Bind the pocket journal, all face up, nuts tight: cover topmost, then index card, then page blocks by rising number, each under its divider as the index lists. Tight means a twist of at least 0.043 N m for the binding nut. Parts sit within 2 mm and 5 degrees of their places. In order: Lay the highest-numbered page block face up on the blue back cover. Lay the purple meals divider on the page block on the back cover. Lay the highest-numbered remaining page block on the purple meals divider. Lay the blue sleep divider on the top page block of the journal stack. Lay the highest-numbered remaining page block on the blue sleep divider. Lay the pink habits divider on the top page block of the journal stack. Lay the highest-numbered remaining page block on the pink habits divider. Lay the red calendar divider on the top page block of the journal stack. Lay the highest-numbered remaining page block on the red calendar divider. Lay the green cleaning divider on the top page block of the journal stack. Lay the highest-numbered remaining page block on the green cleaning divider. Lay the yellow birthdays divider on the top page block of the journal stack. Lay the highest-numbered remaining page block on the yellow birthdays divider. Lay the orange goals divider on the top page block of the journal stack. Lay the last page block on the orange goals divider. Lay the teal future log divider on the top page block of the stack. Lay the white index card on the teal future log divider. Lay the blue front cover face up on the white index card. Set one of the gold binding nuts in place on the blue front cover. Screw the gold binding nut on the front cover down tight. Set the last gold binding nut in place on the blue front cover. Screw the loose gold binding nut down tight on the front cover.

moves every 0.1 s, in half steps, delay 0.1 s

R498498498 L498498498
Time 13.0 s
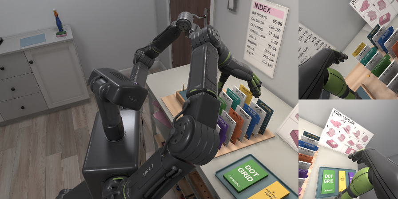C536 R560624418501600500600499501096t515488623i521606624m504606625r487607622l472604602e516603347 L555645507500600500400500500096t515512623i521394624m504394625r487393622l472396602e481647530

R498494498 L498494498
R498484498e500486504 L498482498e500486500
R498470498e500470502 L498468498e498470502
R498456498e500458502 L498456496e500460500
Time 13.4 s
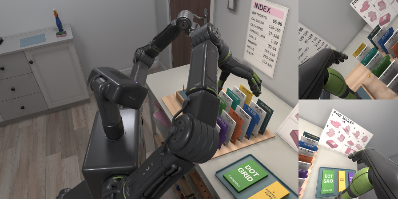C536 R560622418501600500600499501096t515488623i521606624m504606625r487607622l472604602e516602348 L555643507500600500400500500096t515512623i521394624m504394625r487393622l472396602e481645530

R498448496e497456506 L498448498e502456500
R498450498e497458506 L498448498e502456498
R498456498e500460504 L498454498e500460500
R498456498e500460504 L498456498e500460500
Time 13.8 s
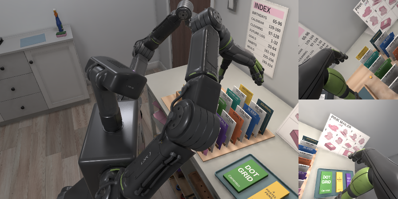C536 R560611418501600500600499501096t515488623i521606624m504606625r487607622l472604602e516593348 L555632506500600500400500500096t515512623i521394624m504394625r487393622l472396602e482636529

R498456498e500460504 L498456498e498460500
R498460498e500460502 L498458498e498462502
R498460496e500458502 L498458498e498462502
R498458496e500458502 L498456498e498460500
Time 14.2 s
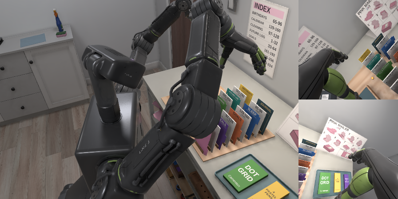C536 R560602418501600500600499501096t515488623i521606624m504606625r487607622l472604602e516584348 L555623507500600500400500500096t515512623i521394624m504394625r487393622l472396602e482627529

R496458498e500460502 L498458498e498460502
R496460498e502460502 L498460498e498462502
R496468498e504462498 L496468498e494468503
R498482498e502476498 L496482498e494482503
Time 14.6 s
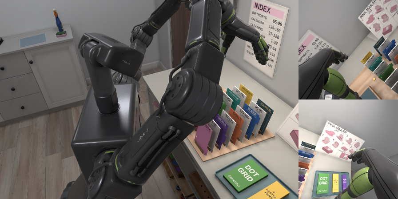C536 R560593418501600500600499501096t515488623i521606624m504606625r487607622l472604602e516575348 L556614507500600500400500500096t515512623i521394624m504394625r487393622l472396602e482618530

hold
hold
hold
hold
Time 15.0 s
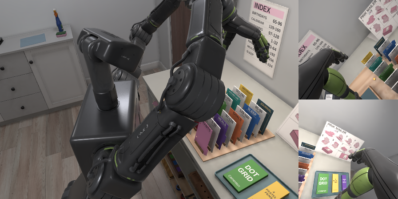C536 R560593418501600500600499501096t515488623i521606624m504606625r487607622l472604602e516572347 L555614507500600500400500500096t515512623i521394624m504394625r487393622l472396602e481615530

hold
L498496496 B499502498
B495506492
B489512484
B484519477
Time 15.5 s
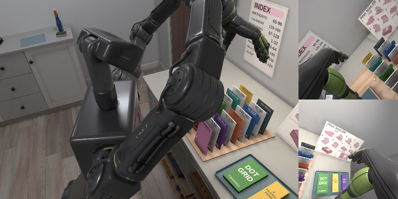C536 R560593417500600500600500500096t515488623i521606624m504606625r487607622l472604602e515571348 L556613506500600500400500501096t515512623i521394624m504394625r487393622l472396602e481615531

B480525470
B475531462
B471536456
B468541450
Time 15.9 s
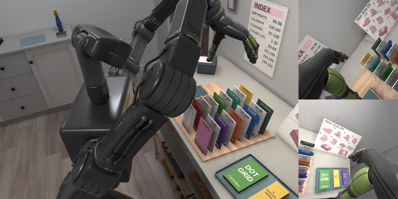C536 R552592419501600500600499491096t515488623i521606624m504606625r487607622l472604602e501571354 L556613507500600500400500510096t515512623i521394624m504394625r487393622l472396602e484616538

B466545445
B463548441
B461551438
B459554435
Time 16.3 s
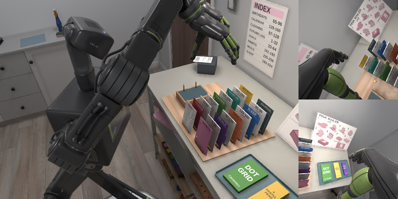C536 R540592422501600500597499475096t515488623i521606624m504606625r487607622l472604602e478571366 L558613509500600500404500526096t515512623i521394624m504394625r487393622l472396602e492615551

B458555433
B458556432
B458556432
B458555434
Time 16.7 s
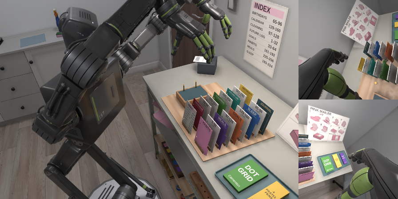C536 R525592429501600500590499456096t515488623i521606624m504606625r487607622l472604602e454572387 L561613511500600500411500545096t515512623i521394624m504394625r487393622l472396602e505615565

B460553436
B462551438
B464548442
R498500496 B466544447
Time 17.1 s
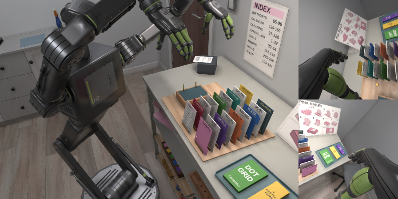C536 R512592439501600499579499439096t515488623i521606624m504606625r487607622l472604602e434572411 L563613512500600500422500562096t515512623i521394624m504394625r487393622l472396602e520615576

B469539452
B472534457
B477529464
B481523471
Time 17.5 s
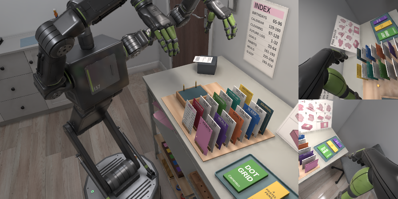C536 R504592449500600499569499427096t515488623i521606624m504606625r487607622l472604602e422572432 L566613512500600500432500573096t515512623i521394624m504394625r487393622l472396602e532615582

B486517478
B491511486
B496505494
hold
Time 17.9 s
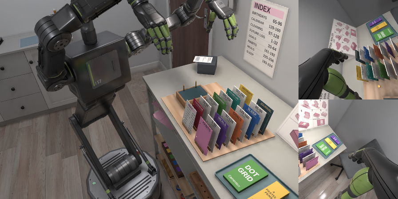C536 R501592453500600499564499423096t515488623i521606624m504606625r487607622l472604602e418571442 L567613512500600500437500578096t515512623i521394624m504394625r487393622l472396602e539615584

hold
hold
hold
hold
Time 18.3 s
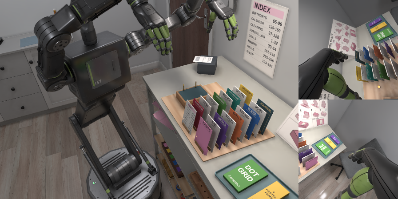C536 R501593452500600500563499423096t515488623i521606624m504606625r487607622l472604602e418572443 L567613511500600500437500578096t515512623i521394624m504394625r487393622l472396602e539615584

hold
hold
hold
hold
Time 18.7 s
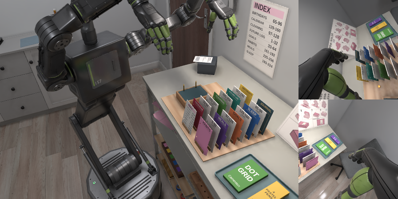C536 R501592453500600499563499423096t515488623i521606624m504606625r487607622l472604602e418571443 L567614512500600500437500578096t515512623i521394624m504394625r487393622l472396602e539615584

Li499500500m500504500
L498498502i498500500m500524497r500516501l500505502
Li496500500m501551480r500543492l502529507
Li495500500m502556456r502563465l506558492
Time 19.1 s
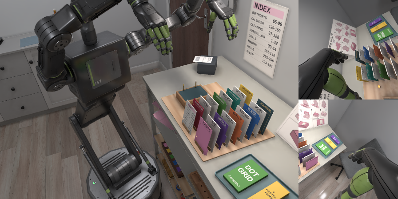C536 R501593452500600499563499423096t515488623i521606624m504606625r487607622l472604602e418571443 L567614512500600500437500578096t515512623i520394624m504401625r488396622l472397603e539615584

Lm502536456r503549448l507559464
Lm501513472r502524457l505535455
Lm501503491l501509468
Lm500501495r500500495l500500488
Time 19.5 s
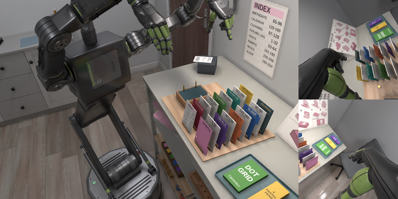C536 R501592453500600499563499423096t515488623i521606624m504606625r487607622l472604602e418571443 L567614512500600500437500578071t515512623i515396624m506456580r490460575l479462575e539615585

Lt500497501i500503501r500499495l501499494
R492498497 L498506498498494500500t500488501i500512501
R485498493 L499518492496486502500t500489501
R472498481 L501532486494476503500t500487500i500511499l500500499
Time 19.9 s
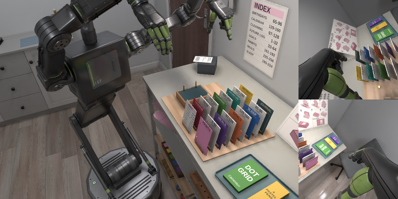C536 R501593452500600499563499423096t515488623i521606624m504606625r487607622l472604602e418571443 L567614512500600500436500577065t515509624i515401626m506456575r490460567l479461561e539616585

R458498470 L504542482492470503500t500489500i500510500
R447498461 L504546480492466503500t500487500i500512500
R440498455 L502548478492464503500t500486500i500513500
R434498450 L504548478492464503500t500488500i500511500
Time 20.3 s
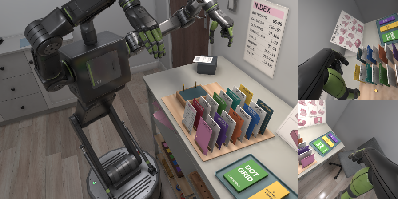C536 R493593446501600499563499423096t515488623i521606624m504606625r487607622l472604602e411572436 L569623508498600494421502561041t515493624i515416626m506456575r490460566l479461560e539619586

R432496448 L504548480490466503500t500490500i500512500
R432496450 L504550480490466503500t500491500i500512500
R436498452 L504550482492464503500t500491500i500512500
R443498459 L504548480492464503500t500490500i500506500
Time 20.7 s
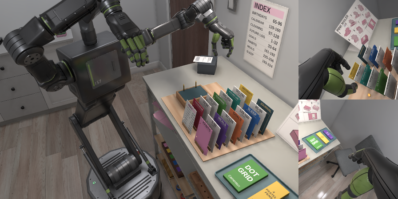C536 R479592435501600499563499423096t515488623i521606624m504606625r487607622l472604602e397575427 L570635503497599486407503538020t515479624i515431626m506457575r490460566l479461560e539622586

R451498466e455510486 L504548478492466503500t500499499i500504499
R464498475 L504550478490466503500t501485496i502516495m500500498r500500498l500500498
R475498484 L506550480490464503500t500498500i500502500m500500499r501500500l500500499e508496481
R487498493 L504550480492464503500t501485496i502513495m500500498r500500499l500500499e510494477
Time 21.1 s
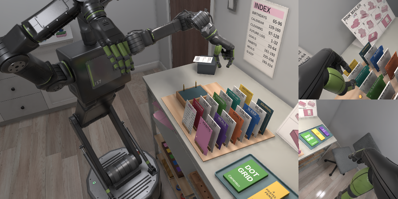C536 R469592427501600500563499423096t515488623i521606624m504606625r487607622l472604602e388578423 L572646498499598479401502511007t515471624i516441624m506457574r490460566l479461560e541623583

R494498497 L504550480492466503500t499505502i498492502m500500501r500500501l500500501e510496473
L504558482492466503500t499503502i499493502e510500473
L501564486490464503500t499506502
L499562490492470503500
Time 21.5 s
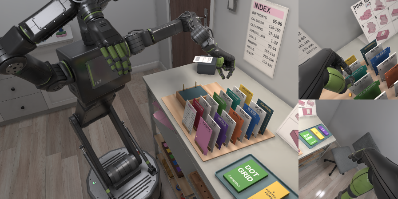C536 R468593426500600499563499423096t515488623i521606624m504606625r487607622l472604602e386578423 L574658493503596474401499485002t515467624i516442624m506456574r490460566l478461559e543622578

L496556496494478503500
L496542500496486502500
L496526502498492500500
L496512502500496500500
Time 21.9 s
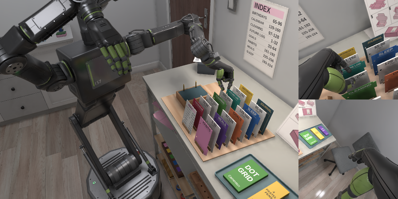C536 R468592426500600499563499423096t515488623i521606624m504606625r487607622l472604602e386578423 L574671492506595470406496467005t515468624i516439626m506456574r490460566l478461560e544624574

hold
hold
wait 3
R494496499 L496494500
hold
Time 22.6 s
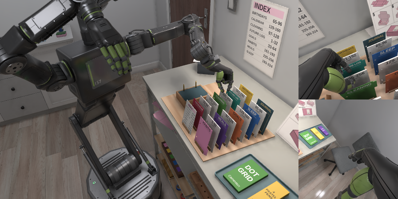C536 R468592426500600499563499423096t515488623i521606624m504606625r487607622l472604602e386578423 L574673492507595470406496465005t515468624i516439626m506456574r490460566l478461560e545625574

R494498501 L496494500
hold
hold
L500506500
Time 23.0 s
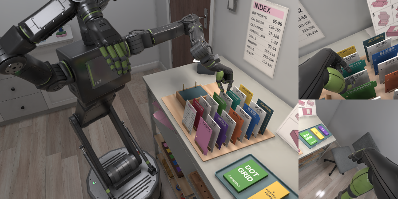C536 R467592426500600499563499423096t515488623i521606624m504606625r487607622l472604602e386578423 L574672492507595470406496465005t515468624i516439626m506456574r490460566l478461560e545624574

L502514498500502500500
L504520498500504500500
L506522499500504500500
L502522500
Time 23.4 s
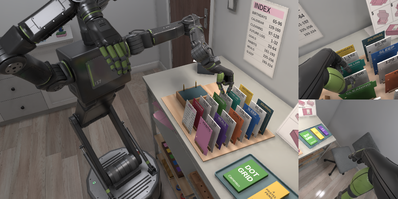C536 R468592426500600499563499423096t515488623i521606624m504606625r487607622l472604602e386578423 L575675491506595470406496467005t515468624i516439626m506456574r490460566l478461560e545625574

L498520500
R496498500 L496516500
L496510500
hold
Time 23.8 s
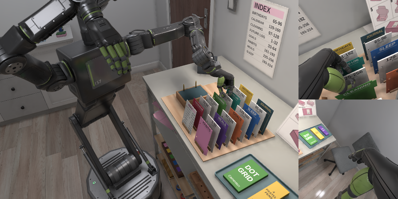C536 R468592426500600499563499423096t515488623i521606624m504606625r487607622l472604602e386578423 L576680491506595470405496468005t515468624i516439626m506456574r490460566l478461560e545627573

hold
hold
Lt500496500i500505500
hold
Li501506500
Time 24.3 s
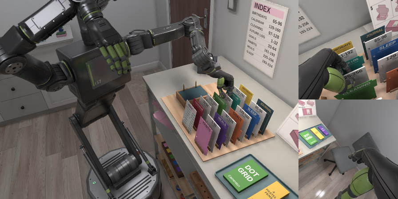C536 R468592426500600499563499423096t515488623i521606624m504606625r487607622l472604602e386578423 L576681491506595470405496468003t515467624i516440626m506456574r490460566l478461560e545627573

Lt500496500i501506500
L498498502i501506500
Lt500497500
hold
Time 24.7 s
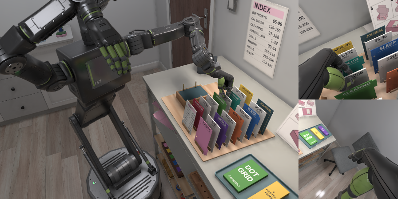C536 R468592426500600499563499423096t515488623i521606624m504606625r487607622l472604602e386578423 L576681491506595470405496468000t515463624i517446626m506456574r490460566l478461560e545627573

Lt501496499i501506498m500500499
Lt501491497i502510497m500500497r500500497l501500498
Lt501487495i502513495
Lt501486495i502511496m500500497r500500497l501499497
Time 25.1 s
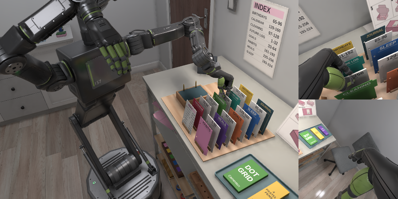C536 R468592426500600499563499423096t515488623i521606624m504606625r487607622l472604602e386578423 L576681491506595470405496468000t515463624i517450625m506456572r490460564l479461559e545627574

Lt501485495i502513495m500500497r500500497l501500497
Lm500500497r500500497
Lm500500497r500500497l500500498
hold
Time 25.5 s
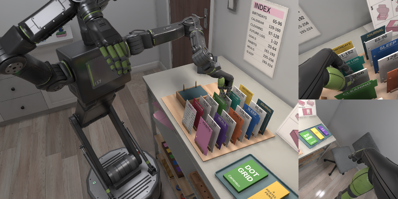C536 R468592426500600499563499423096t515488623i521606624m504606625r487607622l472604602e386578423 L576681491506595470406496468000t516462624i519449626m506456569r490460561l479461555e545627574

L498486500m500500497r500499497l500500498
L500470500e498484502
L502446502m500500497l500499498
L501424508m500500497r500499498l500499498
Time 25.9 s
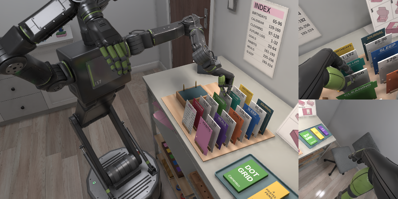C536 R468592426500600499563499423096t515488623i521606624m504606625r487607622l472604602e386578423 L576677491506595470405495468000t516462624i520449626m506456566r490459558l479460553e545626574

L499408516500500502500
L496400524500500504500
L495396530497500506500t503487495m500499499r499499499l500499499
L493396534497500510500
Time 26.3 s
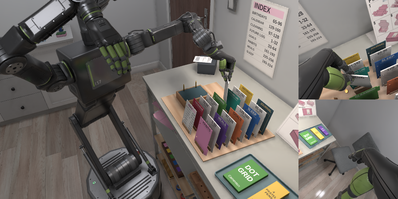C536 R467592426500600499563499423096t515488623i521606624m504606625r487607622l472604602e386578423 L576657495504595469406493468000t514461624i520449626m506456563r490459556l478459552e543622577

L490412541494500518500
L488442549492500527500
L489472553489500533500t505487496r500499500
L489494553489500535500
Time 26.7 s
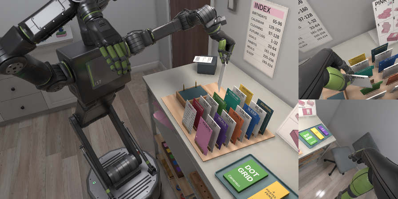C536 R467592426500600499563499423096t515488623i521606624m504606625r487607622l472604602e386578423 L573641505488592464408476469000t514461624i520449626m506455562r490458556l478458551e541621582

L490508549489500535500
L488514547491500535500
L488520543491500535500t506487495
L488524541489500535500
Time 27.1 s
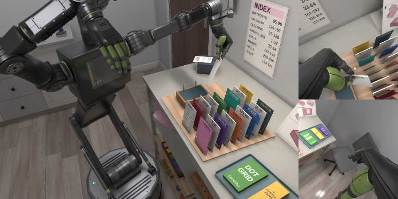C536 R468592426500600499563499423096t515488623i521606624m504606625r487607622l472604602e386578423 L570643515465582456418450473000t515461624i520449626m506455562r490457556l478458551e538626590

L489528539489500535500
L487532537489500535500
L487536533489500535500
L487540529489500535500t506486495i499514494
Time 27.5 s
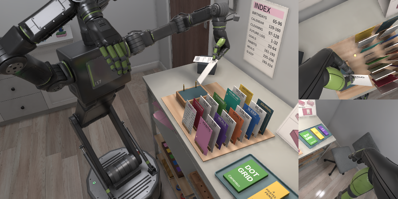C536 R468592426500600499563499423096t515488623i521606624m504606625r487607622l472604602e386578423 L567650523444565449435427479000t515461624i520449626m506455562r490457556l478458551e534631596

L488544527489502535500
L486548525489502535500t507486495i501513495
L486550523491500535500i502512496
L486550523491500535500
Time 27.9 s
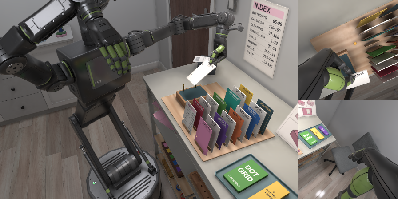C536 R468592426500600499563499423096t515488623i521606624m504606625r487607622l472604602e386578423 L564659528429543445457411487000t516462624i517449626m506455562r490457556l478458551e531634600

L486550523489500535500
L486552523489500535500
L486558523489500535500
L486562521489500535500
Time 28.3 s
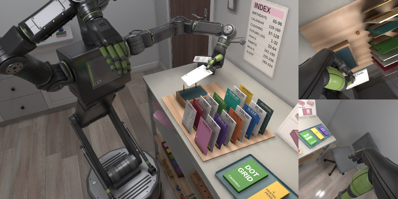C536 R467592426500600499563499423096t515488623i521606624m504606625r487607622l472604602e386578423 L561670533420517442483402495000t516462624i517450625m506455562r490457556l478458551e530635601

L486560519491500531500
L491552515494500524500
L493540509494500518500
L493526505497500512500
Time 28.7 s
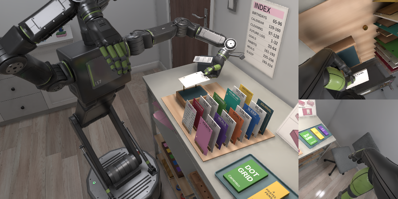C536 R468592426500600499563499423096t515488623i521606624m504606625r487607622l472604602e386578423 L560682537419495442504400502000t516462624i517450625m506455562r490457556l478458551e533635597

L494512503
L496502502
L498498500500500500500
L498498500
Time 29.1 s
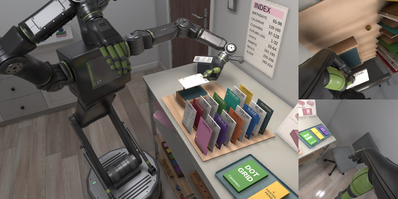C536 R468592426500600499563499423096t515488623i521606624m504606625r487607622l472604602e386578423 L559685537419491442508400503000t516462624i517450625m506455562r490457556l478458551e535635594

Lt504485495i502511496
L496502500498500500500
L496510500492500497500
L496516498490500497500
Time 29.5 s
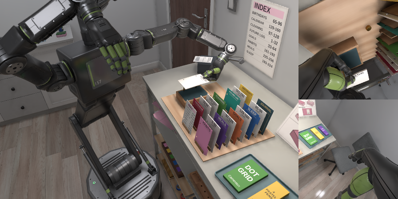C536 R468592426500600499563499423096t515488623i521606624m504606625r487607622l472604602e386578423 L559686537419491442508400505000t516463624i517450625m506455562r490457556l478458551e535635594

L498518496490500497500
L498516498490500497500
L498510498492500497500
L496506498
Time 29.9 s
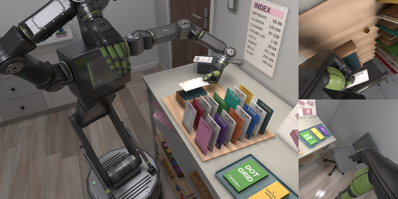C536 R468592426500600499563499423096t515488623i521606624m504606625r487607622l472604602e386578423 L559690536419488443506401512000t516463624i517450625m506455562r490457556l478458551e536636592

L496502500496500500500
hold
hold
hold
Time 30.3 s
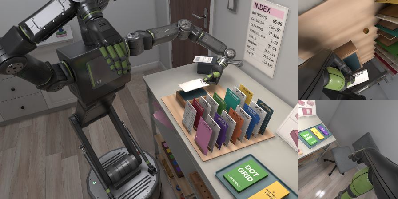C536 R468592426500600499563499423096t515488623i521606624m504606625r487607622l472604602e386578423 L559690536419487443506401515000t516463624i517450625m506455562r490457556l478458551e537636592

L496498500500502502500
L496500500500502504500
L496506500
L498510500
L498508500
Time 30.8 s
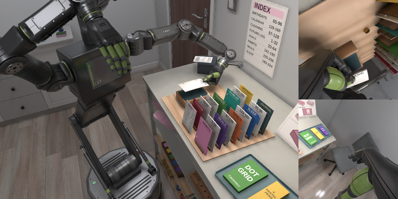C536 R468592426500600499563499423096t515488623i521606624m504606625r487607622l472604602e386578423 L559691536419485444508401515000t516463624i517450625m506455562r490457556l478458551e538637590

L496504500
L496502500
L498500502
L500498500
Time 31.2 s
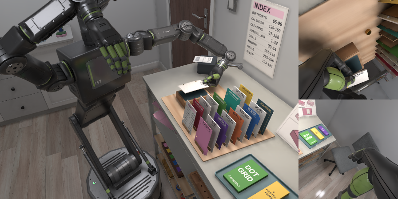C536 R468592426500600499563499423096t515488623i521606624m504606625r487607622l472604602e386578423 L559693536419485444508401515000t516463624i517450625m506455562r490457556l478458551e538637589

L498498498
L496498498
L494500497
L494502499498500500500
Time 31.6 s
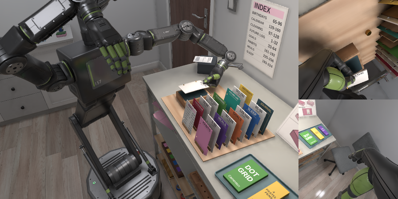C536 R468592426500600499563499423096t515488623i521606624m504606625r487607622l472604602e386578423 L559693536419485444508401515000t516463624i517450625m506455562r490457556l478458551e538637589

L496504500496500498500
L498510502496500496500
L498514502495500493500
L498512500495500493500t504484494i502510496
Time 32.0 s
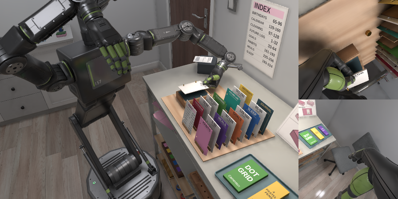C536 R468592426500600499563499423096t515488623i521606624m504606625r487607622l472604602e386578423 L559695536418485444506402517000t516463624i517450625m506455562r490457556l478458551e539638588

L496508500496500496500
L496504500
hold
hold
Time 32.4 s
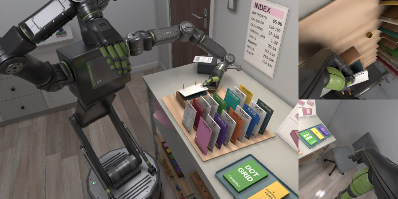C536 R468592426500600499563499423096t515488623i521606624m504606625r487607622l472604602e386578423 L559698536418486444503402520000t516463624i518450625m506455562r490457556l478458551e539639588

L498496502
Lt502487496i500507498
L500496500t501496499i500502499
L502496498t500501500i500499500
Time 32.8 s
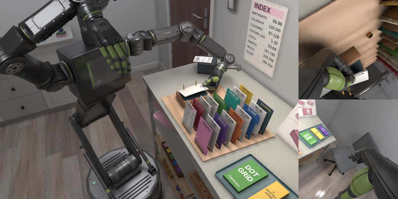C536 R468592426500600499563499423096t515488623i521606624m504606625r487607622l472604602e386578423 L559698536418486444503402519000t516463624i518450625m506455562r490457556l478458551e539639588

L508496497t501503500i500497501
L516496497t501504500i500495502
L522492496t501509499i498483500m500501505r500502504l500502504e508516479
L524488496500500498500t500507499i498487499m500501506r500501503l500501503
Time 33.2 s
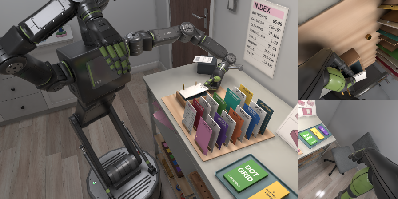C536 R467592426500600499563499423096t515488623i521606624m504606625r487607622l472604602e386578423 L562698536418486444503402520000t516467625i518448626m506455562r490457556l478458551e540639586

L516472497505498488500t499501500i498492499m500499507r500502507l501502506
L508454497508498477500t499496500i499499500m500500506
L502442496511496469500i499502500m500500505r500500504l500500503
L501438492513496467500m500501504r500500502l500500502
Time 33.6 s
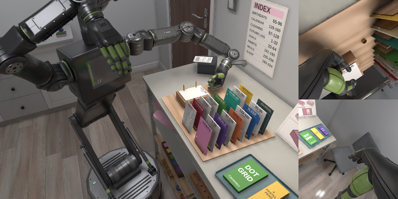C536 R468592425500600500563500423096t515488623i521606624m504606625r487607622l472604602e386578423 L566693535418496443494401516010t515471624i516436625m506456570r490459562l479461557e538637589

L499440484513496465500m500500502r500500502l500500502
L496444474513496465500
L493446463513496467500m500500501r500500502
L490450457513496467500
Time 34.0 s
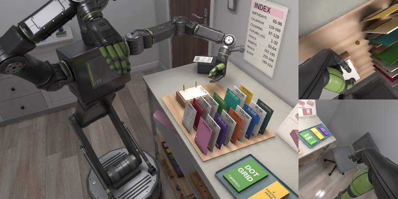C536 R467592426500600499563499423096t515488623i521606624m504606625r487607622l472604602e386578423 L566681531422523442469405505006t515468624i516438625m506456574r490459565l478461559e531634600

L486452451513498467500
L487454447513498465500
L485460438513496465500
L486466431513496467500
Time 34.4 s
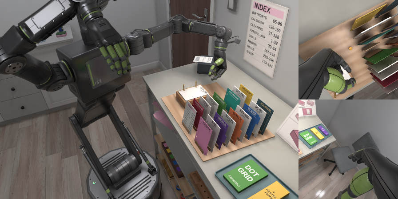C536 R467592426500600499563499423096t515488623i521606624m504606625r487607622l472604602e386578423 L564672521433548444445416494006t515468624i515438625m506457574r490459566l478461559e529633602

L487474421513496467500
L486480408513496467500
L487488400513496467500
L487492396513498467500
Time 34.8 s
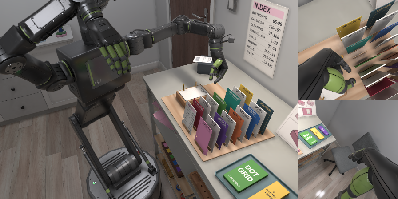C536 R467592426500600499563499423096t515488623i521606624m504606625r487607622l472604602e386578423 L563668504450569448426434484006t515468624i515438625m506457574r490459566l478461559e536632593

L485494396513498467500e541478401
L485494396513496465500e535474395
L487492396513496465500e529478380
L485496396513496467500
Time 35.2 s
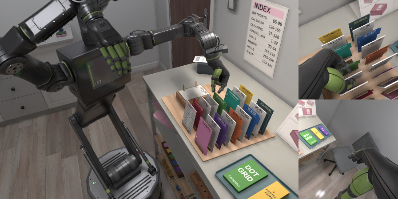C536 R468592426500600499563499423096t515488623i521606624m504606625r487607622l472604602e386579423 L562667482471585456413457476006t515468624i515438625m506457574r490459566l478461559e545627572

L485506396513496467500
L485518400513496467500e499486375
L487526421510496473500e491490395
L491528445506498480500
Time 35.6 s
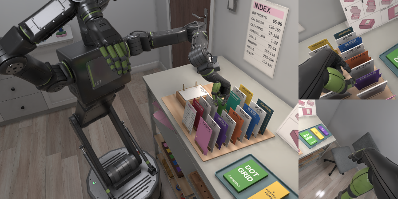C536 R468592426500600499563499423096t515488623i521606624m504606625r487607622l472604602e386578423 L561669460494594466406483470006t515468624i515438625m506457574r490459566l478461559e548624544

L493524469503500486500
L495514484503500492500
hold
L498500500
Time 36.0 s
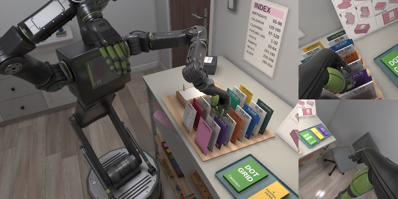C536 R467592425500600499563499423096t515488623i521606624m504606625r487607622l472604602e386578423 L560675451505595470405495468006t515468624i515438625m506457574r490459566l478461559e546624532

hold
hold
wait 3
L500498502
hold
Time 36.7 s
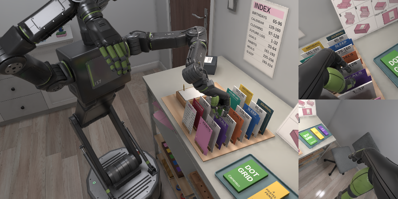C536 R467592426500600499563499423096t515488623i521606624m504606625r487607622l472604602e386578423 L560675450505595470405495469006t515468624i515438625m506457574r490459566l478461559e546625532

hold
hold
L500506502500500498500
L500514502
L498520502
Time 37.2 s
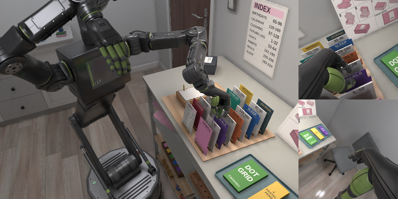C536 R467592426500600499563499423096t515488623i521606624m504606625r487607622l472604602e386578423 L561676451506595470405496468006t515468624i515438625m506457574r490459566l478461559e546625532

L498522500
L498516500
L498510500
L498504502
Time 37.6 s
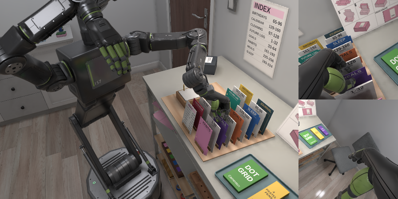C536 R467592426500600499563499423096t515488623i521606624m504606625r487607622l472604602e386578423 L561680451506595470405496468006t515468624i515438625m506457574r490459566l478461559e546627532

hold
hold
Lt500495500i500504500
hold
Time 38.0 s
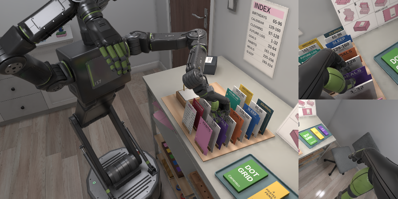C536 R467592426500600499563499423096t515488623i521606624m504606625r487607622l472604602e386578423 L561681451506595470405496468006t515468624i515438625m506457574r490459566l478461559e547628532

Li501504500
Lt500496500i501505500
Lt500496500
Lt500496500i500504500
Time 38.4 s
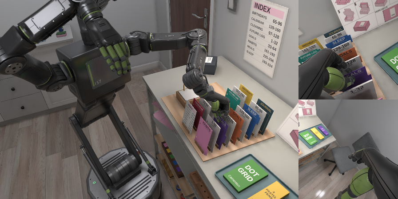C536 R467592426500600499563499423096t515488623i521606624m504606625r487607622l472604602e386578423 L561681451506595470405496468000t515463624i516444626m506457574r490459566l478461559e547628532

Lt500496500i500505500
Lt500499500i500502500
Lt500495498i501506498m500500499r500500499l501500499
Lt501491496i502510495m500500497r500500497l501500497
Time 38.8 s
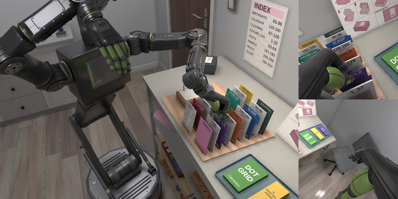C536 R467592426500600499563499423096t515488623i521606624m504606625r487607622l472604602e386578423 L561681451506595470405496468000t515460625i516447626m506457574r490459566l478461559e547628532

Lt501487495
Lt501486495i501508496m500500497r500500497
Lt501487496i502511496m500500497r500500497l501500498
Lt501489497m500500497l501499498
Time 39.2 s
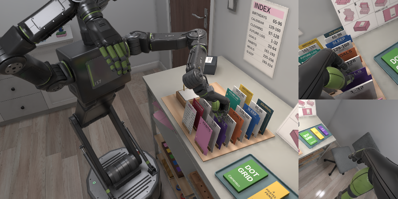C536 R467592425500600499563499423096t515488623i521606624m504606625r487607622l472604602e386578423 L561681451506595470405496468000t515458623i516447625m506456571r490459563l479461556e547628532

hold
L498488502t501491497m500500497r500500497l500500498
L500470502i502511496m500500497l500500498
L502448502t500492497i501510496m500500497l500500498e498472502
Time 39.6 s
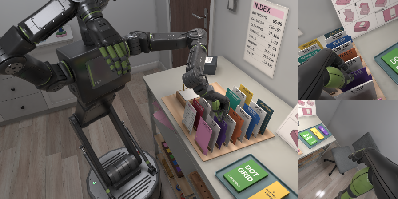C536 R467592425500600499563499423096t515488623i521606624m504606625r487607622l472604602e386578423 L561680451506595470405496468000t515458624i517447626m506456567r490460560l479460554e547627532

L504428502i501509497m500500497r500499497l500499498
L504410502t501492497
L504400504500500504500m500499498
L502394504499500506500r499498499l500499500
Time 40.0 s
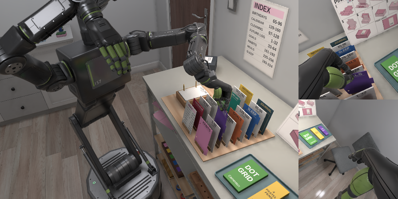C536 R467592426500600499563499423096t515488623i521606624m504606625r487607622l472604602e386578423 L562663451505595470405495468000t514458624i517447626m506456564r490459557l479459552e546621533

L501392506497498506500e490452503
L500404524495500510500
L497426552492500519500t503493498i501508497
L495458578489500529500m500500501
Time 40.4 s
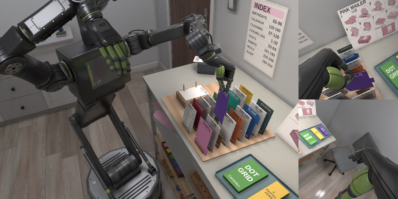C536 R467592425500600500563499423096t515488623i521606624m504606625r487607622l472604602e386578423 L562642455498594467406487469000t514458624i517447626m506455563r490457556l478458552e545612536

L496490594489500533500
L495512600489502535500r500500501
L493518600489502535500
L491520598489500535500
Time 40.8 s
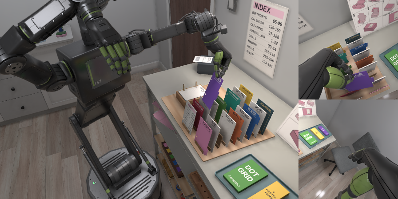C536 R468592426500600499563499423096t515488623i521606624m504606625r487607622l472604602e386578423 L560641475475587458412461472000t515459624i516447626m506455564r490457557l478458552e547616555

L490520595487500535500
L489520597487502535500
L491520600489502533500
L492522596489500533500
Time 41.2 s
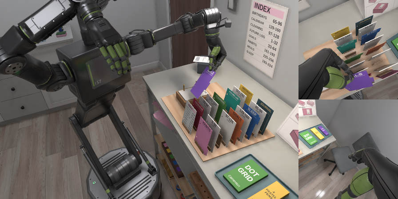C536 R468592426500600499563499423096t515488623i521606624m504606625r487607622l472604602e386578423 L557645496453573450425437478000t515459624i516447626m506455564r490457557l478458552e543625578

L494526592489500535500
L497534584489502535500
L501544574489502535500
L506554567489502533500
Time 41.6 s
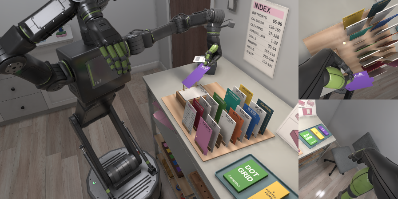C536 R467592426500600499563499423096t515488623i521606624m504606625r487607622l472604602e386578423 L555652515436553445444418485000t515459624i516447626m506455564r490457557l478458552e534631596

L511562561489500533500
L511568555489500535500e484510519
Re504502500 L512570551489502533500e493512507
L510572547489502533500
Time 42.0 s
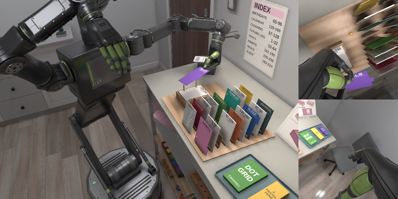C536 R467592426500600499563499423096t515488623i521606624m504606625r487607622l472604602e386578423 L557665528424529441468405494000t515459624i516447626m506455564r490457557l478458552e528633604

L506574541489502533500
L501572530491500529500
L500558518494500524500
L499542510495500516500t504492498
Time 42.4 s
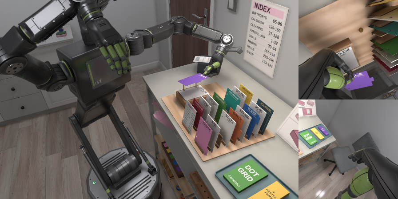C536 R468592426500600499563499423096t515488623i521606624m504606625r487607622l472604602e386578423 L559680535420505440492400503000t515459624i516447626m506455564r490457557l478458552e529634602

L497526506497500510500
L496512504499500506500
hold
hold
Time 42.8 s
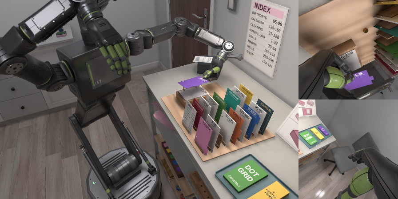C536 R468592426500600499563499423096t515488623i521606624m504606625r487607622l472604602e386578423 L559685536420497440499400505000t515459625i516447626m506455564r490457557l478458552e532635598

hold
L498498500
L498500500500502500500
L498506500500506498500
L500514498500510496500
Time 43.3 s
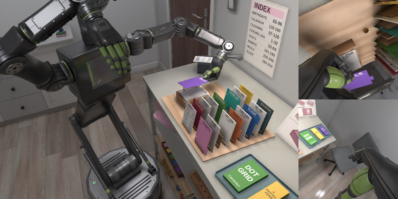C536 R467592426500600499563499423096t515488623i521606624m504606625r487607622l472604602e386578423 L559685537420498441499400505000t515459625i516447626m506455564r490457557l478458552e533635598

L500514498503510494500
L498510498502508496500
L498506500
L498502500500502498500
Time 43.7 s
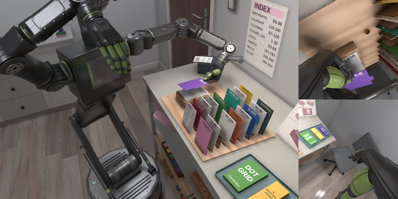C536 R468592426500600499563499423096t515488623i521606624m504606625r487607622l472604602e386578423 L560688536416501446497400504000t515459625i516447626m506455564r490457557l478458552e535635595

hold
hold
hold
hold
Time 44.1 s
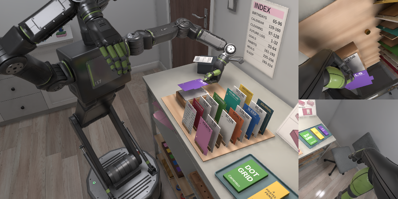C536 R468592426500600499563499423096t515488623i521606624m504606625r487607622l472604602e386578423 L560689536415501447496400504000t515459625i516447626m506455564r490457557l478458552e535635594

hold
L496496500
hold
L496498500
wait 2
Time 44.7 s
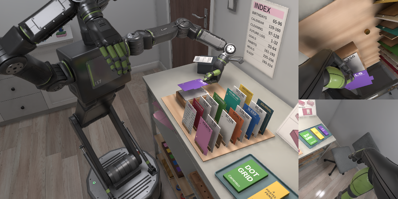C536 R468592426500600499563499423096t515488623i521606624m504606625r487607622l472604602e386578423 L559689536415501447496400504000t515459625i516447626m506455564r490457557l478458552e535635594

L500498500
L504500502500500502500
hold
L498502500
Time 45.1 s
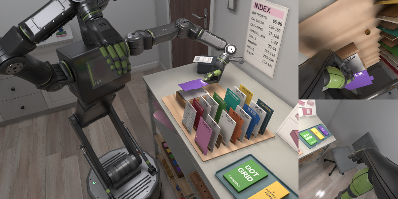C536 R468592426500600499563499423096t515488623i521606624m504606625r487607622l472604602e386578423 L560689536415500447497400504000t515459625i516447626m506455564r490457557l478458552e536636593

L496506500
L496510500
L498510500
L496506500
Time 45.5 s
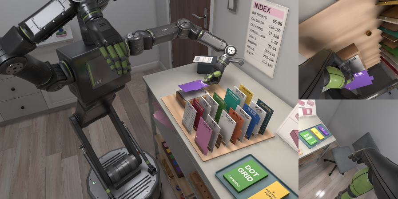C536 R468592426500600499563499423096t515488623i521606624m504606625r487607622l472604602e386578423 L560691536415500447497400504000t515459625i516447626m506455564r490457557l478458552e536636593

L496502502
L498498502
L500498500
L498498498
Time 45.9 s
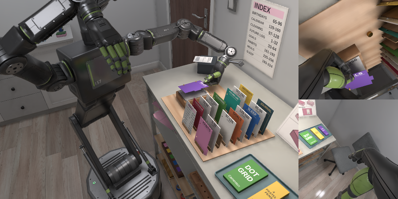C536 R468592426500600499563499423096t515488623i521606624m504606625r487607622l472604602e386578423 L560692536415500447497400504000t515459625i516447626m506455564r490457557l478458552e536636592

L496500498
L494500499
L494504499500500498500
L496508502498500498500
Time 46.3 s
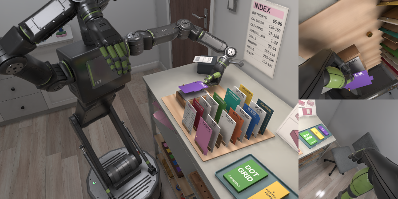C536 R468592426500600499563499423096t515488623i521606624m504606625r487607622l472604602e386578423 L560693536415500447497400504000t515459625i516447626m506455564r490457557l478458552e537636592

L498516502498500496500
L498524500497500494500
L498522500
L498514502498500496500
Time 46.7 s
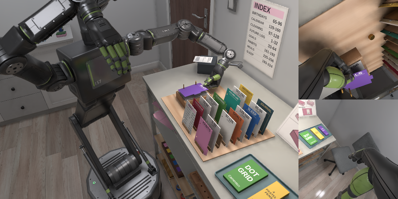C536 R468592426500600499563499423096t515488623i521606624m504606625r487607622l472604602e386578423 L560697536415502447494400506000t515459625i516447626m506455564r490457557l478458552e537637591

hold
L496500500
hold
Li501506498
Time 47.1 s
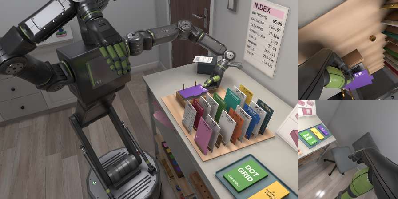C536 R467592426500600499563499423096t515488623i521606624m504606625r487607622l472604602e386578423 L560699536415503447492401507000t515459625i517448625m506455564r490457557l478458552e537637591

L498500500t503494498i501504499
Lt501498499i500501499
L502498500t500501500i500499500
L510498499t500503500i499496500
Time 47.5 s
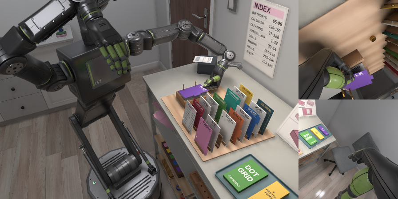C536 R467592426500600499563499423096t515488623i521606624m504606625r487607622l472604602e386578423 L560699536415503447492401507000t515461625i517448625m506455564r490457557l478458552e537637591

L516496495t500504500i499494500
L522492496t500509500i499490500m500500502r500500502l500500502
L522486496500500498500t500506500i499492500m500503505r501503504l501502505
L516468495505498488500i499495500m500502505r500503504l500501504
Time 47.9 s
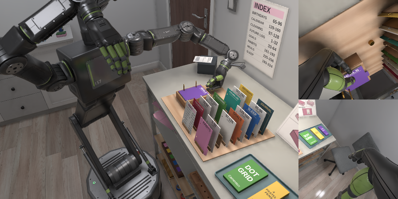C536 R468592426500600499563499423096t515488623i521606624m504606625r487607622l472604602e386578423 L565698536415503447492401507003t515467625i516441625m506455565r490458558l478458553e539638588

L508448497508498477500m500500503r500501502
L502436496509498469500m500500502r500500502l500500502
L501434492511496467500m500500502r500500502
L501440484511496467500m500501503r500501503
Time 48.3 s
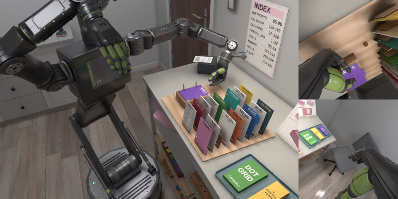C536 R467592426500600499563499423096t515488623i521606624m504606625r487607622l472604602e386578423 L567688535419522446474403500006t515468625i515438625m507457570r490460562l478460557e535635594

L500450478511498467500m500500502r500500502l500500501
L496456474511498465500m500500502r500500502
L494458471511496465500m500499502
L493460469509496467500r500500502l501501501
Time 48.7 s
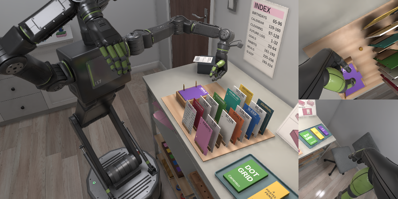C536 R468592426500600499563499423096t515488623i521606624m504606625r487607622l472604602e386578423 L567679530429547447450414490006t515468625i515438625m507458573r490460565l478460558e530634601

L491464467509498467500
L489466465511498467500
L489468461511498465500
L488470457511498465500
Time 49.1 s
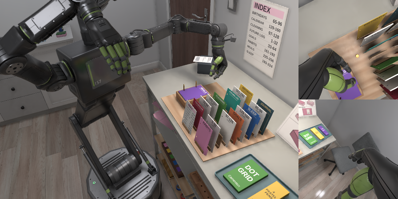C536 R467592426500600499563499423096t515488623i521606624m504606625r487607622l472604602e386578423 L567673523445568451430431482006t515468625i515438625m507457574r490460566l479461559e529633602

L486472453511498467500
L483476446511496467500
L480480436511496467500
L475486423511498467500e538484439
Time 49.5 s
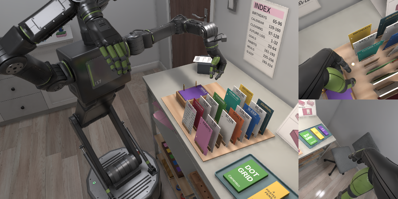C536 R467592426500600499563499423096t515488623i521606624m504606625r487607622l472604602e386578423 L565668512467584457415453474006t515468625i515438625m507457574r490460566l479461559e533632598

L472492413511498467500e543476423
L470500409511498465500e544476410
L471510415509498467500e539482405
L475520438508498473500e527492420
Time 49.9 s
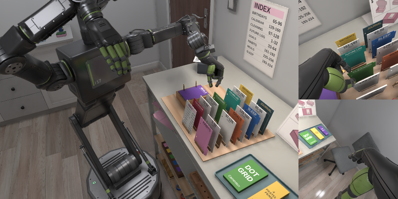C536 R468593425500600499563499423096t515488623i521606624m504606625r487607622l472604602e386578422 L561668494491593465407479470006t515468625i515438625m507457574r490460566l479461559e542628581

L481528460506498478500e517500441
L488528479503498486500e509502463
L493518487503498492500
L494508495
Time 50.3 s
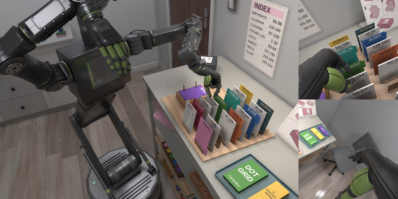C536 R468592426500600499563499423096t515488623i521606624m504606625r487607622l472604602e386578423 L559674486505595469406494468006t515469625i515438625m507457574r490460566l479461559e546627568

hold
hold
hold
L498506500
L500516500500502498500
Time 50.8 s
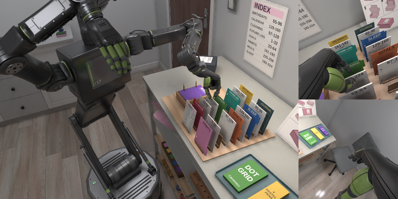C536 R468592426500600499563499423096t515488623i521606624m504606625r487607622l472604602e386578423 L559675485505595469406495467006t515468625i515438625m507457574r490460566l479461559e547627566

L498522500
L496524502
L496518502
L498510502
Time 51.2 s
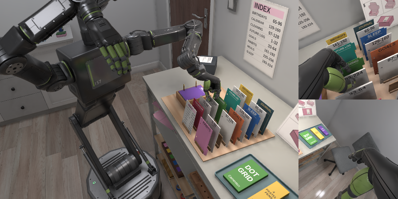C536 R468592426500600499563499423096t515488623i521606624m504606625r487607622l472604602e386578423 L559680485506595470405496468006t515469625i515438625m507457574r490460566l479461559e547629566

L498502500
hold
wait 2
Lt500493499i501504500
hold
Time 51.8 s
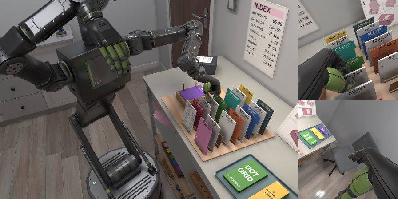C536 R468592426500600499563499423096t515488623i521606624m504606625r487607622l472604602e386578423 L559681485506595470405496468006t515469625i515438625m507457574r490460566l479461559e547629566

Li501504500
Lt500496500i500504500
Li500504500
Lt500497500i500504500
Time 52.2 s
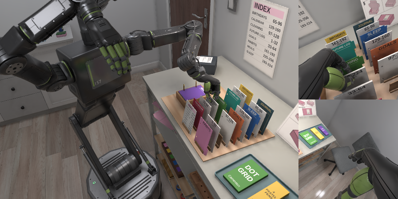C536 R468592426500600499563499423096t515488623i521606624m504606625r487607622l472604602e386578423 L559681485506595470405496468000t515462624i516442625m507457574r490460566l479461559e547629566

Lt500496500i501505500
Lt500498499i501503499r500500499
Lt500493497i501507497m500500498r500499498l500500499
Lt501489495i502512495m500500497r500500497l500500497
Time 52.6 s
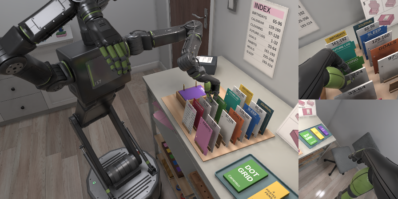C536 R468592426500600499563499423096t515488623i521606624m504606625r487607622l472604602e386578423 L559681485506595470405496468000t515460625i516445626m507457574r490460566l479461559e547629566

Lt501488495m500500497r500500497
Lm500500497r500500497
Lt501489496m500500497r500500497l501499498
Lm500500497r500500497l501499498
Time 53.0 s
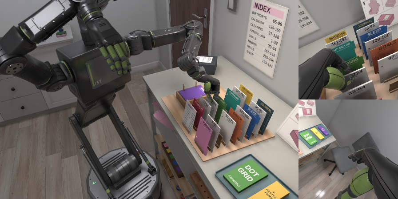C536 R468592426500600499563499423096t515488623i521606624m504606625r487607622l472604602e386578423 L559681485506595470405496468000t516459623i517446625m507457571r490460563l479461556e547629566

Lm500500497r500500497l501499498
L498488500m500500497r500500497l500500498
L500470502
L502446504m500500497r500499498l500500498
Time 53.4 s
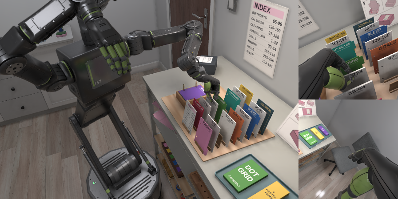C536 R468592426500600499563499423096t515488623i521606624m504606625r487607622l472604602e386578423 L559681485506595470405496468000t516459623i517446625m507457567r490460559l479460554e547629566

L501426508500500502500
L499410514
L496398522500500504500m500499498r499499499l500499499e492468517
L495394530497500508500e490468523
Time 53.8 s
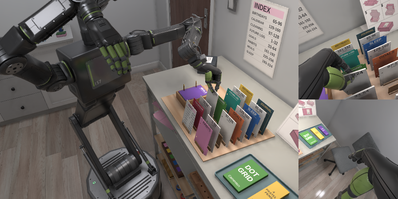C536 R468592426500600499563499423096t515488623i521606624m504606625r487607622l472604602e386578423 L560666487505595469405495468000t515459623i517446625m507456564r491459558l479460552e546626568

L495394536497500510500
L494412544495500516500t502489496m500499500r500499499
L493444552492500525500
L497474556489502533500
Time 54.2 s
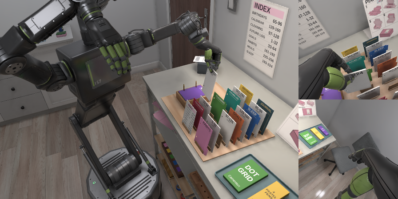C536 R467592426500600499563499423096t515488623i521606624m504606625r487607622l472604602e386578423 L558645495497594466406486468000t515459623i517446625m507455563r490458557l478459551e544620575

L499494556487502535500
L497506552487502535500
L498514550487502535500
L498520548489500535500
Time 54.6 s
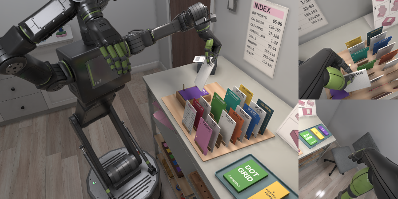C536 R468592426500600499563499423096t515488623i521606624m504606625r487607622l472604602e386578423 L557642506473586458413459473000t515459623i517446625m507455563r490458556l478459551e539625587

L500524546489500535500
L500528542487502535500
L502534540487502535500
L505538539489502535500
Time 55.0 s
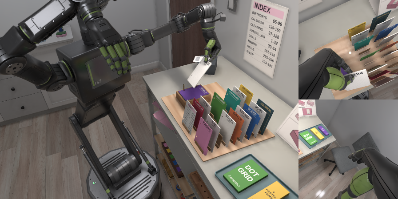C536 R468592426500600499563499423096t515488623i521606624m504606625r487607622l472604602e386578423 L556647516451571450427435479000t515459623i517446625m507455563r490458556l478459551e533631597

L505544537489502535500
L505548533489502535500
L507550531489500535500
L507552531487500535500
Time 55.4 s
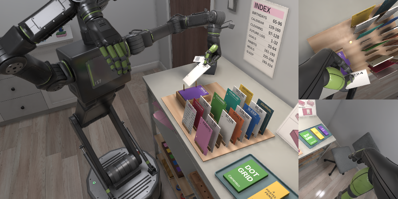C536 R468592426500600499563499423096t515488623i521606624m504606625r487607622l472604602e386578423 L557656524433550445447416488000t515459623i517446625m507455563r490458556l478459551e529633603

L505554531487502535500t503489496r500499499e494508503
L506554529489502533500e502506496
L506556529489502533500e509502487
L504558526489502535500
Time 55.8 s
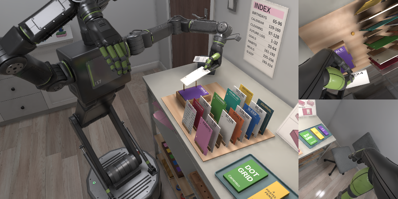C536 R467592426500600499563499423096t515488623i521606624m504606625r487607622l472604602e386579423 L558667530422524442472404497000t515459623i517446625m507455563r490457556l478459551e528635604

L500564524489502535500
L498560518489502531500
L497550514492500523500
L495538510495500516500
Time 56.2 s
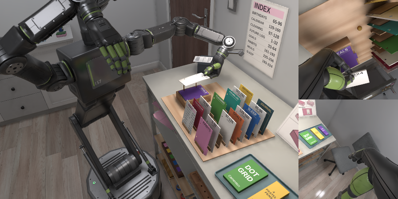C536 R468592426500600499563499423096t515488623i521606624m504606625r487607622l472604602e386578423 L559680535418498442498400507000t516459623i517446625m507455563r490457556l478459551e532635598

L495524506497500510500
L496512502497500506500
hold
hold
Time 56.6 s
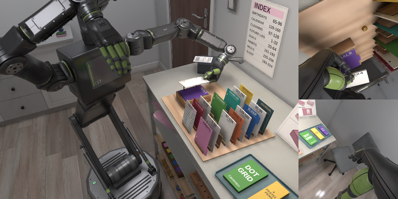C536 R468592426500600499563499423096t515488623i521606624m504606625r487607622l472604602e386578423 L559686536419488442507401511000t516459623i517446625m507455563r490457556l478459551e535636594

hold
L496502500502500496500
L496506500503500494500
L496506500503500494500t504489497
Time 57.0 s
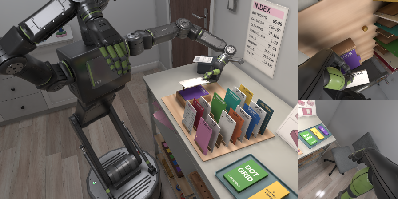C536 R468592426500600499563499423096t515488623i521606624m504606625r487607622l472604602e386578423 L559687536419489442506401510000t516459623i517446625m507455563r490457556l478459551e535636594

L496504500500500496500
hold
L498500500500498498500
hold
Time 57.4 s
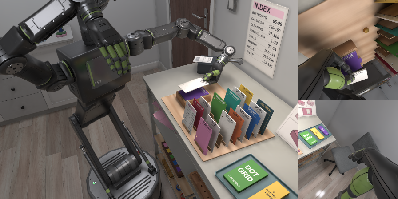C536 R468592426500600499563499423096t515488623i521606624m504606625r487607622l472604602e386578423 L559688536419492442503401510000t516459624i517446625m507455563r490457556l478459551e535636594

hold
hold
L496504500497502510500
L496510500494504520500
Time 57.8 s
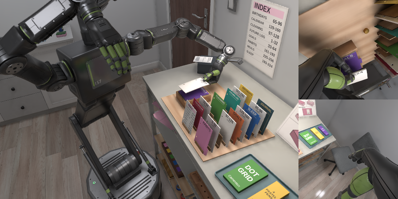C536 R468592426500600499563499423096t515488623i521606624m504606625r487607622l472604602e386578423 L559688536419492441502400509000t516459624i517446625m507455563r490457556l478459551e535636595

L498514500495502516500
L498514500
L496510502
L494504501
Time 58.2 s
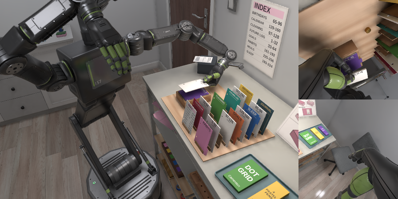C536 R468592426500600499563499423096t515488623i521606624m504606625r487607622l472604602e386578423 L559691536420482443512402513000t516459624i517446625m507455563r490457556l478459551e538638589

L496500502
L498500502
L500500498
hold
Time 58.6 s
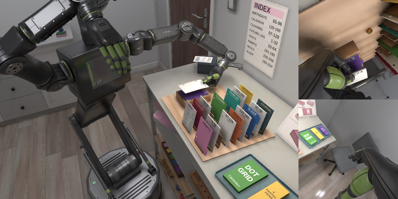C536 R467592426500600499563499423096t515488623i521606624m504606625r487607622l472604602e386578423 L559692536420483443512402513000t516459624i517446625m507455563r490457556l478459551e538638589

L496498498
L494500499
L494502499
L496504502498500498500
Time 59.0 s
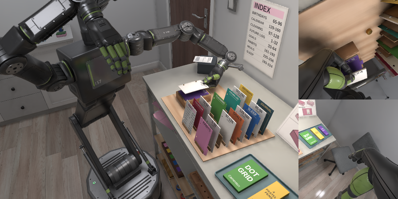C536 R468592426500600499563499423096t515488623i521606624m504606625r487607622l472604602e386578423 L559693536420483443512402513000t516459624i517446625m507455563r490457556l478459551e539638588

L496508502496500496500
L498512502495500493500
L498512500495500493500
L496508500496500496500
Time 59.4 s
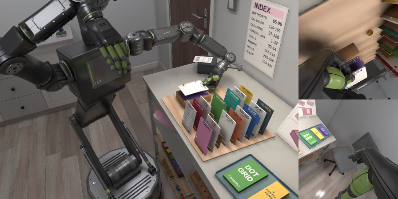C536 R468592426500600499563499423096t515488623i521606624m504606625r487607622l472604602e386578423 L559695536419484444509402515000t517460624i517446625m507455563r490457556l478459551e539639588

L496502500498500498500
hold
Lt502487495i501509496
hold
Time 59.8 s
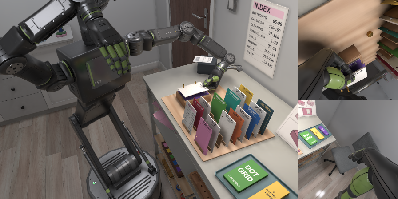C536 R467592426500600499563499423096t515488623i521606624m504606625r487607622l472604602e386578423 L559696536419484444507402517000t517460625i517447625m507455563r490457556l478459551e539639588

Lt502490496i501507497
L498498502t501497499i501502499
L502498500t500501500i500499500
L508498499t501503500i500496500
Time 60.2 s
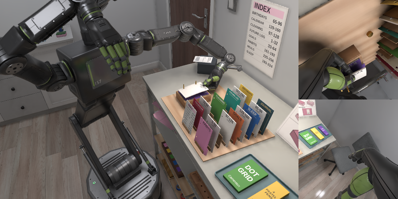C536 R467592426500600499563499423096t515488623i521606624m504606625r487607622l472604602e386578423 L559696536419484444507402517000t517461625i517447625m507455563r490457556l478459551e539639588

L516496497t500504500i499495500
L522492496t500507499i499491500m500502503r500502504l500500503
L525488494500500498500t499505500m500501504r500501504l500501503
L516474495503500488500t499503500i499496501m500501507r500502507l501502506
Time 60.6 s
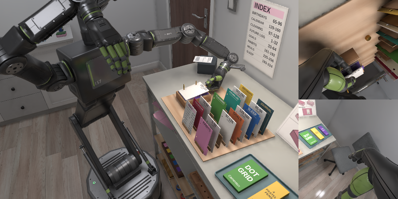C536 R468592426500600499563499423096t515488623i521606624m504606625r487607622l472604602e386578423 L564696535419484444507402517004t517467624i516440625m507456564r490458558l478459552e541640584

L508456499508498477500i499500501m500500504
L504446498511496469500t499500500r500500504l500500503
L505442492513496465500m499500502r500500502l500500502
L507444485513498465500r500500502l500500502
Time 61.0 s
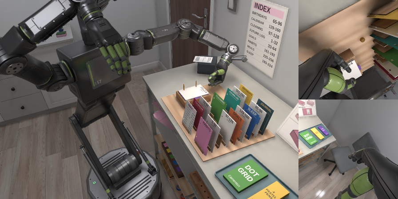C536 R467592426500600499563499423096t515488623i521606624m504606625r487607622l472604602e386578423 L566688535419503442489401510006t516468624i515438626m507456569r490459564l479460557e537636591

L508448479513498465500m500500502
L509450471513498465500m500500502r500500502
L509452467513498465500m500500502
L509454463513498465500m500500502
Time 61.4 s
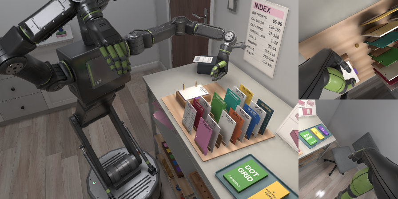C536 R468592426500600499563499423096t515488623i521606624m504606625r487607622l472604602e386578423 L568678529424531443463407499006t515468624i515438626m506456572r490459566l479461559e532634599

L510456459513496465500m500500502
L510460453513496465500
L513466447511498467500
L518472435511498467500
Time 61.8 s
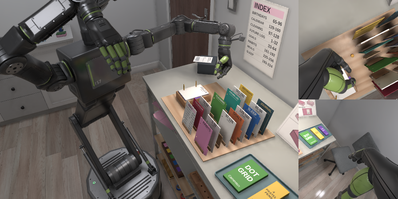C536 R467592426500600499563499423096t515488623i521606624m504606625r487607622l472604602e386578423 L572671520437556445440421488006t515468624i515438626m506457574r490459566l479461559e532633598

L520478428513498465500
L524484416513498465500
L528490408513498465500
L531494404513496465500
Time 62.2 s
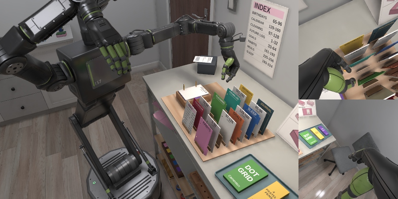C536 R468592426500600499563499423096t515488623i521606624m504606625r487607622l472604602e386578423 L578668504455575451422441480006t515468624i515438626m506457574r490459566l479461559e539630588

L529494404513496465500
L529494404513498465500
L528496406513498465500
L528504406513496463500
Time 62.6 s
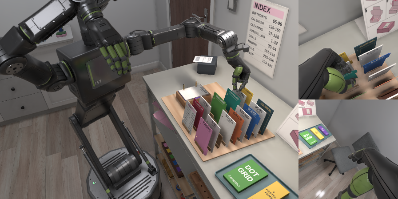C536 R468592426500600499563499423096t515488623i521606624m504606625r487607622l472604602e386578423 L587667483478589460410465473006t515468624i515438626m506457574r490459566l479461559e546627569

L526516410513496465500
L520526430510498473500
L514530451506498478500
L509526471503498484500
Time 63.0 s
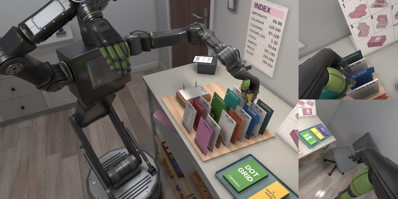C536 R468592425500600499563499423096t515488623i521606624m504606625r487607622l472604602e386578423 L594672466499595468406489469006t515468624i515438626m506457574r490459566l479461559e548627549

L503516484503498490500
L499506494
L498500500
hold
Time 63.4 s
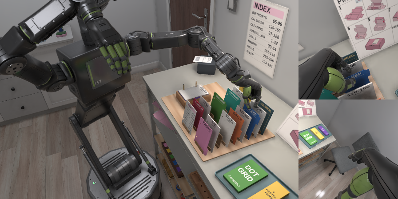C536 R467592426500600499563499423096t515488623i521606624m504606625r487607622l472604602e386578423 L596675462506595469405495468006t515468624i515438626m506457574r490459566l479461559e548628543

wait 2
L498506500
L498514500500502502500e500502496
L498520500e500504496
L498520502e500504498
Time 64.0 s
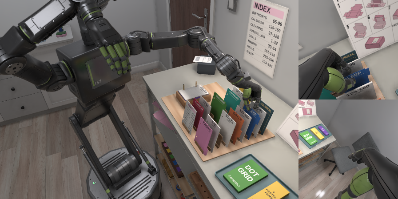C536 R468592426500600499563499423096t515488623i521606624m504606625r487607622l472604602e386578423 L596677462504595469405494469006t515468624i515438626m506457574r490459566l479461559e548629543

L496516502
L496508502
hold
hold
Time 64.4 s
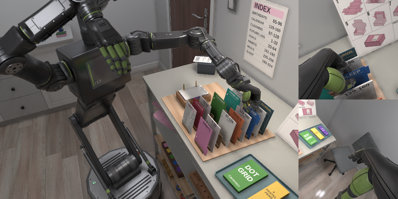C536 R468592426500600499563499423096t515488623i521606624m504606625r487607622l472604602e386578423 L596681462504595469405494469006t515468624i515438626m506457574r490459566l479461559e548630543

hold
Lt500495500i501506500
hold
Lt500495500i501506500
Lt500495500i501507500
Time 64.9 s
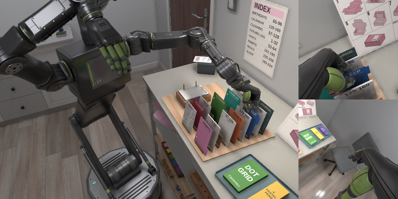C536 R468592426500600499563499423096t515488623i521606624m504606625r487607622l472604602e386578423 L596681462504595469405494469000t516464624i516443626m506457574r490459566l479461559e548630543

Lt499496500
Lt499495500
Lt500498500
Lt501496498i501506498r500500499
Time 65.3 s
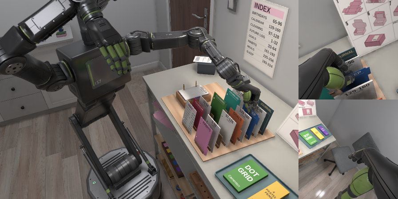C536 R468592426500600499563499423096t515488623i521606624m504606625r487607622l472604602e386578423 L596681462504595469405494469000t515461625i517447626m506457574r490459566l479461559e548630543

Lt501492496i501510496m500500497r500500497l500500498
Lt501489495i502513495
Li502511496m500500497r500500497l501500497
L498488500t501490497i502509497m500500497r500500497
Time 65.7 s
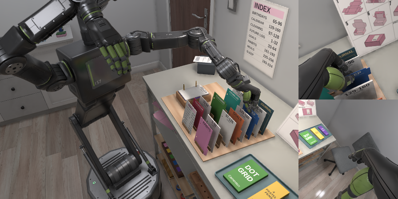C536 R468592426500600499563499423096t515488623i521606624m504606625r487607622l472604602e386578423 L596681462504595469405494469000t515460624i517449625m506456571r490459564l478460558e548630543

L500470500t500492498i501508497m500500497l501499498
L502448500m500500497r500500497l500500498
L502428502m500500497r500500497l500500498
L502410504500500502500t501493498i501507498m500500497l500500498
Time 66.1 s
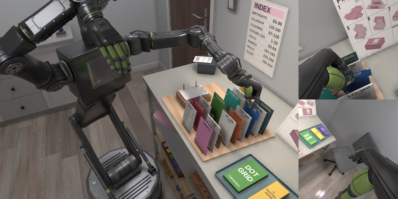C536 R468592426500600499563499423096t515488623i521606624m504606625r487607622l472604602e386578423 L596673462504595469405494469000t515460624i517449625m506456568r490459560l479460555e548628543

L504398504500498504500m500500497r500499497l500499498
L502394504498498504500l500499498e493456489
L499394506498500504500m500499498e491452489
L494404522497500510500i501506498r499499499l500499499
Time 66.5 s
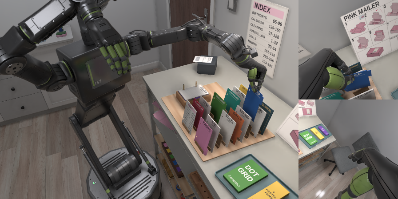C536 R468592426500600499563499423096t515488623i521606624m504606625r487607622l472604602e386578423 L597652463502595468406491468000t515461624i517449625m506456565r491459557l479459552e547620542

L484424547494500520500
L476454568489500529500
L469490584487500533500
L464512589489500533500i501505498
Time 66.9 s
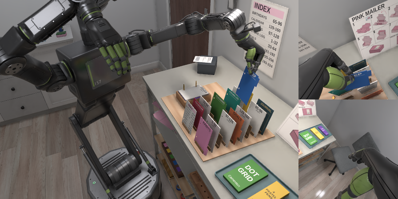C536 R467592425500600500563499423096t515488623i521606624m504606625r487607622l472604602e386578423 L592639474486592462408473470000t515461625i517450625m506455564r490458557l478458552e547615548

L462520589489502535500
L460520587487502535500e490526587
L460520589489500535500e484524585
L460520589489500535500
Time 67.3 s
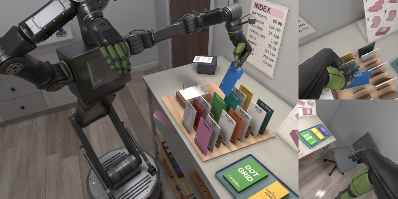C536 R468592426500600499563499423096t515488623i521606624m504606625r487607622l472604602e386578423 L583643493464581454418449474000t515462625i517451625m506455564r490458557l478458552e546621568

L460522589489502535500
L460524587489502535500
L461528583489500535500
L463538575489500535500
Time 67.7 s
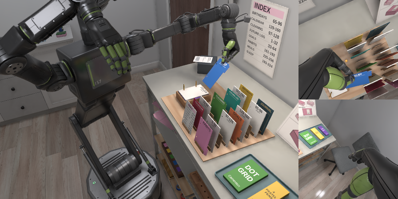C536 R468592426500600499563499423096t515488623i521606624m504606625r487607622l472604602e386578423 L574648512444564447435427481000t515462625i517451625m506455564r490458557l478458552e540627585

L468546563489502535500
L471556554489502535500
L472566548489500535500t502491497i500503499m500500501
L472570544489500533500
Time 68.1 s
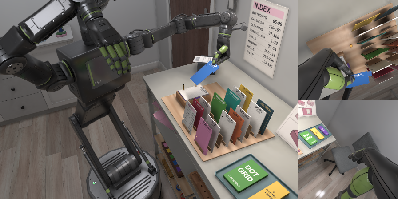C536 R468592426500600499563499423096t515488623i521606624m504606625r487607622l472604602e386578423 L567658525429542443456411489000t515462625i517451625m506455564r490458557l478458552e533632597

L472572542489502533500
L475574536489502533500
L479576530489500533500
L482570524489500529500
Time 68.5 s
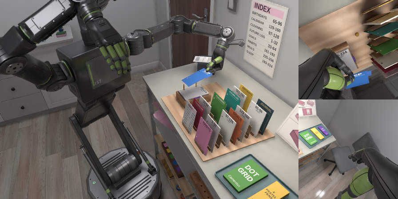C536 R467592426500600499563499423096t515488623i521606624m504606625r487607622l472604602e386578423 L561674533421516441481402498000t515461624i517450625m506455565r490458557l478458552e530633602

L487558515492500523500
L491540507494500518500
L494524503497500510500
L496512502499500506500
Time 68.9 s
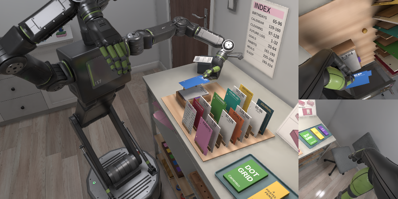C536 R468592426500600499563499423096t515488623i521606624m504606625r487607622l472604602e386578423 L559684536420499440498400505000t515461624i517450625m506455565r490458557l478458552e532634598

L498504502
hold
hold
L496508500500502502500
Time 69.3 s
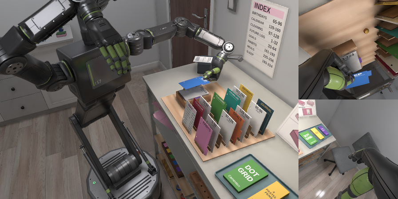C536 R467592426500600499563499423096t515488623i521606624m504606625r487607622l472604602e386578423 L559686536420497440500400505000t515461624i517450625m506455565r490458557l478458552e533635597

L494516499498502504500
L494516499498500504500
L496510500500500504500
L496506500
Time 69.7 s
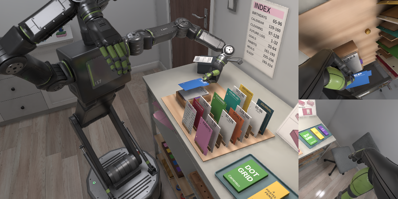C536 R468592426500600499563499423096t515488623i521606624m504606625r487607622l472604602e386578423 L559689536420494441502400506000t515461624i517450625m506455565r490458557l478458552e534636596

L496502500
hold
hold
L500498500
L500500500
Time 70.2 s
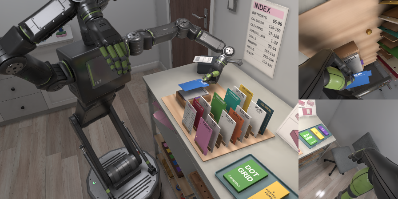C536 R468592426500600499563499423096t515488623i521606624m504606625r487607622l472604602e386578423 L559690536420494441503400506000t515461624i517450625m506455565r490458557l478458552e535636595

L498506500
L498510500
L496510500
L496506502
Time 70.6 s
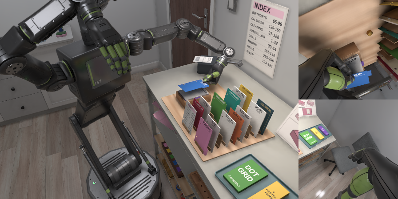C536 R468592426500600499563499423096t515488623i521606624m504606625r487607622l472604602e386578423 L559692536420494441503400506000t515461624i517450625m506455565r490458557l478458552e535636594

L498502502
L500500502
L498500500
L498498496
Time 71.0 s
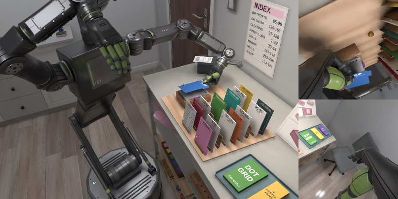C536 R468592426500600499563499423096t515488623i521606624m504606625r487607622l472604602e386578423 L559693536420494441503400506000t515461624i517450625m506455565r490458557l478458552e536637593

L496498496
L494498497
L494502499500500498500
L496506500498500498500
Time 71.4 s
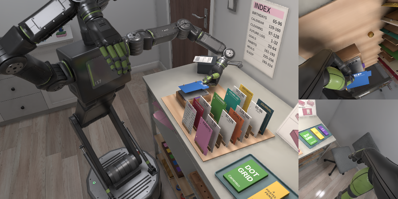C536 R468592426500600499563499423096t515488623i521606624m504606625r487607622l472604602e386578423 L559693536420494441503400506000t515461624i517450625m506455565r490458557l478458552e536637593

L498512502496500496500
L498516502497500494500
L498516500
L498510500498500496500
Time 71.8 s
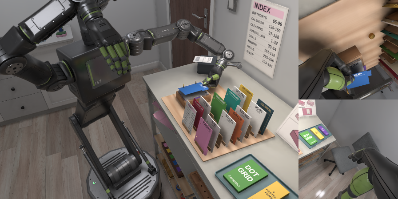C536 R467592426500600499563499423096t515488623i521606624m504606625r487607622l472604602e386578423 L559696536420495441500400508000t515461624i517450625m506455565r490458557l478458552e536637593

L498504500
hold
hold
L500496500t502494498i500503499
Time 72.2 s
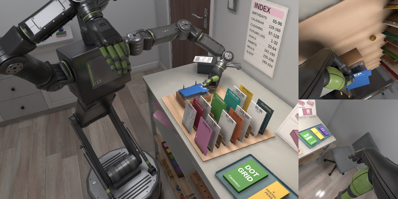C536 R468592426500600499563499423096t515488623i521606624m504606625r487607622l472604602e386578423 L559698536419496441498400508000t515461624i517450625m506455565r490458557l478458552e536637593

L502496500t501498500i500501500
L508496499t500501500i500499500
L516494497t500503500i499497501
L524492496t500505500i499495501
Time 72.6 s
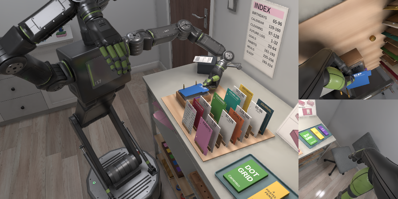C536 R467592426500600499563499423096t515488623i521606624m504606625r487607622l472604602e386578423 L560698536419496441498400508000t515462625i517449626m506455565r490458557l478458552e537638592

L524488496500500498500t500510500i498488500m500501504r500502503l500500502
L516472495505500490500t500505500i499491500m500501507r500502506l500502505
L508454497508500479500t500501500i499494499m500502505l500501503
L504444496509498471500m500501504l501503504
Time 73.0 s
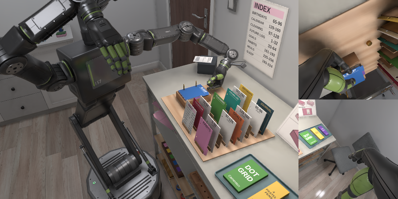C536 R468592426500600499563499423096t515488623i521606624m504606625r487607622l472604602e386578423 L565695535419500441495400507007t515470625i515440626m506456568r490460559l478459554e538638590

L505442494511498469500m500500502r500500502l501501503
L507446489513498467500m500500502r500500502l501501503
L507454485513498467500m500500502r500500502
L508458483511498467500m500500502r500500502l500500502
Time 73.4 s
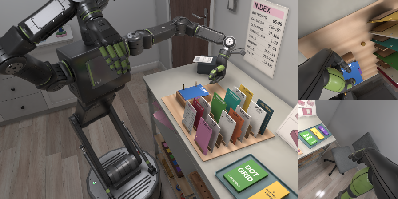C536 R467592426500600499563499423096t515488623i521606624m504606625r487607622l472604602e386578423 L567685534423523441472404498005t515468625i515438625m506457572r490460564l479461558e532634599

L508462481511500467500l500500501
L506464476511500469500
L506466476511498469500
L506466474511498467500
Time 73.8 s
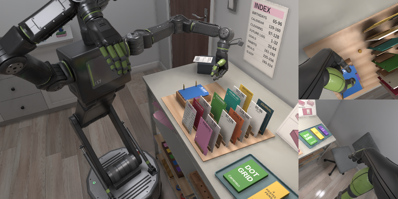C536 R468592426500600499563499423096t515488623i521606624m504606625r487607622l472604602e386578423 L569678530432547444450414489005t515468625i515438625m507457574r490460566l478461559e529633602

L506468474511500467500
L508472473511500469500
L511474469513498469500
L513474467513498467500
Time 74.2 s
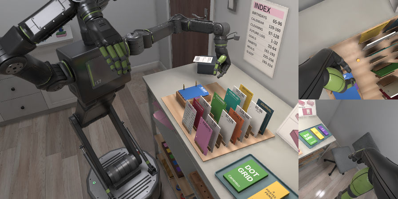C536 R467592426500600499563499423096t515488623i521606624m504606625r487607622l472604602e386578423 L572672524447567448431431481005t515468625i515438625m507457574r490460566l478461559e530632602

L515476463511498467500
L520478458511500469500
L526482452511500469500
L535488445511498467500
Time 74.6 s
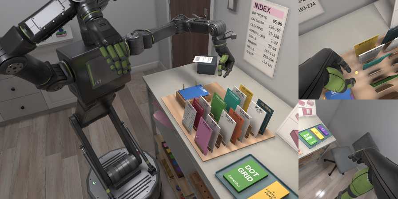C536 R467592426500600499563499423096t515488623i521606624m504606625r487607622l472604602e386578423 L577668517466583455416452474005t515468625i515438625m507457574r490460566l478461559e534632596

L539494439511498467500
L542502437513498467500e530496438
L537512443513498467500e525498444
L526522456508500473500e516500459
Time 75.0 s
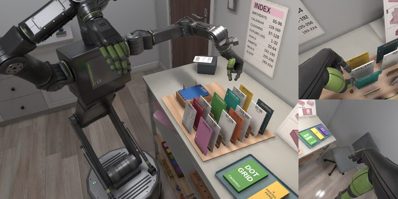C536 R468592426500600499563499423096t515488623i521606624m504606625r487607622l472604602e386578423 L588668504488592463408476469005t515468625i515438625m507457574r490460566l478461559e541632584

L514528473506500480500
L507524487503500486500
L503518492503500490500
hold
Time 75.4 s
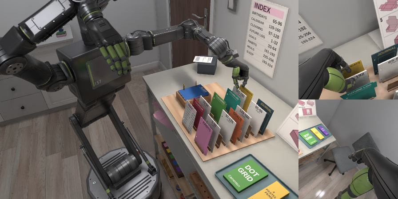C536 R468592426500600499563499423096t515488623i521606624m504606625r487607622l472604602e386578423 L593674497503595468405493468005t515468625i515438625m507457574r490460566l478461559e544632578

hold
hold
hold
L496506500
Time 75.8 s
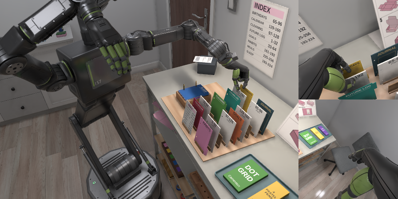C536 R468592426500600499563499423096t515488623i521606624m504606625r487607622l472604602e386578423 L594675497505595469405495468005t515468625i515438625m507457574r490460566l478461559e544632577

L496516500
L496522500
L496522500
L496516500
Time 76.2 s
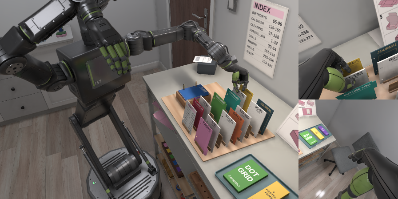C536 R468592426500600499563499423096t515488623i521606624m504606625r487607622l472604602e386578423 L593679497505595469405495468005t515468625i515438625m507457574r490460566l478461559e544633577

L496510500
hold
hold
hold
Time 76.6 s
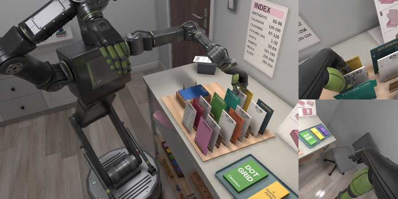C536 R468592426500600499563499423096t515488623i521606624m504606625r487607622l472604602e386578423 L593681497505595469405495468005t515468625i515438625m507457574r490460566l478461559e544634577

Lt500494500i501505500
hold
Lt500494500i501505500
Lt500494500i500505500
Lt500494500i500505500
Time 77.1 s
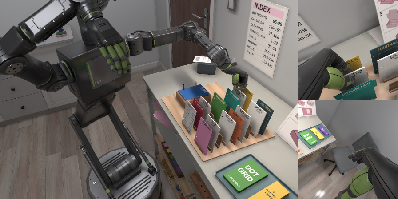C536 R468592426500600499563499423096t515488623i521606624m504606625r487607622l472604602e386578423 L593681497505595469405495468000t515462625i516443626m507457574r490460566l478461559e544634577

Li500505500
Lt501495498i501504498
Lt501491496i502509496m500500498r500499498l501499498
Lt501486494i502513494m500500497r500500497
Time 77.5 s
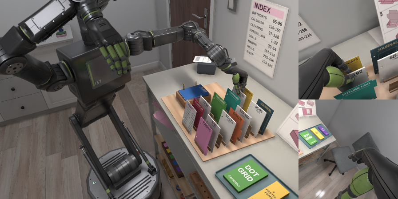C536 R468592426500600499563499423096t515488623i521606624m504606625r487607622l472604602e386578423 L593681497505595469405495468000t515460625i516445626m507457574r490460566l478461559e544634577

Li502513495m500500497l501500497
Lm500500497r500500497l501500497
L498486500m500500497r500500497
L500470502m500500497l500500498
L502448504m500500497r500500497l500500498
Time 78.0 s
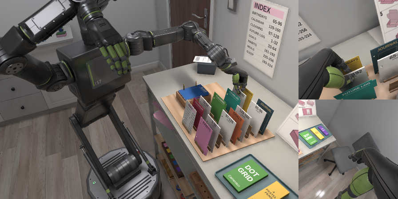C536 R468592426500600499563499423096t515488623i521606624m504606625r487607622l472604602e386578423 L593680497505595469405495468000t515458624i516445625m507457570r490460561l479460555e544634577

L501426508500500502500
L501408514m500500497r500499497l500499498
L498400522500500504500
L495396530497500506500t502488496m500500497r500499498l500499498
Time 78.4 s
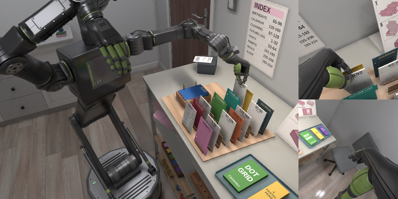C536 R468592426500600499563499423096t515488623i521606624m504606625r487607622l472604602e386578423 L594666498504595469405494468000t514458624i516445626m507457567r490460559l479460553e544631577

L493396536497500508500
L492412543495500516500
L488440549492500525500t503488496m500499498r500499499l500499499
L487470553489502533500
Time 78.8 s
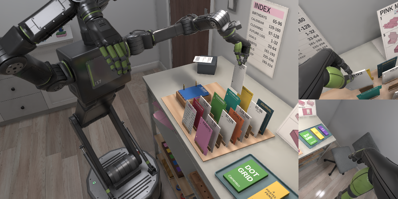C536 R467592426500600499563499423096t515488623i521606624m504606625r487607622l472604602e386578423 L593645506497594466406485469000t514458624i516445626m507457564r490459557l478459551e543627579

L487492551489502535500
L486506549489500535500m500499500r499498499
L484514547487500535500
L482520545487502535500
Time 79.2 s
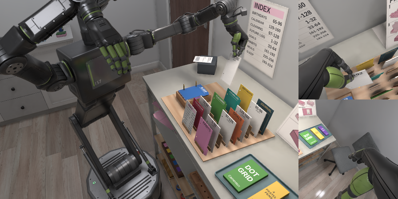C536 R468592426500600499563499423096t515488623i521606624m504606625r487607622l472604602e386578423 L589642517473587458413459472000t514458624i516445625m507455563r490458556l478458551e541627584

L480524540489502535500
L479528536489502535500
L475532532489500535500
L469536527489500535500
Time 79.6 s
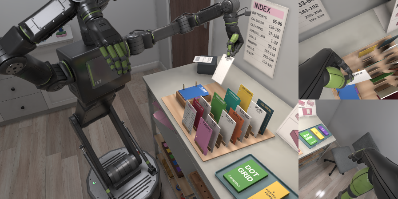C536 R468592426500600499563499423096t515488623i521606624m504606625r487607622l472604602e386578423 L584647525451572451427435479000t514458624i516445625m507455563r490457555l478458551e538629590

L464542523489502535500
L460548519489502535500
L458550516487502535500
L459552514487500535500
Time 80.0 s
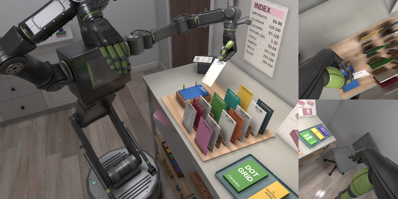C536 R468592426500600499563499423096t515488623i521606624m504606625r487607622l472604602e386578423 L576656530433551446447416486000t514458624i516446625m507455563r490457555l478458551e535631595

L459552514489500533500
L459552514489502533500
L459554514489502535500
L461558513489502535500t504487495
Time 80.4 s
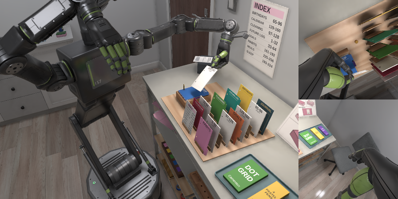C536 R468592426500600499563499423096t515488623i521606624m504606625r487607622l472604602e386578423 L567667533423526442471405496000t514459624i516446625m507455563r490457555l478458551e532632599

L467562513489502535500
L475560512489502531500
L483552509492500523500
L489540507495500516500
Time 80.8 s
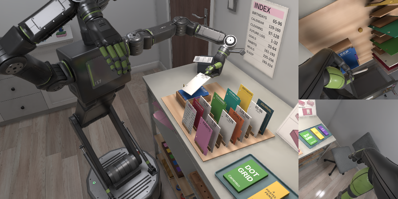C536 R467592426500600499563499423096t515488623i521606624m504606625r487607622l472604602e386578423 L561679535418500442496400505000t515459624i516446625m507455563r490457555l478458551e533634597

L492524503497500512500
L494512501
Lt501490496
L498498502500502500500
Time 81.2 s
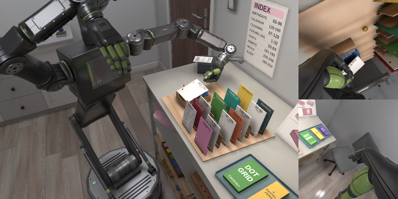C536 R468592426500600499563499423096t515488623i521606624m504606625r487607622l472604602e386578423 L560686536419490442506401508000t516456623i517448625m507455563r490457555l478458551e535636594

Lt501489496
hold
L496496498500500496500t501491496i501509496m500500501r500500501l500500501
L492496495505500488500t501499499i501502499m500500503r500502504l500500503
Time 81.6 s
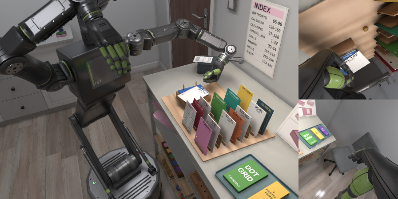C536 R468592426500600499563499423096t515488623i521606624m504606625r487607622l472604602e386578423 L560686536418490443506401508000t515457624i516447625m507455563r490457555l478458551e535637594

L487496493508500481500t500508500i499494500m500503507r500502508l501502506
L483494488512502473500t500512501i499491501m499502509r500502508l501502507
L483492486515502467500t500510501l501502505
L483492484515502465500m500499505r500501503
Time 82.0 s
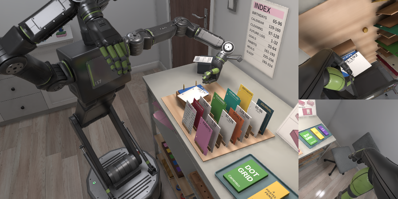C536 R468592426500600499563499423096t515488623i521606624m504606625r487607622l472604602e386578423 L558686535418505443493400502000t515463624i516443625m507457570r490459562l478460556e532634598

L481494484513502467500l500500501
L481494484513502467500m500500501r500500501l500500501
L481494484515500467500
L479494484515500467500
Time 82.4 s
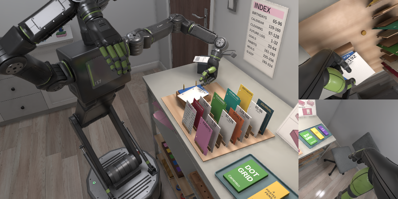C536 R467592426500600499563499423096t515488623i521606624m504606625r487607622l472604602e386578423 L554687531422532446468406491006t515468624i516438626m506456574r490460565l478461559e527631604

L479496484515502467500
L479496484515502467500
L481502484515502467500
L481508486513502467500
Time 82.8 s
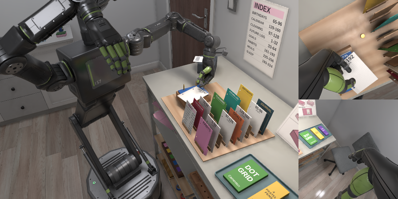C536 R467592426500600499563499423096t515488623i521606624m504606625r487607622l472604602e386578423 L551687528433556452446418481006t515469624i516438626m506456574r490460566l478461559e524629607

L485514491511502471500
L490520495510502479500
L494518497507500489500
L496508498502500496500
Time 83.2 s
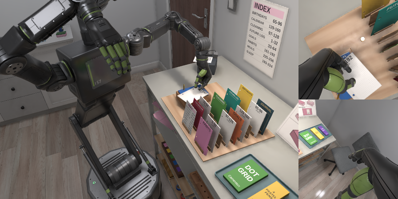C536 R467592426500600499563499423096t515488623i521606624m504606625r487607622l472604602e386578423 L548691526446574459429434474006t515469624i516438626m506456574r490460566l478461559e523628608

L498500500
hold
hold
L498504502
L498512502502498500500
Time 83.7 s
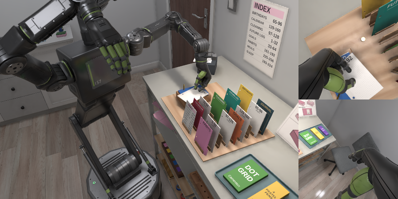C536 R468592426500600499563499423096t515488623i521606624m504606625r487607622l472604602e386578423 L548693526447575460428435474006t515469624i516438626m506456574r490460566l478461559e524629608

L498512500
L498508500502500500500
hold
L496500500
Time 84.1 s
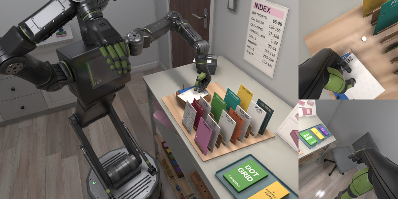C536 R467592426500600499563499423096t515488623i521606624m504606625r487607622l472604602e386578423 L549695526447575461429436472006t515469624i516439626m506456574r490460566l478461559e524629607

hold
Li499499500
hold
L502498502i499498500
L508498503
L516498505
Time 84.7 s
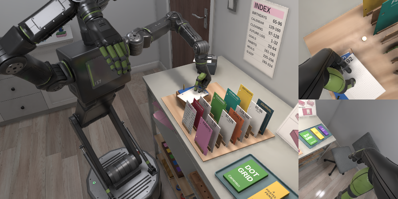C536 R467592426500600499563499423096t515488623i521606624m504606625r487607622l472604602e386578423 L549696527447575461429436473005t515469624i516440625m506457574r490460566l478461559e524629607

L519498508i499497500
L521498510
L521498508
L521498508i499497501
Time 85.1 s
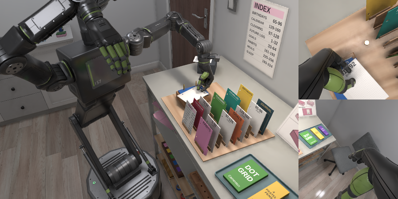C536 R467592426500600499563499423096t515488623i521606624m504606625r487607622l472604602e386578423 L553696528447575461429435473006t515469624i516439625m506456574r490460566l478461559e525629607

L519498508
L515498507
L512500505
Li499500500
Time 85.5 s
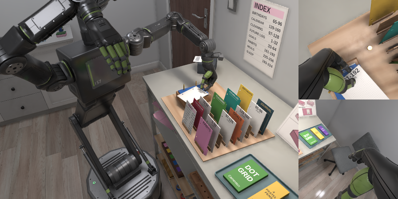C536 R467592426500600499563499423096t515488623i521606624m504606625r487607622l472604602e386578423 L557696530447575461429435473007t515469624i515437626m506456574r490460566l478461559e525629606

Li500501500
hold
hold
L492484497507500495500
L482472494511500491500
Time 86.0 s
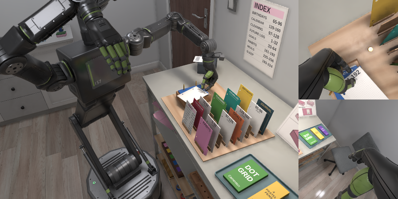C536 R467592426500600499563499423096t515488623i521606624m504606625r487607622l472604602e386578423 L558696530447575461429435473006t515469624i515438626m506457574r490460566l478461559e525629606

L467476485517500485500
L452484480524500480500
L446490477528500478500
L446492477528500478500
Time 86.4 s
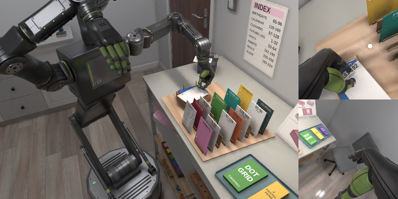C536 R467592426500600499563499423096t515488623i521606624m504606625r487607622l472604602e386578423 L552692528456585472422448465006t515469624i515438626m506457574r490460566l478461559e527630604

L446494477526500478500
L446496477526500478500
L444496477528500478500
L446496477526500478500e548526408
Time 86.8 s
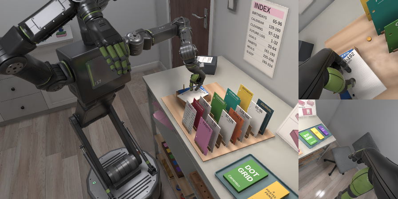C536 R467592426500600499563499423096t515488623i521606624m504606625r487607622l472604602e386578423 L542691524471595491415470456006t515469624i515438626m506457574r490460566l478461559e536635593

L454500478519502486500e539496419
L469498485513502491500e528464436
Re498500500 L480494496513498491500e519450447
L482494498511498491500e513460449
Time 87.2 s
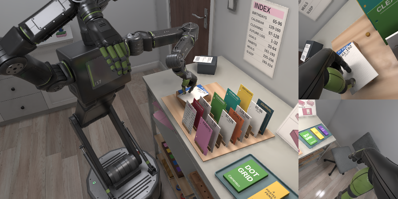C536 R468592425500600499563499423096t515488623i521606624m504606625r487607622l472604602e386578423 L533692520484598506412488453006t515469624i515438626m506457574r490460566l478461559e544635576

L480498496511500491500e513472449
L471500489515500489500e513466419
L459502484522500484500e509450374
L461508485524500482500e500460367
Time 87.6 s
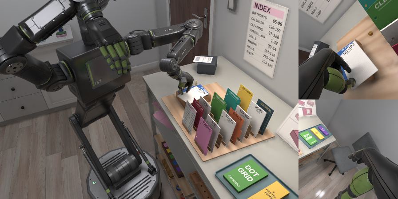C536 R468592426500600499563499423096t515488623i521606624m504606625r487607622l472604602e386578423 L529691519491598515412499452006t515469624i515438626m506457574r490460566l478461559e548626562

L473514490520500484500e495484397
L484518497513500489500e494502433
L492516501508500495500e494500457
L496512502504500496500e496498474
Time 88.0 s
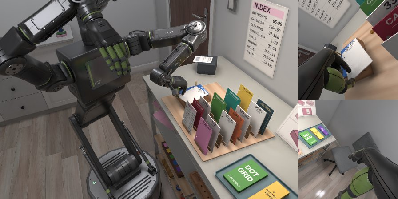C536 R467592425500600500563499423096t515488623i521606624m504606625r487607622l472604602e386578423 L524694517503596529413517453006t515469624i515438626m506457574r490460566l478461559e547621539

hold
hold
hold
L504504502502498500500
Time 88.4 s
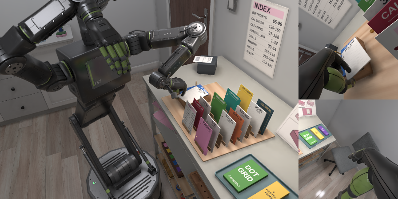C536 R467592426500600499563499423096t515488623i521606624m504606625r487607622l472604602e386578423 L524696517505595531414520454006t515469624i515438626m506457574r490460566l478461559e547621535

L508508505
L511506507502500498500
L513502507
L515498509
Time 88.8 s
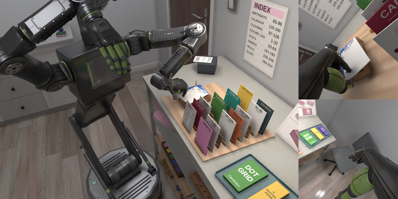C536 R467592425500600499563499423096t515488623i521606624m504606625r487607622l472604602e386578423 L526697518505594533414521453006t515469624i515438626m506457574r490460566l478461559e547622537

L515496511
L517498512
L519498512
L519498512
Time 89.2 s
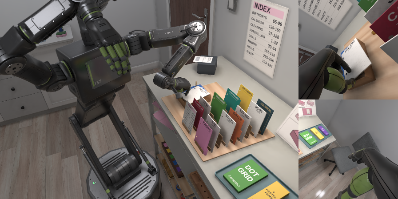C536 R467592426500600499563499423096t515488623i521606624m504606625r487607622l472604602e386578423 L530697520505594533414521453006t515469624i515438626m506457574r490460566l478461559e548622541

L517498512
L517498510
L517498510t500499500
L515498509
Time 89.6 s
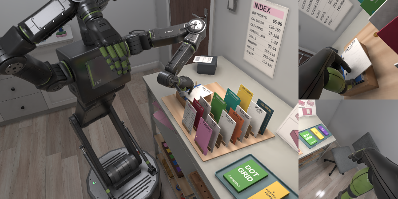C536 R467592426500600499563499423096t515488623i521606624m504606625r487607622l472604602e386578423 L534697522505594533414520453009t514472625i515438626m506457574r490460566l478461559e548622547

L511498509t501495499
L506498505t502495499
hold
Lt502495499
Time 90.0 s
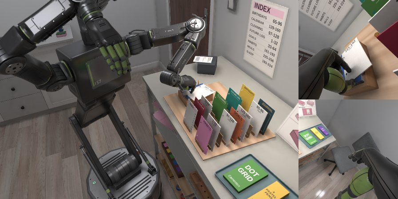C536 R468592426500600499563499423096t515488623i521606624m504606625r487607622l472604602e386578423 L536697524505594533414520453008t514470625i515438626m506457574r490460566l478461559e548622551

hold
Lt502495499
L496498500t502494499
L494496499
L496494500t502495499
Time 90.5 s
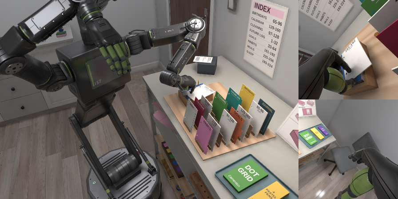C536 R467592426500600499563499423096t515488623i521606624m504606625r487607622l472604602e386578423 L536697524505594533414521453006t515468625i515438626m506457574r490460566l478461559e548622550

L500492500
L504494502
L508496505
L510498505
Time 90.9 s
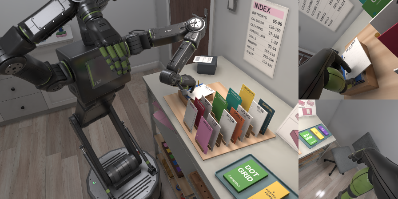C536 R467592426500600499563499423096t515488623i521606624m504606625r487607622l472604602e386578423 L536696524505594533414521453006t515468625i515438626m506457574r490460566l478461559e548621551

L506498505
L502498504t501497499
L500498502
hold
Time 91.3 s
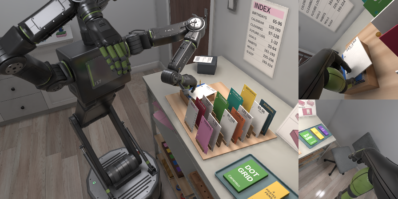C536 R467592426500600499563499423096t515488623i521606624m504606625r487607622l472604602e386578423 L538696524505594533414521453006t516468625i515438626m506457574r490460566l478461559e548621553

hold
L494498499
L490498497
L486498495t500497499
L484496497t499501500e499494484
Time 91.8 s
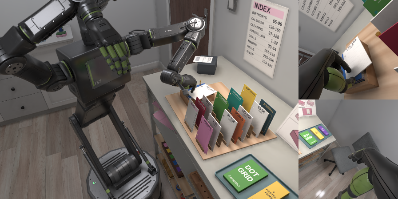C536 R467592426500600499563499423096t515488623i521606624m504606625r487607622l472604602e386578423 L537696524505594533414521453003t516466624i515438626m506457574r490460566l478461559e548621552

L488494499t498503501
L494490499t499503501
L500488500
L506490503t500501500
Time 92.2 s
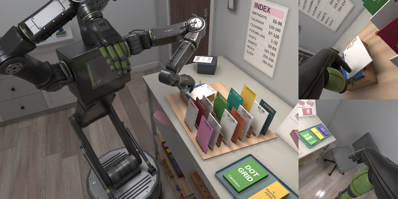C536 R467592426500600499563499423096t515488623i521606624m504606625r487607622l472604602e386578423 L535696523505594533414521453005t515467624i515438626m506457574r490460566l478461559e548620550

L512494505
L516496505
L514502503
L508504501
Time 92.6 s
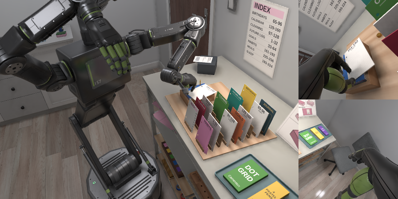C536 R467592426500600499563499423096t515488623i521606624m504606625r487607622l472604602e386578423 L538694524505594533414521453006t515468624i515438626m506457574r490460566l478461559e548620553

L502502500
hold
hold
hold
L496502500
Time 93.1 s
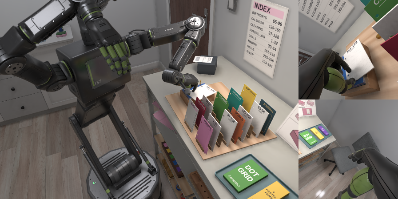C536 R467592426500600499563499423096t515488623i521606624m504606625r487607622l472604602e386578423 L539695524505594533414521453006t515468624i515438626m506457574r490460566l478461559e548620553

L496506500
L496504500
L498502502
L502500502
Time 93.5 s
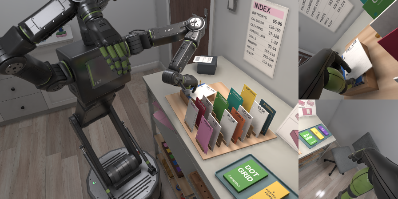C536 R468592426500600499563499423096t515488623i521606624m504606625r487607622l472604602e386578423 L539697524505594533414521453006t515468624i515438626m506457574r490460566l478461559e548621552

L508498505
L509498507
L507498507
L508498505
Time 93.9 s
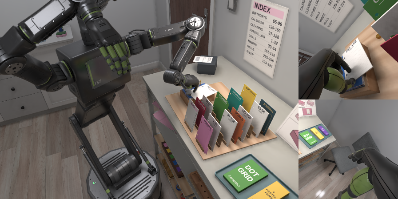C536 R467592426500600499563499423096t515488623i521606624m504606625r487607622l472604602e386578423 L541697525505594533414520453006t515468624i515438626m506457574r490460566l478461559e548621554

L510498505
L510498505
L508498505
L506498505
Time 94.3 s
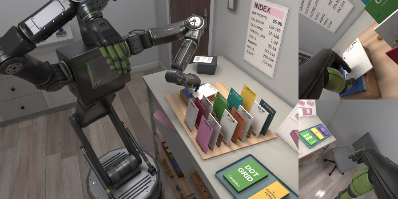C536 R467592426500600499563499423096t515488623i521606624m504606625r487607622l472604602e386578423 L543697526504594533414520453006t515468624i515438626m506457574r490460566l478461559e548621557

hold
hold
hold
L494496499
L490492497
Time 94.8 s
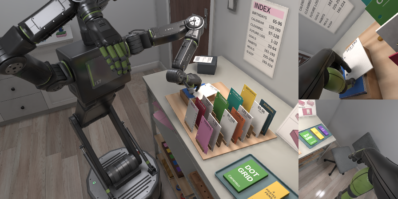C536 R467592426500600499563499423096t515488623i521606624m504606625r487607622l472604602e386578423 L544697526505594533414520453006t515468624i515438626m506457574r490460566l478461559e547621558

L492480497496498504500
L500470502493496507500
L515472509487494515500
L527478512480492520500
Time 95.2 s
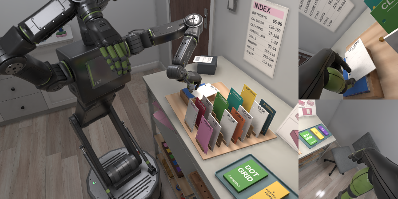C536 R467592425500600500563499423096t515488623i521606624m504606625r487607622l472604602e386578423 L543693526500596529414515451006t515468624i515438626m506457574r490460566l478461559e547620561

L531486513478492524500
L531492513478492524500
L533494513478490524500
L533494515478490524500
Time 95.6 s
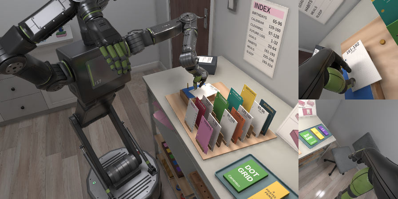C536 R468592426500600499563499423096t515488623i521606624m504606625r487607622l472604602e386578423 L549691528480597511417490445006t515468624i515438626m506457574r490460566l478461559e542624581

L531496515478490524500
L531496515478492524500
L533496515478492522500
L533498515478490522500
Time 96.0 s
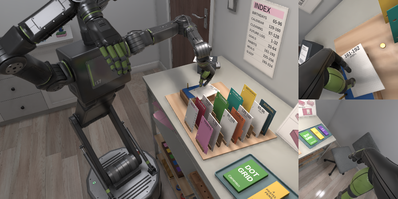C536 R468592426500600499563499423096t515488623i521606624m504606625r487607622l472604602e386578423 L556690531462592493426465443006t515468624i515438626m506457574r490460566l478461559e536630592

L531498513478490524500
L531498513478490524500
L529500515478490524500
L529500515478490524500
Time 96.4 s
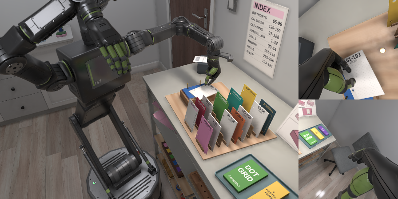C536 R468592426500600499563499423096t515488623i521606624m504606625r487607622l472604602e386578423 L563690533447580474438442447006t515468624i515438626m506457574r490460566l478461559e533634597

L529500515478490524500
L529500513478492524500
L529502513478492524500
L529502513478490524500
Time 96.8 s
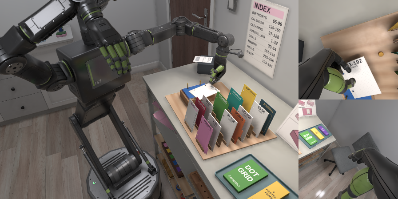C536 R468592426500600499563499423096t515488623i521606624m504606625r487607622l472604602e386578423 L569690535435563457455423455006t515468624i515438626m506457574r490460566l478461559e533634597

L527504512478490524500
L523508512478490524500
L521512512478490524500
Re502502500 L517518512478492524500e523506462
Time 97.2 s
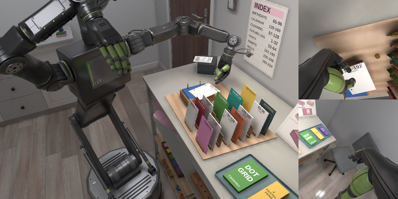C536 R468592426500600499563499423096t515488623i521606624m504606625r487607622l472604602e386578423 L575691537429541443474409468006t515468624i515438626m506457574r490460566l478461559e536632593

L511530509478492524500e524516454
L505540508480490524500e523526450
L504534504482492519500e520532454
L500528504487494513500e513534465
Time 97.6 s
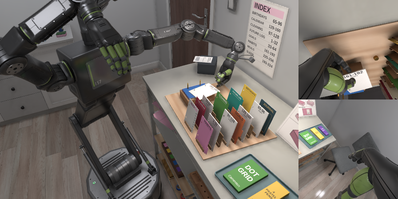C536 R468592426500600499563499423096t515488623i521606624m504606625r487607622l472604602e386579423 L579697539428517433493402482006t515468624i515438626m506457574r490460566l478461559e541635583

L496518504491496509500e508528477
L496510502495498506500
L496504500498498502500
hold
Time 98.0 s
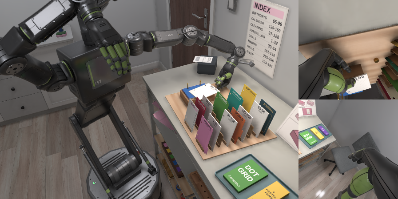C536 R468592426500600499563499423096t515488623i521606624m504606625r487607622l472604602e386579423 L579700539429509431499401488006t515468624i515438626m506457574r490460566l478461559e543641578

hold
hold
L488496497500500502500
L480496494
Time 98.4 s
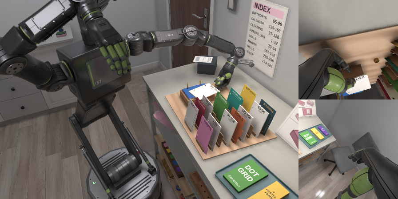C536 R468592426500600499563499423096t515488623i521606624m504606625r487607622l472604602e386579423 L579701539429508430500401489006t515468624i515438626m506457574r490460566l478461559e543641578

L477496492498498504500
L475494492
L479496492
L484496495500500502500
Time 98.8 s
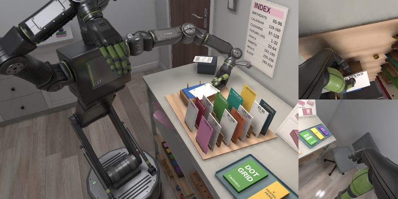C536 R468592426500600499563499423096t515488623i521606624m504606625r487607622l472604602e386579423 L574700537429506430502401490006t515468624i515438626m506457574r490460566l478461559e542639582

hold
hold
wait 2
Lt500495500i501506500
hold
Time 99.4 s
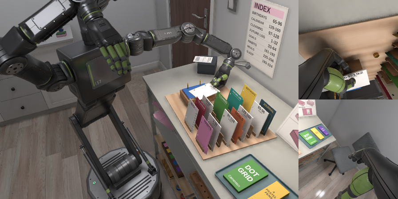C536 R468592426500600499563499423096t515488623i521606624m504606625r487607622l472604602e386579423 L573700536429505430503401490006t515468624i515438626m506457574r490460566l478461559e541639584

Li501506500
Lt500496500i501506500
Lt500496500i501506500
Lt500496500
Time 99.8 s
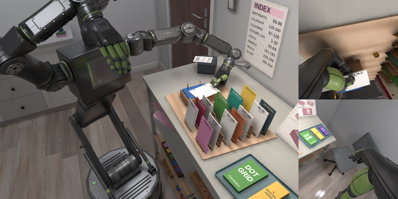C536 R468592426500600499563499423096t515488623i521606624m504606625r487607622l472604602e386579423 L573700536429505430503401490000t515463624i516444626m506457574r490460566l478461559e541639584

Lt500498500
Lt500494498i500506498m500500499
Lt501489496i501511496m500500497r500500497l501500497
Lt502485494i502513495
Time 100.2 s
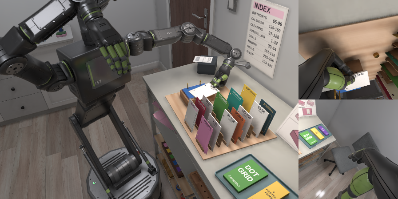C536 R468592426500600499563499423096t515488623i521606624m504606625r487607622l472604602e386579423 L573700536429505430503401490000t515462625i517448626m506457574r490460566l478461559e541639584

Lm500500497r500500497
L496492500t502486495i502510496m500500497r500500497l501499498
L498484500498500500500m500500497l501499498
L498474500496502500500m500500497r500500497l500500498
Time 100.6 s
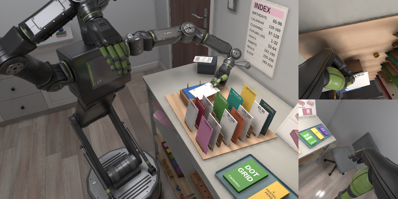C536 R468592426500600499563499423096t515488623i521606624m504606625r487607622l472604602e386579423 L573700536429505430503401490000t515463625i517451625m506456570r490460562l479461556e541639584

L498464500496504500500m500500497r500499497l500500498
L498450498496506500500
L498440498494506501500t502485495i501509497m500500497r500499497l500499498
L490446499490510503500
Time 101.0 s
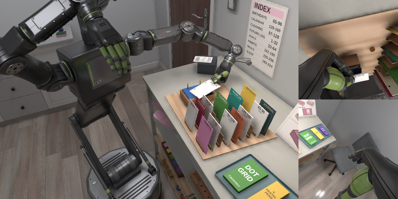C536 R468592426500600499563499423096t515488623i521606624m504606625r487607622l472604602e386579423 L573692536427503431503400492000t515464625i518451625m506456567r490459559l479460554e540637586

L474464502484518503500
L466484503482520502500t503485495m500499498r500499498l500499498
L468496503484516505500
L476502504488512503500
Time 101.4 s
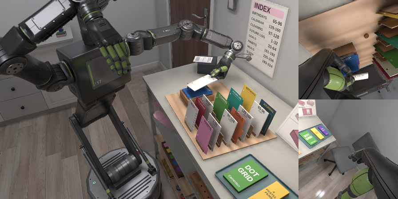C536 R468592426500600499563499423096t515488623i521606624m504606625r487607622l472604602e386579423 L569684537420495440504400502000t514463625i517450625m506456564r490458557l478459552e539636587

L482502502492508501500
L488500501
L494498499498502500500
hold
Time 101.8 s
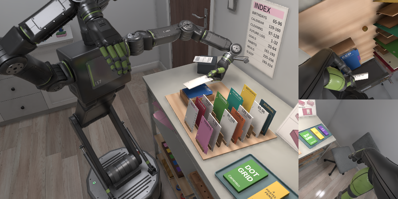C536 R468592426500600499563499423096t515488623i521606624m504606625r487607622l472604602e386579423 L565685537417490446506401509000t514463625i517450625m506455563r490458556l478458551e539637588

hold
Lt504484495i501508497r500499500
L496500500500500504500
L496506502499500510500
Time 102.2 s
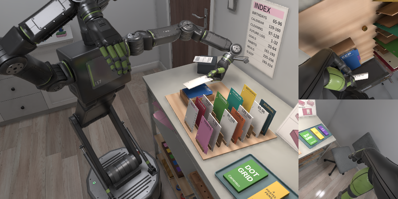C536 R468592426500600499563499423096t515488623i521606624m504606625r487607622l472604602e386579423 L565685537416490446506401509000t514463625i517450625m506455563r490458556l478458551e539637587

L496512502499502514500
L496514500499502514500
L496512500499502514500
L496508502499500512500e506524478
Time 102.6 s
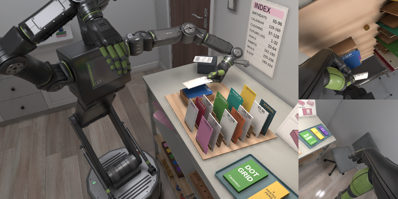C536 R468592426500600499563499423096t515488623i521606624m504606625r487607622l472604602e386579423 L565687537417482447515402510000t515463625i517450625m506455563r490457556l478458551e542640582

L494504501499500508500e501520490
L494502501
hold
hold
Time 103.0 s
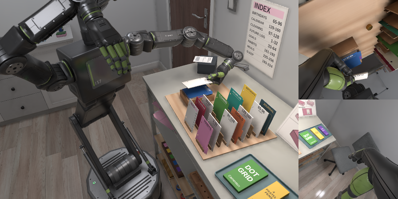C536 R468592426500600499563499423096t515488623i521606624m504606625r487607622l472604602e386578423 L565689538418477448521403510000t515463625i517450625m506455563r490457556l478458551e542643579

L500500500500498502500
L500502500
L498506500
L496510500
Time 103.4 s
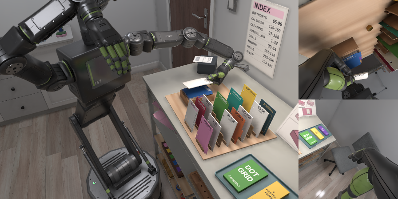C536 R468592426500600499563499423096t515488623i521606624m504606625r487607622l472604602e386578423 L565690538419476447522403511000t515463625i517450625m506455563r490457556l478458551e543644578

L496510500
L496506500
hold
L498498502e498510502
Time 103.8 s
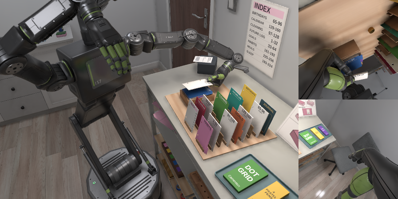C536 R468592426500600499563499423096t515488623i521606624m504606625r487607622l472604602e386578423 L565692537419476447522403511000t515463625i517450625m506455563r490457556l478458551e543645577

L500498500t505484494e496512500
L498500498
hold
L494498497
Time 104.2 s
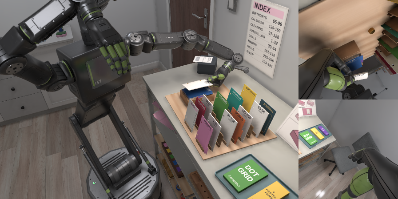C536 R467592426500600499563499423096t515488623i521606624m504606625r487607622l472604602e386578423 L565692537419476447522403511000t515462625i517450625m506455563r490457556l478458551e543647577

L494500499
L496504500500500498500
L498510500500500496500
L498514502500500496500
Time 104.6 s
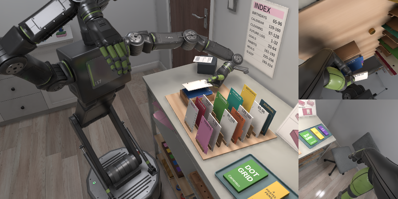C536 R468592426500600499563499423096t515488623i521606624m504606625r487607622l472604602e386578423 L565693537419476447521403511000t515462625i517450625m506455563r490457556l478458551e542647577

L496512502500500496500
L496508500
hold
hold
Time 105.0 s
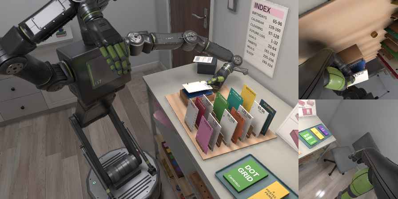C536 R468592426500600499563499423096t515488623i521606624m504606625r487607622l472604602e386578423 L565697537418478447519402510000t516462624i517449625m506456563r490457556l478458551e542648577

hold
L500496500t502492498i501504499
L502498500t500501500i500499500
L506498499t500502500i500498501e506504478
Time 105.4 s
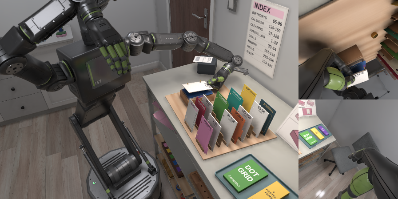C536 R467592426500600499563499423096t515488623i521606624m504606625r487607622l472604602e386578423 L565697537418479447519402510000t516463625i517449626m506455563r490457556l478458551e543648576

L514494497t500504500i499496501e509502463
L512492495502500498500t500509499i498486500m500501503r500501502l500501501e509502471
Li498486499m500500506r500503503l501502505
Lt500503500i499492499m500500505r500502506l500501504
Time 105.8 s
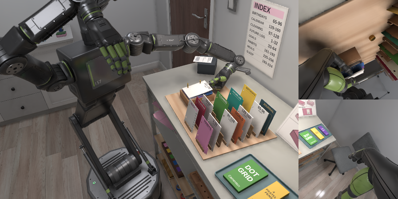C536 R468592426500600499563499423096t515488623i521606624m504606625r487607622l472604602e386578423 L568696536418479447518402510005t515469624i516442626m506456564r490458557l478459551e544649571

L496498502t500497500m500500503r500501504l501502504
Lm500502504l500501504
L496500502500500500500i499495501m500501504r500499504l501501504
Li499494501m500501504l500499503
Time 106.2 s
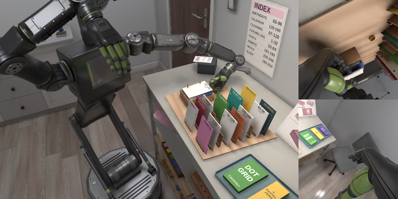C536 R467592426500600499563499423096t515488623i521606624m504606625r487607622l472604602e386578423 L568696537418480447518402510004t515469624i516441625m506457570r490459562l478461557e544649571

L498498500503500494500l501500502
L500496500503500486500m500499502r500500502l500500501
L504492500506500480500i499494501r500501501
L508490499506500476500i499496501
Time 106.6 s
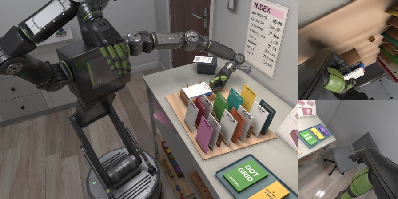C536 R468592426500600499563499423096t515488623i521606624m504606625r487607622l472604602e386578423 L569696537417486446511401508006t515468624i515437625m506457574r490459565l479461559e544646573

L510488497506500476500i500500501
L512484497506498476500i500503500
L510470499506498476500
L504456498508500475500i500503499
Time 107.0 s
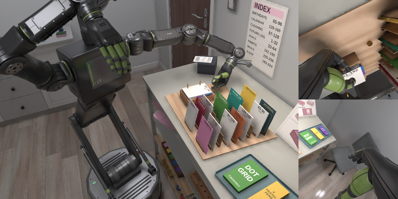C536 R468592426500600499563499423096t515488623i521606624m504606625r487607622l472604602e386578423 L572694536416504445494400503007t515468624i515436626m506456574r490460566l478461560e542640580

L501448494509500469500
L499442488509498467500
L494440477509498467500
L487442467509500465500
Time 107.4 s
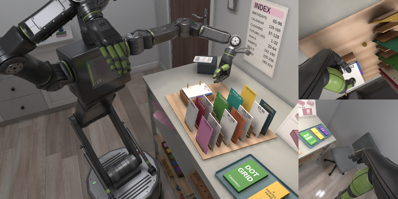C536 R467592426500600499563499423096t515488623i521606624m504606625r487607622l472604602e386578423 L572684534420527446471404495006t515468624i515438625m506456574r490460566l478461560e537634592

L478444454509500465500
L471446445509498467500
L467450437509498469500
L466454429509500467500
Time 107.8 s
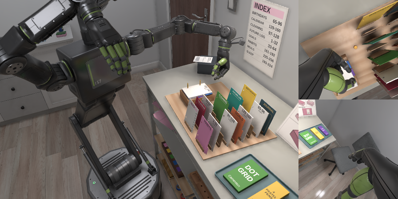C536 R467592426500600499563499423096t515488623i521606624m504606625r487607622l472604602e386578423 L568674524431551448447416488006t515468624i515438625m506456574r490460566l478461560e532633598

L465462419509500467500
L464472412509500469500
L464482406509500469500
L464490402509500469500
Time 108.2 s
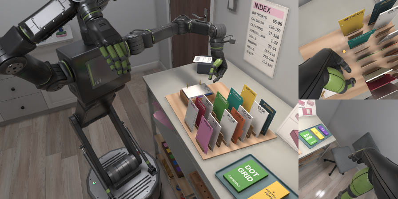C536 R467592426500600499563499423096t515488623i521606624m504606625r487607622l472604602e386578423 L562668506447570453428433481006t515468624i515438625m506456574r490460566l478461560e536631594

L463494400509498469500
L463496400507498468500
L465494401507500468500e531474400
L464494402509500471500
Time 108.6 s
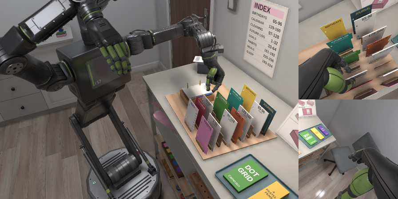C536 R468592426500600499563499423096t515488623i521606624m504606625r487607622l472604602e386578423 L556668484466584458414454477006t515468624i515438625m506456574r490460566l478461560e544628577

L462494402509498469500
L463500400509498469500e507472374
L464510402509500469500e495476371
L466518409507500470500e485484376
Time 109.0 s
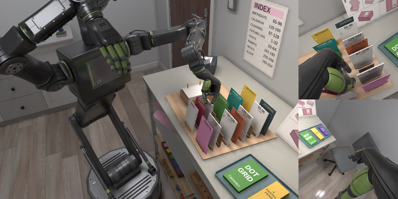C536 R468592426500600499563499423096t515488623i521606624m504606625r487607622l472604602e386578423 L550668463487593464406477473006t515468624i515438625m506456574r490460566l478461560e548622551

L470526429506498476500
L478526450503498484500
L487522471503500490500
L493514483501500494500
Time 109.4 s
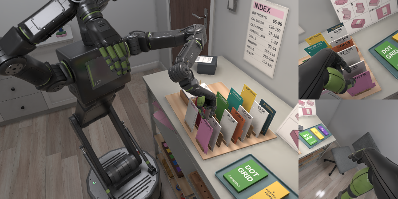C536 R467592425500600499563499423096t515488623i521606624m504606625r487607622l472604602e386578423 L546674448503595469404493472006t515468624i515438625m506456574r490460566l478461560e545621529

L497506494
hold
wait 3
L500498502
hold
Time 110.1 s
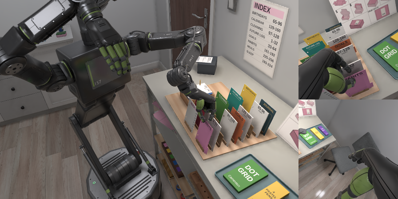C536 R467592425500600499563499423096t515488623i521606624m504606625r487607622l472604602e386578423 L545675447504595469404495472006t515468624i515438625m506456574r490460566l478461560e544622525

hold
hold
L500506504500502500500
L502516504
L500522502
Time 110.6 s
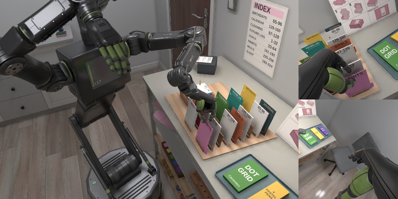C536 R467592425500600499563499423096t515488623i521606624m504606625r487607622l472604602e386578423 L546677447504595469404495472006t515468624i515438625m506456574r490460566l478461560e544622526

L498520502
L498516502
L498510500
L498504500
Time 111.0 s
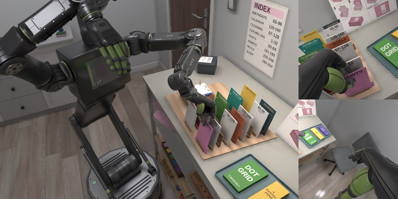C536 R467592425500600499563499423096t515488623i521606624m504606625r487607622l472604602e386578423 L546681447504595469404495472006t515468624i515438625m506456574r490460566l478461560e545625526

hold
hold
Lt500496500i501505500
hold
Lt500496500
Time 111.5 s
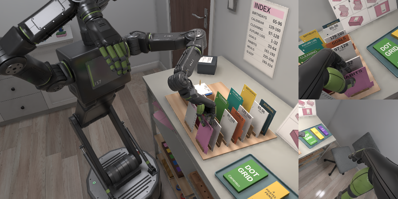C536 R467592425500600499563499423096t515488623i521606624m504606625r487607622l472604602e386578423 L546681447504595469404495472003t515466624i516440626m506456574r490460566l478461560e545625525

Lt499496500i500505500
Lt499496500i500504500
Lt500496500i501505500
Lt500496500i500504500
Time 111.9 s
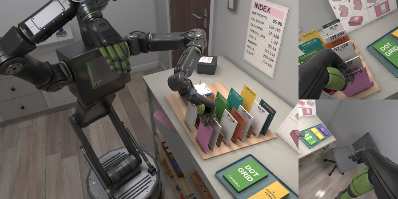C536 R467592425500600499563499423096t515488623i521606624m504606625r487607622l472604602e386578423 L546681447504595469404495472000t515462624i516446626m506456574r490460566l478461560e545625525

Lt500495500
Lt501496498i501504498
Lt501493497i502509496m500500497r500500498l501499498
Lt501490496i502512495r500500497
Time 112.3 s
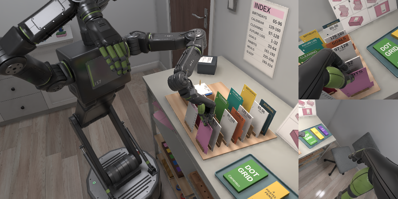C536 R467592425500600499563499423096t515488623i521606624m504606625r487607622l472604602e386578423 L546681447504595469404495472000t515460625i517447626m506456574r490460566l478461559e544625525

L500496502i502510496m500500497l501500497
L500480502t500492497i501508497m500500497r500500497l500500497
L502460502m500500497r500500497
L504436502500500502500t501493497i501507497m500500497l500500498e497468506
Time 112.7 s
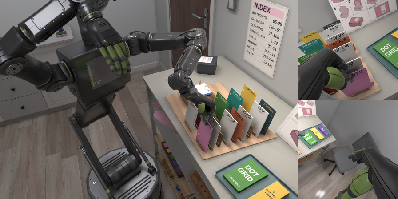C536 R467592425500600499563499423096t515488623i521606624m504606625r487607622l472604602e386578423 L546679447504595469404495472000t515460624i517448625m506456570r490460562l479460556e545624526

L506418505t501493498i501507498m500500497r500500497l501499498e497458512
L504404504500500502500t501494498m500500497l501499498e495456512
L504396504500500504500i501507498m500500497r499499497l500499498e493458509
L503392506497500506500m500500497e491456509
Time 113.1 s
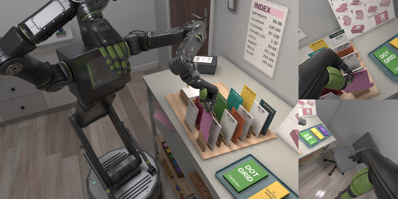C536 R467592425500600499563499423096t515488623i521606624m504606625r487607622l472604602e386578423 L547661448502595469404493473000t515460624i517448625m506456566r491460559l479460553e544616528

L505396512497500508500
L507414539495500516500
L510440567492500525500i500506498m500499500r500498499l500499499
L512476589491500531500
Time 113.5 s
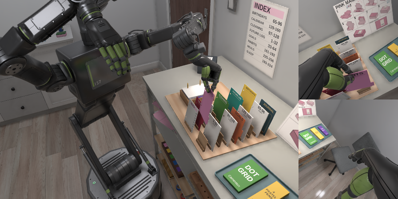C536 R467592425500600500563499423096t515488623i521606624m504606625r487607622l472604602e386578423 L548641453493594466405483473000t515460624i517448625m506456564r490459557l478459552e543609533

L511504601491502533500
L513518604489502535500i501506498
L511520603489500535500e500542616
L509520601491500535500e488536611
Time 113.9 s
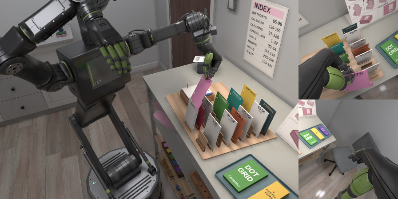C536 R468592426500600499563499423096t515488623i521606624m504606625r487607622l472604602e386578423 L550642475469585458413457477000t515460624i517448626m506455564r490457557l478458552e546615557

L509520601491502535500
L509520601491502535500
L509520601491500535500
L511524599491500535500
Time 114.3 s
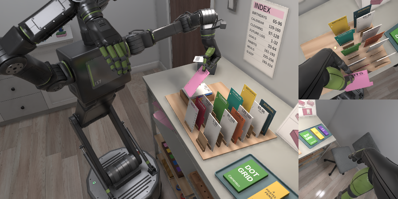C536 R467592426500600499563499423096t515488623i521606624m504606625r487607622l472604602e386578423 L551646497447570452428433482000t515460624i517448626m506455564r490457557l478458552e542624581

L514530594491502533500
L519542584491502533500
L523552576491500535500
L528562567491500535500
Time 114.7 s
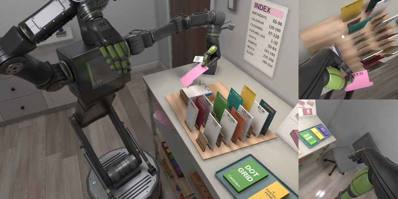C536 R467592426500600499563499423096t515488623i521606624m504606625r487607622l472604602e386578423 L554653516431550447448415489000t515460624i517448626m506455564r490457557l478458552e533632597

L531568561491500533500
L531572557491502533500
L529574555491502535500
L524576548491502535500
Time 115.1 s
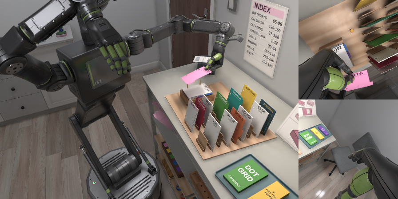C536 R467592426500600499563499423096t515488623i521606624m504606625r487607622l472604602e386578423 L561668530420525445473404497000t515460624i517448626m506455564r490457557l478458552e530633601

L519574538491500533500
L510562525494500526500
L503548514494500518500
L499532508497500512500
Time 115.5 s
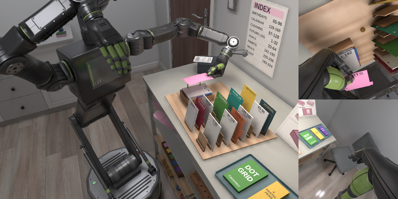C536 R468592426500600499563499423096t515488623i521606624m504606625r487607622l472604602e386578423 L565682537417502444495400504000t515460624i517448626m506455564r490457557l478458552e535635594

L497518506499500508500
L498506502500500504500
L498500500
hold
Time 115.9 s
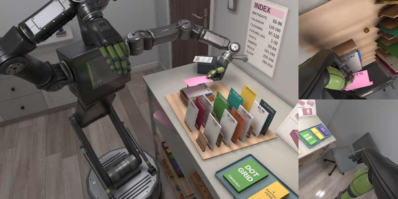C536 R467592426500600499563499423096t515488623i521606624m504606625r487607622l472604602e386578423 L565686538417496444501400505000t515460624i517448626m506455564r490457557l478458552e537636591

hold
hold
hold
L494496499
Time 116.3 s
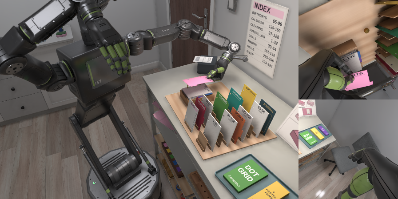C536 R468592426500600499563499423096t515488623i521606624m504606625r487607622l472604602e386578423 L565686538417496444501400505000t515460624i517448626m506455564r490457557l478458552e538636590

hold
L496498500
hold
hold
L496504500500500498500
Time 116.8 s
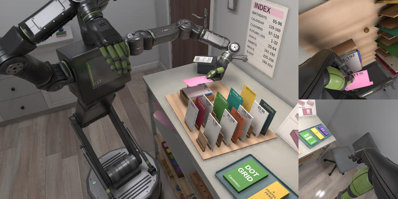C536 R468592426500600499563499423096t515488623i521606624m504606625r487607622l472604602e386578423 L565686537417496444501400505000t515460624i517448626m506455564r490457557l478458552e537636591

L494512499501500494500
L494512501503500494500
L494508501
L496504502500498498500
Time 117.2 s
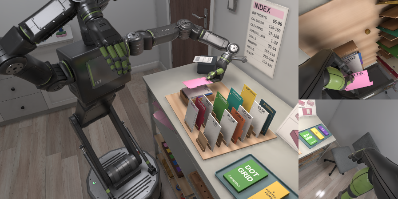C536 R468592426500600499563499423096t515488623i521606624m504606625r487607622l472604602e386578423 L564688537417499444498400504000t515460624i517448626m506455564r490457557l478458552e537636591

hold
L496498502500500498500
L496498500
hold
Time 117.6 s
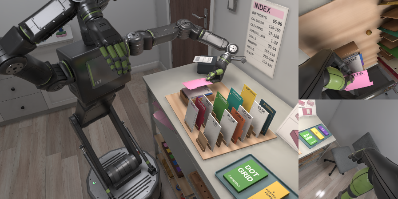C536 R468592426500600499563499423096t515488623i521606624m504606625r487607622l472604602e386578423 L564689537417500444497400504000t515460624i517448626m506455564r490457557l478458552e537636592

hold
L498498500
L500500500
L500504500
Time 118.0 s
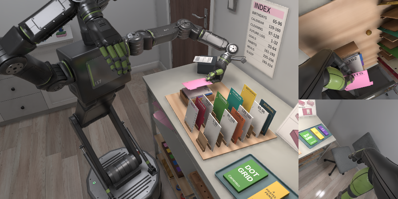C536 R468592426500600499563499423096t515488623i521606624m504606625r487607622l472604602e386578423 L564689537417500444497400504000t515460624i517448626m506455564r490457557l478458552e537636592

L498510500
L496510500
L496504500
L496500502
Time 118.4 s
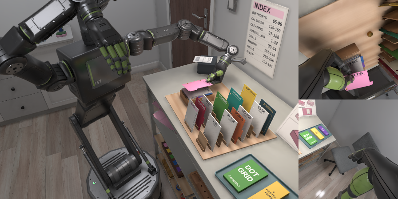C536 R468592426500600499563499423096t515488623i521606624m504606625r487607622l472604602e386578423 L564692537417500444497400504000t515460624i517448626m506455564r490457557l478458552e537637591

L498500502
L500500500t502494498r500500501
L498500498
hold
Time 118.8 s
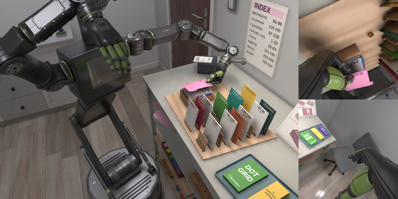C536 R468592426500600499563499423096t515488623i521606624m504606625r487607622l472604602e386578423 L564692537418500443497400504000t515460624i517448626m506455564r490457557l478458552e537637590

L494498499
L494500499500500498500
L496504500
L498508502500500496500
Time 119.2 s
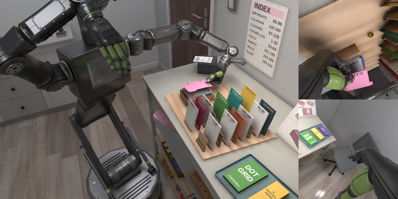C536 R468592426500600499563499423096t515488623i521606624m504606625r487607622l472604602e386578423 L564693537417501444496400504000t515460624i517448625m506455564r490457557l478458552e537637591

L498512502501500494500
L498510502
L498506500498500498500
hold
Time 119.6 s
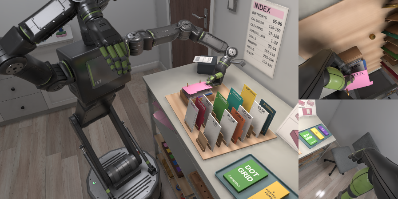C536 R468592426500600499563499423096t515488623i521606624m504606625r487607622l472604602e386578423 L564696537417503444494400504000t515460624i517448625m506455564r490457557l478458552e537637591

L496500500500500498500
hold
hold
L500496500t501495499i501504498
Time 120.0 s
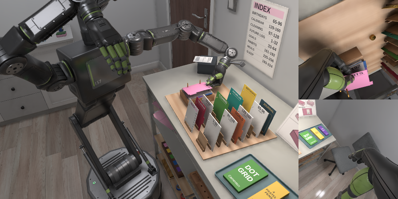C536 R468592426500600499563499423096t515488623i521606624m504606625r487607622l472604602e386578423 L564696537418504444493400504000t515460624i517448625m506455564r490457557l478458552e537637591

L502496500t500498500i500502500
L508496499t500501500i500499500
L516494497t500503500i499497500e516500477
L525492494t501505500i500495500
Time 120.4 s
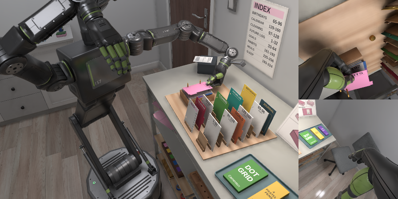C536 R467592426500600499563499423096t515488623i521606624m504606625r487607622l472604602e386578423 L565696537417504444493400504000t515461624i516447626m506455564r490457557l478458552e538638590

L527486492500500498500t501508500i499490500m500499503r500500502l500500502
L516472495505500488500t500505500i499492500m500501507r500502506l501502505
L508454497508500477500i499495500m500501505l500501503
L505442494509498469500m500500503r500500503l501503504
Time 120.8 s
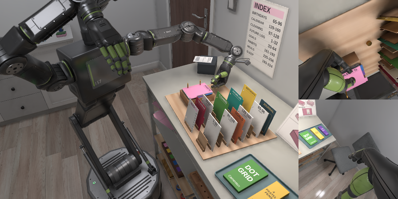C536 R468592425500600499563499423096t515488623i521606624m504606625r487607622l472604602e386578423 L571693536418507444489401503005t515468624i516439625m506455567r490458560l478459554e540637586

L503438488509498465500m500500502r500500502l501502503
L504440478511500463500r500500502
L505444468511500465500m500500502r500501503l500500502
L506448460509498465500m500500502
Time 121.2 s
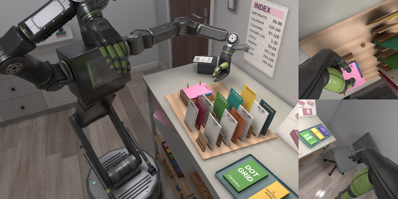C536 R467592426500600499563499423096t515488623i521606624m504606625r487607622l472604602e386578423 L572682533423533445464407494006t515468624i515438626m506456571r490459564l479462558e534634596

L504450456509498465500
L502454452511500465500m500500502
L503458444511500465500
L504464432511500465500m500501501
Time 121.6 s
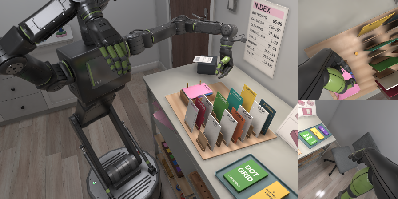C536 R468592426500600499563499423096t515488623i521606624m504606625r487607622l472604602e386578423 L574673524436557448441420486006t515468624i515438626m507456573r490460566l479461559e533633597

L507470422511500465500
L512480409509500465500
L515488399509500465500e534478431
L515492395509500467500e535474419
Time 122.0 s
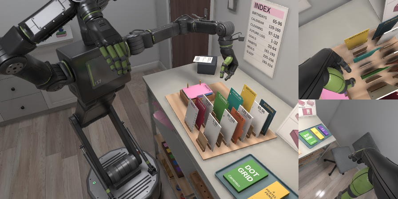C536 R467592426500600499563499423096t515488623i521606624m504606625r487607622l472604602e386578423 L577668508454576454422441480006t515468624i515438626m507457574r490460566l479461559e539630588

L515492393509498467500
L515496395511498467500
L515498395511498465500
L515506395509500465500
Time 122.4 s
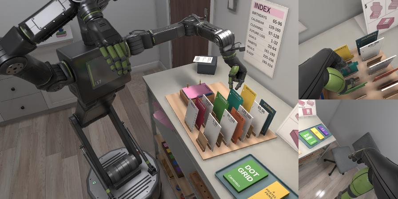C536 R468592426500600499563499423096t515488623i521606624m504606625r487607622l472604602e386578423 L583667485475589461410464475006t515468624i515438626m507457574r490460566l479461559e546625569

L513516401509500467500e507490398
L509526422508498475500e501498416
L507528448506498480500e499506438
L505524470503500486500e499510462
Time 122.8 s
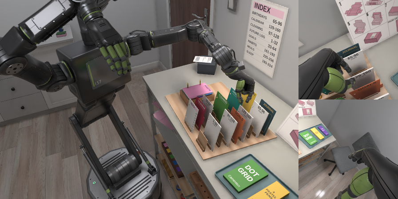C536 R468592425500600499563499423096t515488623i521606624m504606625r487607622l472604602e386578423 L588671464497595468405488473006t515468624i515438626m507457574r490460566l479461559e548623548

L502516482501500492500e498506478
L499506492
hold
L498496502
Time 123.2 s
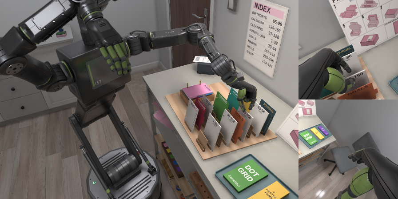C536 R468592426500600499563499423096t515488623i521606624m504606625r487607622l472604602e386578423 L589675459503595469404494472006t515468624i515438626m507457574r490460566l479461559e548624542

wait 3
L498498502
hold
L498498502
hold
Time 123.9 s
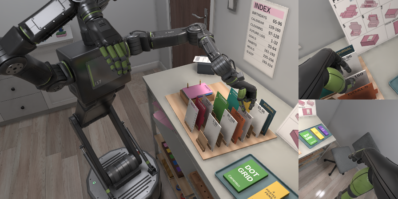C536 R468592426500600499563499423096t515488623i521606624m504606625r487607622l472604602e386578423 L589675459503595469404494472006t515468624i515438626m507457574r490460566l479461559e548624542

hold
L498506502
L498514502
L498520502
L498522502
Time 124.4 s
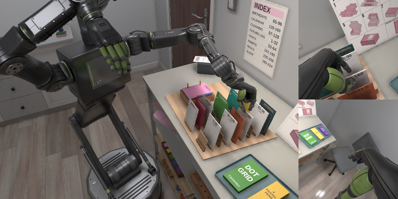C536 R467592426500600499563499423096t515488623i521606624m504606625r487607622l472604602e386578423 L589677460503595469404494472006t515468624i515438626m507457574r490460566l479461559e548625542

L498516502500500500500
L496510500
hold
hold
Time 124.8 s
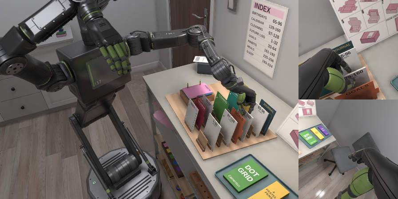C536 R468592426500600499563499423096t515488623i521606624m504606625r487607622l472604602e386578423 L590681460503595469404494472006t515468624i515438626m507457574r490460566l479461559e548627542

hold
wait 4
Lt500495500i500505500
hold
Li501506500
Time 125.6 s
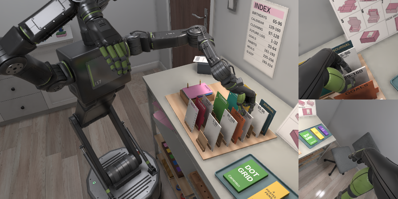C536 R468592426500600499563499423096t515488623i521606624m504606625r487607622l472604602e386578423 L589682460503595469404494472003t515466624i515440626m507457574r490460566l479461559e548627542

Lt500496500i501506500
Lt500496500i501506500
Lt500496500i501505499
Lt500499500i500503499
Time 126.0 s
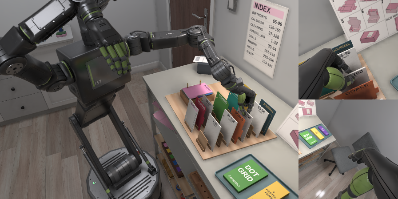C536 R468592426500600499563499423096t515488623i521606624m504606625r487607622l472604602e386578423 L589682460503595469404494472000t515462625i516446626m507457574r490460566l479461559e548627542

Lt501495498i501507498m500500499r500500499
Lt501490496i502511496m500500497r500500497l501499498
Lt501487495i502514495
Lm500500497r500500497l501499497
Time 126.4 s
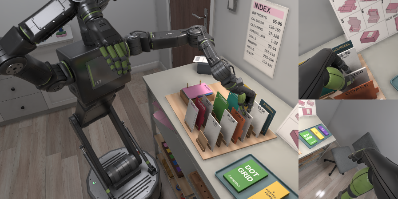C536 R468592426500600499563499423096t515488623i521606624m504606625r487607622l472604602e386578423 L589682460503595469404494472000t515461624i517448626m507457572r490459564l479461558e548627542

L498486500t501486495i502513495m500500497r500500497
L500468500m500500497l500500498
L502446502m500500497r500500497l500500498
L504426504500500502500e496466502
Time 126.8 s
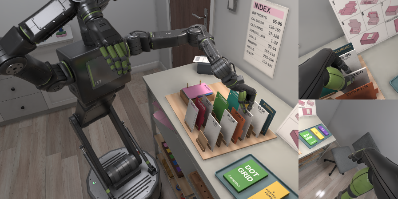C536 R468592426500600499563499423096t515488623i521606624m504606625r487607622l472604602e386578423 L590677459503595469404494472000t515461624i516448626m507457569r490459561l479460555e548626542

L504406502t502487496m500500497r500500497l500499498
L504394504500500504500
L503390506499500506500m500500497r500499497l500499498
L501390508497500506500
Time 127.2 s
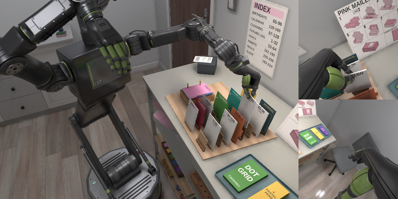C536 R467592426500600499563499423096t515488623i521606624m504606625r487607622l472604602e386578423 L591657460500595469404491472000t515461624i516448626m507457566r490459558l479459553e547619543

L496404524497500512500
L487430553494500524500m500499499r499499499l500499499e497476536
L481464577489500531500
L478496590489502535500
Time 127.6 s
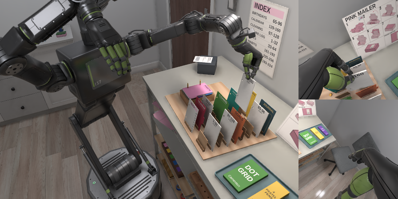C536 R467592425500600500563499423096t515488623i521606624m504606625r487607622l472604602e386578423 L589639468488593465406478473000t514461624i516448626m507456564r490458556l478459552e546612546

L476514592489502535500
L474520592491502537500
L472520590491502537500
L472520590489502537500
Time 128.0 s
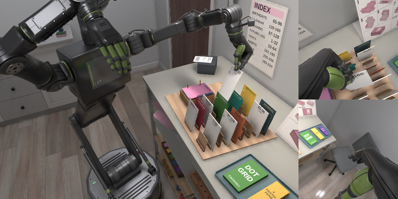C536 R468592426500600499563499423096t515488623i521606624m504606625r487607622l472604602e386578423 L583642488463583457416451478000t514461624i516448626m507456563r490458556l478458551e546618564

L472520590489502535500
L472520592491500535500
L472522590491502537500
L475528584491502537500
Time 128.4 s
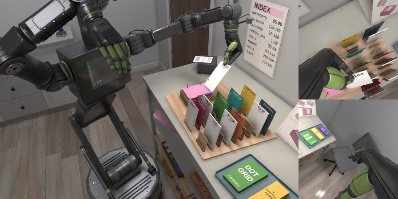C536 R468592426500600499563499423096t515488623i521606624m504606625r487607622l472604602e386578423 L576647507443566451432429484000t514461624i516448626m507456563r490458556l478458551e542625580

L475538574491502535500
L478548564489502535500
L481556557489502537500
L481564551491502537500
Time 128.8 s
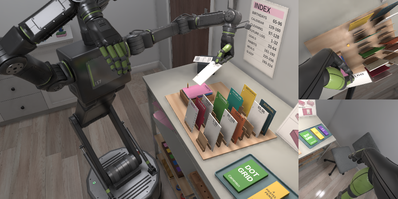C536 R468592426500600499563499423096t515488623i521606624m504606625r487607622l472604602e386579423 L570655523427543447454412492000t514461624i516448626m507456563r490458556l478458551e537631592

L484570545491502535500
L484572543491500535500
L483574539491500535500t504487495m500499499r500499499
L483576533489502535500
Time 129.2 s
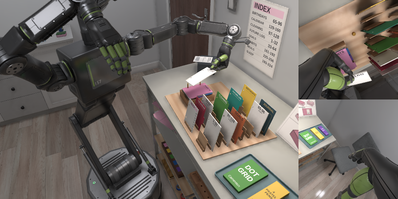C536 R468592426500600499563499423096t515488623i521606624m504606625r487607622l472604602e386579423 L567670532418516445481402500000t514461624i516448626m507456563r490458556l478458551e534633595

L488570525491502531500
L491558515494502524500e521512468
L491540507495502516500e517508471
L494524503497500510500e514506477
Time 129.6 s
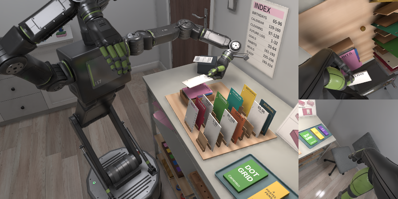C536 R468592426500600499563499423096t515488623i521606624m504606625r487607622l472604602e386578423 L565684537416494446502400507000t515461624i516448626m507455562r490457556l478458551e538636590

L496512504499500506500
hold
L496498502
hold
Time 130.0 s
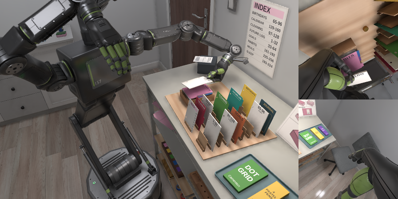C536 R468592426500600499563499423096t515488623i521606624m504606625r487607622l472604602e386578423 L565686537416490446506401509000t515461624i516448626m507455562r490457556l478458551e539637587

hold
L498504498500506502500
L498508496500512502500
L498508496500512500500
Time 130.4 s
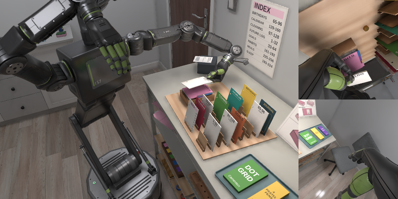C536 R467592426500600499563499423096t515488623i521606624m504606625r487607622l472604602e386578423 L565687537415490449507401508000t515461624i516448626m507455562r490457556l478458551e540637586

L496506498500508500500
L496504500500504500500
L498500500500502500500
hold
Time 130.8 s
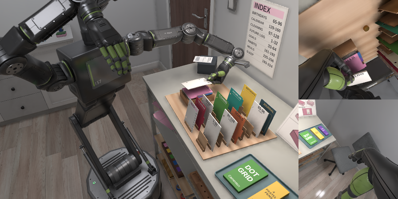C536 R468592426500600499563499423096t515488623i521606624m504606625r487607622l472604602e386578423 L565689537412490453507401508000t515461624i516448626m507455562r490457556l478458551e542639582

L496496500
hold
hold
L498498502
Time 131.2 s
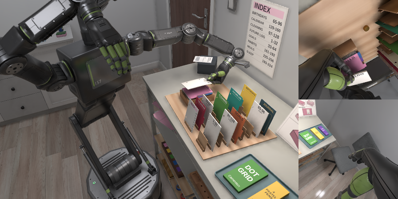C536 R468592426500600499563499423096t515488623i521606624m504606625r487607622l472604602e386578423 L565689537412490453508401508000t515461624i516448626m507455562r490457556l478458551e542639581

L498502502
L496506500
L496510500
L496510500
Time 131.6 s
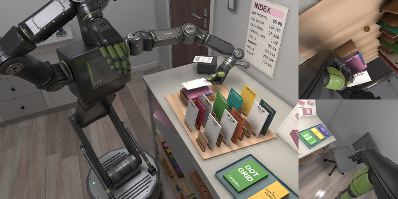C536 R468592426500600499563499423096t515488623i521606624m504606625r487607622l472604602e386578423 L565690537412490453508401508000t515461624i516448626m507455562r490457556l478458551e542639581

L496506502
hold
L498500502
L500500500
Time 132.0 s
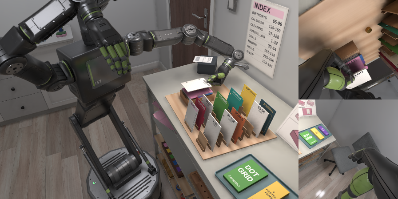C536 R468592426500600499563499423096t515488623i521606624m504606625r487607622l472604602e386578423 L565692537412490453508401508000t516461624i516448626m507455562r490457556l478458551e542640580

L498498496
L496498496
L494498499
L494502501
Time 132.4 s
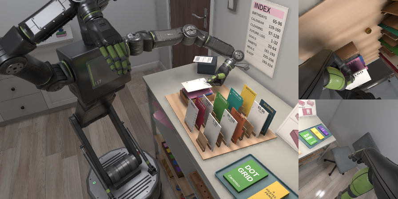C536 R468592426500600499563499423096t515488623i521606624m504606625r487607622l472604602e386578423 L565692536412490453508401508000t516461624i516448626m507455562r490457556l478458551e543640580

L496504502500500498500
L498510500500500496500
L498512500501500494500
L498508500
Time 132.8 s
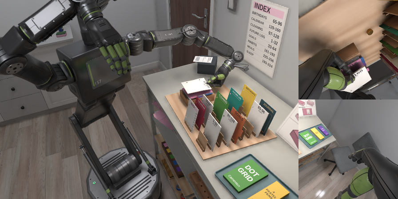C536 R468592426500600499563499423096t515488623i521606624m504606625r487607622l472604602e386578423 L565695537412491453506400507000t516461624i516448626m507455562r490457556l478458551e543641580

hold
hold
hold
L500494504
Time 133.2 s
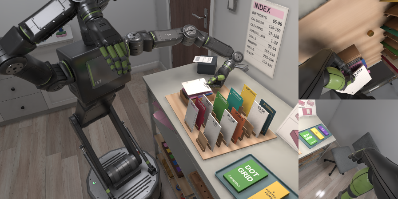C536 R468592426500600499563499423096t515488623i521606624m504606625r487607622l472604602e386578423 L565695537412492453505400507000t517461624i516448626m507455562r490457556l478458551e543641580

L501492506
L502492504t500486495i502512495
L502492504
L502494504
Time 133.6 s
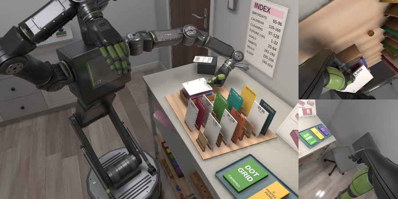C536 R468592426500600499563499423096t515488623i521606624m504606625r487607622l472604602e386578423 L565695537412492453505400507000t517461624i516448626m507455562r490457556l478458551e543641579

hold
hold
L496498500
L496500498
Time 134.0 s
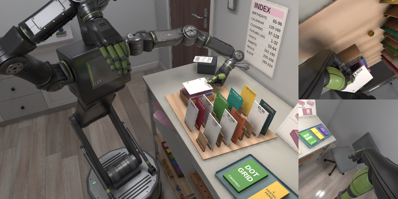C536 R468592426500600499563499423096t515488623i521606624m504606625r487607622l472604602e386578423 L566694538412492453505400507000t516461624i516448626m507455562r490457556l478458551e543641579

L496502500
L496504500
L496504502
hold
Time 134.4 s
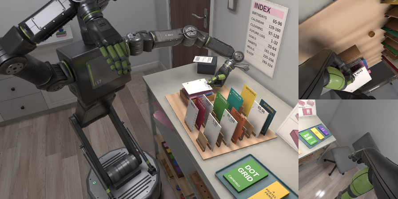C536 R468592426500600499563499423096t515488623i521606624m504606625r487607622l472604602e386578423 L566696538412492453505400507000t516461624i516448626m507455562r490457556l478458551e543641579

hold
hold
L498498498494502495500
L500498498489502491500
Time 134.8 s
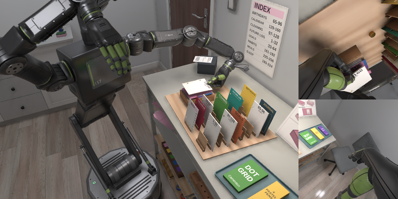C536 R468592426500600499563499423096t515488623i521606624m504606625r487607622l472604602e386578423 L566696538412493454504400508000t516461624i516448626m507455562r490457556l478458551e543642579

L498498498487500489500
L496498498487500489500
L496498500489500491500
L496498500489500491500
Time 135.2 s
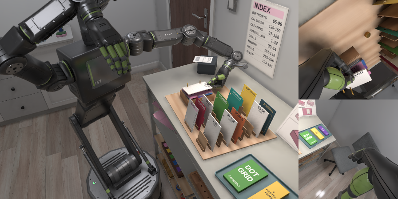C536 R468592426500600499563499423096t515488623i521606624m504606625r487607622l472604602e386578423 L566696537411495455496402517000t515461624i516448626m507455562r490457556l478458551e542641581

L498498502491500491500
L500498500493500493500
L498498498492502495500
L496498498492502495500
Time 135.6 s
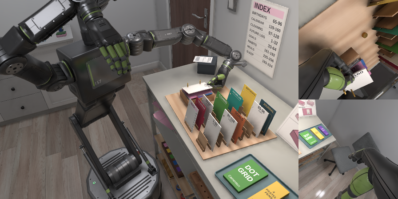C536 R467592426500600499563499423096t515488623i521606624m504606625r487607622l472604602e386578423 L566696537411497455491403524000t515461624i516448626m507455562r490457556l478458551e541641583

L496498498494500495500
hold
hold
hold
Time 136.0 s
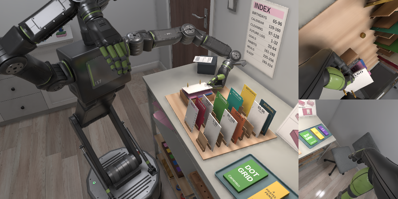C536 R468592426500600499563499423096t515488623i521606624m504606625r487607622l472604602e386578423 L566697537410498455489404527000t515461624i516448625m507455562r490457556l478458551e541641583

L498498500t501490497i502509497
L502498498t500497499i500503499
L510496497500500498500t500501500i500499500
L516494495t500503500i499497500
L525492494500500496500t500504500i499495500
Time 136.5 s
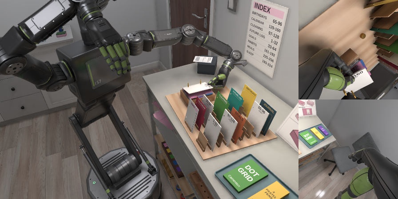C536 R467592426500600499563499423096t515488623i521606624m504606625r487607622l472604602e386578423 L568696537410498456488404527000t515463625i516447626m507455562r490457556l478458551e541641582

L525488494503500494500t501507499i499491499m500501505r500502504l501502503
L516470495505498486500t500504500i499493500m500501504r500501503l500501502
L506454499508494477500m500500506r500502507l501502505
L502442498511492469500m500500503r500501504l500501503
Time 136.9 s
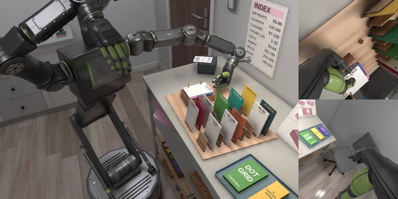C536 R468592425500600500563500423096t515488623i521606624m504606625r487607622l472604602e386578423 L573693536411507455481405524006t515468624i515439625m507456566r490459559l478459553e542640580

L499440492511492467500m500502505
L496444482511492467500m500502504r500500502l500500502
L492452475513492467500m500501504r500500502
L489456471513492467500r500500502
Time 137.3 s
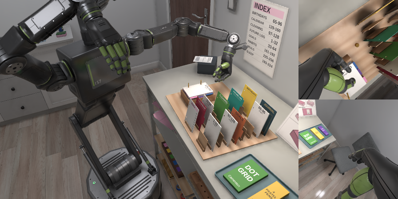C536 R467592426500600499563499423096t515488623i521606624m504606625r487607622l472604602e386578423 L573682533419532451457411513005t515468624i515438626m507457572r490460563l478461557e535634594

L485458467511492467500r500500502l501500502
L481460464511492467500m499499501r500500502
L479462462511494467500
L478464458511494467500
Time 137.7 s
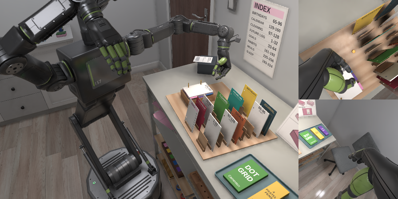C536 R468592426500600499563499423096t515488623i521606624m504606625r487607622l472604602e386578423 L570675526433556451435424501005t515468624i515438626m506457574r490460565l479461559e530633601

L474466456513492467500
L470470451513492467500
L465474443511492467500
L456480434511492467500
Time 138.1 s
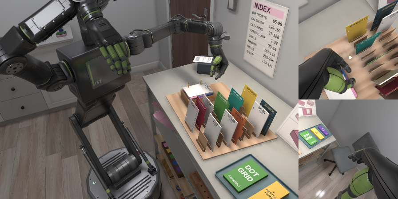C536 R467592426500600499563499423096t515488623i521606624m504606625r487607622l472604602e386578423 L566669516453576454418443490006t515468624i515438626m506456574r490460566l479461559e530633601

L446488425511494467500
L439494418513494467500
L437496414513492469500
L437504414511492469500e550480390
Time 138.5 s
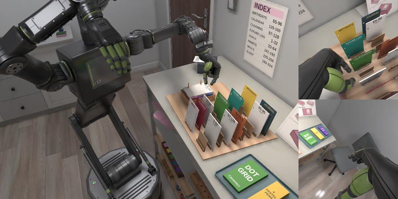C536 R467592426500600499563499423096t515488623i521606624m504606625r487607622l472604602e386578423 L555668499477589461407468481006t515468624i515438626m506456574r490460566l479461559e537631591

L441514420511492469500e543476379
L453524440508494473500e528482390
L465530459506496480500
L478526478503496486500
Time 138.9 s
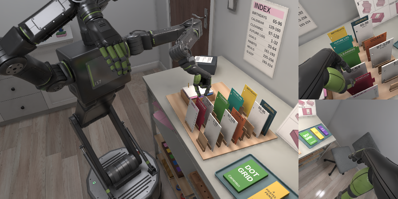C536 R468592425500600500563499423096t515488623i521606624m504606625r487607622l472604602e386578423 L546672484499595468404490474006t515468624i515438626m506456574r490460566l479461559e547627566

L487520489503498492500
L494508495
hold
L498498500
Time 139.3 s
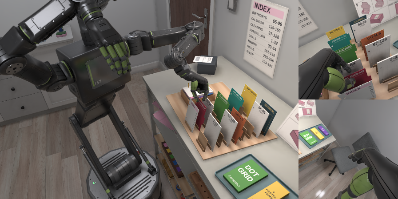C536 R467592426500600499563499423096t515488623i521606624m504606625r487607622l472604602e386578423 L544676481504595469404496473006t515468624i515438626m506456574r490460566l479461559e548628558

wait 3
L498498502
hold
hold
L500508502
L502518500
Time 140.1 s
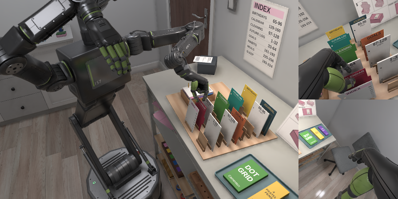C536 R467592426500600499563499423096t515488623i521606624m504606625r487607622l472604602e386578423 L544676481504595469404495473006t515468624i515438626m506456574r490460566l479461559e548628558

L502522500
L500522500500502500500
L498516502
L498510502
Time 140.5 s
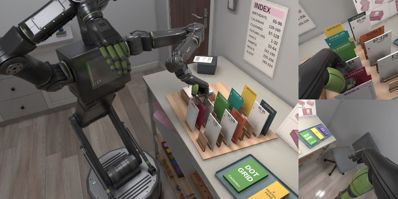C536 R468592426500600499563499423096t515488623i521606624m504606625r487607622l472604602e386578423 L545681481504595469404495474006t515468624i515438626m506456574r490460566l479461559e548630559

hold
L498500500
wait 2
Lt500495500i500505500
hold
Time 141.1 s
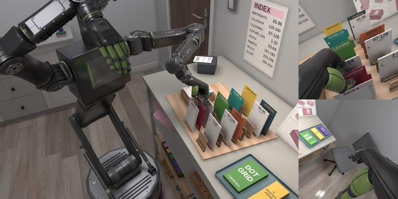C536 R467592426500600499563499423096t515488623i521606624m504606625r487607622l472604602e386578423 L545683481504595469404495474006t515468624i515438626m506456574r490460566l479461559e548631559

Lt500495500i501506500
Lt500495500i501506500
Lt500495500i501506500
Lt500495500i501505500
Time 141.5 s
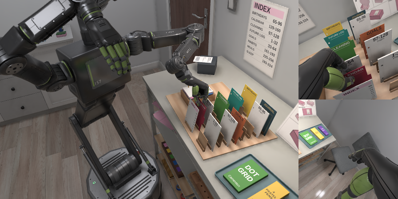C536 R467592426500600499563499423096t515488623i521606624m504606625r487607622l472604602e386578423 L545683481504595469404495474000t515462625i516444626m506456574r490460566l479461559e548631559

Lt500498499i500504499
Lt501494497i501508497m500500499r500500499
Lt501490496i502511496m500500497r500500497l500500497
Lt501488496i502512496
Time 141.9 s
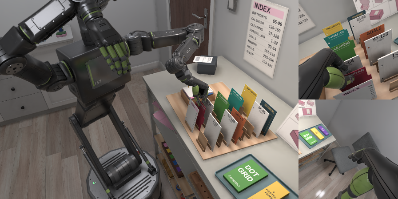C536 R467592426500600499563499423096t515488623i521606624m504606625r487607622l472604602e386578423 L545683481504595469404495474000t515460624i516448626m506456574r490460566l479461559e548631559

Li502511496m500500497r500500497l501500497
L498494502t501490497m501500497r500500497l501499498
L498480502t501490497i501509497m501500497l501499498
L500462502t501490497i501506498m500500497r500500497l500500498
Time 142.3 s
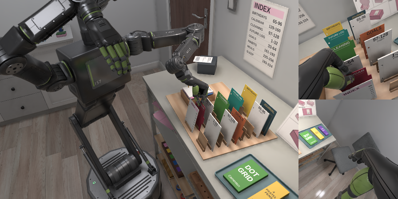C536 R467592426500600499563499423096t515488623i521606624m504606625r487607622l472604602e386578423 L545682482504595469404495474000t515461625i517450625m506456570r490460562l479460556e548631559

L502440504i501504498m500500497l500500498
L501420508t501491497m500500497r500499497l500500498e497468512
L499406516500500502500m500500497l500499498e494462518
L498400524500500504500e492462523
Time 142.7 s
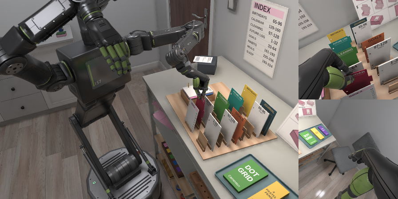C536 R468592426500600499563499423096t515488623i521606624m504606625r487607622l472604602e386578423 L546671483504595469404495474000t515461625i517450625m506456566r490460559l479460553e548626561

L497398530499500506500i500504498m500499498r500499499l500499499
L497404534497500510500
L500424546494500520500
L505448557494500528500i500503499r499499500
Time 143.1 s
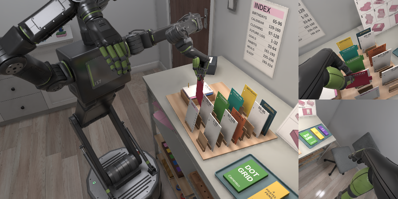C536 R467592426500600499563499423096t515488623i521606624m504606625r487607622l472604602e386578423 L545649489499595468404490474000t515461625i517450625m506455564r490458557l478459552e546619567

L509476561491500531500m500500501
L509498557491500533500t502491497
L509510555491500535500
L511514553491500535500
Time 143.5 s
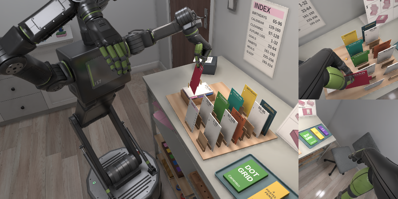C536 R468592426500600499563499423096t515488623i521606624m504606625r487607622l472604602e386578423 L546643501477589462409466476000t515461625i517450625m506455564r490458557l478459552e541623582

L512520551491500533500
L514524547491500533500
L516530546491500533500
L520534546491500533500
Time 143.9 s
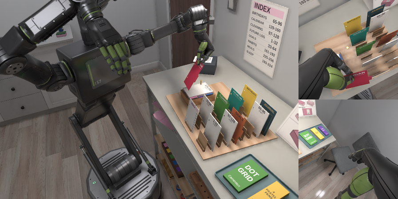C536 R468592426500600499563499423096t515488623i521606624m504606625r487607622l472604602e386578423 L548647512455577455421442480000t515461624i517450625m506455564r490458557l478459552e535630595

L524540542491500533500
L527544538491500533500
L527548537491500533500
L529550537491500533500
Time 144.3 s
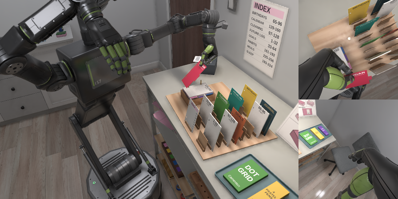C536 R467592426500600499563499423096t515488623i521606624m504606625r487607622l472604602e386578423 L553655521436559450439422485000t515461624i517450625m506455564r490458557l478459552e529633602

L529552537491500533500
L529554535491500533500
L527554533491500533500
L523554532491500533500
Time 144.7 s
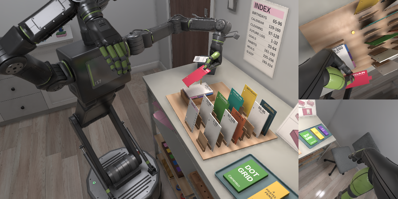C536 R467592426500600499563499423096t515488623i521606624m504606625r487607622l472604602e386578423 L559666529424536446462408493000t515461624i517449625m506455564r490458557l478459552e529633603

L519560530491500533500
L516562527491502533500
L508554519494500528500
L501544512494500520500
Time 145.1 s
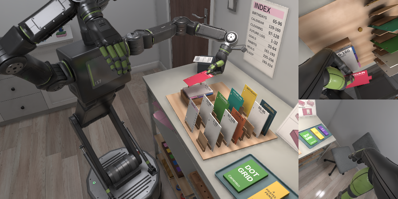C536 R467592426500600499563499423096t515488623i521606624m504606625r487607622l472604602e386578423 L564678535417510445488401501000t515461624i517449625m506455564r490458557l478459552e534634596

L497530508497500512500
L497518506499500508500
hold
hold
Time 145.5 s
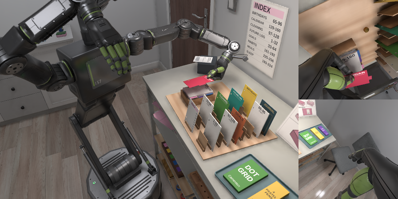C536 R468592426500600499563499423096t515488623i521606624m504606625r487607622l472604602e386578423 L565685537417499445499400504000t515461624i517449625m506455564r490458557l478459552e537636591

hold
L496498500
hold
L496506500500500502500
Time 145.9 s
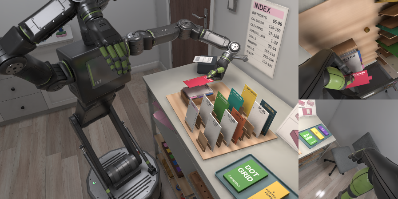C536 R468592426500600499563499423096t515488623i521606624m504606625r487607622l472604602e386578423 L565686537417499445499400504000t515461624i517449625m506455564r490458557l478459552e537636591

L496514500500500504500
L496514500500500504500
L496508500
L496502500500500502500
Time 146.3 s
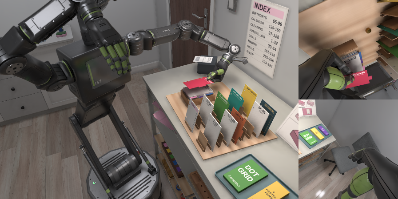C536 R468592426500600499563499423096t515488623i521606624m504606625r487607622l472604602e386578423 L565688537417496445502400504000t515461624i517449625m506455564r490458557l478459552e538637589

L496500500
hold
L498498500
hold
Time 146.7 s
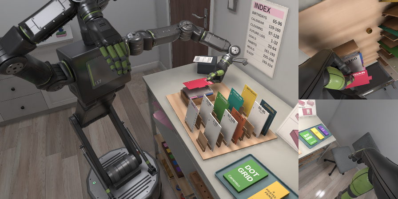C536 R468592426500600499563499423096t515488623i521606624m504606625r487607622l472604602e386578423 L564689537417496445503400504000t515461624i517449625m506455564r490458557l478459552e539637588

hold
L498500500
L498502500
L498506500500502500500
L496510502
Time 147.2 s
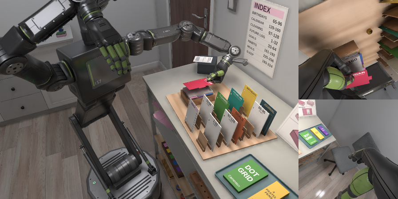C536 R468592426500600499563499423096t515488623i521606624m504606625r487607622l472604602e386578423 L565690537417496445503400504000t515461624i517449625m506455564r490458557l478459552e539638588

L496510502
L496506500
L498502502
hold
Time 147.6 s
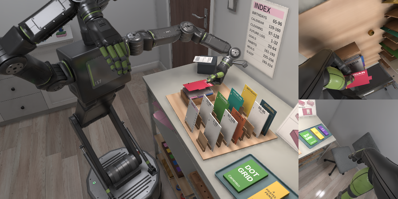C536 R468592426500600499563499423096t515488623i521606624m504606625r487607622l472604602e386578423 L564692537416495446503400504000t515461624i517449625m506455564r490458557l478459552e539638587

L498498500
L498498496
L496500498
L494500499
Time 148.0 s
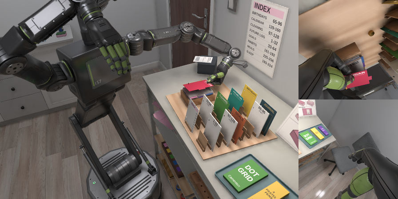C536 R468592426500600499563499423096t515488623i521606624m504606625r487607622l472604602e386578423 L565693536416496446503400504000t515461624i517449625m506455564r490458557l478459552e540639586

L496500500498500498500
L498500500
L498504502497500494500
L498508502497500492500
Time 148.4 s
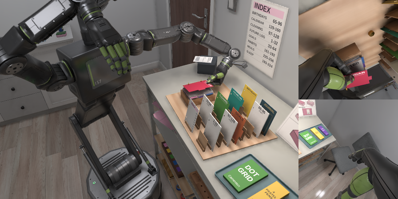C536 R468592426500600499563499423096t515488623i521606624m504606625r487607622l472604602e386578423 L564694536416496446502400505000t515461624i517449625m506455564r490458557l478459552e540639586

hold
hold
hold
L498498500t501495499i500502500
L502498498t499500500i500499500
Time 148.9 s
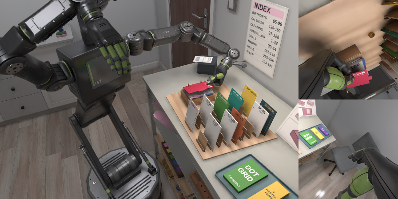C536 R468592426500600499563499423096t515488623i521606624m504606625r487607622l472604602e386578423 L565695537416498446499400506000t515461624i517449625m506455564r490458557l478459552e539639587

L512496497t500502500i500498500
L522494496500500498500t501505500i500497501
L527492494t501510500i498489500m500501502r500500502l500501502
L529486493500500496500t501508500i499491500m500501505r500500503l501502503
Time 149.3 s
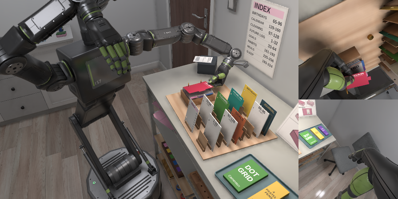C536 R467592426500600499563499423096t515488623i521606624m504606625r487607622l472604602e386578423 L568695536416498446498400506000t514463624i517446626m506455564r490458557l478459552e541640584

L521474494503498486500t500503500m500501504r500500504l501502503
L508460497506498476500r500500504l501502503
L502450498509500471500m500500502r500500502l501502503
L501448492509500467500m500500502r500500502l500500502
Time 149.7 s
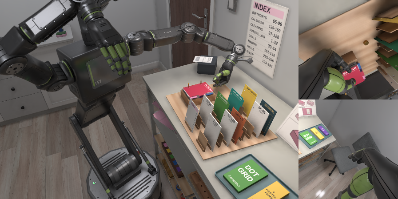C536 R468592425500600500563500423096t515488623i521606624m504606625r487607622l472604602e386578423 L573690535417508445489401503007t515469625i516438626m507456569r490458561l479461555e540637585

L500448482509498465500m500500502r500500502l500500502
L498450474509498467500i500501500m500500502
L495452467509498467500m500500502l500500502
L493452461509498467500m500500502r500501501
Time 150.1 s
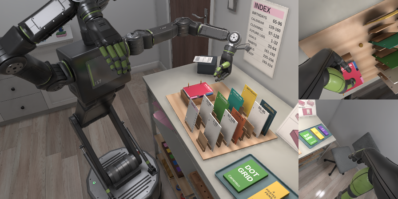C536 R467592426500600499563499423096t515488623i521606624m504606625r487607622l472604602e386578423 L573681532422533446464407495006t515468625i516438626m507456571r490458564l479462558e535634594

L490452457509500467500m500500502
L488456451509500467500m500500502r500501501
L489462443509498467500r500501501
L490466435509498467500
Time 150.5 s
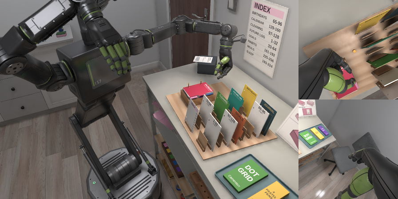C536 R467592426500600499563499423096t515488623i521606624m504606625r487607622l472604602e386578423 L572672523434555449441420488006t515468625i516438626m507457573r490459565l478461559e533633597

L489474423511500467500
L490482413509500467500
L491490403509500469500
L491494399509500469500e532480429
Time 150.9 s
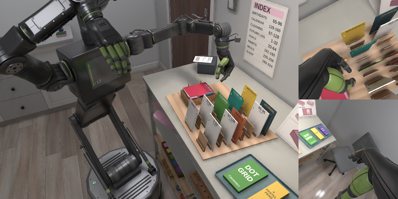C536 R468592426500600499563499423096t515488623i521606624m504606625r487607622l472604602e386578423 L571668506452574454423439482006t515468625i516438626m507456574r490460566l478461559e538631590

L491496399509498467500
L491494399509498467500
L489498399509500469500
L491500399509500469500
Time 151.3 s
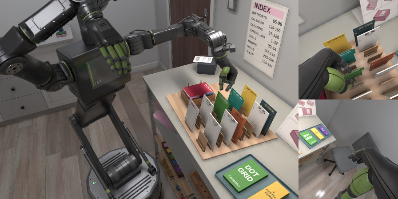C536 R468592426500600499563499423096t515488623i521606624m504606625r487607622l472604602e386578423 L571667484472587460411461477006t515468625i516438626m507456574r490460566l478461559e545627572

L491508401509498467500
L490518407509498469500e503490396
L491526425506500474500e497494415
L492526449504500480500
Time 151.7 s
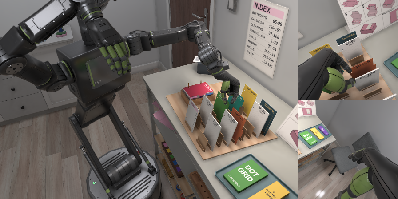C536 R468592426500600499563499423096t515488623i521606624m504606625r487607622l472604602e386578423 L571670463494594467405485474006t515468625i516438626m507456574r490460566l478461559e548624549

L494522471503500488500
L497514484501500494500
L499506492
hold
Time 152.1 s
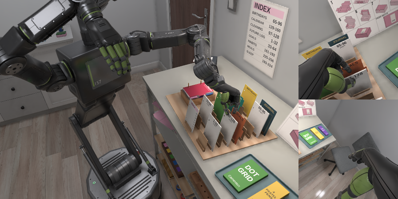C536 R467592426500600499563499423096t515488623i521606624m504606625r487607622l472604602e386578423 L571675454504595469404495474006t515468625i516438626m507456574r490460566l478461559e548625539

hold
hold
L498506502
L498514502500500502500
L498520502
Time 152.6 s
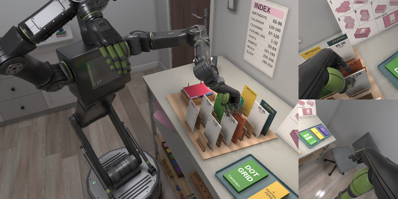C536 R467592426500600499563499423096t515488623i521606624m504606625r487607622l472604602e386578423 L571676454504595469404495474006t515468625i516438626m507456574r490460566l478461559e548626539

L498522502
L498516502
L498510500
hold
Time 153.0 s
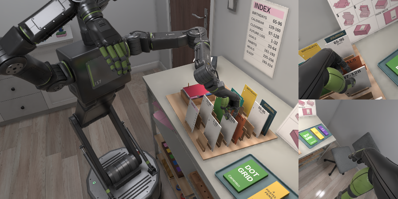C536 R468592426500600499563499423096t515488623i521606624m504606625r487607622l472604602e386578423 L571681454503595469404494474006t515468625i516438626m507456574r490460566l478461559e548628539

hold
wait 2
Lt500494500i500507500
hold
Li501508500
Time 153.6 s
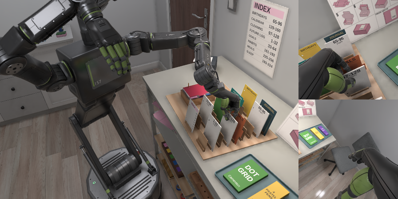C536 R467592426500600499563499423096t515488623i521606624m504606625r487607622l472604602e386578423 L572682454503595469404494474004t515468625i516439626m507456574r490460566l478461559e548628538

Lt500495500i501507499
Lt500495500
Lt500498500
Lt500495498i501507498m500500499
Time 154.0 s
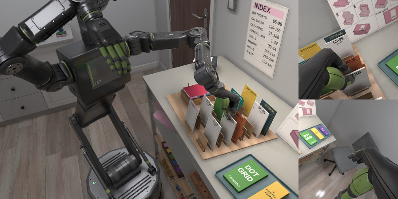C536 R467592426500600499563499423096t515488623i521606624m504606625r487607622l472604602e386578423 L572682454503595469404494474000t515462625i516447626m507456574r490460566l478461559e548628538

Lt501490496i502512496m500500497r500500497l501499498
Lt502486494i503515494l501499497
L498494502m500500497r500500497
L500478502t501485495m500500497r500500497l501499497
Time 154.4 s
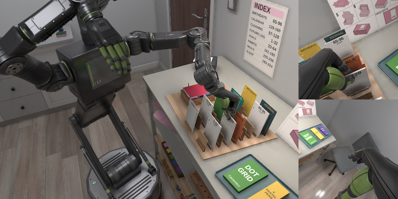C536 R467592426500600499563499423096t515488623i521606624m504606625r487607622l472604602e386578423 L572682454503595469404494474000t515462625i517449626m507456572r490460564l479461558e548628538

L502458502t500486496m500500497
L502436502m500500497r500500497l500500498
L504416504500500502500t501486495m500500497r500499497l500500498e496462502
L504400504498500504500e496458504
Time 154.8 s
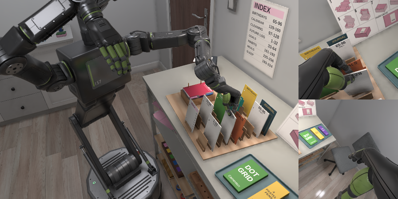C536 R468592426500600499563499423096t515488623i521606624m504606625r487607622l472604602e386578423 L572674454503595469404494474000t515461625i519448626m507456568r490460561l479460555e548625539

L504392504498500504500m500500497r500499497l500499498e494458501
L503390506499500506500e492460499
L501396514499500510500e492464503
L498416542494500518500t503487495m500499498r500499499l500499499e497474530
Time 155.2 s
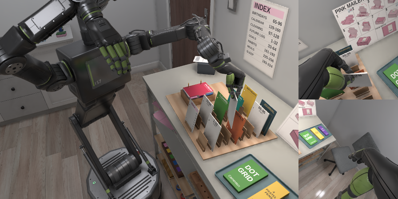C536 R467592426500600499563499423096t515488623i521606624m504606625r487607622l472604602e386578423 L573651455499595468404490474000t514461624i519448626m507456565r490459557l478459552e546616540

L496446570492500527500e503490560
L492482588491502533500
L490506595491502535500
L491520598491502537500t504486495r500499499
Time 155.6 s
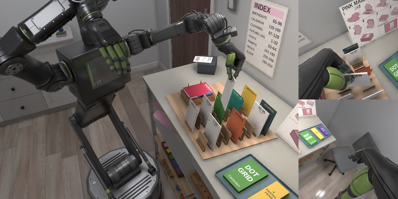C536 R467592426500600500563499423096t515488623i521606624m504606625r487607622l472604602e386578423 L571639468481591462407471476000t515461624i519449626m507455563r490458557l478458551e546614552

L490520595491502537500
L488520593493502538500
L488520593493502538500
L488520593491502535500
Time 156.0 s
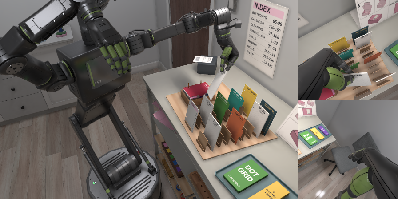C536 R468592426500600499563499423096t515488623i521606624m504606625r487607622l472604602e386578423 L568644489457579456419445480000t515461624i519449626m507455563r490457556l478458551e545622571

L490522595491502535500
L490526591491502537500t505486495
L491532583491502537500
L495542574493502536500
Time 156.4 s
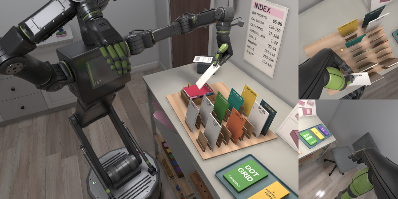C536 R467592426500600499563499423096t515488623i521606624m504606625r487607622l472604602e386578423 L565649509437560451437423487000t515461624i519449626m507455563r490457556l478458551e539628588

L498552566493502536500
L501562556491502535500
L503568553491502535500
L504570549493502536500
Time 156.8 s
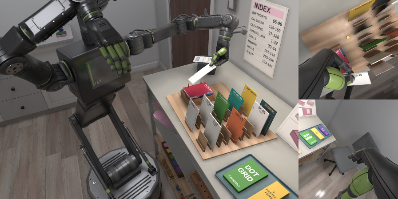C536 R468592426500600499563499423096t515488623i521606624m504606625r487607622l472604602e386578423 L564659524422537449461408494000t516461624i519448626m507455563r490457556l478458551e534632595

L502572546493502536500
L501574538491502535500
L497574532491502535500t506486495
L496564522493502530500
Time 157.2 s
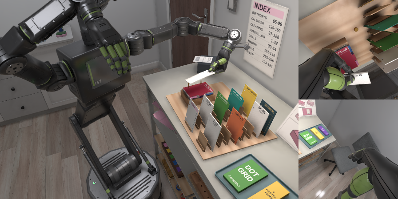C536 R468592426500600499563499423096t515488623i521606624m504606625r487607622l472604602e386578423 L565674533415510448487401502000t516461624i519448626m507455563r490457556l478458551e536634593

L497548512496500522500e521514462
L495530506497500514500
L496516504497502508500
L496508504
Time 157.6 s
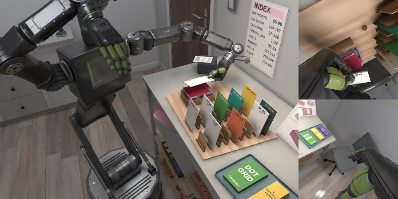C536 R468592426500600499563499423096t515488623i521606624m504606625r487607622l472604602e386578423 L566685536414492449506400507000t516461624i519449626m507455563r490457556l478458551e540637586

hold
L496498500
hold
hold
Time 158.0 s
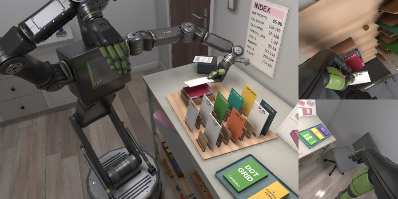C536 R468592426500600499563499423096t515488623i521606624m504606625r487607622l472604602e386578423 L565686537414490450507400507000t516461624i519449626m507455563r490457556l478458551e541638584

hold
L496496500
hold
hold
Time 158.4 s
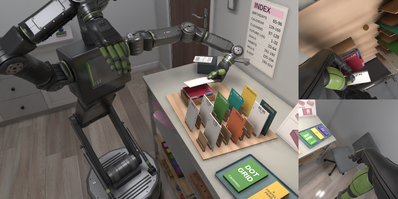C536 R468592426500600499563499423096t515488623i521606624m504606625r487607622l472604602e386578423 L565686537414490450507400507000t516461624i519449626m507455563r490457556l478458551e541638584

hold
L496502500
L494506501502500502500
L494506501502502502500
L496504502
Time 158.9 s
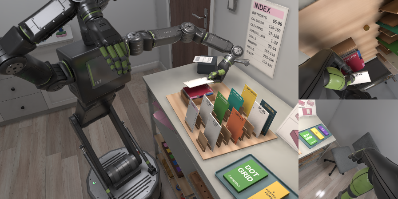C536 R468592426500600499563499423096t515488623i521606624m504606625r487607622l472604602e386578423 L565687537414490450508400506000t516461624i519449626m507455563r490457556l478458551e541639584

hold
hold
hold
L498498502
L498502502
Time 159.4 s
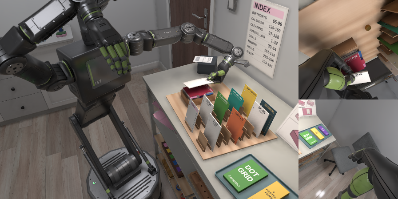C536 R468592426500600499563499423096t515488623i521606624m504606625r487607622l472604602e386578423 L565688537414490450508401506000t516461624i519449626m507455563r490457556l478458551e541639583

L498508500
L496510500
L496508500
L496504502
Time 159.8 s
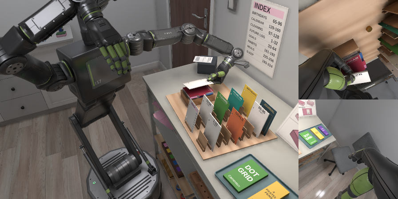C536 R468592426500600499563499423096t515488623i521606624m504606625r487607622l472604602e386578423 L565690537414490450508401506000t516461624i519449626m507455563r490457556l478458551e541640583

L498502502
L498500502
L498500498
hold
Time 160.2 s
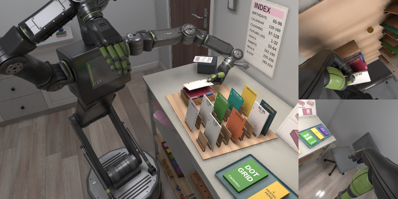C536 R468592426500600499563499423096t515488623i521606624m504606625r487607622l472604602e386578423 L565691537414490450508401506000t517461624i519449626m507455563r490457556l478458551e542640582

L496498498
L494498499
L494500499502500498500
L496502500
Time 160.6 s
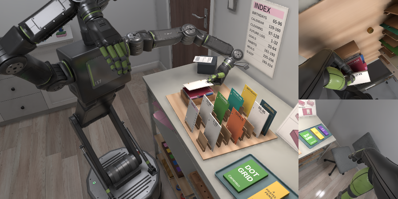C536 R468592426500600499563499423096t515488623i521606624m504606625r487607622l472604602e386578423 L565692537414490450508401506000t517461624i519449626m507455563r490457556l478458551e542640582

L498506500500500496500
L498510502501500494500
hold
hold
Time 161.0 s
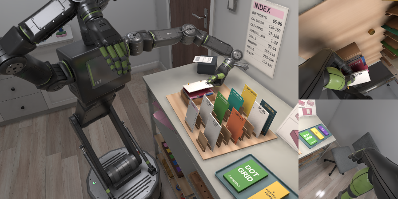C536 R468592426500600499563499423096t515488623i521606624m504606625r487607622l472604602e386578423 L565694537414493450505400505000t517461624i519449626m507455563r490457556l478458551e541640582

hold
Lt502493498i500507498
L498498500t500501500i500501500
Lt500502500i500498500
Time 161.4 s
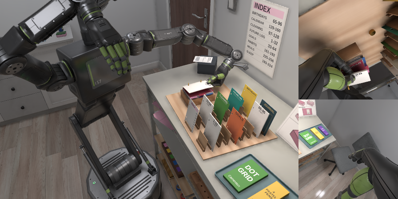C536 R468592426500600499563499423096t515488623i521606624m504606625r487607622l472604602e386578423 L565694537414493450505400505000t517461624i519448626m507455563r490457556l478458551e541640583

Lt500504500i500496500
Lt500506499i499486500m500501503r500501502l500501501
Lt499506499i497483500m500500506r500503503l500500503
Lt499503500i497487498m500500506r500501505l500501504
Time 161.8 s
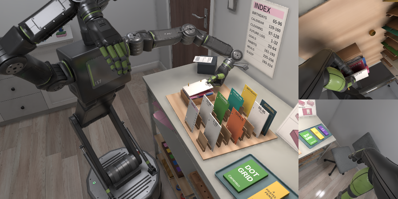C536 R468592426500600499563499423096t515488623i521606624m504606625r487607622l472604602e386578423 L565694537414493450505400505000t516466625i519447626m507456563r490457556l478458551e541640582

Lt499500500i496484500m500500506r500501503
L496504502i496482501m500501505r500500502l501502504
L498502500i496486502m500500502r500500502
L504500498502500498500m499500502r500500502l501501503
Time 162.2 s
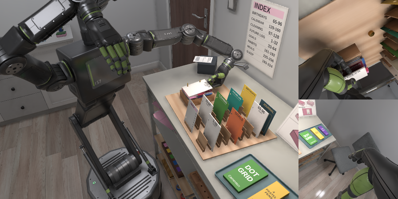C536 R468592426500600499563499423096t515488623i521606624m504606625r487607622l472604602e386578423 L565694537414494450504400505004t515469624i516443622m507456571r490459561l478460556e541640582

L510498497503500494500i496487504m499500502r500500502
L518494496503500490500i497488504r500500502l500500502
L527492494503500486500i497490503r500500502
L523482494504500482500i498495502r500500502
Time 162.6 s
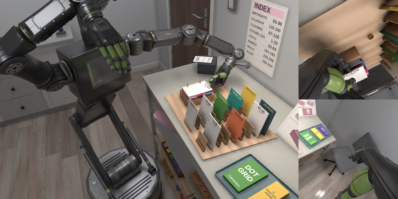C536 R467592426500600499563499423096t515488623i521606624m504606625r487607622l472604602e386578423 L568693537414498450501400504009t515468624i515433625m506456574r490459563l479461559e542640580

L512468495506500476500i501506500
L505456494507498470500i501509499r500501501
L503452494507498466500i501509499
L503452488509498465500
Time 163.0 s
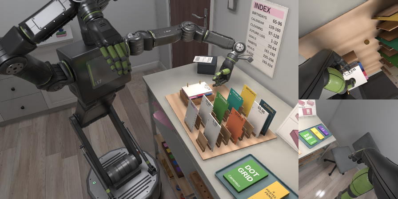C536 R468592426500600499563499423096t515488623i521606624m504606625r487607622l472604602e386578423 L572689535415515450484401499009t515468624i515433626m506456574r490459565l478461560e540636586

L502456482509498465500r500500501
L498460478509498465500
L496462474509498465500
L496464472507498464500
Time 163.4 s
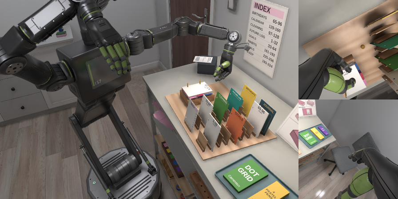C536 R467592426500600499563499423096t515488623i521606624m504606625r487607622l472604602e386578423 L573681532423540451458410491006t515468624i515438626m506456574r490460566l478461560e535633595

L494466471507498464500
L493466471509500465500
L493466467509500465500
L493470463507498464500
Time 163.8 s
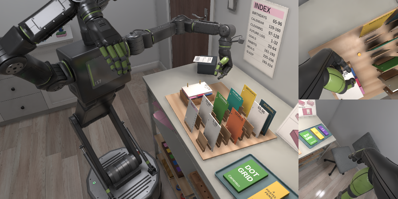C536 R468592426500600499563499423096t515488623i521606624m504606625r487607622l472604602e386578423 L573675526438563453435425485006t515468624i515438626m506456574r490460566l478461560e532633598

L492472459507498464500
L490474453509498465500
L489478447509500465500
L490484437509500465500
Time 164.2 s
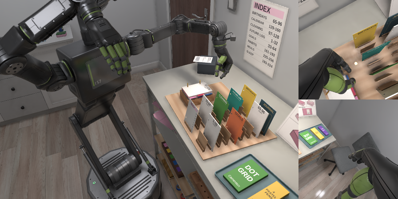C536 R468592426500600499563499423096t515488623i521606624m504606625r487607622l472604602e386578423 L573670517458581458418447479006t515468624i515438626m506456574r490460566l478461560e533632597

L487490425507498464500
L485498416507498464500e532484439
L485508416509498465500e534484429
L486516429509500469500e528486434
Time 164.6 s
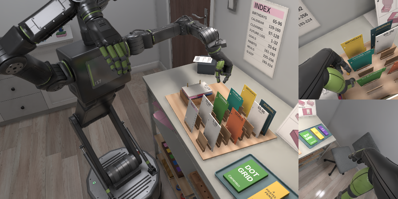C536 R468592426500600499563499423096t515488623i521606624m504606625r487607622l472604602e386578423 L572669502482591464407472475006t515468624i515438626m506456574r490460566l478461560e540630586

L488528451506500474500e519496449
L493528471504500482500e513508467
L493522485501500488500e508510481
L495514493e503504490
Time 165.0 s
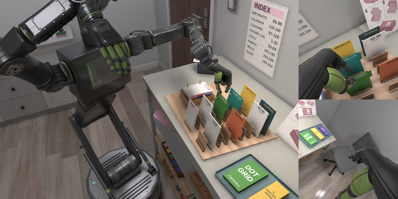C536 R467592426500600499563499423096t515488623i521606624m504606625r487607622l472604602e386578423 L571674490501595469404492474006t515468624i515438626m506456574r490460566l478461560e545629575

L496506498500500498500e501498494
Le500498496
hold
hold
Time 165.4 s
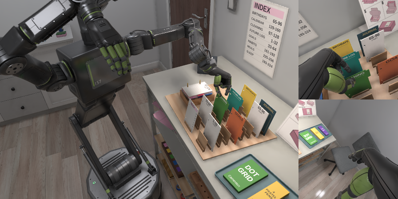C536 R468592426500600499563499423096t515488623i521606624m504606625r487607622l472604602e386578423 L571676489504595469404495473006t515468624i515438626m506456574r490460566l478461560e545629573

L496506500
L494516499500498502500
L494522501
L496522502500500500500
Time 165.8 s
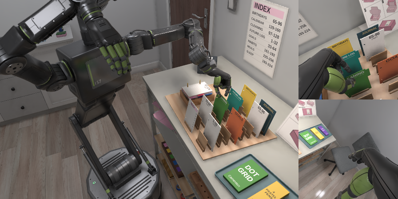C536 R468592426500600499563499423096t515488623i521606624m504606625r487607622l472604602e386578423 L571678489503595469404494473006t515468624i515438626m506456574r490460566l478461560e545630573

L496516500
L496510500
hold
hold
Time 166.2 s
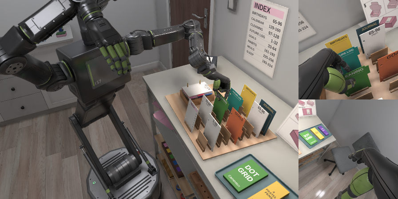C536 R468592426500600499563499423096t515488623i521606624m504606625r487607622l472604602e386578423 L571682489503595469404494473006t515468624i515438626m506456574r490460566l478461560e545631573

hold
Lt500496500i501506500
hold
Lt500496500i501507499
Lt500496500i501507499
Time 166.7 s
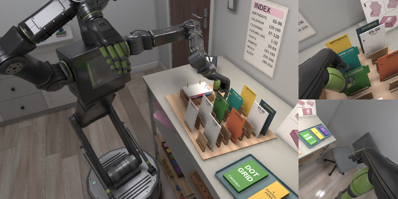C536 R468592426500600499563499423096t515488623i521606624m504606625r487607622l472604602e386578423 L571682489503595469404494473001t515465624i516443626m506456574r490460566l478461560e545631573

Lt500496500
Li500504500
Lt500496500
Lt500498499
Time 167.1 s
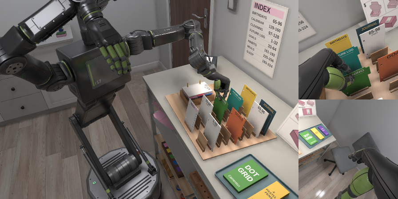C536 R468592426500600499563499423096t515488623i521606624m504606625r487607622l472604602e386578423 L571682489503595469404494473000t515462624i516447626m506456574r490460566l478461560e545631573

Lt500494498i501506498m500500498r500500498l501500499
Lt501491496i502510495m501500497r500500497l501500497
Lt501490496i502511495
Lt501489497m500500497r500500497
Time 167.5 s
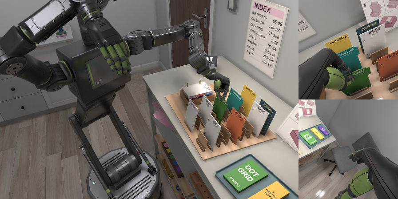C536 R468592426500600499563499423096t515488623i521606624m504606625r487607622l472604602e386578423 L571682489503595469404494473000t515461624i517449625m506456572r490460564l479461558e545631573

Lm500500497r500500497l500500497
Lm500500497
Lm500500497r500500497
L498488502t501492497i502509497m500500497r500500497l500499498
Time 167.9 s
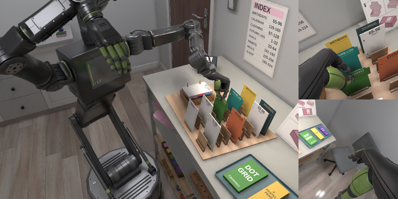C536 R468592426500600499563499423096t515488623i521606624m504606625r487607622l472604602e386578423 L571682489503595469404494473000t515460624i517449625m506456569r491460561l479461555e545631573

L500472502t500493497m500500497l500499498
L502450502i501508497m500500497r499499497l500499498
L501428506t500494498m500500497l500499498
L501412514500500502500m500499498
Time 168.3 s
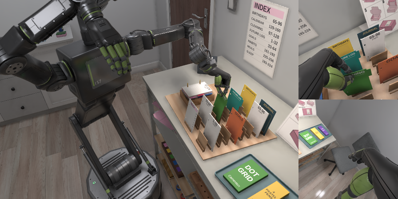C536 R468592426500600499563499423096t515488623i521606624m504606625r487607622l472604602e386578423 L571675489503595469404494473000t515460624i517449625m506456565r490460558l479460552e545630573

L498404522500500504500i501507498r500498499l500499499
L496400528499500506500
L495398530497500506500
L495412538497500514500e490480521
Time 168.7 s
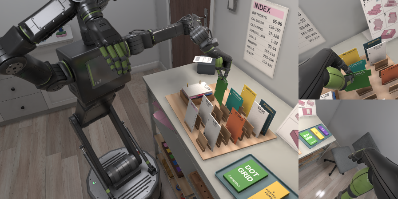C536 R468592426500600499563499423096t515488623i521606624m504606625r487607622l472604602e386578423 L571654494500595468404491473000t515461624i517449625m506455563r490458556l478458551e544626576

L494436550494500524500t501494498m500500501
L493464556491500531500
L495488556491500533500l501500501
L495504554491500533500r500500501
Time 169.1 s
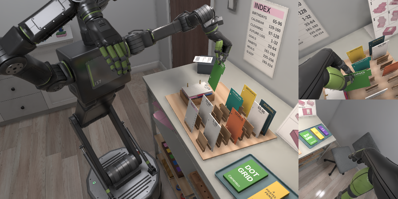C536 R467592426500600499563499423096t515488623i521606624m504606625r487607622l472604602e386578423 L569643505482591463408471474000t515461624i517449625m506455564r490458556l478458551e541624583

L494514550489500535500
L494520546489500535500
L494522544491500533500
L494526542491500533500
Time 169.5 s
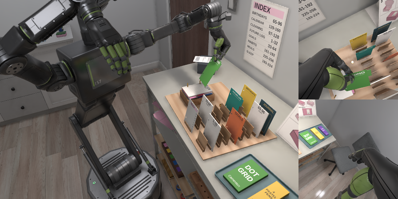C536 R468592426500600499563499423096t515488623i521606624m504606625r487607622l472604602e386578423 L567646515459580455419446478000t515461624i517449625m506455564r490458557l479458552e537628591

L496532540491500533500
L497536536489500533500
L497540534489500535500
L495546530491500535500
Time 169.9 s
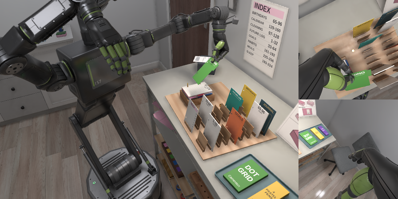C536 R468592426500600499563499423096t515488623i521606624m504606625r487607622l472604602e386578423 L566653523440562450435425484000t515461624i517449625m506455564r490458557l479458552e533631597

L496550528491500533500
L496552526491502533500
L496552526491502533500
L496552526491500533500
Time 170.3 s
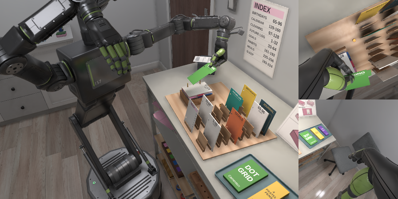C536 R468592426500600499563499423096t515488623i521606624m504606625r487607622l472604602e386578423 L565664529426540446457410491000t515461624i517449625m506455564r490458557l479458552e531633600

L494554526491500533500
L494556524491500533500
L494562524491500533500
L494560520491500529500
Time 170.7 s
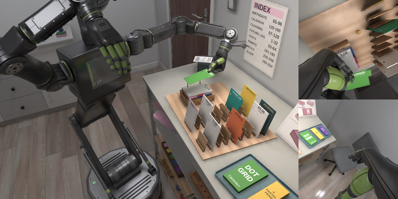C536 R467592426500600499563499423096t515488623i521606624m504606625r487607622l472604602e386578423 L564675534418515444482402499000t515461624i517449625m506455564r490458557l479458552e532634598

L495550514494500524500
L495536508497500516500
L496524504497500510500
L496512502497500506500
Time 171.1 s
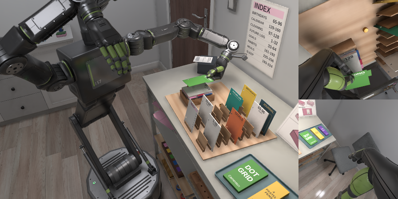C536 R468592426500600499563499423096t515488623i521606624m504606625r487607622l472604602e386578423 L564685537417499444499400504000t515461624i517449625m506455564r490458557l479458552e536635593

hold
hold
hold
L496506500
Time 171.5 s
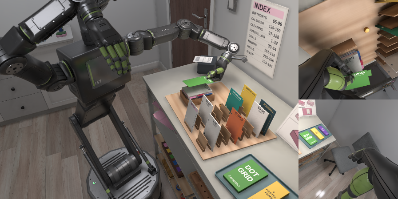C536 R467592426500600499563499423096t515488623i521606624m504606625r487607622l472604602e386578423 L564686537417497444501400505000t515461624i517449625m506455564r490458557l479458552e537636591

L496512500500502496500t502494498
L496512500
L496508500
hold
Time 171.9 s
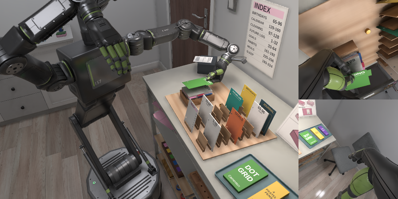C536 R468592426500600499563499423096t515488623i521606624m504606625r487607622l472604602e386578423 L564689537417498445499400505000t515461624i517449625m506455564r490458557l479458552e537636591

L496500502
L496498500500500498500
L498498500
hold
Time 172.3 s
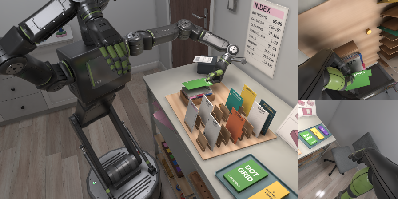C536 R468592426500600499563499423096t515488623i521606624m504606625r487607622l472604602e386578423 L563689537417499445498400504000t515461624i517449625m506455564r490458557l479458552e537636591

hold
hold
L498502500
L496508502
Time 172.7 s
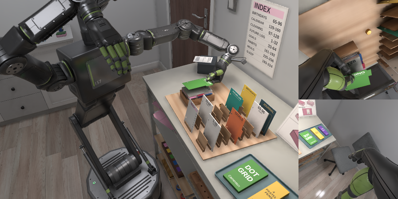C536 R468592426500600499563499423096t515488623i521606624m504606625r487607622l472604602e386578423 L564690537417499444498400504000t515461624i517449625m506455564r490458557l479458552e537636591

L496510502
L496508500
L496506500
L498502502
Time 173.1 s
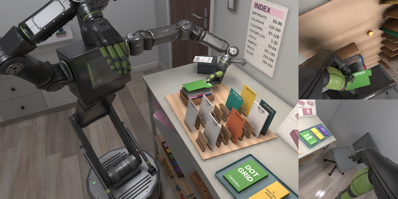C536 R468592426500600499563499423096t515488623i521606624m504606625r487607622l472604602e386578423 L563692536417499444498400504000t515461624i517449625m506455564r490458557l479458552e538637590

hold
L498498500e507494495
L498500498
hold
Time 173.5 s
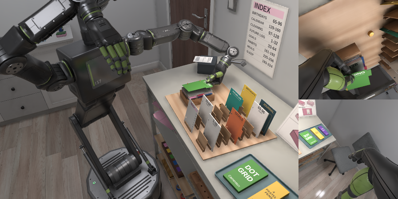C536 R468592426500600499563499423096t515488623i521606624m504606625r487607622l472604602e386578423 L564693537417499444498400505000t515461624i517449625m506455564r490458557l479458552e538637589

L494500499500500498500
L494502499499500494500
L498502502495500492500
L498500504497500494500
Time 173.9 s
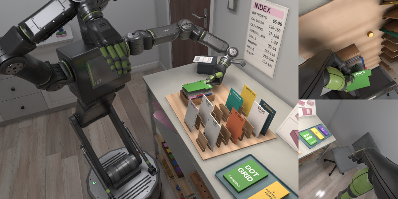C536 R468592426500600499563499423096t515488623i521606624m504606625r487607622l472604602e386578422 L563694536417501444496400506000t515461624i517449625m506455564r490458557l479458552e538636590

hold
hold
hold
L500498498t501497499i501503499
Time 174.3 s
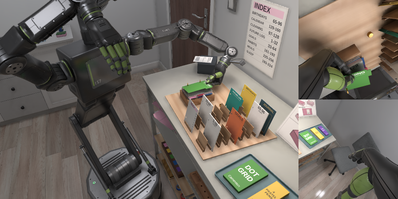C536 R468592426500600499563499423096t515488623i521606624m504606625r487607622l472604602e386578422 L563694537417502444494400506000t515461624i517449625m506455564r490458557l479458552e537636591

L502498498t501500500i500501500
L510496499t500502500i500498500
L522494496t500504500i499496500
L529492494t500508500i498488500m500501502r500500502l500501502
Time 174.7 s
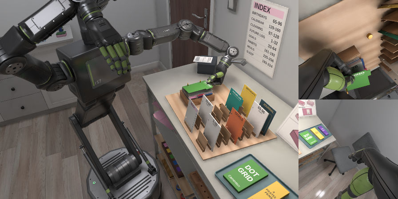C536 R467592426500600499563499423096t515488623i521606624m504606625r487607622l472604602e386578422 L565694536417502444494400506000t515463624i517449626m506455564r490458557l479458552e538636589

L529488493500500498500t500508500i498484500m500501505r500500503l500502504
L519474494503500488500t500503500i499491499m500501507r500501504l500501503
L510460495506500476500r500500504l500500503
L507450495509498467500t500498500i500502500m500500505r500500502l500500503
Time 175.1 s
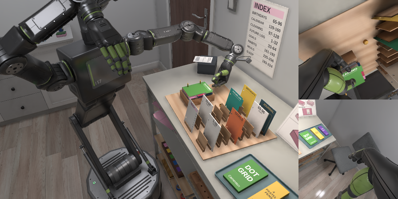C536 R468592425500600499563500423096t515488623i521606624m504606625r487607622l472604602e386578422 L571690535417508445488401505008t515470624i515436625m506457570r490458561l478460555e540636585

L505448488511498463500m500500502r500500502l500500502
L508448481511498463500m500500502r500500502l500500502
L512448473511498465500m500500501l500500501
L513448465511498465500r500500502
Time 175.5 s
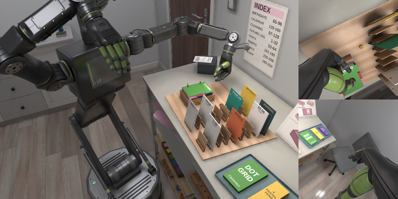C536 R467592426500600499563499423096t515488623i521606624m504606625r487607622l472604602e386578422 L573681532424534445462408496006t515468624i515438626m507457573r490458564l478460558e535633595

L514450459511500465500r500501501
L514454455511500465500l501501501
L517458447511498465500r500501501
L522464438509498465500
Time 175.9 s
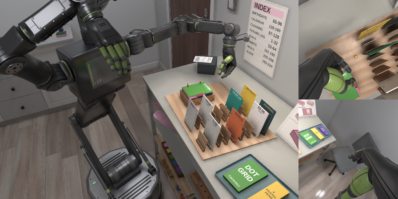C536 R468592426500600499563499423096t515488623i521606624m504606625r487607622l472604602e386578422 L578672523437558449439422487006t515468624i515438625m507457574r490459565l478460559e535632595

L524470428509500465500
L531482416511500465500
L537492405511498465500e532476429
L537496401511498465500e529470424
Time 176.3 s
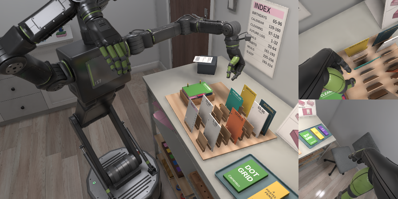C536 R468592426500600499563499423096t515488623i521606624m504606625r487607622l472604602e386578422 L586668507455577454421442481006t515468624i515438625m507457574r490460566l479461560e540629586

L537494401511498465500
L537496401511498465500
L537500401509498465500
L537508403509498465500
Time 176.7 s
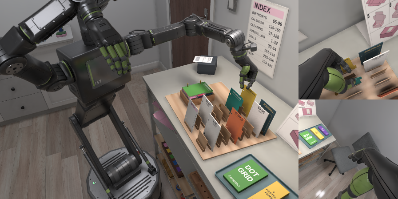C536 R468592426500600499563499423096t515488623i521606624m504606625r487607622l472604602e386578423 L596668485478590461409467475006t515468624i515438625m507457574r490460566l479461560e546623567

L534518409511498467500e505490400
L526528428508498473500e501500416
L519530449506500480500
L511526471503500486500
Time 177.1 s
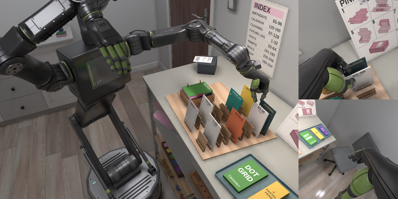C536 R468592425500600499563499423096t515488623i521606624m504606625r487607622l472604602e386578423 L604673467498595468404489473006t515468624i515438625m507457574r490460566l479461560e548622547

L505516484
L501508494500498496500
hold
hold
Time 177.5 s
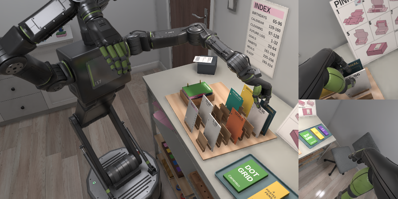C536 R468592426500600499563499423096t515488623i521606624m504606625r487607622l472604602e386578423 L606676464504595469404494472006t515468624i515438625m507457574r490460566l479461560e548624541

hold
hold
L498496502
L498496504
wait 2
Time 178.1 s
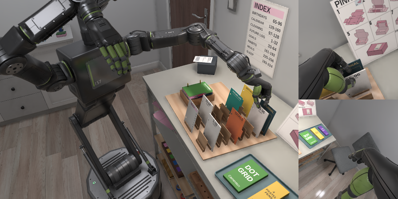C536 R468592426500600499563499423096t515488623i521606624m504606625r487607622l472604602e386578423 L606676464504595469404495472006t515468624i515438625m507457574r490460566l479461560e548624542

hold
L498506500
L498514500500502502500
L496520502
L496520502
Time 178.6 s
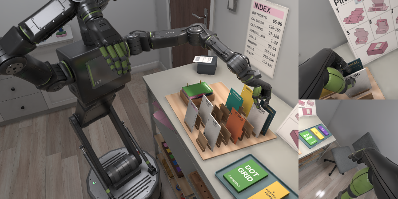C536 R468592426500600499563499423096t515488623i521606624m504606625r487607622l472604602e386578423 L606678464503595469404494473006t515468624i515438625m507457574r490460566l479461560e548625542

L498516502
L498508500
L496502500
hold
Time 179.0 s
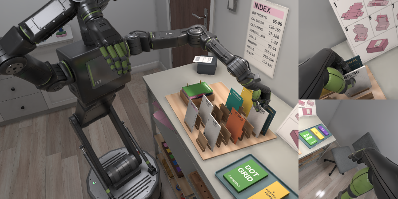C536 R468592426500600499563499423096t515488623i521606624m504606625r487607622l472604602e386578423 L607682464502595469404494473006t515468624i515438625m507457574r490460566l479461560e548627542

hold
hold
Lt500495500i501505500
hold
Li501505500
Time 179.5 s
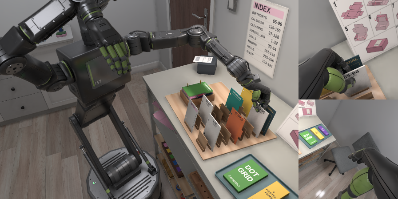C536 R468592426500600499563499423096t515488623i521606624m504606625r487607622l472604602e386578423 L606682464502595469404494473003t515466624i516440626m507457574r490460566l479461560e548627542

Lt500496500i500505500
Lt500496500i500505500
Lt500496500i501506500
Li501503500
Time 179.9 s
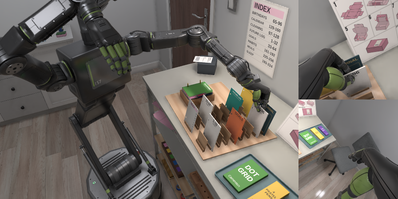C536 R468592426500600499563499423096t515488623i521606624m504606625r487607622l472604602e386578423 L606682464502595469404494473000t515462625i516445626m507457574r490460566l479461560e548627542

Lt500496498i501506498
Lt501490496i501510496m500500497r500500497l500500498
Lt501487495i502513494
Li502512495m500500497l501500497
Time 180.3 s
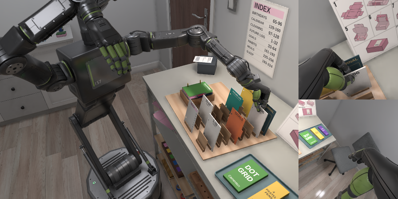C536 R468592426500600499563499423096t515488623i521606624m504606625r487607622l472604602e386578423 L606682464502595469404494473000t515461624i516448626m507457572r490459565l479461559e548627542

Lt501487495i502512495m500500497r500500497l501499497
Lm500500497
Lt501487496m500500497r500500497l500500498
L496496500i502513495m500500497r500500497l500500498
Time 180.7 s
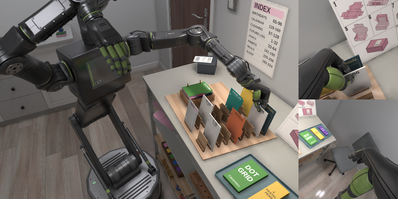C536 R468592426500600499563499423096t515488623i521606624m504606625r487607622l472604602e386578423 L606682464502595469404494473000t515460624i516447625m507457569r490460561l479460555e548627541

hold
Lm500500497r500499497l500499498
hold
L498494500
L500478502m500499498r499499498l500499498
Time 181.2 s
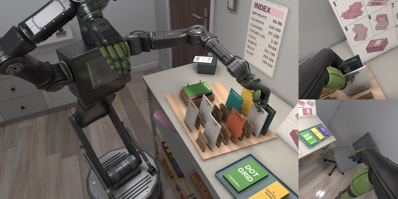C536 R468592426500600499563499423096t515488623i521606624m504606625r487607622l472604602e386578423 L606682464502595469404494473000t515460624i516447626m507456565r491459558l479459553e548627541

L502458502
L502434502500500502500e496472498
L504414504e494462497
L504400504498500502500
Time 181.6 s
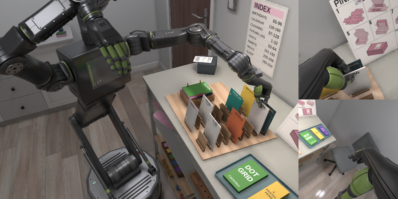C536 R468592426500600499563499423096t515488623i521606624m504606625r487607622l472604602e386578423 L607674464502595469404493473000t515460624i516447626m507455563r490458556l478458551e548623542

L502394504498498504500
L499390506499500506500
L497392514499500510500
L487416539496500518500
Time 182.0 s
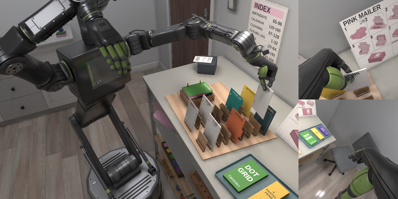C536 R468592426500600499563499423096t515488623i521606624m504606625r487607622l472604602e386578423 L608652465499595468404489473000t515460624i516447626m507455563r490458556l478458551e546615540

L474446562494500528500e498480542
L467480581491500533500e504498565
L460506587491502537500t503488495r500499500e505518575
L458520589491502537500e503524579
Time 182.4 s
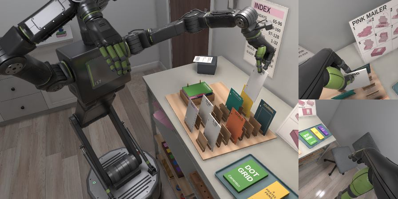C536 R467592426500600499563499423096t515488623i521606624m504606625r487607622l472604602e386578423 L602640477481591463408470474000t514460624i516447626m507455563r490458556l478458551e546611549

L458520587491500537500
L456520586491500537500
L454522586491502537500
L456522586493502538500
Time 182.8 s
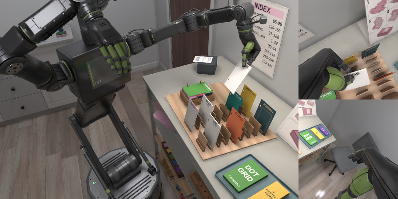C536 R468592426500600499563499423096t515488623i521606624m504606625r487607622l472604602e386578423 L592644496457579456420444478000t515460624i516448625m507455563r490457556l478458551e545617566

L456524586493502538500
L457528582491500537500
L459532577491500537500
L460542565493502538500
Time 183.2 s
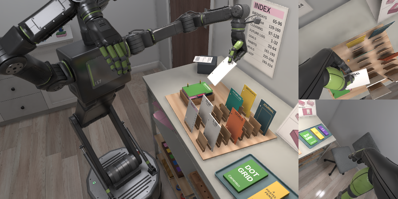C536 R468592426500600499563499423096t515488623i521606624m504606625r487607622l472604602e386578423 L582649514437561452438423484000t515461624i516448625m507455563r490457556l478458551e542625581

L461552555493502538500
L462560547491502537500
L464564541491502535500
L466568539491500535500
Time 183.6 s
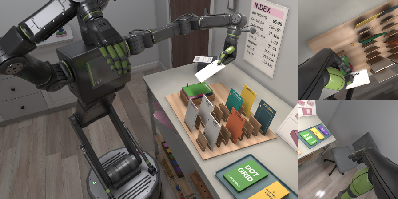C536 R468592426500600499563499423096t515488623i521606624m504606625r487607622l472604602e386578423 L573660526422537449462408491000t515461624i516448625m507455563r490457556l478458551e538630590

L467570537491500535500
L467572531493502536500
L472572526493502536500
L480562516493502530500
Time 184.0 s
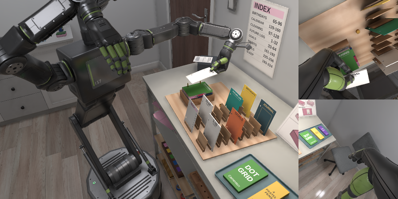C536 R468592426500600499563499423096t515488623i521606624m504606625r487607622l472604602e386578423 L566674534415511448489401498000t515461624i516448625m507455563r490457556l478458551e536634592

L487548511494500522500
L492532505497500514500e516506475
L494518503499500508500
L496506502t504487496i502512496
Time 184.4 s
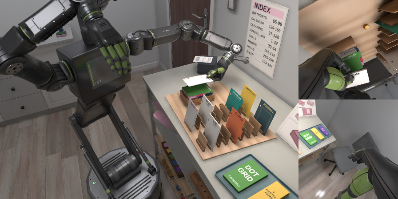C536 R468592426500600499563499423096t515488623i521606624m504606625r487607622l472604602e386578423 L564685536415492448507400503000t515461624i516448625m507455563r490457556l478458551e540636587

hold
hold
hold
L496504500496498500500
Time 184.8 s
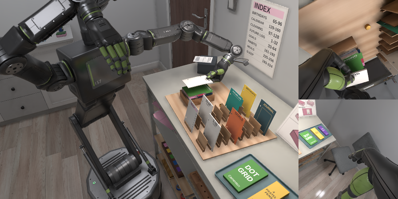C536 R467592426500600499563499423096t515488623i521606624m504606625r487607622l472604602e386578423 L564686537415491448508400503000t515461624i516448626m507455563r490457556l478458551e540637586

L496510500494496499500
L496512502496494498500
L496508502496496498500
L496504502
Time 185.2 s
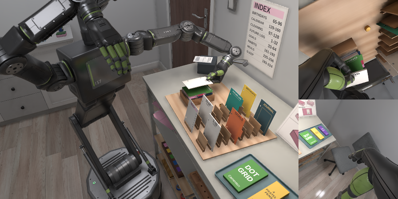C536 R468592426500600499563499423096t515488623i521606624m504606625r487607622l472604602e386578423 L564688536416490446507400507000t515461624i516448626m507455563r490457556l478458551e540637586

L496500500498498500500
hold
hold
L498498502
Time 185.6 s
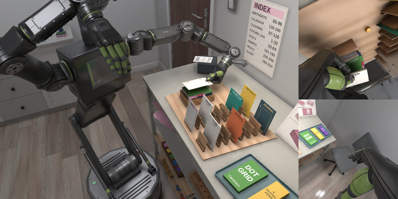C536 R468592426500600499563499423096t515488623i521606624m504606625r487607622l472604602e386578423 L563689536417490445507401508000t515461624i516448626m507455563r490457556l478458551e539637587

L498500502500498500500
L498506502
L496512502
L496510500
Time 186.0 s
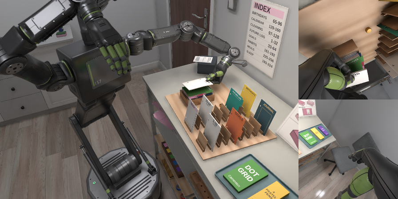C536 R468592426500600499563499423096t515488623i521606624m504606625r487607622l472604602e386578423 L564690537417489444507401509000t515461624i516448626m507455563r490457556l478458551e539638587

L496504500
L498502500
L498500502
L498498500
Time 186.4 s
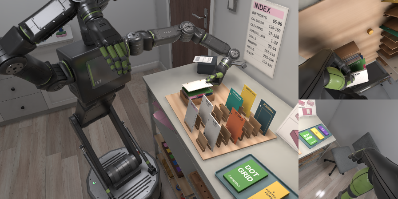C536 R468592426500600499563499423096t515488623i521606624m504606625r487607622l472604602e386578423 L564692537418490444507401508000t515461624i516448626m507455563r490457556l478458551e540638586

L498498498
L496498498
L494498499
L496496500496500496500
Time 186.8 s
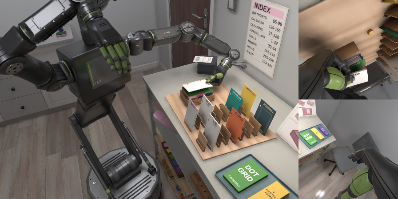C536 R468592426500600499563499423096t515488623i521606624m504606625r487607622l472604602e386578423 L564693536417489444507401508000t515461624i516448626m507455563r490457556l478458551e540638586

L498494502493500491500
L498496502495500493500
hold
hold
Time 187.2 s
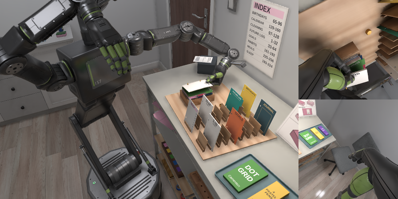C536 R468592426500600499563499423096t515488623i521606624m504606625r487607622l472604602e386578423 L563692537417491445503401512000t515461624i516448626m507455563r490457556l478458551e539638587

hold
hold
Lt503490497i502509497
Lt501497499i500503499
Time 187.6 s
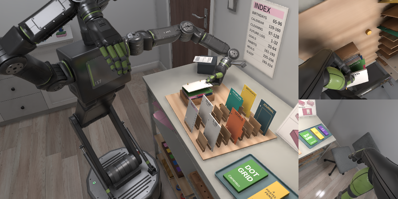C536 R468592426500600499563499423096t515488623i521606624m504606625r487607622l472604602e386578423 L563693537417491445503401512000t515461624i516448626m507455563r490457556l478458551e539638587

L498496500t500501500i500499500
Lt500503500i499497500
Lt500505500i499495500
Lt500508499i499489499m500499503r500500503l500500503
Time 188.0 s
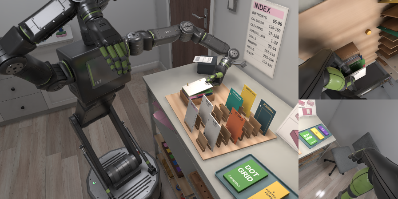C536 R468592426500600499563499423096t515488623i521606624m504606625r487607622l472604602e386578423 L564692537417491445503401512000t515464625i516447626m507455563r490457556l478458551e539638587

Li498487499m500501504r500501504l500501503
Lt500502500i498485500m500501508r500502507l501502506
Li498483502m500501505r500501504l500501504
L498504500i497482504m500499504r500499504l500500503
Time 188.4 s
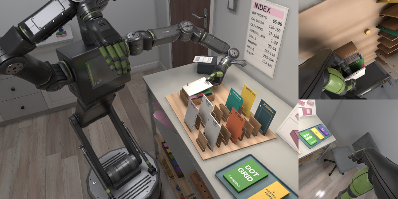C536 R467592426500600499563499423096t515488623i521606624m504606625r487607622l472604602e386578423 L564692537417491445503401512003t515470624i517447621m507456569r490459561l479460555e539638587

L502504500i497480504m500500502r500500502l500500502
L510504499502500498500t500499500i497480505m499500502r500500502
L516502495i497482504m499500502
L523496494500502496500i498485503m500500502r500501501l500500501
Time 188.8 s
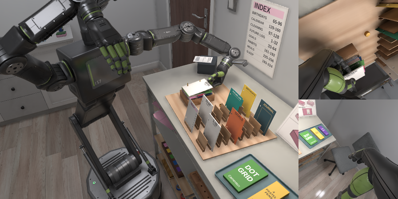C536 R468592426500600499563499423096t515488623i521606624m504606625r487607622l472604602e386578423 L566692536417492444502401512007t515469624i516438624m506456572r490459564l478460558e540638586

L527490492503502494500i498488502r500501501
L521480494505500486500
L508470495506498476500i500506500r500500501l501501501
L502462496509498471500i501512499
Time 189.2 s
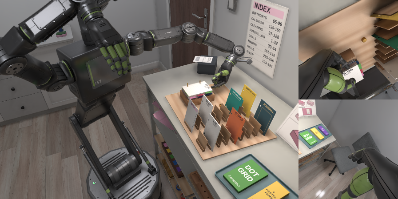C536 R468592425500600499563499423096t515488623i521606624m504606625r487607622l472604602e386578423 L571690535417500445494401509013t515468624i514425627m507456574r490460565l478460559e542638582

L503458494511498467500i502512499
L505460488511498465500
L508462483511498467500
L510464481511498467500
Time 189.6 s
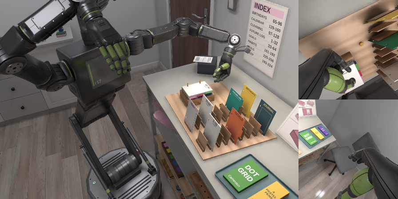C536 R467592426500600499563499423096t515488623i521606624m504606625r487607622l472604602e386578423 L572683533421525445469405500006t515468624i516437626m507456574r490460566l479461560e536634593

L510466481511498467500
L510466479509498467500
L508466477509498467500
L510468477511498467500
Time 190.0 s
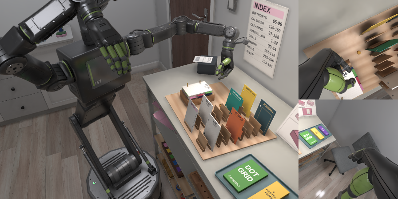C536 R468592426500600499563499423096t515488623i521606624m504606625r487607622l472604602e386578423 L576677529431549446447416492006t515468624i516437626m507456574r490460566l479461560e533633597

L510470475511500467500
L513470471511500467500
L515472471511498469500
L519474468509498467500
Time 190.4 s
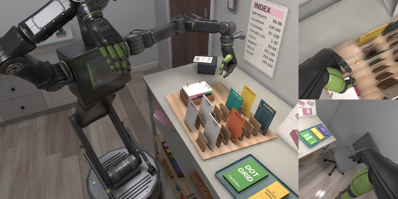C536 R468592426500600499563499423096t515488623i521606624m504606625r487607622l472604602e386578423 L580672524447569451428433484006t515468624i516437626m507456574r490460566l479461560e533633597

L521478464509498467500
L530480458511498467500
L538486455511498467500
L545492448511500467500e524486454
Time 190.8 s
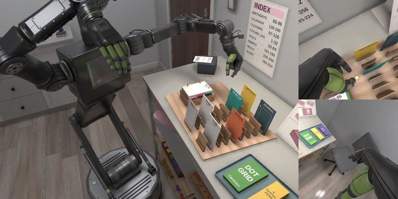C536 R467592426500600499563499423096t515488623i521606624m504606625r487607622l472604602e386578423 L587668516467584457414454478006t515468624i516437626m507456574r490460566l479461560e536631593

L551498444511498467500e527482446
L553504444511498467500e525484446
L547514448509498467500
L534524461509498471500
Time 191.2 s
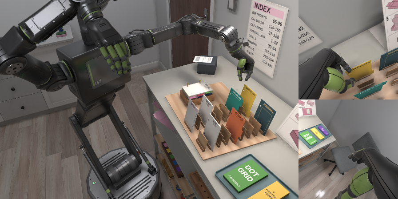C536 R468592426500600499563499423096t515488623i521606624m504606625r487607622l472604602e386578423 L600669504489593465406479474006t515468624i516437626m507456574r490460566l479461560e542628582

L520532476506500478500
L511526487503500486500
L505516494503498492500
L500508498
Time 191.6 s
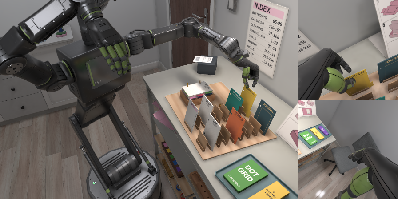C536 R468592426500600499563499423096t515488623i521606624m504606625r487607622l472604602e386578423 L605675499502595469404494473006t515468624i516437626m507456574r490460566l479461560e544628576

L498502500500500498500
hold
hold
L498504502
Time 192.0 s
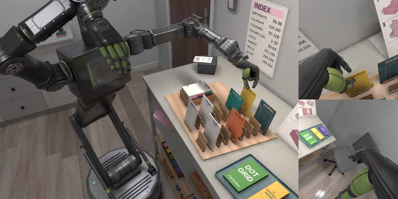C536 R468592426500600499563499423096t515488623i521606624m504606625r487607622l472604602e386578423 L606676499504595469404495473006t515468624i516437626m507456574r490460566l479461560e544629575

L498514502498500502500
L496520502
L496522500
L496516500
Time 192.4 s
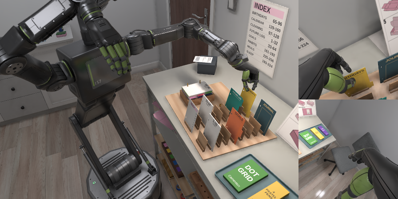C536 R468592426500600499563499423096t515488623i521606624m504606625r487607622l472604602e386578423 L606680499503595468404494473006t515468624i516437626m507456574r490460566l479461560e544630576

L498510500
hold
hold
hold
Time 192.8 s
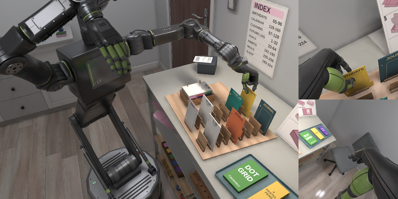C536 R468592426500600499563499423096t515488623i521606624m504606625r487607622l472604602e386578423 L606683499503595468404494473006t515468624i516437626m507456574r490460566l479461560e545630575

Lt500495500i500507500
hold
Lt500495500i501507500
Lt500495500i501507499
Lt500495500i501506499
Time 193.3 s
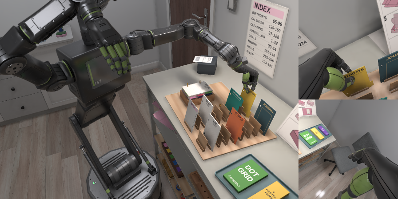C536 R468592426500600499563499423096t515488623i521606624m504606625r487607622l472604602e386578423 L606682499503595468404494473000t515463625i516444626m507456574r490460566l479461560e545630575

Lt500495500
Lt500498499
Lt500495498i501507498m500500499r500500499l500500499
Lt501491496i502511496m500500497r500500497l500500497
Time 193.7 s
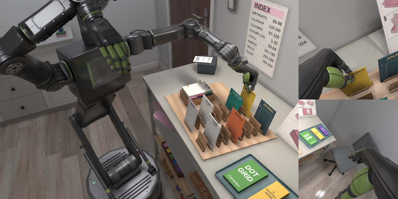C536 R468592426500600499563499423096t515488623i521606624m504606625r487607622l472604602e386578423 L606682499503595468404494473000t515461625i516447626m507456574r490460566l479461560e545630575

Lt501489496i502512495l501500497
Lt501487496m500500497r500500497
L498488500t501489496i502510496m500500497r500500497l501499497
L498470502t501490497i502509497m500500497
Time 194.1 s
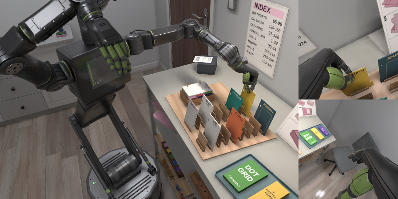C536 R468592426500600499563499423096t515488623i521606624m504606625r487607622l472604602e386578423 L606682499503595468404494473000t515460624i517449625m507456570r490460563l479461557e545630575

L500448504t501491497m500500497r500500497
L501430508t501492498m500500497r500500497l500500498
L501414514500500502500i501509497m500500497l500500498e498476502
L498404522500500504500m500500497r500499498
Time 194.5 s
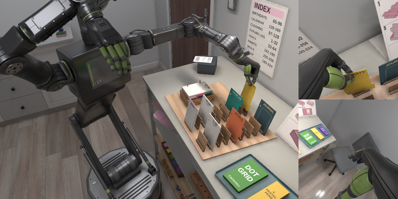C536 R468592426500600499563499423096t515488623i521606624m504606625r487607622l472604602e386578423 L606670500503595468404493473000t515460624i518449626m507456567r490460559l479460554e544629576

L496398528500500504500t501492497i500508497l500499499
L495398532497500506500m500499498
L493412538497500514500m500499499r499499499l500499499
L490436547494500524500
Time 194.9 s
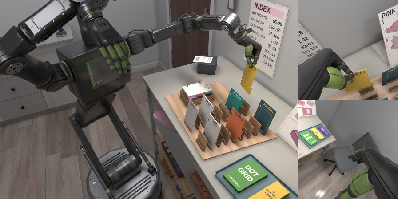C536 R467592426500600499563499423096t515488623i521606624m504606625r487607622l472604602e386578423 L606649506498594467404489473000t515460624i517449626m507455564r490459558l479459552e543624578

L489462553491500531500r499499499
L489488555491500533500m500500501
L489504551491502533500r500499500
L488512547489500533500
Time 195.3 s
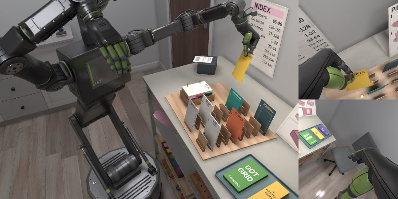C536 R468592426500600499563499423096t515488623i521606624m504606625r487607622l472604602e386578423 L603643518476589461410465475000t515460624i517449626m507455564r490458557l478459552e542622580

L484518545489500533500
L480522542491502535500
L475526538491502535500
L467530531489500533500
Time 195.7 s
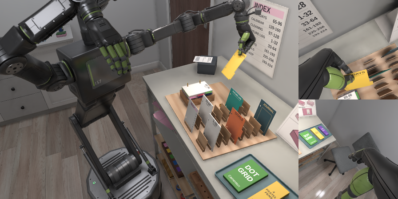C536 R468592426500600499563499423096t515488623i521606624m504606625r487607622l472604602e386578423 L598647527454576454422441480000t515460624i517449626m507455564r490457557l478459552e541624582

L460536527489500533500
L452542520491500533500
L446546515491500535500
L443548513491502535500
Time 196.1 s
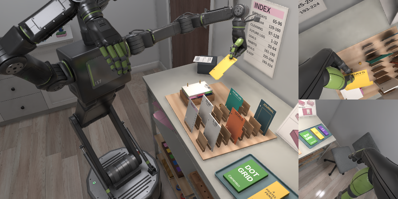C536 R468592426500600499563499423096t515488623i521606624m504606625r487607622l472604602e386578423 L589655531437558449440421486000t515460624i517449626m507455564r490457557l478459552e539628587

L443550511489502533500
L441550511489500533500
L441552511491500533500
L443554511491502533500
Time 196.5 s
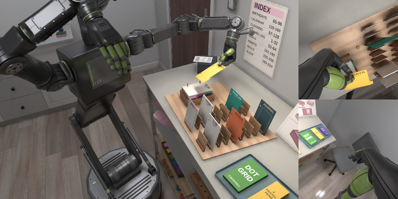C536 R468592426500600499563499423096t515488623i521606624m504606625r487607622l472604602e386578423 L576666533424535445462408494000t515460624i517449626m507455564r490457557l478459552e536632593

L449556512489502533500
L457560512489500535500
L469560511491500531500
L481552508494500524500
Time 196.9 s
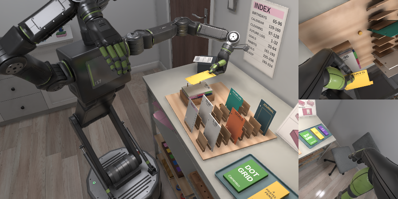C536 R467592426500600499563499423096t515488623i521606624m504606625r487607622l472604602e386578423 L566678536418509444488401502000t515460624i517449626m507455564r490457557l478459552e534634596

L489538507495500516500
L492522505497502510500
L494510501
L496502500500500502500
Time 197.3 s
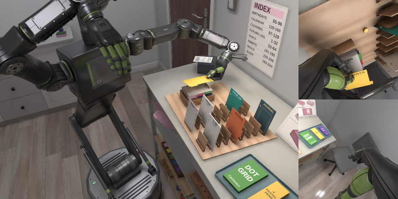C536 R468592426500600499563499423096t515488623i521606624m504606625r487607622l472604602e386578423 L564686537417498445499400506000t515460624i517449626m507455564r490457557l478459552e537636592

hold
hold
L496504502500500498500t502493498
L494510499500502496500
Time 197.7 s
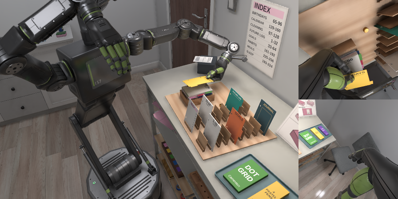C536 R468592426500600499563499423096t515488623i521606624m504606625r487607622l472604602e386578423 L564686537417497444499400506000t515460624i517449626m507455564r490457557l478459552e537636591

L494510499
L496508500
L496504500502500498500
hold
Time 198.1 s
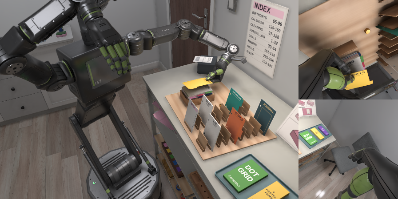C536 R468592426500600499563499423096t515488623i521606624m504606625r487607622l472604602e386578423 L564689537417499445498400506000t515460624i517449625m507455564r490457557l478459552e537636591

hold
L496498500
L496502500
L496508500
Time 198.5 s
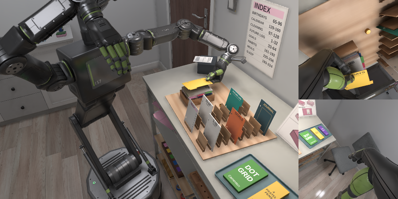C536 R468592426500600499563499423096t515488623i521606624m504606625r487607622l472604602e386578423 L563689537417500445497400505000t515460624i517449625m507455564r490457557l478459552e537636591

L498512500
L496510502
L496506502
hold
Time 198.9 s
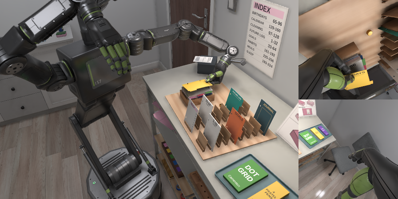C536 R468592426500600499563499423096t515488623i521606624m504606625r487607622l472604602e386578423 L563692537417499445497400505000t515460624i517449625m507455564r490457557l478459552e537637591

L500498500
L500498500
L498500498
L496500498
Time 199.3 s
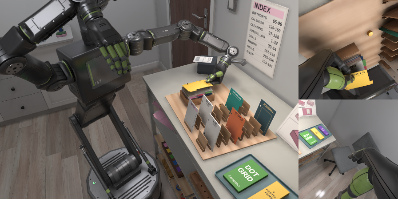C536 R468592426500600499563499423096t515488623i521606624m504606625r487607622l472604602e386578423 L564692537417499445497400505000t515460624i517449625m507455564r490457557l478459552e538637590

L494498499
L494498501498500496500
L498498502499500492500
hold
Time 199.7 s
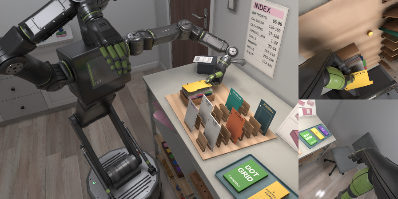C536 R468592426500600499563499423096t515488623i521606624m504606625r487607622l472604602e386578423 L563693536417501445495400506000t515460624i517449625m507455564r490457557l478459552e537637591

hold
L498496500t502494498i501505498
L502496498t500498499i500502499
L512496497t500501500i500499500
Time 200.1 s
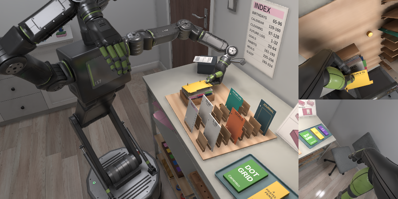C536 R468592426500600499563499423096t515488623i521606624m504606625r487607622l472604602e386578423 L563693537417502445494400505000t515460624i517449625m507455564r490457557l478459552e537637591

L520496496t500503500i499497500
L529492494t501505500i500495500
L529488494500500498500t501509500i499490500m500502503r500500502l500502502
L521478494503500486500t500505500i499492500m500501504r500503504l500502505
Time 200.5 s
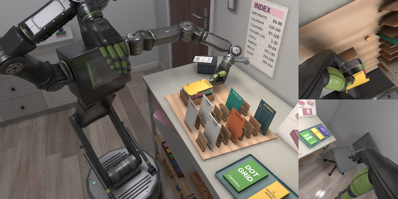C536 R468592426500600499563499423096t515488623i521606624m504606625r487607622l472604602e386578423 L569692536417502445494400505000t515464624i516445625m507455565r490457557l478459552e539638587

L508466495506500476500m500500503r500502506
L502458496509500469500m500502504
L501456492511498465500m500502504r500500504l501500502
L497456484511498465500m500501504r500500502l501500502
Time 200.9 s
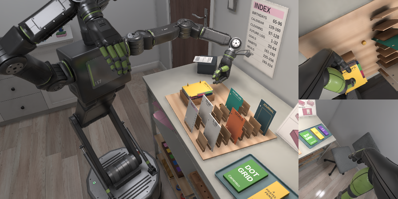C536 R467592426500600499563499423096t515488623i521606624m504606625r487607622l472604602e386578423 L572686535419521445475403500006t515468624i515438625m507457570r490460563l478461557e537635591

L494458475509498465500r500500502
L493462471509498465500m499499502l500500502
L491462471511498465500r500500501
L487462469511500467500m500499502
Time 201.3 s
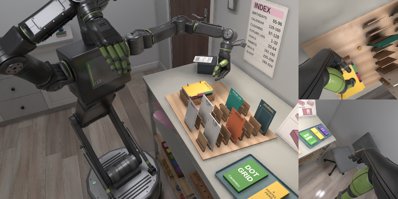C536 R468592426500600499563499423096t515488623i521606624m504606625r487607622l472604602e386578423 L571679529429546447450414491006t515468624i515438625m506457573r490460565l479461559e532633599

L485464467509500467500
L483466462509498465500
L481468460509498465500
L480470456509500465500
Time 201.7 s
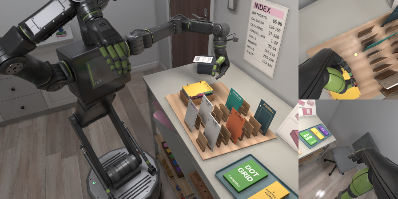C536 R468592426500600499563499423096t515488623i521606624m504606625r487607622l472604602e386578423 L569672522445568451430431484006t515468624i515438625m507456574r490460566l478461560e530633601

L476472450511500467500
L469478441511498467500
L464482433509498465500
L459488422509500465500
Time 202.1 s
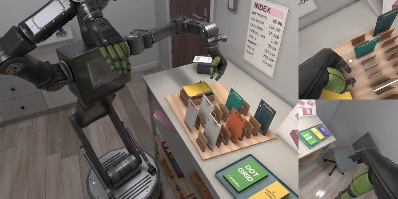C536 R468592426500600499563499423096t515488623i521606624m504606625r487607622l472604602e386578423 L565668511466584457415453477006t515468624i515438625m507456574r490460566l478461560e533632597

L453494414509500467500e543486423
L452504411511498467500e544482408
L455512418509498467500
L463522439508498473500
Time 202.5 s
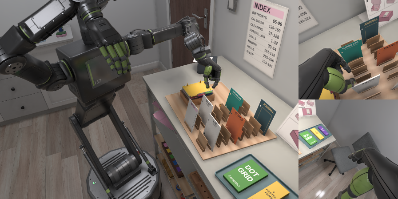C536 R468592425500600499563499423096t515488623i521606624m504606625r487607622l472604602e386578422 L557669492489593465406479474006t515468624i515438625m507456574r490460566l478461560e542629581

L473530460506500478500
L482528478503500486500
L489518489501500492500
L494508495500500496500
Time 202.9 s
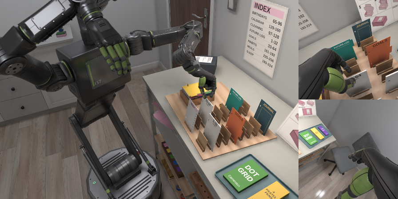C536 R468592426500600499563499423096t515488623i521606624m504606625r487607622l472604602e386578423 L553675484503595468404494473006t515468624i515438625m507456574r490460566l478461560e547630566

hold
hold
hold
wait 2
L500498502
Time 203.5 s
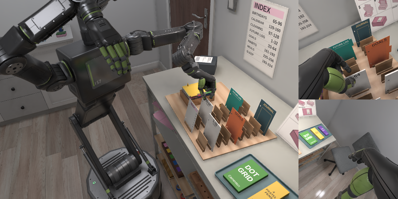C536 R468592426500600499563499423096t515488623i521606624m504606625r487607622l472604602e386578423 L553675484504595469404495473006t515468624i515438625m507456574r490460566l478461560e547630565

hold
L498498500
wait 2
L496508502
L496516502
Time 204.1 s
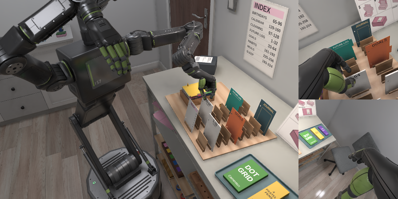C536 R468592426500600499563499423096t515488623i521606624m504606625r487607622l472604602e386578423 L553676484504595469404495473006t515468624i515438625m507456574r490460566l478461560e547630565

L498522502
L498522500
L498516500
L498510500
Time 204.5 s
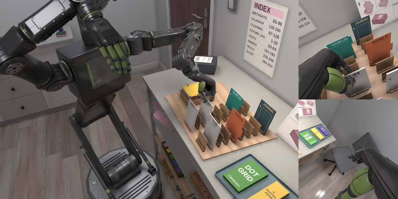C536 R468592426500600499563499423096t515488623i521606624m504606625r487607622l472604602e386578423 L553680484504595469404495473006t515468624i515438625m507456574r490460566l478461560e547632565

hold
hold
hold
Lt500495500i500505500
hold
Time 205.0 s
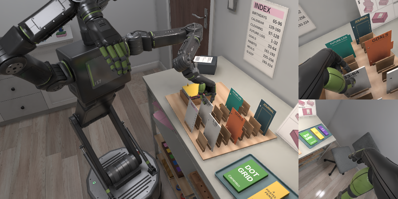C536 R468592426500600499563499423096t515488623i521606624m504606625r487607622l472604602e386578423 L553682484504595469404495473006t515468624i515438625m507456574r490460566l478461560e547633565

Lt500495500i501505500
Lt500495500i501506500
Lt500495500
Lt500495500i501506500
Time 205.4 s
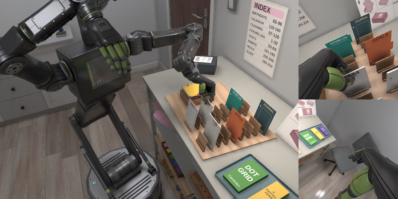C536 R468592426500600499563499423096t515488623i521606624m504606625r487607622l472604602e386578423 L553682484504595469404495473000t515463624i516443626m507456574r490460566l478461560e547633565

Lt500499499i500503499
Lt501495497i501507497m500500499r500500499l501500499
Lt501489495i502511495m500500497r500500497l501500497
Lt501486495i502512495
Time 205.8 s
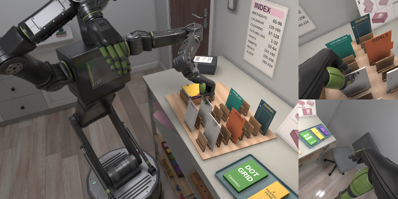C536 R468592426500600499563499423096t515488623i521606624m504606625r487607622l472604602e386578423 L553682484504595469404495473000t515462624i516447626m507456574r490460566l478461559e547633565

Lm500500497r500500497
L498488502m500500497r500500497l501499497
L500470502t501488496m500500497
L502446504m500500497r500500497
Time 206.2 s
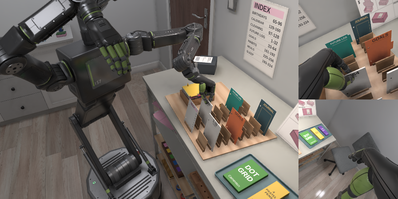C536 R468592426500600499563499423096t515488623i521606624m504606625r487607622l472604602e386578423 L553681484504595469404495473000t515460624i516447625m507456570r490460562l479461556e547632565

L501426506500500502500m500500497r500499497l500500498e497472508
L499412514e495464512
L498400522500500504500m500500497r500499497l500500498
L495394530499500506500
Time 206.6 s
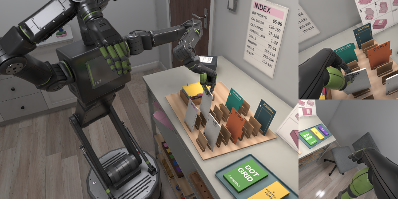C536 R468592426500600499563499423096t515488623i521606624m504606625r487607622l472604602e386578423 L554667485503595468404494473000t515460624i516447625m507456567r490459559l479460553e547627567

L495394534497500508500t502488496m500500497r500499498l500499499
L498412542495502516500
L501442552494502528500
L505470559491502533500m500499499r499499499l500499499
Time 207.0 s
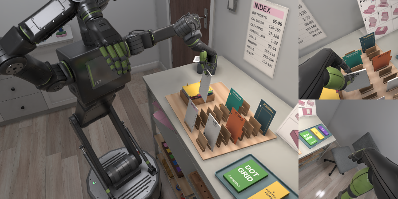C536 R467592426500600499563499423096t515488623i521606624m504606625r487607622l472604602e386578423 L553646493496594466404486474000t515460624i516447625m507456564r490458557l479460552e544622573

L505492557491502535500
L505508555491502535500
L506516551491500535500
L506518549491500535500
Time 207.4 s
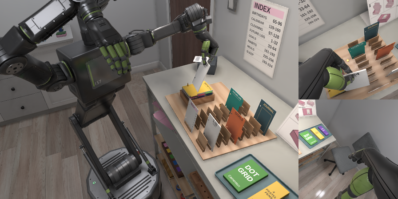C536 R468592426500600499563499423096t515488623i521606624m504606625r487607622l472604602e386578423 L553643505471587460411460478000t515460624i516447625m507455563r490457556l478459551e540626586

L508522547491502535500
L510528545491502535500
L512532543489502535500
L514538541491502535500
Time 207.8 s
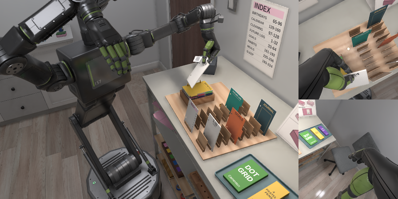C536 R468592426500600499563499423096t515488623i521606624m504606625r487607622l472604602e386578423 L554648515448572454426435483000t514460624i516447625m507455563r490457556l478459551e534631596

L515544537491502535500
L517548534491500535500
L519550532491500533500
L519550532491502533500
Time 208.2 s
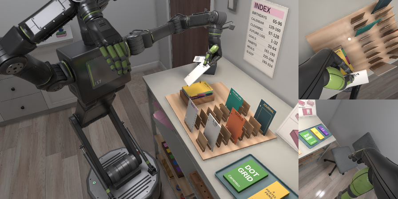C536 R468592426500600499563499423096t515488623i521606624m504606625r487607622l472604602e386579423 L557657523430551449446416490000t514460624i516447625m507455563r490457556l478459551e530633601

L517552532491502535500
L515552531491502535500
L515554529491502533500
L514558527491502533500t504488496r500499500
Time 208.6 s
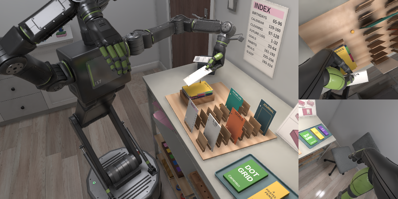C536 R468592426500600499563499423096t515488623i521606624m504606625r487607622l472604602e386579423 L561667530419526447471404498000t514460624i516447625m507455563r490457556l478459551e531633600

L510562527491502535500
L504560522491502531500
L501550514494500526500
L497536510496500518500e521510466
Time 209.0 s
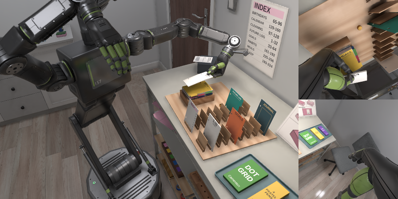C536 R468592426500600499563499423096t515488623i521606624m504606625r487607622l472604602e386579423 L564680536415500448496400506000t515460624i516447625m507455563r490457556l478458551e537635592

L495524506497500510500e516506475
L496510502498500504500
L496502502500500502500
hold
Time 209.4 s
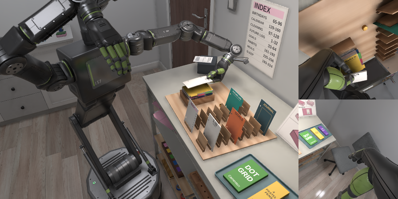C536 R468592425500600499563499423096t515488623i521606624m504606625r487607622l472604602e386578422 L564686537415491448506401509000t515460624i516447625m507455563r490457556l478459551e539637587

hold
hold
hold
hold
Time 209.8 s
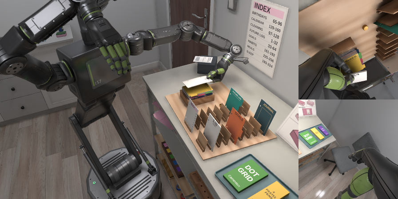C536 R468592426500600499563499423096t515488623i521606624m504606625r487607622l472604602e386578423 L564686537415490448506401509000t515460624i516447625m507455563r490457556l478458551e539637587

hold
L496496500
hold
hold
hold
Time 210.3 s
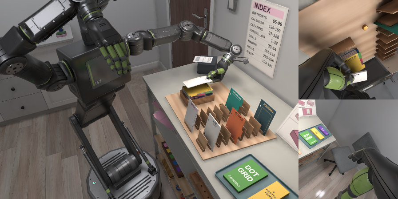C536 R468592426500600499563499423096t515488623i521606624m504606625r487607622l472604602e386578423 L564686537415490448506401509000t515460624i516447625m507455563r490457556l478459551e539637587

L496504500497498506500
L496510500497494510500
L496510500499494510500
L496506500499494506500
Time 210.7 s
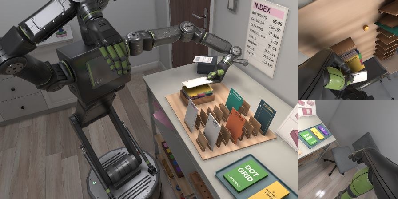C536 R468592426500600499563499423096t515488623i521606624m504606625r487607622l472604602e386578423 L564687537417486446510401510000t515460624i516447625m507455563r490457556l478459551e540638586

L496504500500496504500
hold
hold
Lt505487496i502511496
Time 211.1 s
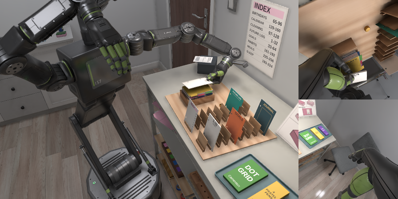C536 R468592426500600499563499423096t515488623i521606624m504606625r487607622l472604602e386578423 L564688536419483444513401510000t515460624i516447625m507455563r490457556l478458551e540639585

hold
hold
L496498502
L498502502498498500500
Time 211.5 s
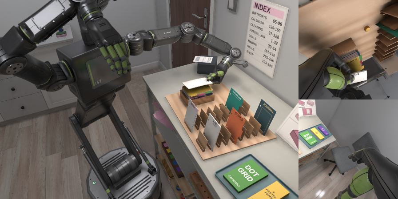C536 R468592426500600499563499423096t515488623i521606624m504606625r487607622l472604602e386578423 L564688536419484444513401510000t515460624i517446625m507455563r490457556l478459551e540639585

L498508502
L496512500
L496508500
L496504500
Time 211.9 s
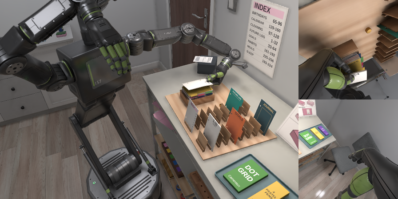C536 R468592426500600499563499423096t515488623i521606624m504606625r487607622l472604602e386578423 L564690537419483443513401511000t515460624i517446625m507455563r490457556l478459551e540640585

L498502502
hold
L498500500
L498500498
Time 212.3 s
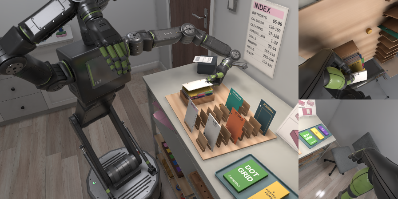C536 R467592426500600499563499423096t515488623i521606624m504606625r487607622l472604602e386578423 L564691537419483443513401512000t515460624i517447625m507455563r490457556l478459551e541640584

L496502498
L494502499502500498500
L496500500502500496500
L498498502503500494500
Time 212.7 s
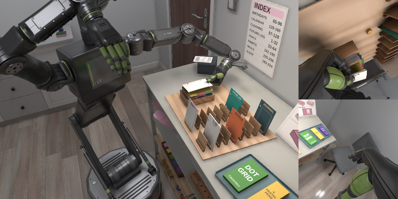C536 R468592426500600499563499423096t515488623i521606624m504606625r487607622l472604602e386578423 L564691536419484443512401511000t516461625i517448625m507455563r490457556l478459551e541640584

hold
L498500502500500498500
hold
hold
L498498500
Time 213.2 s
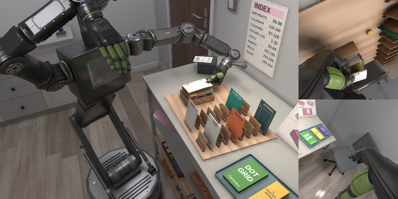C536 R468592426500600499563499423096t515488623i521606624m504606625r487607622l472604602e386578423 L564692536419486443509401510000t516461625i517448625m507455563r490457556l478459551e540640585

hold
hold
hold
Lt504486495i501509497
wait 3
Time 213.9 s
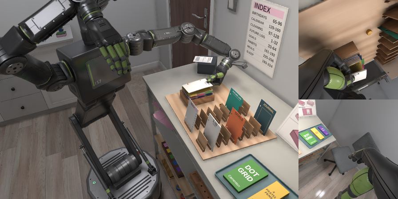C536 R468592426500600499563499423096t515488623i521606624m504606625r487607622l472604602e386578423 L564692536419487443509401510000t516461625i516448626m507455563r490457556l478459551e540640585

hold
Lt502493498i501504499
Lt500501500i500499500
Lt500503500i500498500
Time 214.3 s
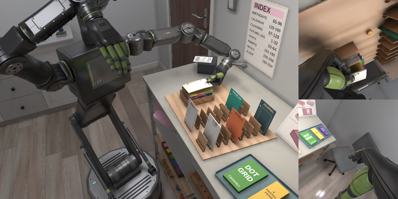C536 R468592426500600499563499423096t515488623i521606624m504606625r487607622l472604602e386578423 L564692536419487443509401510000t516461625i517447626m507455563r490457556l478459551e540640585

Lt500504500i499496500
Lt500506499i498490500m500501503r500502502l500501502
Lt500506499i498488500m500502504r500502504l500501503
Li498485500m500501507r500502507l501502506
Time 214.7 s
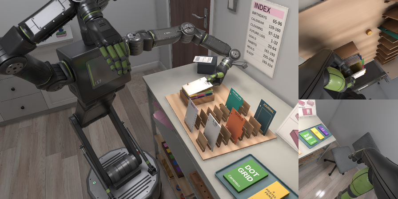C536 R468592426500600499563499423096t515488623i521606624m504606625r487607622l472604602e386578423 L565691536419486443509401510000t515467625i517448624m507456564r490458557l478459552e540640585

Lt500501500i497484502m500500504l500500504
L496500500t500499500i498485502m500500503r500500503l500500502
L498500500i497485503m499500502r500500502l500500502
L504500498502500498500i497484503r500500502
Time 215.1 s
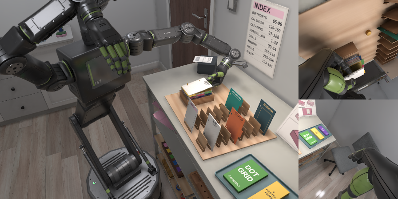C536 R468592426500600499563499423096t515488623i521606624m504606625r487607622l472604602e386578423 L565691537419486443509401511004t515469624i516443623m507456570r490459563l478460556e540639585

L512500497503500494500t500499500i497484503m500500502
L518496496503500492500i497486503m500500502r500500502l501500502
L525490494503500490500i498488503m500500502
L521482492503500484500m500500502r500501501
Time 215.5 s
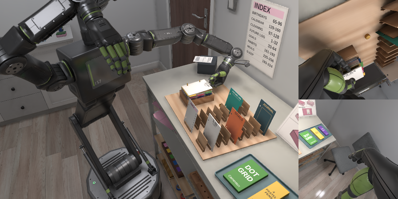C536 R467592426500600499563499423096t515488623i521606624m504606625r487607622l472604602e386578423 L569691536419491443505400509009t515468624i514431626m506456572r490459565l478460559e541640583

L511472493506500476500i500505500l500501501
L504464496509500471500i501510499
L503460494511498469500i501511499
L503458486511498467500i501507499
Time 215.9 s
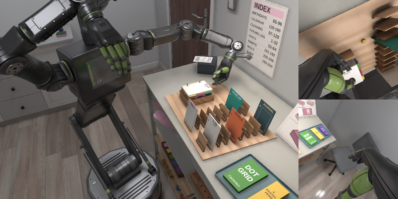C536 R468592426500600499563499423096t515488623i521606624m504606625r487607622l472604602e386578423 L571686535418509443487401503008t515468624i515433626m507457574r490460566l478461560e539636588

L502456480511500465500
L500456472511500465500
L499456466509498467500
L497456462509498467500
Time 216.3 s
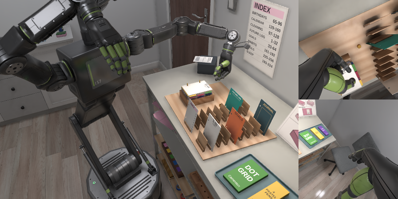C536 R468592426500600499563499423096t515488623i521606624m504606625r487607622l472604602e386578423 L572678530425535444462408494006t515468624i515438626m507457574r490460566l478461560e534633595

L496456457511500467500
L494458451511500467500
L497462446509500467500
L498470436509500467500
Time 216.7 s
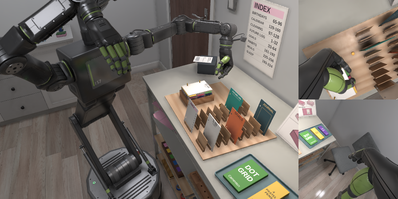C536 R467592426500600499563499423096t515488623i521606624m504606625r487607622l472604602e386578423 L573671520437558447440422486006t515468624i515438626m507457574r490460566l478461560e534632596

L501476424511500467500
L502484412511498467500
L503490402509498467500
L503494398509500467500e533480425
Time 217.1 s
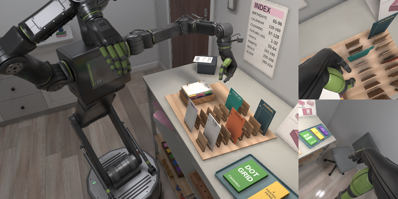C536 R468592426500600499563499423096t515488623i521606624m504606625r487607622l472604602e386578423 L575667503455576453422441479006t515468624i515438626m507457574r490460566l478461560e539630588

L503494396511500467500e532478414
L503494398511500465500e526476410
L503498398511498465500
L503502400509498467500
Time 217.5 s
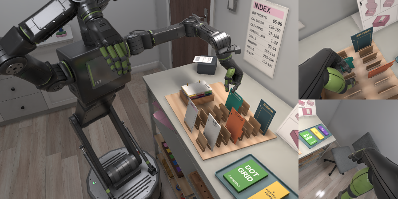C536 R468592425500600499563499423096t515488623i521606624m504606625r487607622l472604602e386578423 L577667481476589460410465475006t515468624i515438626m507457574r490460566l478461560e546626570

L501512402509500467500
L499522416509500471500
L499528438506500476500
L499528464503500484500
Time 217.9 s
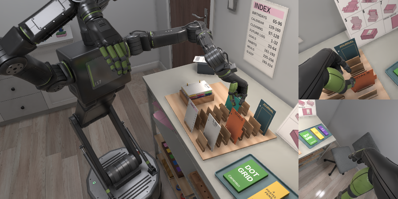C536 R468592425500600499563499423096t515488623i521606624m504606625r487607622l472604602e386578423 L580671461497594467405488473006t515468624i515438626m507457574r490460566l478461560e548624548

L498518480501498490500
L499508490
L498502496500500498500
L498498500
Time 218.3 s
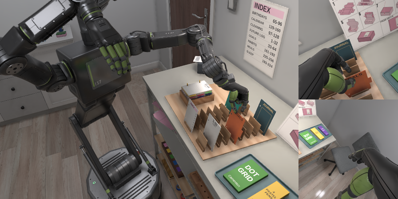C536 R467592426500600499563499423096t515488623i521606624m504606625r487607622l472604602e386578423 L580675456504595468404494472006t515468624i515438626m507457574r490460566l478461560e548626541

hold
hold
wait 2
L498496504
hold
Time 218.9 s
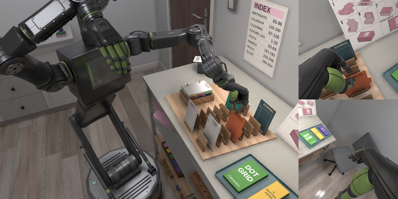C536 R467592426500600499563499423096t515488623i521606624m504606625r487607622l472604602e386578423 L580675456504595469404494472006t515468624i515438626m507457574r490460566l478461560e548626541

hold
L498500500
L498506502
L496514502
L496520502
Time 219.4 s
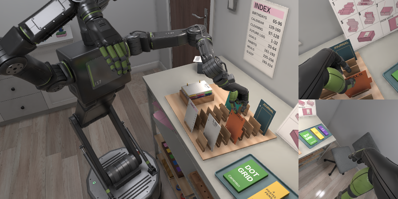C536 R467592426500600499563499423096t515488623i521606624m504606625r487607622l472604602e386578423 L580676457504595468404494472006t515468624i515438626m507457574r490460566l478461560e548626541

L496524502
L498518502
L498510502e500500500
L498502502500500502500e500498500
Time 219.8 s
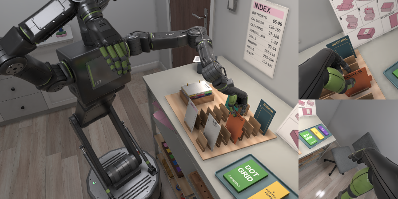C536 R468592426500600499563499423096t515488623i521606624m504606625r487607622l472604602e386578423 L580681457504595469404494472006t515468624i515438626m507457574r490460566l478461560e548628541

L498498500e500498500
Le500500500
hold
hold
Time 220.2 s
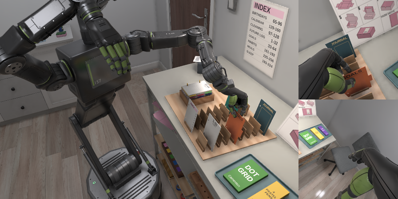C536 R467592426500600499563499423096t515488623i521606624m504606625r487607622l472604602e386577422 L580681457503595468404493472006t515468624i515438626m507457574r490460566l478461560e548628541

Lt500497500i501505500
hold
Lt500496500i501506500
Lt500496500i500506500
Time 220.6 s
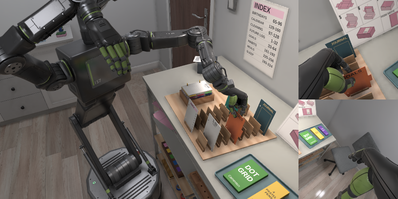C536 R467592426500600499563499423096t515488623i521606624m504606625r487607622l472604602e386577422 L580681457503595468404493472002t515466624i516441626m507457574r490460566l478461560e548628541

Lt500496500i500505500
Lt500496500i501505499
Lt500496500
Lt500498500i500502500
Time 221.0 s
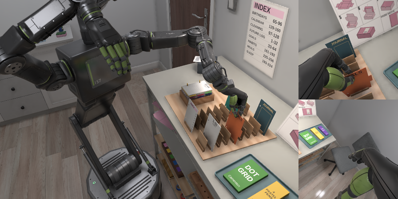C536 R467592426500600499563499423096t515488623i521606624m504606625r487607622l472604602e386577422 L580681457503595468404493472000t515462624i516447626m507457574r490460566l478461560e548628541

Lt500497499i500504499l501500499
Lt500493497i501510497m500500497r500499498l501499498
Lt501490496i502513495r500500497l501500497
L498494500i502511496m500500497r500500497l501500497
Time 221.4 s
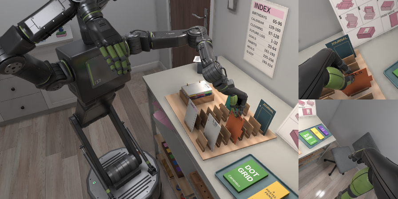C536 R467592426500600499563499423096t515488623i521606624m504606625r487607622l472604602e386577422 L580681457503595468404493472000t515461624i517448626m507456573r490460566l479461559e548628541

L498480502i502509497m500500497r500500497l501500497
L500460502t501491497m500500497r500500497
L502438502t500492498i501508497m500500497r500500497l500500498
L504420502m500500497r500500497l500500498
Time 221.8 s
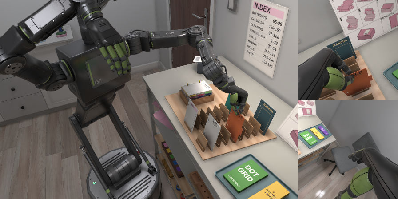C536 R468592426500600499563499423096t515488623i521606624m504606625r487607622l472604602e386577422 L581677457503595468404493472000t515461624i517449625m507456569r490460562l479461556e548626541

L504404502500500502500t501492498i501506498m500500497l500500498
L502396504500500504500i501504498m500500497r500499498l500499498e494458499
L499394506497500506500e492454499
L499396512497500506500e492458501
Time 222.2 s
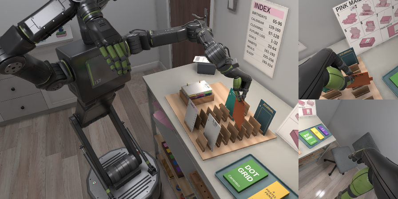C536 R468592426500600499563499423096t515488623i521606624m504606625r487607622l472604602e386577422 L581658458501595468404492472000t515462625i518451625m507456566r490460559l479461553e547619542

L495414534495502514500m500499499r500499499l500499499
L491438559492502523500
L487474581491500531500r500499499
L484502593489502533500i500503499r499499499
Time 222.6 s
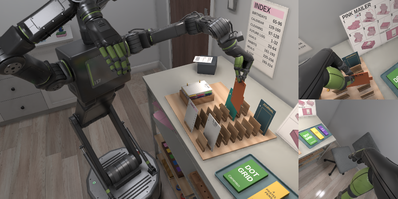C536 R467592425500600500563499423096t515488623i521606624m504606625r487607622l472604602e386577422 L580640465490593464406480474000t515462625i517451625m507456564r490459558l478459552e547613548

L482518595489502535500t502491497
L482520595489502535500
L480520593489502535500
L478520594489502535500
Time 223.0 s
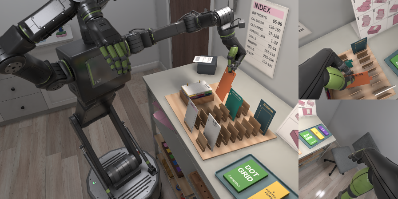C536 R468592426500600499563499423096t515488623i521606624m504606625r487607622l472604602e386577422 L575642485467584456414454478000t515462624i517450625m507455564r490458557l478459552e546619567

L478520594489502535500
L480522593491502533500
L482526589491502533500
L482530585489502535500
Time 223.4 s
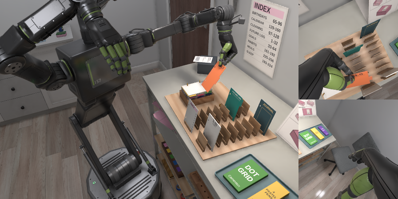C536 R468592426500600499563499423096t515488623i521606624m504606625r487607622l472604602e386577422 L570647505446568450428432484000t515461624i517450625m507455564r490458557l478459552e540626585

L485540575489502535500
L488550565489504533500
L491560557489504533500
L493566552491502533500
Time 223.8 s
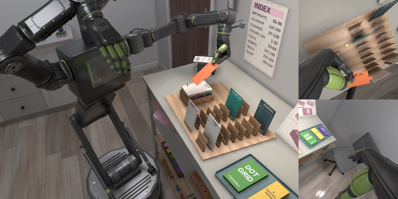C536 R468592426500600499563499423096t515488623i521606624m504606625r487607622l472604602e386577422 L566655521430547446449415493000t515461624i517450625m507455564r490458557l478459552e533630597

L494568548491502533500
L494570544489502533500
L494574540489502533500
L495574532491502533500
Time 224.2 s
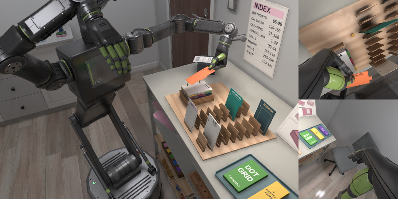C536 R468592426500600499563499423096t515488623i521606624m504606625r487607622l472604602e386578422 L565669532420522444473404502000t515461624i517450625m507455564r490458557l478459552e531632599

L496562520494502528500
L497548512494502520500
L495532508495500512500
L496518504497500508500
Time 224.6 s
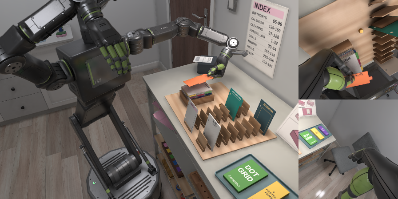C536 R468592426500600499563499423096t515488623i521606624m504606625r487607622l472604602e386578422 L565683537417501445493401509000t515461624i517450625m507455564r490458557l478459552e536634593

L496506502
hold
hold
L498498500
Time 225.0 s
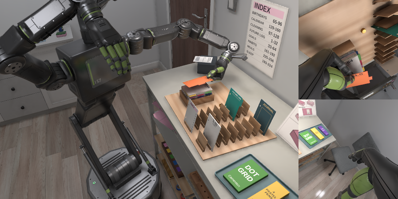C536 R467592426500600499563499423096t515488623i521606624m504606625r487607622l472604602e386578422 L565685537417497445497401510000t515461624i517450625m507455564r490458557l478459552e537635591

L498500500500500500500
L494506499500502504500
L492512501497502508500
L494514501
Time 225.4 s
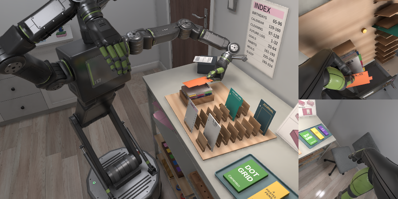C536 R468592426500600499563499423096t515488623i521606624m504606625r487607622l472604602e386578422 L564686537416495445499401511000t515461624i517450625m507455564r490458557l478459552e537636591

L494510501500500504500
L494504499500502504500
hold
hold
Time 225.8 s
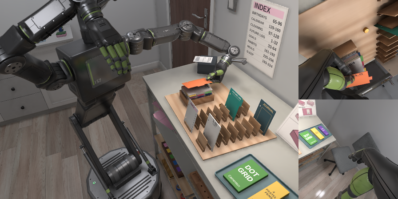C536 R468592426500600499563499423096t515488623i521606624m504606625r487607622l472604602e386578422 L564689537416491446503401512000t515461624i517450625m507455564r490458557l478459552e539637588

hold
L498498500500498500500
L498502500
L496506502
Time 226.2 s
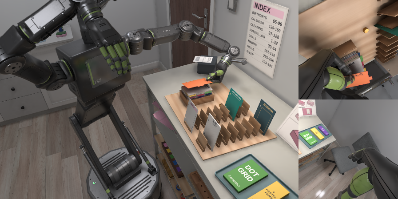C536 R468592426500600499563499423096t515488623i521606624m504606625r487607622l472604602e386578422 L564689537417491446503401512000t515461624i517450625m507455564r490458557l478459552e539637588

L496510502
L496510500
L496506500
L498502502
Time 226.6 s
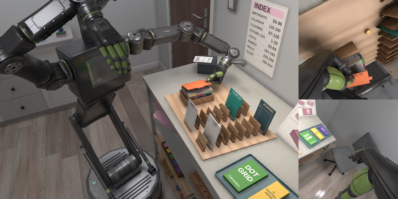C536 R468592426500600499563499423096t515488623i521606624m504606625r487607622l472604602e386578422 L564691537417491446503401512000t515461624i517450625m507455564r490458557l478459552e539638587

hold
L498498500
L498498498
L496500498
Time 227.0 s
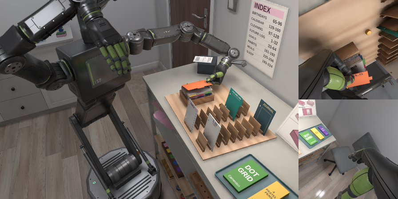C536 R468592426500600499563499423096t515488623i521606624m504606625r487607622l472604602e386578422 L564692537417491445503401512000t515461624i517450625m507455564r490458557l478459552e539638587

L494498497500498498500
L496496500501498494500
L498496502501500492500
hold
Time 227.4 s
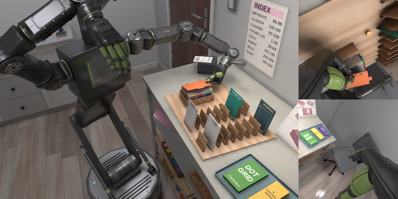C536 R468592426500600499563499423096t515488623i521606624m504606625r487607622l472604602e386578422 L564692537417493445500401512000t515461624i517450625m507455564r490458557l478459552e539638588

hold
hold
hold
hold
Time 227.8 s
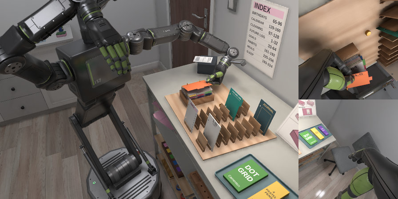C536 R468592426500600499563499423096t515488623i521606624m504606625r487607622l472604602e386578422 L564692537417494445499401511000t515461624i517450625m507455564r490458557l478459552e538637589

L496498500
hold
hold
hold
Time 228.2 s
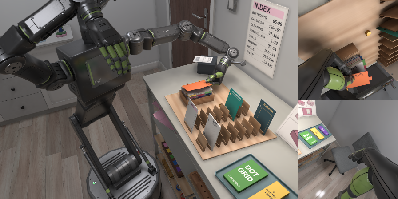C536 R468592426500600499563499423096t515488623i521606624m504606625r487607622l472604602e386578422 L564692537417494445499401511000t515461624i517450625m507455564r490458557l478459552e538637589

L500496500t501496499i500502500
L502496498t500499500i500499500
L508496497500500498500t500502500i500498500
L516494495t500504500i499496501
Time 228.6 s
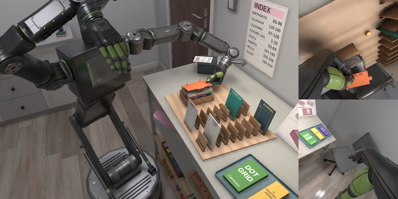C536 R467592426500600499563499423096t515488623i521606624m504606625r487607622l472604602e386578422 L564692537417495445499401511000t514462625i517449625m507455564r490458557l478459552e539638588

L524492496500500498500t501510500i498487501m500501503r500500502l500500502
L527488494502500496500i499489500m500501505r500500504l500500503
L518478496505500486500t500503500i499493499m500501504r500501503l500501503
L508468497508498477500i500498499r501503504l501503504
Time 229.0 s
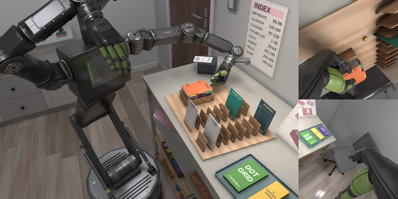C536 R468592426500600499563499423096t515488623i521606624m504606625r487607622l472604602e386578422 L570691536417498445496401510008t515471625i515438626m507456568r490458560l478459554e541639584

L502460496509498471500m500500502r501502504l501502503
L501456490511498467500l501501504
L498454480511498465500m500500502r500500502
L495452469511498465500i500501500m500500502r499500502
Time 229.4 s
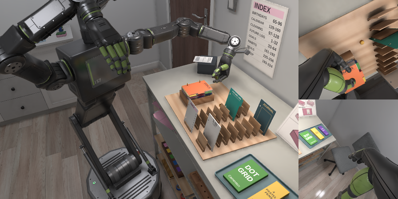C536 R467592426500600499563499423096t515488623i521606624m504606625r487607622l472604602e386577422 L571684534420521444473404502006t515469624i516438625m507457570r491460564l479461558e536634592

L488450459511498467500m500500502
L482450452509498467500m500500502r500499501
L479452446509498467500m499500502r500499501
L475454440511498467500m499500502
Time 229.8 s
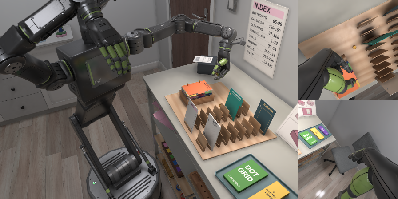C536 R468592426500600499563499423096t515488623i521606624m504606625r487607622l472604602e386578422 L569675525429546446450414493006t515469624i516438625m507457572r490460565l479461559e532632599

L474460431511498467500
L475468423509498467500m500500501
L476478412509498467500
L474488403511498467500
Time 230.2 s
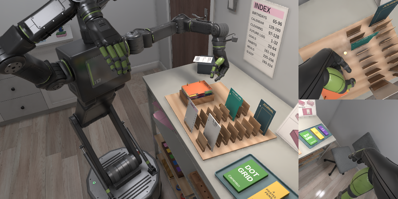C536 R467592426500600499563499423096t515488623i521606624m504606625r487607622l472604602e386577422 L565668510445567450430431485006t515469625i516438625m506457574r490460566l479461559e534631596

L473492397511498469500e539490425
L473492397511498469500e540486413
L473494397511498467500e537484403
L473496399509498467500
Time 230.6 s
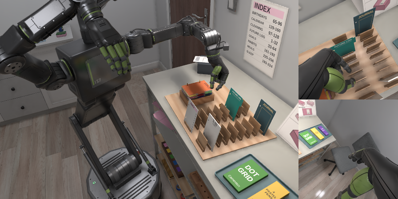C536 R468592425500600499563499423096t515488623i521606624m504606625r487607622l472604602e386577422 L561667487464583456415452478006t515469625i516438625m506457574r490460566l479461559e543629580

L473496399509498467500
L473498399511498469500
L473508399511498469500
L472520405509498469500e495494379
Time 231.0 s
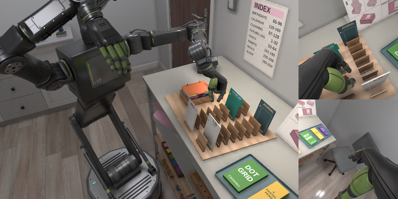C536 R468592426500600499563499423096t515488623i521606624m504606625r487607622l472604602e386577422 L557668465486592464407476474006t515469625i516438625m506457574r490460566l479461559e548626555

L476526426506498474500e489496403
L484528448506498482500
L491522469503500488500
L493512483501500492500
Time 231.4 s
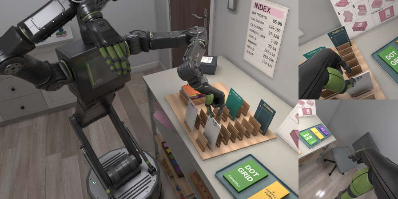C536 R467592425500600499563499423096t515488623i521606624m504606625r487607622l472604602e386577422 L554674450503595469404494472006t515469625i516438625m506457574r490460566l479461559e547625533

L497506494
hold
hold
hold
L498506502500500502500
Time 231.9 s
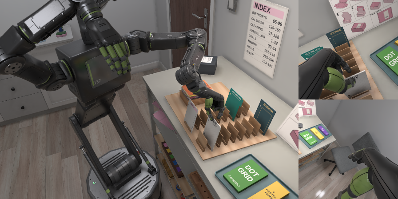C536 R467592426500600499563499423096t515488623i521606624m504606625r487607622l472604602e386577422 L554675449505595469404496472006t515469625i516438625m506457574r490460566l479461559e546626530

L498516502
L500522502500500502500
L498522502
L498516502
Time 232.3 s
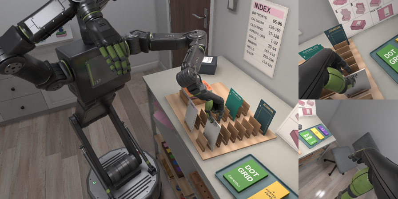C536 R467592425500600499563499423096t515488623i521606624m504606625r487607622l472604602e386577422 L554679449504595469404494472006t515469625i516438625m506457574r490460566l479461559e546628530

L498508502
L498504502
hold
hold
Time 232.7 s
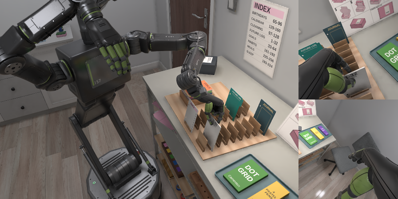C536 R467592425500600499563499423096t515488623i521606624m504606625r487607622l472604602e386577422 L554682449504595469404495472006t515469625i516438625m506457574r490460566l479461559e546630530

hold
Lt500494500i500504500
hold
Li500505500
Lt500495500i500505500
Lt500495500i500505500
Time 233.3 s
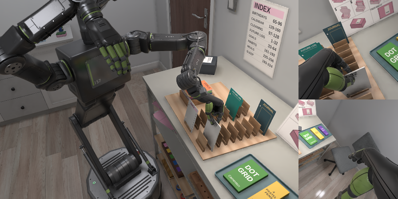C536 R467592425500600499563499423096t515488623i521606624m504606625r487607622l472604602e386577422 L554682449504595469404495472000t515463625i516442625m506457574r490460566l479461559e546630530

Lt500495500i500505500
Lt500498499i500503499
Lt501494497i501507497m500500499r500500499l500499499
Lt501489495i502512495m500500497r500500497l501500497
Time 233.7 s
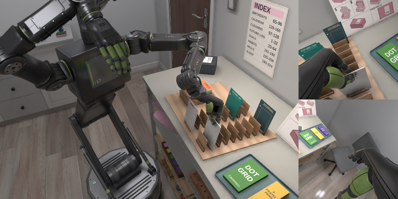C536 R467592426500600499563499423096t515488623i521606624m504606625r487607622l472604602e386577422 L554682449504595469404495472000t515461625i516445626m506457574r490460566l479461559e546630530

Lt501487495i502512495
Lm500500497r500500497l501500497
L500488500m500500497r500500497l501500497
L500470500m500500497
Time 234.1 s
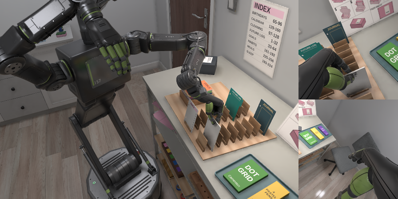C536 R467592425500600499563499423096t515488623i521606624m504606625r487607622l472604602e386577422 L554682449504595469404494472000t515460624i516447625m506457571r490460563l479461556e546630530

L502448502m500500497r500500497l500500498
L504428504500500500500
L504414504500500502500t502488496m500500497r500499497l500499498e498460504
L504402504500500504500e496452504
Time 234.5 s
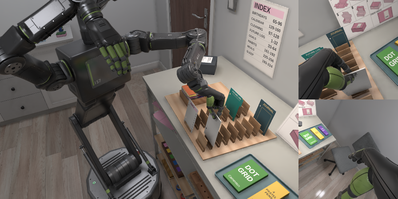C536 R467592425500600499563499423096t515488623i521606624m504606625r487607622l472604602e386577422 L555672449503595469404494472000t515460624i516447625m506457567r490460560l479461554e546626531

L504396504498500504500e494452503
L504396504497500506500m500499497r500499498l500499499
L502404518497500510500
L502420544494502520500
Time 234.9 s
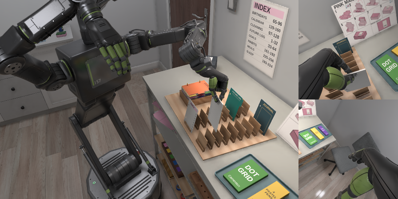C536 R467592425500600499563499423096t515488623i521606624m504606625r487607622l472604602e386577422 L556650450500595468405490472000t515460624i516447625m506456565r490459557l479460552e545616532

L506450569492502527500m500499499r499499499l500499499
L506484587489502531500
L504508593489502533500
L504516593489502533500e503528603
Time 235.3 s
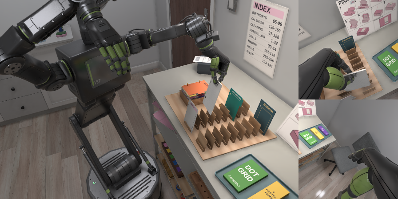C536 R467592425500600500563499423096t515488623i521606624m504606625r487607622l472604602e386577422 L556639463482591462408471475000t515460624i516447625m506455563r490458556l478458551e547615546

L504518593489502533500
L502518593491502533500
L500518592491502533500
L500518590489502535500
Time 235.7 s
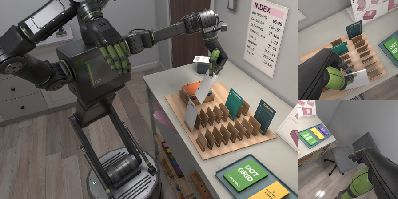C536 R468592426500600499563499423096t515488623i521606624m504606625r487607622l472604602e386577422 L556643483460580455418447479000t514460624i516447625m506455563r490458556l478458551e546622569

L502518593489502535500
L504518593491502533500
L504524587491504533500
L505532581489502533500
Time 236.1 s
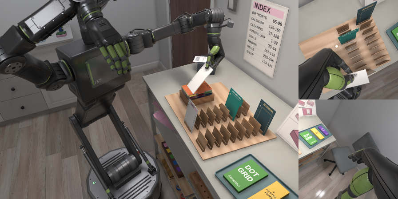C536 R468592426500600499563499423096t515488623i521606624m504606625r487607622l472604602e386578422 L555647503440562449434426486000t514460624i516447625m506455563r490458556l478458551e539628588

L510540573489502533500
L514548564491502533500
L519556558491502533500
L519560554491502533500
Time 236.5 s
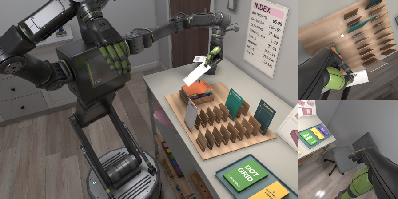C536 R467592426500600499563499423096t515488623i521606624m504606625r487607622l472604602e386578422 L557655519426540446455411495000t514460624i516447625m506455563r490458556l478458551e532631599

L520564550491502533500
L518564548489502531500t504487496r500499500
L514566543489502531500
L509570537491504533500
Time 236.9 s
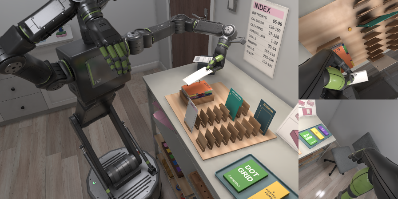C536 R468592426500600499563499423096t515488623i521606624m504606625r487607622l472604602e386578422 L562668530418515445480402504000t514460624i516447625m506455563r490458556l478458551e532632599

L506566527491504529500
L501554516492502523500
L497538510495500516500
L495522506497500510500
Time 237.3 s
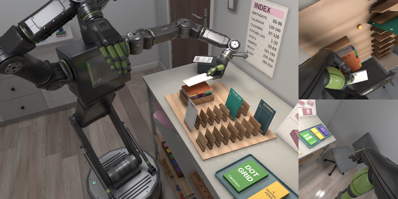C536 R468592426500600499563499423096t515488623i521606624m504606625r487607622l472604602e386578422 L564682536416492446502401512000t515460624i516447625m506455563r490457556l478458551e537636591

L496510504499500506500
hold
L498498500
hold
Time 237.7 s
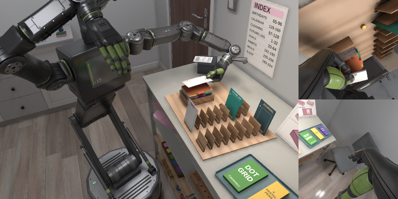C536 R467592426500600499563499423096t515488623i521606624m504606625r487607622l472604602e386578422 L564685537417487446507401513000t515460624i516447625m506455563r490457556l478458551e539638588

hold
L498504500498502502500e507500487
L496510498498502504500
L496510496498500504500
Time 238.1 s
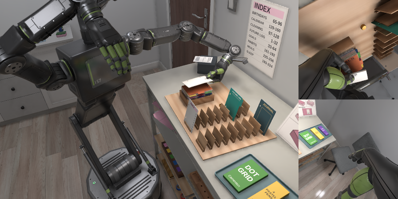C536 R468592426500600499563499423096t515488623i521606624m504606625r487607622l472604602e386578422 L564686537416486447508401513000t515460624i516447625m506455563r490457556l478458551e539638587

L496508500498500504500
L498504502
hold
L496498500
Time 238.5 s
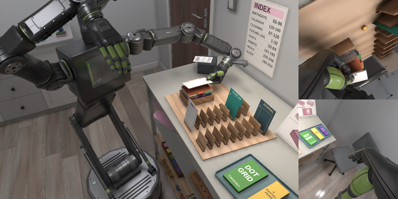C536 R468592426500600499563499423096t515488623i521606624m504606625r487607622l472604602e386578422 L564688537417483447511402515000t515460624i516447625m506455563r490457556l478458551e540639585

hold
hold
L496498500500500502500
L494500499498500502500
L494506499
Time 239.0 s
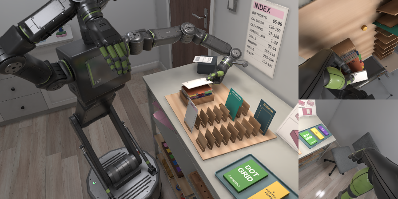C536 R468592426500600499563499423096t515488623i521606624m504606625r487607622l472604602e386578422 L564688536417483447511402515000t515460624i516447625m506455563r490457556l478458551e540639584

L496510502
L496510502
L496506502t504487495i502509496
L498506502
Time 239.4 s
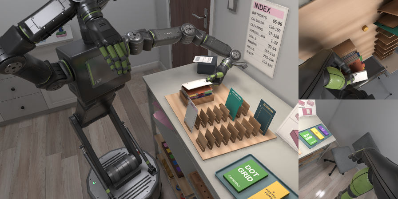C536 R467592426500600499563499423096t515488623i521606624m504606625r487607622l472604602e386578422 L564690536417482447511402516000t515461625i517448625m506455563r490457556l478458551e541640584

hold
L498504500i501506498
L498504496
L496504496
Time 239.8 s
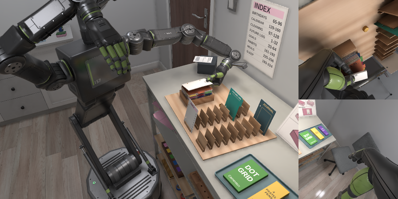C536 R467592426500600499563499423096t515488623i521606624m504606625r487607622l472604602e386578422 L564690537417482447511402516000t515462625i518449624m506455563r490457556l478458551e541641583

L494502497
L494500499502500496500
L496496500503500494500
hold
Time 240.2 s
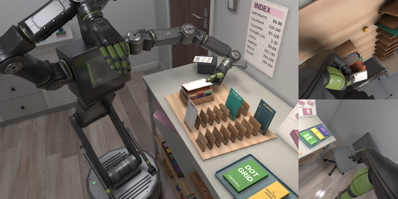C536 R468592426500600499563499423096t515488623i521606624m504606625r487607622l472604602e386578422 L564691536417483447510402516000t515462625i518449625m506455563r490457556l478458551e541640584

L496498500500500498500
hold
hold
Lt502492498i500504499
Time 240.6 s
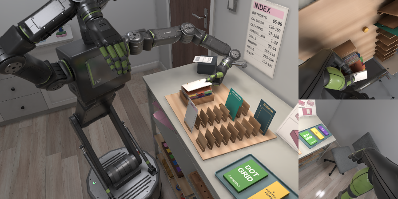C536 R467592426500600499563499423096t515488623i521606624m504606625r487607622l472604602e386578422 L563690536416485447508401515000t516461625i517449625m506455563r490457556l478458551e540640585

L498498500t501500500i500499500
Lt500502500i500498500
Lt500504500i500496500
Lt500506499i499491500m500500502r500501502l500501501
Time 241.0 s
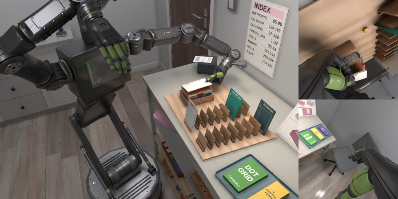C536 R467592426500600499563499423096t515488623i521606624m504606625r487607622l472604602e386578422 L564690536416485447508401515000t515464625i517448625m506455563r490457556l478458551e540640585

Li498488501m500502507r500502504l501503503
Lt500504499i497485502m500501505r500501503l501502505
Lt500501500i497483503m500501507r500501506
L498504500t500499500i496481503m500500505l500500502
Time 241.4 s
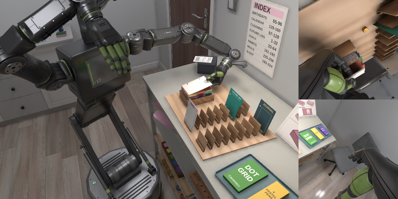C536 R467592426500600499563499423096t515488623i521606624m504606625r487607622l472604602e386578422 L564690536416485447508402516002t515469624i517448622m506456568r490459559l479461554e540639585

L500504500i496480503m500500505r500501505l500499503
L504502500502502498500i496479504r500501503l500500503
L510500497502502496500i496482503r500500502
L516496495503500492500i497483503r500500501
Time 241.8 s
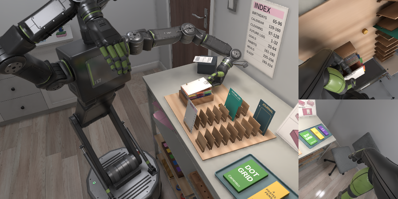C536 R468592426500600499563499423096t515488623i521606624m504606625r487607622l472604602e386578422 L565690536416486447507401515005t515469624i516440624m506456574r490460565l478460557e541640584

L525492492505500488500i497486502l500500501
L523484492506500482500
L515472493506498476500i500504500
L506466497508498473500i502512499
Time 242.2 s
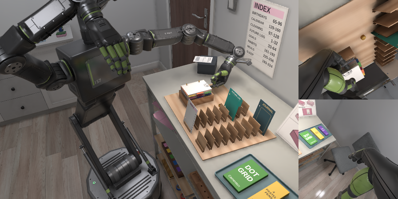C536 R468592426500600499563499423096t515488623i521606624m504606625r487607622l472604602e386578422 L570689535415495447499401512013t515469624i513424627m506456574r490460566l478461559e542639581

L502462496509498469500i502513499
L503462492511496467500
L505464486511496467500
L506466480511498467500
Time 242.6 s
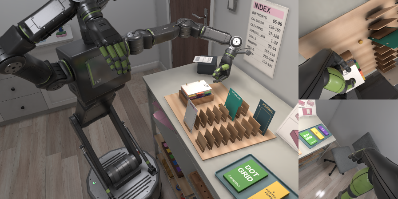C536 R467592426500600499563499423096t515488623i521606624m504606625r487607622l472604602e386578422 L571683534418518446476403504007t515469624i515437626m506456574r490460566l478461559e537634592

L504468480509498467500
L504468478509498467500
L502470478511498467500
L502470476511498467500
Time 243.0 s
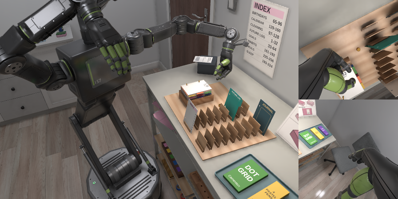C536 R468592426500600499563499423096t515488623i521606624m504606625r487607622l472604602e386578422 L573678530427542447453412495006t515469624i516438626m506456574r490460566l478461559e533632597

L502470476509498467500
L502472474509498467500
L502474472511498467500
L503476468511498467500
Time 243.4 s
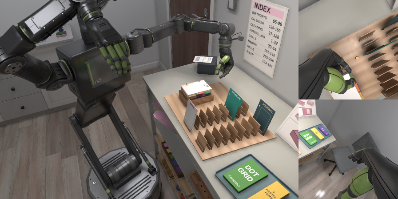C536 R468592426500600499563499423096t515488623i521606624m504606625r487607622l472604602e386578422 L575673525441564450432428487006t515469624i516438626m506456574r490460566l478461559e532631599

L505476464511498467500
L508480459511498467500
L510482453509498467500
L515486443509498467500
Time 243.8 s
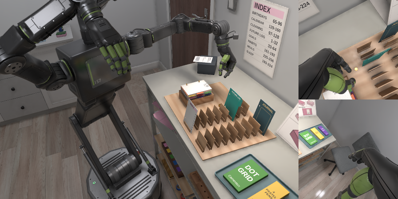C536 R468592426500600499563499423096t515488623i521606624m504606625r487607622l472604602e386578422 L578669517460581456417448480006t515469624i516438626m506456574r490460566l478461559e534631596

L520490433509498467500
L522498430511498467500e529490442
L520508432511498467500e527490440
L515518441509498471500
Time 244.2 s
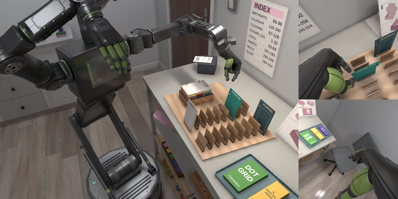C536 R468592426500600499563499423096t515488623i521606624m504606625r487607622l472604602e386577422 L584668504483591463407472475006t515468624i516438626m506456574r490460566l478461559e540630586

L509528461506498476500
L504526478506498482500
L501520490503500488500
L499512494501500494500
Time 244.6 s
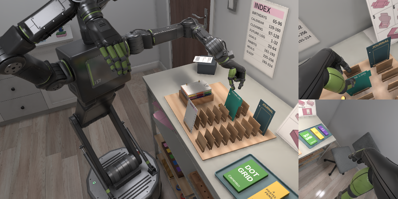C536 R468592426500600499563499423096t515488623i521606624m504606625r487607622l472604602e386577422 L588674494500595468404491473006t515469624i516438626m506456574r490460566l478461559e544630577

hold
hold
hold
L494506501
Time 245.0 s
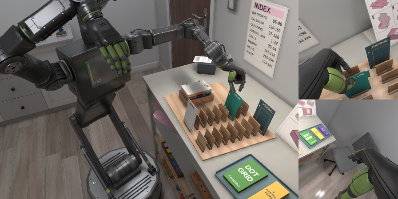C536 R468592426500600499563499423096t515488623i521606624m504606625r487607622l472604602e386577422 L588675494503595469404494473006t515469624i516438626m506456574r490460566l478461559e544630576

L492516503
L492522501500498500500
L494522499
L496516500500500500500
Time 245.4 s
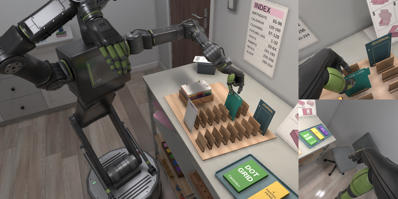C536 R468592426500600499563499423096t515488623i521606624m504606625r487607622l472604602e386577422 L587680494503595469404494472006t515469624i516438626m506456574r490460566l478461559e544631577

L498510500
hold
hold
hold
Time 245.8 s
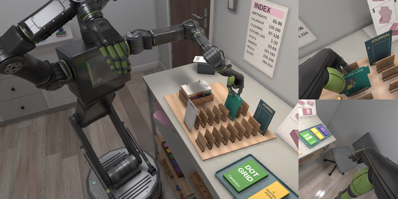C536 R468592426500600499563499423096t515488623i521606624m504606625r487607622l472604602e386577422 L587682494503595469404494472006t515469624i516438626m506456574r490460566l478461559e544632576

hold
Lt500497500i501506500
hold
Lt500497500i501507499
Lt500496500i500507499
Li500505500
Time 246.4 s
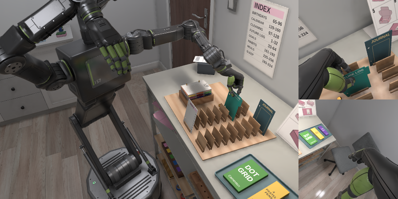C536 R468592426500600499563499423096t515488623i521606624m504606625r487607622l472604602e386577422 L587682494503595469404494472000t515466624i517444625m506456574r490460566l478461559e544632576

Lt500496500i500504500
Lt500496500
hold
Lt500498499i501504499
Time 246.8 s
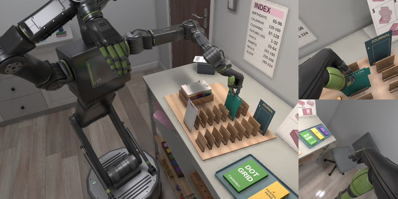C536 R468592426500600499563499423096t515488623i521606624m504606625r487607622l472604602e386577422 L587682494503595469404494472000t515462624i516448626m506456574r490460566l478461559e544632576

Lt500494498i501509497m500500499r500500498l501500499
Lt501490496i502513495m500500497r500500497l501500497
hold
Lt501488496m500500497r500500497
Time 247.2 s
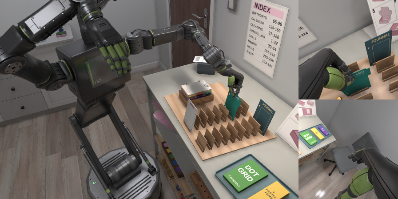C536 R468592426500600499563499423096t515488623i521606624m504606625r487607622l472604602e386577422 L587682494503595469404494472000t515462624i517450625m506456572r490460564l479460557e544632576

Lm500500497r500500497l501499498
Lm500500497l501499498
Lm500500497r500500497l500500498
Lm500500497l500500498
L498494502t501490497m500500497r500499497l500500498
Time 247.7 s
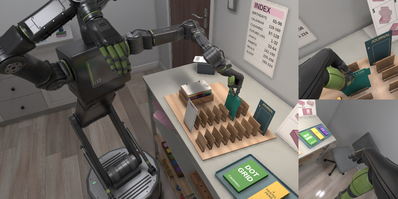C536 R468592426500600499563499423096t515488623i521606624m504606625r487607622l472604602e386577422 L587682494503595469404494472000t515461624i517450625m506456568r490460560l479460554e544632576

L498480502t501491497i502510496m500500497l500499498
L500460502t501492497i502509497m500500497r500499498l500499498
L502438504m500499498r500499498
L501422510500500502500i501508497l500499499
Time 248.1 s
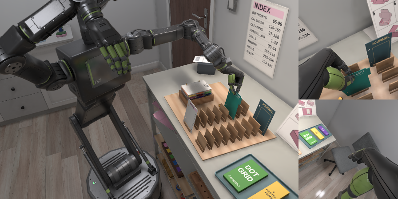C536 R468592426500600499563499423096t515488623i521606624m504606625r487607622l472604602e386577422 L588678494503595469404494472000t515461624i517450625m506456564r490459558l478459552e544631577

L498408518500500504500t501493498r499498499
L498400526498500504500
L497398530497500506500i501505499e493474513
L495402534497500508500
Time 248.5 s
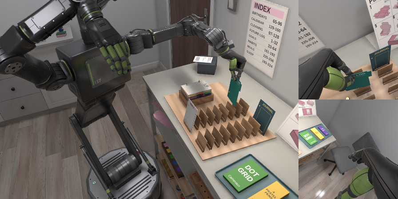C536 R468592426500600499563499423096t515488623i521606624m504606625r487607622l472604602e386577422 L588659498501595468404491472000t515463624i517452624m506455563r490458556l478458551e543628579

L490422543494502518500
L489450553492502527500m500500501r500500501l501501501
L489478557489502533500
L489498553489502535500
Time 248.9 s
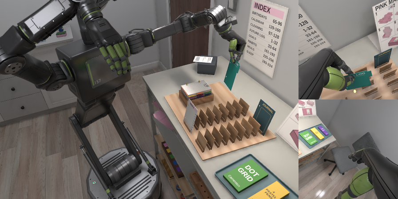C536 R467592426500600499563499423096t515488623i521606624m504606625r487607622l472604602e386578422 L586643507488592463406477474000t515461624i518450625m506455563r490457556l478458551e541624583

L490510549489502533500
L486516547489502533500
L484520543489502533500
L483524539489502533500
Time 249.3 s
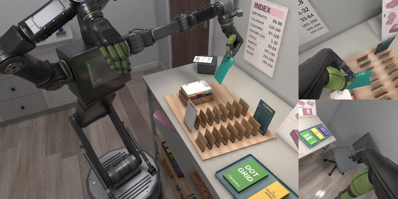C536 R468592426500600499563499423096t515488623i521606624m504606625r487607622l472604602e386578422 L582644518464582456415452479000t515461624i518450625m506455564r490457557l479459552e538627589

L481530536489502533500
L481534534489502535500
L477538530489502535500
L474544526489502533500
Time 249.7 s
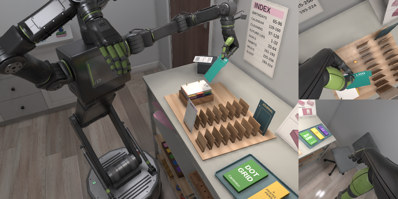C536 R468592426500600499563499423096t515488623i521606624m504606625r487607622l472604602e386578422 L578650525444566450430430486000t515461624i518450625m506455564r490457557l479459552e535629594

L472548522487502533500
L472548520487502533500
L472550520489502533500
L470552519489502533500
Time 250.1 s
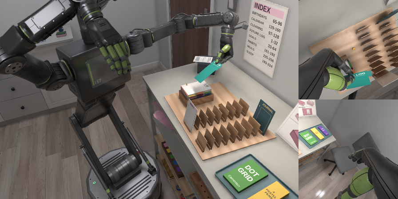C536 R468592426500600499563499423096t515488623i521606624m504606625r487607622l472604602e386578422 L572660530429544445450413495000t515461624i518450625m506455564r490457557l479459552e532631598

L470554519489502533500
L472554518489502533500t502493498
L478558518489502533500
L482562517489504531500
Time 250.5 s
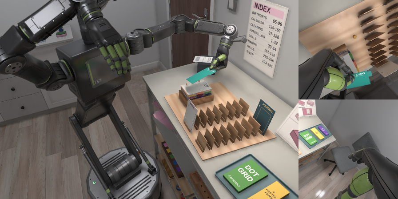C536 R468592426500600499563499423096t515488623i521606624m504606625r487607622l472604602e386578422 L566671534420519444474403504000t515461624i518450625m506455564r490457557l479459552e532632599

L487556513492504527500
L491544509494502520500
L495530506495500512500
L496518504497500508500
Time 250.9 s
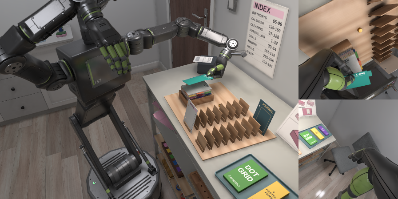C536 R468592426500600499563499423096t515488623i521606624m504606625r487607622l472604602e386578422 L564683536417498445495401512000t516461624i518450625m506455564r490457557l479459552e536634594

hold
hold
L498496502500500500500
hold
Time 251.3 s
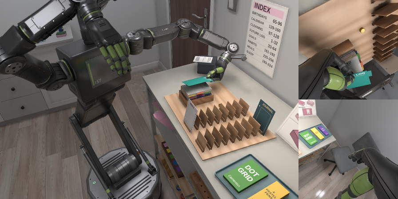C536 R468592426500600499563499423096t515488623i521606624m504606625r487607622l472604602e386578422 L564685537417494445498401513000t516461624i518450625m506455564r490457557l479459552e537635592

hold
L494506499500502498500
L492512499
L492510499500502498500
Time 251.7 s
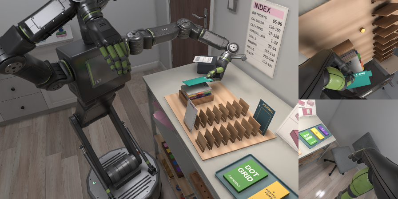C536 R468592426500600499563499423096t515488623i521606624m504606625r487607622l472604602e386578422 L564686537417494445498401514000t516461624i518450625m506455564r490457557l479459552e537636591

L494506499t503493498
L494502499500502500500
L496500500
hold
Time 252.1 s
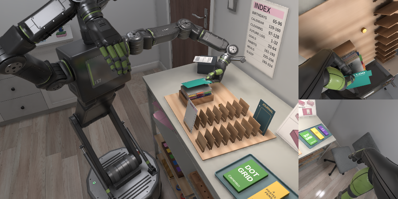C536 R468592426500600499563499423096t515488623i521606624m504606625r487607622l472604602e386578422 L563688537416494446498401513000t516461624i518450625m506455564r490457557l479459552e537636591

hold
hold
L496498500500500498500
L496502500
L496506500500500498500
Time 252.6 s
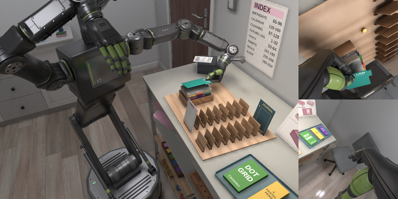C536 R468592426500600499563499423096t515488623i521606624m504606625r487607622l472604602e386578422 L563688537416495447498401513000t516461624i518450625m506455564r490457557l479459552e537636591

L496512500
L496510500
L496506502
L498502502
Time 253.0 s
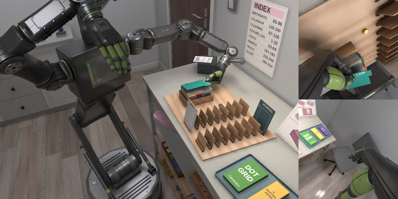C536 R468592426500600499563499423096t515488623i521606624m504606625r487607622l472604602e386578422 L562691537416495446497401513000t516461624i518450625m506455564r490457557l479459552e537636590

hold
L498498500
L498500498
hold
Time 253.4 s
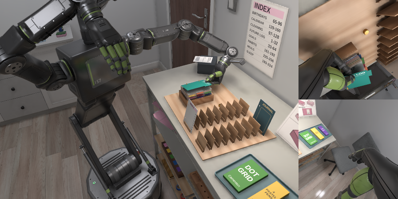C536 R468592426500600499563499423096t515488623i521606624m504606625r487607622l472604602e386578422 L563691537416495446497401513000t516461624i518450625m506455564r490457557l479459552e538637590

L496498500
L496496500500500496500
L496494502503500492500
L498494502
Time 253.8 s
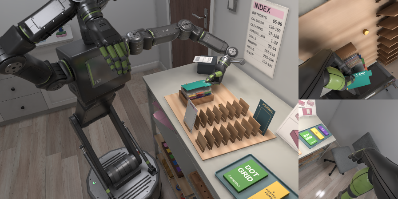C536 R468592426500600499563499423096t515488623i521606624m504606625r487607622l472604602e386578422 L562691536416496447496401513000t516462624i518450625m506455564r490457557l479459552e537636590

hold
L498496500
hold
Lt501494498i500505498
L498496500t500498499i500502499
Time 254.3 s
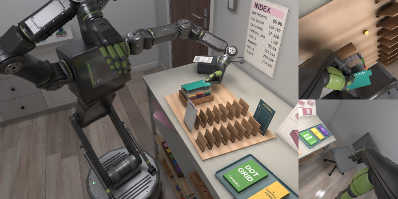C536 R468592426500600499563499423096t515488623i521606624m504606625r487607622l472604602e386578422 L563691537416499446494401512000t516461624i518450625m506455564r490457557l479459552e537636592

L500496500t500501500i500499500
L510496499t500504500i500497500
L518496496t501505500i500495500e516500475
L525494494t500508500i499490500m500501504r500500503l500501503
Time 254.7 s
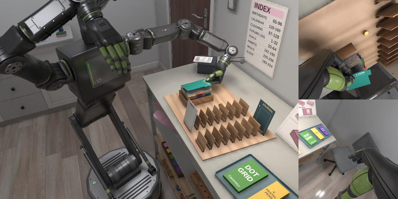C536 R467592426500600499563499423096t515488623i521606624m504606625r487607622l472604602e386578422 L564691537416499446494401512000t516463624i517448625m506455564r490457557l479459552e537636590

L527486494500500498500t499504500r500500504
L520478496503498488500i499494500m500503505r500500504
L512468495506498476500i499498500m500501504r500502505l501502503
L507460495511498469500m500501504l501502503
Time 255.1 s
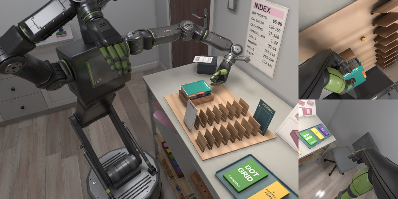C536 R468592425500600499563499423096t515488623i521606624m504606625r487607622l472604602e386578422 L570689535416502446490401511006t515469624i516439625m506456568r490458561l478460555e540636586

L503458490511498465500r500502503
L500458482511496463500m500500502r500500502l500500502
L492460473511496465500m500500502r500500502
L487460467511498465500m500499502
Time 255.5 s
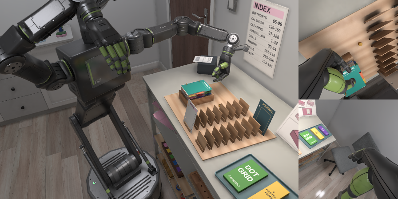C536 R467592426500600499563499423096t515488623i521606624m504606625r487607622l472604602e386578422 L571682533421528446465406502006t515469624i516438625m506457572r490460565l479462558e534632596

L481460462511498465500l500499501
L477462460511496465500
L476464458511496465500
L472464455511498465500
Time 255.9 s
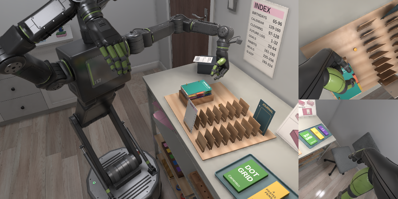C536 R468592426500600499563499423096t515488623i521606624m504606625r487607622l472604602e386578422 L568675525433553448442419492006t515469624i516438625m506457574r490460566l478461559e530632601

L466466451511498465500
L461472444511498465500
L455476438511498467500
L444484429511498467500
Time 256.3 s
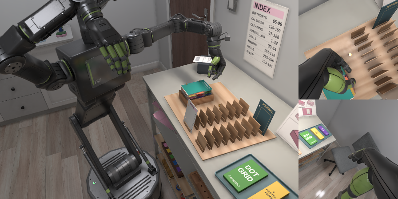C536 R467592426500600499563499423096t515488623i521606624m504606625r487607622l472604602e386577422 L562669515452574453422439484006t515469624i516438625m506457574r490460566l478461559e531631600

L435490422511498467500
L429494417511496467500
L427496415511496465500e552478392
L429504415511498465500e548470370
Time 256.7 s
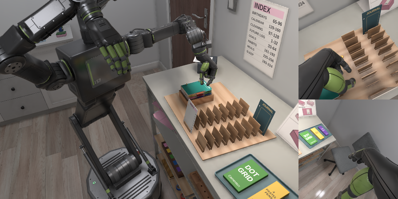C536 R467592426500600499563499423096t515488623i521606624m504606625r487607622l472604602e386577422 L551668499474588460410463477006t515469624i516438625m506457574r490460566l478461559e539629587

L433512422511498467500
L445524441508496475500
L461532460506498480500
L476526478505500486500
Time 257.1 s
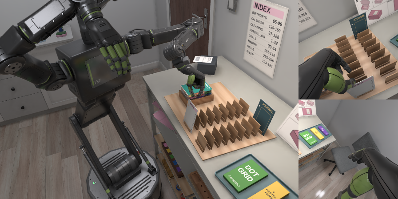C536 R468592425500600499563499423096t515488623i521606624m504606625r487607622l472604602e386577422 L539671482497594467404488473006t515469624i516438625m506457574r490460566l478461559e548625559

L485518489503500492500
L492508495
hold
hold
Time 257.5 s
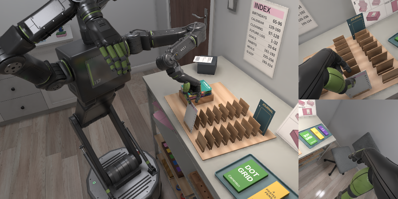C536 R467592426500600499563499423096t515488623i521606624m504606625r487607622l472604602e386577422 L536676479504595470404496473006t515469624i516438625m506457574r490460566l478461559e549626550

hold
hold
hold
L500498502
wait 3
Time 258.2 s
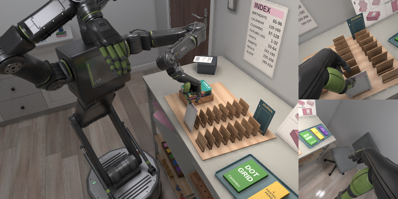C536 R467592426500600499563499423096t515488623i521606624m504606625r487607622l472604602e386577422 L536676479504595470404495473006t515469624i516438625m506457574r490460566l478461559e549626550

L496506500500498500500
L494516499
L494522499
L496522500
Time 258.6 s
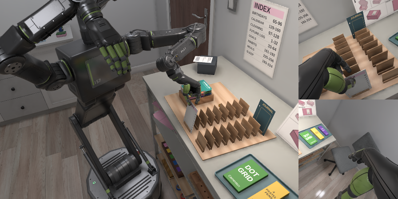C536 R467592426500600499563499423096t515488623i521606624m504606625r487607622l472604602e386577422 L536678478504595470404495472006t515469624i516438625m506457574r490460566l478461559e549627549

L498518502
L498512502
hold
hold
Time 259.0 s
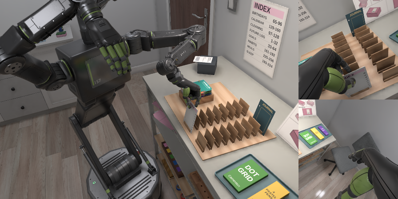C536 R467592426500600499563499423096t515488623i521606624m504606625r487607622l472604602e386577422 L535682479504595470404495472006t515469624i516438625m506457574r490460566l478461559e549629549

hold
Lt500495500i500504500
hold
Li500505500
Lt500496500i501505500
Lt500496500i501505500
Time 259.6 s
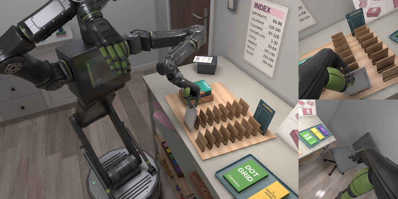C536 R467592426500600499563499423096t515488623i521606624m504606625r487607622l472604602e386577422 L535682478504595470404495472000t515464624i516442625m506457574r490460566l478461559e549629549

Lt500496500i501505500
Lt500496500i500504500
Lt500496500
Lt500497499i500504499r500500499
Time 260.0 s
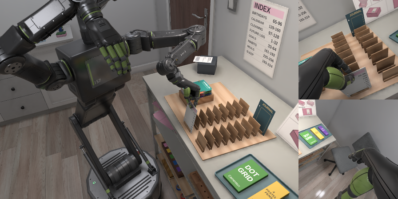C536 R467592426500600499563499423096t515488623i521606624m504606625r487607622l472604602e386577422 L535682478504595470404495472000t515461625i517447626m506457574r490460566l478461559e549629549

Lt501493497i502509496m500500498r500500497l501500498
Lt501490496i502512495m500500497
Lt501489496m500500497r500500497l501499497
Lt501488496i502511496m500500497r500500497
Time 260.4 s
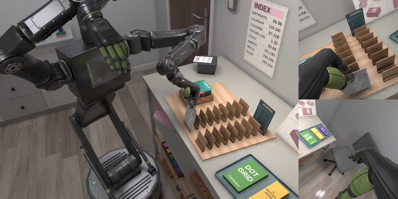C536 R467592426500600499563499423096t515488623i521606624m504606625r487607622l472604602e386577422 L535682478504595470404495472000t515460624i517448625m506456572r490460564l479461558e549629549

Lm500500497l501500498
Lm500500497r500500497l500500498
hold
Lm500500497r500500497l500500498
L498488500t500491497i501510496m500500497r500499497l500499498
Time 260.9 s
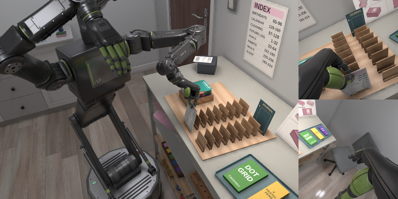C536 R467592426500600499563499423096t515488623i521606624m504606625r487607622l472604602e386577422 L535682478504595470404495472000t515459624i517448626m507456568r490460560l479460555e549629549

L500472500m500500497l500499498e501482506
L502450504t500492498i501509497m500500497r500499498l500499498e499470510
L501430508500500502500m500499498r500499498
L501414514t501492497i501508497l500499499
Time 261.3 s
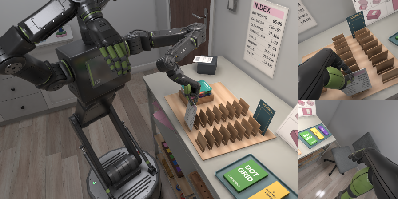C536 R468592425500600500563499423096t515488623i521606624m504606625r487607622l472604602e386578422 L536676479504595469404495472000t515460624i517448625m507456564r490459557l478459552e549626550

L498404522500500504500t501493497r499498499e494456528
L496398528497500506500e491454533
L495398530497500506500e491460535
L498412540497502512500e490476549
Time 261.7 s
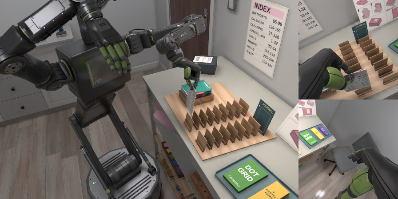C536 R467592426500600499563499423096t515488623i521606624m504606625r487607622l472604602e386577422 L535656483501595468404492472000t515460624i517448625m507455563r490457556l478458551e547617556

L505434553492502523500t501493498i501507498m500500501r500500501
L513462561489502531500
L515490562489502533500
L515506558489502533500l501501501
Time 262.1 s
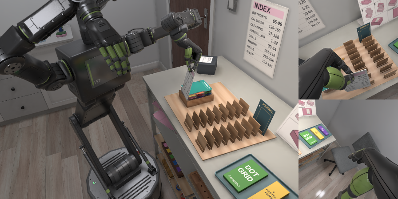C536 R467592425500600500563499423096t515488623i521606624m504606625r487607622l472604602e386577422 L536642494486592463407475474000t515460624i517448626m507455564r490457557l478458551e544617572

L513514555489502533500
L515518554487502533500
L518520552487502533500
L522524550489502531500
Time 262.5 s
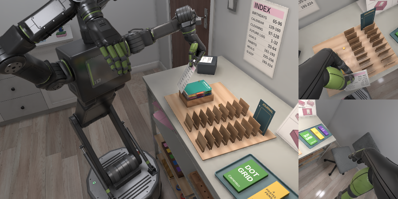C536 R468592426500600499563499423096t515488623i521606624m504606625r487607622l472604602e386577422 L538645506462581455416450480000t515460624i517449626m506455564r490457557l479459552e537626590

L526530548489502531500
L530536547489502533500
L534540543489502533500
L539546540489502533500
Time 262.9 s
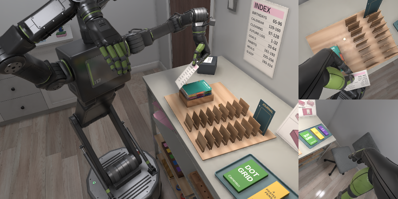C536 R467592426500600499563499423096t515488623i521606624m504606625r487607622l472604602e386577422 L543651516443564449431429487000t515460624i517449626m506455564r490457557l479459552e528632603

L539548540489502533500
L539550540489502533500e492510505
L539550538489502533500
L539550538489502531500
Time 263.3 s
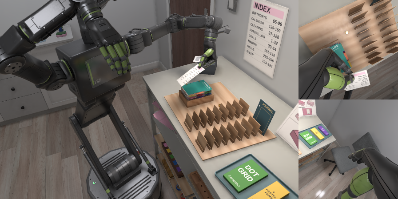C536 R467592426500600499563499423096t515488623i521606624m504606625r487607622l472604602e386578422 L552661525428542445452412496000t515460624i517449626m506455564r490457557l479459552e525634607

L537552537489502531500
L531554535489502533500
L523560530489502533500
L516558523489502529500
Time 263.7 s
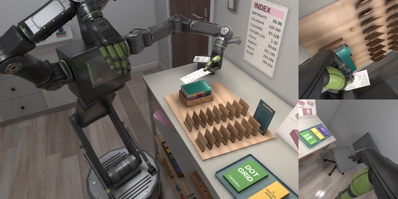C536 R468592426500600499563499423096t515488623i521606624m504606625r487607622l472604602e386578422 L560671533419517444476403506000t515460624i517449626m506455564r490457557l479459552e529633603

L509550517492502523500
L501538510495500516500
L497524506497500510500
L496512504
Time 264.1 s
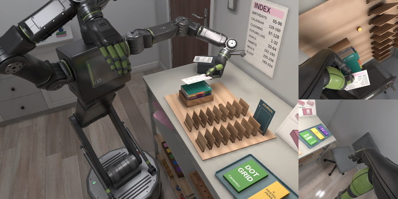C536 R468592426500600499563499423096t515488623i521606624m504606625r487607622l472604602e386578422 L563682536417497444495401513000t515460624i517449626m506455564r490457557l479459552e535634595

hold
L498498502500500500500
hold
hold
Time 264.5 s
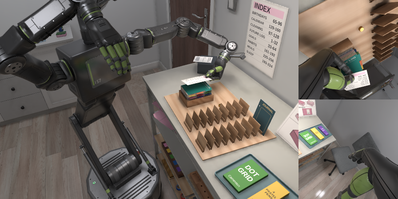C536 R467592426500600499563499423096t515488623i521606624m504606625r487607622l472604602e386578422 L563684537417495444497401514000t515460624i517449626m506455564r490457557l479459552e535634594

L496508500500500498500t502492498i501506498
L496516500
L496516500500500498500
L498512500
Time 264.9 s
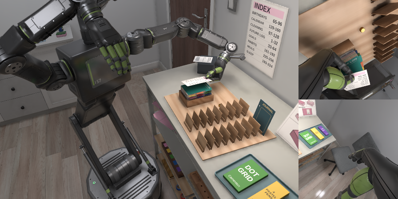C536 R468592426500600499563499423096t515488623i521606624m504606625r487607622l472604602e386578422 L563686537417495444496401514000t515460624i517448626m507455564r490457557l479459552e536634593

L498506502500498498500
L498502502
L498498500500500498500
hold
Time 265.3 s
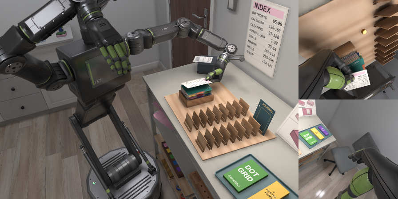C536 R468592426500600499563499423096t515488623i521606624m504606625r487607622l472604602e386578422 L563688537418496443495401514000t515460624i516448626m506455564r490457557l479459552e536635593

L496496500
hold
hold
L496498500
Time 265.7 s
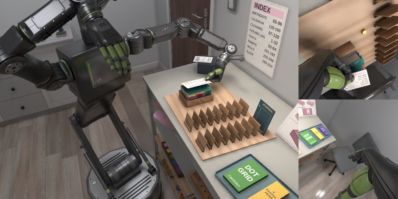C536 R468592426500600499563499423096t515488623i521606624m504606625r487607622l472604602e386578422 L563688537417497444495401514000t515460624i516448626m507455564r490457557l479459552e536635593

L496500500498500498500
L496506500
L496510502
L496510502
L496506500
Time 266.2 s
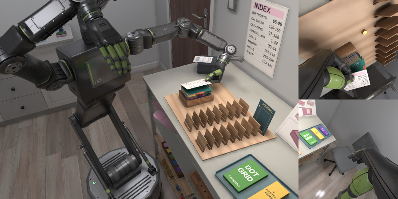C536 R468592426500600499563499423096t515488623i521606624m504606625r487607622l472604602e386578422 L563690537417497444494401514000t515460624i516448626m507455564r490457557l479459552e536635593

L498502500
hold
hold
L498498498
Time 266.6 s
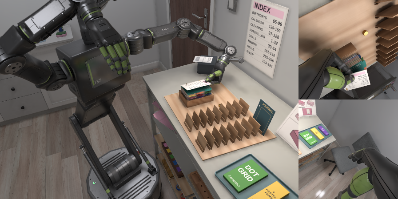C536 R467592426500600499563499423096t515488623i521606624m504606625r487607622l472604602e386578422 L563691537417497444494401515000t515460625i517449626m506455564r490457557l479459552e536635592

hold
L496498500
L496496502500500496500
L498492502501500492500
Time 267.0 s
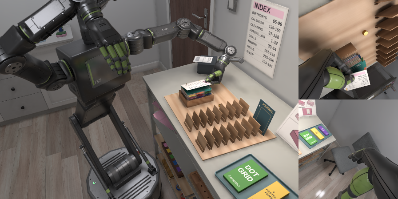C536 R468592426500600499563499423096t515488623i521606624m504606625r487607622l472604602e386578422 L562691537417497444493401514000t515460625i517449626m507455564r490457557l479459552e536635592

hold
hold
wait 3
L496496500
L494496499
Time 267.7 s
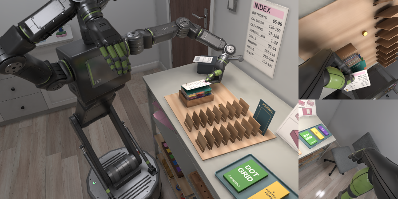C536 R468592426500600499563499423096t515488623i521606624m504606625r487607622l472604602e386578422 L563690537417500444490401514000t515460625i517448626m507455564r490457557l479459552e535635594

hold
hold
L498498500t501494498i501505498
L502498498t500498499i500502499
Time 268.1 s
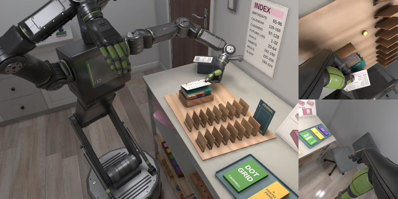C536 R468592426500600499563499423096t515488623i521606624m504606625r487607622l472604602e386578422 L562690537418500443490401514000t515460625i517448626m507455564r490457557l479459552e535635594

L510496497t500501500i500499500
L518494496t500504500i499497500
L525492494t501505500i500495500
L524488496502500498500t501509500i499490500m500499503r500500502l500501503
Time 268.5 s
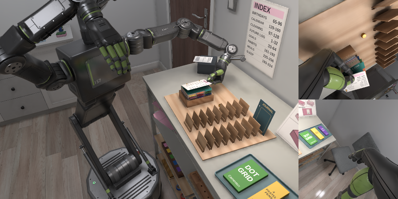C536 R467592426500600499563499423096t515488623i521606624m504606625r487607622l472604602e386578422 L566690536417500444490401514000t515462625i516446626m507455564r490457557l479459552e537635592

L518478496505498488500t500506500i499492500m500499504r500503504l500501504
L512468497508498477500t500503500i499495500m500501506r500501503l500501503
L510458495511498469500m500501504r500500502
L513454489513496465500r500500502l500500502
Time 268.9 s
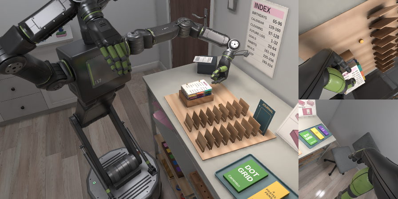C536 R468592426500600499563499423096t515488623i521606624m504606625r487607622l472604602e386578422 L570686535419512443479403509007t515469624i515438626m507455569r490459561l478460556e537634592

L516454479513496463500m500500502
L519454472513498465500m500500502r500500502
L519454464511498465500i500501500r500500502l501500502
L522454460511498465500m500500502r500500502
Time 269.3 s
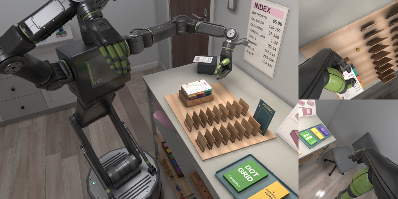C536 R467592426500600499563499423096t515488623i521606624m504606625r487607622l472604602e386578422 L575677531427539444453412498006t515468624i515438626m507456572r490459563l478460557e533632598

L524456454513498465500r500500502
L527460446513498465500
L530468436513496465500m499501501r500501501l500501501
L537474427511496465500r500501501e526478454
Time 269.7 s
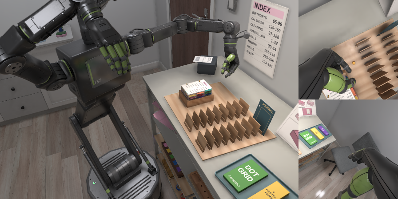C536 R468592426500600499563499423096t515488623i521606624m504606625r487607622l472604602e386578422 L581670520442563448432428489006t515468624i515438626m507456573r490459565l479460559e535631594

L544482416511498465500e532472439
L546490408513498465500e533472427
L548496406513498467500e531474416
L548494408511498467500
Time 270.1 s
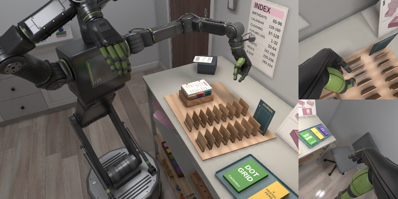C536 R468593425500600499563499423096t515488623i521606624m504606625r487607622l472604602e386577422 L593668502462580454416449481005t515468624i515439626m506457574r490460566l478461560e542626581

L548496408511496465500
L548500408513496465500
L546506408513498467500
L544518412511498467500
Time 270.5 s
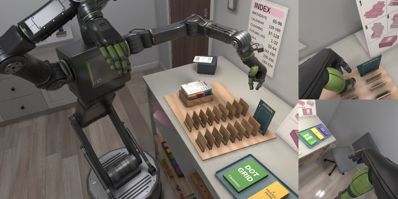C536 R468592426500600499563499423096t515488623i521606624m504606625r487607622l472604602e386577422 L606667482484591462407474476005t515468624i515439626m506457574r490460566l478461560e547621561

L534528431508496473500
L524532452506498480500e498508436
L514528473505498488500
L507516487503498492500
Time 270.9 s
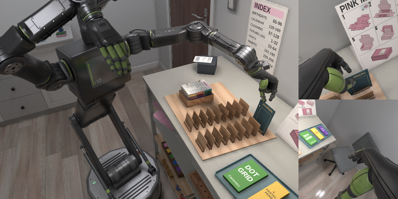C536 R468592425500600499563499423096t515488623i521606624m504606625r487607622l472604602e386577422 L614673468501595468404492473005t515468624i515439626m506457574r490460566l478461560e548622543

L501506494
L498500498500500498500
hold
L496498502
hold
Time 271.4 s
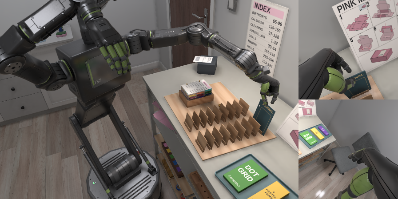C536 R468592426500600499563499423096t515488623i521606624m504606625r487607622l472604602e386577422 L615675466504595469404495472005t515468624i515439626m506457574r490460566l478461560e548623540

hold
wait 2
L496506502
L494514501500498502500
L492520501
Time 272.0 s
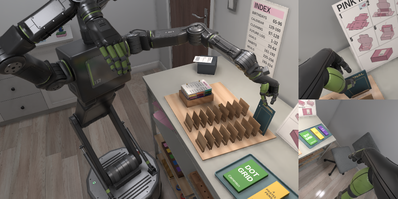C536 R468592426500600499563499423096t515488623i521606624m504606625r487607622l472604602e386577422 L615677467504595469404494472005t515468624i515439626m506457574r490460566l478461560e548623540

L494520499
L496516500
L496510500
hold
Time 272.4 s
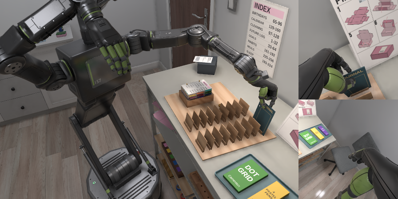C536 R468592426500600499563499423096t515488623i521606624m504606625r487607622l472604602e386577422 L614681466503595469404494472005t515468624i515439626m506457574r490460566l478461560e548625540

hold
L498496502
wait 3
Lt500495500i501506500
hold
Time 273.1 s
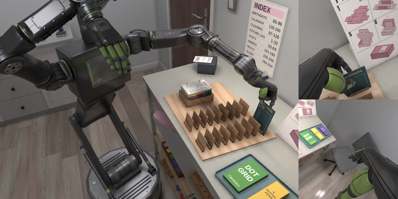C536 R468592426500600499563499423096t515488623i521606624m504606625r487607622l472604602e386577422 L614682467503595469404494472005t515468624i516439626m506457574r490460566l478461560e548626540

Lt500495500i501506500
Lt500495500i501506500
Lt499495500i500505500
Lt499495500
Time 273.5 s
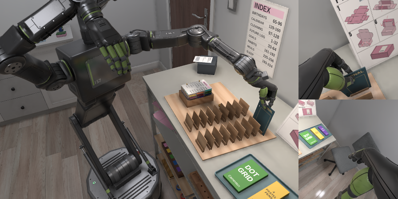C536 R468592426500600499563499423096t515488623i521606624m504606625r487607622l472604602e386577422 L614682467503595469404494472000t515462625i517446626m506457574r490460566l478461560e548626540

Lt500497499i500505499
Lt501492497i502510497m501500498r500500499l501499498
Lt502488495i503516494m501500497r500500497
Lt502485494i503515494l501499497
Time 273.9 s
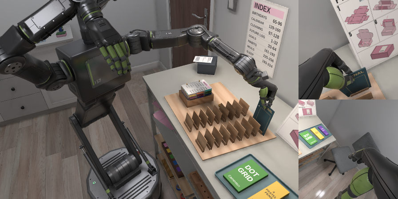C536 R468592426500600499563499423096t515488623i521606624m504606625r487607622l472604602e386577422 L614681467503595469404494472000t515462625i517448626m506457573r490460565l479461559e548626540

Lt501483494i502515494m500500497r500500497
L498488500m500500497r500500497l501500498
L498470500t500484495m500500497l500500498
L500448502t502485495i503516494m500500497r500500497l500500498
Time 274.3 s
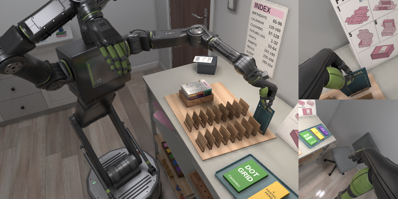C536 R468592426500600499563499423096t515488623i521606624m504606625r487607622l472604602e386577422 L614680467503595469404494471000t515460624i516448626m507457569r490460562l479460556e548626540

L502428504
L504412504500500502500t502485494m500500497r500499497l500499498e495464492
L504402504500500504500e491458487
L502396504500500504500m500500497r500499498l500499498
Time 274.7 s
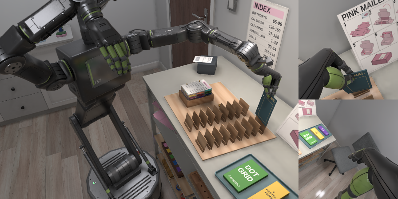C536 R468592426500600499563499423096t515488623i521606624m504606625r487607622l472604602e386577422 L615664467502595468404492472000t515461625i519449626m507457566r490459559l478460554e547620540

L502394504498500504500
L494404518497500510500t504484494i500514494m500499498r500499498l500499498
L483420539494500518500
L469448557492502525500
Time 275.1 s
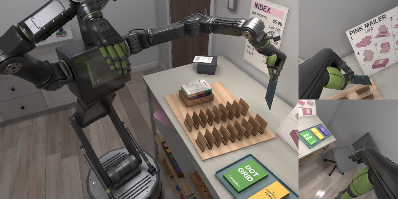C536 R468592425500600499563499423096t515488623i521606624m504606625r487607622l472604602e386577422 L615643470495594466405485472000t514461625i521451625m507456563r490458557l478459552e545612537

L461482573489502531500t505483494i498511495m500499499r499498499
L457508579487502533500e507510581
L455516580489502533500
L453520580489502535500t506483494
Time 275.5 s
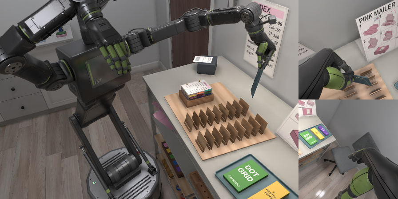C536 R468592426500600499563499423096t515488623i521606624m504606625r487607622l472604602e386577422 L606641485474587458411462476000t514460624i520449626m507455562r490457556l478458551e546611552

L451520578489502535500
L451520580489502535500
L453520580489504533500
L453522580489504533500
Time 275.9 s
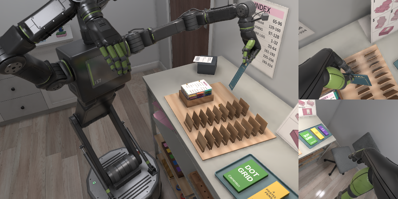C536 R468592426500600499563499423096t515488623i521606624m504606625r487607622l472604602e386577422 L595644502453574452423439482000t514460624i519448626m507455562r490457556l478458551e545617569

L451522578489502535500t507485494i500515494
L451524574489502535500
L454532566489502535500
L455540556489502535500
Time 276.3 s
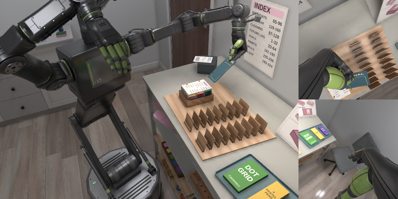C536 R468592426500600499563499423096t515488623i521606624m504606625r487607622l472604602e386578422 L584649518435555447441420490000t515460624i517448626m507455562r490457556l478458551e541624583

L456548548489504533500
L458552542489504533500
L458556538489502533500i502514495
L459560535489502533500
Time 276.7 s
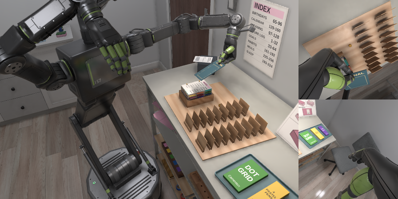C536 R468592426500600499563499423096t515488623i521606624m504606625r487607622l472604602e386578422 L574660528423531445463407499000t515460624i517448626m507455562r490457556l478458551e537630592

L459562531489502533500
L463564529489502533500
L468568525489502533500
L474564520491504529500
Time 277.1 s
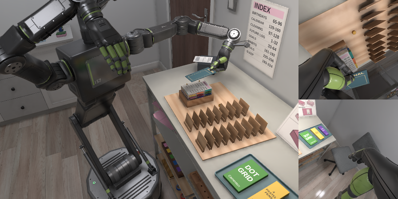C536 R467592426500600499563499423096t515488623i521606624m504606625r487607622l472604602e386578422 L566673534417505444488401509000t515461624i517449626m507455562r490457556l478458551e534632595

L483552513494502524500
L487536507495502516500
L492522503497502510500e512504481
L494512501e511500485
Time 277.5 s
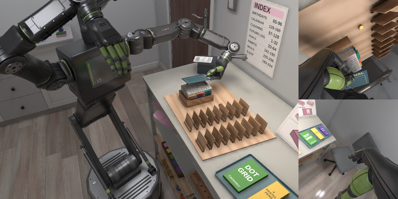C536 R468592426500600499563499423096t515488623i521606624m504606625r487607622l472604602e386578422 L563683537417489446504401514000t515461624i517449626m507455562r490457556l478458551e537635591

hold
L496498502500500500500
hold
hold
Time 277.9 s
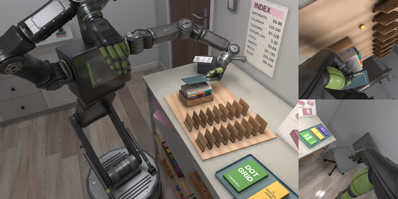C536 R467592426500600499563499423096t515488623i521606624m504606625r487607622l472604602e386578422 L563684537417487446505401515000t515461624i517449626m507455562r490457556l478458551e538635589

L498506500498498496500
L496514500495496490500
L496512500495498490500
L496508500497498492500
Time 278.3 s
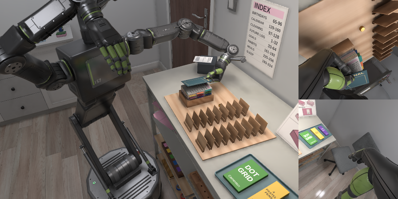C536 R468592426500600499563499423096t515488623i521606624m504606625r487607622l472604602e386578422 L563687537417490445501401517000t515461624i517449626m507455562r490457556l478458551e538635590

L496504500
hold
hold
L496500500498498498500
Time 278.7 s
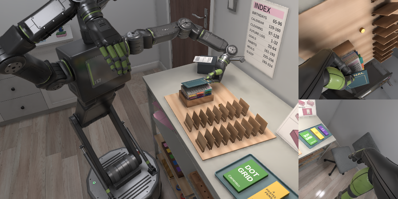C536 R468592426500600499563499423096t515488623i521606624m504606625r487607622l472604602e386578422 L563688537417491444498402518000t515461624i517449626m507455562r490457556l478458551e537635591

L496502500494498497500
L498506502
L498510502
L496508500
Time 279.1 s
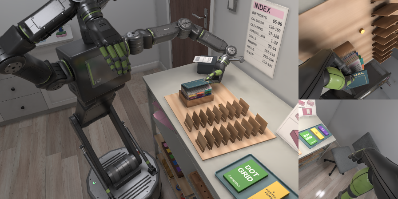C536 R468592426500600499563499423096t515488623i521606624m504606625r487607622l472604602e386578422 L563689537418491444497402520000t515461624i517449626m507455562r490457556l478458551e537635591

L496504500
hold
L498498502
L498498500
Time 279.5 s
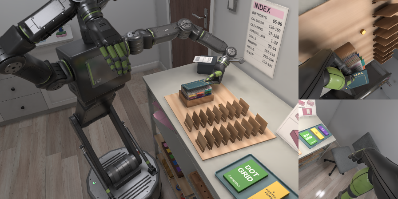C536 R468592426500600499563499423096t515488623i521606624m504606625r487607622l472604602e386578422 L563691537418491444497402520000t516461624i517449625m507455562r490457556l478458551e537635591

L498498498
L496498498
L494496497
L496494500500500496500
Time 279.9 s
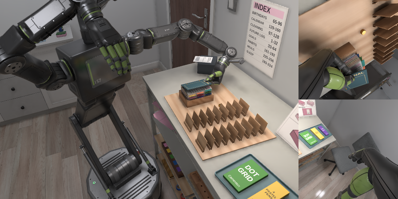C536 R468592426500600499563499423096t515488623i521606624m504606625r487607622l472604602e386578422 L563691537418491444497402520000t516461624i517449625m507455562r490457556l478458551e537636590

L498492502503500492500
hold
hold
L498496500
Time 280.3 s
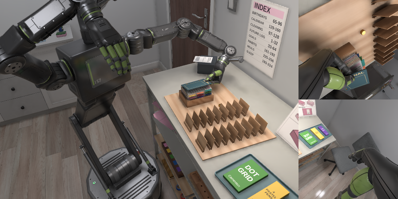C536 R467592426500600499563499423096t515488623i521606624m504606625r487607622l472604602e386578422 L563690537418494444494402519000t516461625i517449625m507455562r490457556l478458551e536635592

hold
Lt504487496i502509497
Lt501496499i500503499
Lt500501500i500499500
Lt500503500i499497501
Lt500504499i499495500
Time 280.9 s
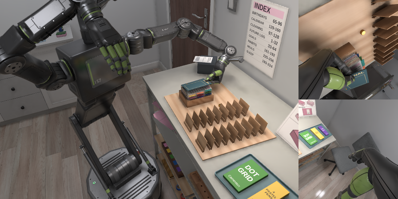C536 R468592426500600499563499423096t515488623i521606624m504606625r487607622l472604602e386578422 L563690537418494444494402519000t515463625i517449626m507455562r490457556l478458551e536635592

Lt501508499i498483501m500501505r500502504l501502503
Lt500507499i498483499m500502507l500501503
Lt500502500i499488499m500501508r500502507l501502506
Li498488500m500500506r500500504l500501503
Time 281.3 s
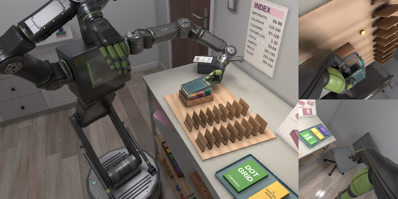C536 R468592426500600499563499423096t515488623i521606624m504606625r487607622l472604602e386577422 L563690537418494444494402519004t516470624i516446624m507456566r490458558l478460553e536635592

Li498487502m500500505r500500502
Li498485502m500500502r500500502l500500502
L498504500i497484504m500500502
L500502498i497483504r500500502
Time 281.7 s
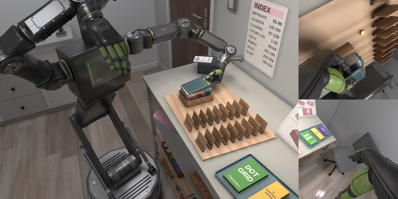C536 R467592426500600499563499423096t515488623i521606624m504606625r487607622l472604602e386577422 L563689537418494443493402519003t515469624i517445622m507457573r490459562l478461557e536635592

L508502497i497482505r500500502l501500502
L514500497i497482504
L523498494
L529496493500500498500i498485503r500501501
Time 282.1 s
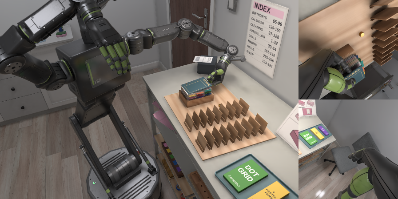C536 R467592426500600499563499423096t515488623i521606624m504606625r487607622l472604602e386578422 L565689536418494444494402519006t515469624i516439624m507456574r490459565l478461559e538635590

L523492488501504488500
L513484485504508476500i501507499
L509480485505512468500i502512498
L508480483505512466500i502512498
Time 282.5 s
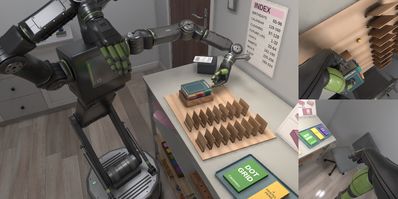C536 R468592426500600499563499423096t515488623i521606624m504606625r487607622l472604602e386577422 L571688534416502446486403518012t515469624i514426627m507456574r490460566l479461560e540635586

L508480481505512464500
L510480481505514464500i500503500
L510482481505514466500
L508482479505512466500
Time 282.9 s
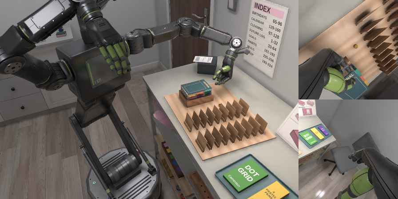C536 R467592426500600499563499423096t515488623i521606624m504606625r487607622l472604602e386577422 L573686531415527455462409516007t515469624i516437625m507456574r490460566l479461560e538633589

L504484478505512464500
L502484480507514464500
L502486480507512464500
L502488478505512466500
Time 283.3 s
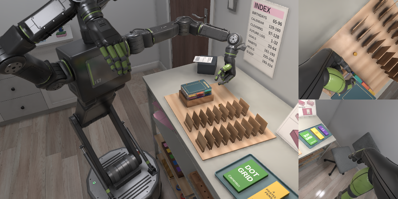C536 R468592426500600499563499423096t515488623i521606624m504606625r487607622l472604602e386577422 L575684527421551465441421517006t515469624i516438626m507456574r490460566l479461560e537632592

L500490478505514466500
L498492478505514464500
L496494478505512464500
L494496477505512466500
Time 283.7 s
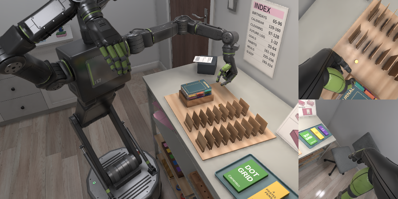C536 R468592426500600499563499423096t515488623i521606624m504606625r487607622l472604602e386577422 L576683522435572476424438520006t515469624i516438626m507456574r490460566l479461560e535631594

L492498477505514466500
L492498477505514466500
L490502477505512466500
L490506477505512464500
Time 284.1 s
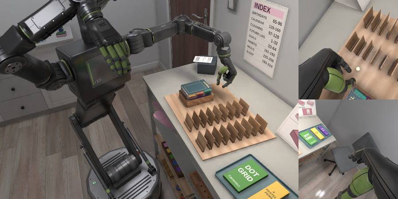C536 R468592426500600499563499423096t515488623i521606624m504606625r487607622l472604602e386577422 L576684517454587485413458526006t515469624i516438626m507456574r490460566l479461560e535631595

L490510479505514464500
L490518481505514466500
L491536483507512466500
L491554487507512468500
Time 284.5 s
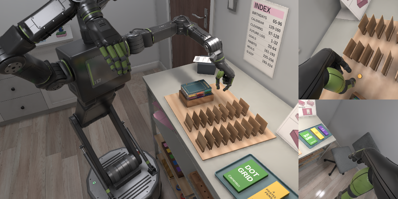C536 R468592426500600499563499423096t515488623i521606624m504606625r487607622l472604602e386577422 L576687513478597492407481533006t515469624i516438626m507456574r490460566l479461560e534632596

L491560491504510474500
L492556497502508482500
L494540499501506488500
L496524500501502492500
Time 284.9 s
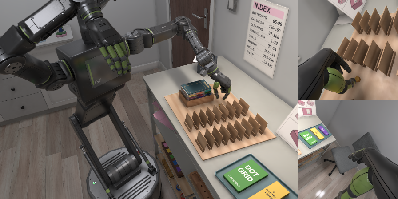C536 R468592426500600499563499423096t515488623i521606624m504606625r487607622l472604602e386577422 L576700511496600497408498539006t515469624i516438626m507456574r490460566l479461560e535633594

L496510500
hold
hold
hold
hold
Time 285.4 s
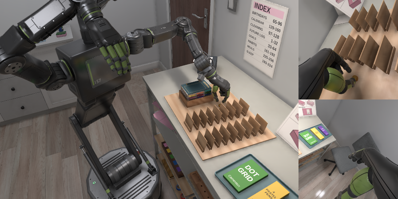C536 R468592426500600499563499423096t515488623i521606624m504606625r487607622l472604602e386577422 L575704511500600498408501540006t515469624i516438626m507456574r490460566l479461560e535633594

L500496500
hold
L500496500
hold
hold
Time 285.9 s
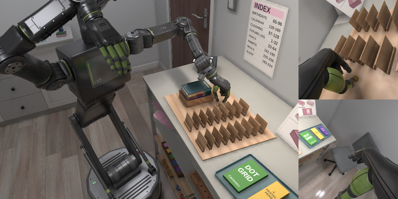C536 R468592426500600499563499423096t515488623i521606624m504606625r487607622l472604602e386577422 L576703511500600498408501540006t515469624i516438626m507456574r490460566l479461560e536633594

hold
L496504504500500498500t500506500i500494500
L496510504501500494500
L497516506501500492500
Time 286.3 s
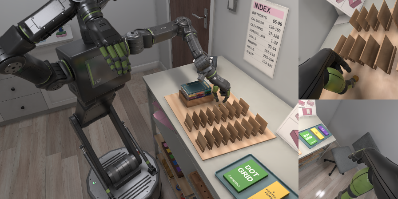C536 R468592426500600499563499423096t515488623i521606624m504606625r487607622l472604602e386577422 L576704512501600498408502540010t515471624i516436626m507456574r490460566l479461560e535633594

L495520506499500492500
L496522504499500494500
L496520502
L498514500
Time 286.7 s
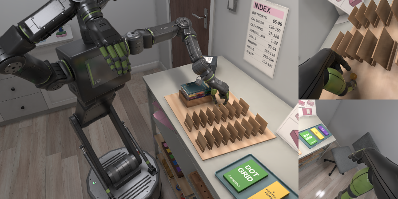C536 R468592426500600499563499423096t515488623i521606624m504606625r487607622l472604602e386577422 L576709512506600498408506540015t515474624i516432626m507456574r490460566l479461560e536634593

L498510500
hold
Li499500500
hold
hold
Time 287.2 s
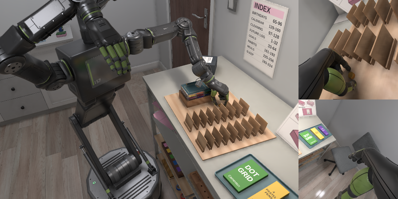C536 R467592426500600499563499423096t515488623i521606624m504606625r487607622l472604602e386577422 L576711512506600497408506540015t515474624i515432626m507456574r490460566l479461560e536634593

Lt500496500i500506500
hold
Li501506500
Lt500495500i501506500
Li501506500
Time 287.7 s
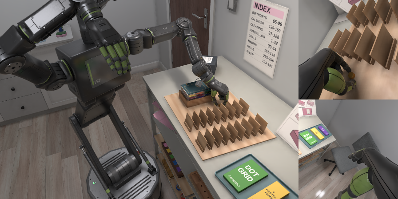C536 R467592426500600499563499423096t515488623i521606624m504606625r487607622l472604602e386577422 L576711512506600497408506540010t515472624i515438626m507456574r490460566l479461560e536634593

Lt500496500i501506500
Lt500499500i500502500
Lt500495499i500505498l500500499
Lt501490497i501509496m500500497r500500497l500500497
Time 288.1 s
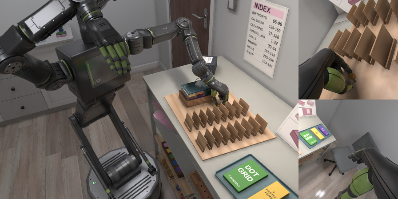C536 R467592426500600499563499423096t515488623i521606624m504606625r487607622l472604602e386577422 L576711512506600497408506540006t515471625i516442626m507456574r490460566l479461560e536634593

Lt501487496i502512495l501500497
Li502510496m500500497r500500497
Li502510497m500500497r500500497l501499498
Lm500500497l501500498
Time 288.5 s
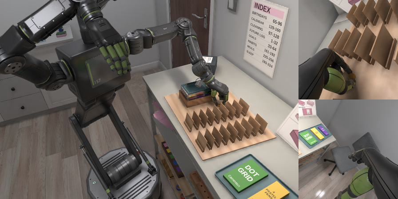C536 R467592426500600499563499423096t515488623i521606624m504606625r487607622l472604602e386577422 L576711512506600497408506540005t515470624i516444625m507456571r490460563l479461557e536634593

Lm500500497r500500497l500500498
Li501511496m500500497r500500497l500500498
L498490498
L498474496m500500497r500499497l500499498
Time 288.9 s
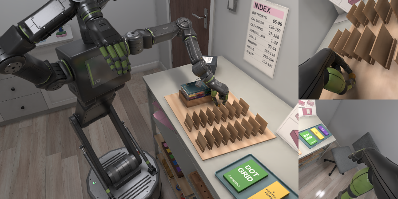C536 R467592426500600499563499423096t515488623i521606624m504606625r487607622l472604602e386577422 L576711512506600497408506540005t515469624i516443626m507456568r490460560l479460554e536634593

L499444494
L497414494t502488497m500500497l500499498
L496396498
L494392503500504498500m500499498r500499499l500499499
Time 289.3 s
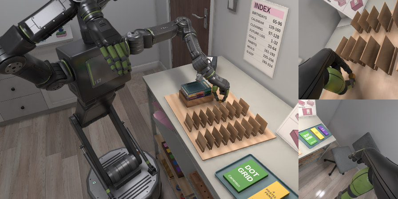C536 R468592426500600499563499423096t515488623i521606624m504606625r487607622l472604602e386577422 L576700511506600497408506540005t515469624i516443625m507456565r490459557l478459552e535633595

L484410525502512498500
Re502500500 L465442555502522500500e444514567
L449470578500530502500r500498499
L442488587500534500500
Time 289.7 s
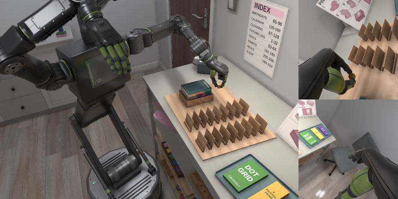C536 R468592425500600500563499423096t515488623i521606624m504606625r487607622l472604602e386577422 L572682517506600498413506548005t515469624i516443625m507455563r490458557l478458551e527633604

L442496589500536500500
L442496587500536500500e384518568
L449498578502532500500e395516551
L463500559502524500500e425510528
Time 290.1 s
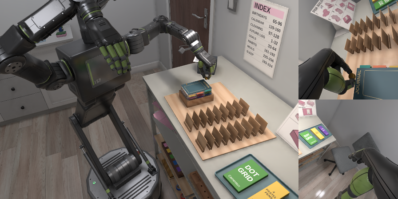C536 R467592426500600499563499423096t515488623i521606624m504606625r487607622l472604602e386578422 L559681536505600495428507569005t515469624i516443625m507455563r490457556l478458551e503638621

L477506536502518502500
L488512519502512502500
L495514508
L500508502500502500500
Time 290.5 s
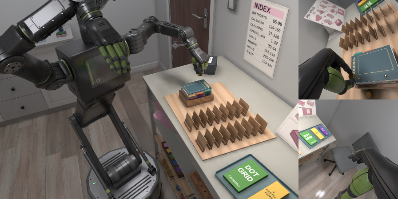C536 R467592426500600499563499423096t515488623i521606624m504606625r487607622l472604602e386577422 L553682545504600495439506579005t515469624i516443625m507455563r490457556l478458551e491639626

L500502500500502500500
hold
hold
hold
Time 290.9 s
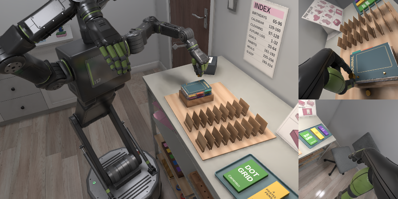C536 R467592426500600499563499423096t515488623i521606624m504606625r487607622l472604602e386577422 L553684545504600495440506580005t515469624i516443625m507455563r490457556l478458551e491639626

hold
L500500498
L500500496
hold
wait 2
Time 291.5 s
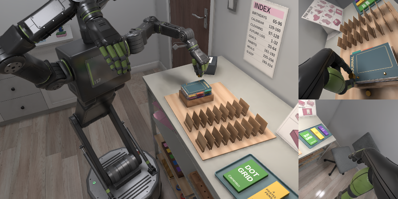C536 R467592426500600499563499423096t515488623i521606624m504606625r487607622l472604602e386577422 L553684545504600495440506580005t515469624i516443625m507455563r490457556l478458551e491639626

L496514496
L497526492498502500500
L497522494
L498512498
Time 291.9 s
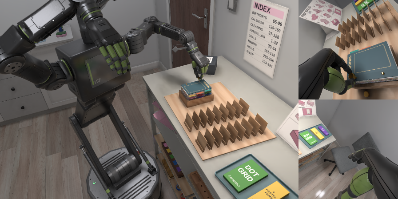C536 R467592426500600499563499423096t515488623i521606624m504606625r487607622l472604602e386577422 L553688544503600494441507580005t515469624i516443625m507455563r490457556l478458551e491639626

L498506498
L498504498
L498504500
L498504500
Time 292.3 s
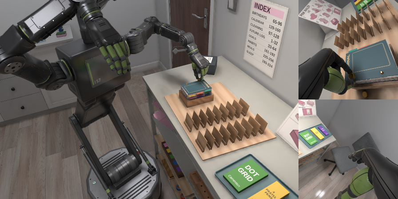C536 R467592426500600499563499423096t515488623i521606624m504606625r487607622l472604602e386577422 L553690544504600494441507580005t515469624i516443625m507455563r490457556l478458551e492639626

hold
hold
L498498498508500505500t502491498i501508498
L499498494511500507500t501497499i501503499e527496492
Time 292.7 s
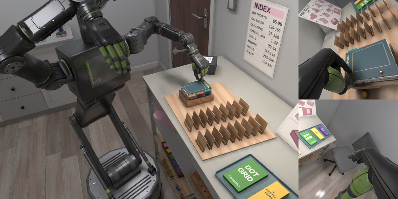C536 R467592426500600499563499423096t515488623i521606624m504606625r487607622l472604602e386577422 L553690544503600495441506580005t515469624i516443626m507455563r490457556l478458551e491639626

L493498483509500507500t500502500i500499500
L490498477t500503500i500497500
L508498495t501503500i499495500
L529496517
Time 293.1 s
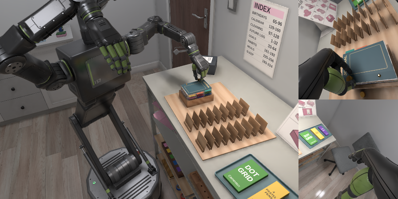C536 R467592426500600499563499423096t515488623i521606624m504606625r487607622l472604602e386578422 L552690542499600501441499581010t514473624i516441626m507455563r490457556l478458551e497638624

L515496531
L489498529e465506513
L465498505t500498500i500497500m500501504r500502504l501502502e469508511
L460498478t500497500i500497500m500500504r500501504l501502503
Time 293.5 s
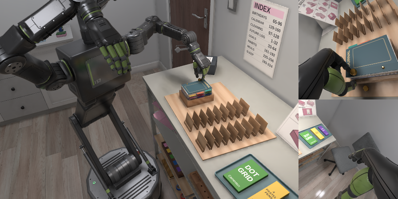C536 R468592426500600499563499423096t515488623i521606624m504606625r487607622l472604602e386578422 L554690547499600500441500580013t515474624i515437626m507455563r490457556l478458551e494638625

L479498466
L509498467m500500502r500500502
L533500493m499499503r500500503l500500502
L538500519m499500502r500500502
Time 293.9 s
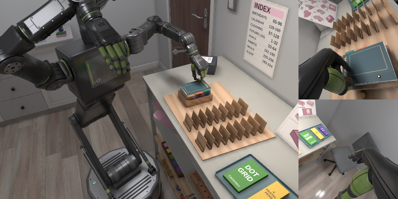C536 R467592426500600499563499423096t515488623i521606624m504606625r487607622l472604602e386578422 L552690542499600501441499581014t516474625i515435626m507456567r490458560l479460554e496638624

L517498532m500500502r500500502e481510506
L487496529t499498500m500500502r500500502l500500502e463508515
L463496505m500500502l500501502e471504509
L458498478m500500502l501501502e490498505
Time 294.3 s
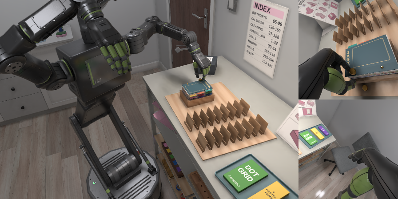C536 R468592426500600499563499423096t515488623i521606624m504606625r487607622l472604602e386577422 L554690547499600500441500580012t515472625i515433626m506455570r490458563l478460557e494639625

L481498466m500500502r500501501l500500502e519496494
L511498469e535496489
L533500493m500500502r500501501l500500501e527500490
L538500519r500501501e506500499
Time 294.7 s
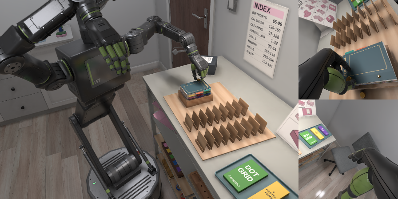C536 R467592426500600499563499423096t515488623i521606624m504606625r487607622l472604602e386577422 L552690542499600501441499581013t516473625i515434626m506456572r490459564l478461559e496638624

L517498532r500501501e481502508
L487498529m500501501
L465496505
L458496478r500500501
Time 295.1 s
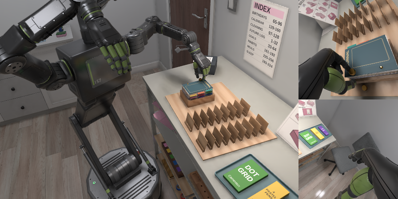C536 R468592426500600499563499423096t515488623i521606624m504606625r487607622l472604602e386578422 L554690547499600500441500580012t515472625i515432626m507456574r490460565l479461559e494638625

L479498466i500503499
L511500469
L533500493e527506488
L536498519l500500501
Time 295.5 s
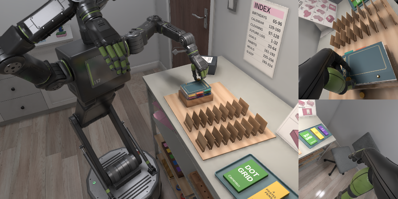C536 R467592426500600499563499423096t515488623i521606624m504606625r487607622l472604602e386578422 L552690542499600501441499581011t516472625i515435625m507457574r490460566l479461559e496637624

L517498532t498499499
L487498529t498499499
L465496505
L458496480
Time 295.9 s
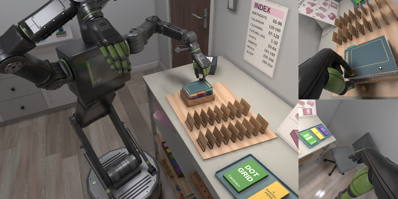C536 R468592426500600499563499423096t515488623i521606624m504606625r487607622l472604602e386577422 L554690547499600500441500580012t515472624i515432626m507457574r490460566l478461560e494638625

L479498466
L511500469e535506487
L533500493
L538500519
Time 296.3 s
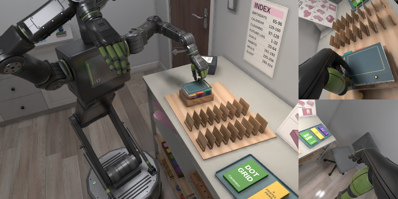C536 R467592426500600499563499423096t515488623i521606624m504606625r487607622l472604602e386577422 L552690542499600500441499581011t515472624i515434625m507457574r490460566l478461560e496638624

L517498532
L487496531
L463496505
L460498480e490502503
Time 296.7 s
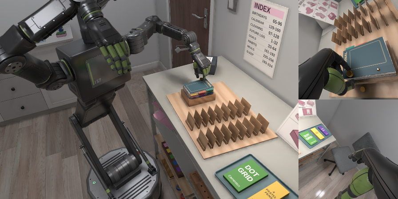C536 R468592426500600499563499423096t515488623i521606624m504606625r487607622l472604602e386577422 L554690547499600500441499580013t515472624i515432626m507457574r490460566l478461560e494638625

L486498481e504504500
L515498491e517506493
L518500498e512502497
hold
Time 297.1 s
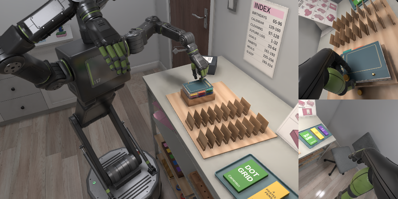C536 R467592426500600499563499423096t515488623i521606624m504606625r487607622l472604602e386577422 L552690544499600500441499580011t515472624i515434625m507457574r490460566l478461560e494638625

hold
hold
hold
hold
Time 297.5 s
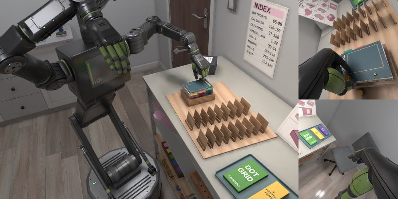C536 R467592426500600499563499423096t515488623i521606624m504606625r487607622l472604602e386578422 L552690545499600500441499581011t515472624i515434625m507457574r490460566l478461560e495638625

Rt505503501i500503499
Rt534524502i501513494m500508499r500503499
Rt557554489i503522488m500522494r499512496l498504497
Rt554581469i505532477m500536486r497525488l494507495
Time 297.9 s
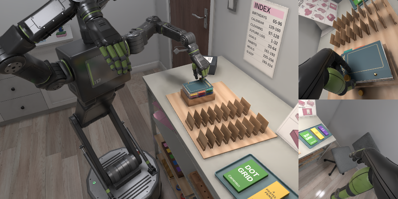C536 R467592426500600499563499423096t535499625i522613621m504611625r487608621l472604602e386578422 L552690545499600500441499581011t515472624i515434625m507457574r490460566l478461560e495638625

Rt517589453i505526479m500533484r496528483l491513489
Rt486568460i503515486m501521486l490516486
Ri501506494m501512490r498510492l493512489
Rt491511492i499499501m500505495l497506494
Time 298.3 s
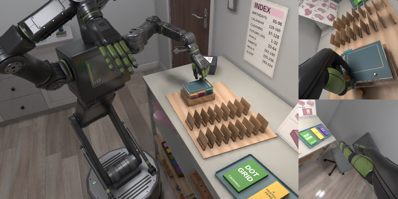C536 R467592426500600499563499423033t567595579i526639602m504648608r484637605l463617592e386578422 L552690545499600500441499581011t515472624i515434625m507457574r490460566l478461560e495638625

Rt496495505i493479516m499481512r500492506l499501498
Rt494480512i490445527m499430520r502455518l502478513
Rt483466512i493421521m501400488r505413499l510438511
Rt471457503i497431507m502419458r506414462l515423482
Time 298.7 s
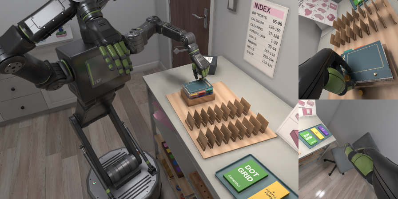C536 R467592426500600499563499423001t555590585i518606624m503606626r484612618l462608598e386578422 L552690545499600500441499581011t515472624i515434625m507457574r490460566l478461560e495638625

Rt469461494i500458497m503459451r505447446l513443459
Ri501484497l508478460
Rt490489496i500495499l504498481
Ri501496499l501500494
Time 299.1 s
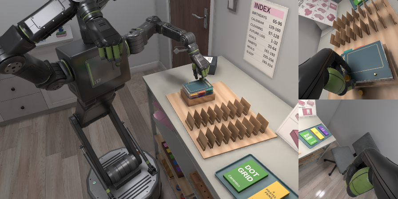C536 R467592426500600499563499423000t523547582i517551625m506544575r490541568l477539563e386578422 L552690545499600500441499581011t515472624i515434625m507457574r490460566l478461560e495638625

R503508506500498500500t498498499i500498499
R512522519500492498500
R523542534500486498500i500499500
R532562549498480498500i500502501
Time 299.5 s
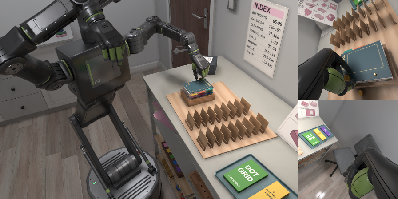C536 R469596429501600499566499425000t521544581i517547624m507543574r490540567l478538560e387578422 L552690545499600500441499581011t515472624i515434625m507457574r490460566l478461560e495638625

R539572558498476496500i500502501
R541574560500476496500
R541574560500476496500
R541574560500476496500e539514495
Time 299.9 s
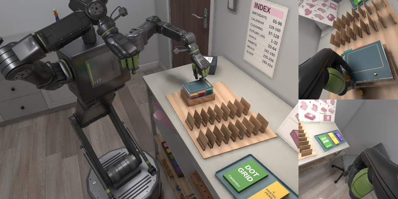C536 R478612442503600498578496438000t521544581i517548625m507543574r490540567l478538560e392582419 L552690545499600500441499581011t515472624i515434625m507457574r490460566l478461560e495638625

R541574560500476496500e542514498
R541572560500476496500e549518496
R541572560501476494500e554520499
R541574560499476494500
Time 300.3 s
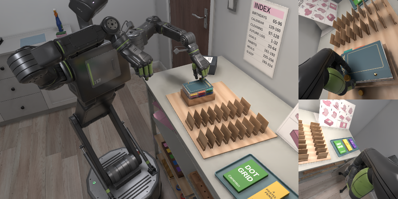C536 R488628456506600499588494454000t521544581i517548625m507543574r490540567l478538560e402585418 L552690545499600500441499581011t515472624i515434625m507457574r490460566l478461560e495638625

R541574560498476496500
R541572560500476496500
R541572560500476496500
R539574560500476496500
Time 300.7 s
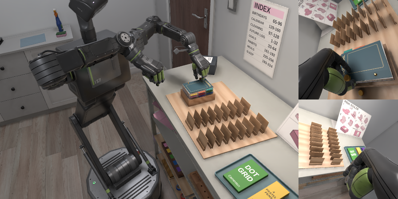C536 R498645469509600499595491471000t521544581i517548625m507543574r490540567l478538560e415591419 L553690545499600500441499581011t515472624i515434625m507457574r490460566l478461560e495638625

R541574558499476494500
R541572558499476494500
R541572560500476496500
R541572560500476496500
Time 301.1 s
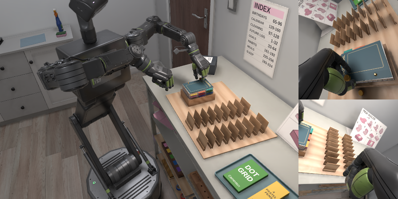C536 R507661483512599501599488489000t521544581i517548625m507543574r490540567l478538560e430600423 L553690545499600500441499581011t515472624i515434625m507457574r490460566l478461560e495638625

R539574560499476494500e560582521
R539574560499476494500e557614519
R541574558500476496500e548632522
R541574556500476496500e538634529 Le500500500
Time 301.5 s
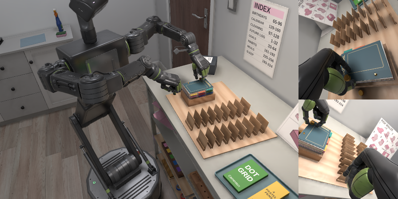C536 R516678497514599502599486508000t521544581i517548625m507543574r490540567l478538560e443618428 L553691545499600500441499581011t515472624i515434625m507457574r490460566l478461560e495638625

R534580547501478494500e523636534
R523590534498482496500e505636533
R512588519498486496500e491622529
R503574506500492496500e480600520
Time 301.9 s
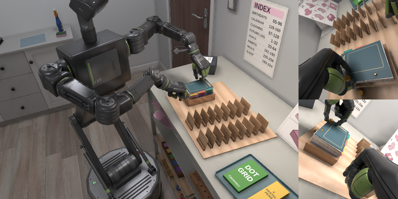C536 R523697506516599504596484523000t521544581i517548625m507543574r490540567l478538560e448647435 L553690545499600500441499580011t515472624i515434625m507457574r490460566l478461560e495638625

R498552498500496498500e480574516
R498532498500496500500e485548513
R498516498e493526509
R498506498e498510504
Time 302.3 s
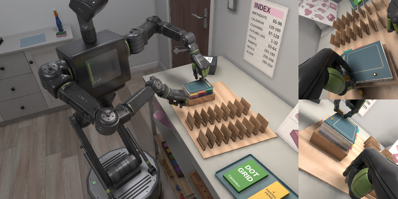C536 R524707507516599505595483527000t521544581i517548625m507543574r490540567l478538560e444664438 L552690544499600500441499581011t515472624i515434625m507457574r490460566l478461560e495638625

Re500502502
hold
hold
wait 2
R500498498
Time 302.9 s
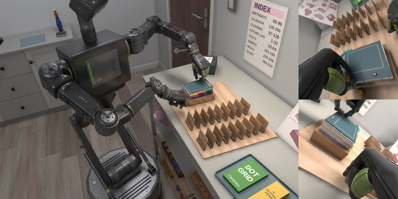C536 R524708507516599505595483527000t521544581i517548625m507543574r490540567l478538560e443665438 L552690545499600500441499581011t515472624i515434625m507457574r490460566l478461560e495638625

hold
hold
hold
R498506500
R498522500
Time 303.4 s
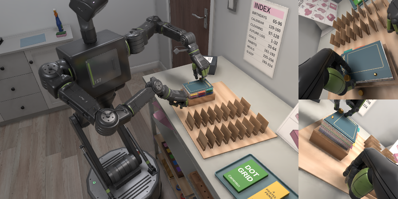C536 R524708507516599505595483527000t521544581i517548625m507543574r490540567l478538560e443665438 L552690545499600500441499581011t515472624i515434625m507457574r490460566l478461560e495638625

R498532500
R498528500
R498522498
R496524498
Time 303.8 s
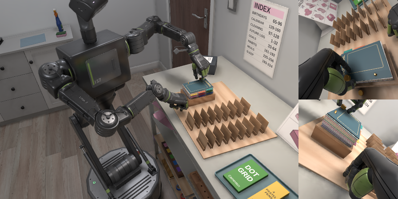C536 R524712507517598505595482527000t521544581i518547624m507543574r490540567l478538560e442667439 L552690544499600500441499581011t515472624i515434625m507457574r490460566l478461560e495638625

hold
R496522498
R496520498i499502501
hold
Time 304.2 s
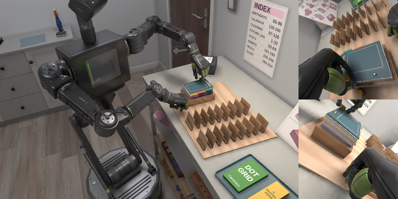C536 R524712507518598506594481527000t521544581i518546624m507543574r490540567l478538560e442667439 L552690545499600500441499581011t515472624i515434625m507457574r490460566l478461560e495638625

R494518497i499503501
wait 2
Ri499503501 L510498505500502500500
L519496510
Ri499504501 L510498495
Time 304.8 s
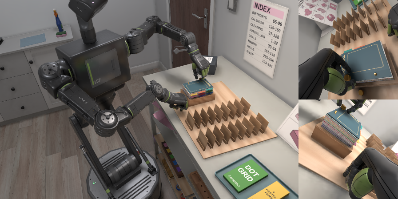C536 R524712507518598505595481527000t521544581i517547624m507543574r490540567l478538560e442667439 L553690545499600500441499581011t515472624i515434625m507457574r490460566l478461560e495638625

L500498480
L513498493
L531498517
Ri499505502 L517498532t500498500e484510505
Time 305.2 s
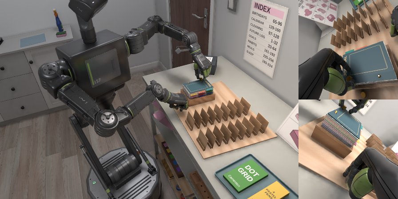C536 R524712507518598505595482527000t521544581i517547624m507543574r490540567l478538560e442667439 L555690544499600500442499581013t515473624i515434625m507457574r490460566l478461560e498637624

L491498529
L468498503
L460498476
Ri499505502 L481500464
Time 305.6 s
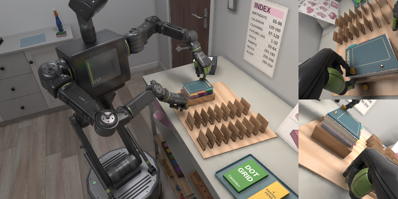C536 R524712507518598505595481527000t521544581i517547624m507543574r490540567l478538560e442667439 L555690549500600500441500581011t515471624i515433625m507457574r490460566l478461560e493638625

L509500469
Ri499504501 L533500493
L540500520e508506497
Ri499505502 L519500532
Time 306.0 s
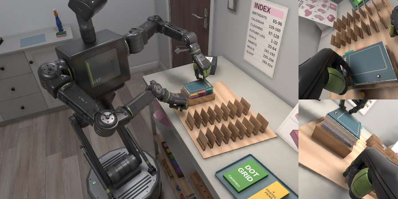C536 R524712507518598505595481527000t521544581i517547624m507543574r490540567l478538560e442667439 L555690544499600500441499581012t517472625i515434625m507457574r490460566l478461560e498637624

Ri499506502 L490498527t498497499
L466498503t499499500
L462498479
L481500466
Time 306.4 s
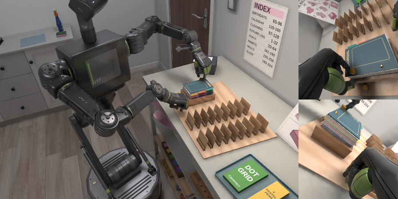C536 R524712507518598505595482527000t521544581i517547624m507543574r490540567l478538560e442667439 L555690549500600500441500581011t515471624i515433625m507457574r490460566l478461560e493638625

L509500469
L533500491e525506492
L541500518e508510497
L519498532
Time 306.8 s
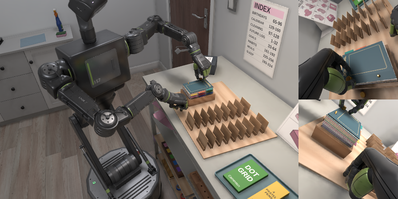C536 R524712507518598505594481527000t521544581i517548625m507543574r490540567l478538560e442667439 L555690544499600500441499581012t516472625i515434625m507457574r490460566l478461560e497638624

L489498529
Ri499506502 L468498503
L462498481
L486500479
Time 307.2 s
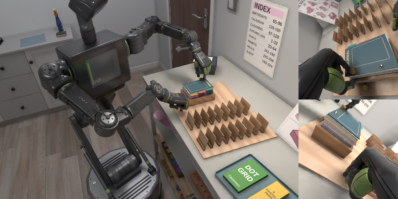C536 R524712507518598505595482527000t521544581i517547624m507543574r490540567l478538560e442667439 L555690549500600500441500581012t515472625i515433625m507457574r490460566l478461560e493638625

L515502491
Ri499506502 L518500498
hold
L502498498
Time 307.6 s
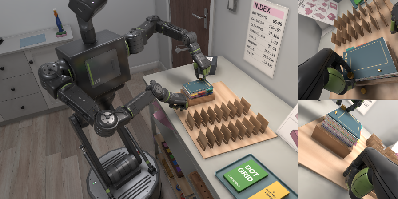C536 R524712507518598505595481527000t521544581i517548624m507543574r490540567l478538560e442667439 L555690547499600500441499581011t515472625i515434625m507457574r490460566l478461560e495637625

Ri499506502
Ri499505502 L500498496
L495498484
L494498475
Ri499504501 L513500493e510504497
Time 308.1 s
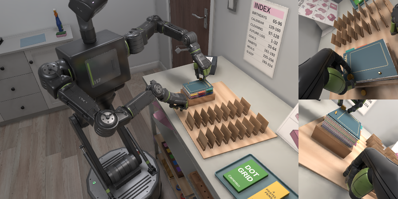C536 R524712507518598505595481527000t521544581i517548624m507543574r490540567l478538560e442667439 L554690545499600500441499581011t515472625i515434625m507457574r490460566l478461560e496637624

L531500517e502506500
Ri499505502 L517498530e483508507
Ri499504501 L492498527
L467498505
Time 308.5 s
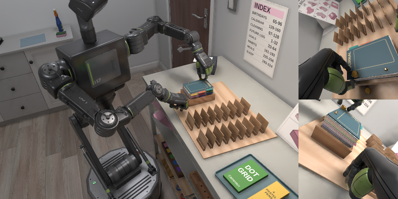C536 R524712507518598505595481527000t521544581i517547624m507543574r490540567l478538560e442667439 L558690548499600500441500581011t515472625i515434625m507457574r490460566l478461560e496638624

Ri499505502 L460498478
Ri499505502 L481500464
L509500469
Ri499504501 L533500493
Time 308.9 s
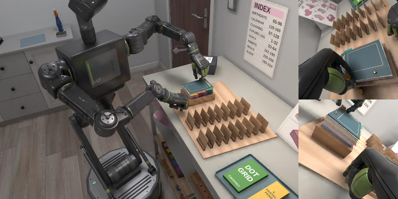C536 R524712507518598505595481527000t521544581i517548625m507543574r490540567l478538560e442667439 L553690544500600500441499581011t515472625i515434625m507457574r490460566l478461560e494638625

Ri499505501 L539500517e508506497
Ri499504501 L519498532
Ri499506501 L491498529
Ri499507502 L468498503
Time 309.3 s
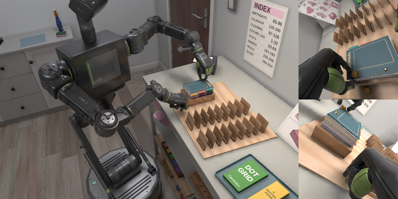C536 R524712507518598505595481527000t521544581i517548624m507543574r490540567l478538560e442667439 L558690549499600500441500581011t515472625i515434625m507457574r490460566l478461560e496638624

L460498476
Ri499505502 L481500464
Ri500499500 L509500469
Ri500497499 L533500493e525508490
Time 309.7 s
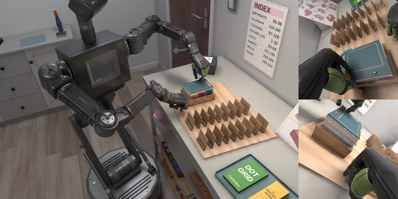C536 R524712507518598505594481527000t521544581i517549624m507543574r490540567l478538560e442667439 L553690544499600500441499581011t515472625i515434625m507457574r490460566l478461560e494637625

Ri501496499 L540500520
Ri501496499 L519498532
Ri500498500 L488500527
Ri500496498 L466498503
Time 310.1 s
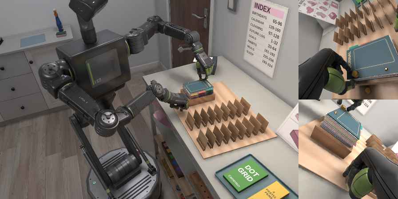C536 R525712507518598505595481527000t521544581i518546624m507543574r490540567l478538560e442667439 L558691549499600500441499581011t515472625i515434625m507457574r490460566l478461560e496638624

Ri501496498 L460496478
Ri501495498 L481498466
Ri501493497 L509500469
L531500491e525504492
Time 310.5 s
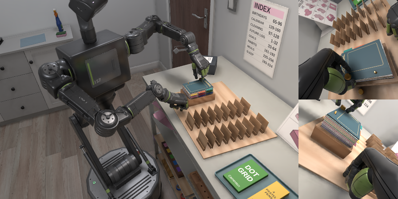C536 R524712507518598505594481527000t521544581i518546624m507543574r490540567l478538560e442667439 L553690545499600500441499581011t515472625i515434625m507457574r490460566l478461560e494637625

Ri501492497 L539498517e508510497
Ri502492496 L517498532
L489498529
Ri501495497 L465496505
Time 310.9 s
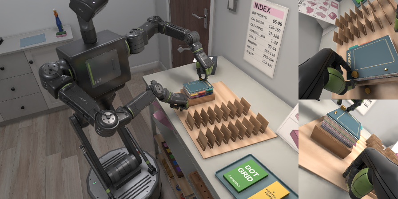C536 R525712507518598505595481527000t521544581i518544623m507543574r490540567l478538560e442668439 L558691549499600500441499581011t515472625i515434625m507457574r490460566l478461560e496638624

Ri500495498 L460496478
Ri500495498 L481498464
R494518495i501495498 L509500469
L533500493e525508490
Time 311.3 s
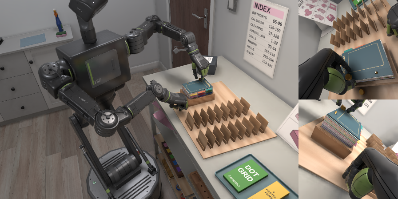C536 R524712507518598506595482527000t521544581i518542622m507543574r490540567l478538560e442668439 L553690545499600500441499581011t515472625i515434625m507457574r490460566l478461560e494637625

R494520495 L539500517e506506499
Ri499498499 L519498530e485500507
Ri499498499 L489498529e469502511
Ri499499499 L465496505e471506509
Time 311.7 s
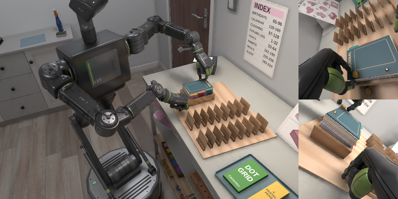C536 R525713507517598506595482527000t521544581i520539621m507543574r490540567l478538560e442667439 L558691548499600500441499581011t515472625i515434625m507457574r490460566l478461560e496638624

Ri499500500 L460498478e488502505
L481500466i500501500
Ri499500500 L509500469
L533500491
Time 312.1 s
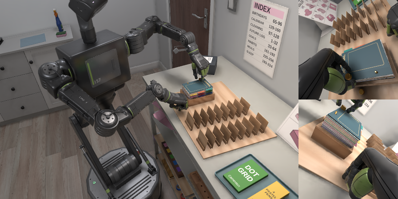C536 R524713507517598506595482527000t521544581i519540621m507543574r490540567l478538560e442667439 L552690545500600500441500581011t515472625i515434625m507457574r490460566l478461560e494638625

L541500518
Ri499501500 L519498530
Ri498502501 L492496527
Ri498503501 L482492504
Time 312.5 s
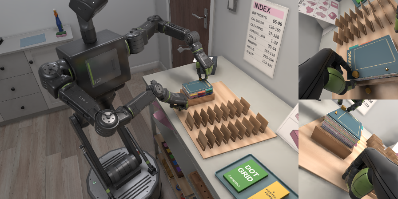C536 R525713507517598506595482527000t521544581i519539621m507543574r490540567l478538560e442667439 L558691549499600500441499581011t515472625i515435625m507457574r490460566l478461560e496637624

L486488481
Ri498503501 L492492479
Ri498503501 Le502510498
hold
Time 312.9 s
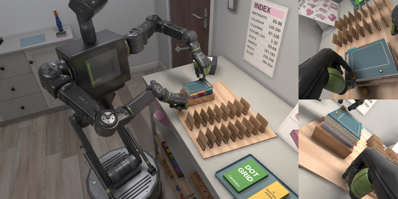C536 R524713507517598506595482527000t521544581i519540621m507543574r490540567l478538560e442667439 L555689547499600500441499581011t515472625i515435625m507457574r490460566l478461560e495637625

hold
hold
L500498496t500504501i500494502m499500505
Ri498502501 Lt500516502i499481502m499496521
Lt500530501i505469501m498475543
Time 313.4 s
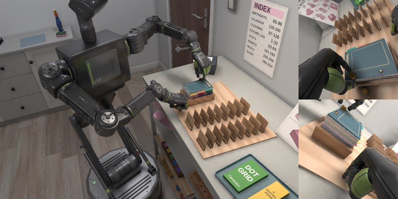C536 R524713507517598506595482527000t521544581i519540621m507543574r490540567l478538560e442667439 L555689547499600500441499581012t515472625i515433626m506457575r490460566l478461560e495638625

Lt500535498i506468498m499451546
Lt501526496i506478496m499446529
Li506490497m502461509
Lm502479500
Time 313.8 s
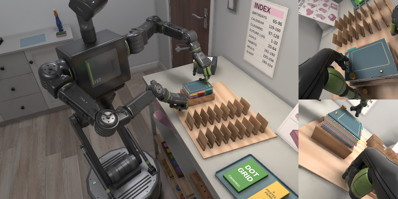C536 R524713507517598506595482527000t521544581i519540621m507543574r490540567l478538560e442667439 L555689547499600500441499581085t515507625i520399626m504415625r490460566l478461560e495638625

hold
hold
hold
L500500498498500498500t500499501i500498500m500501500
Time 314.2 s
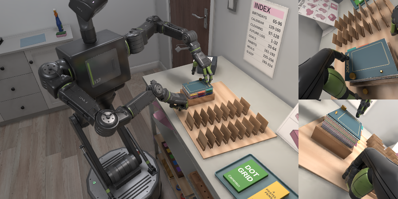C536 R524713507517598506595482527000t521544581i519540621m507543574r490540567l478538560e442667439 L555689547499600500441499581096t516512623i524399626m506394625r490460566l478461560e495638625

L498498500492500495500t499482502i500509500m500512500
L496496502489500493500t499483502
L496498502493500493500i500510500m500512500
Lt500491499i500509499m500512500
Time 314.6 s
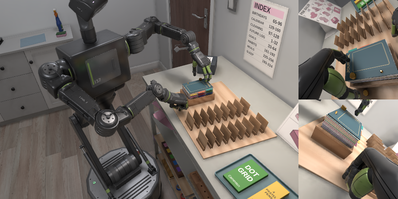C536 R524713507517598506595482527000t521544581i519540621m507543574r490540567l478538560e442667439 L555689547503600495441506581075t515497625i524407626m506405625r490460566l478461560e492639626

Lt500490499i500510499m500512500
Lt500488500i500510500m500512500
L500498496t500488500i500512500m500512500
Lt500490500i500512500m500512500
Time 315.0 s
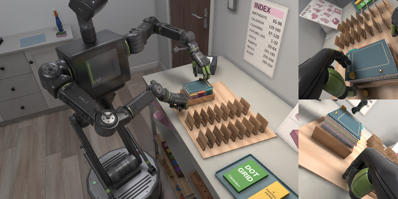C536 R524713507517598506595482527000t521544581i519540621m507543574r490540567l478538560e442667439 L555689547504600494442507581051t515485624i524419625m506419625r490460566l478461560e490640626

Lt500491500i500512500m500512500
Lt500491500i500512500m500512500
Lt500491500i500505500m500505500
Lt500496500i500505500m500505500
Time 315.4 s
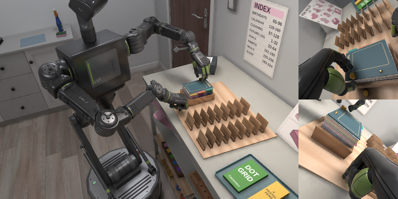C536 R524713507517598506595482527000t521544581i519540621m507543574r490540567l478538560e442667439 L555689547504600494442507581025t515474625i524434626m506434626r490460566l478461560e491640626

Ri498503501 Lt501500500i500501500m500501500
Lt501497499i500504499m500504499r500500499l500500499
Lt501500500i500501500m500501500r499500500
Lt500496499i500502499m500502499r500500499
Lt500492498i499503499m500503499r500500498l501499498
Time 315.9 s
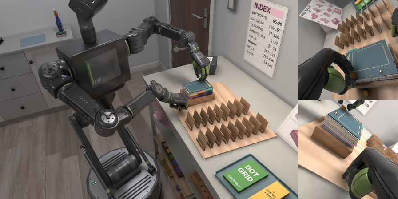C536 R524713507517598506595482527000t521544581i519540621m507543574r490540567l478538560e442667439 L555689547504600494442507581017t516470624i524437625m506437625r490460566l478461559e491639626

Ri498502501 Lt500501500i500499500m501500500r500500501l501500500
Lt500499500i500501500m500501500r500499500
Ri499501501 L500500498t500504501i501498501m500498501r500500501
L500504498l500500501
L500510498
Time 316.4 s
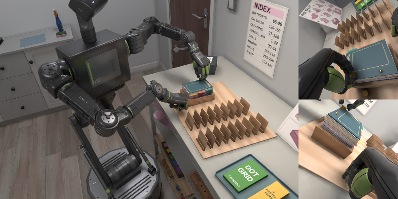C536 R524713507517598506595482527000t521544581i519540621m507543574r490540567l478538560e442667439 L555689547504600494442507581014t515468624i524438625m506438625r490460565l479461559e491639626

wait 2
Ri498503501
hold
Ri498504502
hold
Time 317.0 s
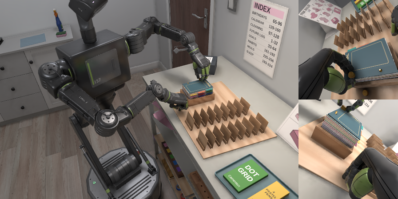C536 R524713507517598506595482527000t521544581i519540621m507543574r490540567l478538560e442667439 L555690547504600494442507581017t515469624i524437625m506437625r490460566l479461560e491639626

hold
Ri498504501 L500500496
Ri498505501
Ri497507502
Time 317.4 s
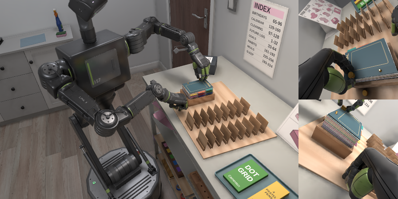C536 R524713507517598506595482527000t521543581i519540622m507543574r490540567l478538560e442667439 L554690547504600494442507581017t515469624i524437625m506437625r490460566l479461560e491639626

Ri496509503
hold
Lt500496500i500505500m500505500
L500502498
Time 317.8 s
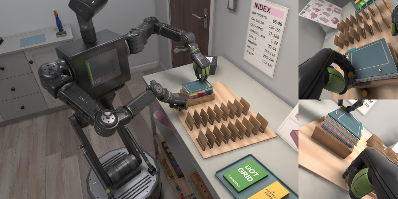C536 R524713507517598506595482527000t521544581i518541621m507543574r490540567l478538560e442667439 L555690547504600494442507581017t515469624i524437625m506437625r490460566l479461560e491639626

Ri497507503 Li500505500m500505500
Lt500501500i499506500m500503500
Ri497506502 Lt500492498i499504499m500504498r500500499l500500499
Ri497505502 Lt501482494i498508497m499508496r500500497l500500497
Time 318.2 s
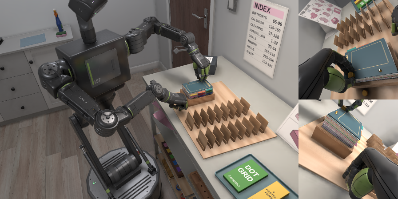C536 R524713507517598506595482527000t521544581i518541621m507543574r490540567l478538560e442667439 L555691547504600494442507581011t515467624i524442626m506441626r490460566l479461560e491639626

L500502498t503474490i497511495m499511494
Lt502479492i498509496m499509496r500500497l501500497
Ri498504502 Lt502478491i498511495m500510495r500500497l501499498
Ri498503502 Lt503476491i498513495m500511495r500500497l501499498
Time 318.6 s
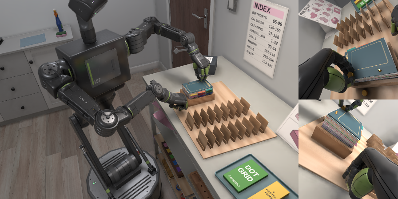C536 R524713507517598506595482527000t521544581i518541621m507543574r490540567l478538560e442667439 L554691547504600494442507581007t515465624i524442625m506443625r490460563l479461557e491639626

Ri498503501 Li497513495r500500497l500500498
Ri498502501 Lr500500497l500500498
Ll500500498
L500500496500510500500
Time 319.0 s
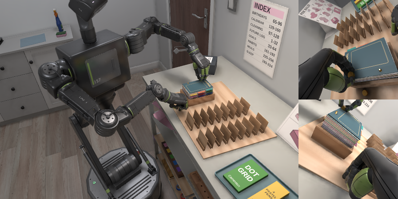C536 R524713507517598506595482527000t521544581i519540621m507543574r490540567l478538560e442667439 L555691547504600494442507581007t515465624i524442625m507443625r491460559l479460554e491639626

L502500496500528500500t503476490r499499498l500499498
L502500498502544502500e521508494
L502502498502554502500
L502502498500558500500r500498499l500499499
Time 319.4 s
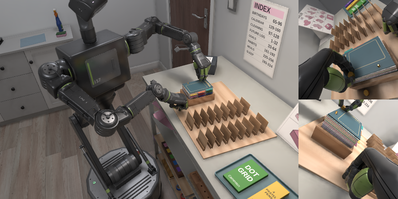C536 R524713507517598506595482527000t521544581i519540621m507543574r490540567l478538560e442667439 L555691547502600494458507591007t515465624i524442625m507443625r490460557l479459552e493640625

L502502498500560500500e542512482
Ri498503501 L502502498502560500500
L502502498502560502500
L502502498502560502500
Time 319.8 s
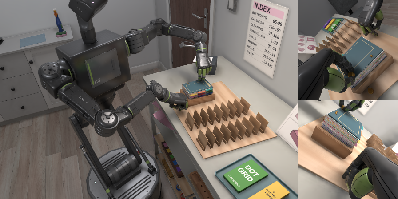C536 R524713507517598506595482527000t521544581i519540621m507543574r490540567l478538560e442667439 L555691547500600493502507600007t516464624i524442625m507443625r490458556l478458551e502642621

L502502498502560500500e555494469
L502504498502560500500
L500504498502560500500
Ri499502501 L500504498502560500500
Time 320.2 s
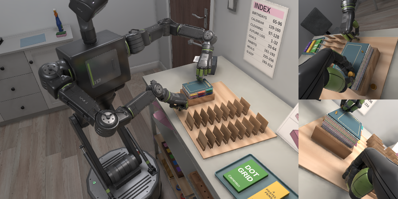C536 R524713507517598506595482527000t521544581i519540621m507543574r490540567l478538560e443668439 L555690546496600493545508589007t516464624i524442626m507443625r490458556l478458551e514640615

L500504498502560500500
L500504498502560500500
Ri499502501 L500504498502560500500
L500504498502560500500
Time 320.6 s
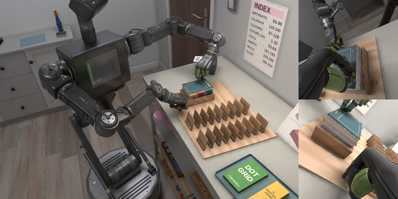C536 R524713507517598506595482527000t521544581i519540621m507543574r490540567l478538560e443668439 L555690546494600495580508560007t517464624i524441626m507443625r490458556l478458551e524636607

Ri499501501 L500504498502560500500
L500504498502560500500t500478491i497515494r500499500
L500504498502560500500
L500504498502560500500
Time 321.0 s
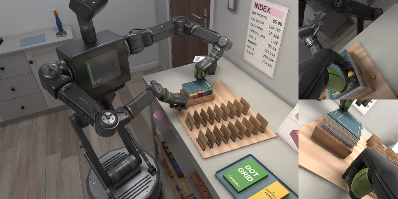C536 R524713507517598506595482527000t521544581i519540621m507543574r490540567l478538560e443668439 L555690546493600497598508519006t517464624i524441626m507443625r490458556l478458551e533633598

L500504498502560500500
Ri499502501 L500504498502552498500e519488470
Ri499503501 L500504498502536498500
L500504498502524498500
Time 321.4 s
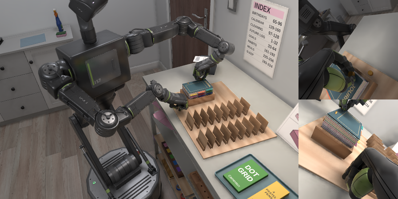C536 R524713507517598506595482527000t521544581i519540621m507543574r490540567l478538560e442667439 L555690546492600501597508477006t517464624i525441626m507443625r490457556l478458551e537631591

L500504498502520498500
Ri498505502 L502504498500520500500
L502504498500520500500t499478491
L500504498500516498500
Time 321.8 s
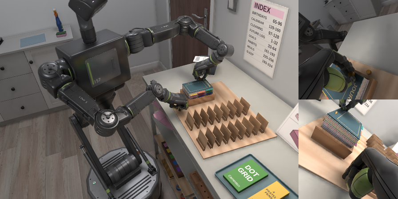C536 R524713507517598506595482527000t521544581i519540621m507543574r490540567l478538560e442667440 L555690546492600502592508461006t517464624i525441626m507443625r490457556l478458551e539630588

hold
hold
Ri498505502 L502502498502510498500
L502502498502518498500
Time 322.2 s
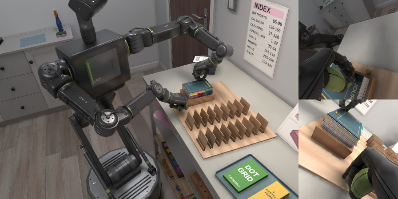C536 R524713507517598506595482527000t521544581i519540621m507543574r490540567l478538560e442667440 L555690546493600502589508454006t517464624i525441626m507443625r490457556l478458551e539630588

L502502498500522498500
L502502498500522498500
Re498508504 L502500498500522498500e505488492
L502500498500524498500
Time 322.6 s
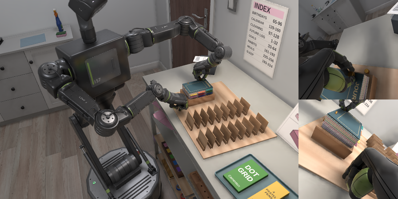C536 R524713507517598506595482527000t521544581i519540621m507543574r490540567l478538560e442667440 L555690546493600504581508441006t516463623i525441626m507443625r490457556l478458551e540630586

L502500498500524498500
L502500498502522498500e503490490
L502500498502522498500
Ri498504502 L502500498500522498500e501488494
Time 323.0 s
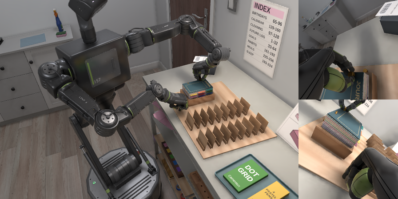C536 R524713507517598506595482527000t521544581i519540621m507543574r490540567l478538560e442667440 L555690546494600505569508428006t515463623i525441626m507442625r490457556l478458551e541628585

hold
L502500498500504496500
hold
L502500498500500498500
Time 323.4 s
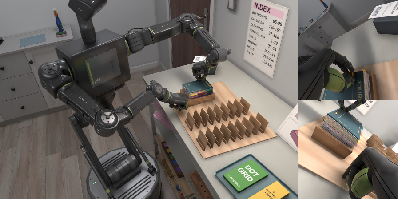C536 R524713507517598506595482527000t521544581i519540621m507543574r490540567l478538560e442667440 L555690546494600505562508422006t515463623i525442626m507442625r490457556l478458551e541626584

Ri498505502 Lt501484494i497512496m499509496
Ri498506502 Lt500495499i499504499m500503499
Lt500501500i500499500m500499500
Ri498507502 Lt500503500i500497500m500497500
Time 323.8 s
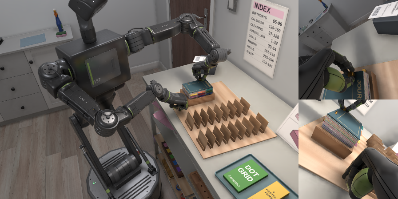C536 R524713507517598506595482527000t521544581i519540621m507543574r490540567l478538560e442667440 L555690546494600505562508422008t514464624i525441626m506441626r490457556l478458551e541626584

Lt500505500i500495500m500495500
Ri498506502 Lt500507500i499495499m500495499r500501502l500502504
Ri498507503 Lt501508501m500495499r500502506l500501503
Lt501508501i499499499m500498499r500501504l501502506
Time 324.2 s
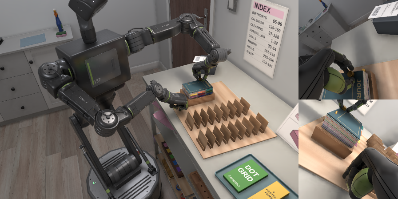C536 R524713507517598506595482527000t521544581i519541620m507543574r490540567l478538560e442667440 L555690546495600505562507422016t514467623i524436625m506436625r490458557l478460553e541626584

Ri498506503 Lt501507501
Ri498505503 Lt501507501i500501500m500501500r500502504l500500503
Ri498504502 L500500498500494500500t500506502l500500502
Ri499502502 L500498500500462500500l500500502
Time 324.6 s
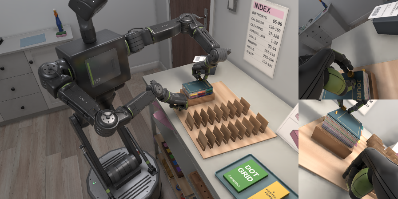C536 R524713507517598506595482527000t521544581i519541621m507543574r490540567l478538560e442667440 L555690546495600505562507422022t515472624i524435625m506435625r490460563l478460557e541626584

Ri499501501 L500498502500428500500r500500502
Ri499500500 L502500502500412500500
L502502502500408498500t501500500r500499501
L500502504500406498500
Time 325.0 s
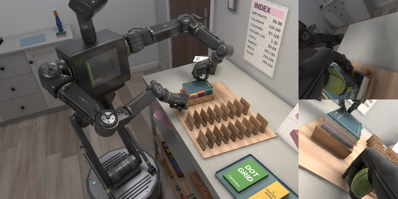C536 R524713507517598506595482527000t521544581i519540621m507543574r490540567l478538560e442667440 L556690546493600502593507463025t514475625i524436625m506435625r490460565l478461559e539628588

Ri499502501 L497500506500406500500t502499500
L497500506500406500500t503498500
Ri499501501 L498500504500408500500
L498500504498408500500t502498500
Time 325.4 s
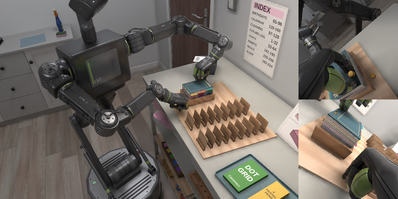C536 R524713507517598506595482527000t521544581i519539620m507543574r490540567l478538560e442667440 L556690546494600497595507531023t515474625i524436625m506435625r490460566l478461559e532633599

L498500504498408500500t502498500e432542564
L496500502498408500500
Ri499502501 L496498500498408500500t501499500
L496498502500410498500e417530551
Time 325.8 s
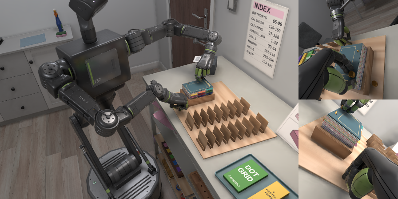C536 R524713507517598506595482527000t521544581i519539621m507543574r490540567l478538560e442667440 L555690546497600493553507584021t516472625i524436625m506435625r490460566l478461559e518641612

Ri499503501 L496498502498410498500t499499499
L496498500498410500500e418514539
Ri499504501 L496496498498410500500t499499500
L498496496498414498500e438496525
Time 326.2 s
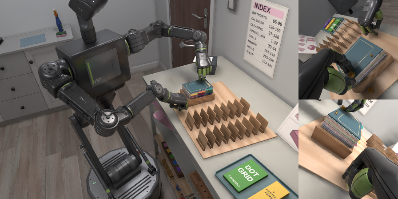C536 R524713507517598506595482527000t521544581i519540621m507543574r490540567l478538560e442667440 L555690547502600493488507599020t516471624i524436625m506435625r490460566l478461559e500645622

L496498496498422500500
L498498496498446500500
hold
L500498498500494500500
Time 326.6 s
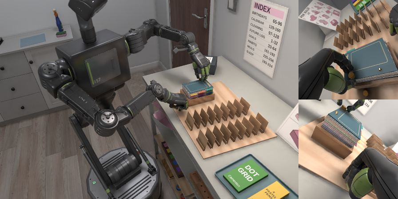C536 R524713507517598506595482527000t521544581i519541621m507543574r490540567l478538560e442667440 L555690547505600494443508582020t515470625i524436625m506435625r490460566l478461559e490643626

Ri499501501 L500500498
hold
Ri499500501
Ri500499500
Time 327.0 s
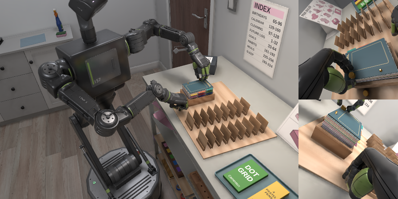C536 R524713507517598506595482527000t521544581i519540621m507543574r490540567l478538560e442667440 L555690547505600494442508581020t515470625i524436625m506435625r490460566l478461559e489643626

Lt500494500i500504501m500504501
L498502496502500502500
L498502496502500504500i500505500m500505500
Ri500501500 Lt500500499i500507500m500506500
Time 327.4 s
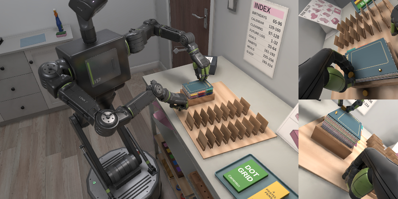C536 R524713507517598506595482527000t521544581i519539621m507543574r490540567l478538560e442667440 L555691547504600494442507581013t515467625i524439626m506439626r490460566l478461559e490643626

Li500507499m500506499
Lt500497499i499502499m500501499
Ri499501501 L498500498t501486496i498504497m500503497r500500499l500500499
Lt502476492i498508496m499507496r500500497l501500497
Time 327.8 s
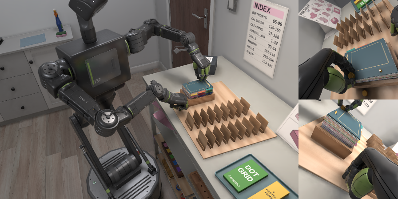C536 R524713507517598506595482527000t521544581i519540620m507543574r490540567l478538560e442667440 L555691546503600494442507581010t515468624i524442626m506442625r490460566l478461559e490643625

Ri499500500 Lt503472489i498512495m499510495
Lt504475490m499511495r500500497
Li497513495r500500497l500500498
Ri499501500 L500498496l500500498
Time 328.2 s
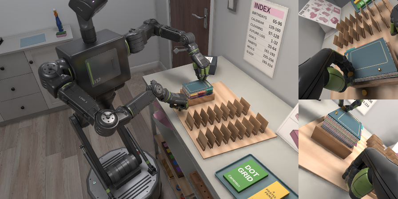C536 R524713507517598506595482527000t521544581i519540621m507543574r490540567l478538560e442667440 L554691547503600494442507581006t514464624i525442625m506443624r490460562l479461556e490643626

Lr500500497l500499498
L500498496500504500500
Ri500500501 L500498496500514500500r500499497l500499498
Ri500499500 L500498496500526500500
Ri500499500 L502500498502542502500e523508492
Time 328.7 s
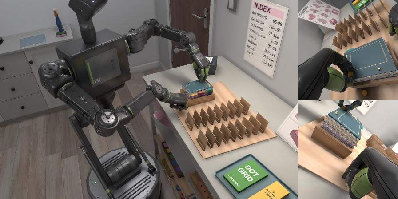C536 R524713507517598506595482527000t521544581i519540621m507543574r490540567l478538560e442667440 L554691547503600494446507584006t514464624i525442625m506443624r491460559l479460554e491643625

L502500498502554502500r499499498l500499498
L502500498500560500500
L502500498500560500500e542510482
L502500496500560500500i496514495m500509496r500498499
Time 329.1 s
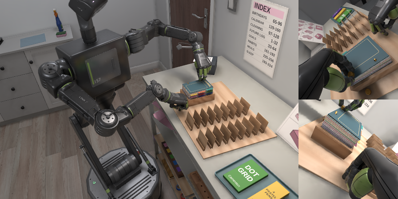C536 R524713507517598506595482527000t521544581i519539621m507543574r490540567l478538560e442667440 L555691547501600493481507598006t515464624i525442625m506443624r490459556l478459551e497644623

Ri499500500 L500500496500560502500
L500500496502560502500
Ri499501500 L500500496502560500500
L500500496500558500500
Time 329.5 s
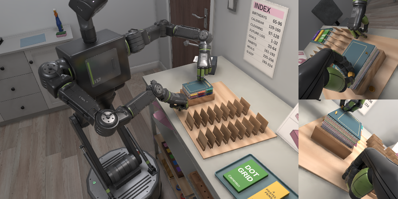C536 R524713507517598506595482527000t521544581i519539621m507543574r490540567l478538560e442667440 L555691547497600493526507596006t515464624i524442626m506443624r490457556l478458551e508643618

Ri499502501 L500500496500558500500
L500500498502560500500
L500500496502560500500
L498502496502560500500
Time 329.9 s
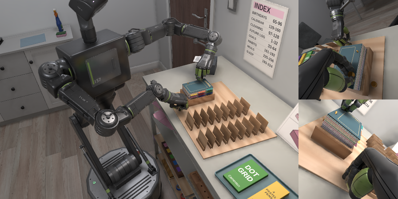C536 R524713507517598506595482527000t521544581i519539621m507543574r490540567l478538560e442667440 L555690546495600495565508575006t515464624i524441626m506443625r490457556l478458551e520639611

L498502498500560500500
L498500498500560502500
Ri499502501 L498500498502560502500
L498502498502560500500
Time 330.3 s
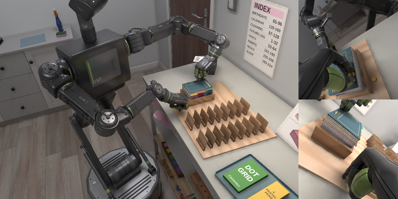C536 R524713507517598506595482527000t521544581i519539621m507543574r490540567l478538560e442667440 L555690546493600497592508539006t517464624i524441626m506444624r490457556l478458551e529634602

Ri499503501 L498500498500554500500t500476490i497516493m500507496
L500500498500540500500
Ri499503501 L500500500500526500500t498477490i497517493m500506497
L498498500500500500500
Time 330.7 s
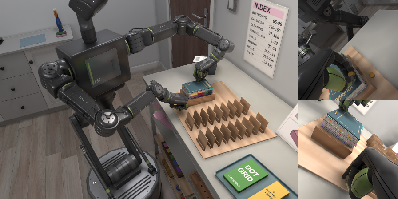C536 R524713507517598506595482527000t521544581i519540621m507543574r490540567l478538560e442667440 L555690546492600500600508501006t519463624i524440626m506444624r490457556l478458551e535631594

hold
Lt496478491
hold
Ri499502501
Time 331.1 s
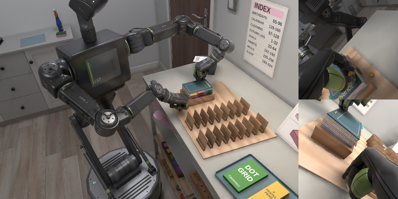C536 R524713507517598506595482527000t521544581i519540620m507543574r490540567l478538560e442667440 L555690546492600500600508501006t518463624i525440626m506444624r490457556l478458551e535631594

Lt496479491i496516493
Lt498490497i498508498m500503499
Ri499501501 Lt500501500i500499500m500499500
Lt500502500i501498500m500497500
Lt500504500i500496500m500495500
Lt498510500i500491499m500489500r500502502l500501502
Lt497511500i499493499m500488500r500501504l500501503
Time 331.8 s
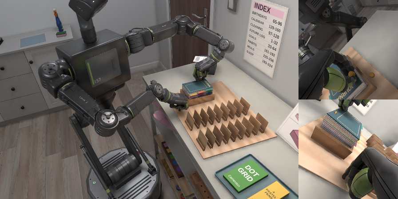C536 R524713507517598506595482527000t521544581i519539621m507543574r490540567l478538560e442667440 L555690546492600500600508502011t519466624i525437626m506441624r490457556l478458551e535631594

Ri499502501 Lt496512500i499496500m500493501r500503505l501503504
Ri499503501 Lt496509500i499500500r500501506l501501505
Lt496507500
Ri499503501 L500496498r500500504l500500503
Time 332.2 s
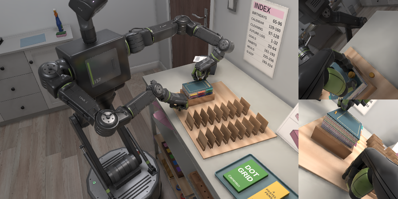C536 R524713507517598506595482527000t521544581i519539621m507543574r490540567l478538560e442667440 L555690546492600500600508501030t516476624i524431626m506431625r490460561l479461555e535631594

Ri499503501 L500486498500496500500
L498472498500488500500t500499501r500500502l500500502
L498466500500478500500t501496501
L498468500500468500500t502495501r500500501
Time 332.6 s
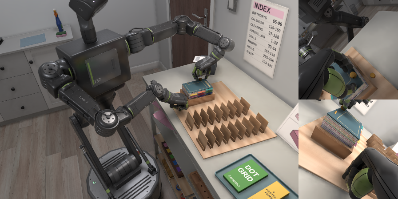C536 R524713507517598506595482527000t521544581i519540620m507543574r490540567l478538560e442667440 L555687546492600500600508506033t513480624i524432625m506431625r490460565l478461558e534631595

L498478500500446500500m501500500
Ri499502501 L498490502500418498500t501498500
Ri499501501 L498496502498400498500e434536568
L498496502498394498500
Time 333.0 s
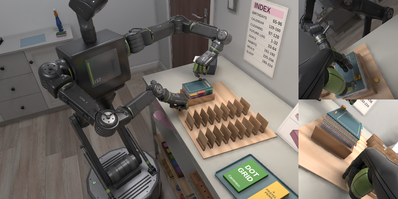C536 R524713507517598506595482527000t521544581i519540620m507543574r490540567l478538560e442667440 L555683546493600497589508545028t515475625i524432625m506432625r490460566l478461559e528634603

Ri500500501 L498498500498394500500
L498498500498394500500
L498496500500394498500e407524552
Ri500500499 L498496500500396498500
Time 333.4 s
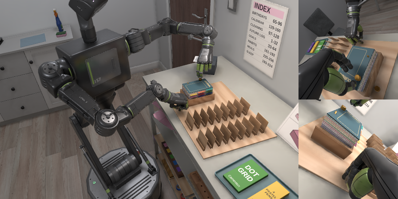C536 R524713507517598506595482527000t521544581i519539621m507543574r490540567l478538560e442667440 L555683546498600492529508595028t515475625i524432625m507432625r490460566l478461559e510641617

Ri500500499 L498496498498424498500
Ri499501500 L498498498498466500500
Ri499502501 L500500496498492500500
hold
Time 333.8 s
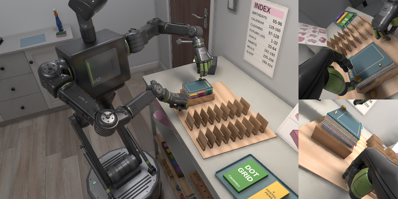C536 R524713507517598506595482527000t521544581i519540621m507543574r490540567l478538560e442667440 L555683546502600492475508597028t515475625i524432625m507432625r490460566l478461559e496642624

Ri499502501 L498498498500500500500
Lt500501500i500498501m499501499
Lt500510501i499488502m499510494
Lt500523501i497475501m498519477
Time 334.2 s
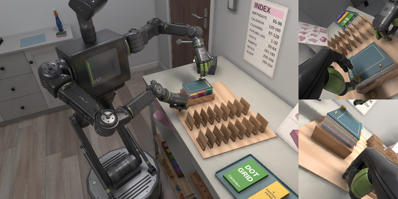C536 R524713507517598506595482527000t521544581i519540621m507543574r490540567l478538560e442667440 L555683546503600492475509596028t515475625i524431626m507432625r490460566l478461559e496642624

Ri499501501 Lt500532499i495469498m500524459
Lt500528497i494474496m502514459
Li494486497
Lt500508498m500500489
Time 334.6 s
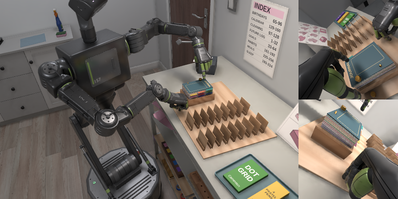C536 R524713507517598506595482527000t521544581i519539621m507543574r490540567l478538560e442667440 L555683546502600492475508596061t515505625i519400625m506457586r490460566l478461559e496642624

Lm500500496
hold
Ri499502501 Lt500498501i500501500
Ri499503501 L500500498500496500500t500483502i500511502
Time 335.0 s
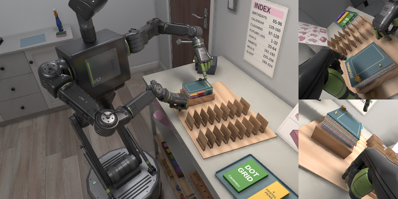C536 R524713507517598506595482527000t521544581i519539621m507543574r490540567l478538560e442667440 L555683546502600492475508596072t515513623i515394624m506456575r490460566l478461559e496642624

L500502500500490500500i500513502
Ri499504501 L498502502500482502500i500515501
Ri499505502 L498500504500472504500t500492499i500512500
L497498506498466504500t500490500i500510500
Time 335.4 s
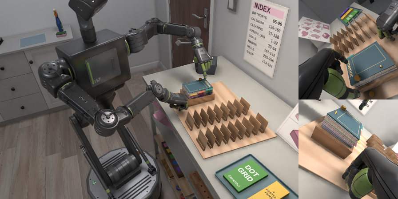C536 R524713507517598506595482527000t521544581i519540621m507543574r490540567l478538560e442667440 L555683547502600492465508593047t515496625i515410626m506456575r490460566l478461559e494642624

L499498506498464502500t500487500i500511500e475500508
L499498506498466502500t500488500i500511500
L497500506498466504500t500491500i500511500
L497500506498464504500t500492500
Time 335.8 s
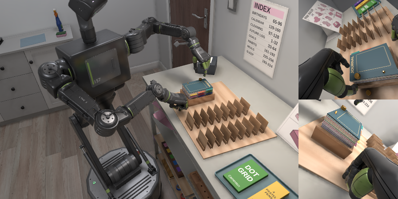C536 R524713507517598506595482527000t521544581i519540621m507543574r490540567l478538560e442667440 L555683549502600491441509580027t515482625i515423626m506456575r490460566l478461559e489641626

L498498504498464504500t500493500i500506500
Ri499504502 L498498504498464504500t500497500i499505500
L499498506498464502500i500503499
Ri499503501 L499498506498466502500t501492498i501510498m500500498r500500499l501500499e490508501
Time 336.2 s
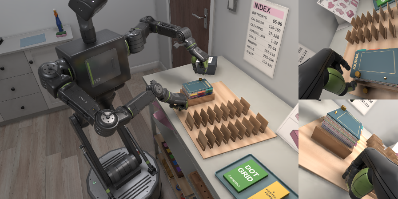C536 R524713507517598506595482527000t521544581i519540621m507543574r490540567l478538560e442667440 L554683550502599489421508561017t515476625i515431626m507456574r490460566l478461559e486639627

L498500504500466504500t500498500i500501500m499500500r500500501l501500500
L498500504500464504500
L498500504498464504500m500500501r500500501
L497502506498464504500e504514496
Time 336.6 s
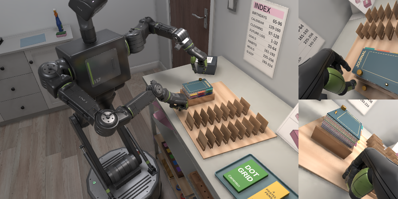C536 R524713507517598506595482527000t521544581i519540621m507543574r490540567l478538560e442667440 L554683552502599489407506537013t515473625i515433625m506456574r490460566l479461559e484640627

Ri499502501 L497504506498464504500
L500504504498464504500
Ri499501501 L500506504498466504500
Ri500500501 L498510504498466504500
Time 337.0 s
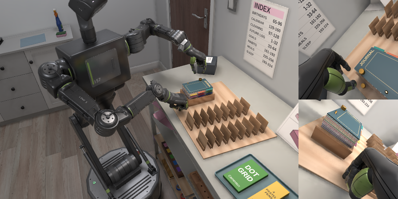C536 R524713507517598506595482527000t521544581i519540621m507543574r490540567l478538560e442667440 L553685554503599488401504511014t515474625i515433626m506456574r490460566l479461559e486642627

L498516504500464504500
L498536502500466504500e525510492
Ri500501500 L498564502500470504500e521514494
L498572502500476502500e519514492
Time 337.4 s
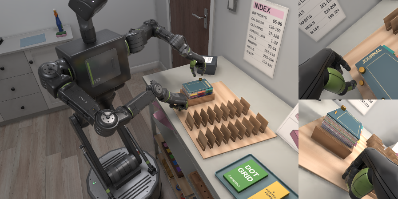C536 R524713507517598506595482527000t521544581i519539621m507543574r490540567l478538560e442667440 L553691555503599487401501485014t515474625i515433626m506456574r490460566l479461559e490644625

L498564500500484502500
Ri499502501 L498548498500490502500
L498530498500494500500
L500514498
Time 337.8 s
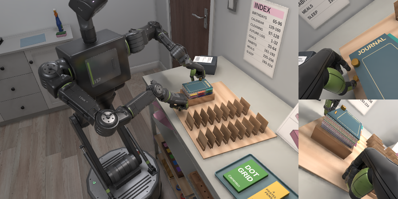C536 R524713507517598506595482527000t521544581i519539621m507543574r490540567l478538560e442667440 L553704555503599487404499474014t515474625i515433626m506456574r490460566l479461559e494646624

L500504498
L500500498
hold
Ri499503501
L498504498500498498500
L498510498501498494500
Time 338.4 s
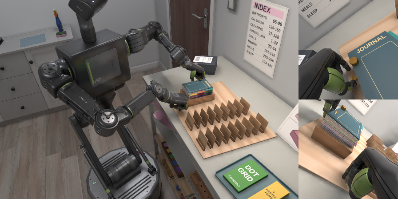C536 R524713507517598506595482527000t521544581i519540621m507543574r490540567l478538560e442667440 L553705555503599487404500473014t515474625i515433626m506456574r490460566l479461559e495646623

L498518498501500492500
Ri499502501 L496526498501500494500
L496524498500498496500
L498516498
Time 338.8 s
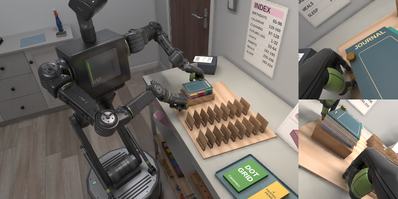C536 R524713507517598506595482527000t521544581i519540621m507543574r490540567l478538560e442667440 L553710555508599487404504472014t515474625i515433626m506456574r490460566l479461559e495647623

Ri499501501 L500508498
hold
hold
Lt501498500i500502500
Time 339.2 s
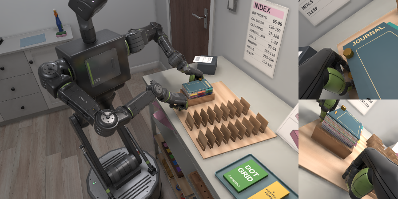C536 R524713507517598506595482527000t521544581i519540621m507543574r490540567l478538560e442667440 L552712555509599487404505471014t515474625i515433626m506456574r490460566l479461559e496647623

Lt500493500i500506500
hold
Li500506500
Ri499502501 Lt501494500i501506500
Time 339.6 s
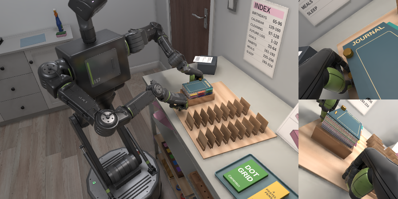C536 R524713507517598506595482527000t521544581i519540621m507543574r490540567l478538560e442667440 L552712555509599487404505471007t515470625i515438626m506456574r490460566l479461559e496647623

Lt501494500i501506500
Ri499503501 Lt500497499i500502499
Lt501493498i501506498m500500499r500500499
Ri499504501 Lt501489496i501510496m500500497r500500497l500500498
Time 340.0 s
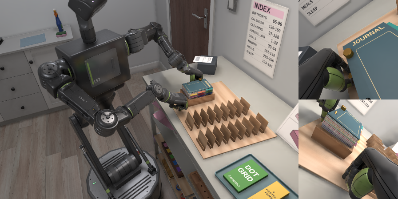C536 R524713507517598506595482527000t521544581i519540621m507543574r490540567l478538560e442667440 L552711555509599487404505471005t515469625i516440626m506456574r490460566l479461559e496647623

Lt502486495i502512496
Lt501487496m500500497r500500497l500500497
Lt501487496m500500497r500500497
Ri499503502 Li502512496m500500497r500500497l501500498
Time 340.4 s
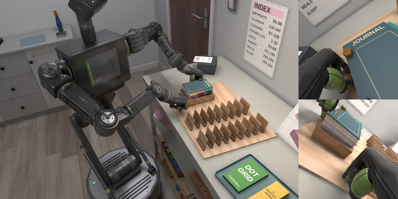C536 R524713507517598506595482527000t521544581i519541621m507543574r490540567l478538560e442667440 L552712555509599487404505471004t515467624i516441625m506456571r490460563l479460557e496647623

Lm500500497r500500497l501499498
Ri499501501
Lm500500497r500500497l500500498
L502492500
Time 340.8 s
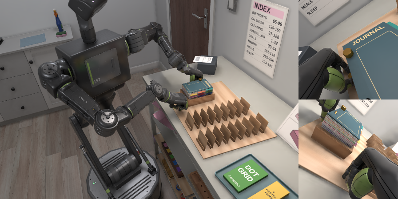C536 R524713507517598506595482527000t521544581i519540621m507543574r490540567l478538560e442667440 L552712555509599487404505471004t515468624i516441625m507456568r491460560l479460554e496647623

L502478500m500500497r500499497l500500498
L504452498500506500500t501489497i501510497m500500497l500499498e483494507
L508426499500516500500t501492498i501507498r499499499e473486510
L512414501500522500500t501493499i501506499m500499500r499498500l500499500e469478513
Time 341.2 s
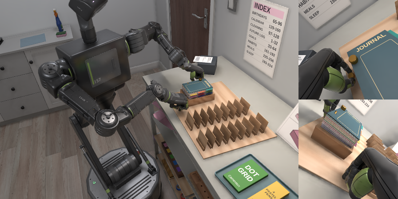C536 R524713507517598506595482527000t521544581i519539621m507543574r490540567l478538560e442667440 L553705555508599487403505475004t515467624i516441626m507456564r491459557l479459552e494646624

Ri499503501 L512414501500528500500i501506498m500500502r499499501l500500501e469476513
L510430499500532498500r500499502l500500502
L507452495500536498500
L501470492500536500500m500500501r500500501
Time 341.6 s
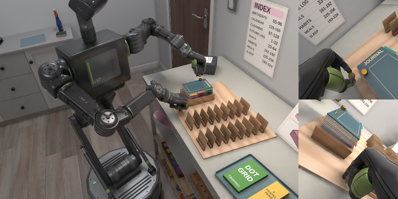C536 R524713507517598506595482527000t521544581i519540621m507543574r490540567l478538560e442667440 L555688556506599486400506497004t515468625i516441626m507456566r490458558l478459553e487641626

Ri499502501 L497480490500536500500e482488504
Ri499501501 L497488490500536500500e484492505
L497492490500536500500
L493494487500536500500
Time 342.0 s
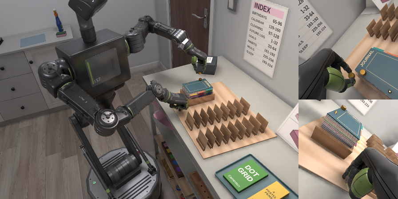C536 R524713507517598506595482527000t521544581i519540621m507543574r490540567l478538560e442667440 L555684554502599484403505524004t515467625i516440626m507456566r490458559l478459554e483638628

R495520493i500501500 L493494487500538500500
L491496487500538500500e502488500
Ri499502501 L489496485500536500500e502500500
R495520493 L485496485500536500500
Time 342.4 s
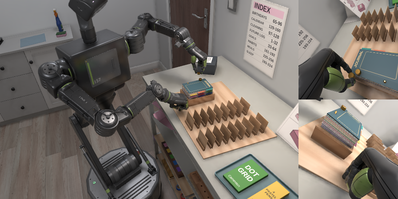C536 R524713507518598506594481527000t521544581i519540620m507543574r490540567l478538560e442667440 L553684552497599484414506550004t515467625i516440626m507456566r490458559l478459554e483634628

Ri500501501 L481496482500536500500
L478500482500536500500
L474496480500538500500e508512499
Ri499502501 L470498479500538500500
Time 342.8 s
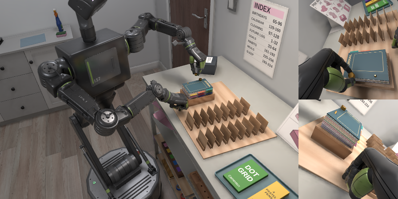C536 R524713507518598506594482527000t521544581i519539621m507543574r490540567l478538560e442667440 L548683548493599485431506572004t515467625i516440626m507456566r490458559l478459554e484634628

L466498479500536500500
L466498477500536500500
Ri499503501 L466500477500536500500
L474502482500532500500
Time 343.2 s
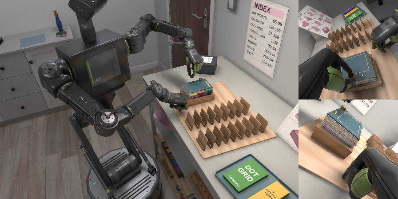C536 R524713507517598506595482527000t521544581i519539621m507543574r490540567l478538560e442667440 L541683544490599487454507588004t515467625i516440626m507456566r490458559l478459554e486636627

L481504486500524502500
L491506491500516502500
L498506496500512500500
L500506498
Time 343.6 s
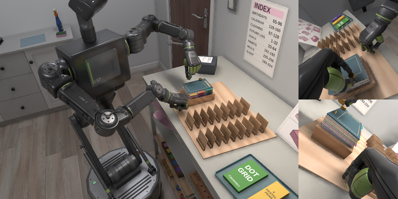C536 R524713507517598506595482527000t521544581i519540621m507543574r490540567l478538560e442667440 L538684542488599489469507595004t515467625i516440626m507456566r490458559l478459554e489637626

L500504498500504500500e502512498
R495518493i499502501 Le502510498
hold
R495520493
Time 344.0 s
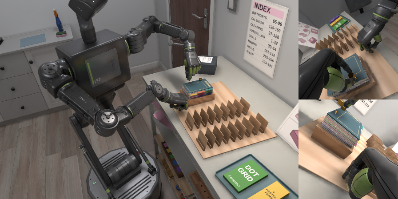C536 R524713507517598506595482527000t521544581i519540621m507543574r490540567l478538560e442667440 L538685542487599489472507596004t515467625i516440626m507456566r490458559l478459554e490638626

Ri499501501
hold
L498506496
L496518496502500498500
L496522496502502498500
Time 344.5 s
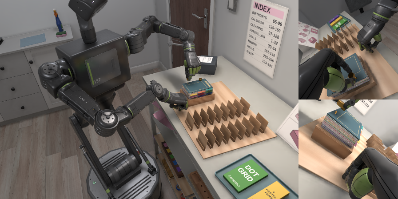C536 R524713507517598506595482527000t521544581i519539621m507543574r490540567l478538560e442667440 L537686541488599489472507596004t515467625i516440626m507456566r490458559l478459554e490638626

Ri499502501 L498514496
Ri499503501 L500508496
L500506498
Ri499504501 L500504498
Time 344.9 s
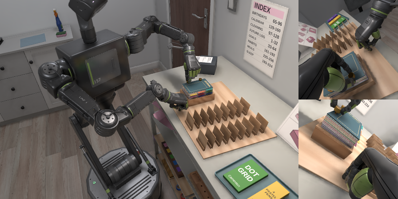C536 R524713507517598506595482527000t521544581i519540621m507543574r490540567l478538560e442667440 L537689541488599490473507596004t515467625i516441626m507456566r490458559l478459554e491638626

L500504498
L500504498
hold
hold
Ri499502501 L498500496509500491500t501494499i501505499
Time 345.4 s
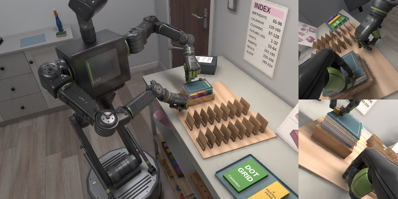C536 R524713507517598506595482527000t521544581i519541621m507543574r490540567l478538560e442667440 L537690541488599490473507596004t515467625i516441626m507456566r490458559l478459554e491638626

L495498493516500483500t500498500i500502500
Ri499501501 L495498492514500483500t500502500i500499500
L497498494509500489500t500504500i500497500
Ri500500501 L498498496505500494500t500505499i499494499
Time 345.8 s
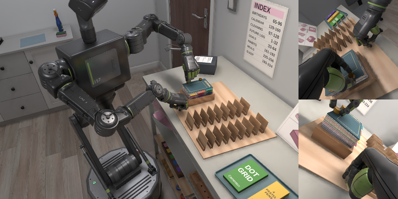C536 R524713507517598506595482527000t521544581i519540621m507543574r490540567l478538560e442667440 L537690541497600498473502596006t515469625i516440626m507456566r490458559l478459554e491635626

Ri500499500 Lm500500502r500500502l500501502
Lt500502500i499497500l500501504
Lt500499500l500500503
L498500496t500499500m499500502r500500502l500500502
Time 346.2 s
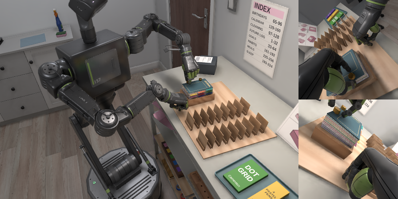C536 R524713507517598506595482527000t521544581i519539621m507543574r490540567l478538560e442667440 L537690541500600500473500596013t515473625i515435625m507456568r490458561l478460555e491634626

Ri500501500 L489500485r500500502l500500502
L486500479m500500502
L511500489502500500500m500500502r500500502e516506495
R495518493 L536500505m500500502r500500502l501501501
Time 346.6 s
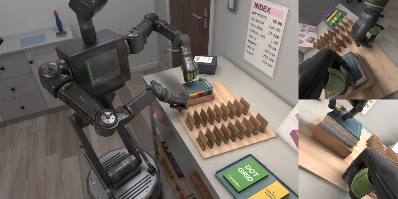C536 R524713507517598506595482527000t521544581i519540620m507543574r490540567l478538560e442667440 L535690539500600500473500596013t515473625i515434626m506456569r490458563l478460558e492634626

L528500523t499497499m500500502
R497520494i500499500 L502500528t499495499m500500502r500501501
L471498515t500498500m500500502r500501501
R493520493 L454496494m500500502
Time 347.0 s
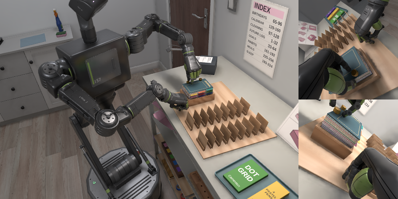C536 R525713507517598506595482527000t521544581i519539620m507543574r490540567l478538560e442667440 L539690543499600500473500596011t515472624i515434626m506456572r490459565l479461559e491635626

L472498473t500501500m500500502r500501501
L501498466e533504491
L530500481e537508487
L544500504e521504494
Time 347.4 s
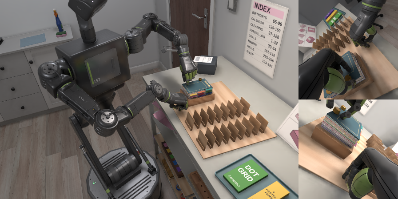C536 R524713507518598506594481527000t521544581i519539621m507543574r490540567l478538560e442667440 L534690539500600500473500596011t515472624i515434626m507456574r490460566l479461559e492634626

R495520493 L528500523e492502503
L500498528t498496500e469504509
Ri499502501 L471498513e463504511
L457498492t500499500
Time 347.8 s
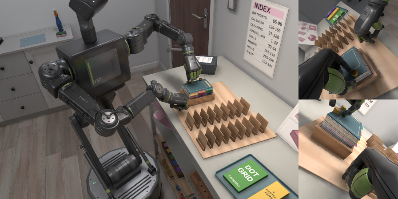C536 R525713507517598506595482527000t521544581i519538620m507543574r490540567l478538560e442667440 L539690543499600500473500596012t515472624i515434626m506456574r490460566l479461559e491635626

L472498473
Ri499502501 L499500466
L528500480
L544500504
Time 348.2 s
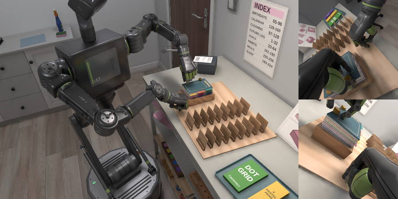C536 R524713507518598506594482527000t521544581i519540621m507543574r490540567l478538560e442667440 L534690539500600500473500596011t515471624i515434626m506456574r490460566l479461559e492635626

Ri499502501 L530500523
L502498528t498496499
Ri499503501 L471498515t499499500e463502511
Ri499504502 L457498492e473502510
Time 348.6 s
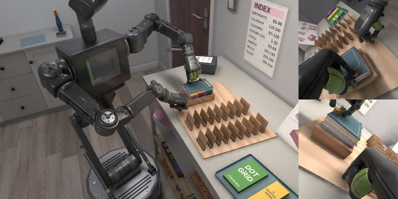C536 R525713507517598506595482527000t521544581i519539620m507543574r490540567l478538560e442667440 L539690543499600500473500596011t515472624i515434626m506456574r490460566l479461559e491634626

Ri499504502 L472498473e504502500
L501498466
Ri499503501 L530500481
L544502504
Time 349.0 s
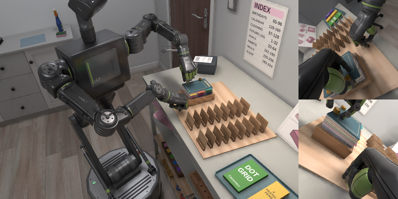C536 R524713507517598506595482527000t521544581i519540621m507543574r490540567l478538560e442667440 L534690539500600500473500596011t515472625i515434626m506456574r490460566l479461559e492634626

Ri499504501 L530500523
Ri499504502 L502498528t499497499
L471496513e463504511
L457498492e473506508
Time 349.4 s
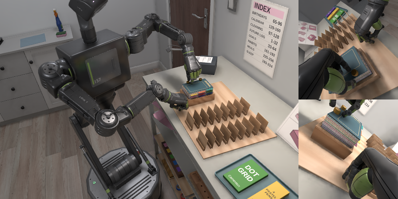C536 R525713507517598506595482527000t521544581i519539620m507543574r490540567l478538560e442667440 L539691543499600500473500596011t515472625i515434626m506456574r490460566l479461559e491634626

Ri499504502 L472500473e506500499
L499500466
L528500480
L546500504
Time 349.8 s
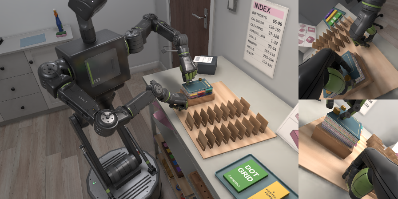C536 R524713507517598506595482527000t521544581i519540621m507543574r490540567l478538560e442667440 L534690539500600500473500596011t515471624i515434626m506456574r490460566l479461559e492634626

L530498523
L502498528
L471498513e465504509
R495518493 L458498494e473504508
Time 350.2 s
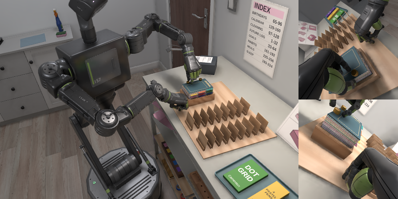C536 R524713507517598506595482527000t521544581i519539620m507543574r490540567l478538560e442667440 L539691543499600500473500596012t515472624i515434626m506456574r490460566l479461559e491634626

Ri499505502 L481500486
L511502487
L517500489
L508500495
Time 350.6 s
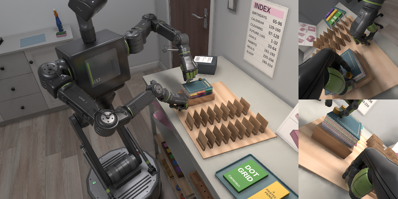C536 R524713507517598506595482527000t521544581i519540621m507543574r490540567l478538560e442667440 L536691542500600500473500596011t515472624i515434626m506456574r490460566l479461559e490635626

Ri499504502
Ri499503502
L498498496
L491498485
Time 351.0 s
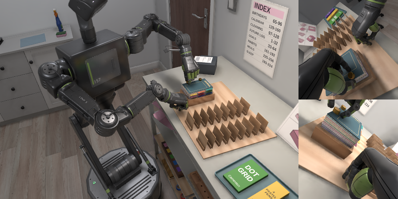C536 R524713507517598506595482527000t521544581i519540621m507543574r490540567l478538560e442667440 L537691541500600500473500596011t515472624i515435626m506456574r490460566l479461559e491635626

Ri499503501 L488498477
L511498487
Ri499504501 L534498505
L526498522
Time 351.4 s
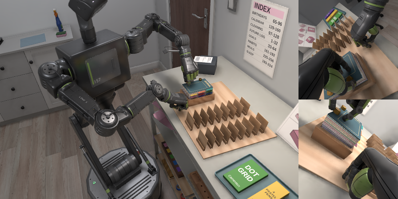C536 R524713507517598506595482527000t521544581i519540621m507543574r490540567l478538560e442667440 L536690539499600501473499596014t516474625i515435626m506456574r490460566l479461559e494634625

L502498528t499496500e469506509
L473498514t500499500e463504513
Ri499503502 L457498492e475504506
L472500473e508500497
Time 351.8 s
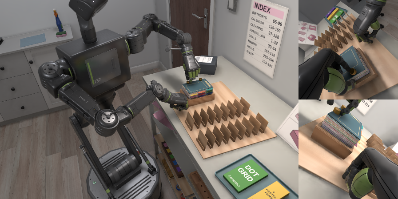C536 R524713507517598506595482527000t521544581i519540620m507543574r490540567l478538560e442667440 L537690543500600500473500596011t515471625i515434626m506456574r490460566l479461559e489635627

Ri499502501 L501500466
R497520494i500500501 L530502481
Ri500499500 L544500504
L528498523
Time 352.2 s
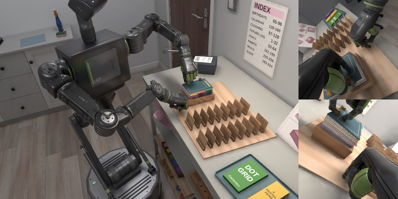C536 R524713507517598506595482527000t521544581i519540621m507543574r490540567l478538560e442667440 L536691539499600501473499596013t517473625i515434626m506456574r490460566l479461559e494634625

L502498528t498496499
Ri499502501 L473498516
L457498492e473500510
Ri499503501 L470498473e504506498
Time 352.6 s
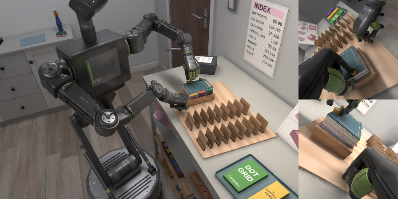C536 R525713507517598506595482527000t521544581i519538620m507543574r490540567l478538560e442667440 L537691543500600500473500596011t515471624i515434626m506456574r490460566l479461559e489634627

L499498466t500501500
Ri499502501 L530500481
L544502504
L528498523
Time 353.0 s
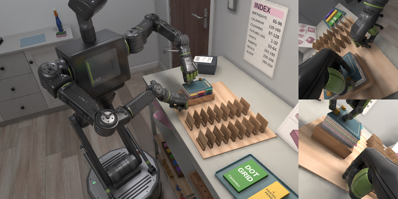C536 R524713507518598506595482527000t521544581i519540621m507543574r490540567l478538560e442667440 L536691539499600501473499596013t517473624i515434626m506456574r490460566l479461559e494634625

L502498528t498496500
L473498516
Ri499504502 L457498492t500499500
L472498473e504502500
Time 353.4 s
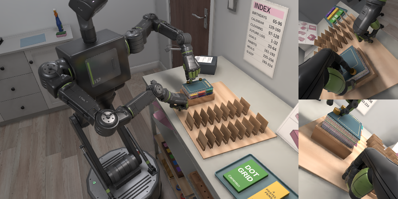C536 R524713507517598506595482527000t521544581i519539621m507543574r490540567l478538560e442667440 L537691543500600500473500596012t515472625i515434626m506456574r490460566l479461559e489634627

Ri499505502 L499500466e531504493
L530500481e535502491
L546500504e521504494
R497520494i499505502 L530498523
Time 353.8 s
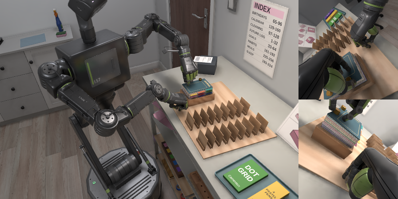C536 R524713507517598506595482527000t521544581i519540621m507543574r490540567l478538560e442667440 L536691539499600500473499596012t517473625i515434626m506456574r490460566l479461559e494634625

L502498528
L471498513
L456498494
L481494484
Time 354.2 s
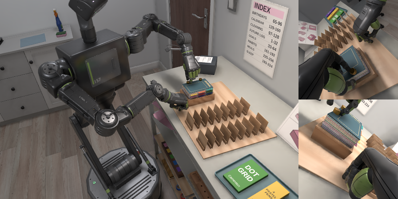C536 R524713507517598506595482527000t521544581i519540621m507543574r490540567l478538560e442667440 L537690543500600500473500596012t515472624i515434626m506456574r490460566l479461559e489635627

L513490487
L519494492
L508498495
hold
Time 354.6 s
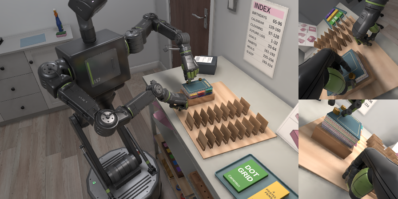C536 R524713507517598506595482527000t521544581i519540621m507543574r490540567l478538560e442667440 L537689541499600500473500596011t515472624i515434626m506456574r490460566l479461559e491634626

Ri499505502
hold
Ri499504502 Lt500504501i500494501m499500504
Lt499516502i500481502m499498520
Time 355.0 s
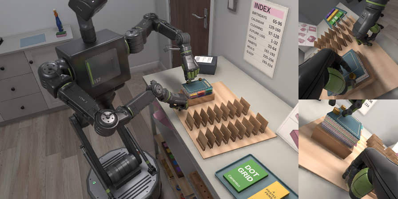C536 R524713507517598506595482527000t521544581i519540621m507543574r490540567l478538560e442667440 L537689541500600500473500596011t515472624i515434626m506456574r490460566l479461559e491634626

Ri499503502 Lt500530501i505469501m498477542
Lt500535498i505468498m498445545
Ri499503501 Lt501526497i506478496m500446530
Li505489497m502459509
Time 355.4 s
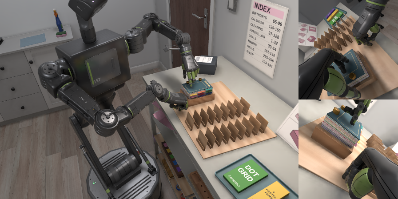C536 R524713507517598506595482527000t521544581i519540621m507543574r490540567l478538560e442667440 L537689541500600500473500596077t515504625i519401626m504423623r490460566l479461559e491634626

Lm502482500
hold
R495518493
Ri499502501
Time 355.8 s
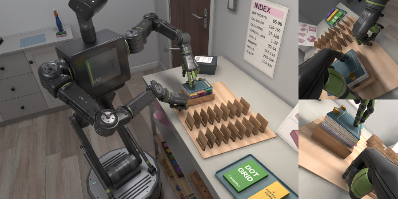C536 R524713507517598506595482527000t521544581i519540620m507543574r490540567l478538560e442667440 L537689541499600500473500596096t515512623i523395624m506394625r490460566l479461559e491634626

Lt500492501i501505501m500505500
Ri500501501 L498496502492498497500t500484501i501512501m500512500
Ri500500501 L496496504486498497500i500512501m500512500
L496496504490500497500t499488500i500507499m500512500
Lt499487500i500507499m500512500
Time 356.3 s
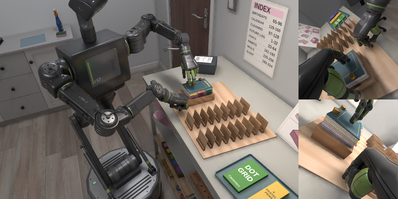C536 R524713507517598506595482527000t521544581i519539621m507543574r490540567l478538560e442667440 L536689542501600494472506596075t516497624i524407626m506405625r490460566l479461559e487635627

Lt500485500i500509499m500512500
Lt500486500i500511500m500512500
Lt500489500i500512500m500512500
Lt500491500i500512500m500512500
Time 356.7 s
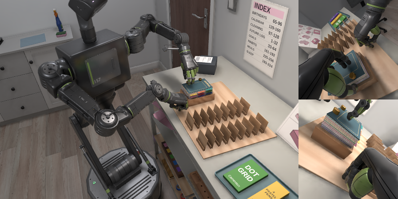C536 R524713507517598506595482527000t521544581i519539621m507543574r490540567l478538560e442667440 L536689542502600493472507596047t515481624i524418625m506420625r490460566l479461559e486635627

Ri499502500 Lt500492500i500512500m500512500
Ri499502501 Lt500492500i500512500m500511500
Ri499504501 Lt500497500i500507500m500505500
Lt500497500i500505500m500504500
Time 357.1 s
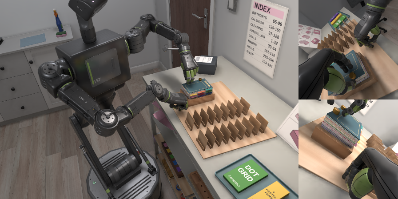C536 R524713507517598506595482527000t521544581i519539621m507543574r490540567l478538560e442667440 L536689542502600493472507596023t515472625i524433626m506434625r490460566l479461559e486635627

Lt500498499m500502499
Ri499504502 Lt501493498i500503499m500504499r500500498l500500499
Lt500499500i500501500m500501500r500499500l501500500
Ri499503502 Lt500496499i500503499m500502499r500500499l500500499
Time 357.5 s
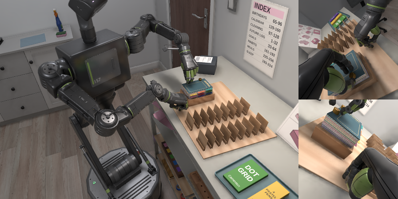C536 R524713507517598506595482527000t521544581i519540621m507543574r490540567l478538560e442667440 L536689542502600493472507596015t515467623i524437625m506438625r490460565l479461559e486635627

Ri499502501 Lt500503501i500500501m500499501r500500501l500500501
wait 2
Ri499502501
hold
Ri499501501
L500504498e498512500
L500510498e498508502
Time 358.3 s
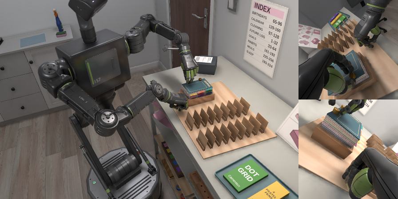C536 R524713507517598506595482527000t521544581i519540621m507543574r490540567l478538560e442667440 L536689542502600493472507596017t515469624i524437626m506437626r490460566l478461560e486635627

hold
Ri499502501
Ri499503501 L500498496
hold
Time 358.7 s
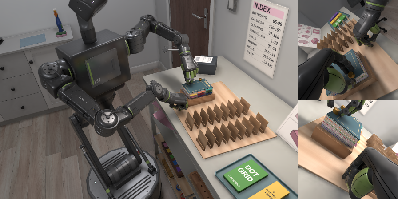C536 R524713507517598506595482527000t521544581i519539621m507543574r490540567l478538560e442667440 L536690542502600493472507596017t515469624i524437626m506437626r490460566l478461560e486636627

Ri499504501 Lt500496500i500507499m500505499
L500502498t500495500
Li500506500m500505500
L500502498t499500500i500501500m501500500
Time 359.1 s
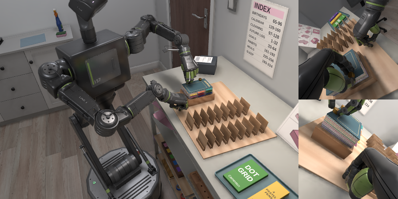C536 R524713507517598506595482527000t521544581i519540620m507543574r490540567l478538560e442667440 L536690542502600493472507596011t515467624i524441626m506441625r490460566l478461560e486636627

Lt501492497i499505498m500503498r500500499l501500499
Ri499502501 Lt502482493i498509496m500507496r500500497l501500497
Lt502479492i498511496m499509496
Ri499501501 Lt502484495i498509497m500507497r500500497
Lr500500497l501500497
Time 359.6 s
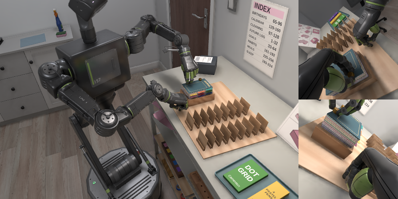C536 R524713507517598506595482527000t521544581i519540620m507543574r490540567l478538560e442667440 L536691542501600493472507596007t515464624i524442625m506442624r490460564l479461557e486636627

Ri500500501
Ri500499500 Lr500500497
Lr500500497l500500498
hold
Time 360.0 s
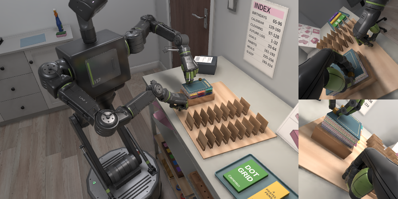C536 R524713507517598506595482527000t521544581i519539621m507543574r490540567l478538560e442667440 L536691542502600493472507596008t515465624i524442625m506442624r490460561l480461555e486636627

L498498498500502500500
Ri500501500 L498498498500510500500r500499498l500499498
L500500498500522500500
Ri499502501 L500500498500538500500
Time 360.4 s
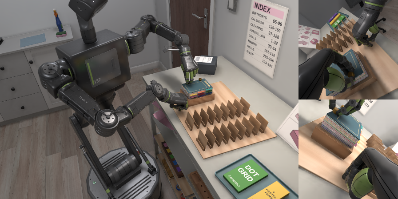C536 R524713507517598506595482527000t521544581i519539621m507543574r490540567l478538560e442667440 L536691542501600493475507597008t515464624i524442625m506442624r491460558l479460553e487637627

L500500496500552500500r499499499l500499499e541518486
L500500496502558502500
L502500498502560502500t502483494i498510496m499507497r499498499
L500500496500560500500t502481492m499508496l500499500
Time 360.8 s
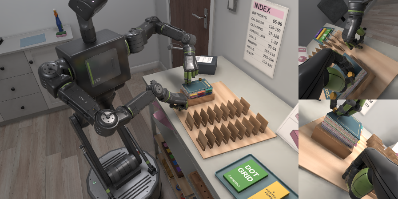C536 R524713507517598506595482527000t521544581i519539621m507543574r490540567l478538560e442667440 L536691542499600493511507599008t515465624i524442625m506442624r490459557l478459551e495639625

L500500496500560500500t503479491i497512495m499509496
L500500496500560500500t503477490i497512495m500509496e559500469
Ri499503501 L500500496502560500500
L500500496502558500500t503478491
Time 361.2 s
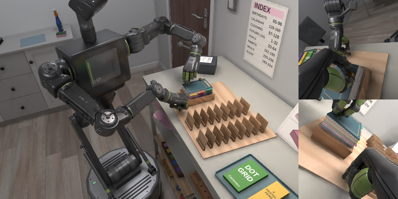C536 R524713507517598506595482527000t521544581i519539621m507543574r490540567l478538560e442667440 L537691542496600494554508584007t516464624i524442625m506442624r490458556l478458551e508639619

L500500496500558500500
L498500496500560500500
L498500496502560500500
L498500496502560500500
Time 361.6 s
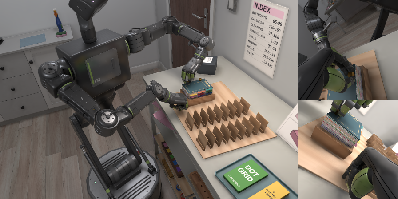C536 R524713507517598506595482527000t521544581i519540620m507543574r490540567l478538560e442667440 L537690541494600496585507552007t516464624i524442625m506443624r490458556l478458551e520636611

L498500496500560500500
Ri499502501 L498500496500558500500
L498500496500558500500
L498500496500560500500
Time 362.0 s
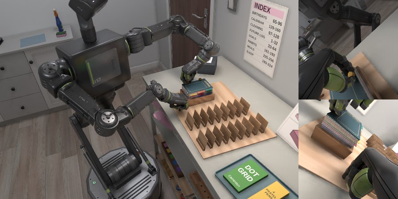C536 R524713507517598506595482527000t521544581i519540620m507543574r490540567l478538560e442667440 L537690541493600499599507509007t517464624i524442625m506443624r490458556l478458551e529633602

Ri499501501 L498500496500560500500
L498500496500560500500t500478491i497514494
L496500496500558500500
L496500498500558500500
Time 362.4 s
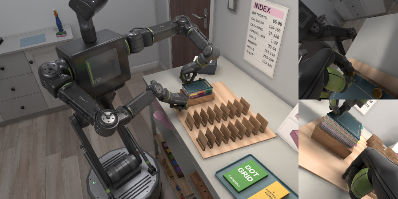C536 R524713507517598506595482527000t521544581i519539621m507543574r490540567l478538560e442667440 L537690541493600502593508465006t517464623i524441625m506443624r490458556l478458551e536631593

L498500498500560500500
Ri499502501e498506502 L496500496500560498500e515490471
Ri499503501 L496500496500560498500
L498500496500560500500
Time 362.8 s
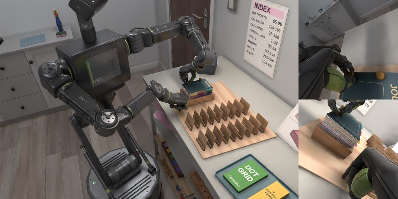C536 R524713507517598506595482527000t521544581i519539621m507543574r490540567l478538560e442667440 L537690541495600505568507427006t517464623i525441625m506443624r490458556l478458551e540630587

Ri499504501 L498500498500556500500e508490483
L498498498500536500500t499479491
Lt499482493i497513495m500507497
Lt499486495i497511496m500506498
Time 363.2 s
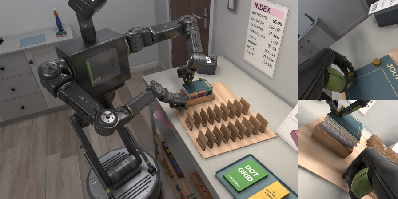C536 R524713507517598506595482527000t521544581i519540620m507543574r490540567l478538560e442667440 L537690541497600507536507407006t516463623i525441625m506443624r490458556l478458551e542628583

R495520493 Lt500483494i497512496m500507497
Ri499502502 Lt500489496i497509497m500505498
Lt500496499i499504499m500502499
Ri500501501 Lt500501500i500499500m500499500
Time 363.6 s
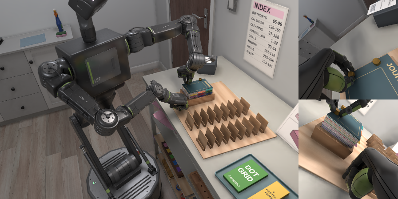C536 R524713507517598506594482527000t521544581i519539620m507543574r490540567l478538560e442667440 L537690541497600507536507407007t516464623i525441626m506442625r490458556l478458551e542628583

R495520493 Lt500503500i501497500m500497500
Lt500504500i500496500m500496500
Ri499502501
Lt500503500
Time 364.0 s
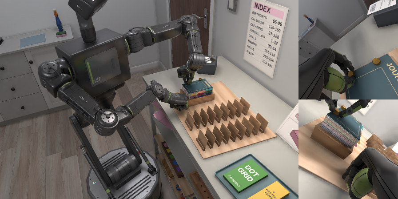C536 R525713507517598506595482527000t521544581i519539620m507543574r490540567l478538560e442667440 L537690541497600507536507407012t516466623i525438626m506439625r490458556l478458551e542628583

Lt500503500
hold
hold
L498498500500496500500
L500498500500464500500
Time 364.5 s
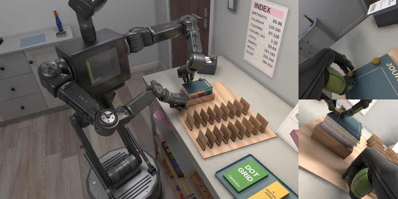C536 R525713507517598506595482527000t521544581i519539620m507543574r490540567l478538560e442667440 L537690541497600507536507407017t516469623i525436626m507437625r490458556l478458551e542628582

L500498502500428500500
L500498502500410500500r500501502l500501501
L500498502500406498500l500502502
L500498502500404498500
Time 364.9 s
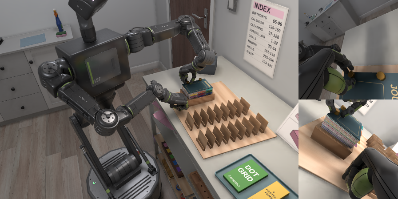C536 R525713507517598506595482527000t521544581i519539620m507543574r490540567l478538560e442667440 L537690541494600504579507439018t515469623i525436626m507437625r490458557l478459552e539629587

L500498504500406500500t500500501m500499500r500501504l501501504e461520561
L500498504498406500500r500501504
Ri499503502e498508502 L500498504498406498500t500501501i499500500r500501504l501500503e444532567
L498498504500406498500
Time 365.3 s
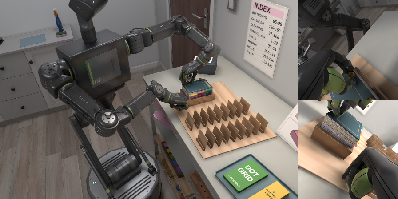C536 R525713507517598506595482527000t521544581i519539620m507543574r490540567l478538560e442667440 L537690541493600499600507506018t515469624i525436626m507436625r490460561l478460556e531633600

R495518493i499503501 L498498500498406500500r500500502l500500502
Ri499503501 L498500502500406500500r500500502
Ri499503501 L498498502500406500500r500500502l500500502e413534559
Ri499504502 L496498502500406498500
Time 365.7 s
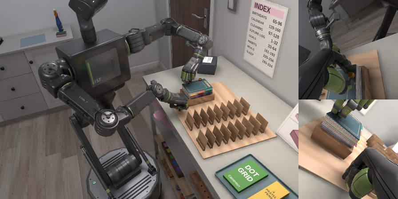C536 R524713507517598506595482527000t521544581i519539620m507543574r490540567l478538560e442667440 L537690541495600495571507570019t515470624i524436626m507436625r490460564l478460558e516639614

L496498500498406498500r500500501
Ri499505502 L496498500498406500500r500500501e406514538
L498496500498412500500r500500501l501501501
L498496498498444500500
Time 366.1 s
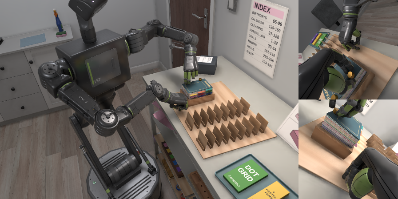C536 R524713507517598506595482527000t521544581i519540621m507543574r490540567l478538560e442667440 L536690542500600493507507599019t515470624i524436626m507436625r490460565l478460559e495644624

L500498498500478500500
Ri499503502
R497520494i499502501
L498500498500502500500
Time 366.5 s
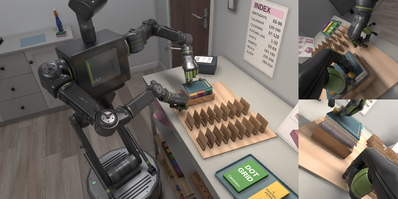C536 R524713507517598506595482527000t521544581i519539621m507543574r490540567l478538560e442667440 L537690542501600493490507599019t515470624i524436626m507436625r490460566l479461559e488643626

hold
L498500496t500495500i500506500m500505500
Ri499502501 L499502494
L499502494500500502500t500495500i500507499m500505500
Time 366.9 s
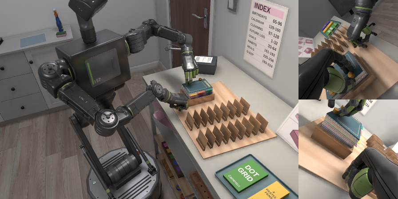C536 R524713507517598506595482527000t521544581i519540620m507543574r490540567l478538560e442667440 L536690541501600493490507599015t515468624i524438626m507438625r490460566l479461559e488643626

Ri499501501 Lt500495500i500507499m499500500
L500500498t500496499i499503499m500502499
Ri500501501 Lt501486495i498506498m500506497r500500498l500499498
Lt502481493i498508497m500509496r500500497l501500497
Lt502482493
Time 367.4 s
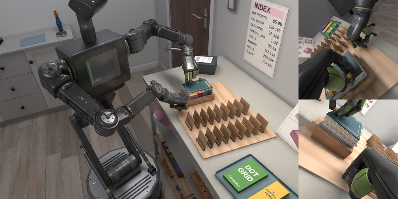C536 R524713507517598506595482527000t521544581i519539621m507543574r490540567l478538560e442667440 L536691541500600492490508599009t515466625i524443626m506440625r490460565l479461559e489643626

Li498509497m499509497r500500497l501500497
Ri499502501 Lr500500497
Lm499509496l500500498
Lr500500497l500500498
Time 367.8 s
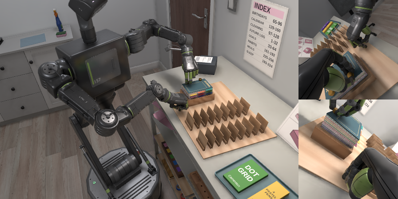C536 R524713507517598506595482527000t521544581i519539621m507543574r490540567l478538560e442667440 L536691541500600492490508599007t515464624i524443626m506441625r490460562l479461555e489643626

hold
Ri499503501 L500500498502506500500r500499497l500499498
L500500498502516500500
L502500496500530500500e527508490
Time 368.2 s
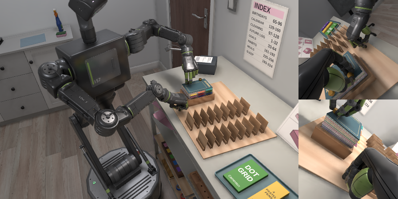C536 R524713507517598506595482527000t521544581i519539621m507543574r490540567l478538560e442667440 L536691541500600493492507599007t516464624i523443626m506442625r490460559l479460553e489643626

L502500496500546500500t500483494r500499499l500499499
L502500496500556500500t500482493i499510496
Ri499502501 L502500496502560500500t500479492i498511496m500509496r500499499l500499499
L502500496502560500500t501477490i498512495m500511495r499499499l500499499e563494471
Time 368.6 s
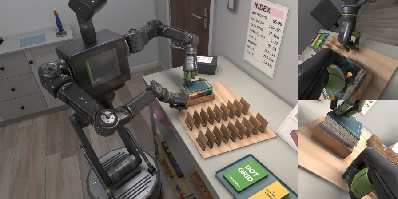C536 R524713507517598506595482527000t521544581i519540620m507543574r490540567l478538560e442667440 L536691541498600493523507597007t516465624i524443626m506442625r490459557l478459552e498644623

Ri499502501 L501500494500560502500t501476490
Ri499501501 L501500494500560502500r500499499
L501500494502560500500r500499499
L501500494502560500500
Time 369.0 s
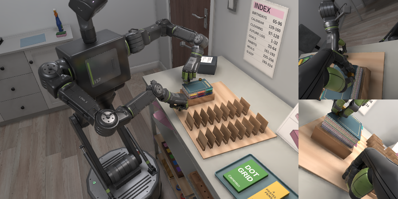C536 R524713507517598506595482527000t521544581i519539620m507543574r490540567l478538560e442667440 L536691541495600494564508577006t516464624i524444625m506442625r490458556l478458551e511641617

L501500494500562500500
L499500494500562500500
Ri499503501 L499500492500560500500
L499500494500552502500
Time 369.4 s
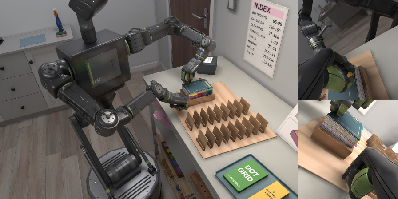C536 R524713507517598506595482527000t521544581i519539620m507543574r490540567l478538560e442667439 L537690541494600497591507541006t517464624i525444625m506442625r490457556l478458551e522637609

L499500494500536502500
L499500494500526500500t498476490
L499500494500522500500
L499500494500520500500
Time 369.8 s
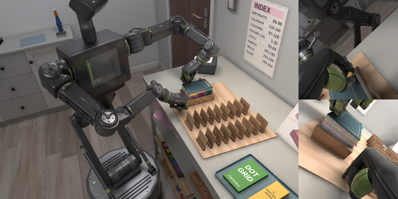C536 R524713507517598506595482527000t521544581i519539620m507543574r490540567l478538560e442667439 L537690541493600499599507512006t517464624i525444625m506442625r490457556l478458551e529634602

L497500494500520500500
L497500494500528500500
L497500494500544500500
L497500494500554500500t497477490
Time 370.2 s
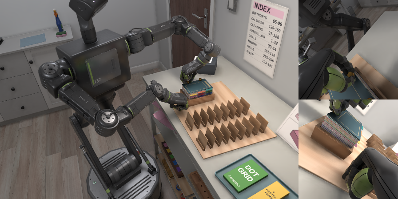C536 R524713507517598506595482527000t521544581i519539620m507543574r490540567l478538560e442667439 L537690541493600500600507495006t517464624i525444625m506442625r490457556l478458551e532633599

Ri499502501 L497500492500560500500
L497500494500554500500e521486464
L497500494500538500500
L497500494500526500500t496477491i496513495
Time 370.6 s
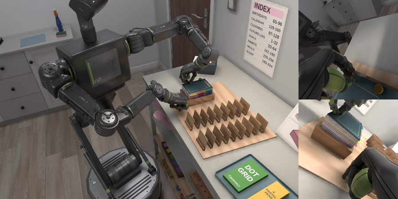C536 R524713507517598506595482527000t521544581i519539620m507543574r490540567l478538560e442667439 L537690541494600503589507456006t518464624i525443625m506442625r490457556l478458551e537630591

L498498498500496500500
Ri499501501
hold
hold
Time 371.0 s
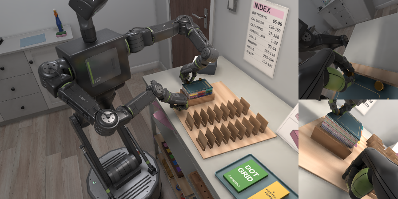C536 R525713507517598506595482527000t521544581i519539620m507543574r490540567l478538560e442667440 L537690541494600504587507452006t516464624i524442626m506442625r490457556l478458551e537630591

hold
Ri499502501 L498498498500510500500t496478490
L498498498500520500500
Ri499503501 L496498496500526500500
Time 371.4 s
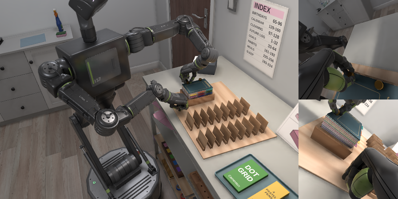C536 R525713507517598506595482527000t521544581i519538620m507543574r490540567l478538560e442667440 L537690541494600504585507448006t516464624i524442626m506442625r490457556l478458551e538630590

L498498500500496500500
Ri499504502
hold
L498498498
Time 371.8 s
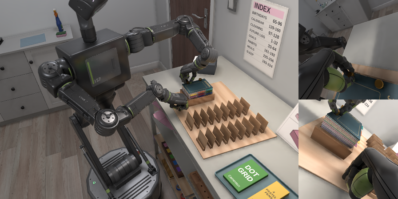C536 R525713507517598506595482527000t521544581i519539620m507543574r490540567l478538560e442667440 L537690541493600504585507448007t515464624i524442626m506442625r490457556l478458551e538630590

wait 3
Ri499505502
hold
hold
L498498498500512500500
L498498498500524500500
L498498498500528500500
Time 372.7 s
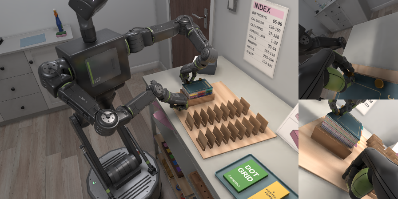C536 R524713507517598506595482527000t521544581i519539620m507543574r490540567l478538560e442667440 L537690541494600504583507445007t515464624i524442626m506442625r490457556l478458551e538630590

L498498500500526500500
L498498500500518500500i497516494
hold
Lt507481493i497517493m500508496
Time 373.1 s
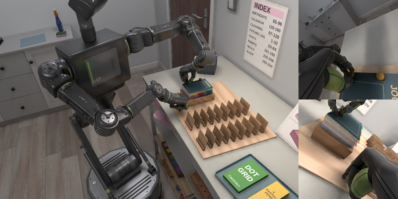C536 R524713507517598506595482527000t521544581i519539620m507543574r490540567l478538560e442667440 L537690541494600505572508431003t508461622i524442626m506444624r490457556l478458551e539629587

L504498498t513485495i497514495m500507497
Ri499503502 Lt512488496
L504498496t511495499i497507497m499504498r500501502l500501501
Ri499503501 L504498498t509509503i499499498m499497499r500502506l501501503
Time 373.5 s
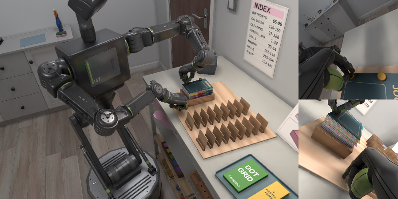C536 R524713507517598506595482527000t521544581i519540621m507543574r490540567l478538560e442667440 L536690541494600505571508430000t506452619i524444626m507444625r490457556l478458551e539629587

L504498498t507518505i500492499m500492500r500503507l501503506
Ri499504501 Lt507520506i500491500m500492501r500501508l501502507
L504500498t509522506i500492501m500494501
Ri499503502 Lt509518503i500497500
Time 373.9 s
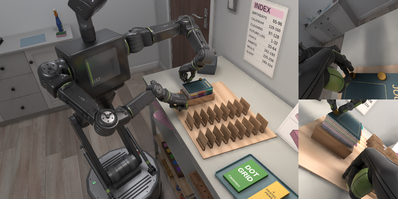C536 R524713507517598506595482527000t521544581i519540620m507543574r490540567l478538560e442667440 L537689541494600505571507430009t510462622i524437625m506437625r490460563l479461556e539629587

Ri499503502 Lt503505501l500500501
Ri499503502 Lt500498500i500501500l500500501
Lt498495499
Lt498496499
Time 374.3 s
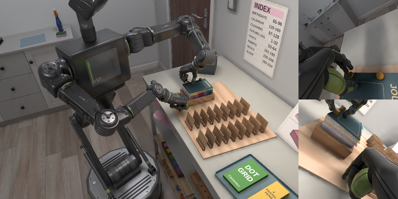C536 R525713507517598506595482527000t521544581i519539620m507543574r490540567l478538560e442667440 L537690541494600505571507430026t517476625i524434625m506435625r490460566l479461559e539629587

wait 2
L498498500
L498498502
hold
L498498500
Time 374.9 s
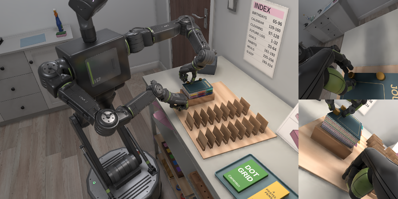C536 R524713507517598506595482527000t521544581i519539620m507543574r490540567l478538560e442667440 L537690541494600505572507431022t515472624i524435626m506435625r490460566l479461560e539629588

hold
hold
L498496500500458500500
L500496502500416498500
L500498504500402498500
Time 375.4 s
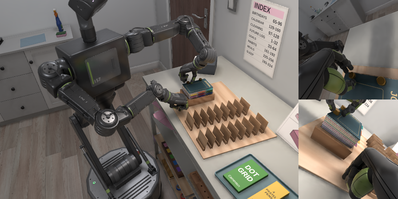C536 R524713507517598506595482527000t521544581i519539620m507543574r490540567l478538560e442667440 L537689541494600504585507447022t515472624i524435626m506435625r490460566l479461560e538630589

L500498502500402500500
Ri499504502 L500496502500404500500
L500498502500404500500e438522567
L498498502498402500500
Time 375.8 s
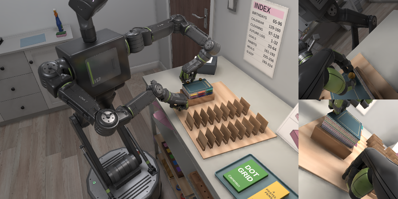C536 R524713507517598506595482527000t521544581i519539620m507543574r490540567l478538560e442667440 L537689542493600499598507518022t515472624i524435626m506435625r490460566l479461560e529632602

L496498502498402498500
L496498504500404498500
L498498502500404500500e409520556
Ri499504502 L498498500498402500500
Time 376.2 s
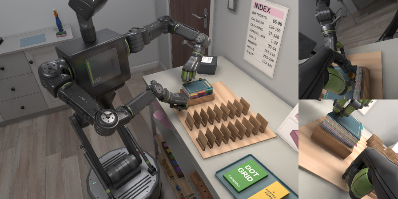C536 R524713507517598506595482527000t521544581i519539620m507543574r490540567l478538560e442667440 L537689542496600494560507580022t515472624i524435626m506435625r490460566l479461560e512637616

L498498500498402498500
L498496500500404498500e411490534
L498496498498410500500
Ri499504502 L498496496498444500500
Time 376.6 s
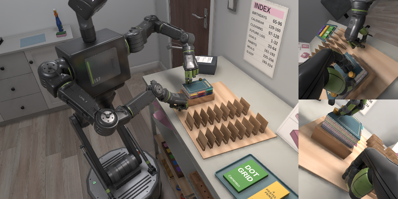C536 R524713507517598506595482527000t521544581i519539621m507543574r490540567l478538560e442667440 L537689542501600493491507599022t515472624i524435626m506435625r490460566l479461560e492637626

hold
L502500496500498500500
Ri499504502
Ri499505502 L500500498500500500500i500501500
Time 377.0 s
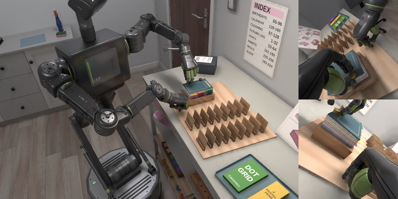C536 R524713507517598506595482527000t521544581i519539621m507543574r490540567l478538560e442667440 L537689542502600493474508596022t515472624i524435626m506435625r490460566l479461560e486635627

L498506496500498502500t501494499i500504499m500503499l500500499
Ri499506502 L501512494502496502500t500497500i500502500m500502500l501500500
Ri499506502 L501510494t501492498i499504499m500504499r500500499l500500499
Lt500502500i500499500m500499500r500500501l500500501
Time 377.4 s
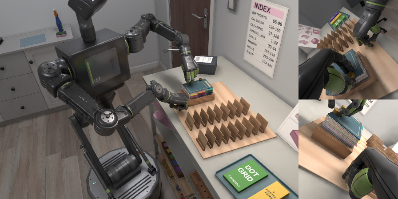C536 R524713507517598506595482527000t521544581i519540620m507543574r490540567l478538560e442667440 L537691541501600493472507596016t515469624i524437625m506437625r490460566l479461559e487634627

Lt500493498i499504499m500504499r500500499l500500499
L500498498t501486496i499507498m500507498r500500497l501500497
Lr500500497l501499497
Lt502482493i499509497m500507497r500500497
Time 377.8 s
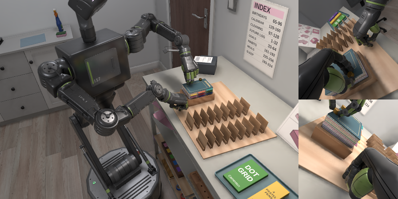C536 R524713507517598506595482527000t521544581i519540620m507543574r490540567l478538560e442667440 L537691541501600493472507596009t515465623i523440624m506441624r490460564l479461557e487634627

Ri499504503 Lt502481492m499507496r500500497l501500498
Ri499504502 Lt502480492i499511496m499509496l500500498
Ri499502502 Lr500500497l500500498
Ri499502501 Lr500500497l500500498
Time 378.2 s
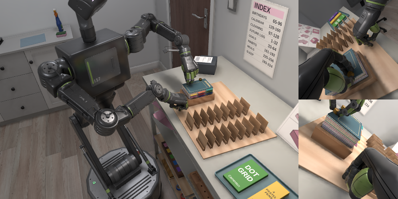C536 R524713507517598506595482527000t521544581i519540621m507543574r490540567l478538560e442667440 L537691542501600493472507596007t516464623i524441624m505442623r490460561l479460555e487634627

Lt502480492m500506497l500499498
Lt502482493i498510497m501505498r500499497l500499498
Ri499503501 Lt502480492i497511496m500506497l500499498
hold
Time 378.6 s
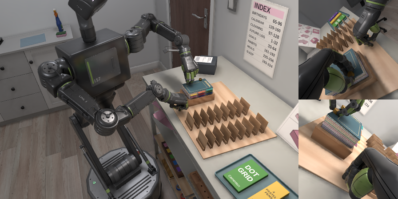C536 R524713507517598506595482527000t521544581i519539620m507543574r490540567l478538560e442667440 L537691542501600493472507596007t516464623i524441625m506443623r490459557l479459552e487634627

Lm500506497r500499499l500499499
L500498496500502500500
L500498496500510500500
L500498498500520500500r499498499
L500498498500526500500
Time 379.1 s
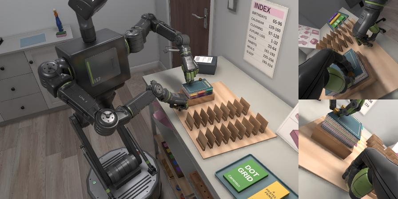C536 R524713507517598506595482527000t521544581i519539620m507543574r490540567l478538560e442667440 L537691541501600493475507597007t516464623i523441625m506443623r490458556l478458551e488634627

Ri499502501 L500498496500530500500t500483493i499510496m500504498e521514494
L500498496500532500500t499487495i499509497m500502499
L500498498500532500500t498485494i499510496m500503499
Ri500501501 L500498496502532502500t498482493i498512496
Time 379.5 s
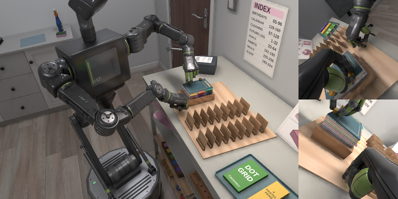C536 R524713507517598506595482527000t521544581i519539620m507543574r490540567l478538560e442667440 L537691542500600492497508600007t518464623i524440625m506443623r490457556l478458551e492637626

L500498496502532502500t498481493m500505498
L500498496500532500500t497480492i497512496m500506497
L498498498500492500500
L498498498m500505498
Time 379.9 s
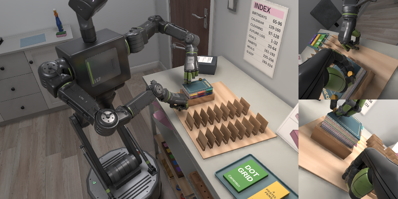C536 R525713507517598506595482527000t521544581i519539620m507543574r490540567l478538560e442667440 L537691542498600493521507598006t519463623i524440625m506443624r490457556l478458551e498637623

hold
Ri499502501
Ri499502501
L500500496500502500500
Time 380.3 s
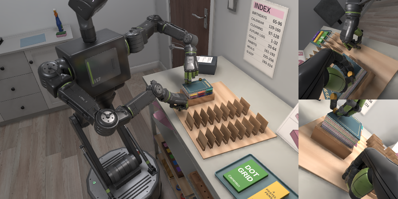C536 R524713507517598506595482527000t521544581i519539620m507543574r490540567l478538560e442667440 L537691542498600493511507599007t518463623i523440625m505443624r490457556l478458551e496636624

Ri499503501 L500500496500512500500t496481492i498513495
L500500496502520500500
L500500496502520500500
L500498496500518500500
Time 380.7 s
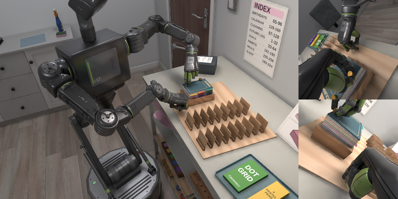C536 R524713507517598506595482527000t521544581i519539620m507543574r490540567l478538560e442667440 L537691542498600493521507598006t515463623i524440625m505443624r490457556l478458551e498637624

L500500498500518500500
L500500498500514500500
Ri499502501 L500498498500500500500
hold
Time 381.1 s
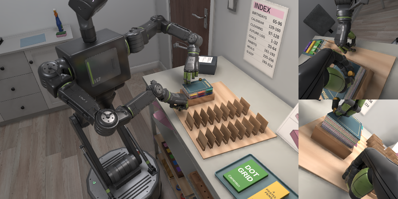C536 R524713507517598506595482527000t521544581i519539620m507543574r490540567l478538560e442667440 L537691541497600493531508595006t516463623i524440625m505444623r490457556l478458551e501637622

Ri499501501 Lm501503499
hold
hold
Lt499482493
Lt500491497i499507498m500501499
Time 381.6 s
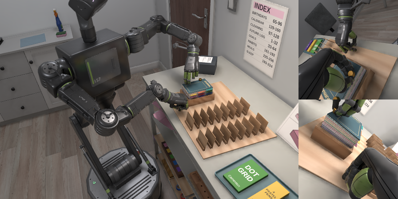C536 R524713507517598506595482527000t521544581i519539620m507543574r490540567l478538560e442667440 L537691541497600493528508596005t512462622i524439625m506444624r490457556l478458551e501637623

Lt505502501i500499500m500499500
Ri499502501 Lt505504501i500497500m500497500
Lt504506501i500496500m500495501
Ri499503501 Lt503507501i499495500m500492501r500502502l500501502
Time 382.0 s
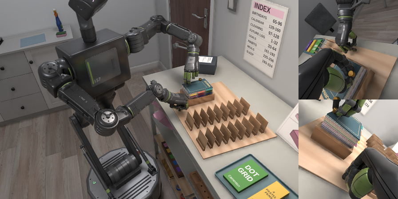C536 R524713507517598506595482527000t521544581i519539620m507543574r490540567l478538560e442667440 L537691541497600493529508596010t514465623i524437625m506443624r490457556l478458551e501637622

Lt501507501m500491501r500501504l501502503
Li499499500m500494501r500502507l501502505
Ll500501503
Li500501500r500501503l500500502
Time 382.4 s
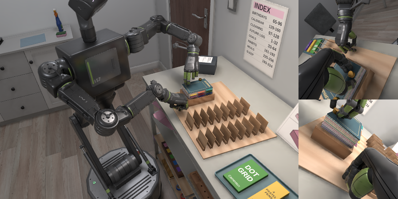C536 R524713507517598506595482527000t521544581i519539620m507543574r490540567l478538560e442667440 L537691541497600493529508595023t515472624i523433625m506434625r490459561l479460555e501637622

L500496498r500500502l500500502
Ri499502501 L498488498500498500500r500500502
Ri499501501 L498476498500492500500
L506472501500484500500r500500502l501500502
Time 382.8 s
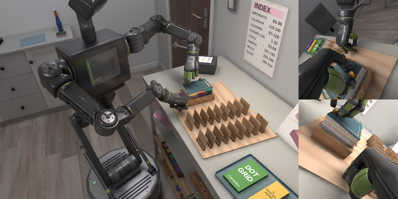C536 R524713507517598506595482527000t521544581i519539620m507543574r490540567l478538560e442667440 L537689541498600493527508596024t515472624i523434625m506433625r490459564l478460557e500637623

L516472503500476500500
L522480504500470500500
L528490504500468500500r500501501
L532498507500468500500
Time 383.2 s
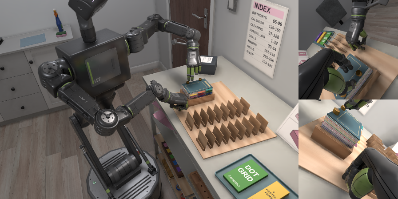C536 R524713507517598506595482527000t521544581i519539620m507543574r490540567l478538560e442667440 L541684543499600492508508599024t515472624i523434625m506433625r490459565l479460559e497636624

L534500507502468500500
Ri499502501 L532498507502468498500e492500503
L532498507500468498500
Ri499503501 L530500507500468500500
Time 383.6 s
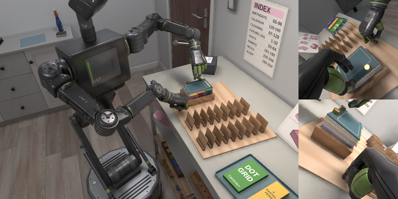C536 R524713507517598506595482527000t521544581i519539620m507543574r490540567l478538560e442667440 L548684545501600493484507598024t515472624i523434625m506433625r490460566l479460559e495635625

L530502505500468500500
L524508502500474498500
L512514501500480498500
L504516500500486500500
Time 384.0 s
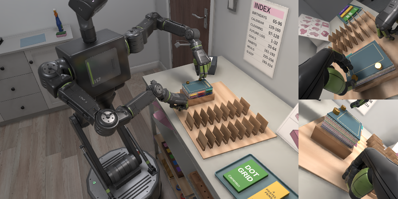C536 R524713507517598506595482527000t521544581i519539620m507543574r490540567l478538560e442667440 L554686546502600493463507593024t515472624i523434625m506433625r490460566l479460559e495633625

L500514498500490500500
L498508498
Ri499502501
Ri500501501 L500500498
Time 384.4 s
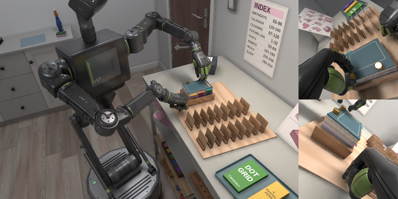C536 R524713507517598506595482527000t521544581i519539620m507543574r490540567l478538560e442667440 L554689546502600493457507590024t515472624i523434625m506433625r490460566l479460559e494632625

hold
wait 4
L500498496
Ri499501501
L500500498500498500500
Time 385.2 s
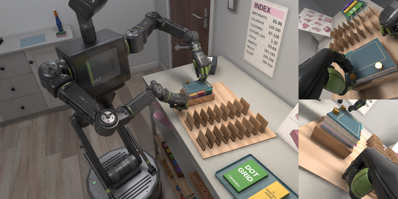C536 R524713507517598506595482527000t521544581i519539620m507543574r490540567l478538560e442667440 L554689546502600493457507590024t515472624i523434625m506433625r490460566l479460559e494632625

Ri499502501
Ri500501500 Lt500499500i500501500m500501500
Ri499501500 L498506500t500493499i500503499m500503499r500500499
Ri499503501 L496514502t500497500i500503500m500504500r500499500
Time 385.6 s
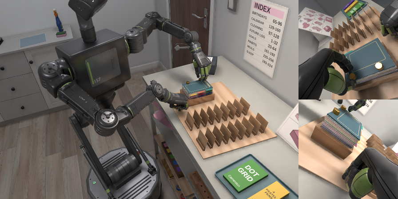C536 R524713507517598506595482527000t521544581i519539620m507543574r490540567l478538560e442667440 L554689546502600493456507590023t515472624i523434625m506434625r490460566l479460559e494632625

Ri499504502 Lt500492498i500504499m500504499r500500499
Lt500502500i500499500m500499500r500500501
Lt500492498i500503499m500503499r500500499l500500499
Lt501485495i499507498m500507497r500500497l500500497
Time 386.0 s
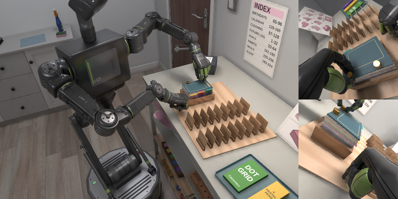C536 R524713507517598506595482527000t521544581i519539621m507543574r490540567l478538560e442667440 L554691547502600493456507590015t515467623i523437625m506437625r490460566l479460559e494632625

hold
Lt502481493i499508498m499509497r500500497
Ri499504502 Lt502481493m499508497r500500497l501499498
Li499508497m499509496l501499498
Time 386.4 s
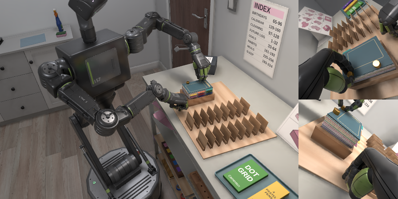C536 R524713507517598506595482527000t521544581i519539621m507543574r490540567l478538560e442667440 L554691547502600493456507590008t516463623i523440624m506440624r490460563l478460556e494632625

Lt501480492i498509497m500509496r500500497l501499498
Ri498505502 Li498510497m500510496r500499497l500500498
Lt501483494i498507498m500508497l500500498
Ri498506502 Lt500486495i499506498m500507498r500499497l500500498
Lm500506498l500499498
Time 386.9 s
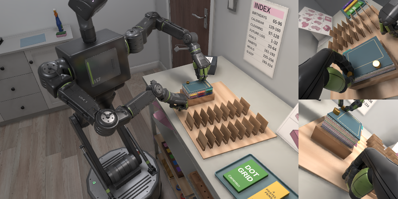C536 R524713507517598506595482527000t521544581i519539621m507543574r490540567l478538560e442667440 L554691547502600493456507590007t516463623i523441625m506440624r490459559l479459553e494632625

Lt500484494i499507498m500507497r500499498
Lt500486495i499505498m500506497
Ri498504502 L500500496502502500500t500482493i499507497m500508496r500499499
L502500496502510500500t501480492i499509497m500509496r499498499
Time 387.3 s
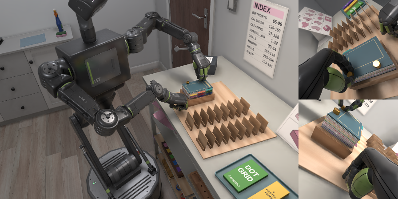C536 R524713507517598506595482527000t521544581i519540620m507543574r490540567l478538560e442667440 L554691547502600493457507590008t516463623i523441625m506440624r490458556l478458551e494632625

Ri499503502 L502500498500518500500t501479491m500510496
L502500498500524500500
Ri499502501 L500500498500528500500i498509497
L500500496500528500500
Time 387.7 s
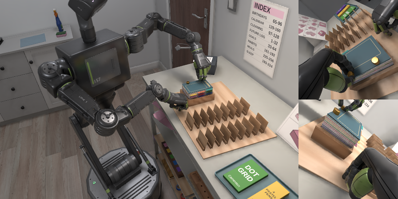C536 R524713507517598506595482527000t521544581i519539621m507543574r490540567l478538560e442667440 L554691547502600493470507595007t517463623i524441625m506441624r490457556l478458551e495633625

L500500496500528500500
L500500496502528500500
L500500496502526500500e521514490
L498500498500518502500
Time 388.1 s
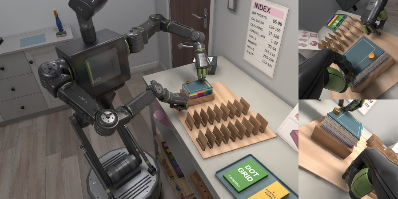C536 R524713507517598506595482527000t521544581i519539620m507543574r490540567l478538560e442667440 L554691547501600493491507599007t518463623i524440625m506441624r490457556l478458551e499635623

L500500498500512502500t497479491i498510496m499508496
L500500498500510500500
Ri499502501 L500500496500508500500
L500500496502508500500
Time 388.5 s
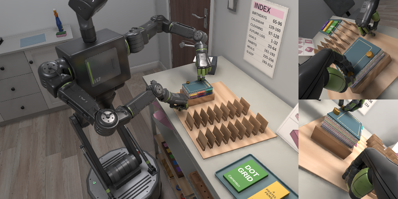C536 R524713507517598506595482527000t521544581i519539620m507543574r490540567l478538560e442667440 L554691547500600493500507600006t518462623i524441625m505441624r490457556l478458551e502637622

L500500496502510500500
L500500496500516500500t496480492
Ri499501501 L500500496500520500500
L500500496500520500500
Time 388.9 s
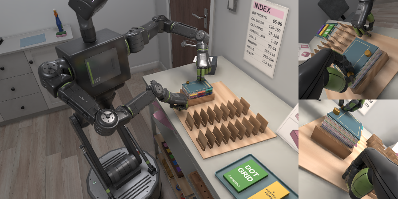C536 R524713507517598506595482527000t521544581i519539620m507543574r490540567l478538560e442667440 L554691547499600493510507599006t519462623i524441624m505442624r490457556l478458551e504637621

L500500496500518500500
L498498498500492500500t494481491m501507497
L498498498
Lt492481491
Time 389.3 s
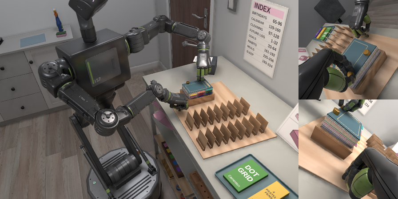C536 R525713507517598506595482527000t521544581i519538620m507543574r490540567l478538560e442667440 L554691547499600493513507599006t519462623i524441625m505441624r490457556l478458551e505637620

Ri499503501
hold
Lt496490496i499505498m500504498
Ri499503502 Lt501500500i500501500m500501500
Lt500502500i500498500m500498500
Lt500504500i500496500m500495500
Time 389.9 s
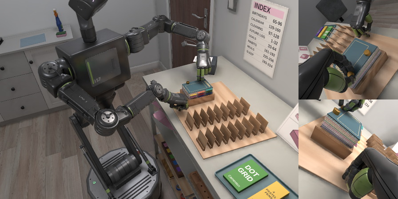C536 R524713507517598506595482527000t521544581i519539620m507543574r490540567l478538560e442667440 L554691547499600493512507599007t519463623i524440625m505441624r490457556l478458551e505637621

Lt498510500i500490500m500489500r500501502l500501501
Ri499503501 Lt496512501m501488501r501504503l500501503
Ri499504501 Li499494501m501493501r500501505l500501503
Lt497505501r500501503l501502506
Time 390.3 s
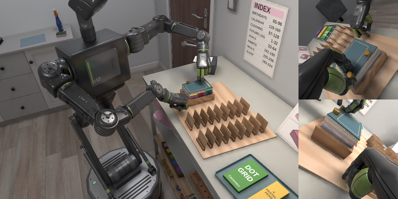C536 R524713507517598506595482527000t521544581i519539621m507543574r490540567l478538560e442667440 L554691547499600493512507599025t518472623i525432625m506432624r490458557l478459552e505637621

Ri499505502 L500498498r500499505l501501504
R495516493e493518507 L500496498r500501505l500500503
R495508493 L500488498r500501505l500500502
R495496493i499504502 L498476498r500500502
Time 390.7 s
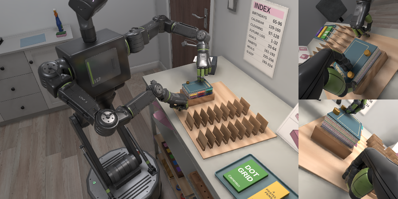C536 R524713507517598506595482527000t521544581i519540620m507543574r490540567l478538560e442668440 L554691547499600493512507599032t515477624i523430626m506429625r490459563l478461557e505636621

R495472493i499502501 L500456500r500500501
R490444495 L506434503l501500501
R484428497i499503502 L511422509
R480426494i499505502 L515420515
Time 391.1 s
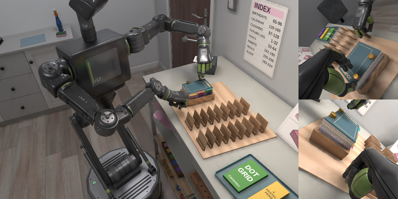C536 R523707506516599505595483527000t521544581i518543622m507543574r490540567l478538560e442665438 L555682547499600493512507599032t515477624i523430626m506429625r490460566l478461559e505636621

R478438494e501476486 L515430515e515502493
R480454494 L513446513
R486470497 L509460509
R490480497i500502501 L506474505
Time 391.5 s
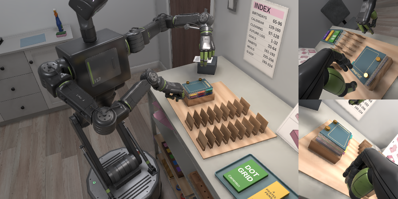C536 R519694505517598505595483527000t521544581i518546624m507543574r490540567l478538560e442659434 L559667551499600493513507599032t515477624i523430626m506429625r490460566l479461559e507635620

L502484502
R496496500
hold
hold
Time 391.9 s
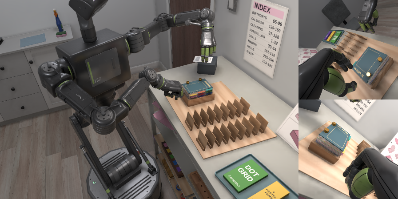C536 R518691505516599505595483527000t521544581i518547624m507543574r490540567l478538560e442658433 L560663552499600493513507599032t515477624i523430626m506429625r490460566l479461559e508635619

hold
hold
hold
L496498500
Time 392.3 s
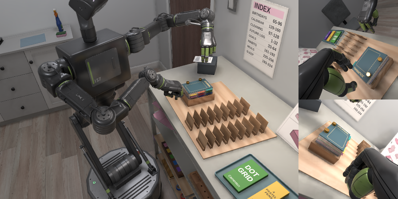C536 R518691505516599505595483527000t521544581i518547624m507543574r490540567l478538560e442658433 L560663552499600493513507599032t515477624i523430626m506429625r490460566l479461559e508635619

hold
hold
hold
hold
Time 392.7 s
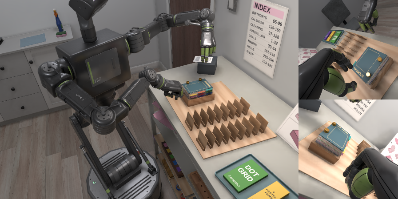C536 R518691505516599505595483527000t521544581i518547624m507543574r490540567l478538560e442658433 L559663552499600493513507599032t515477624i523430626m506429625r490460566l479461559e508635619

done
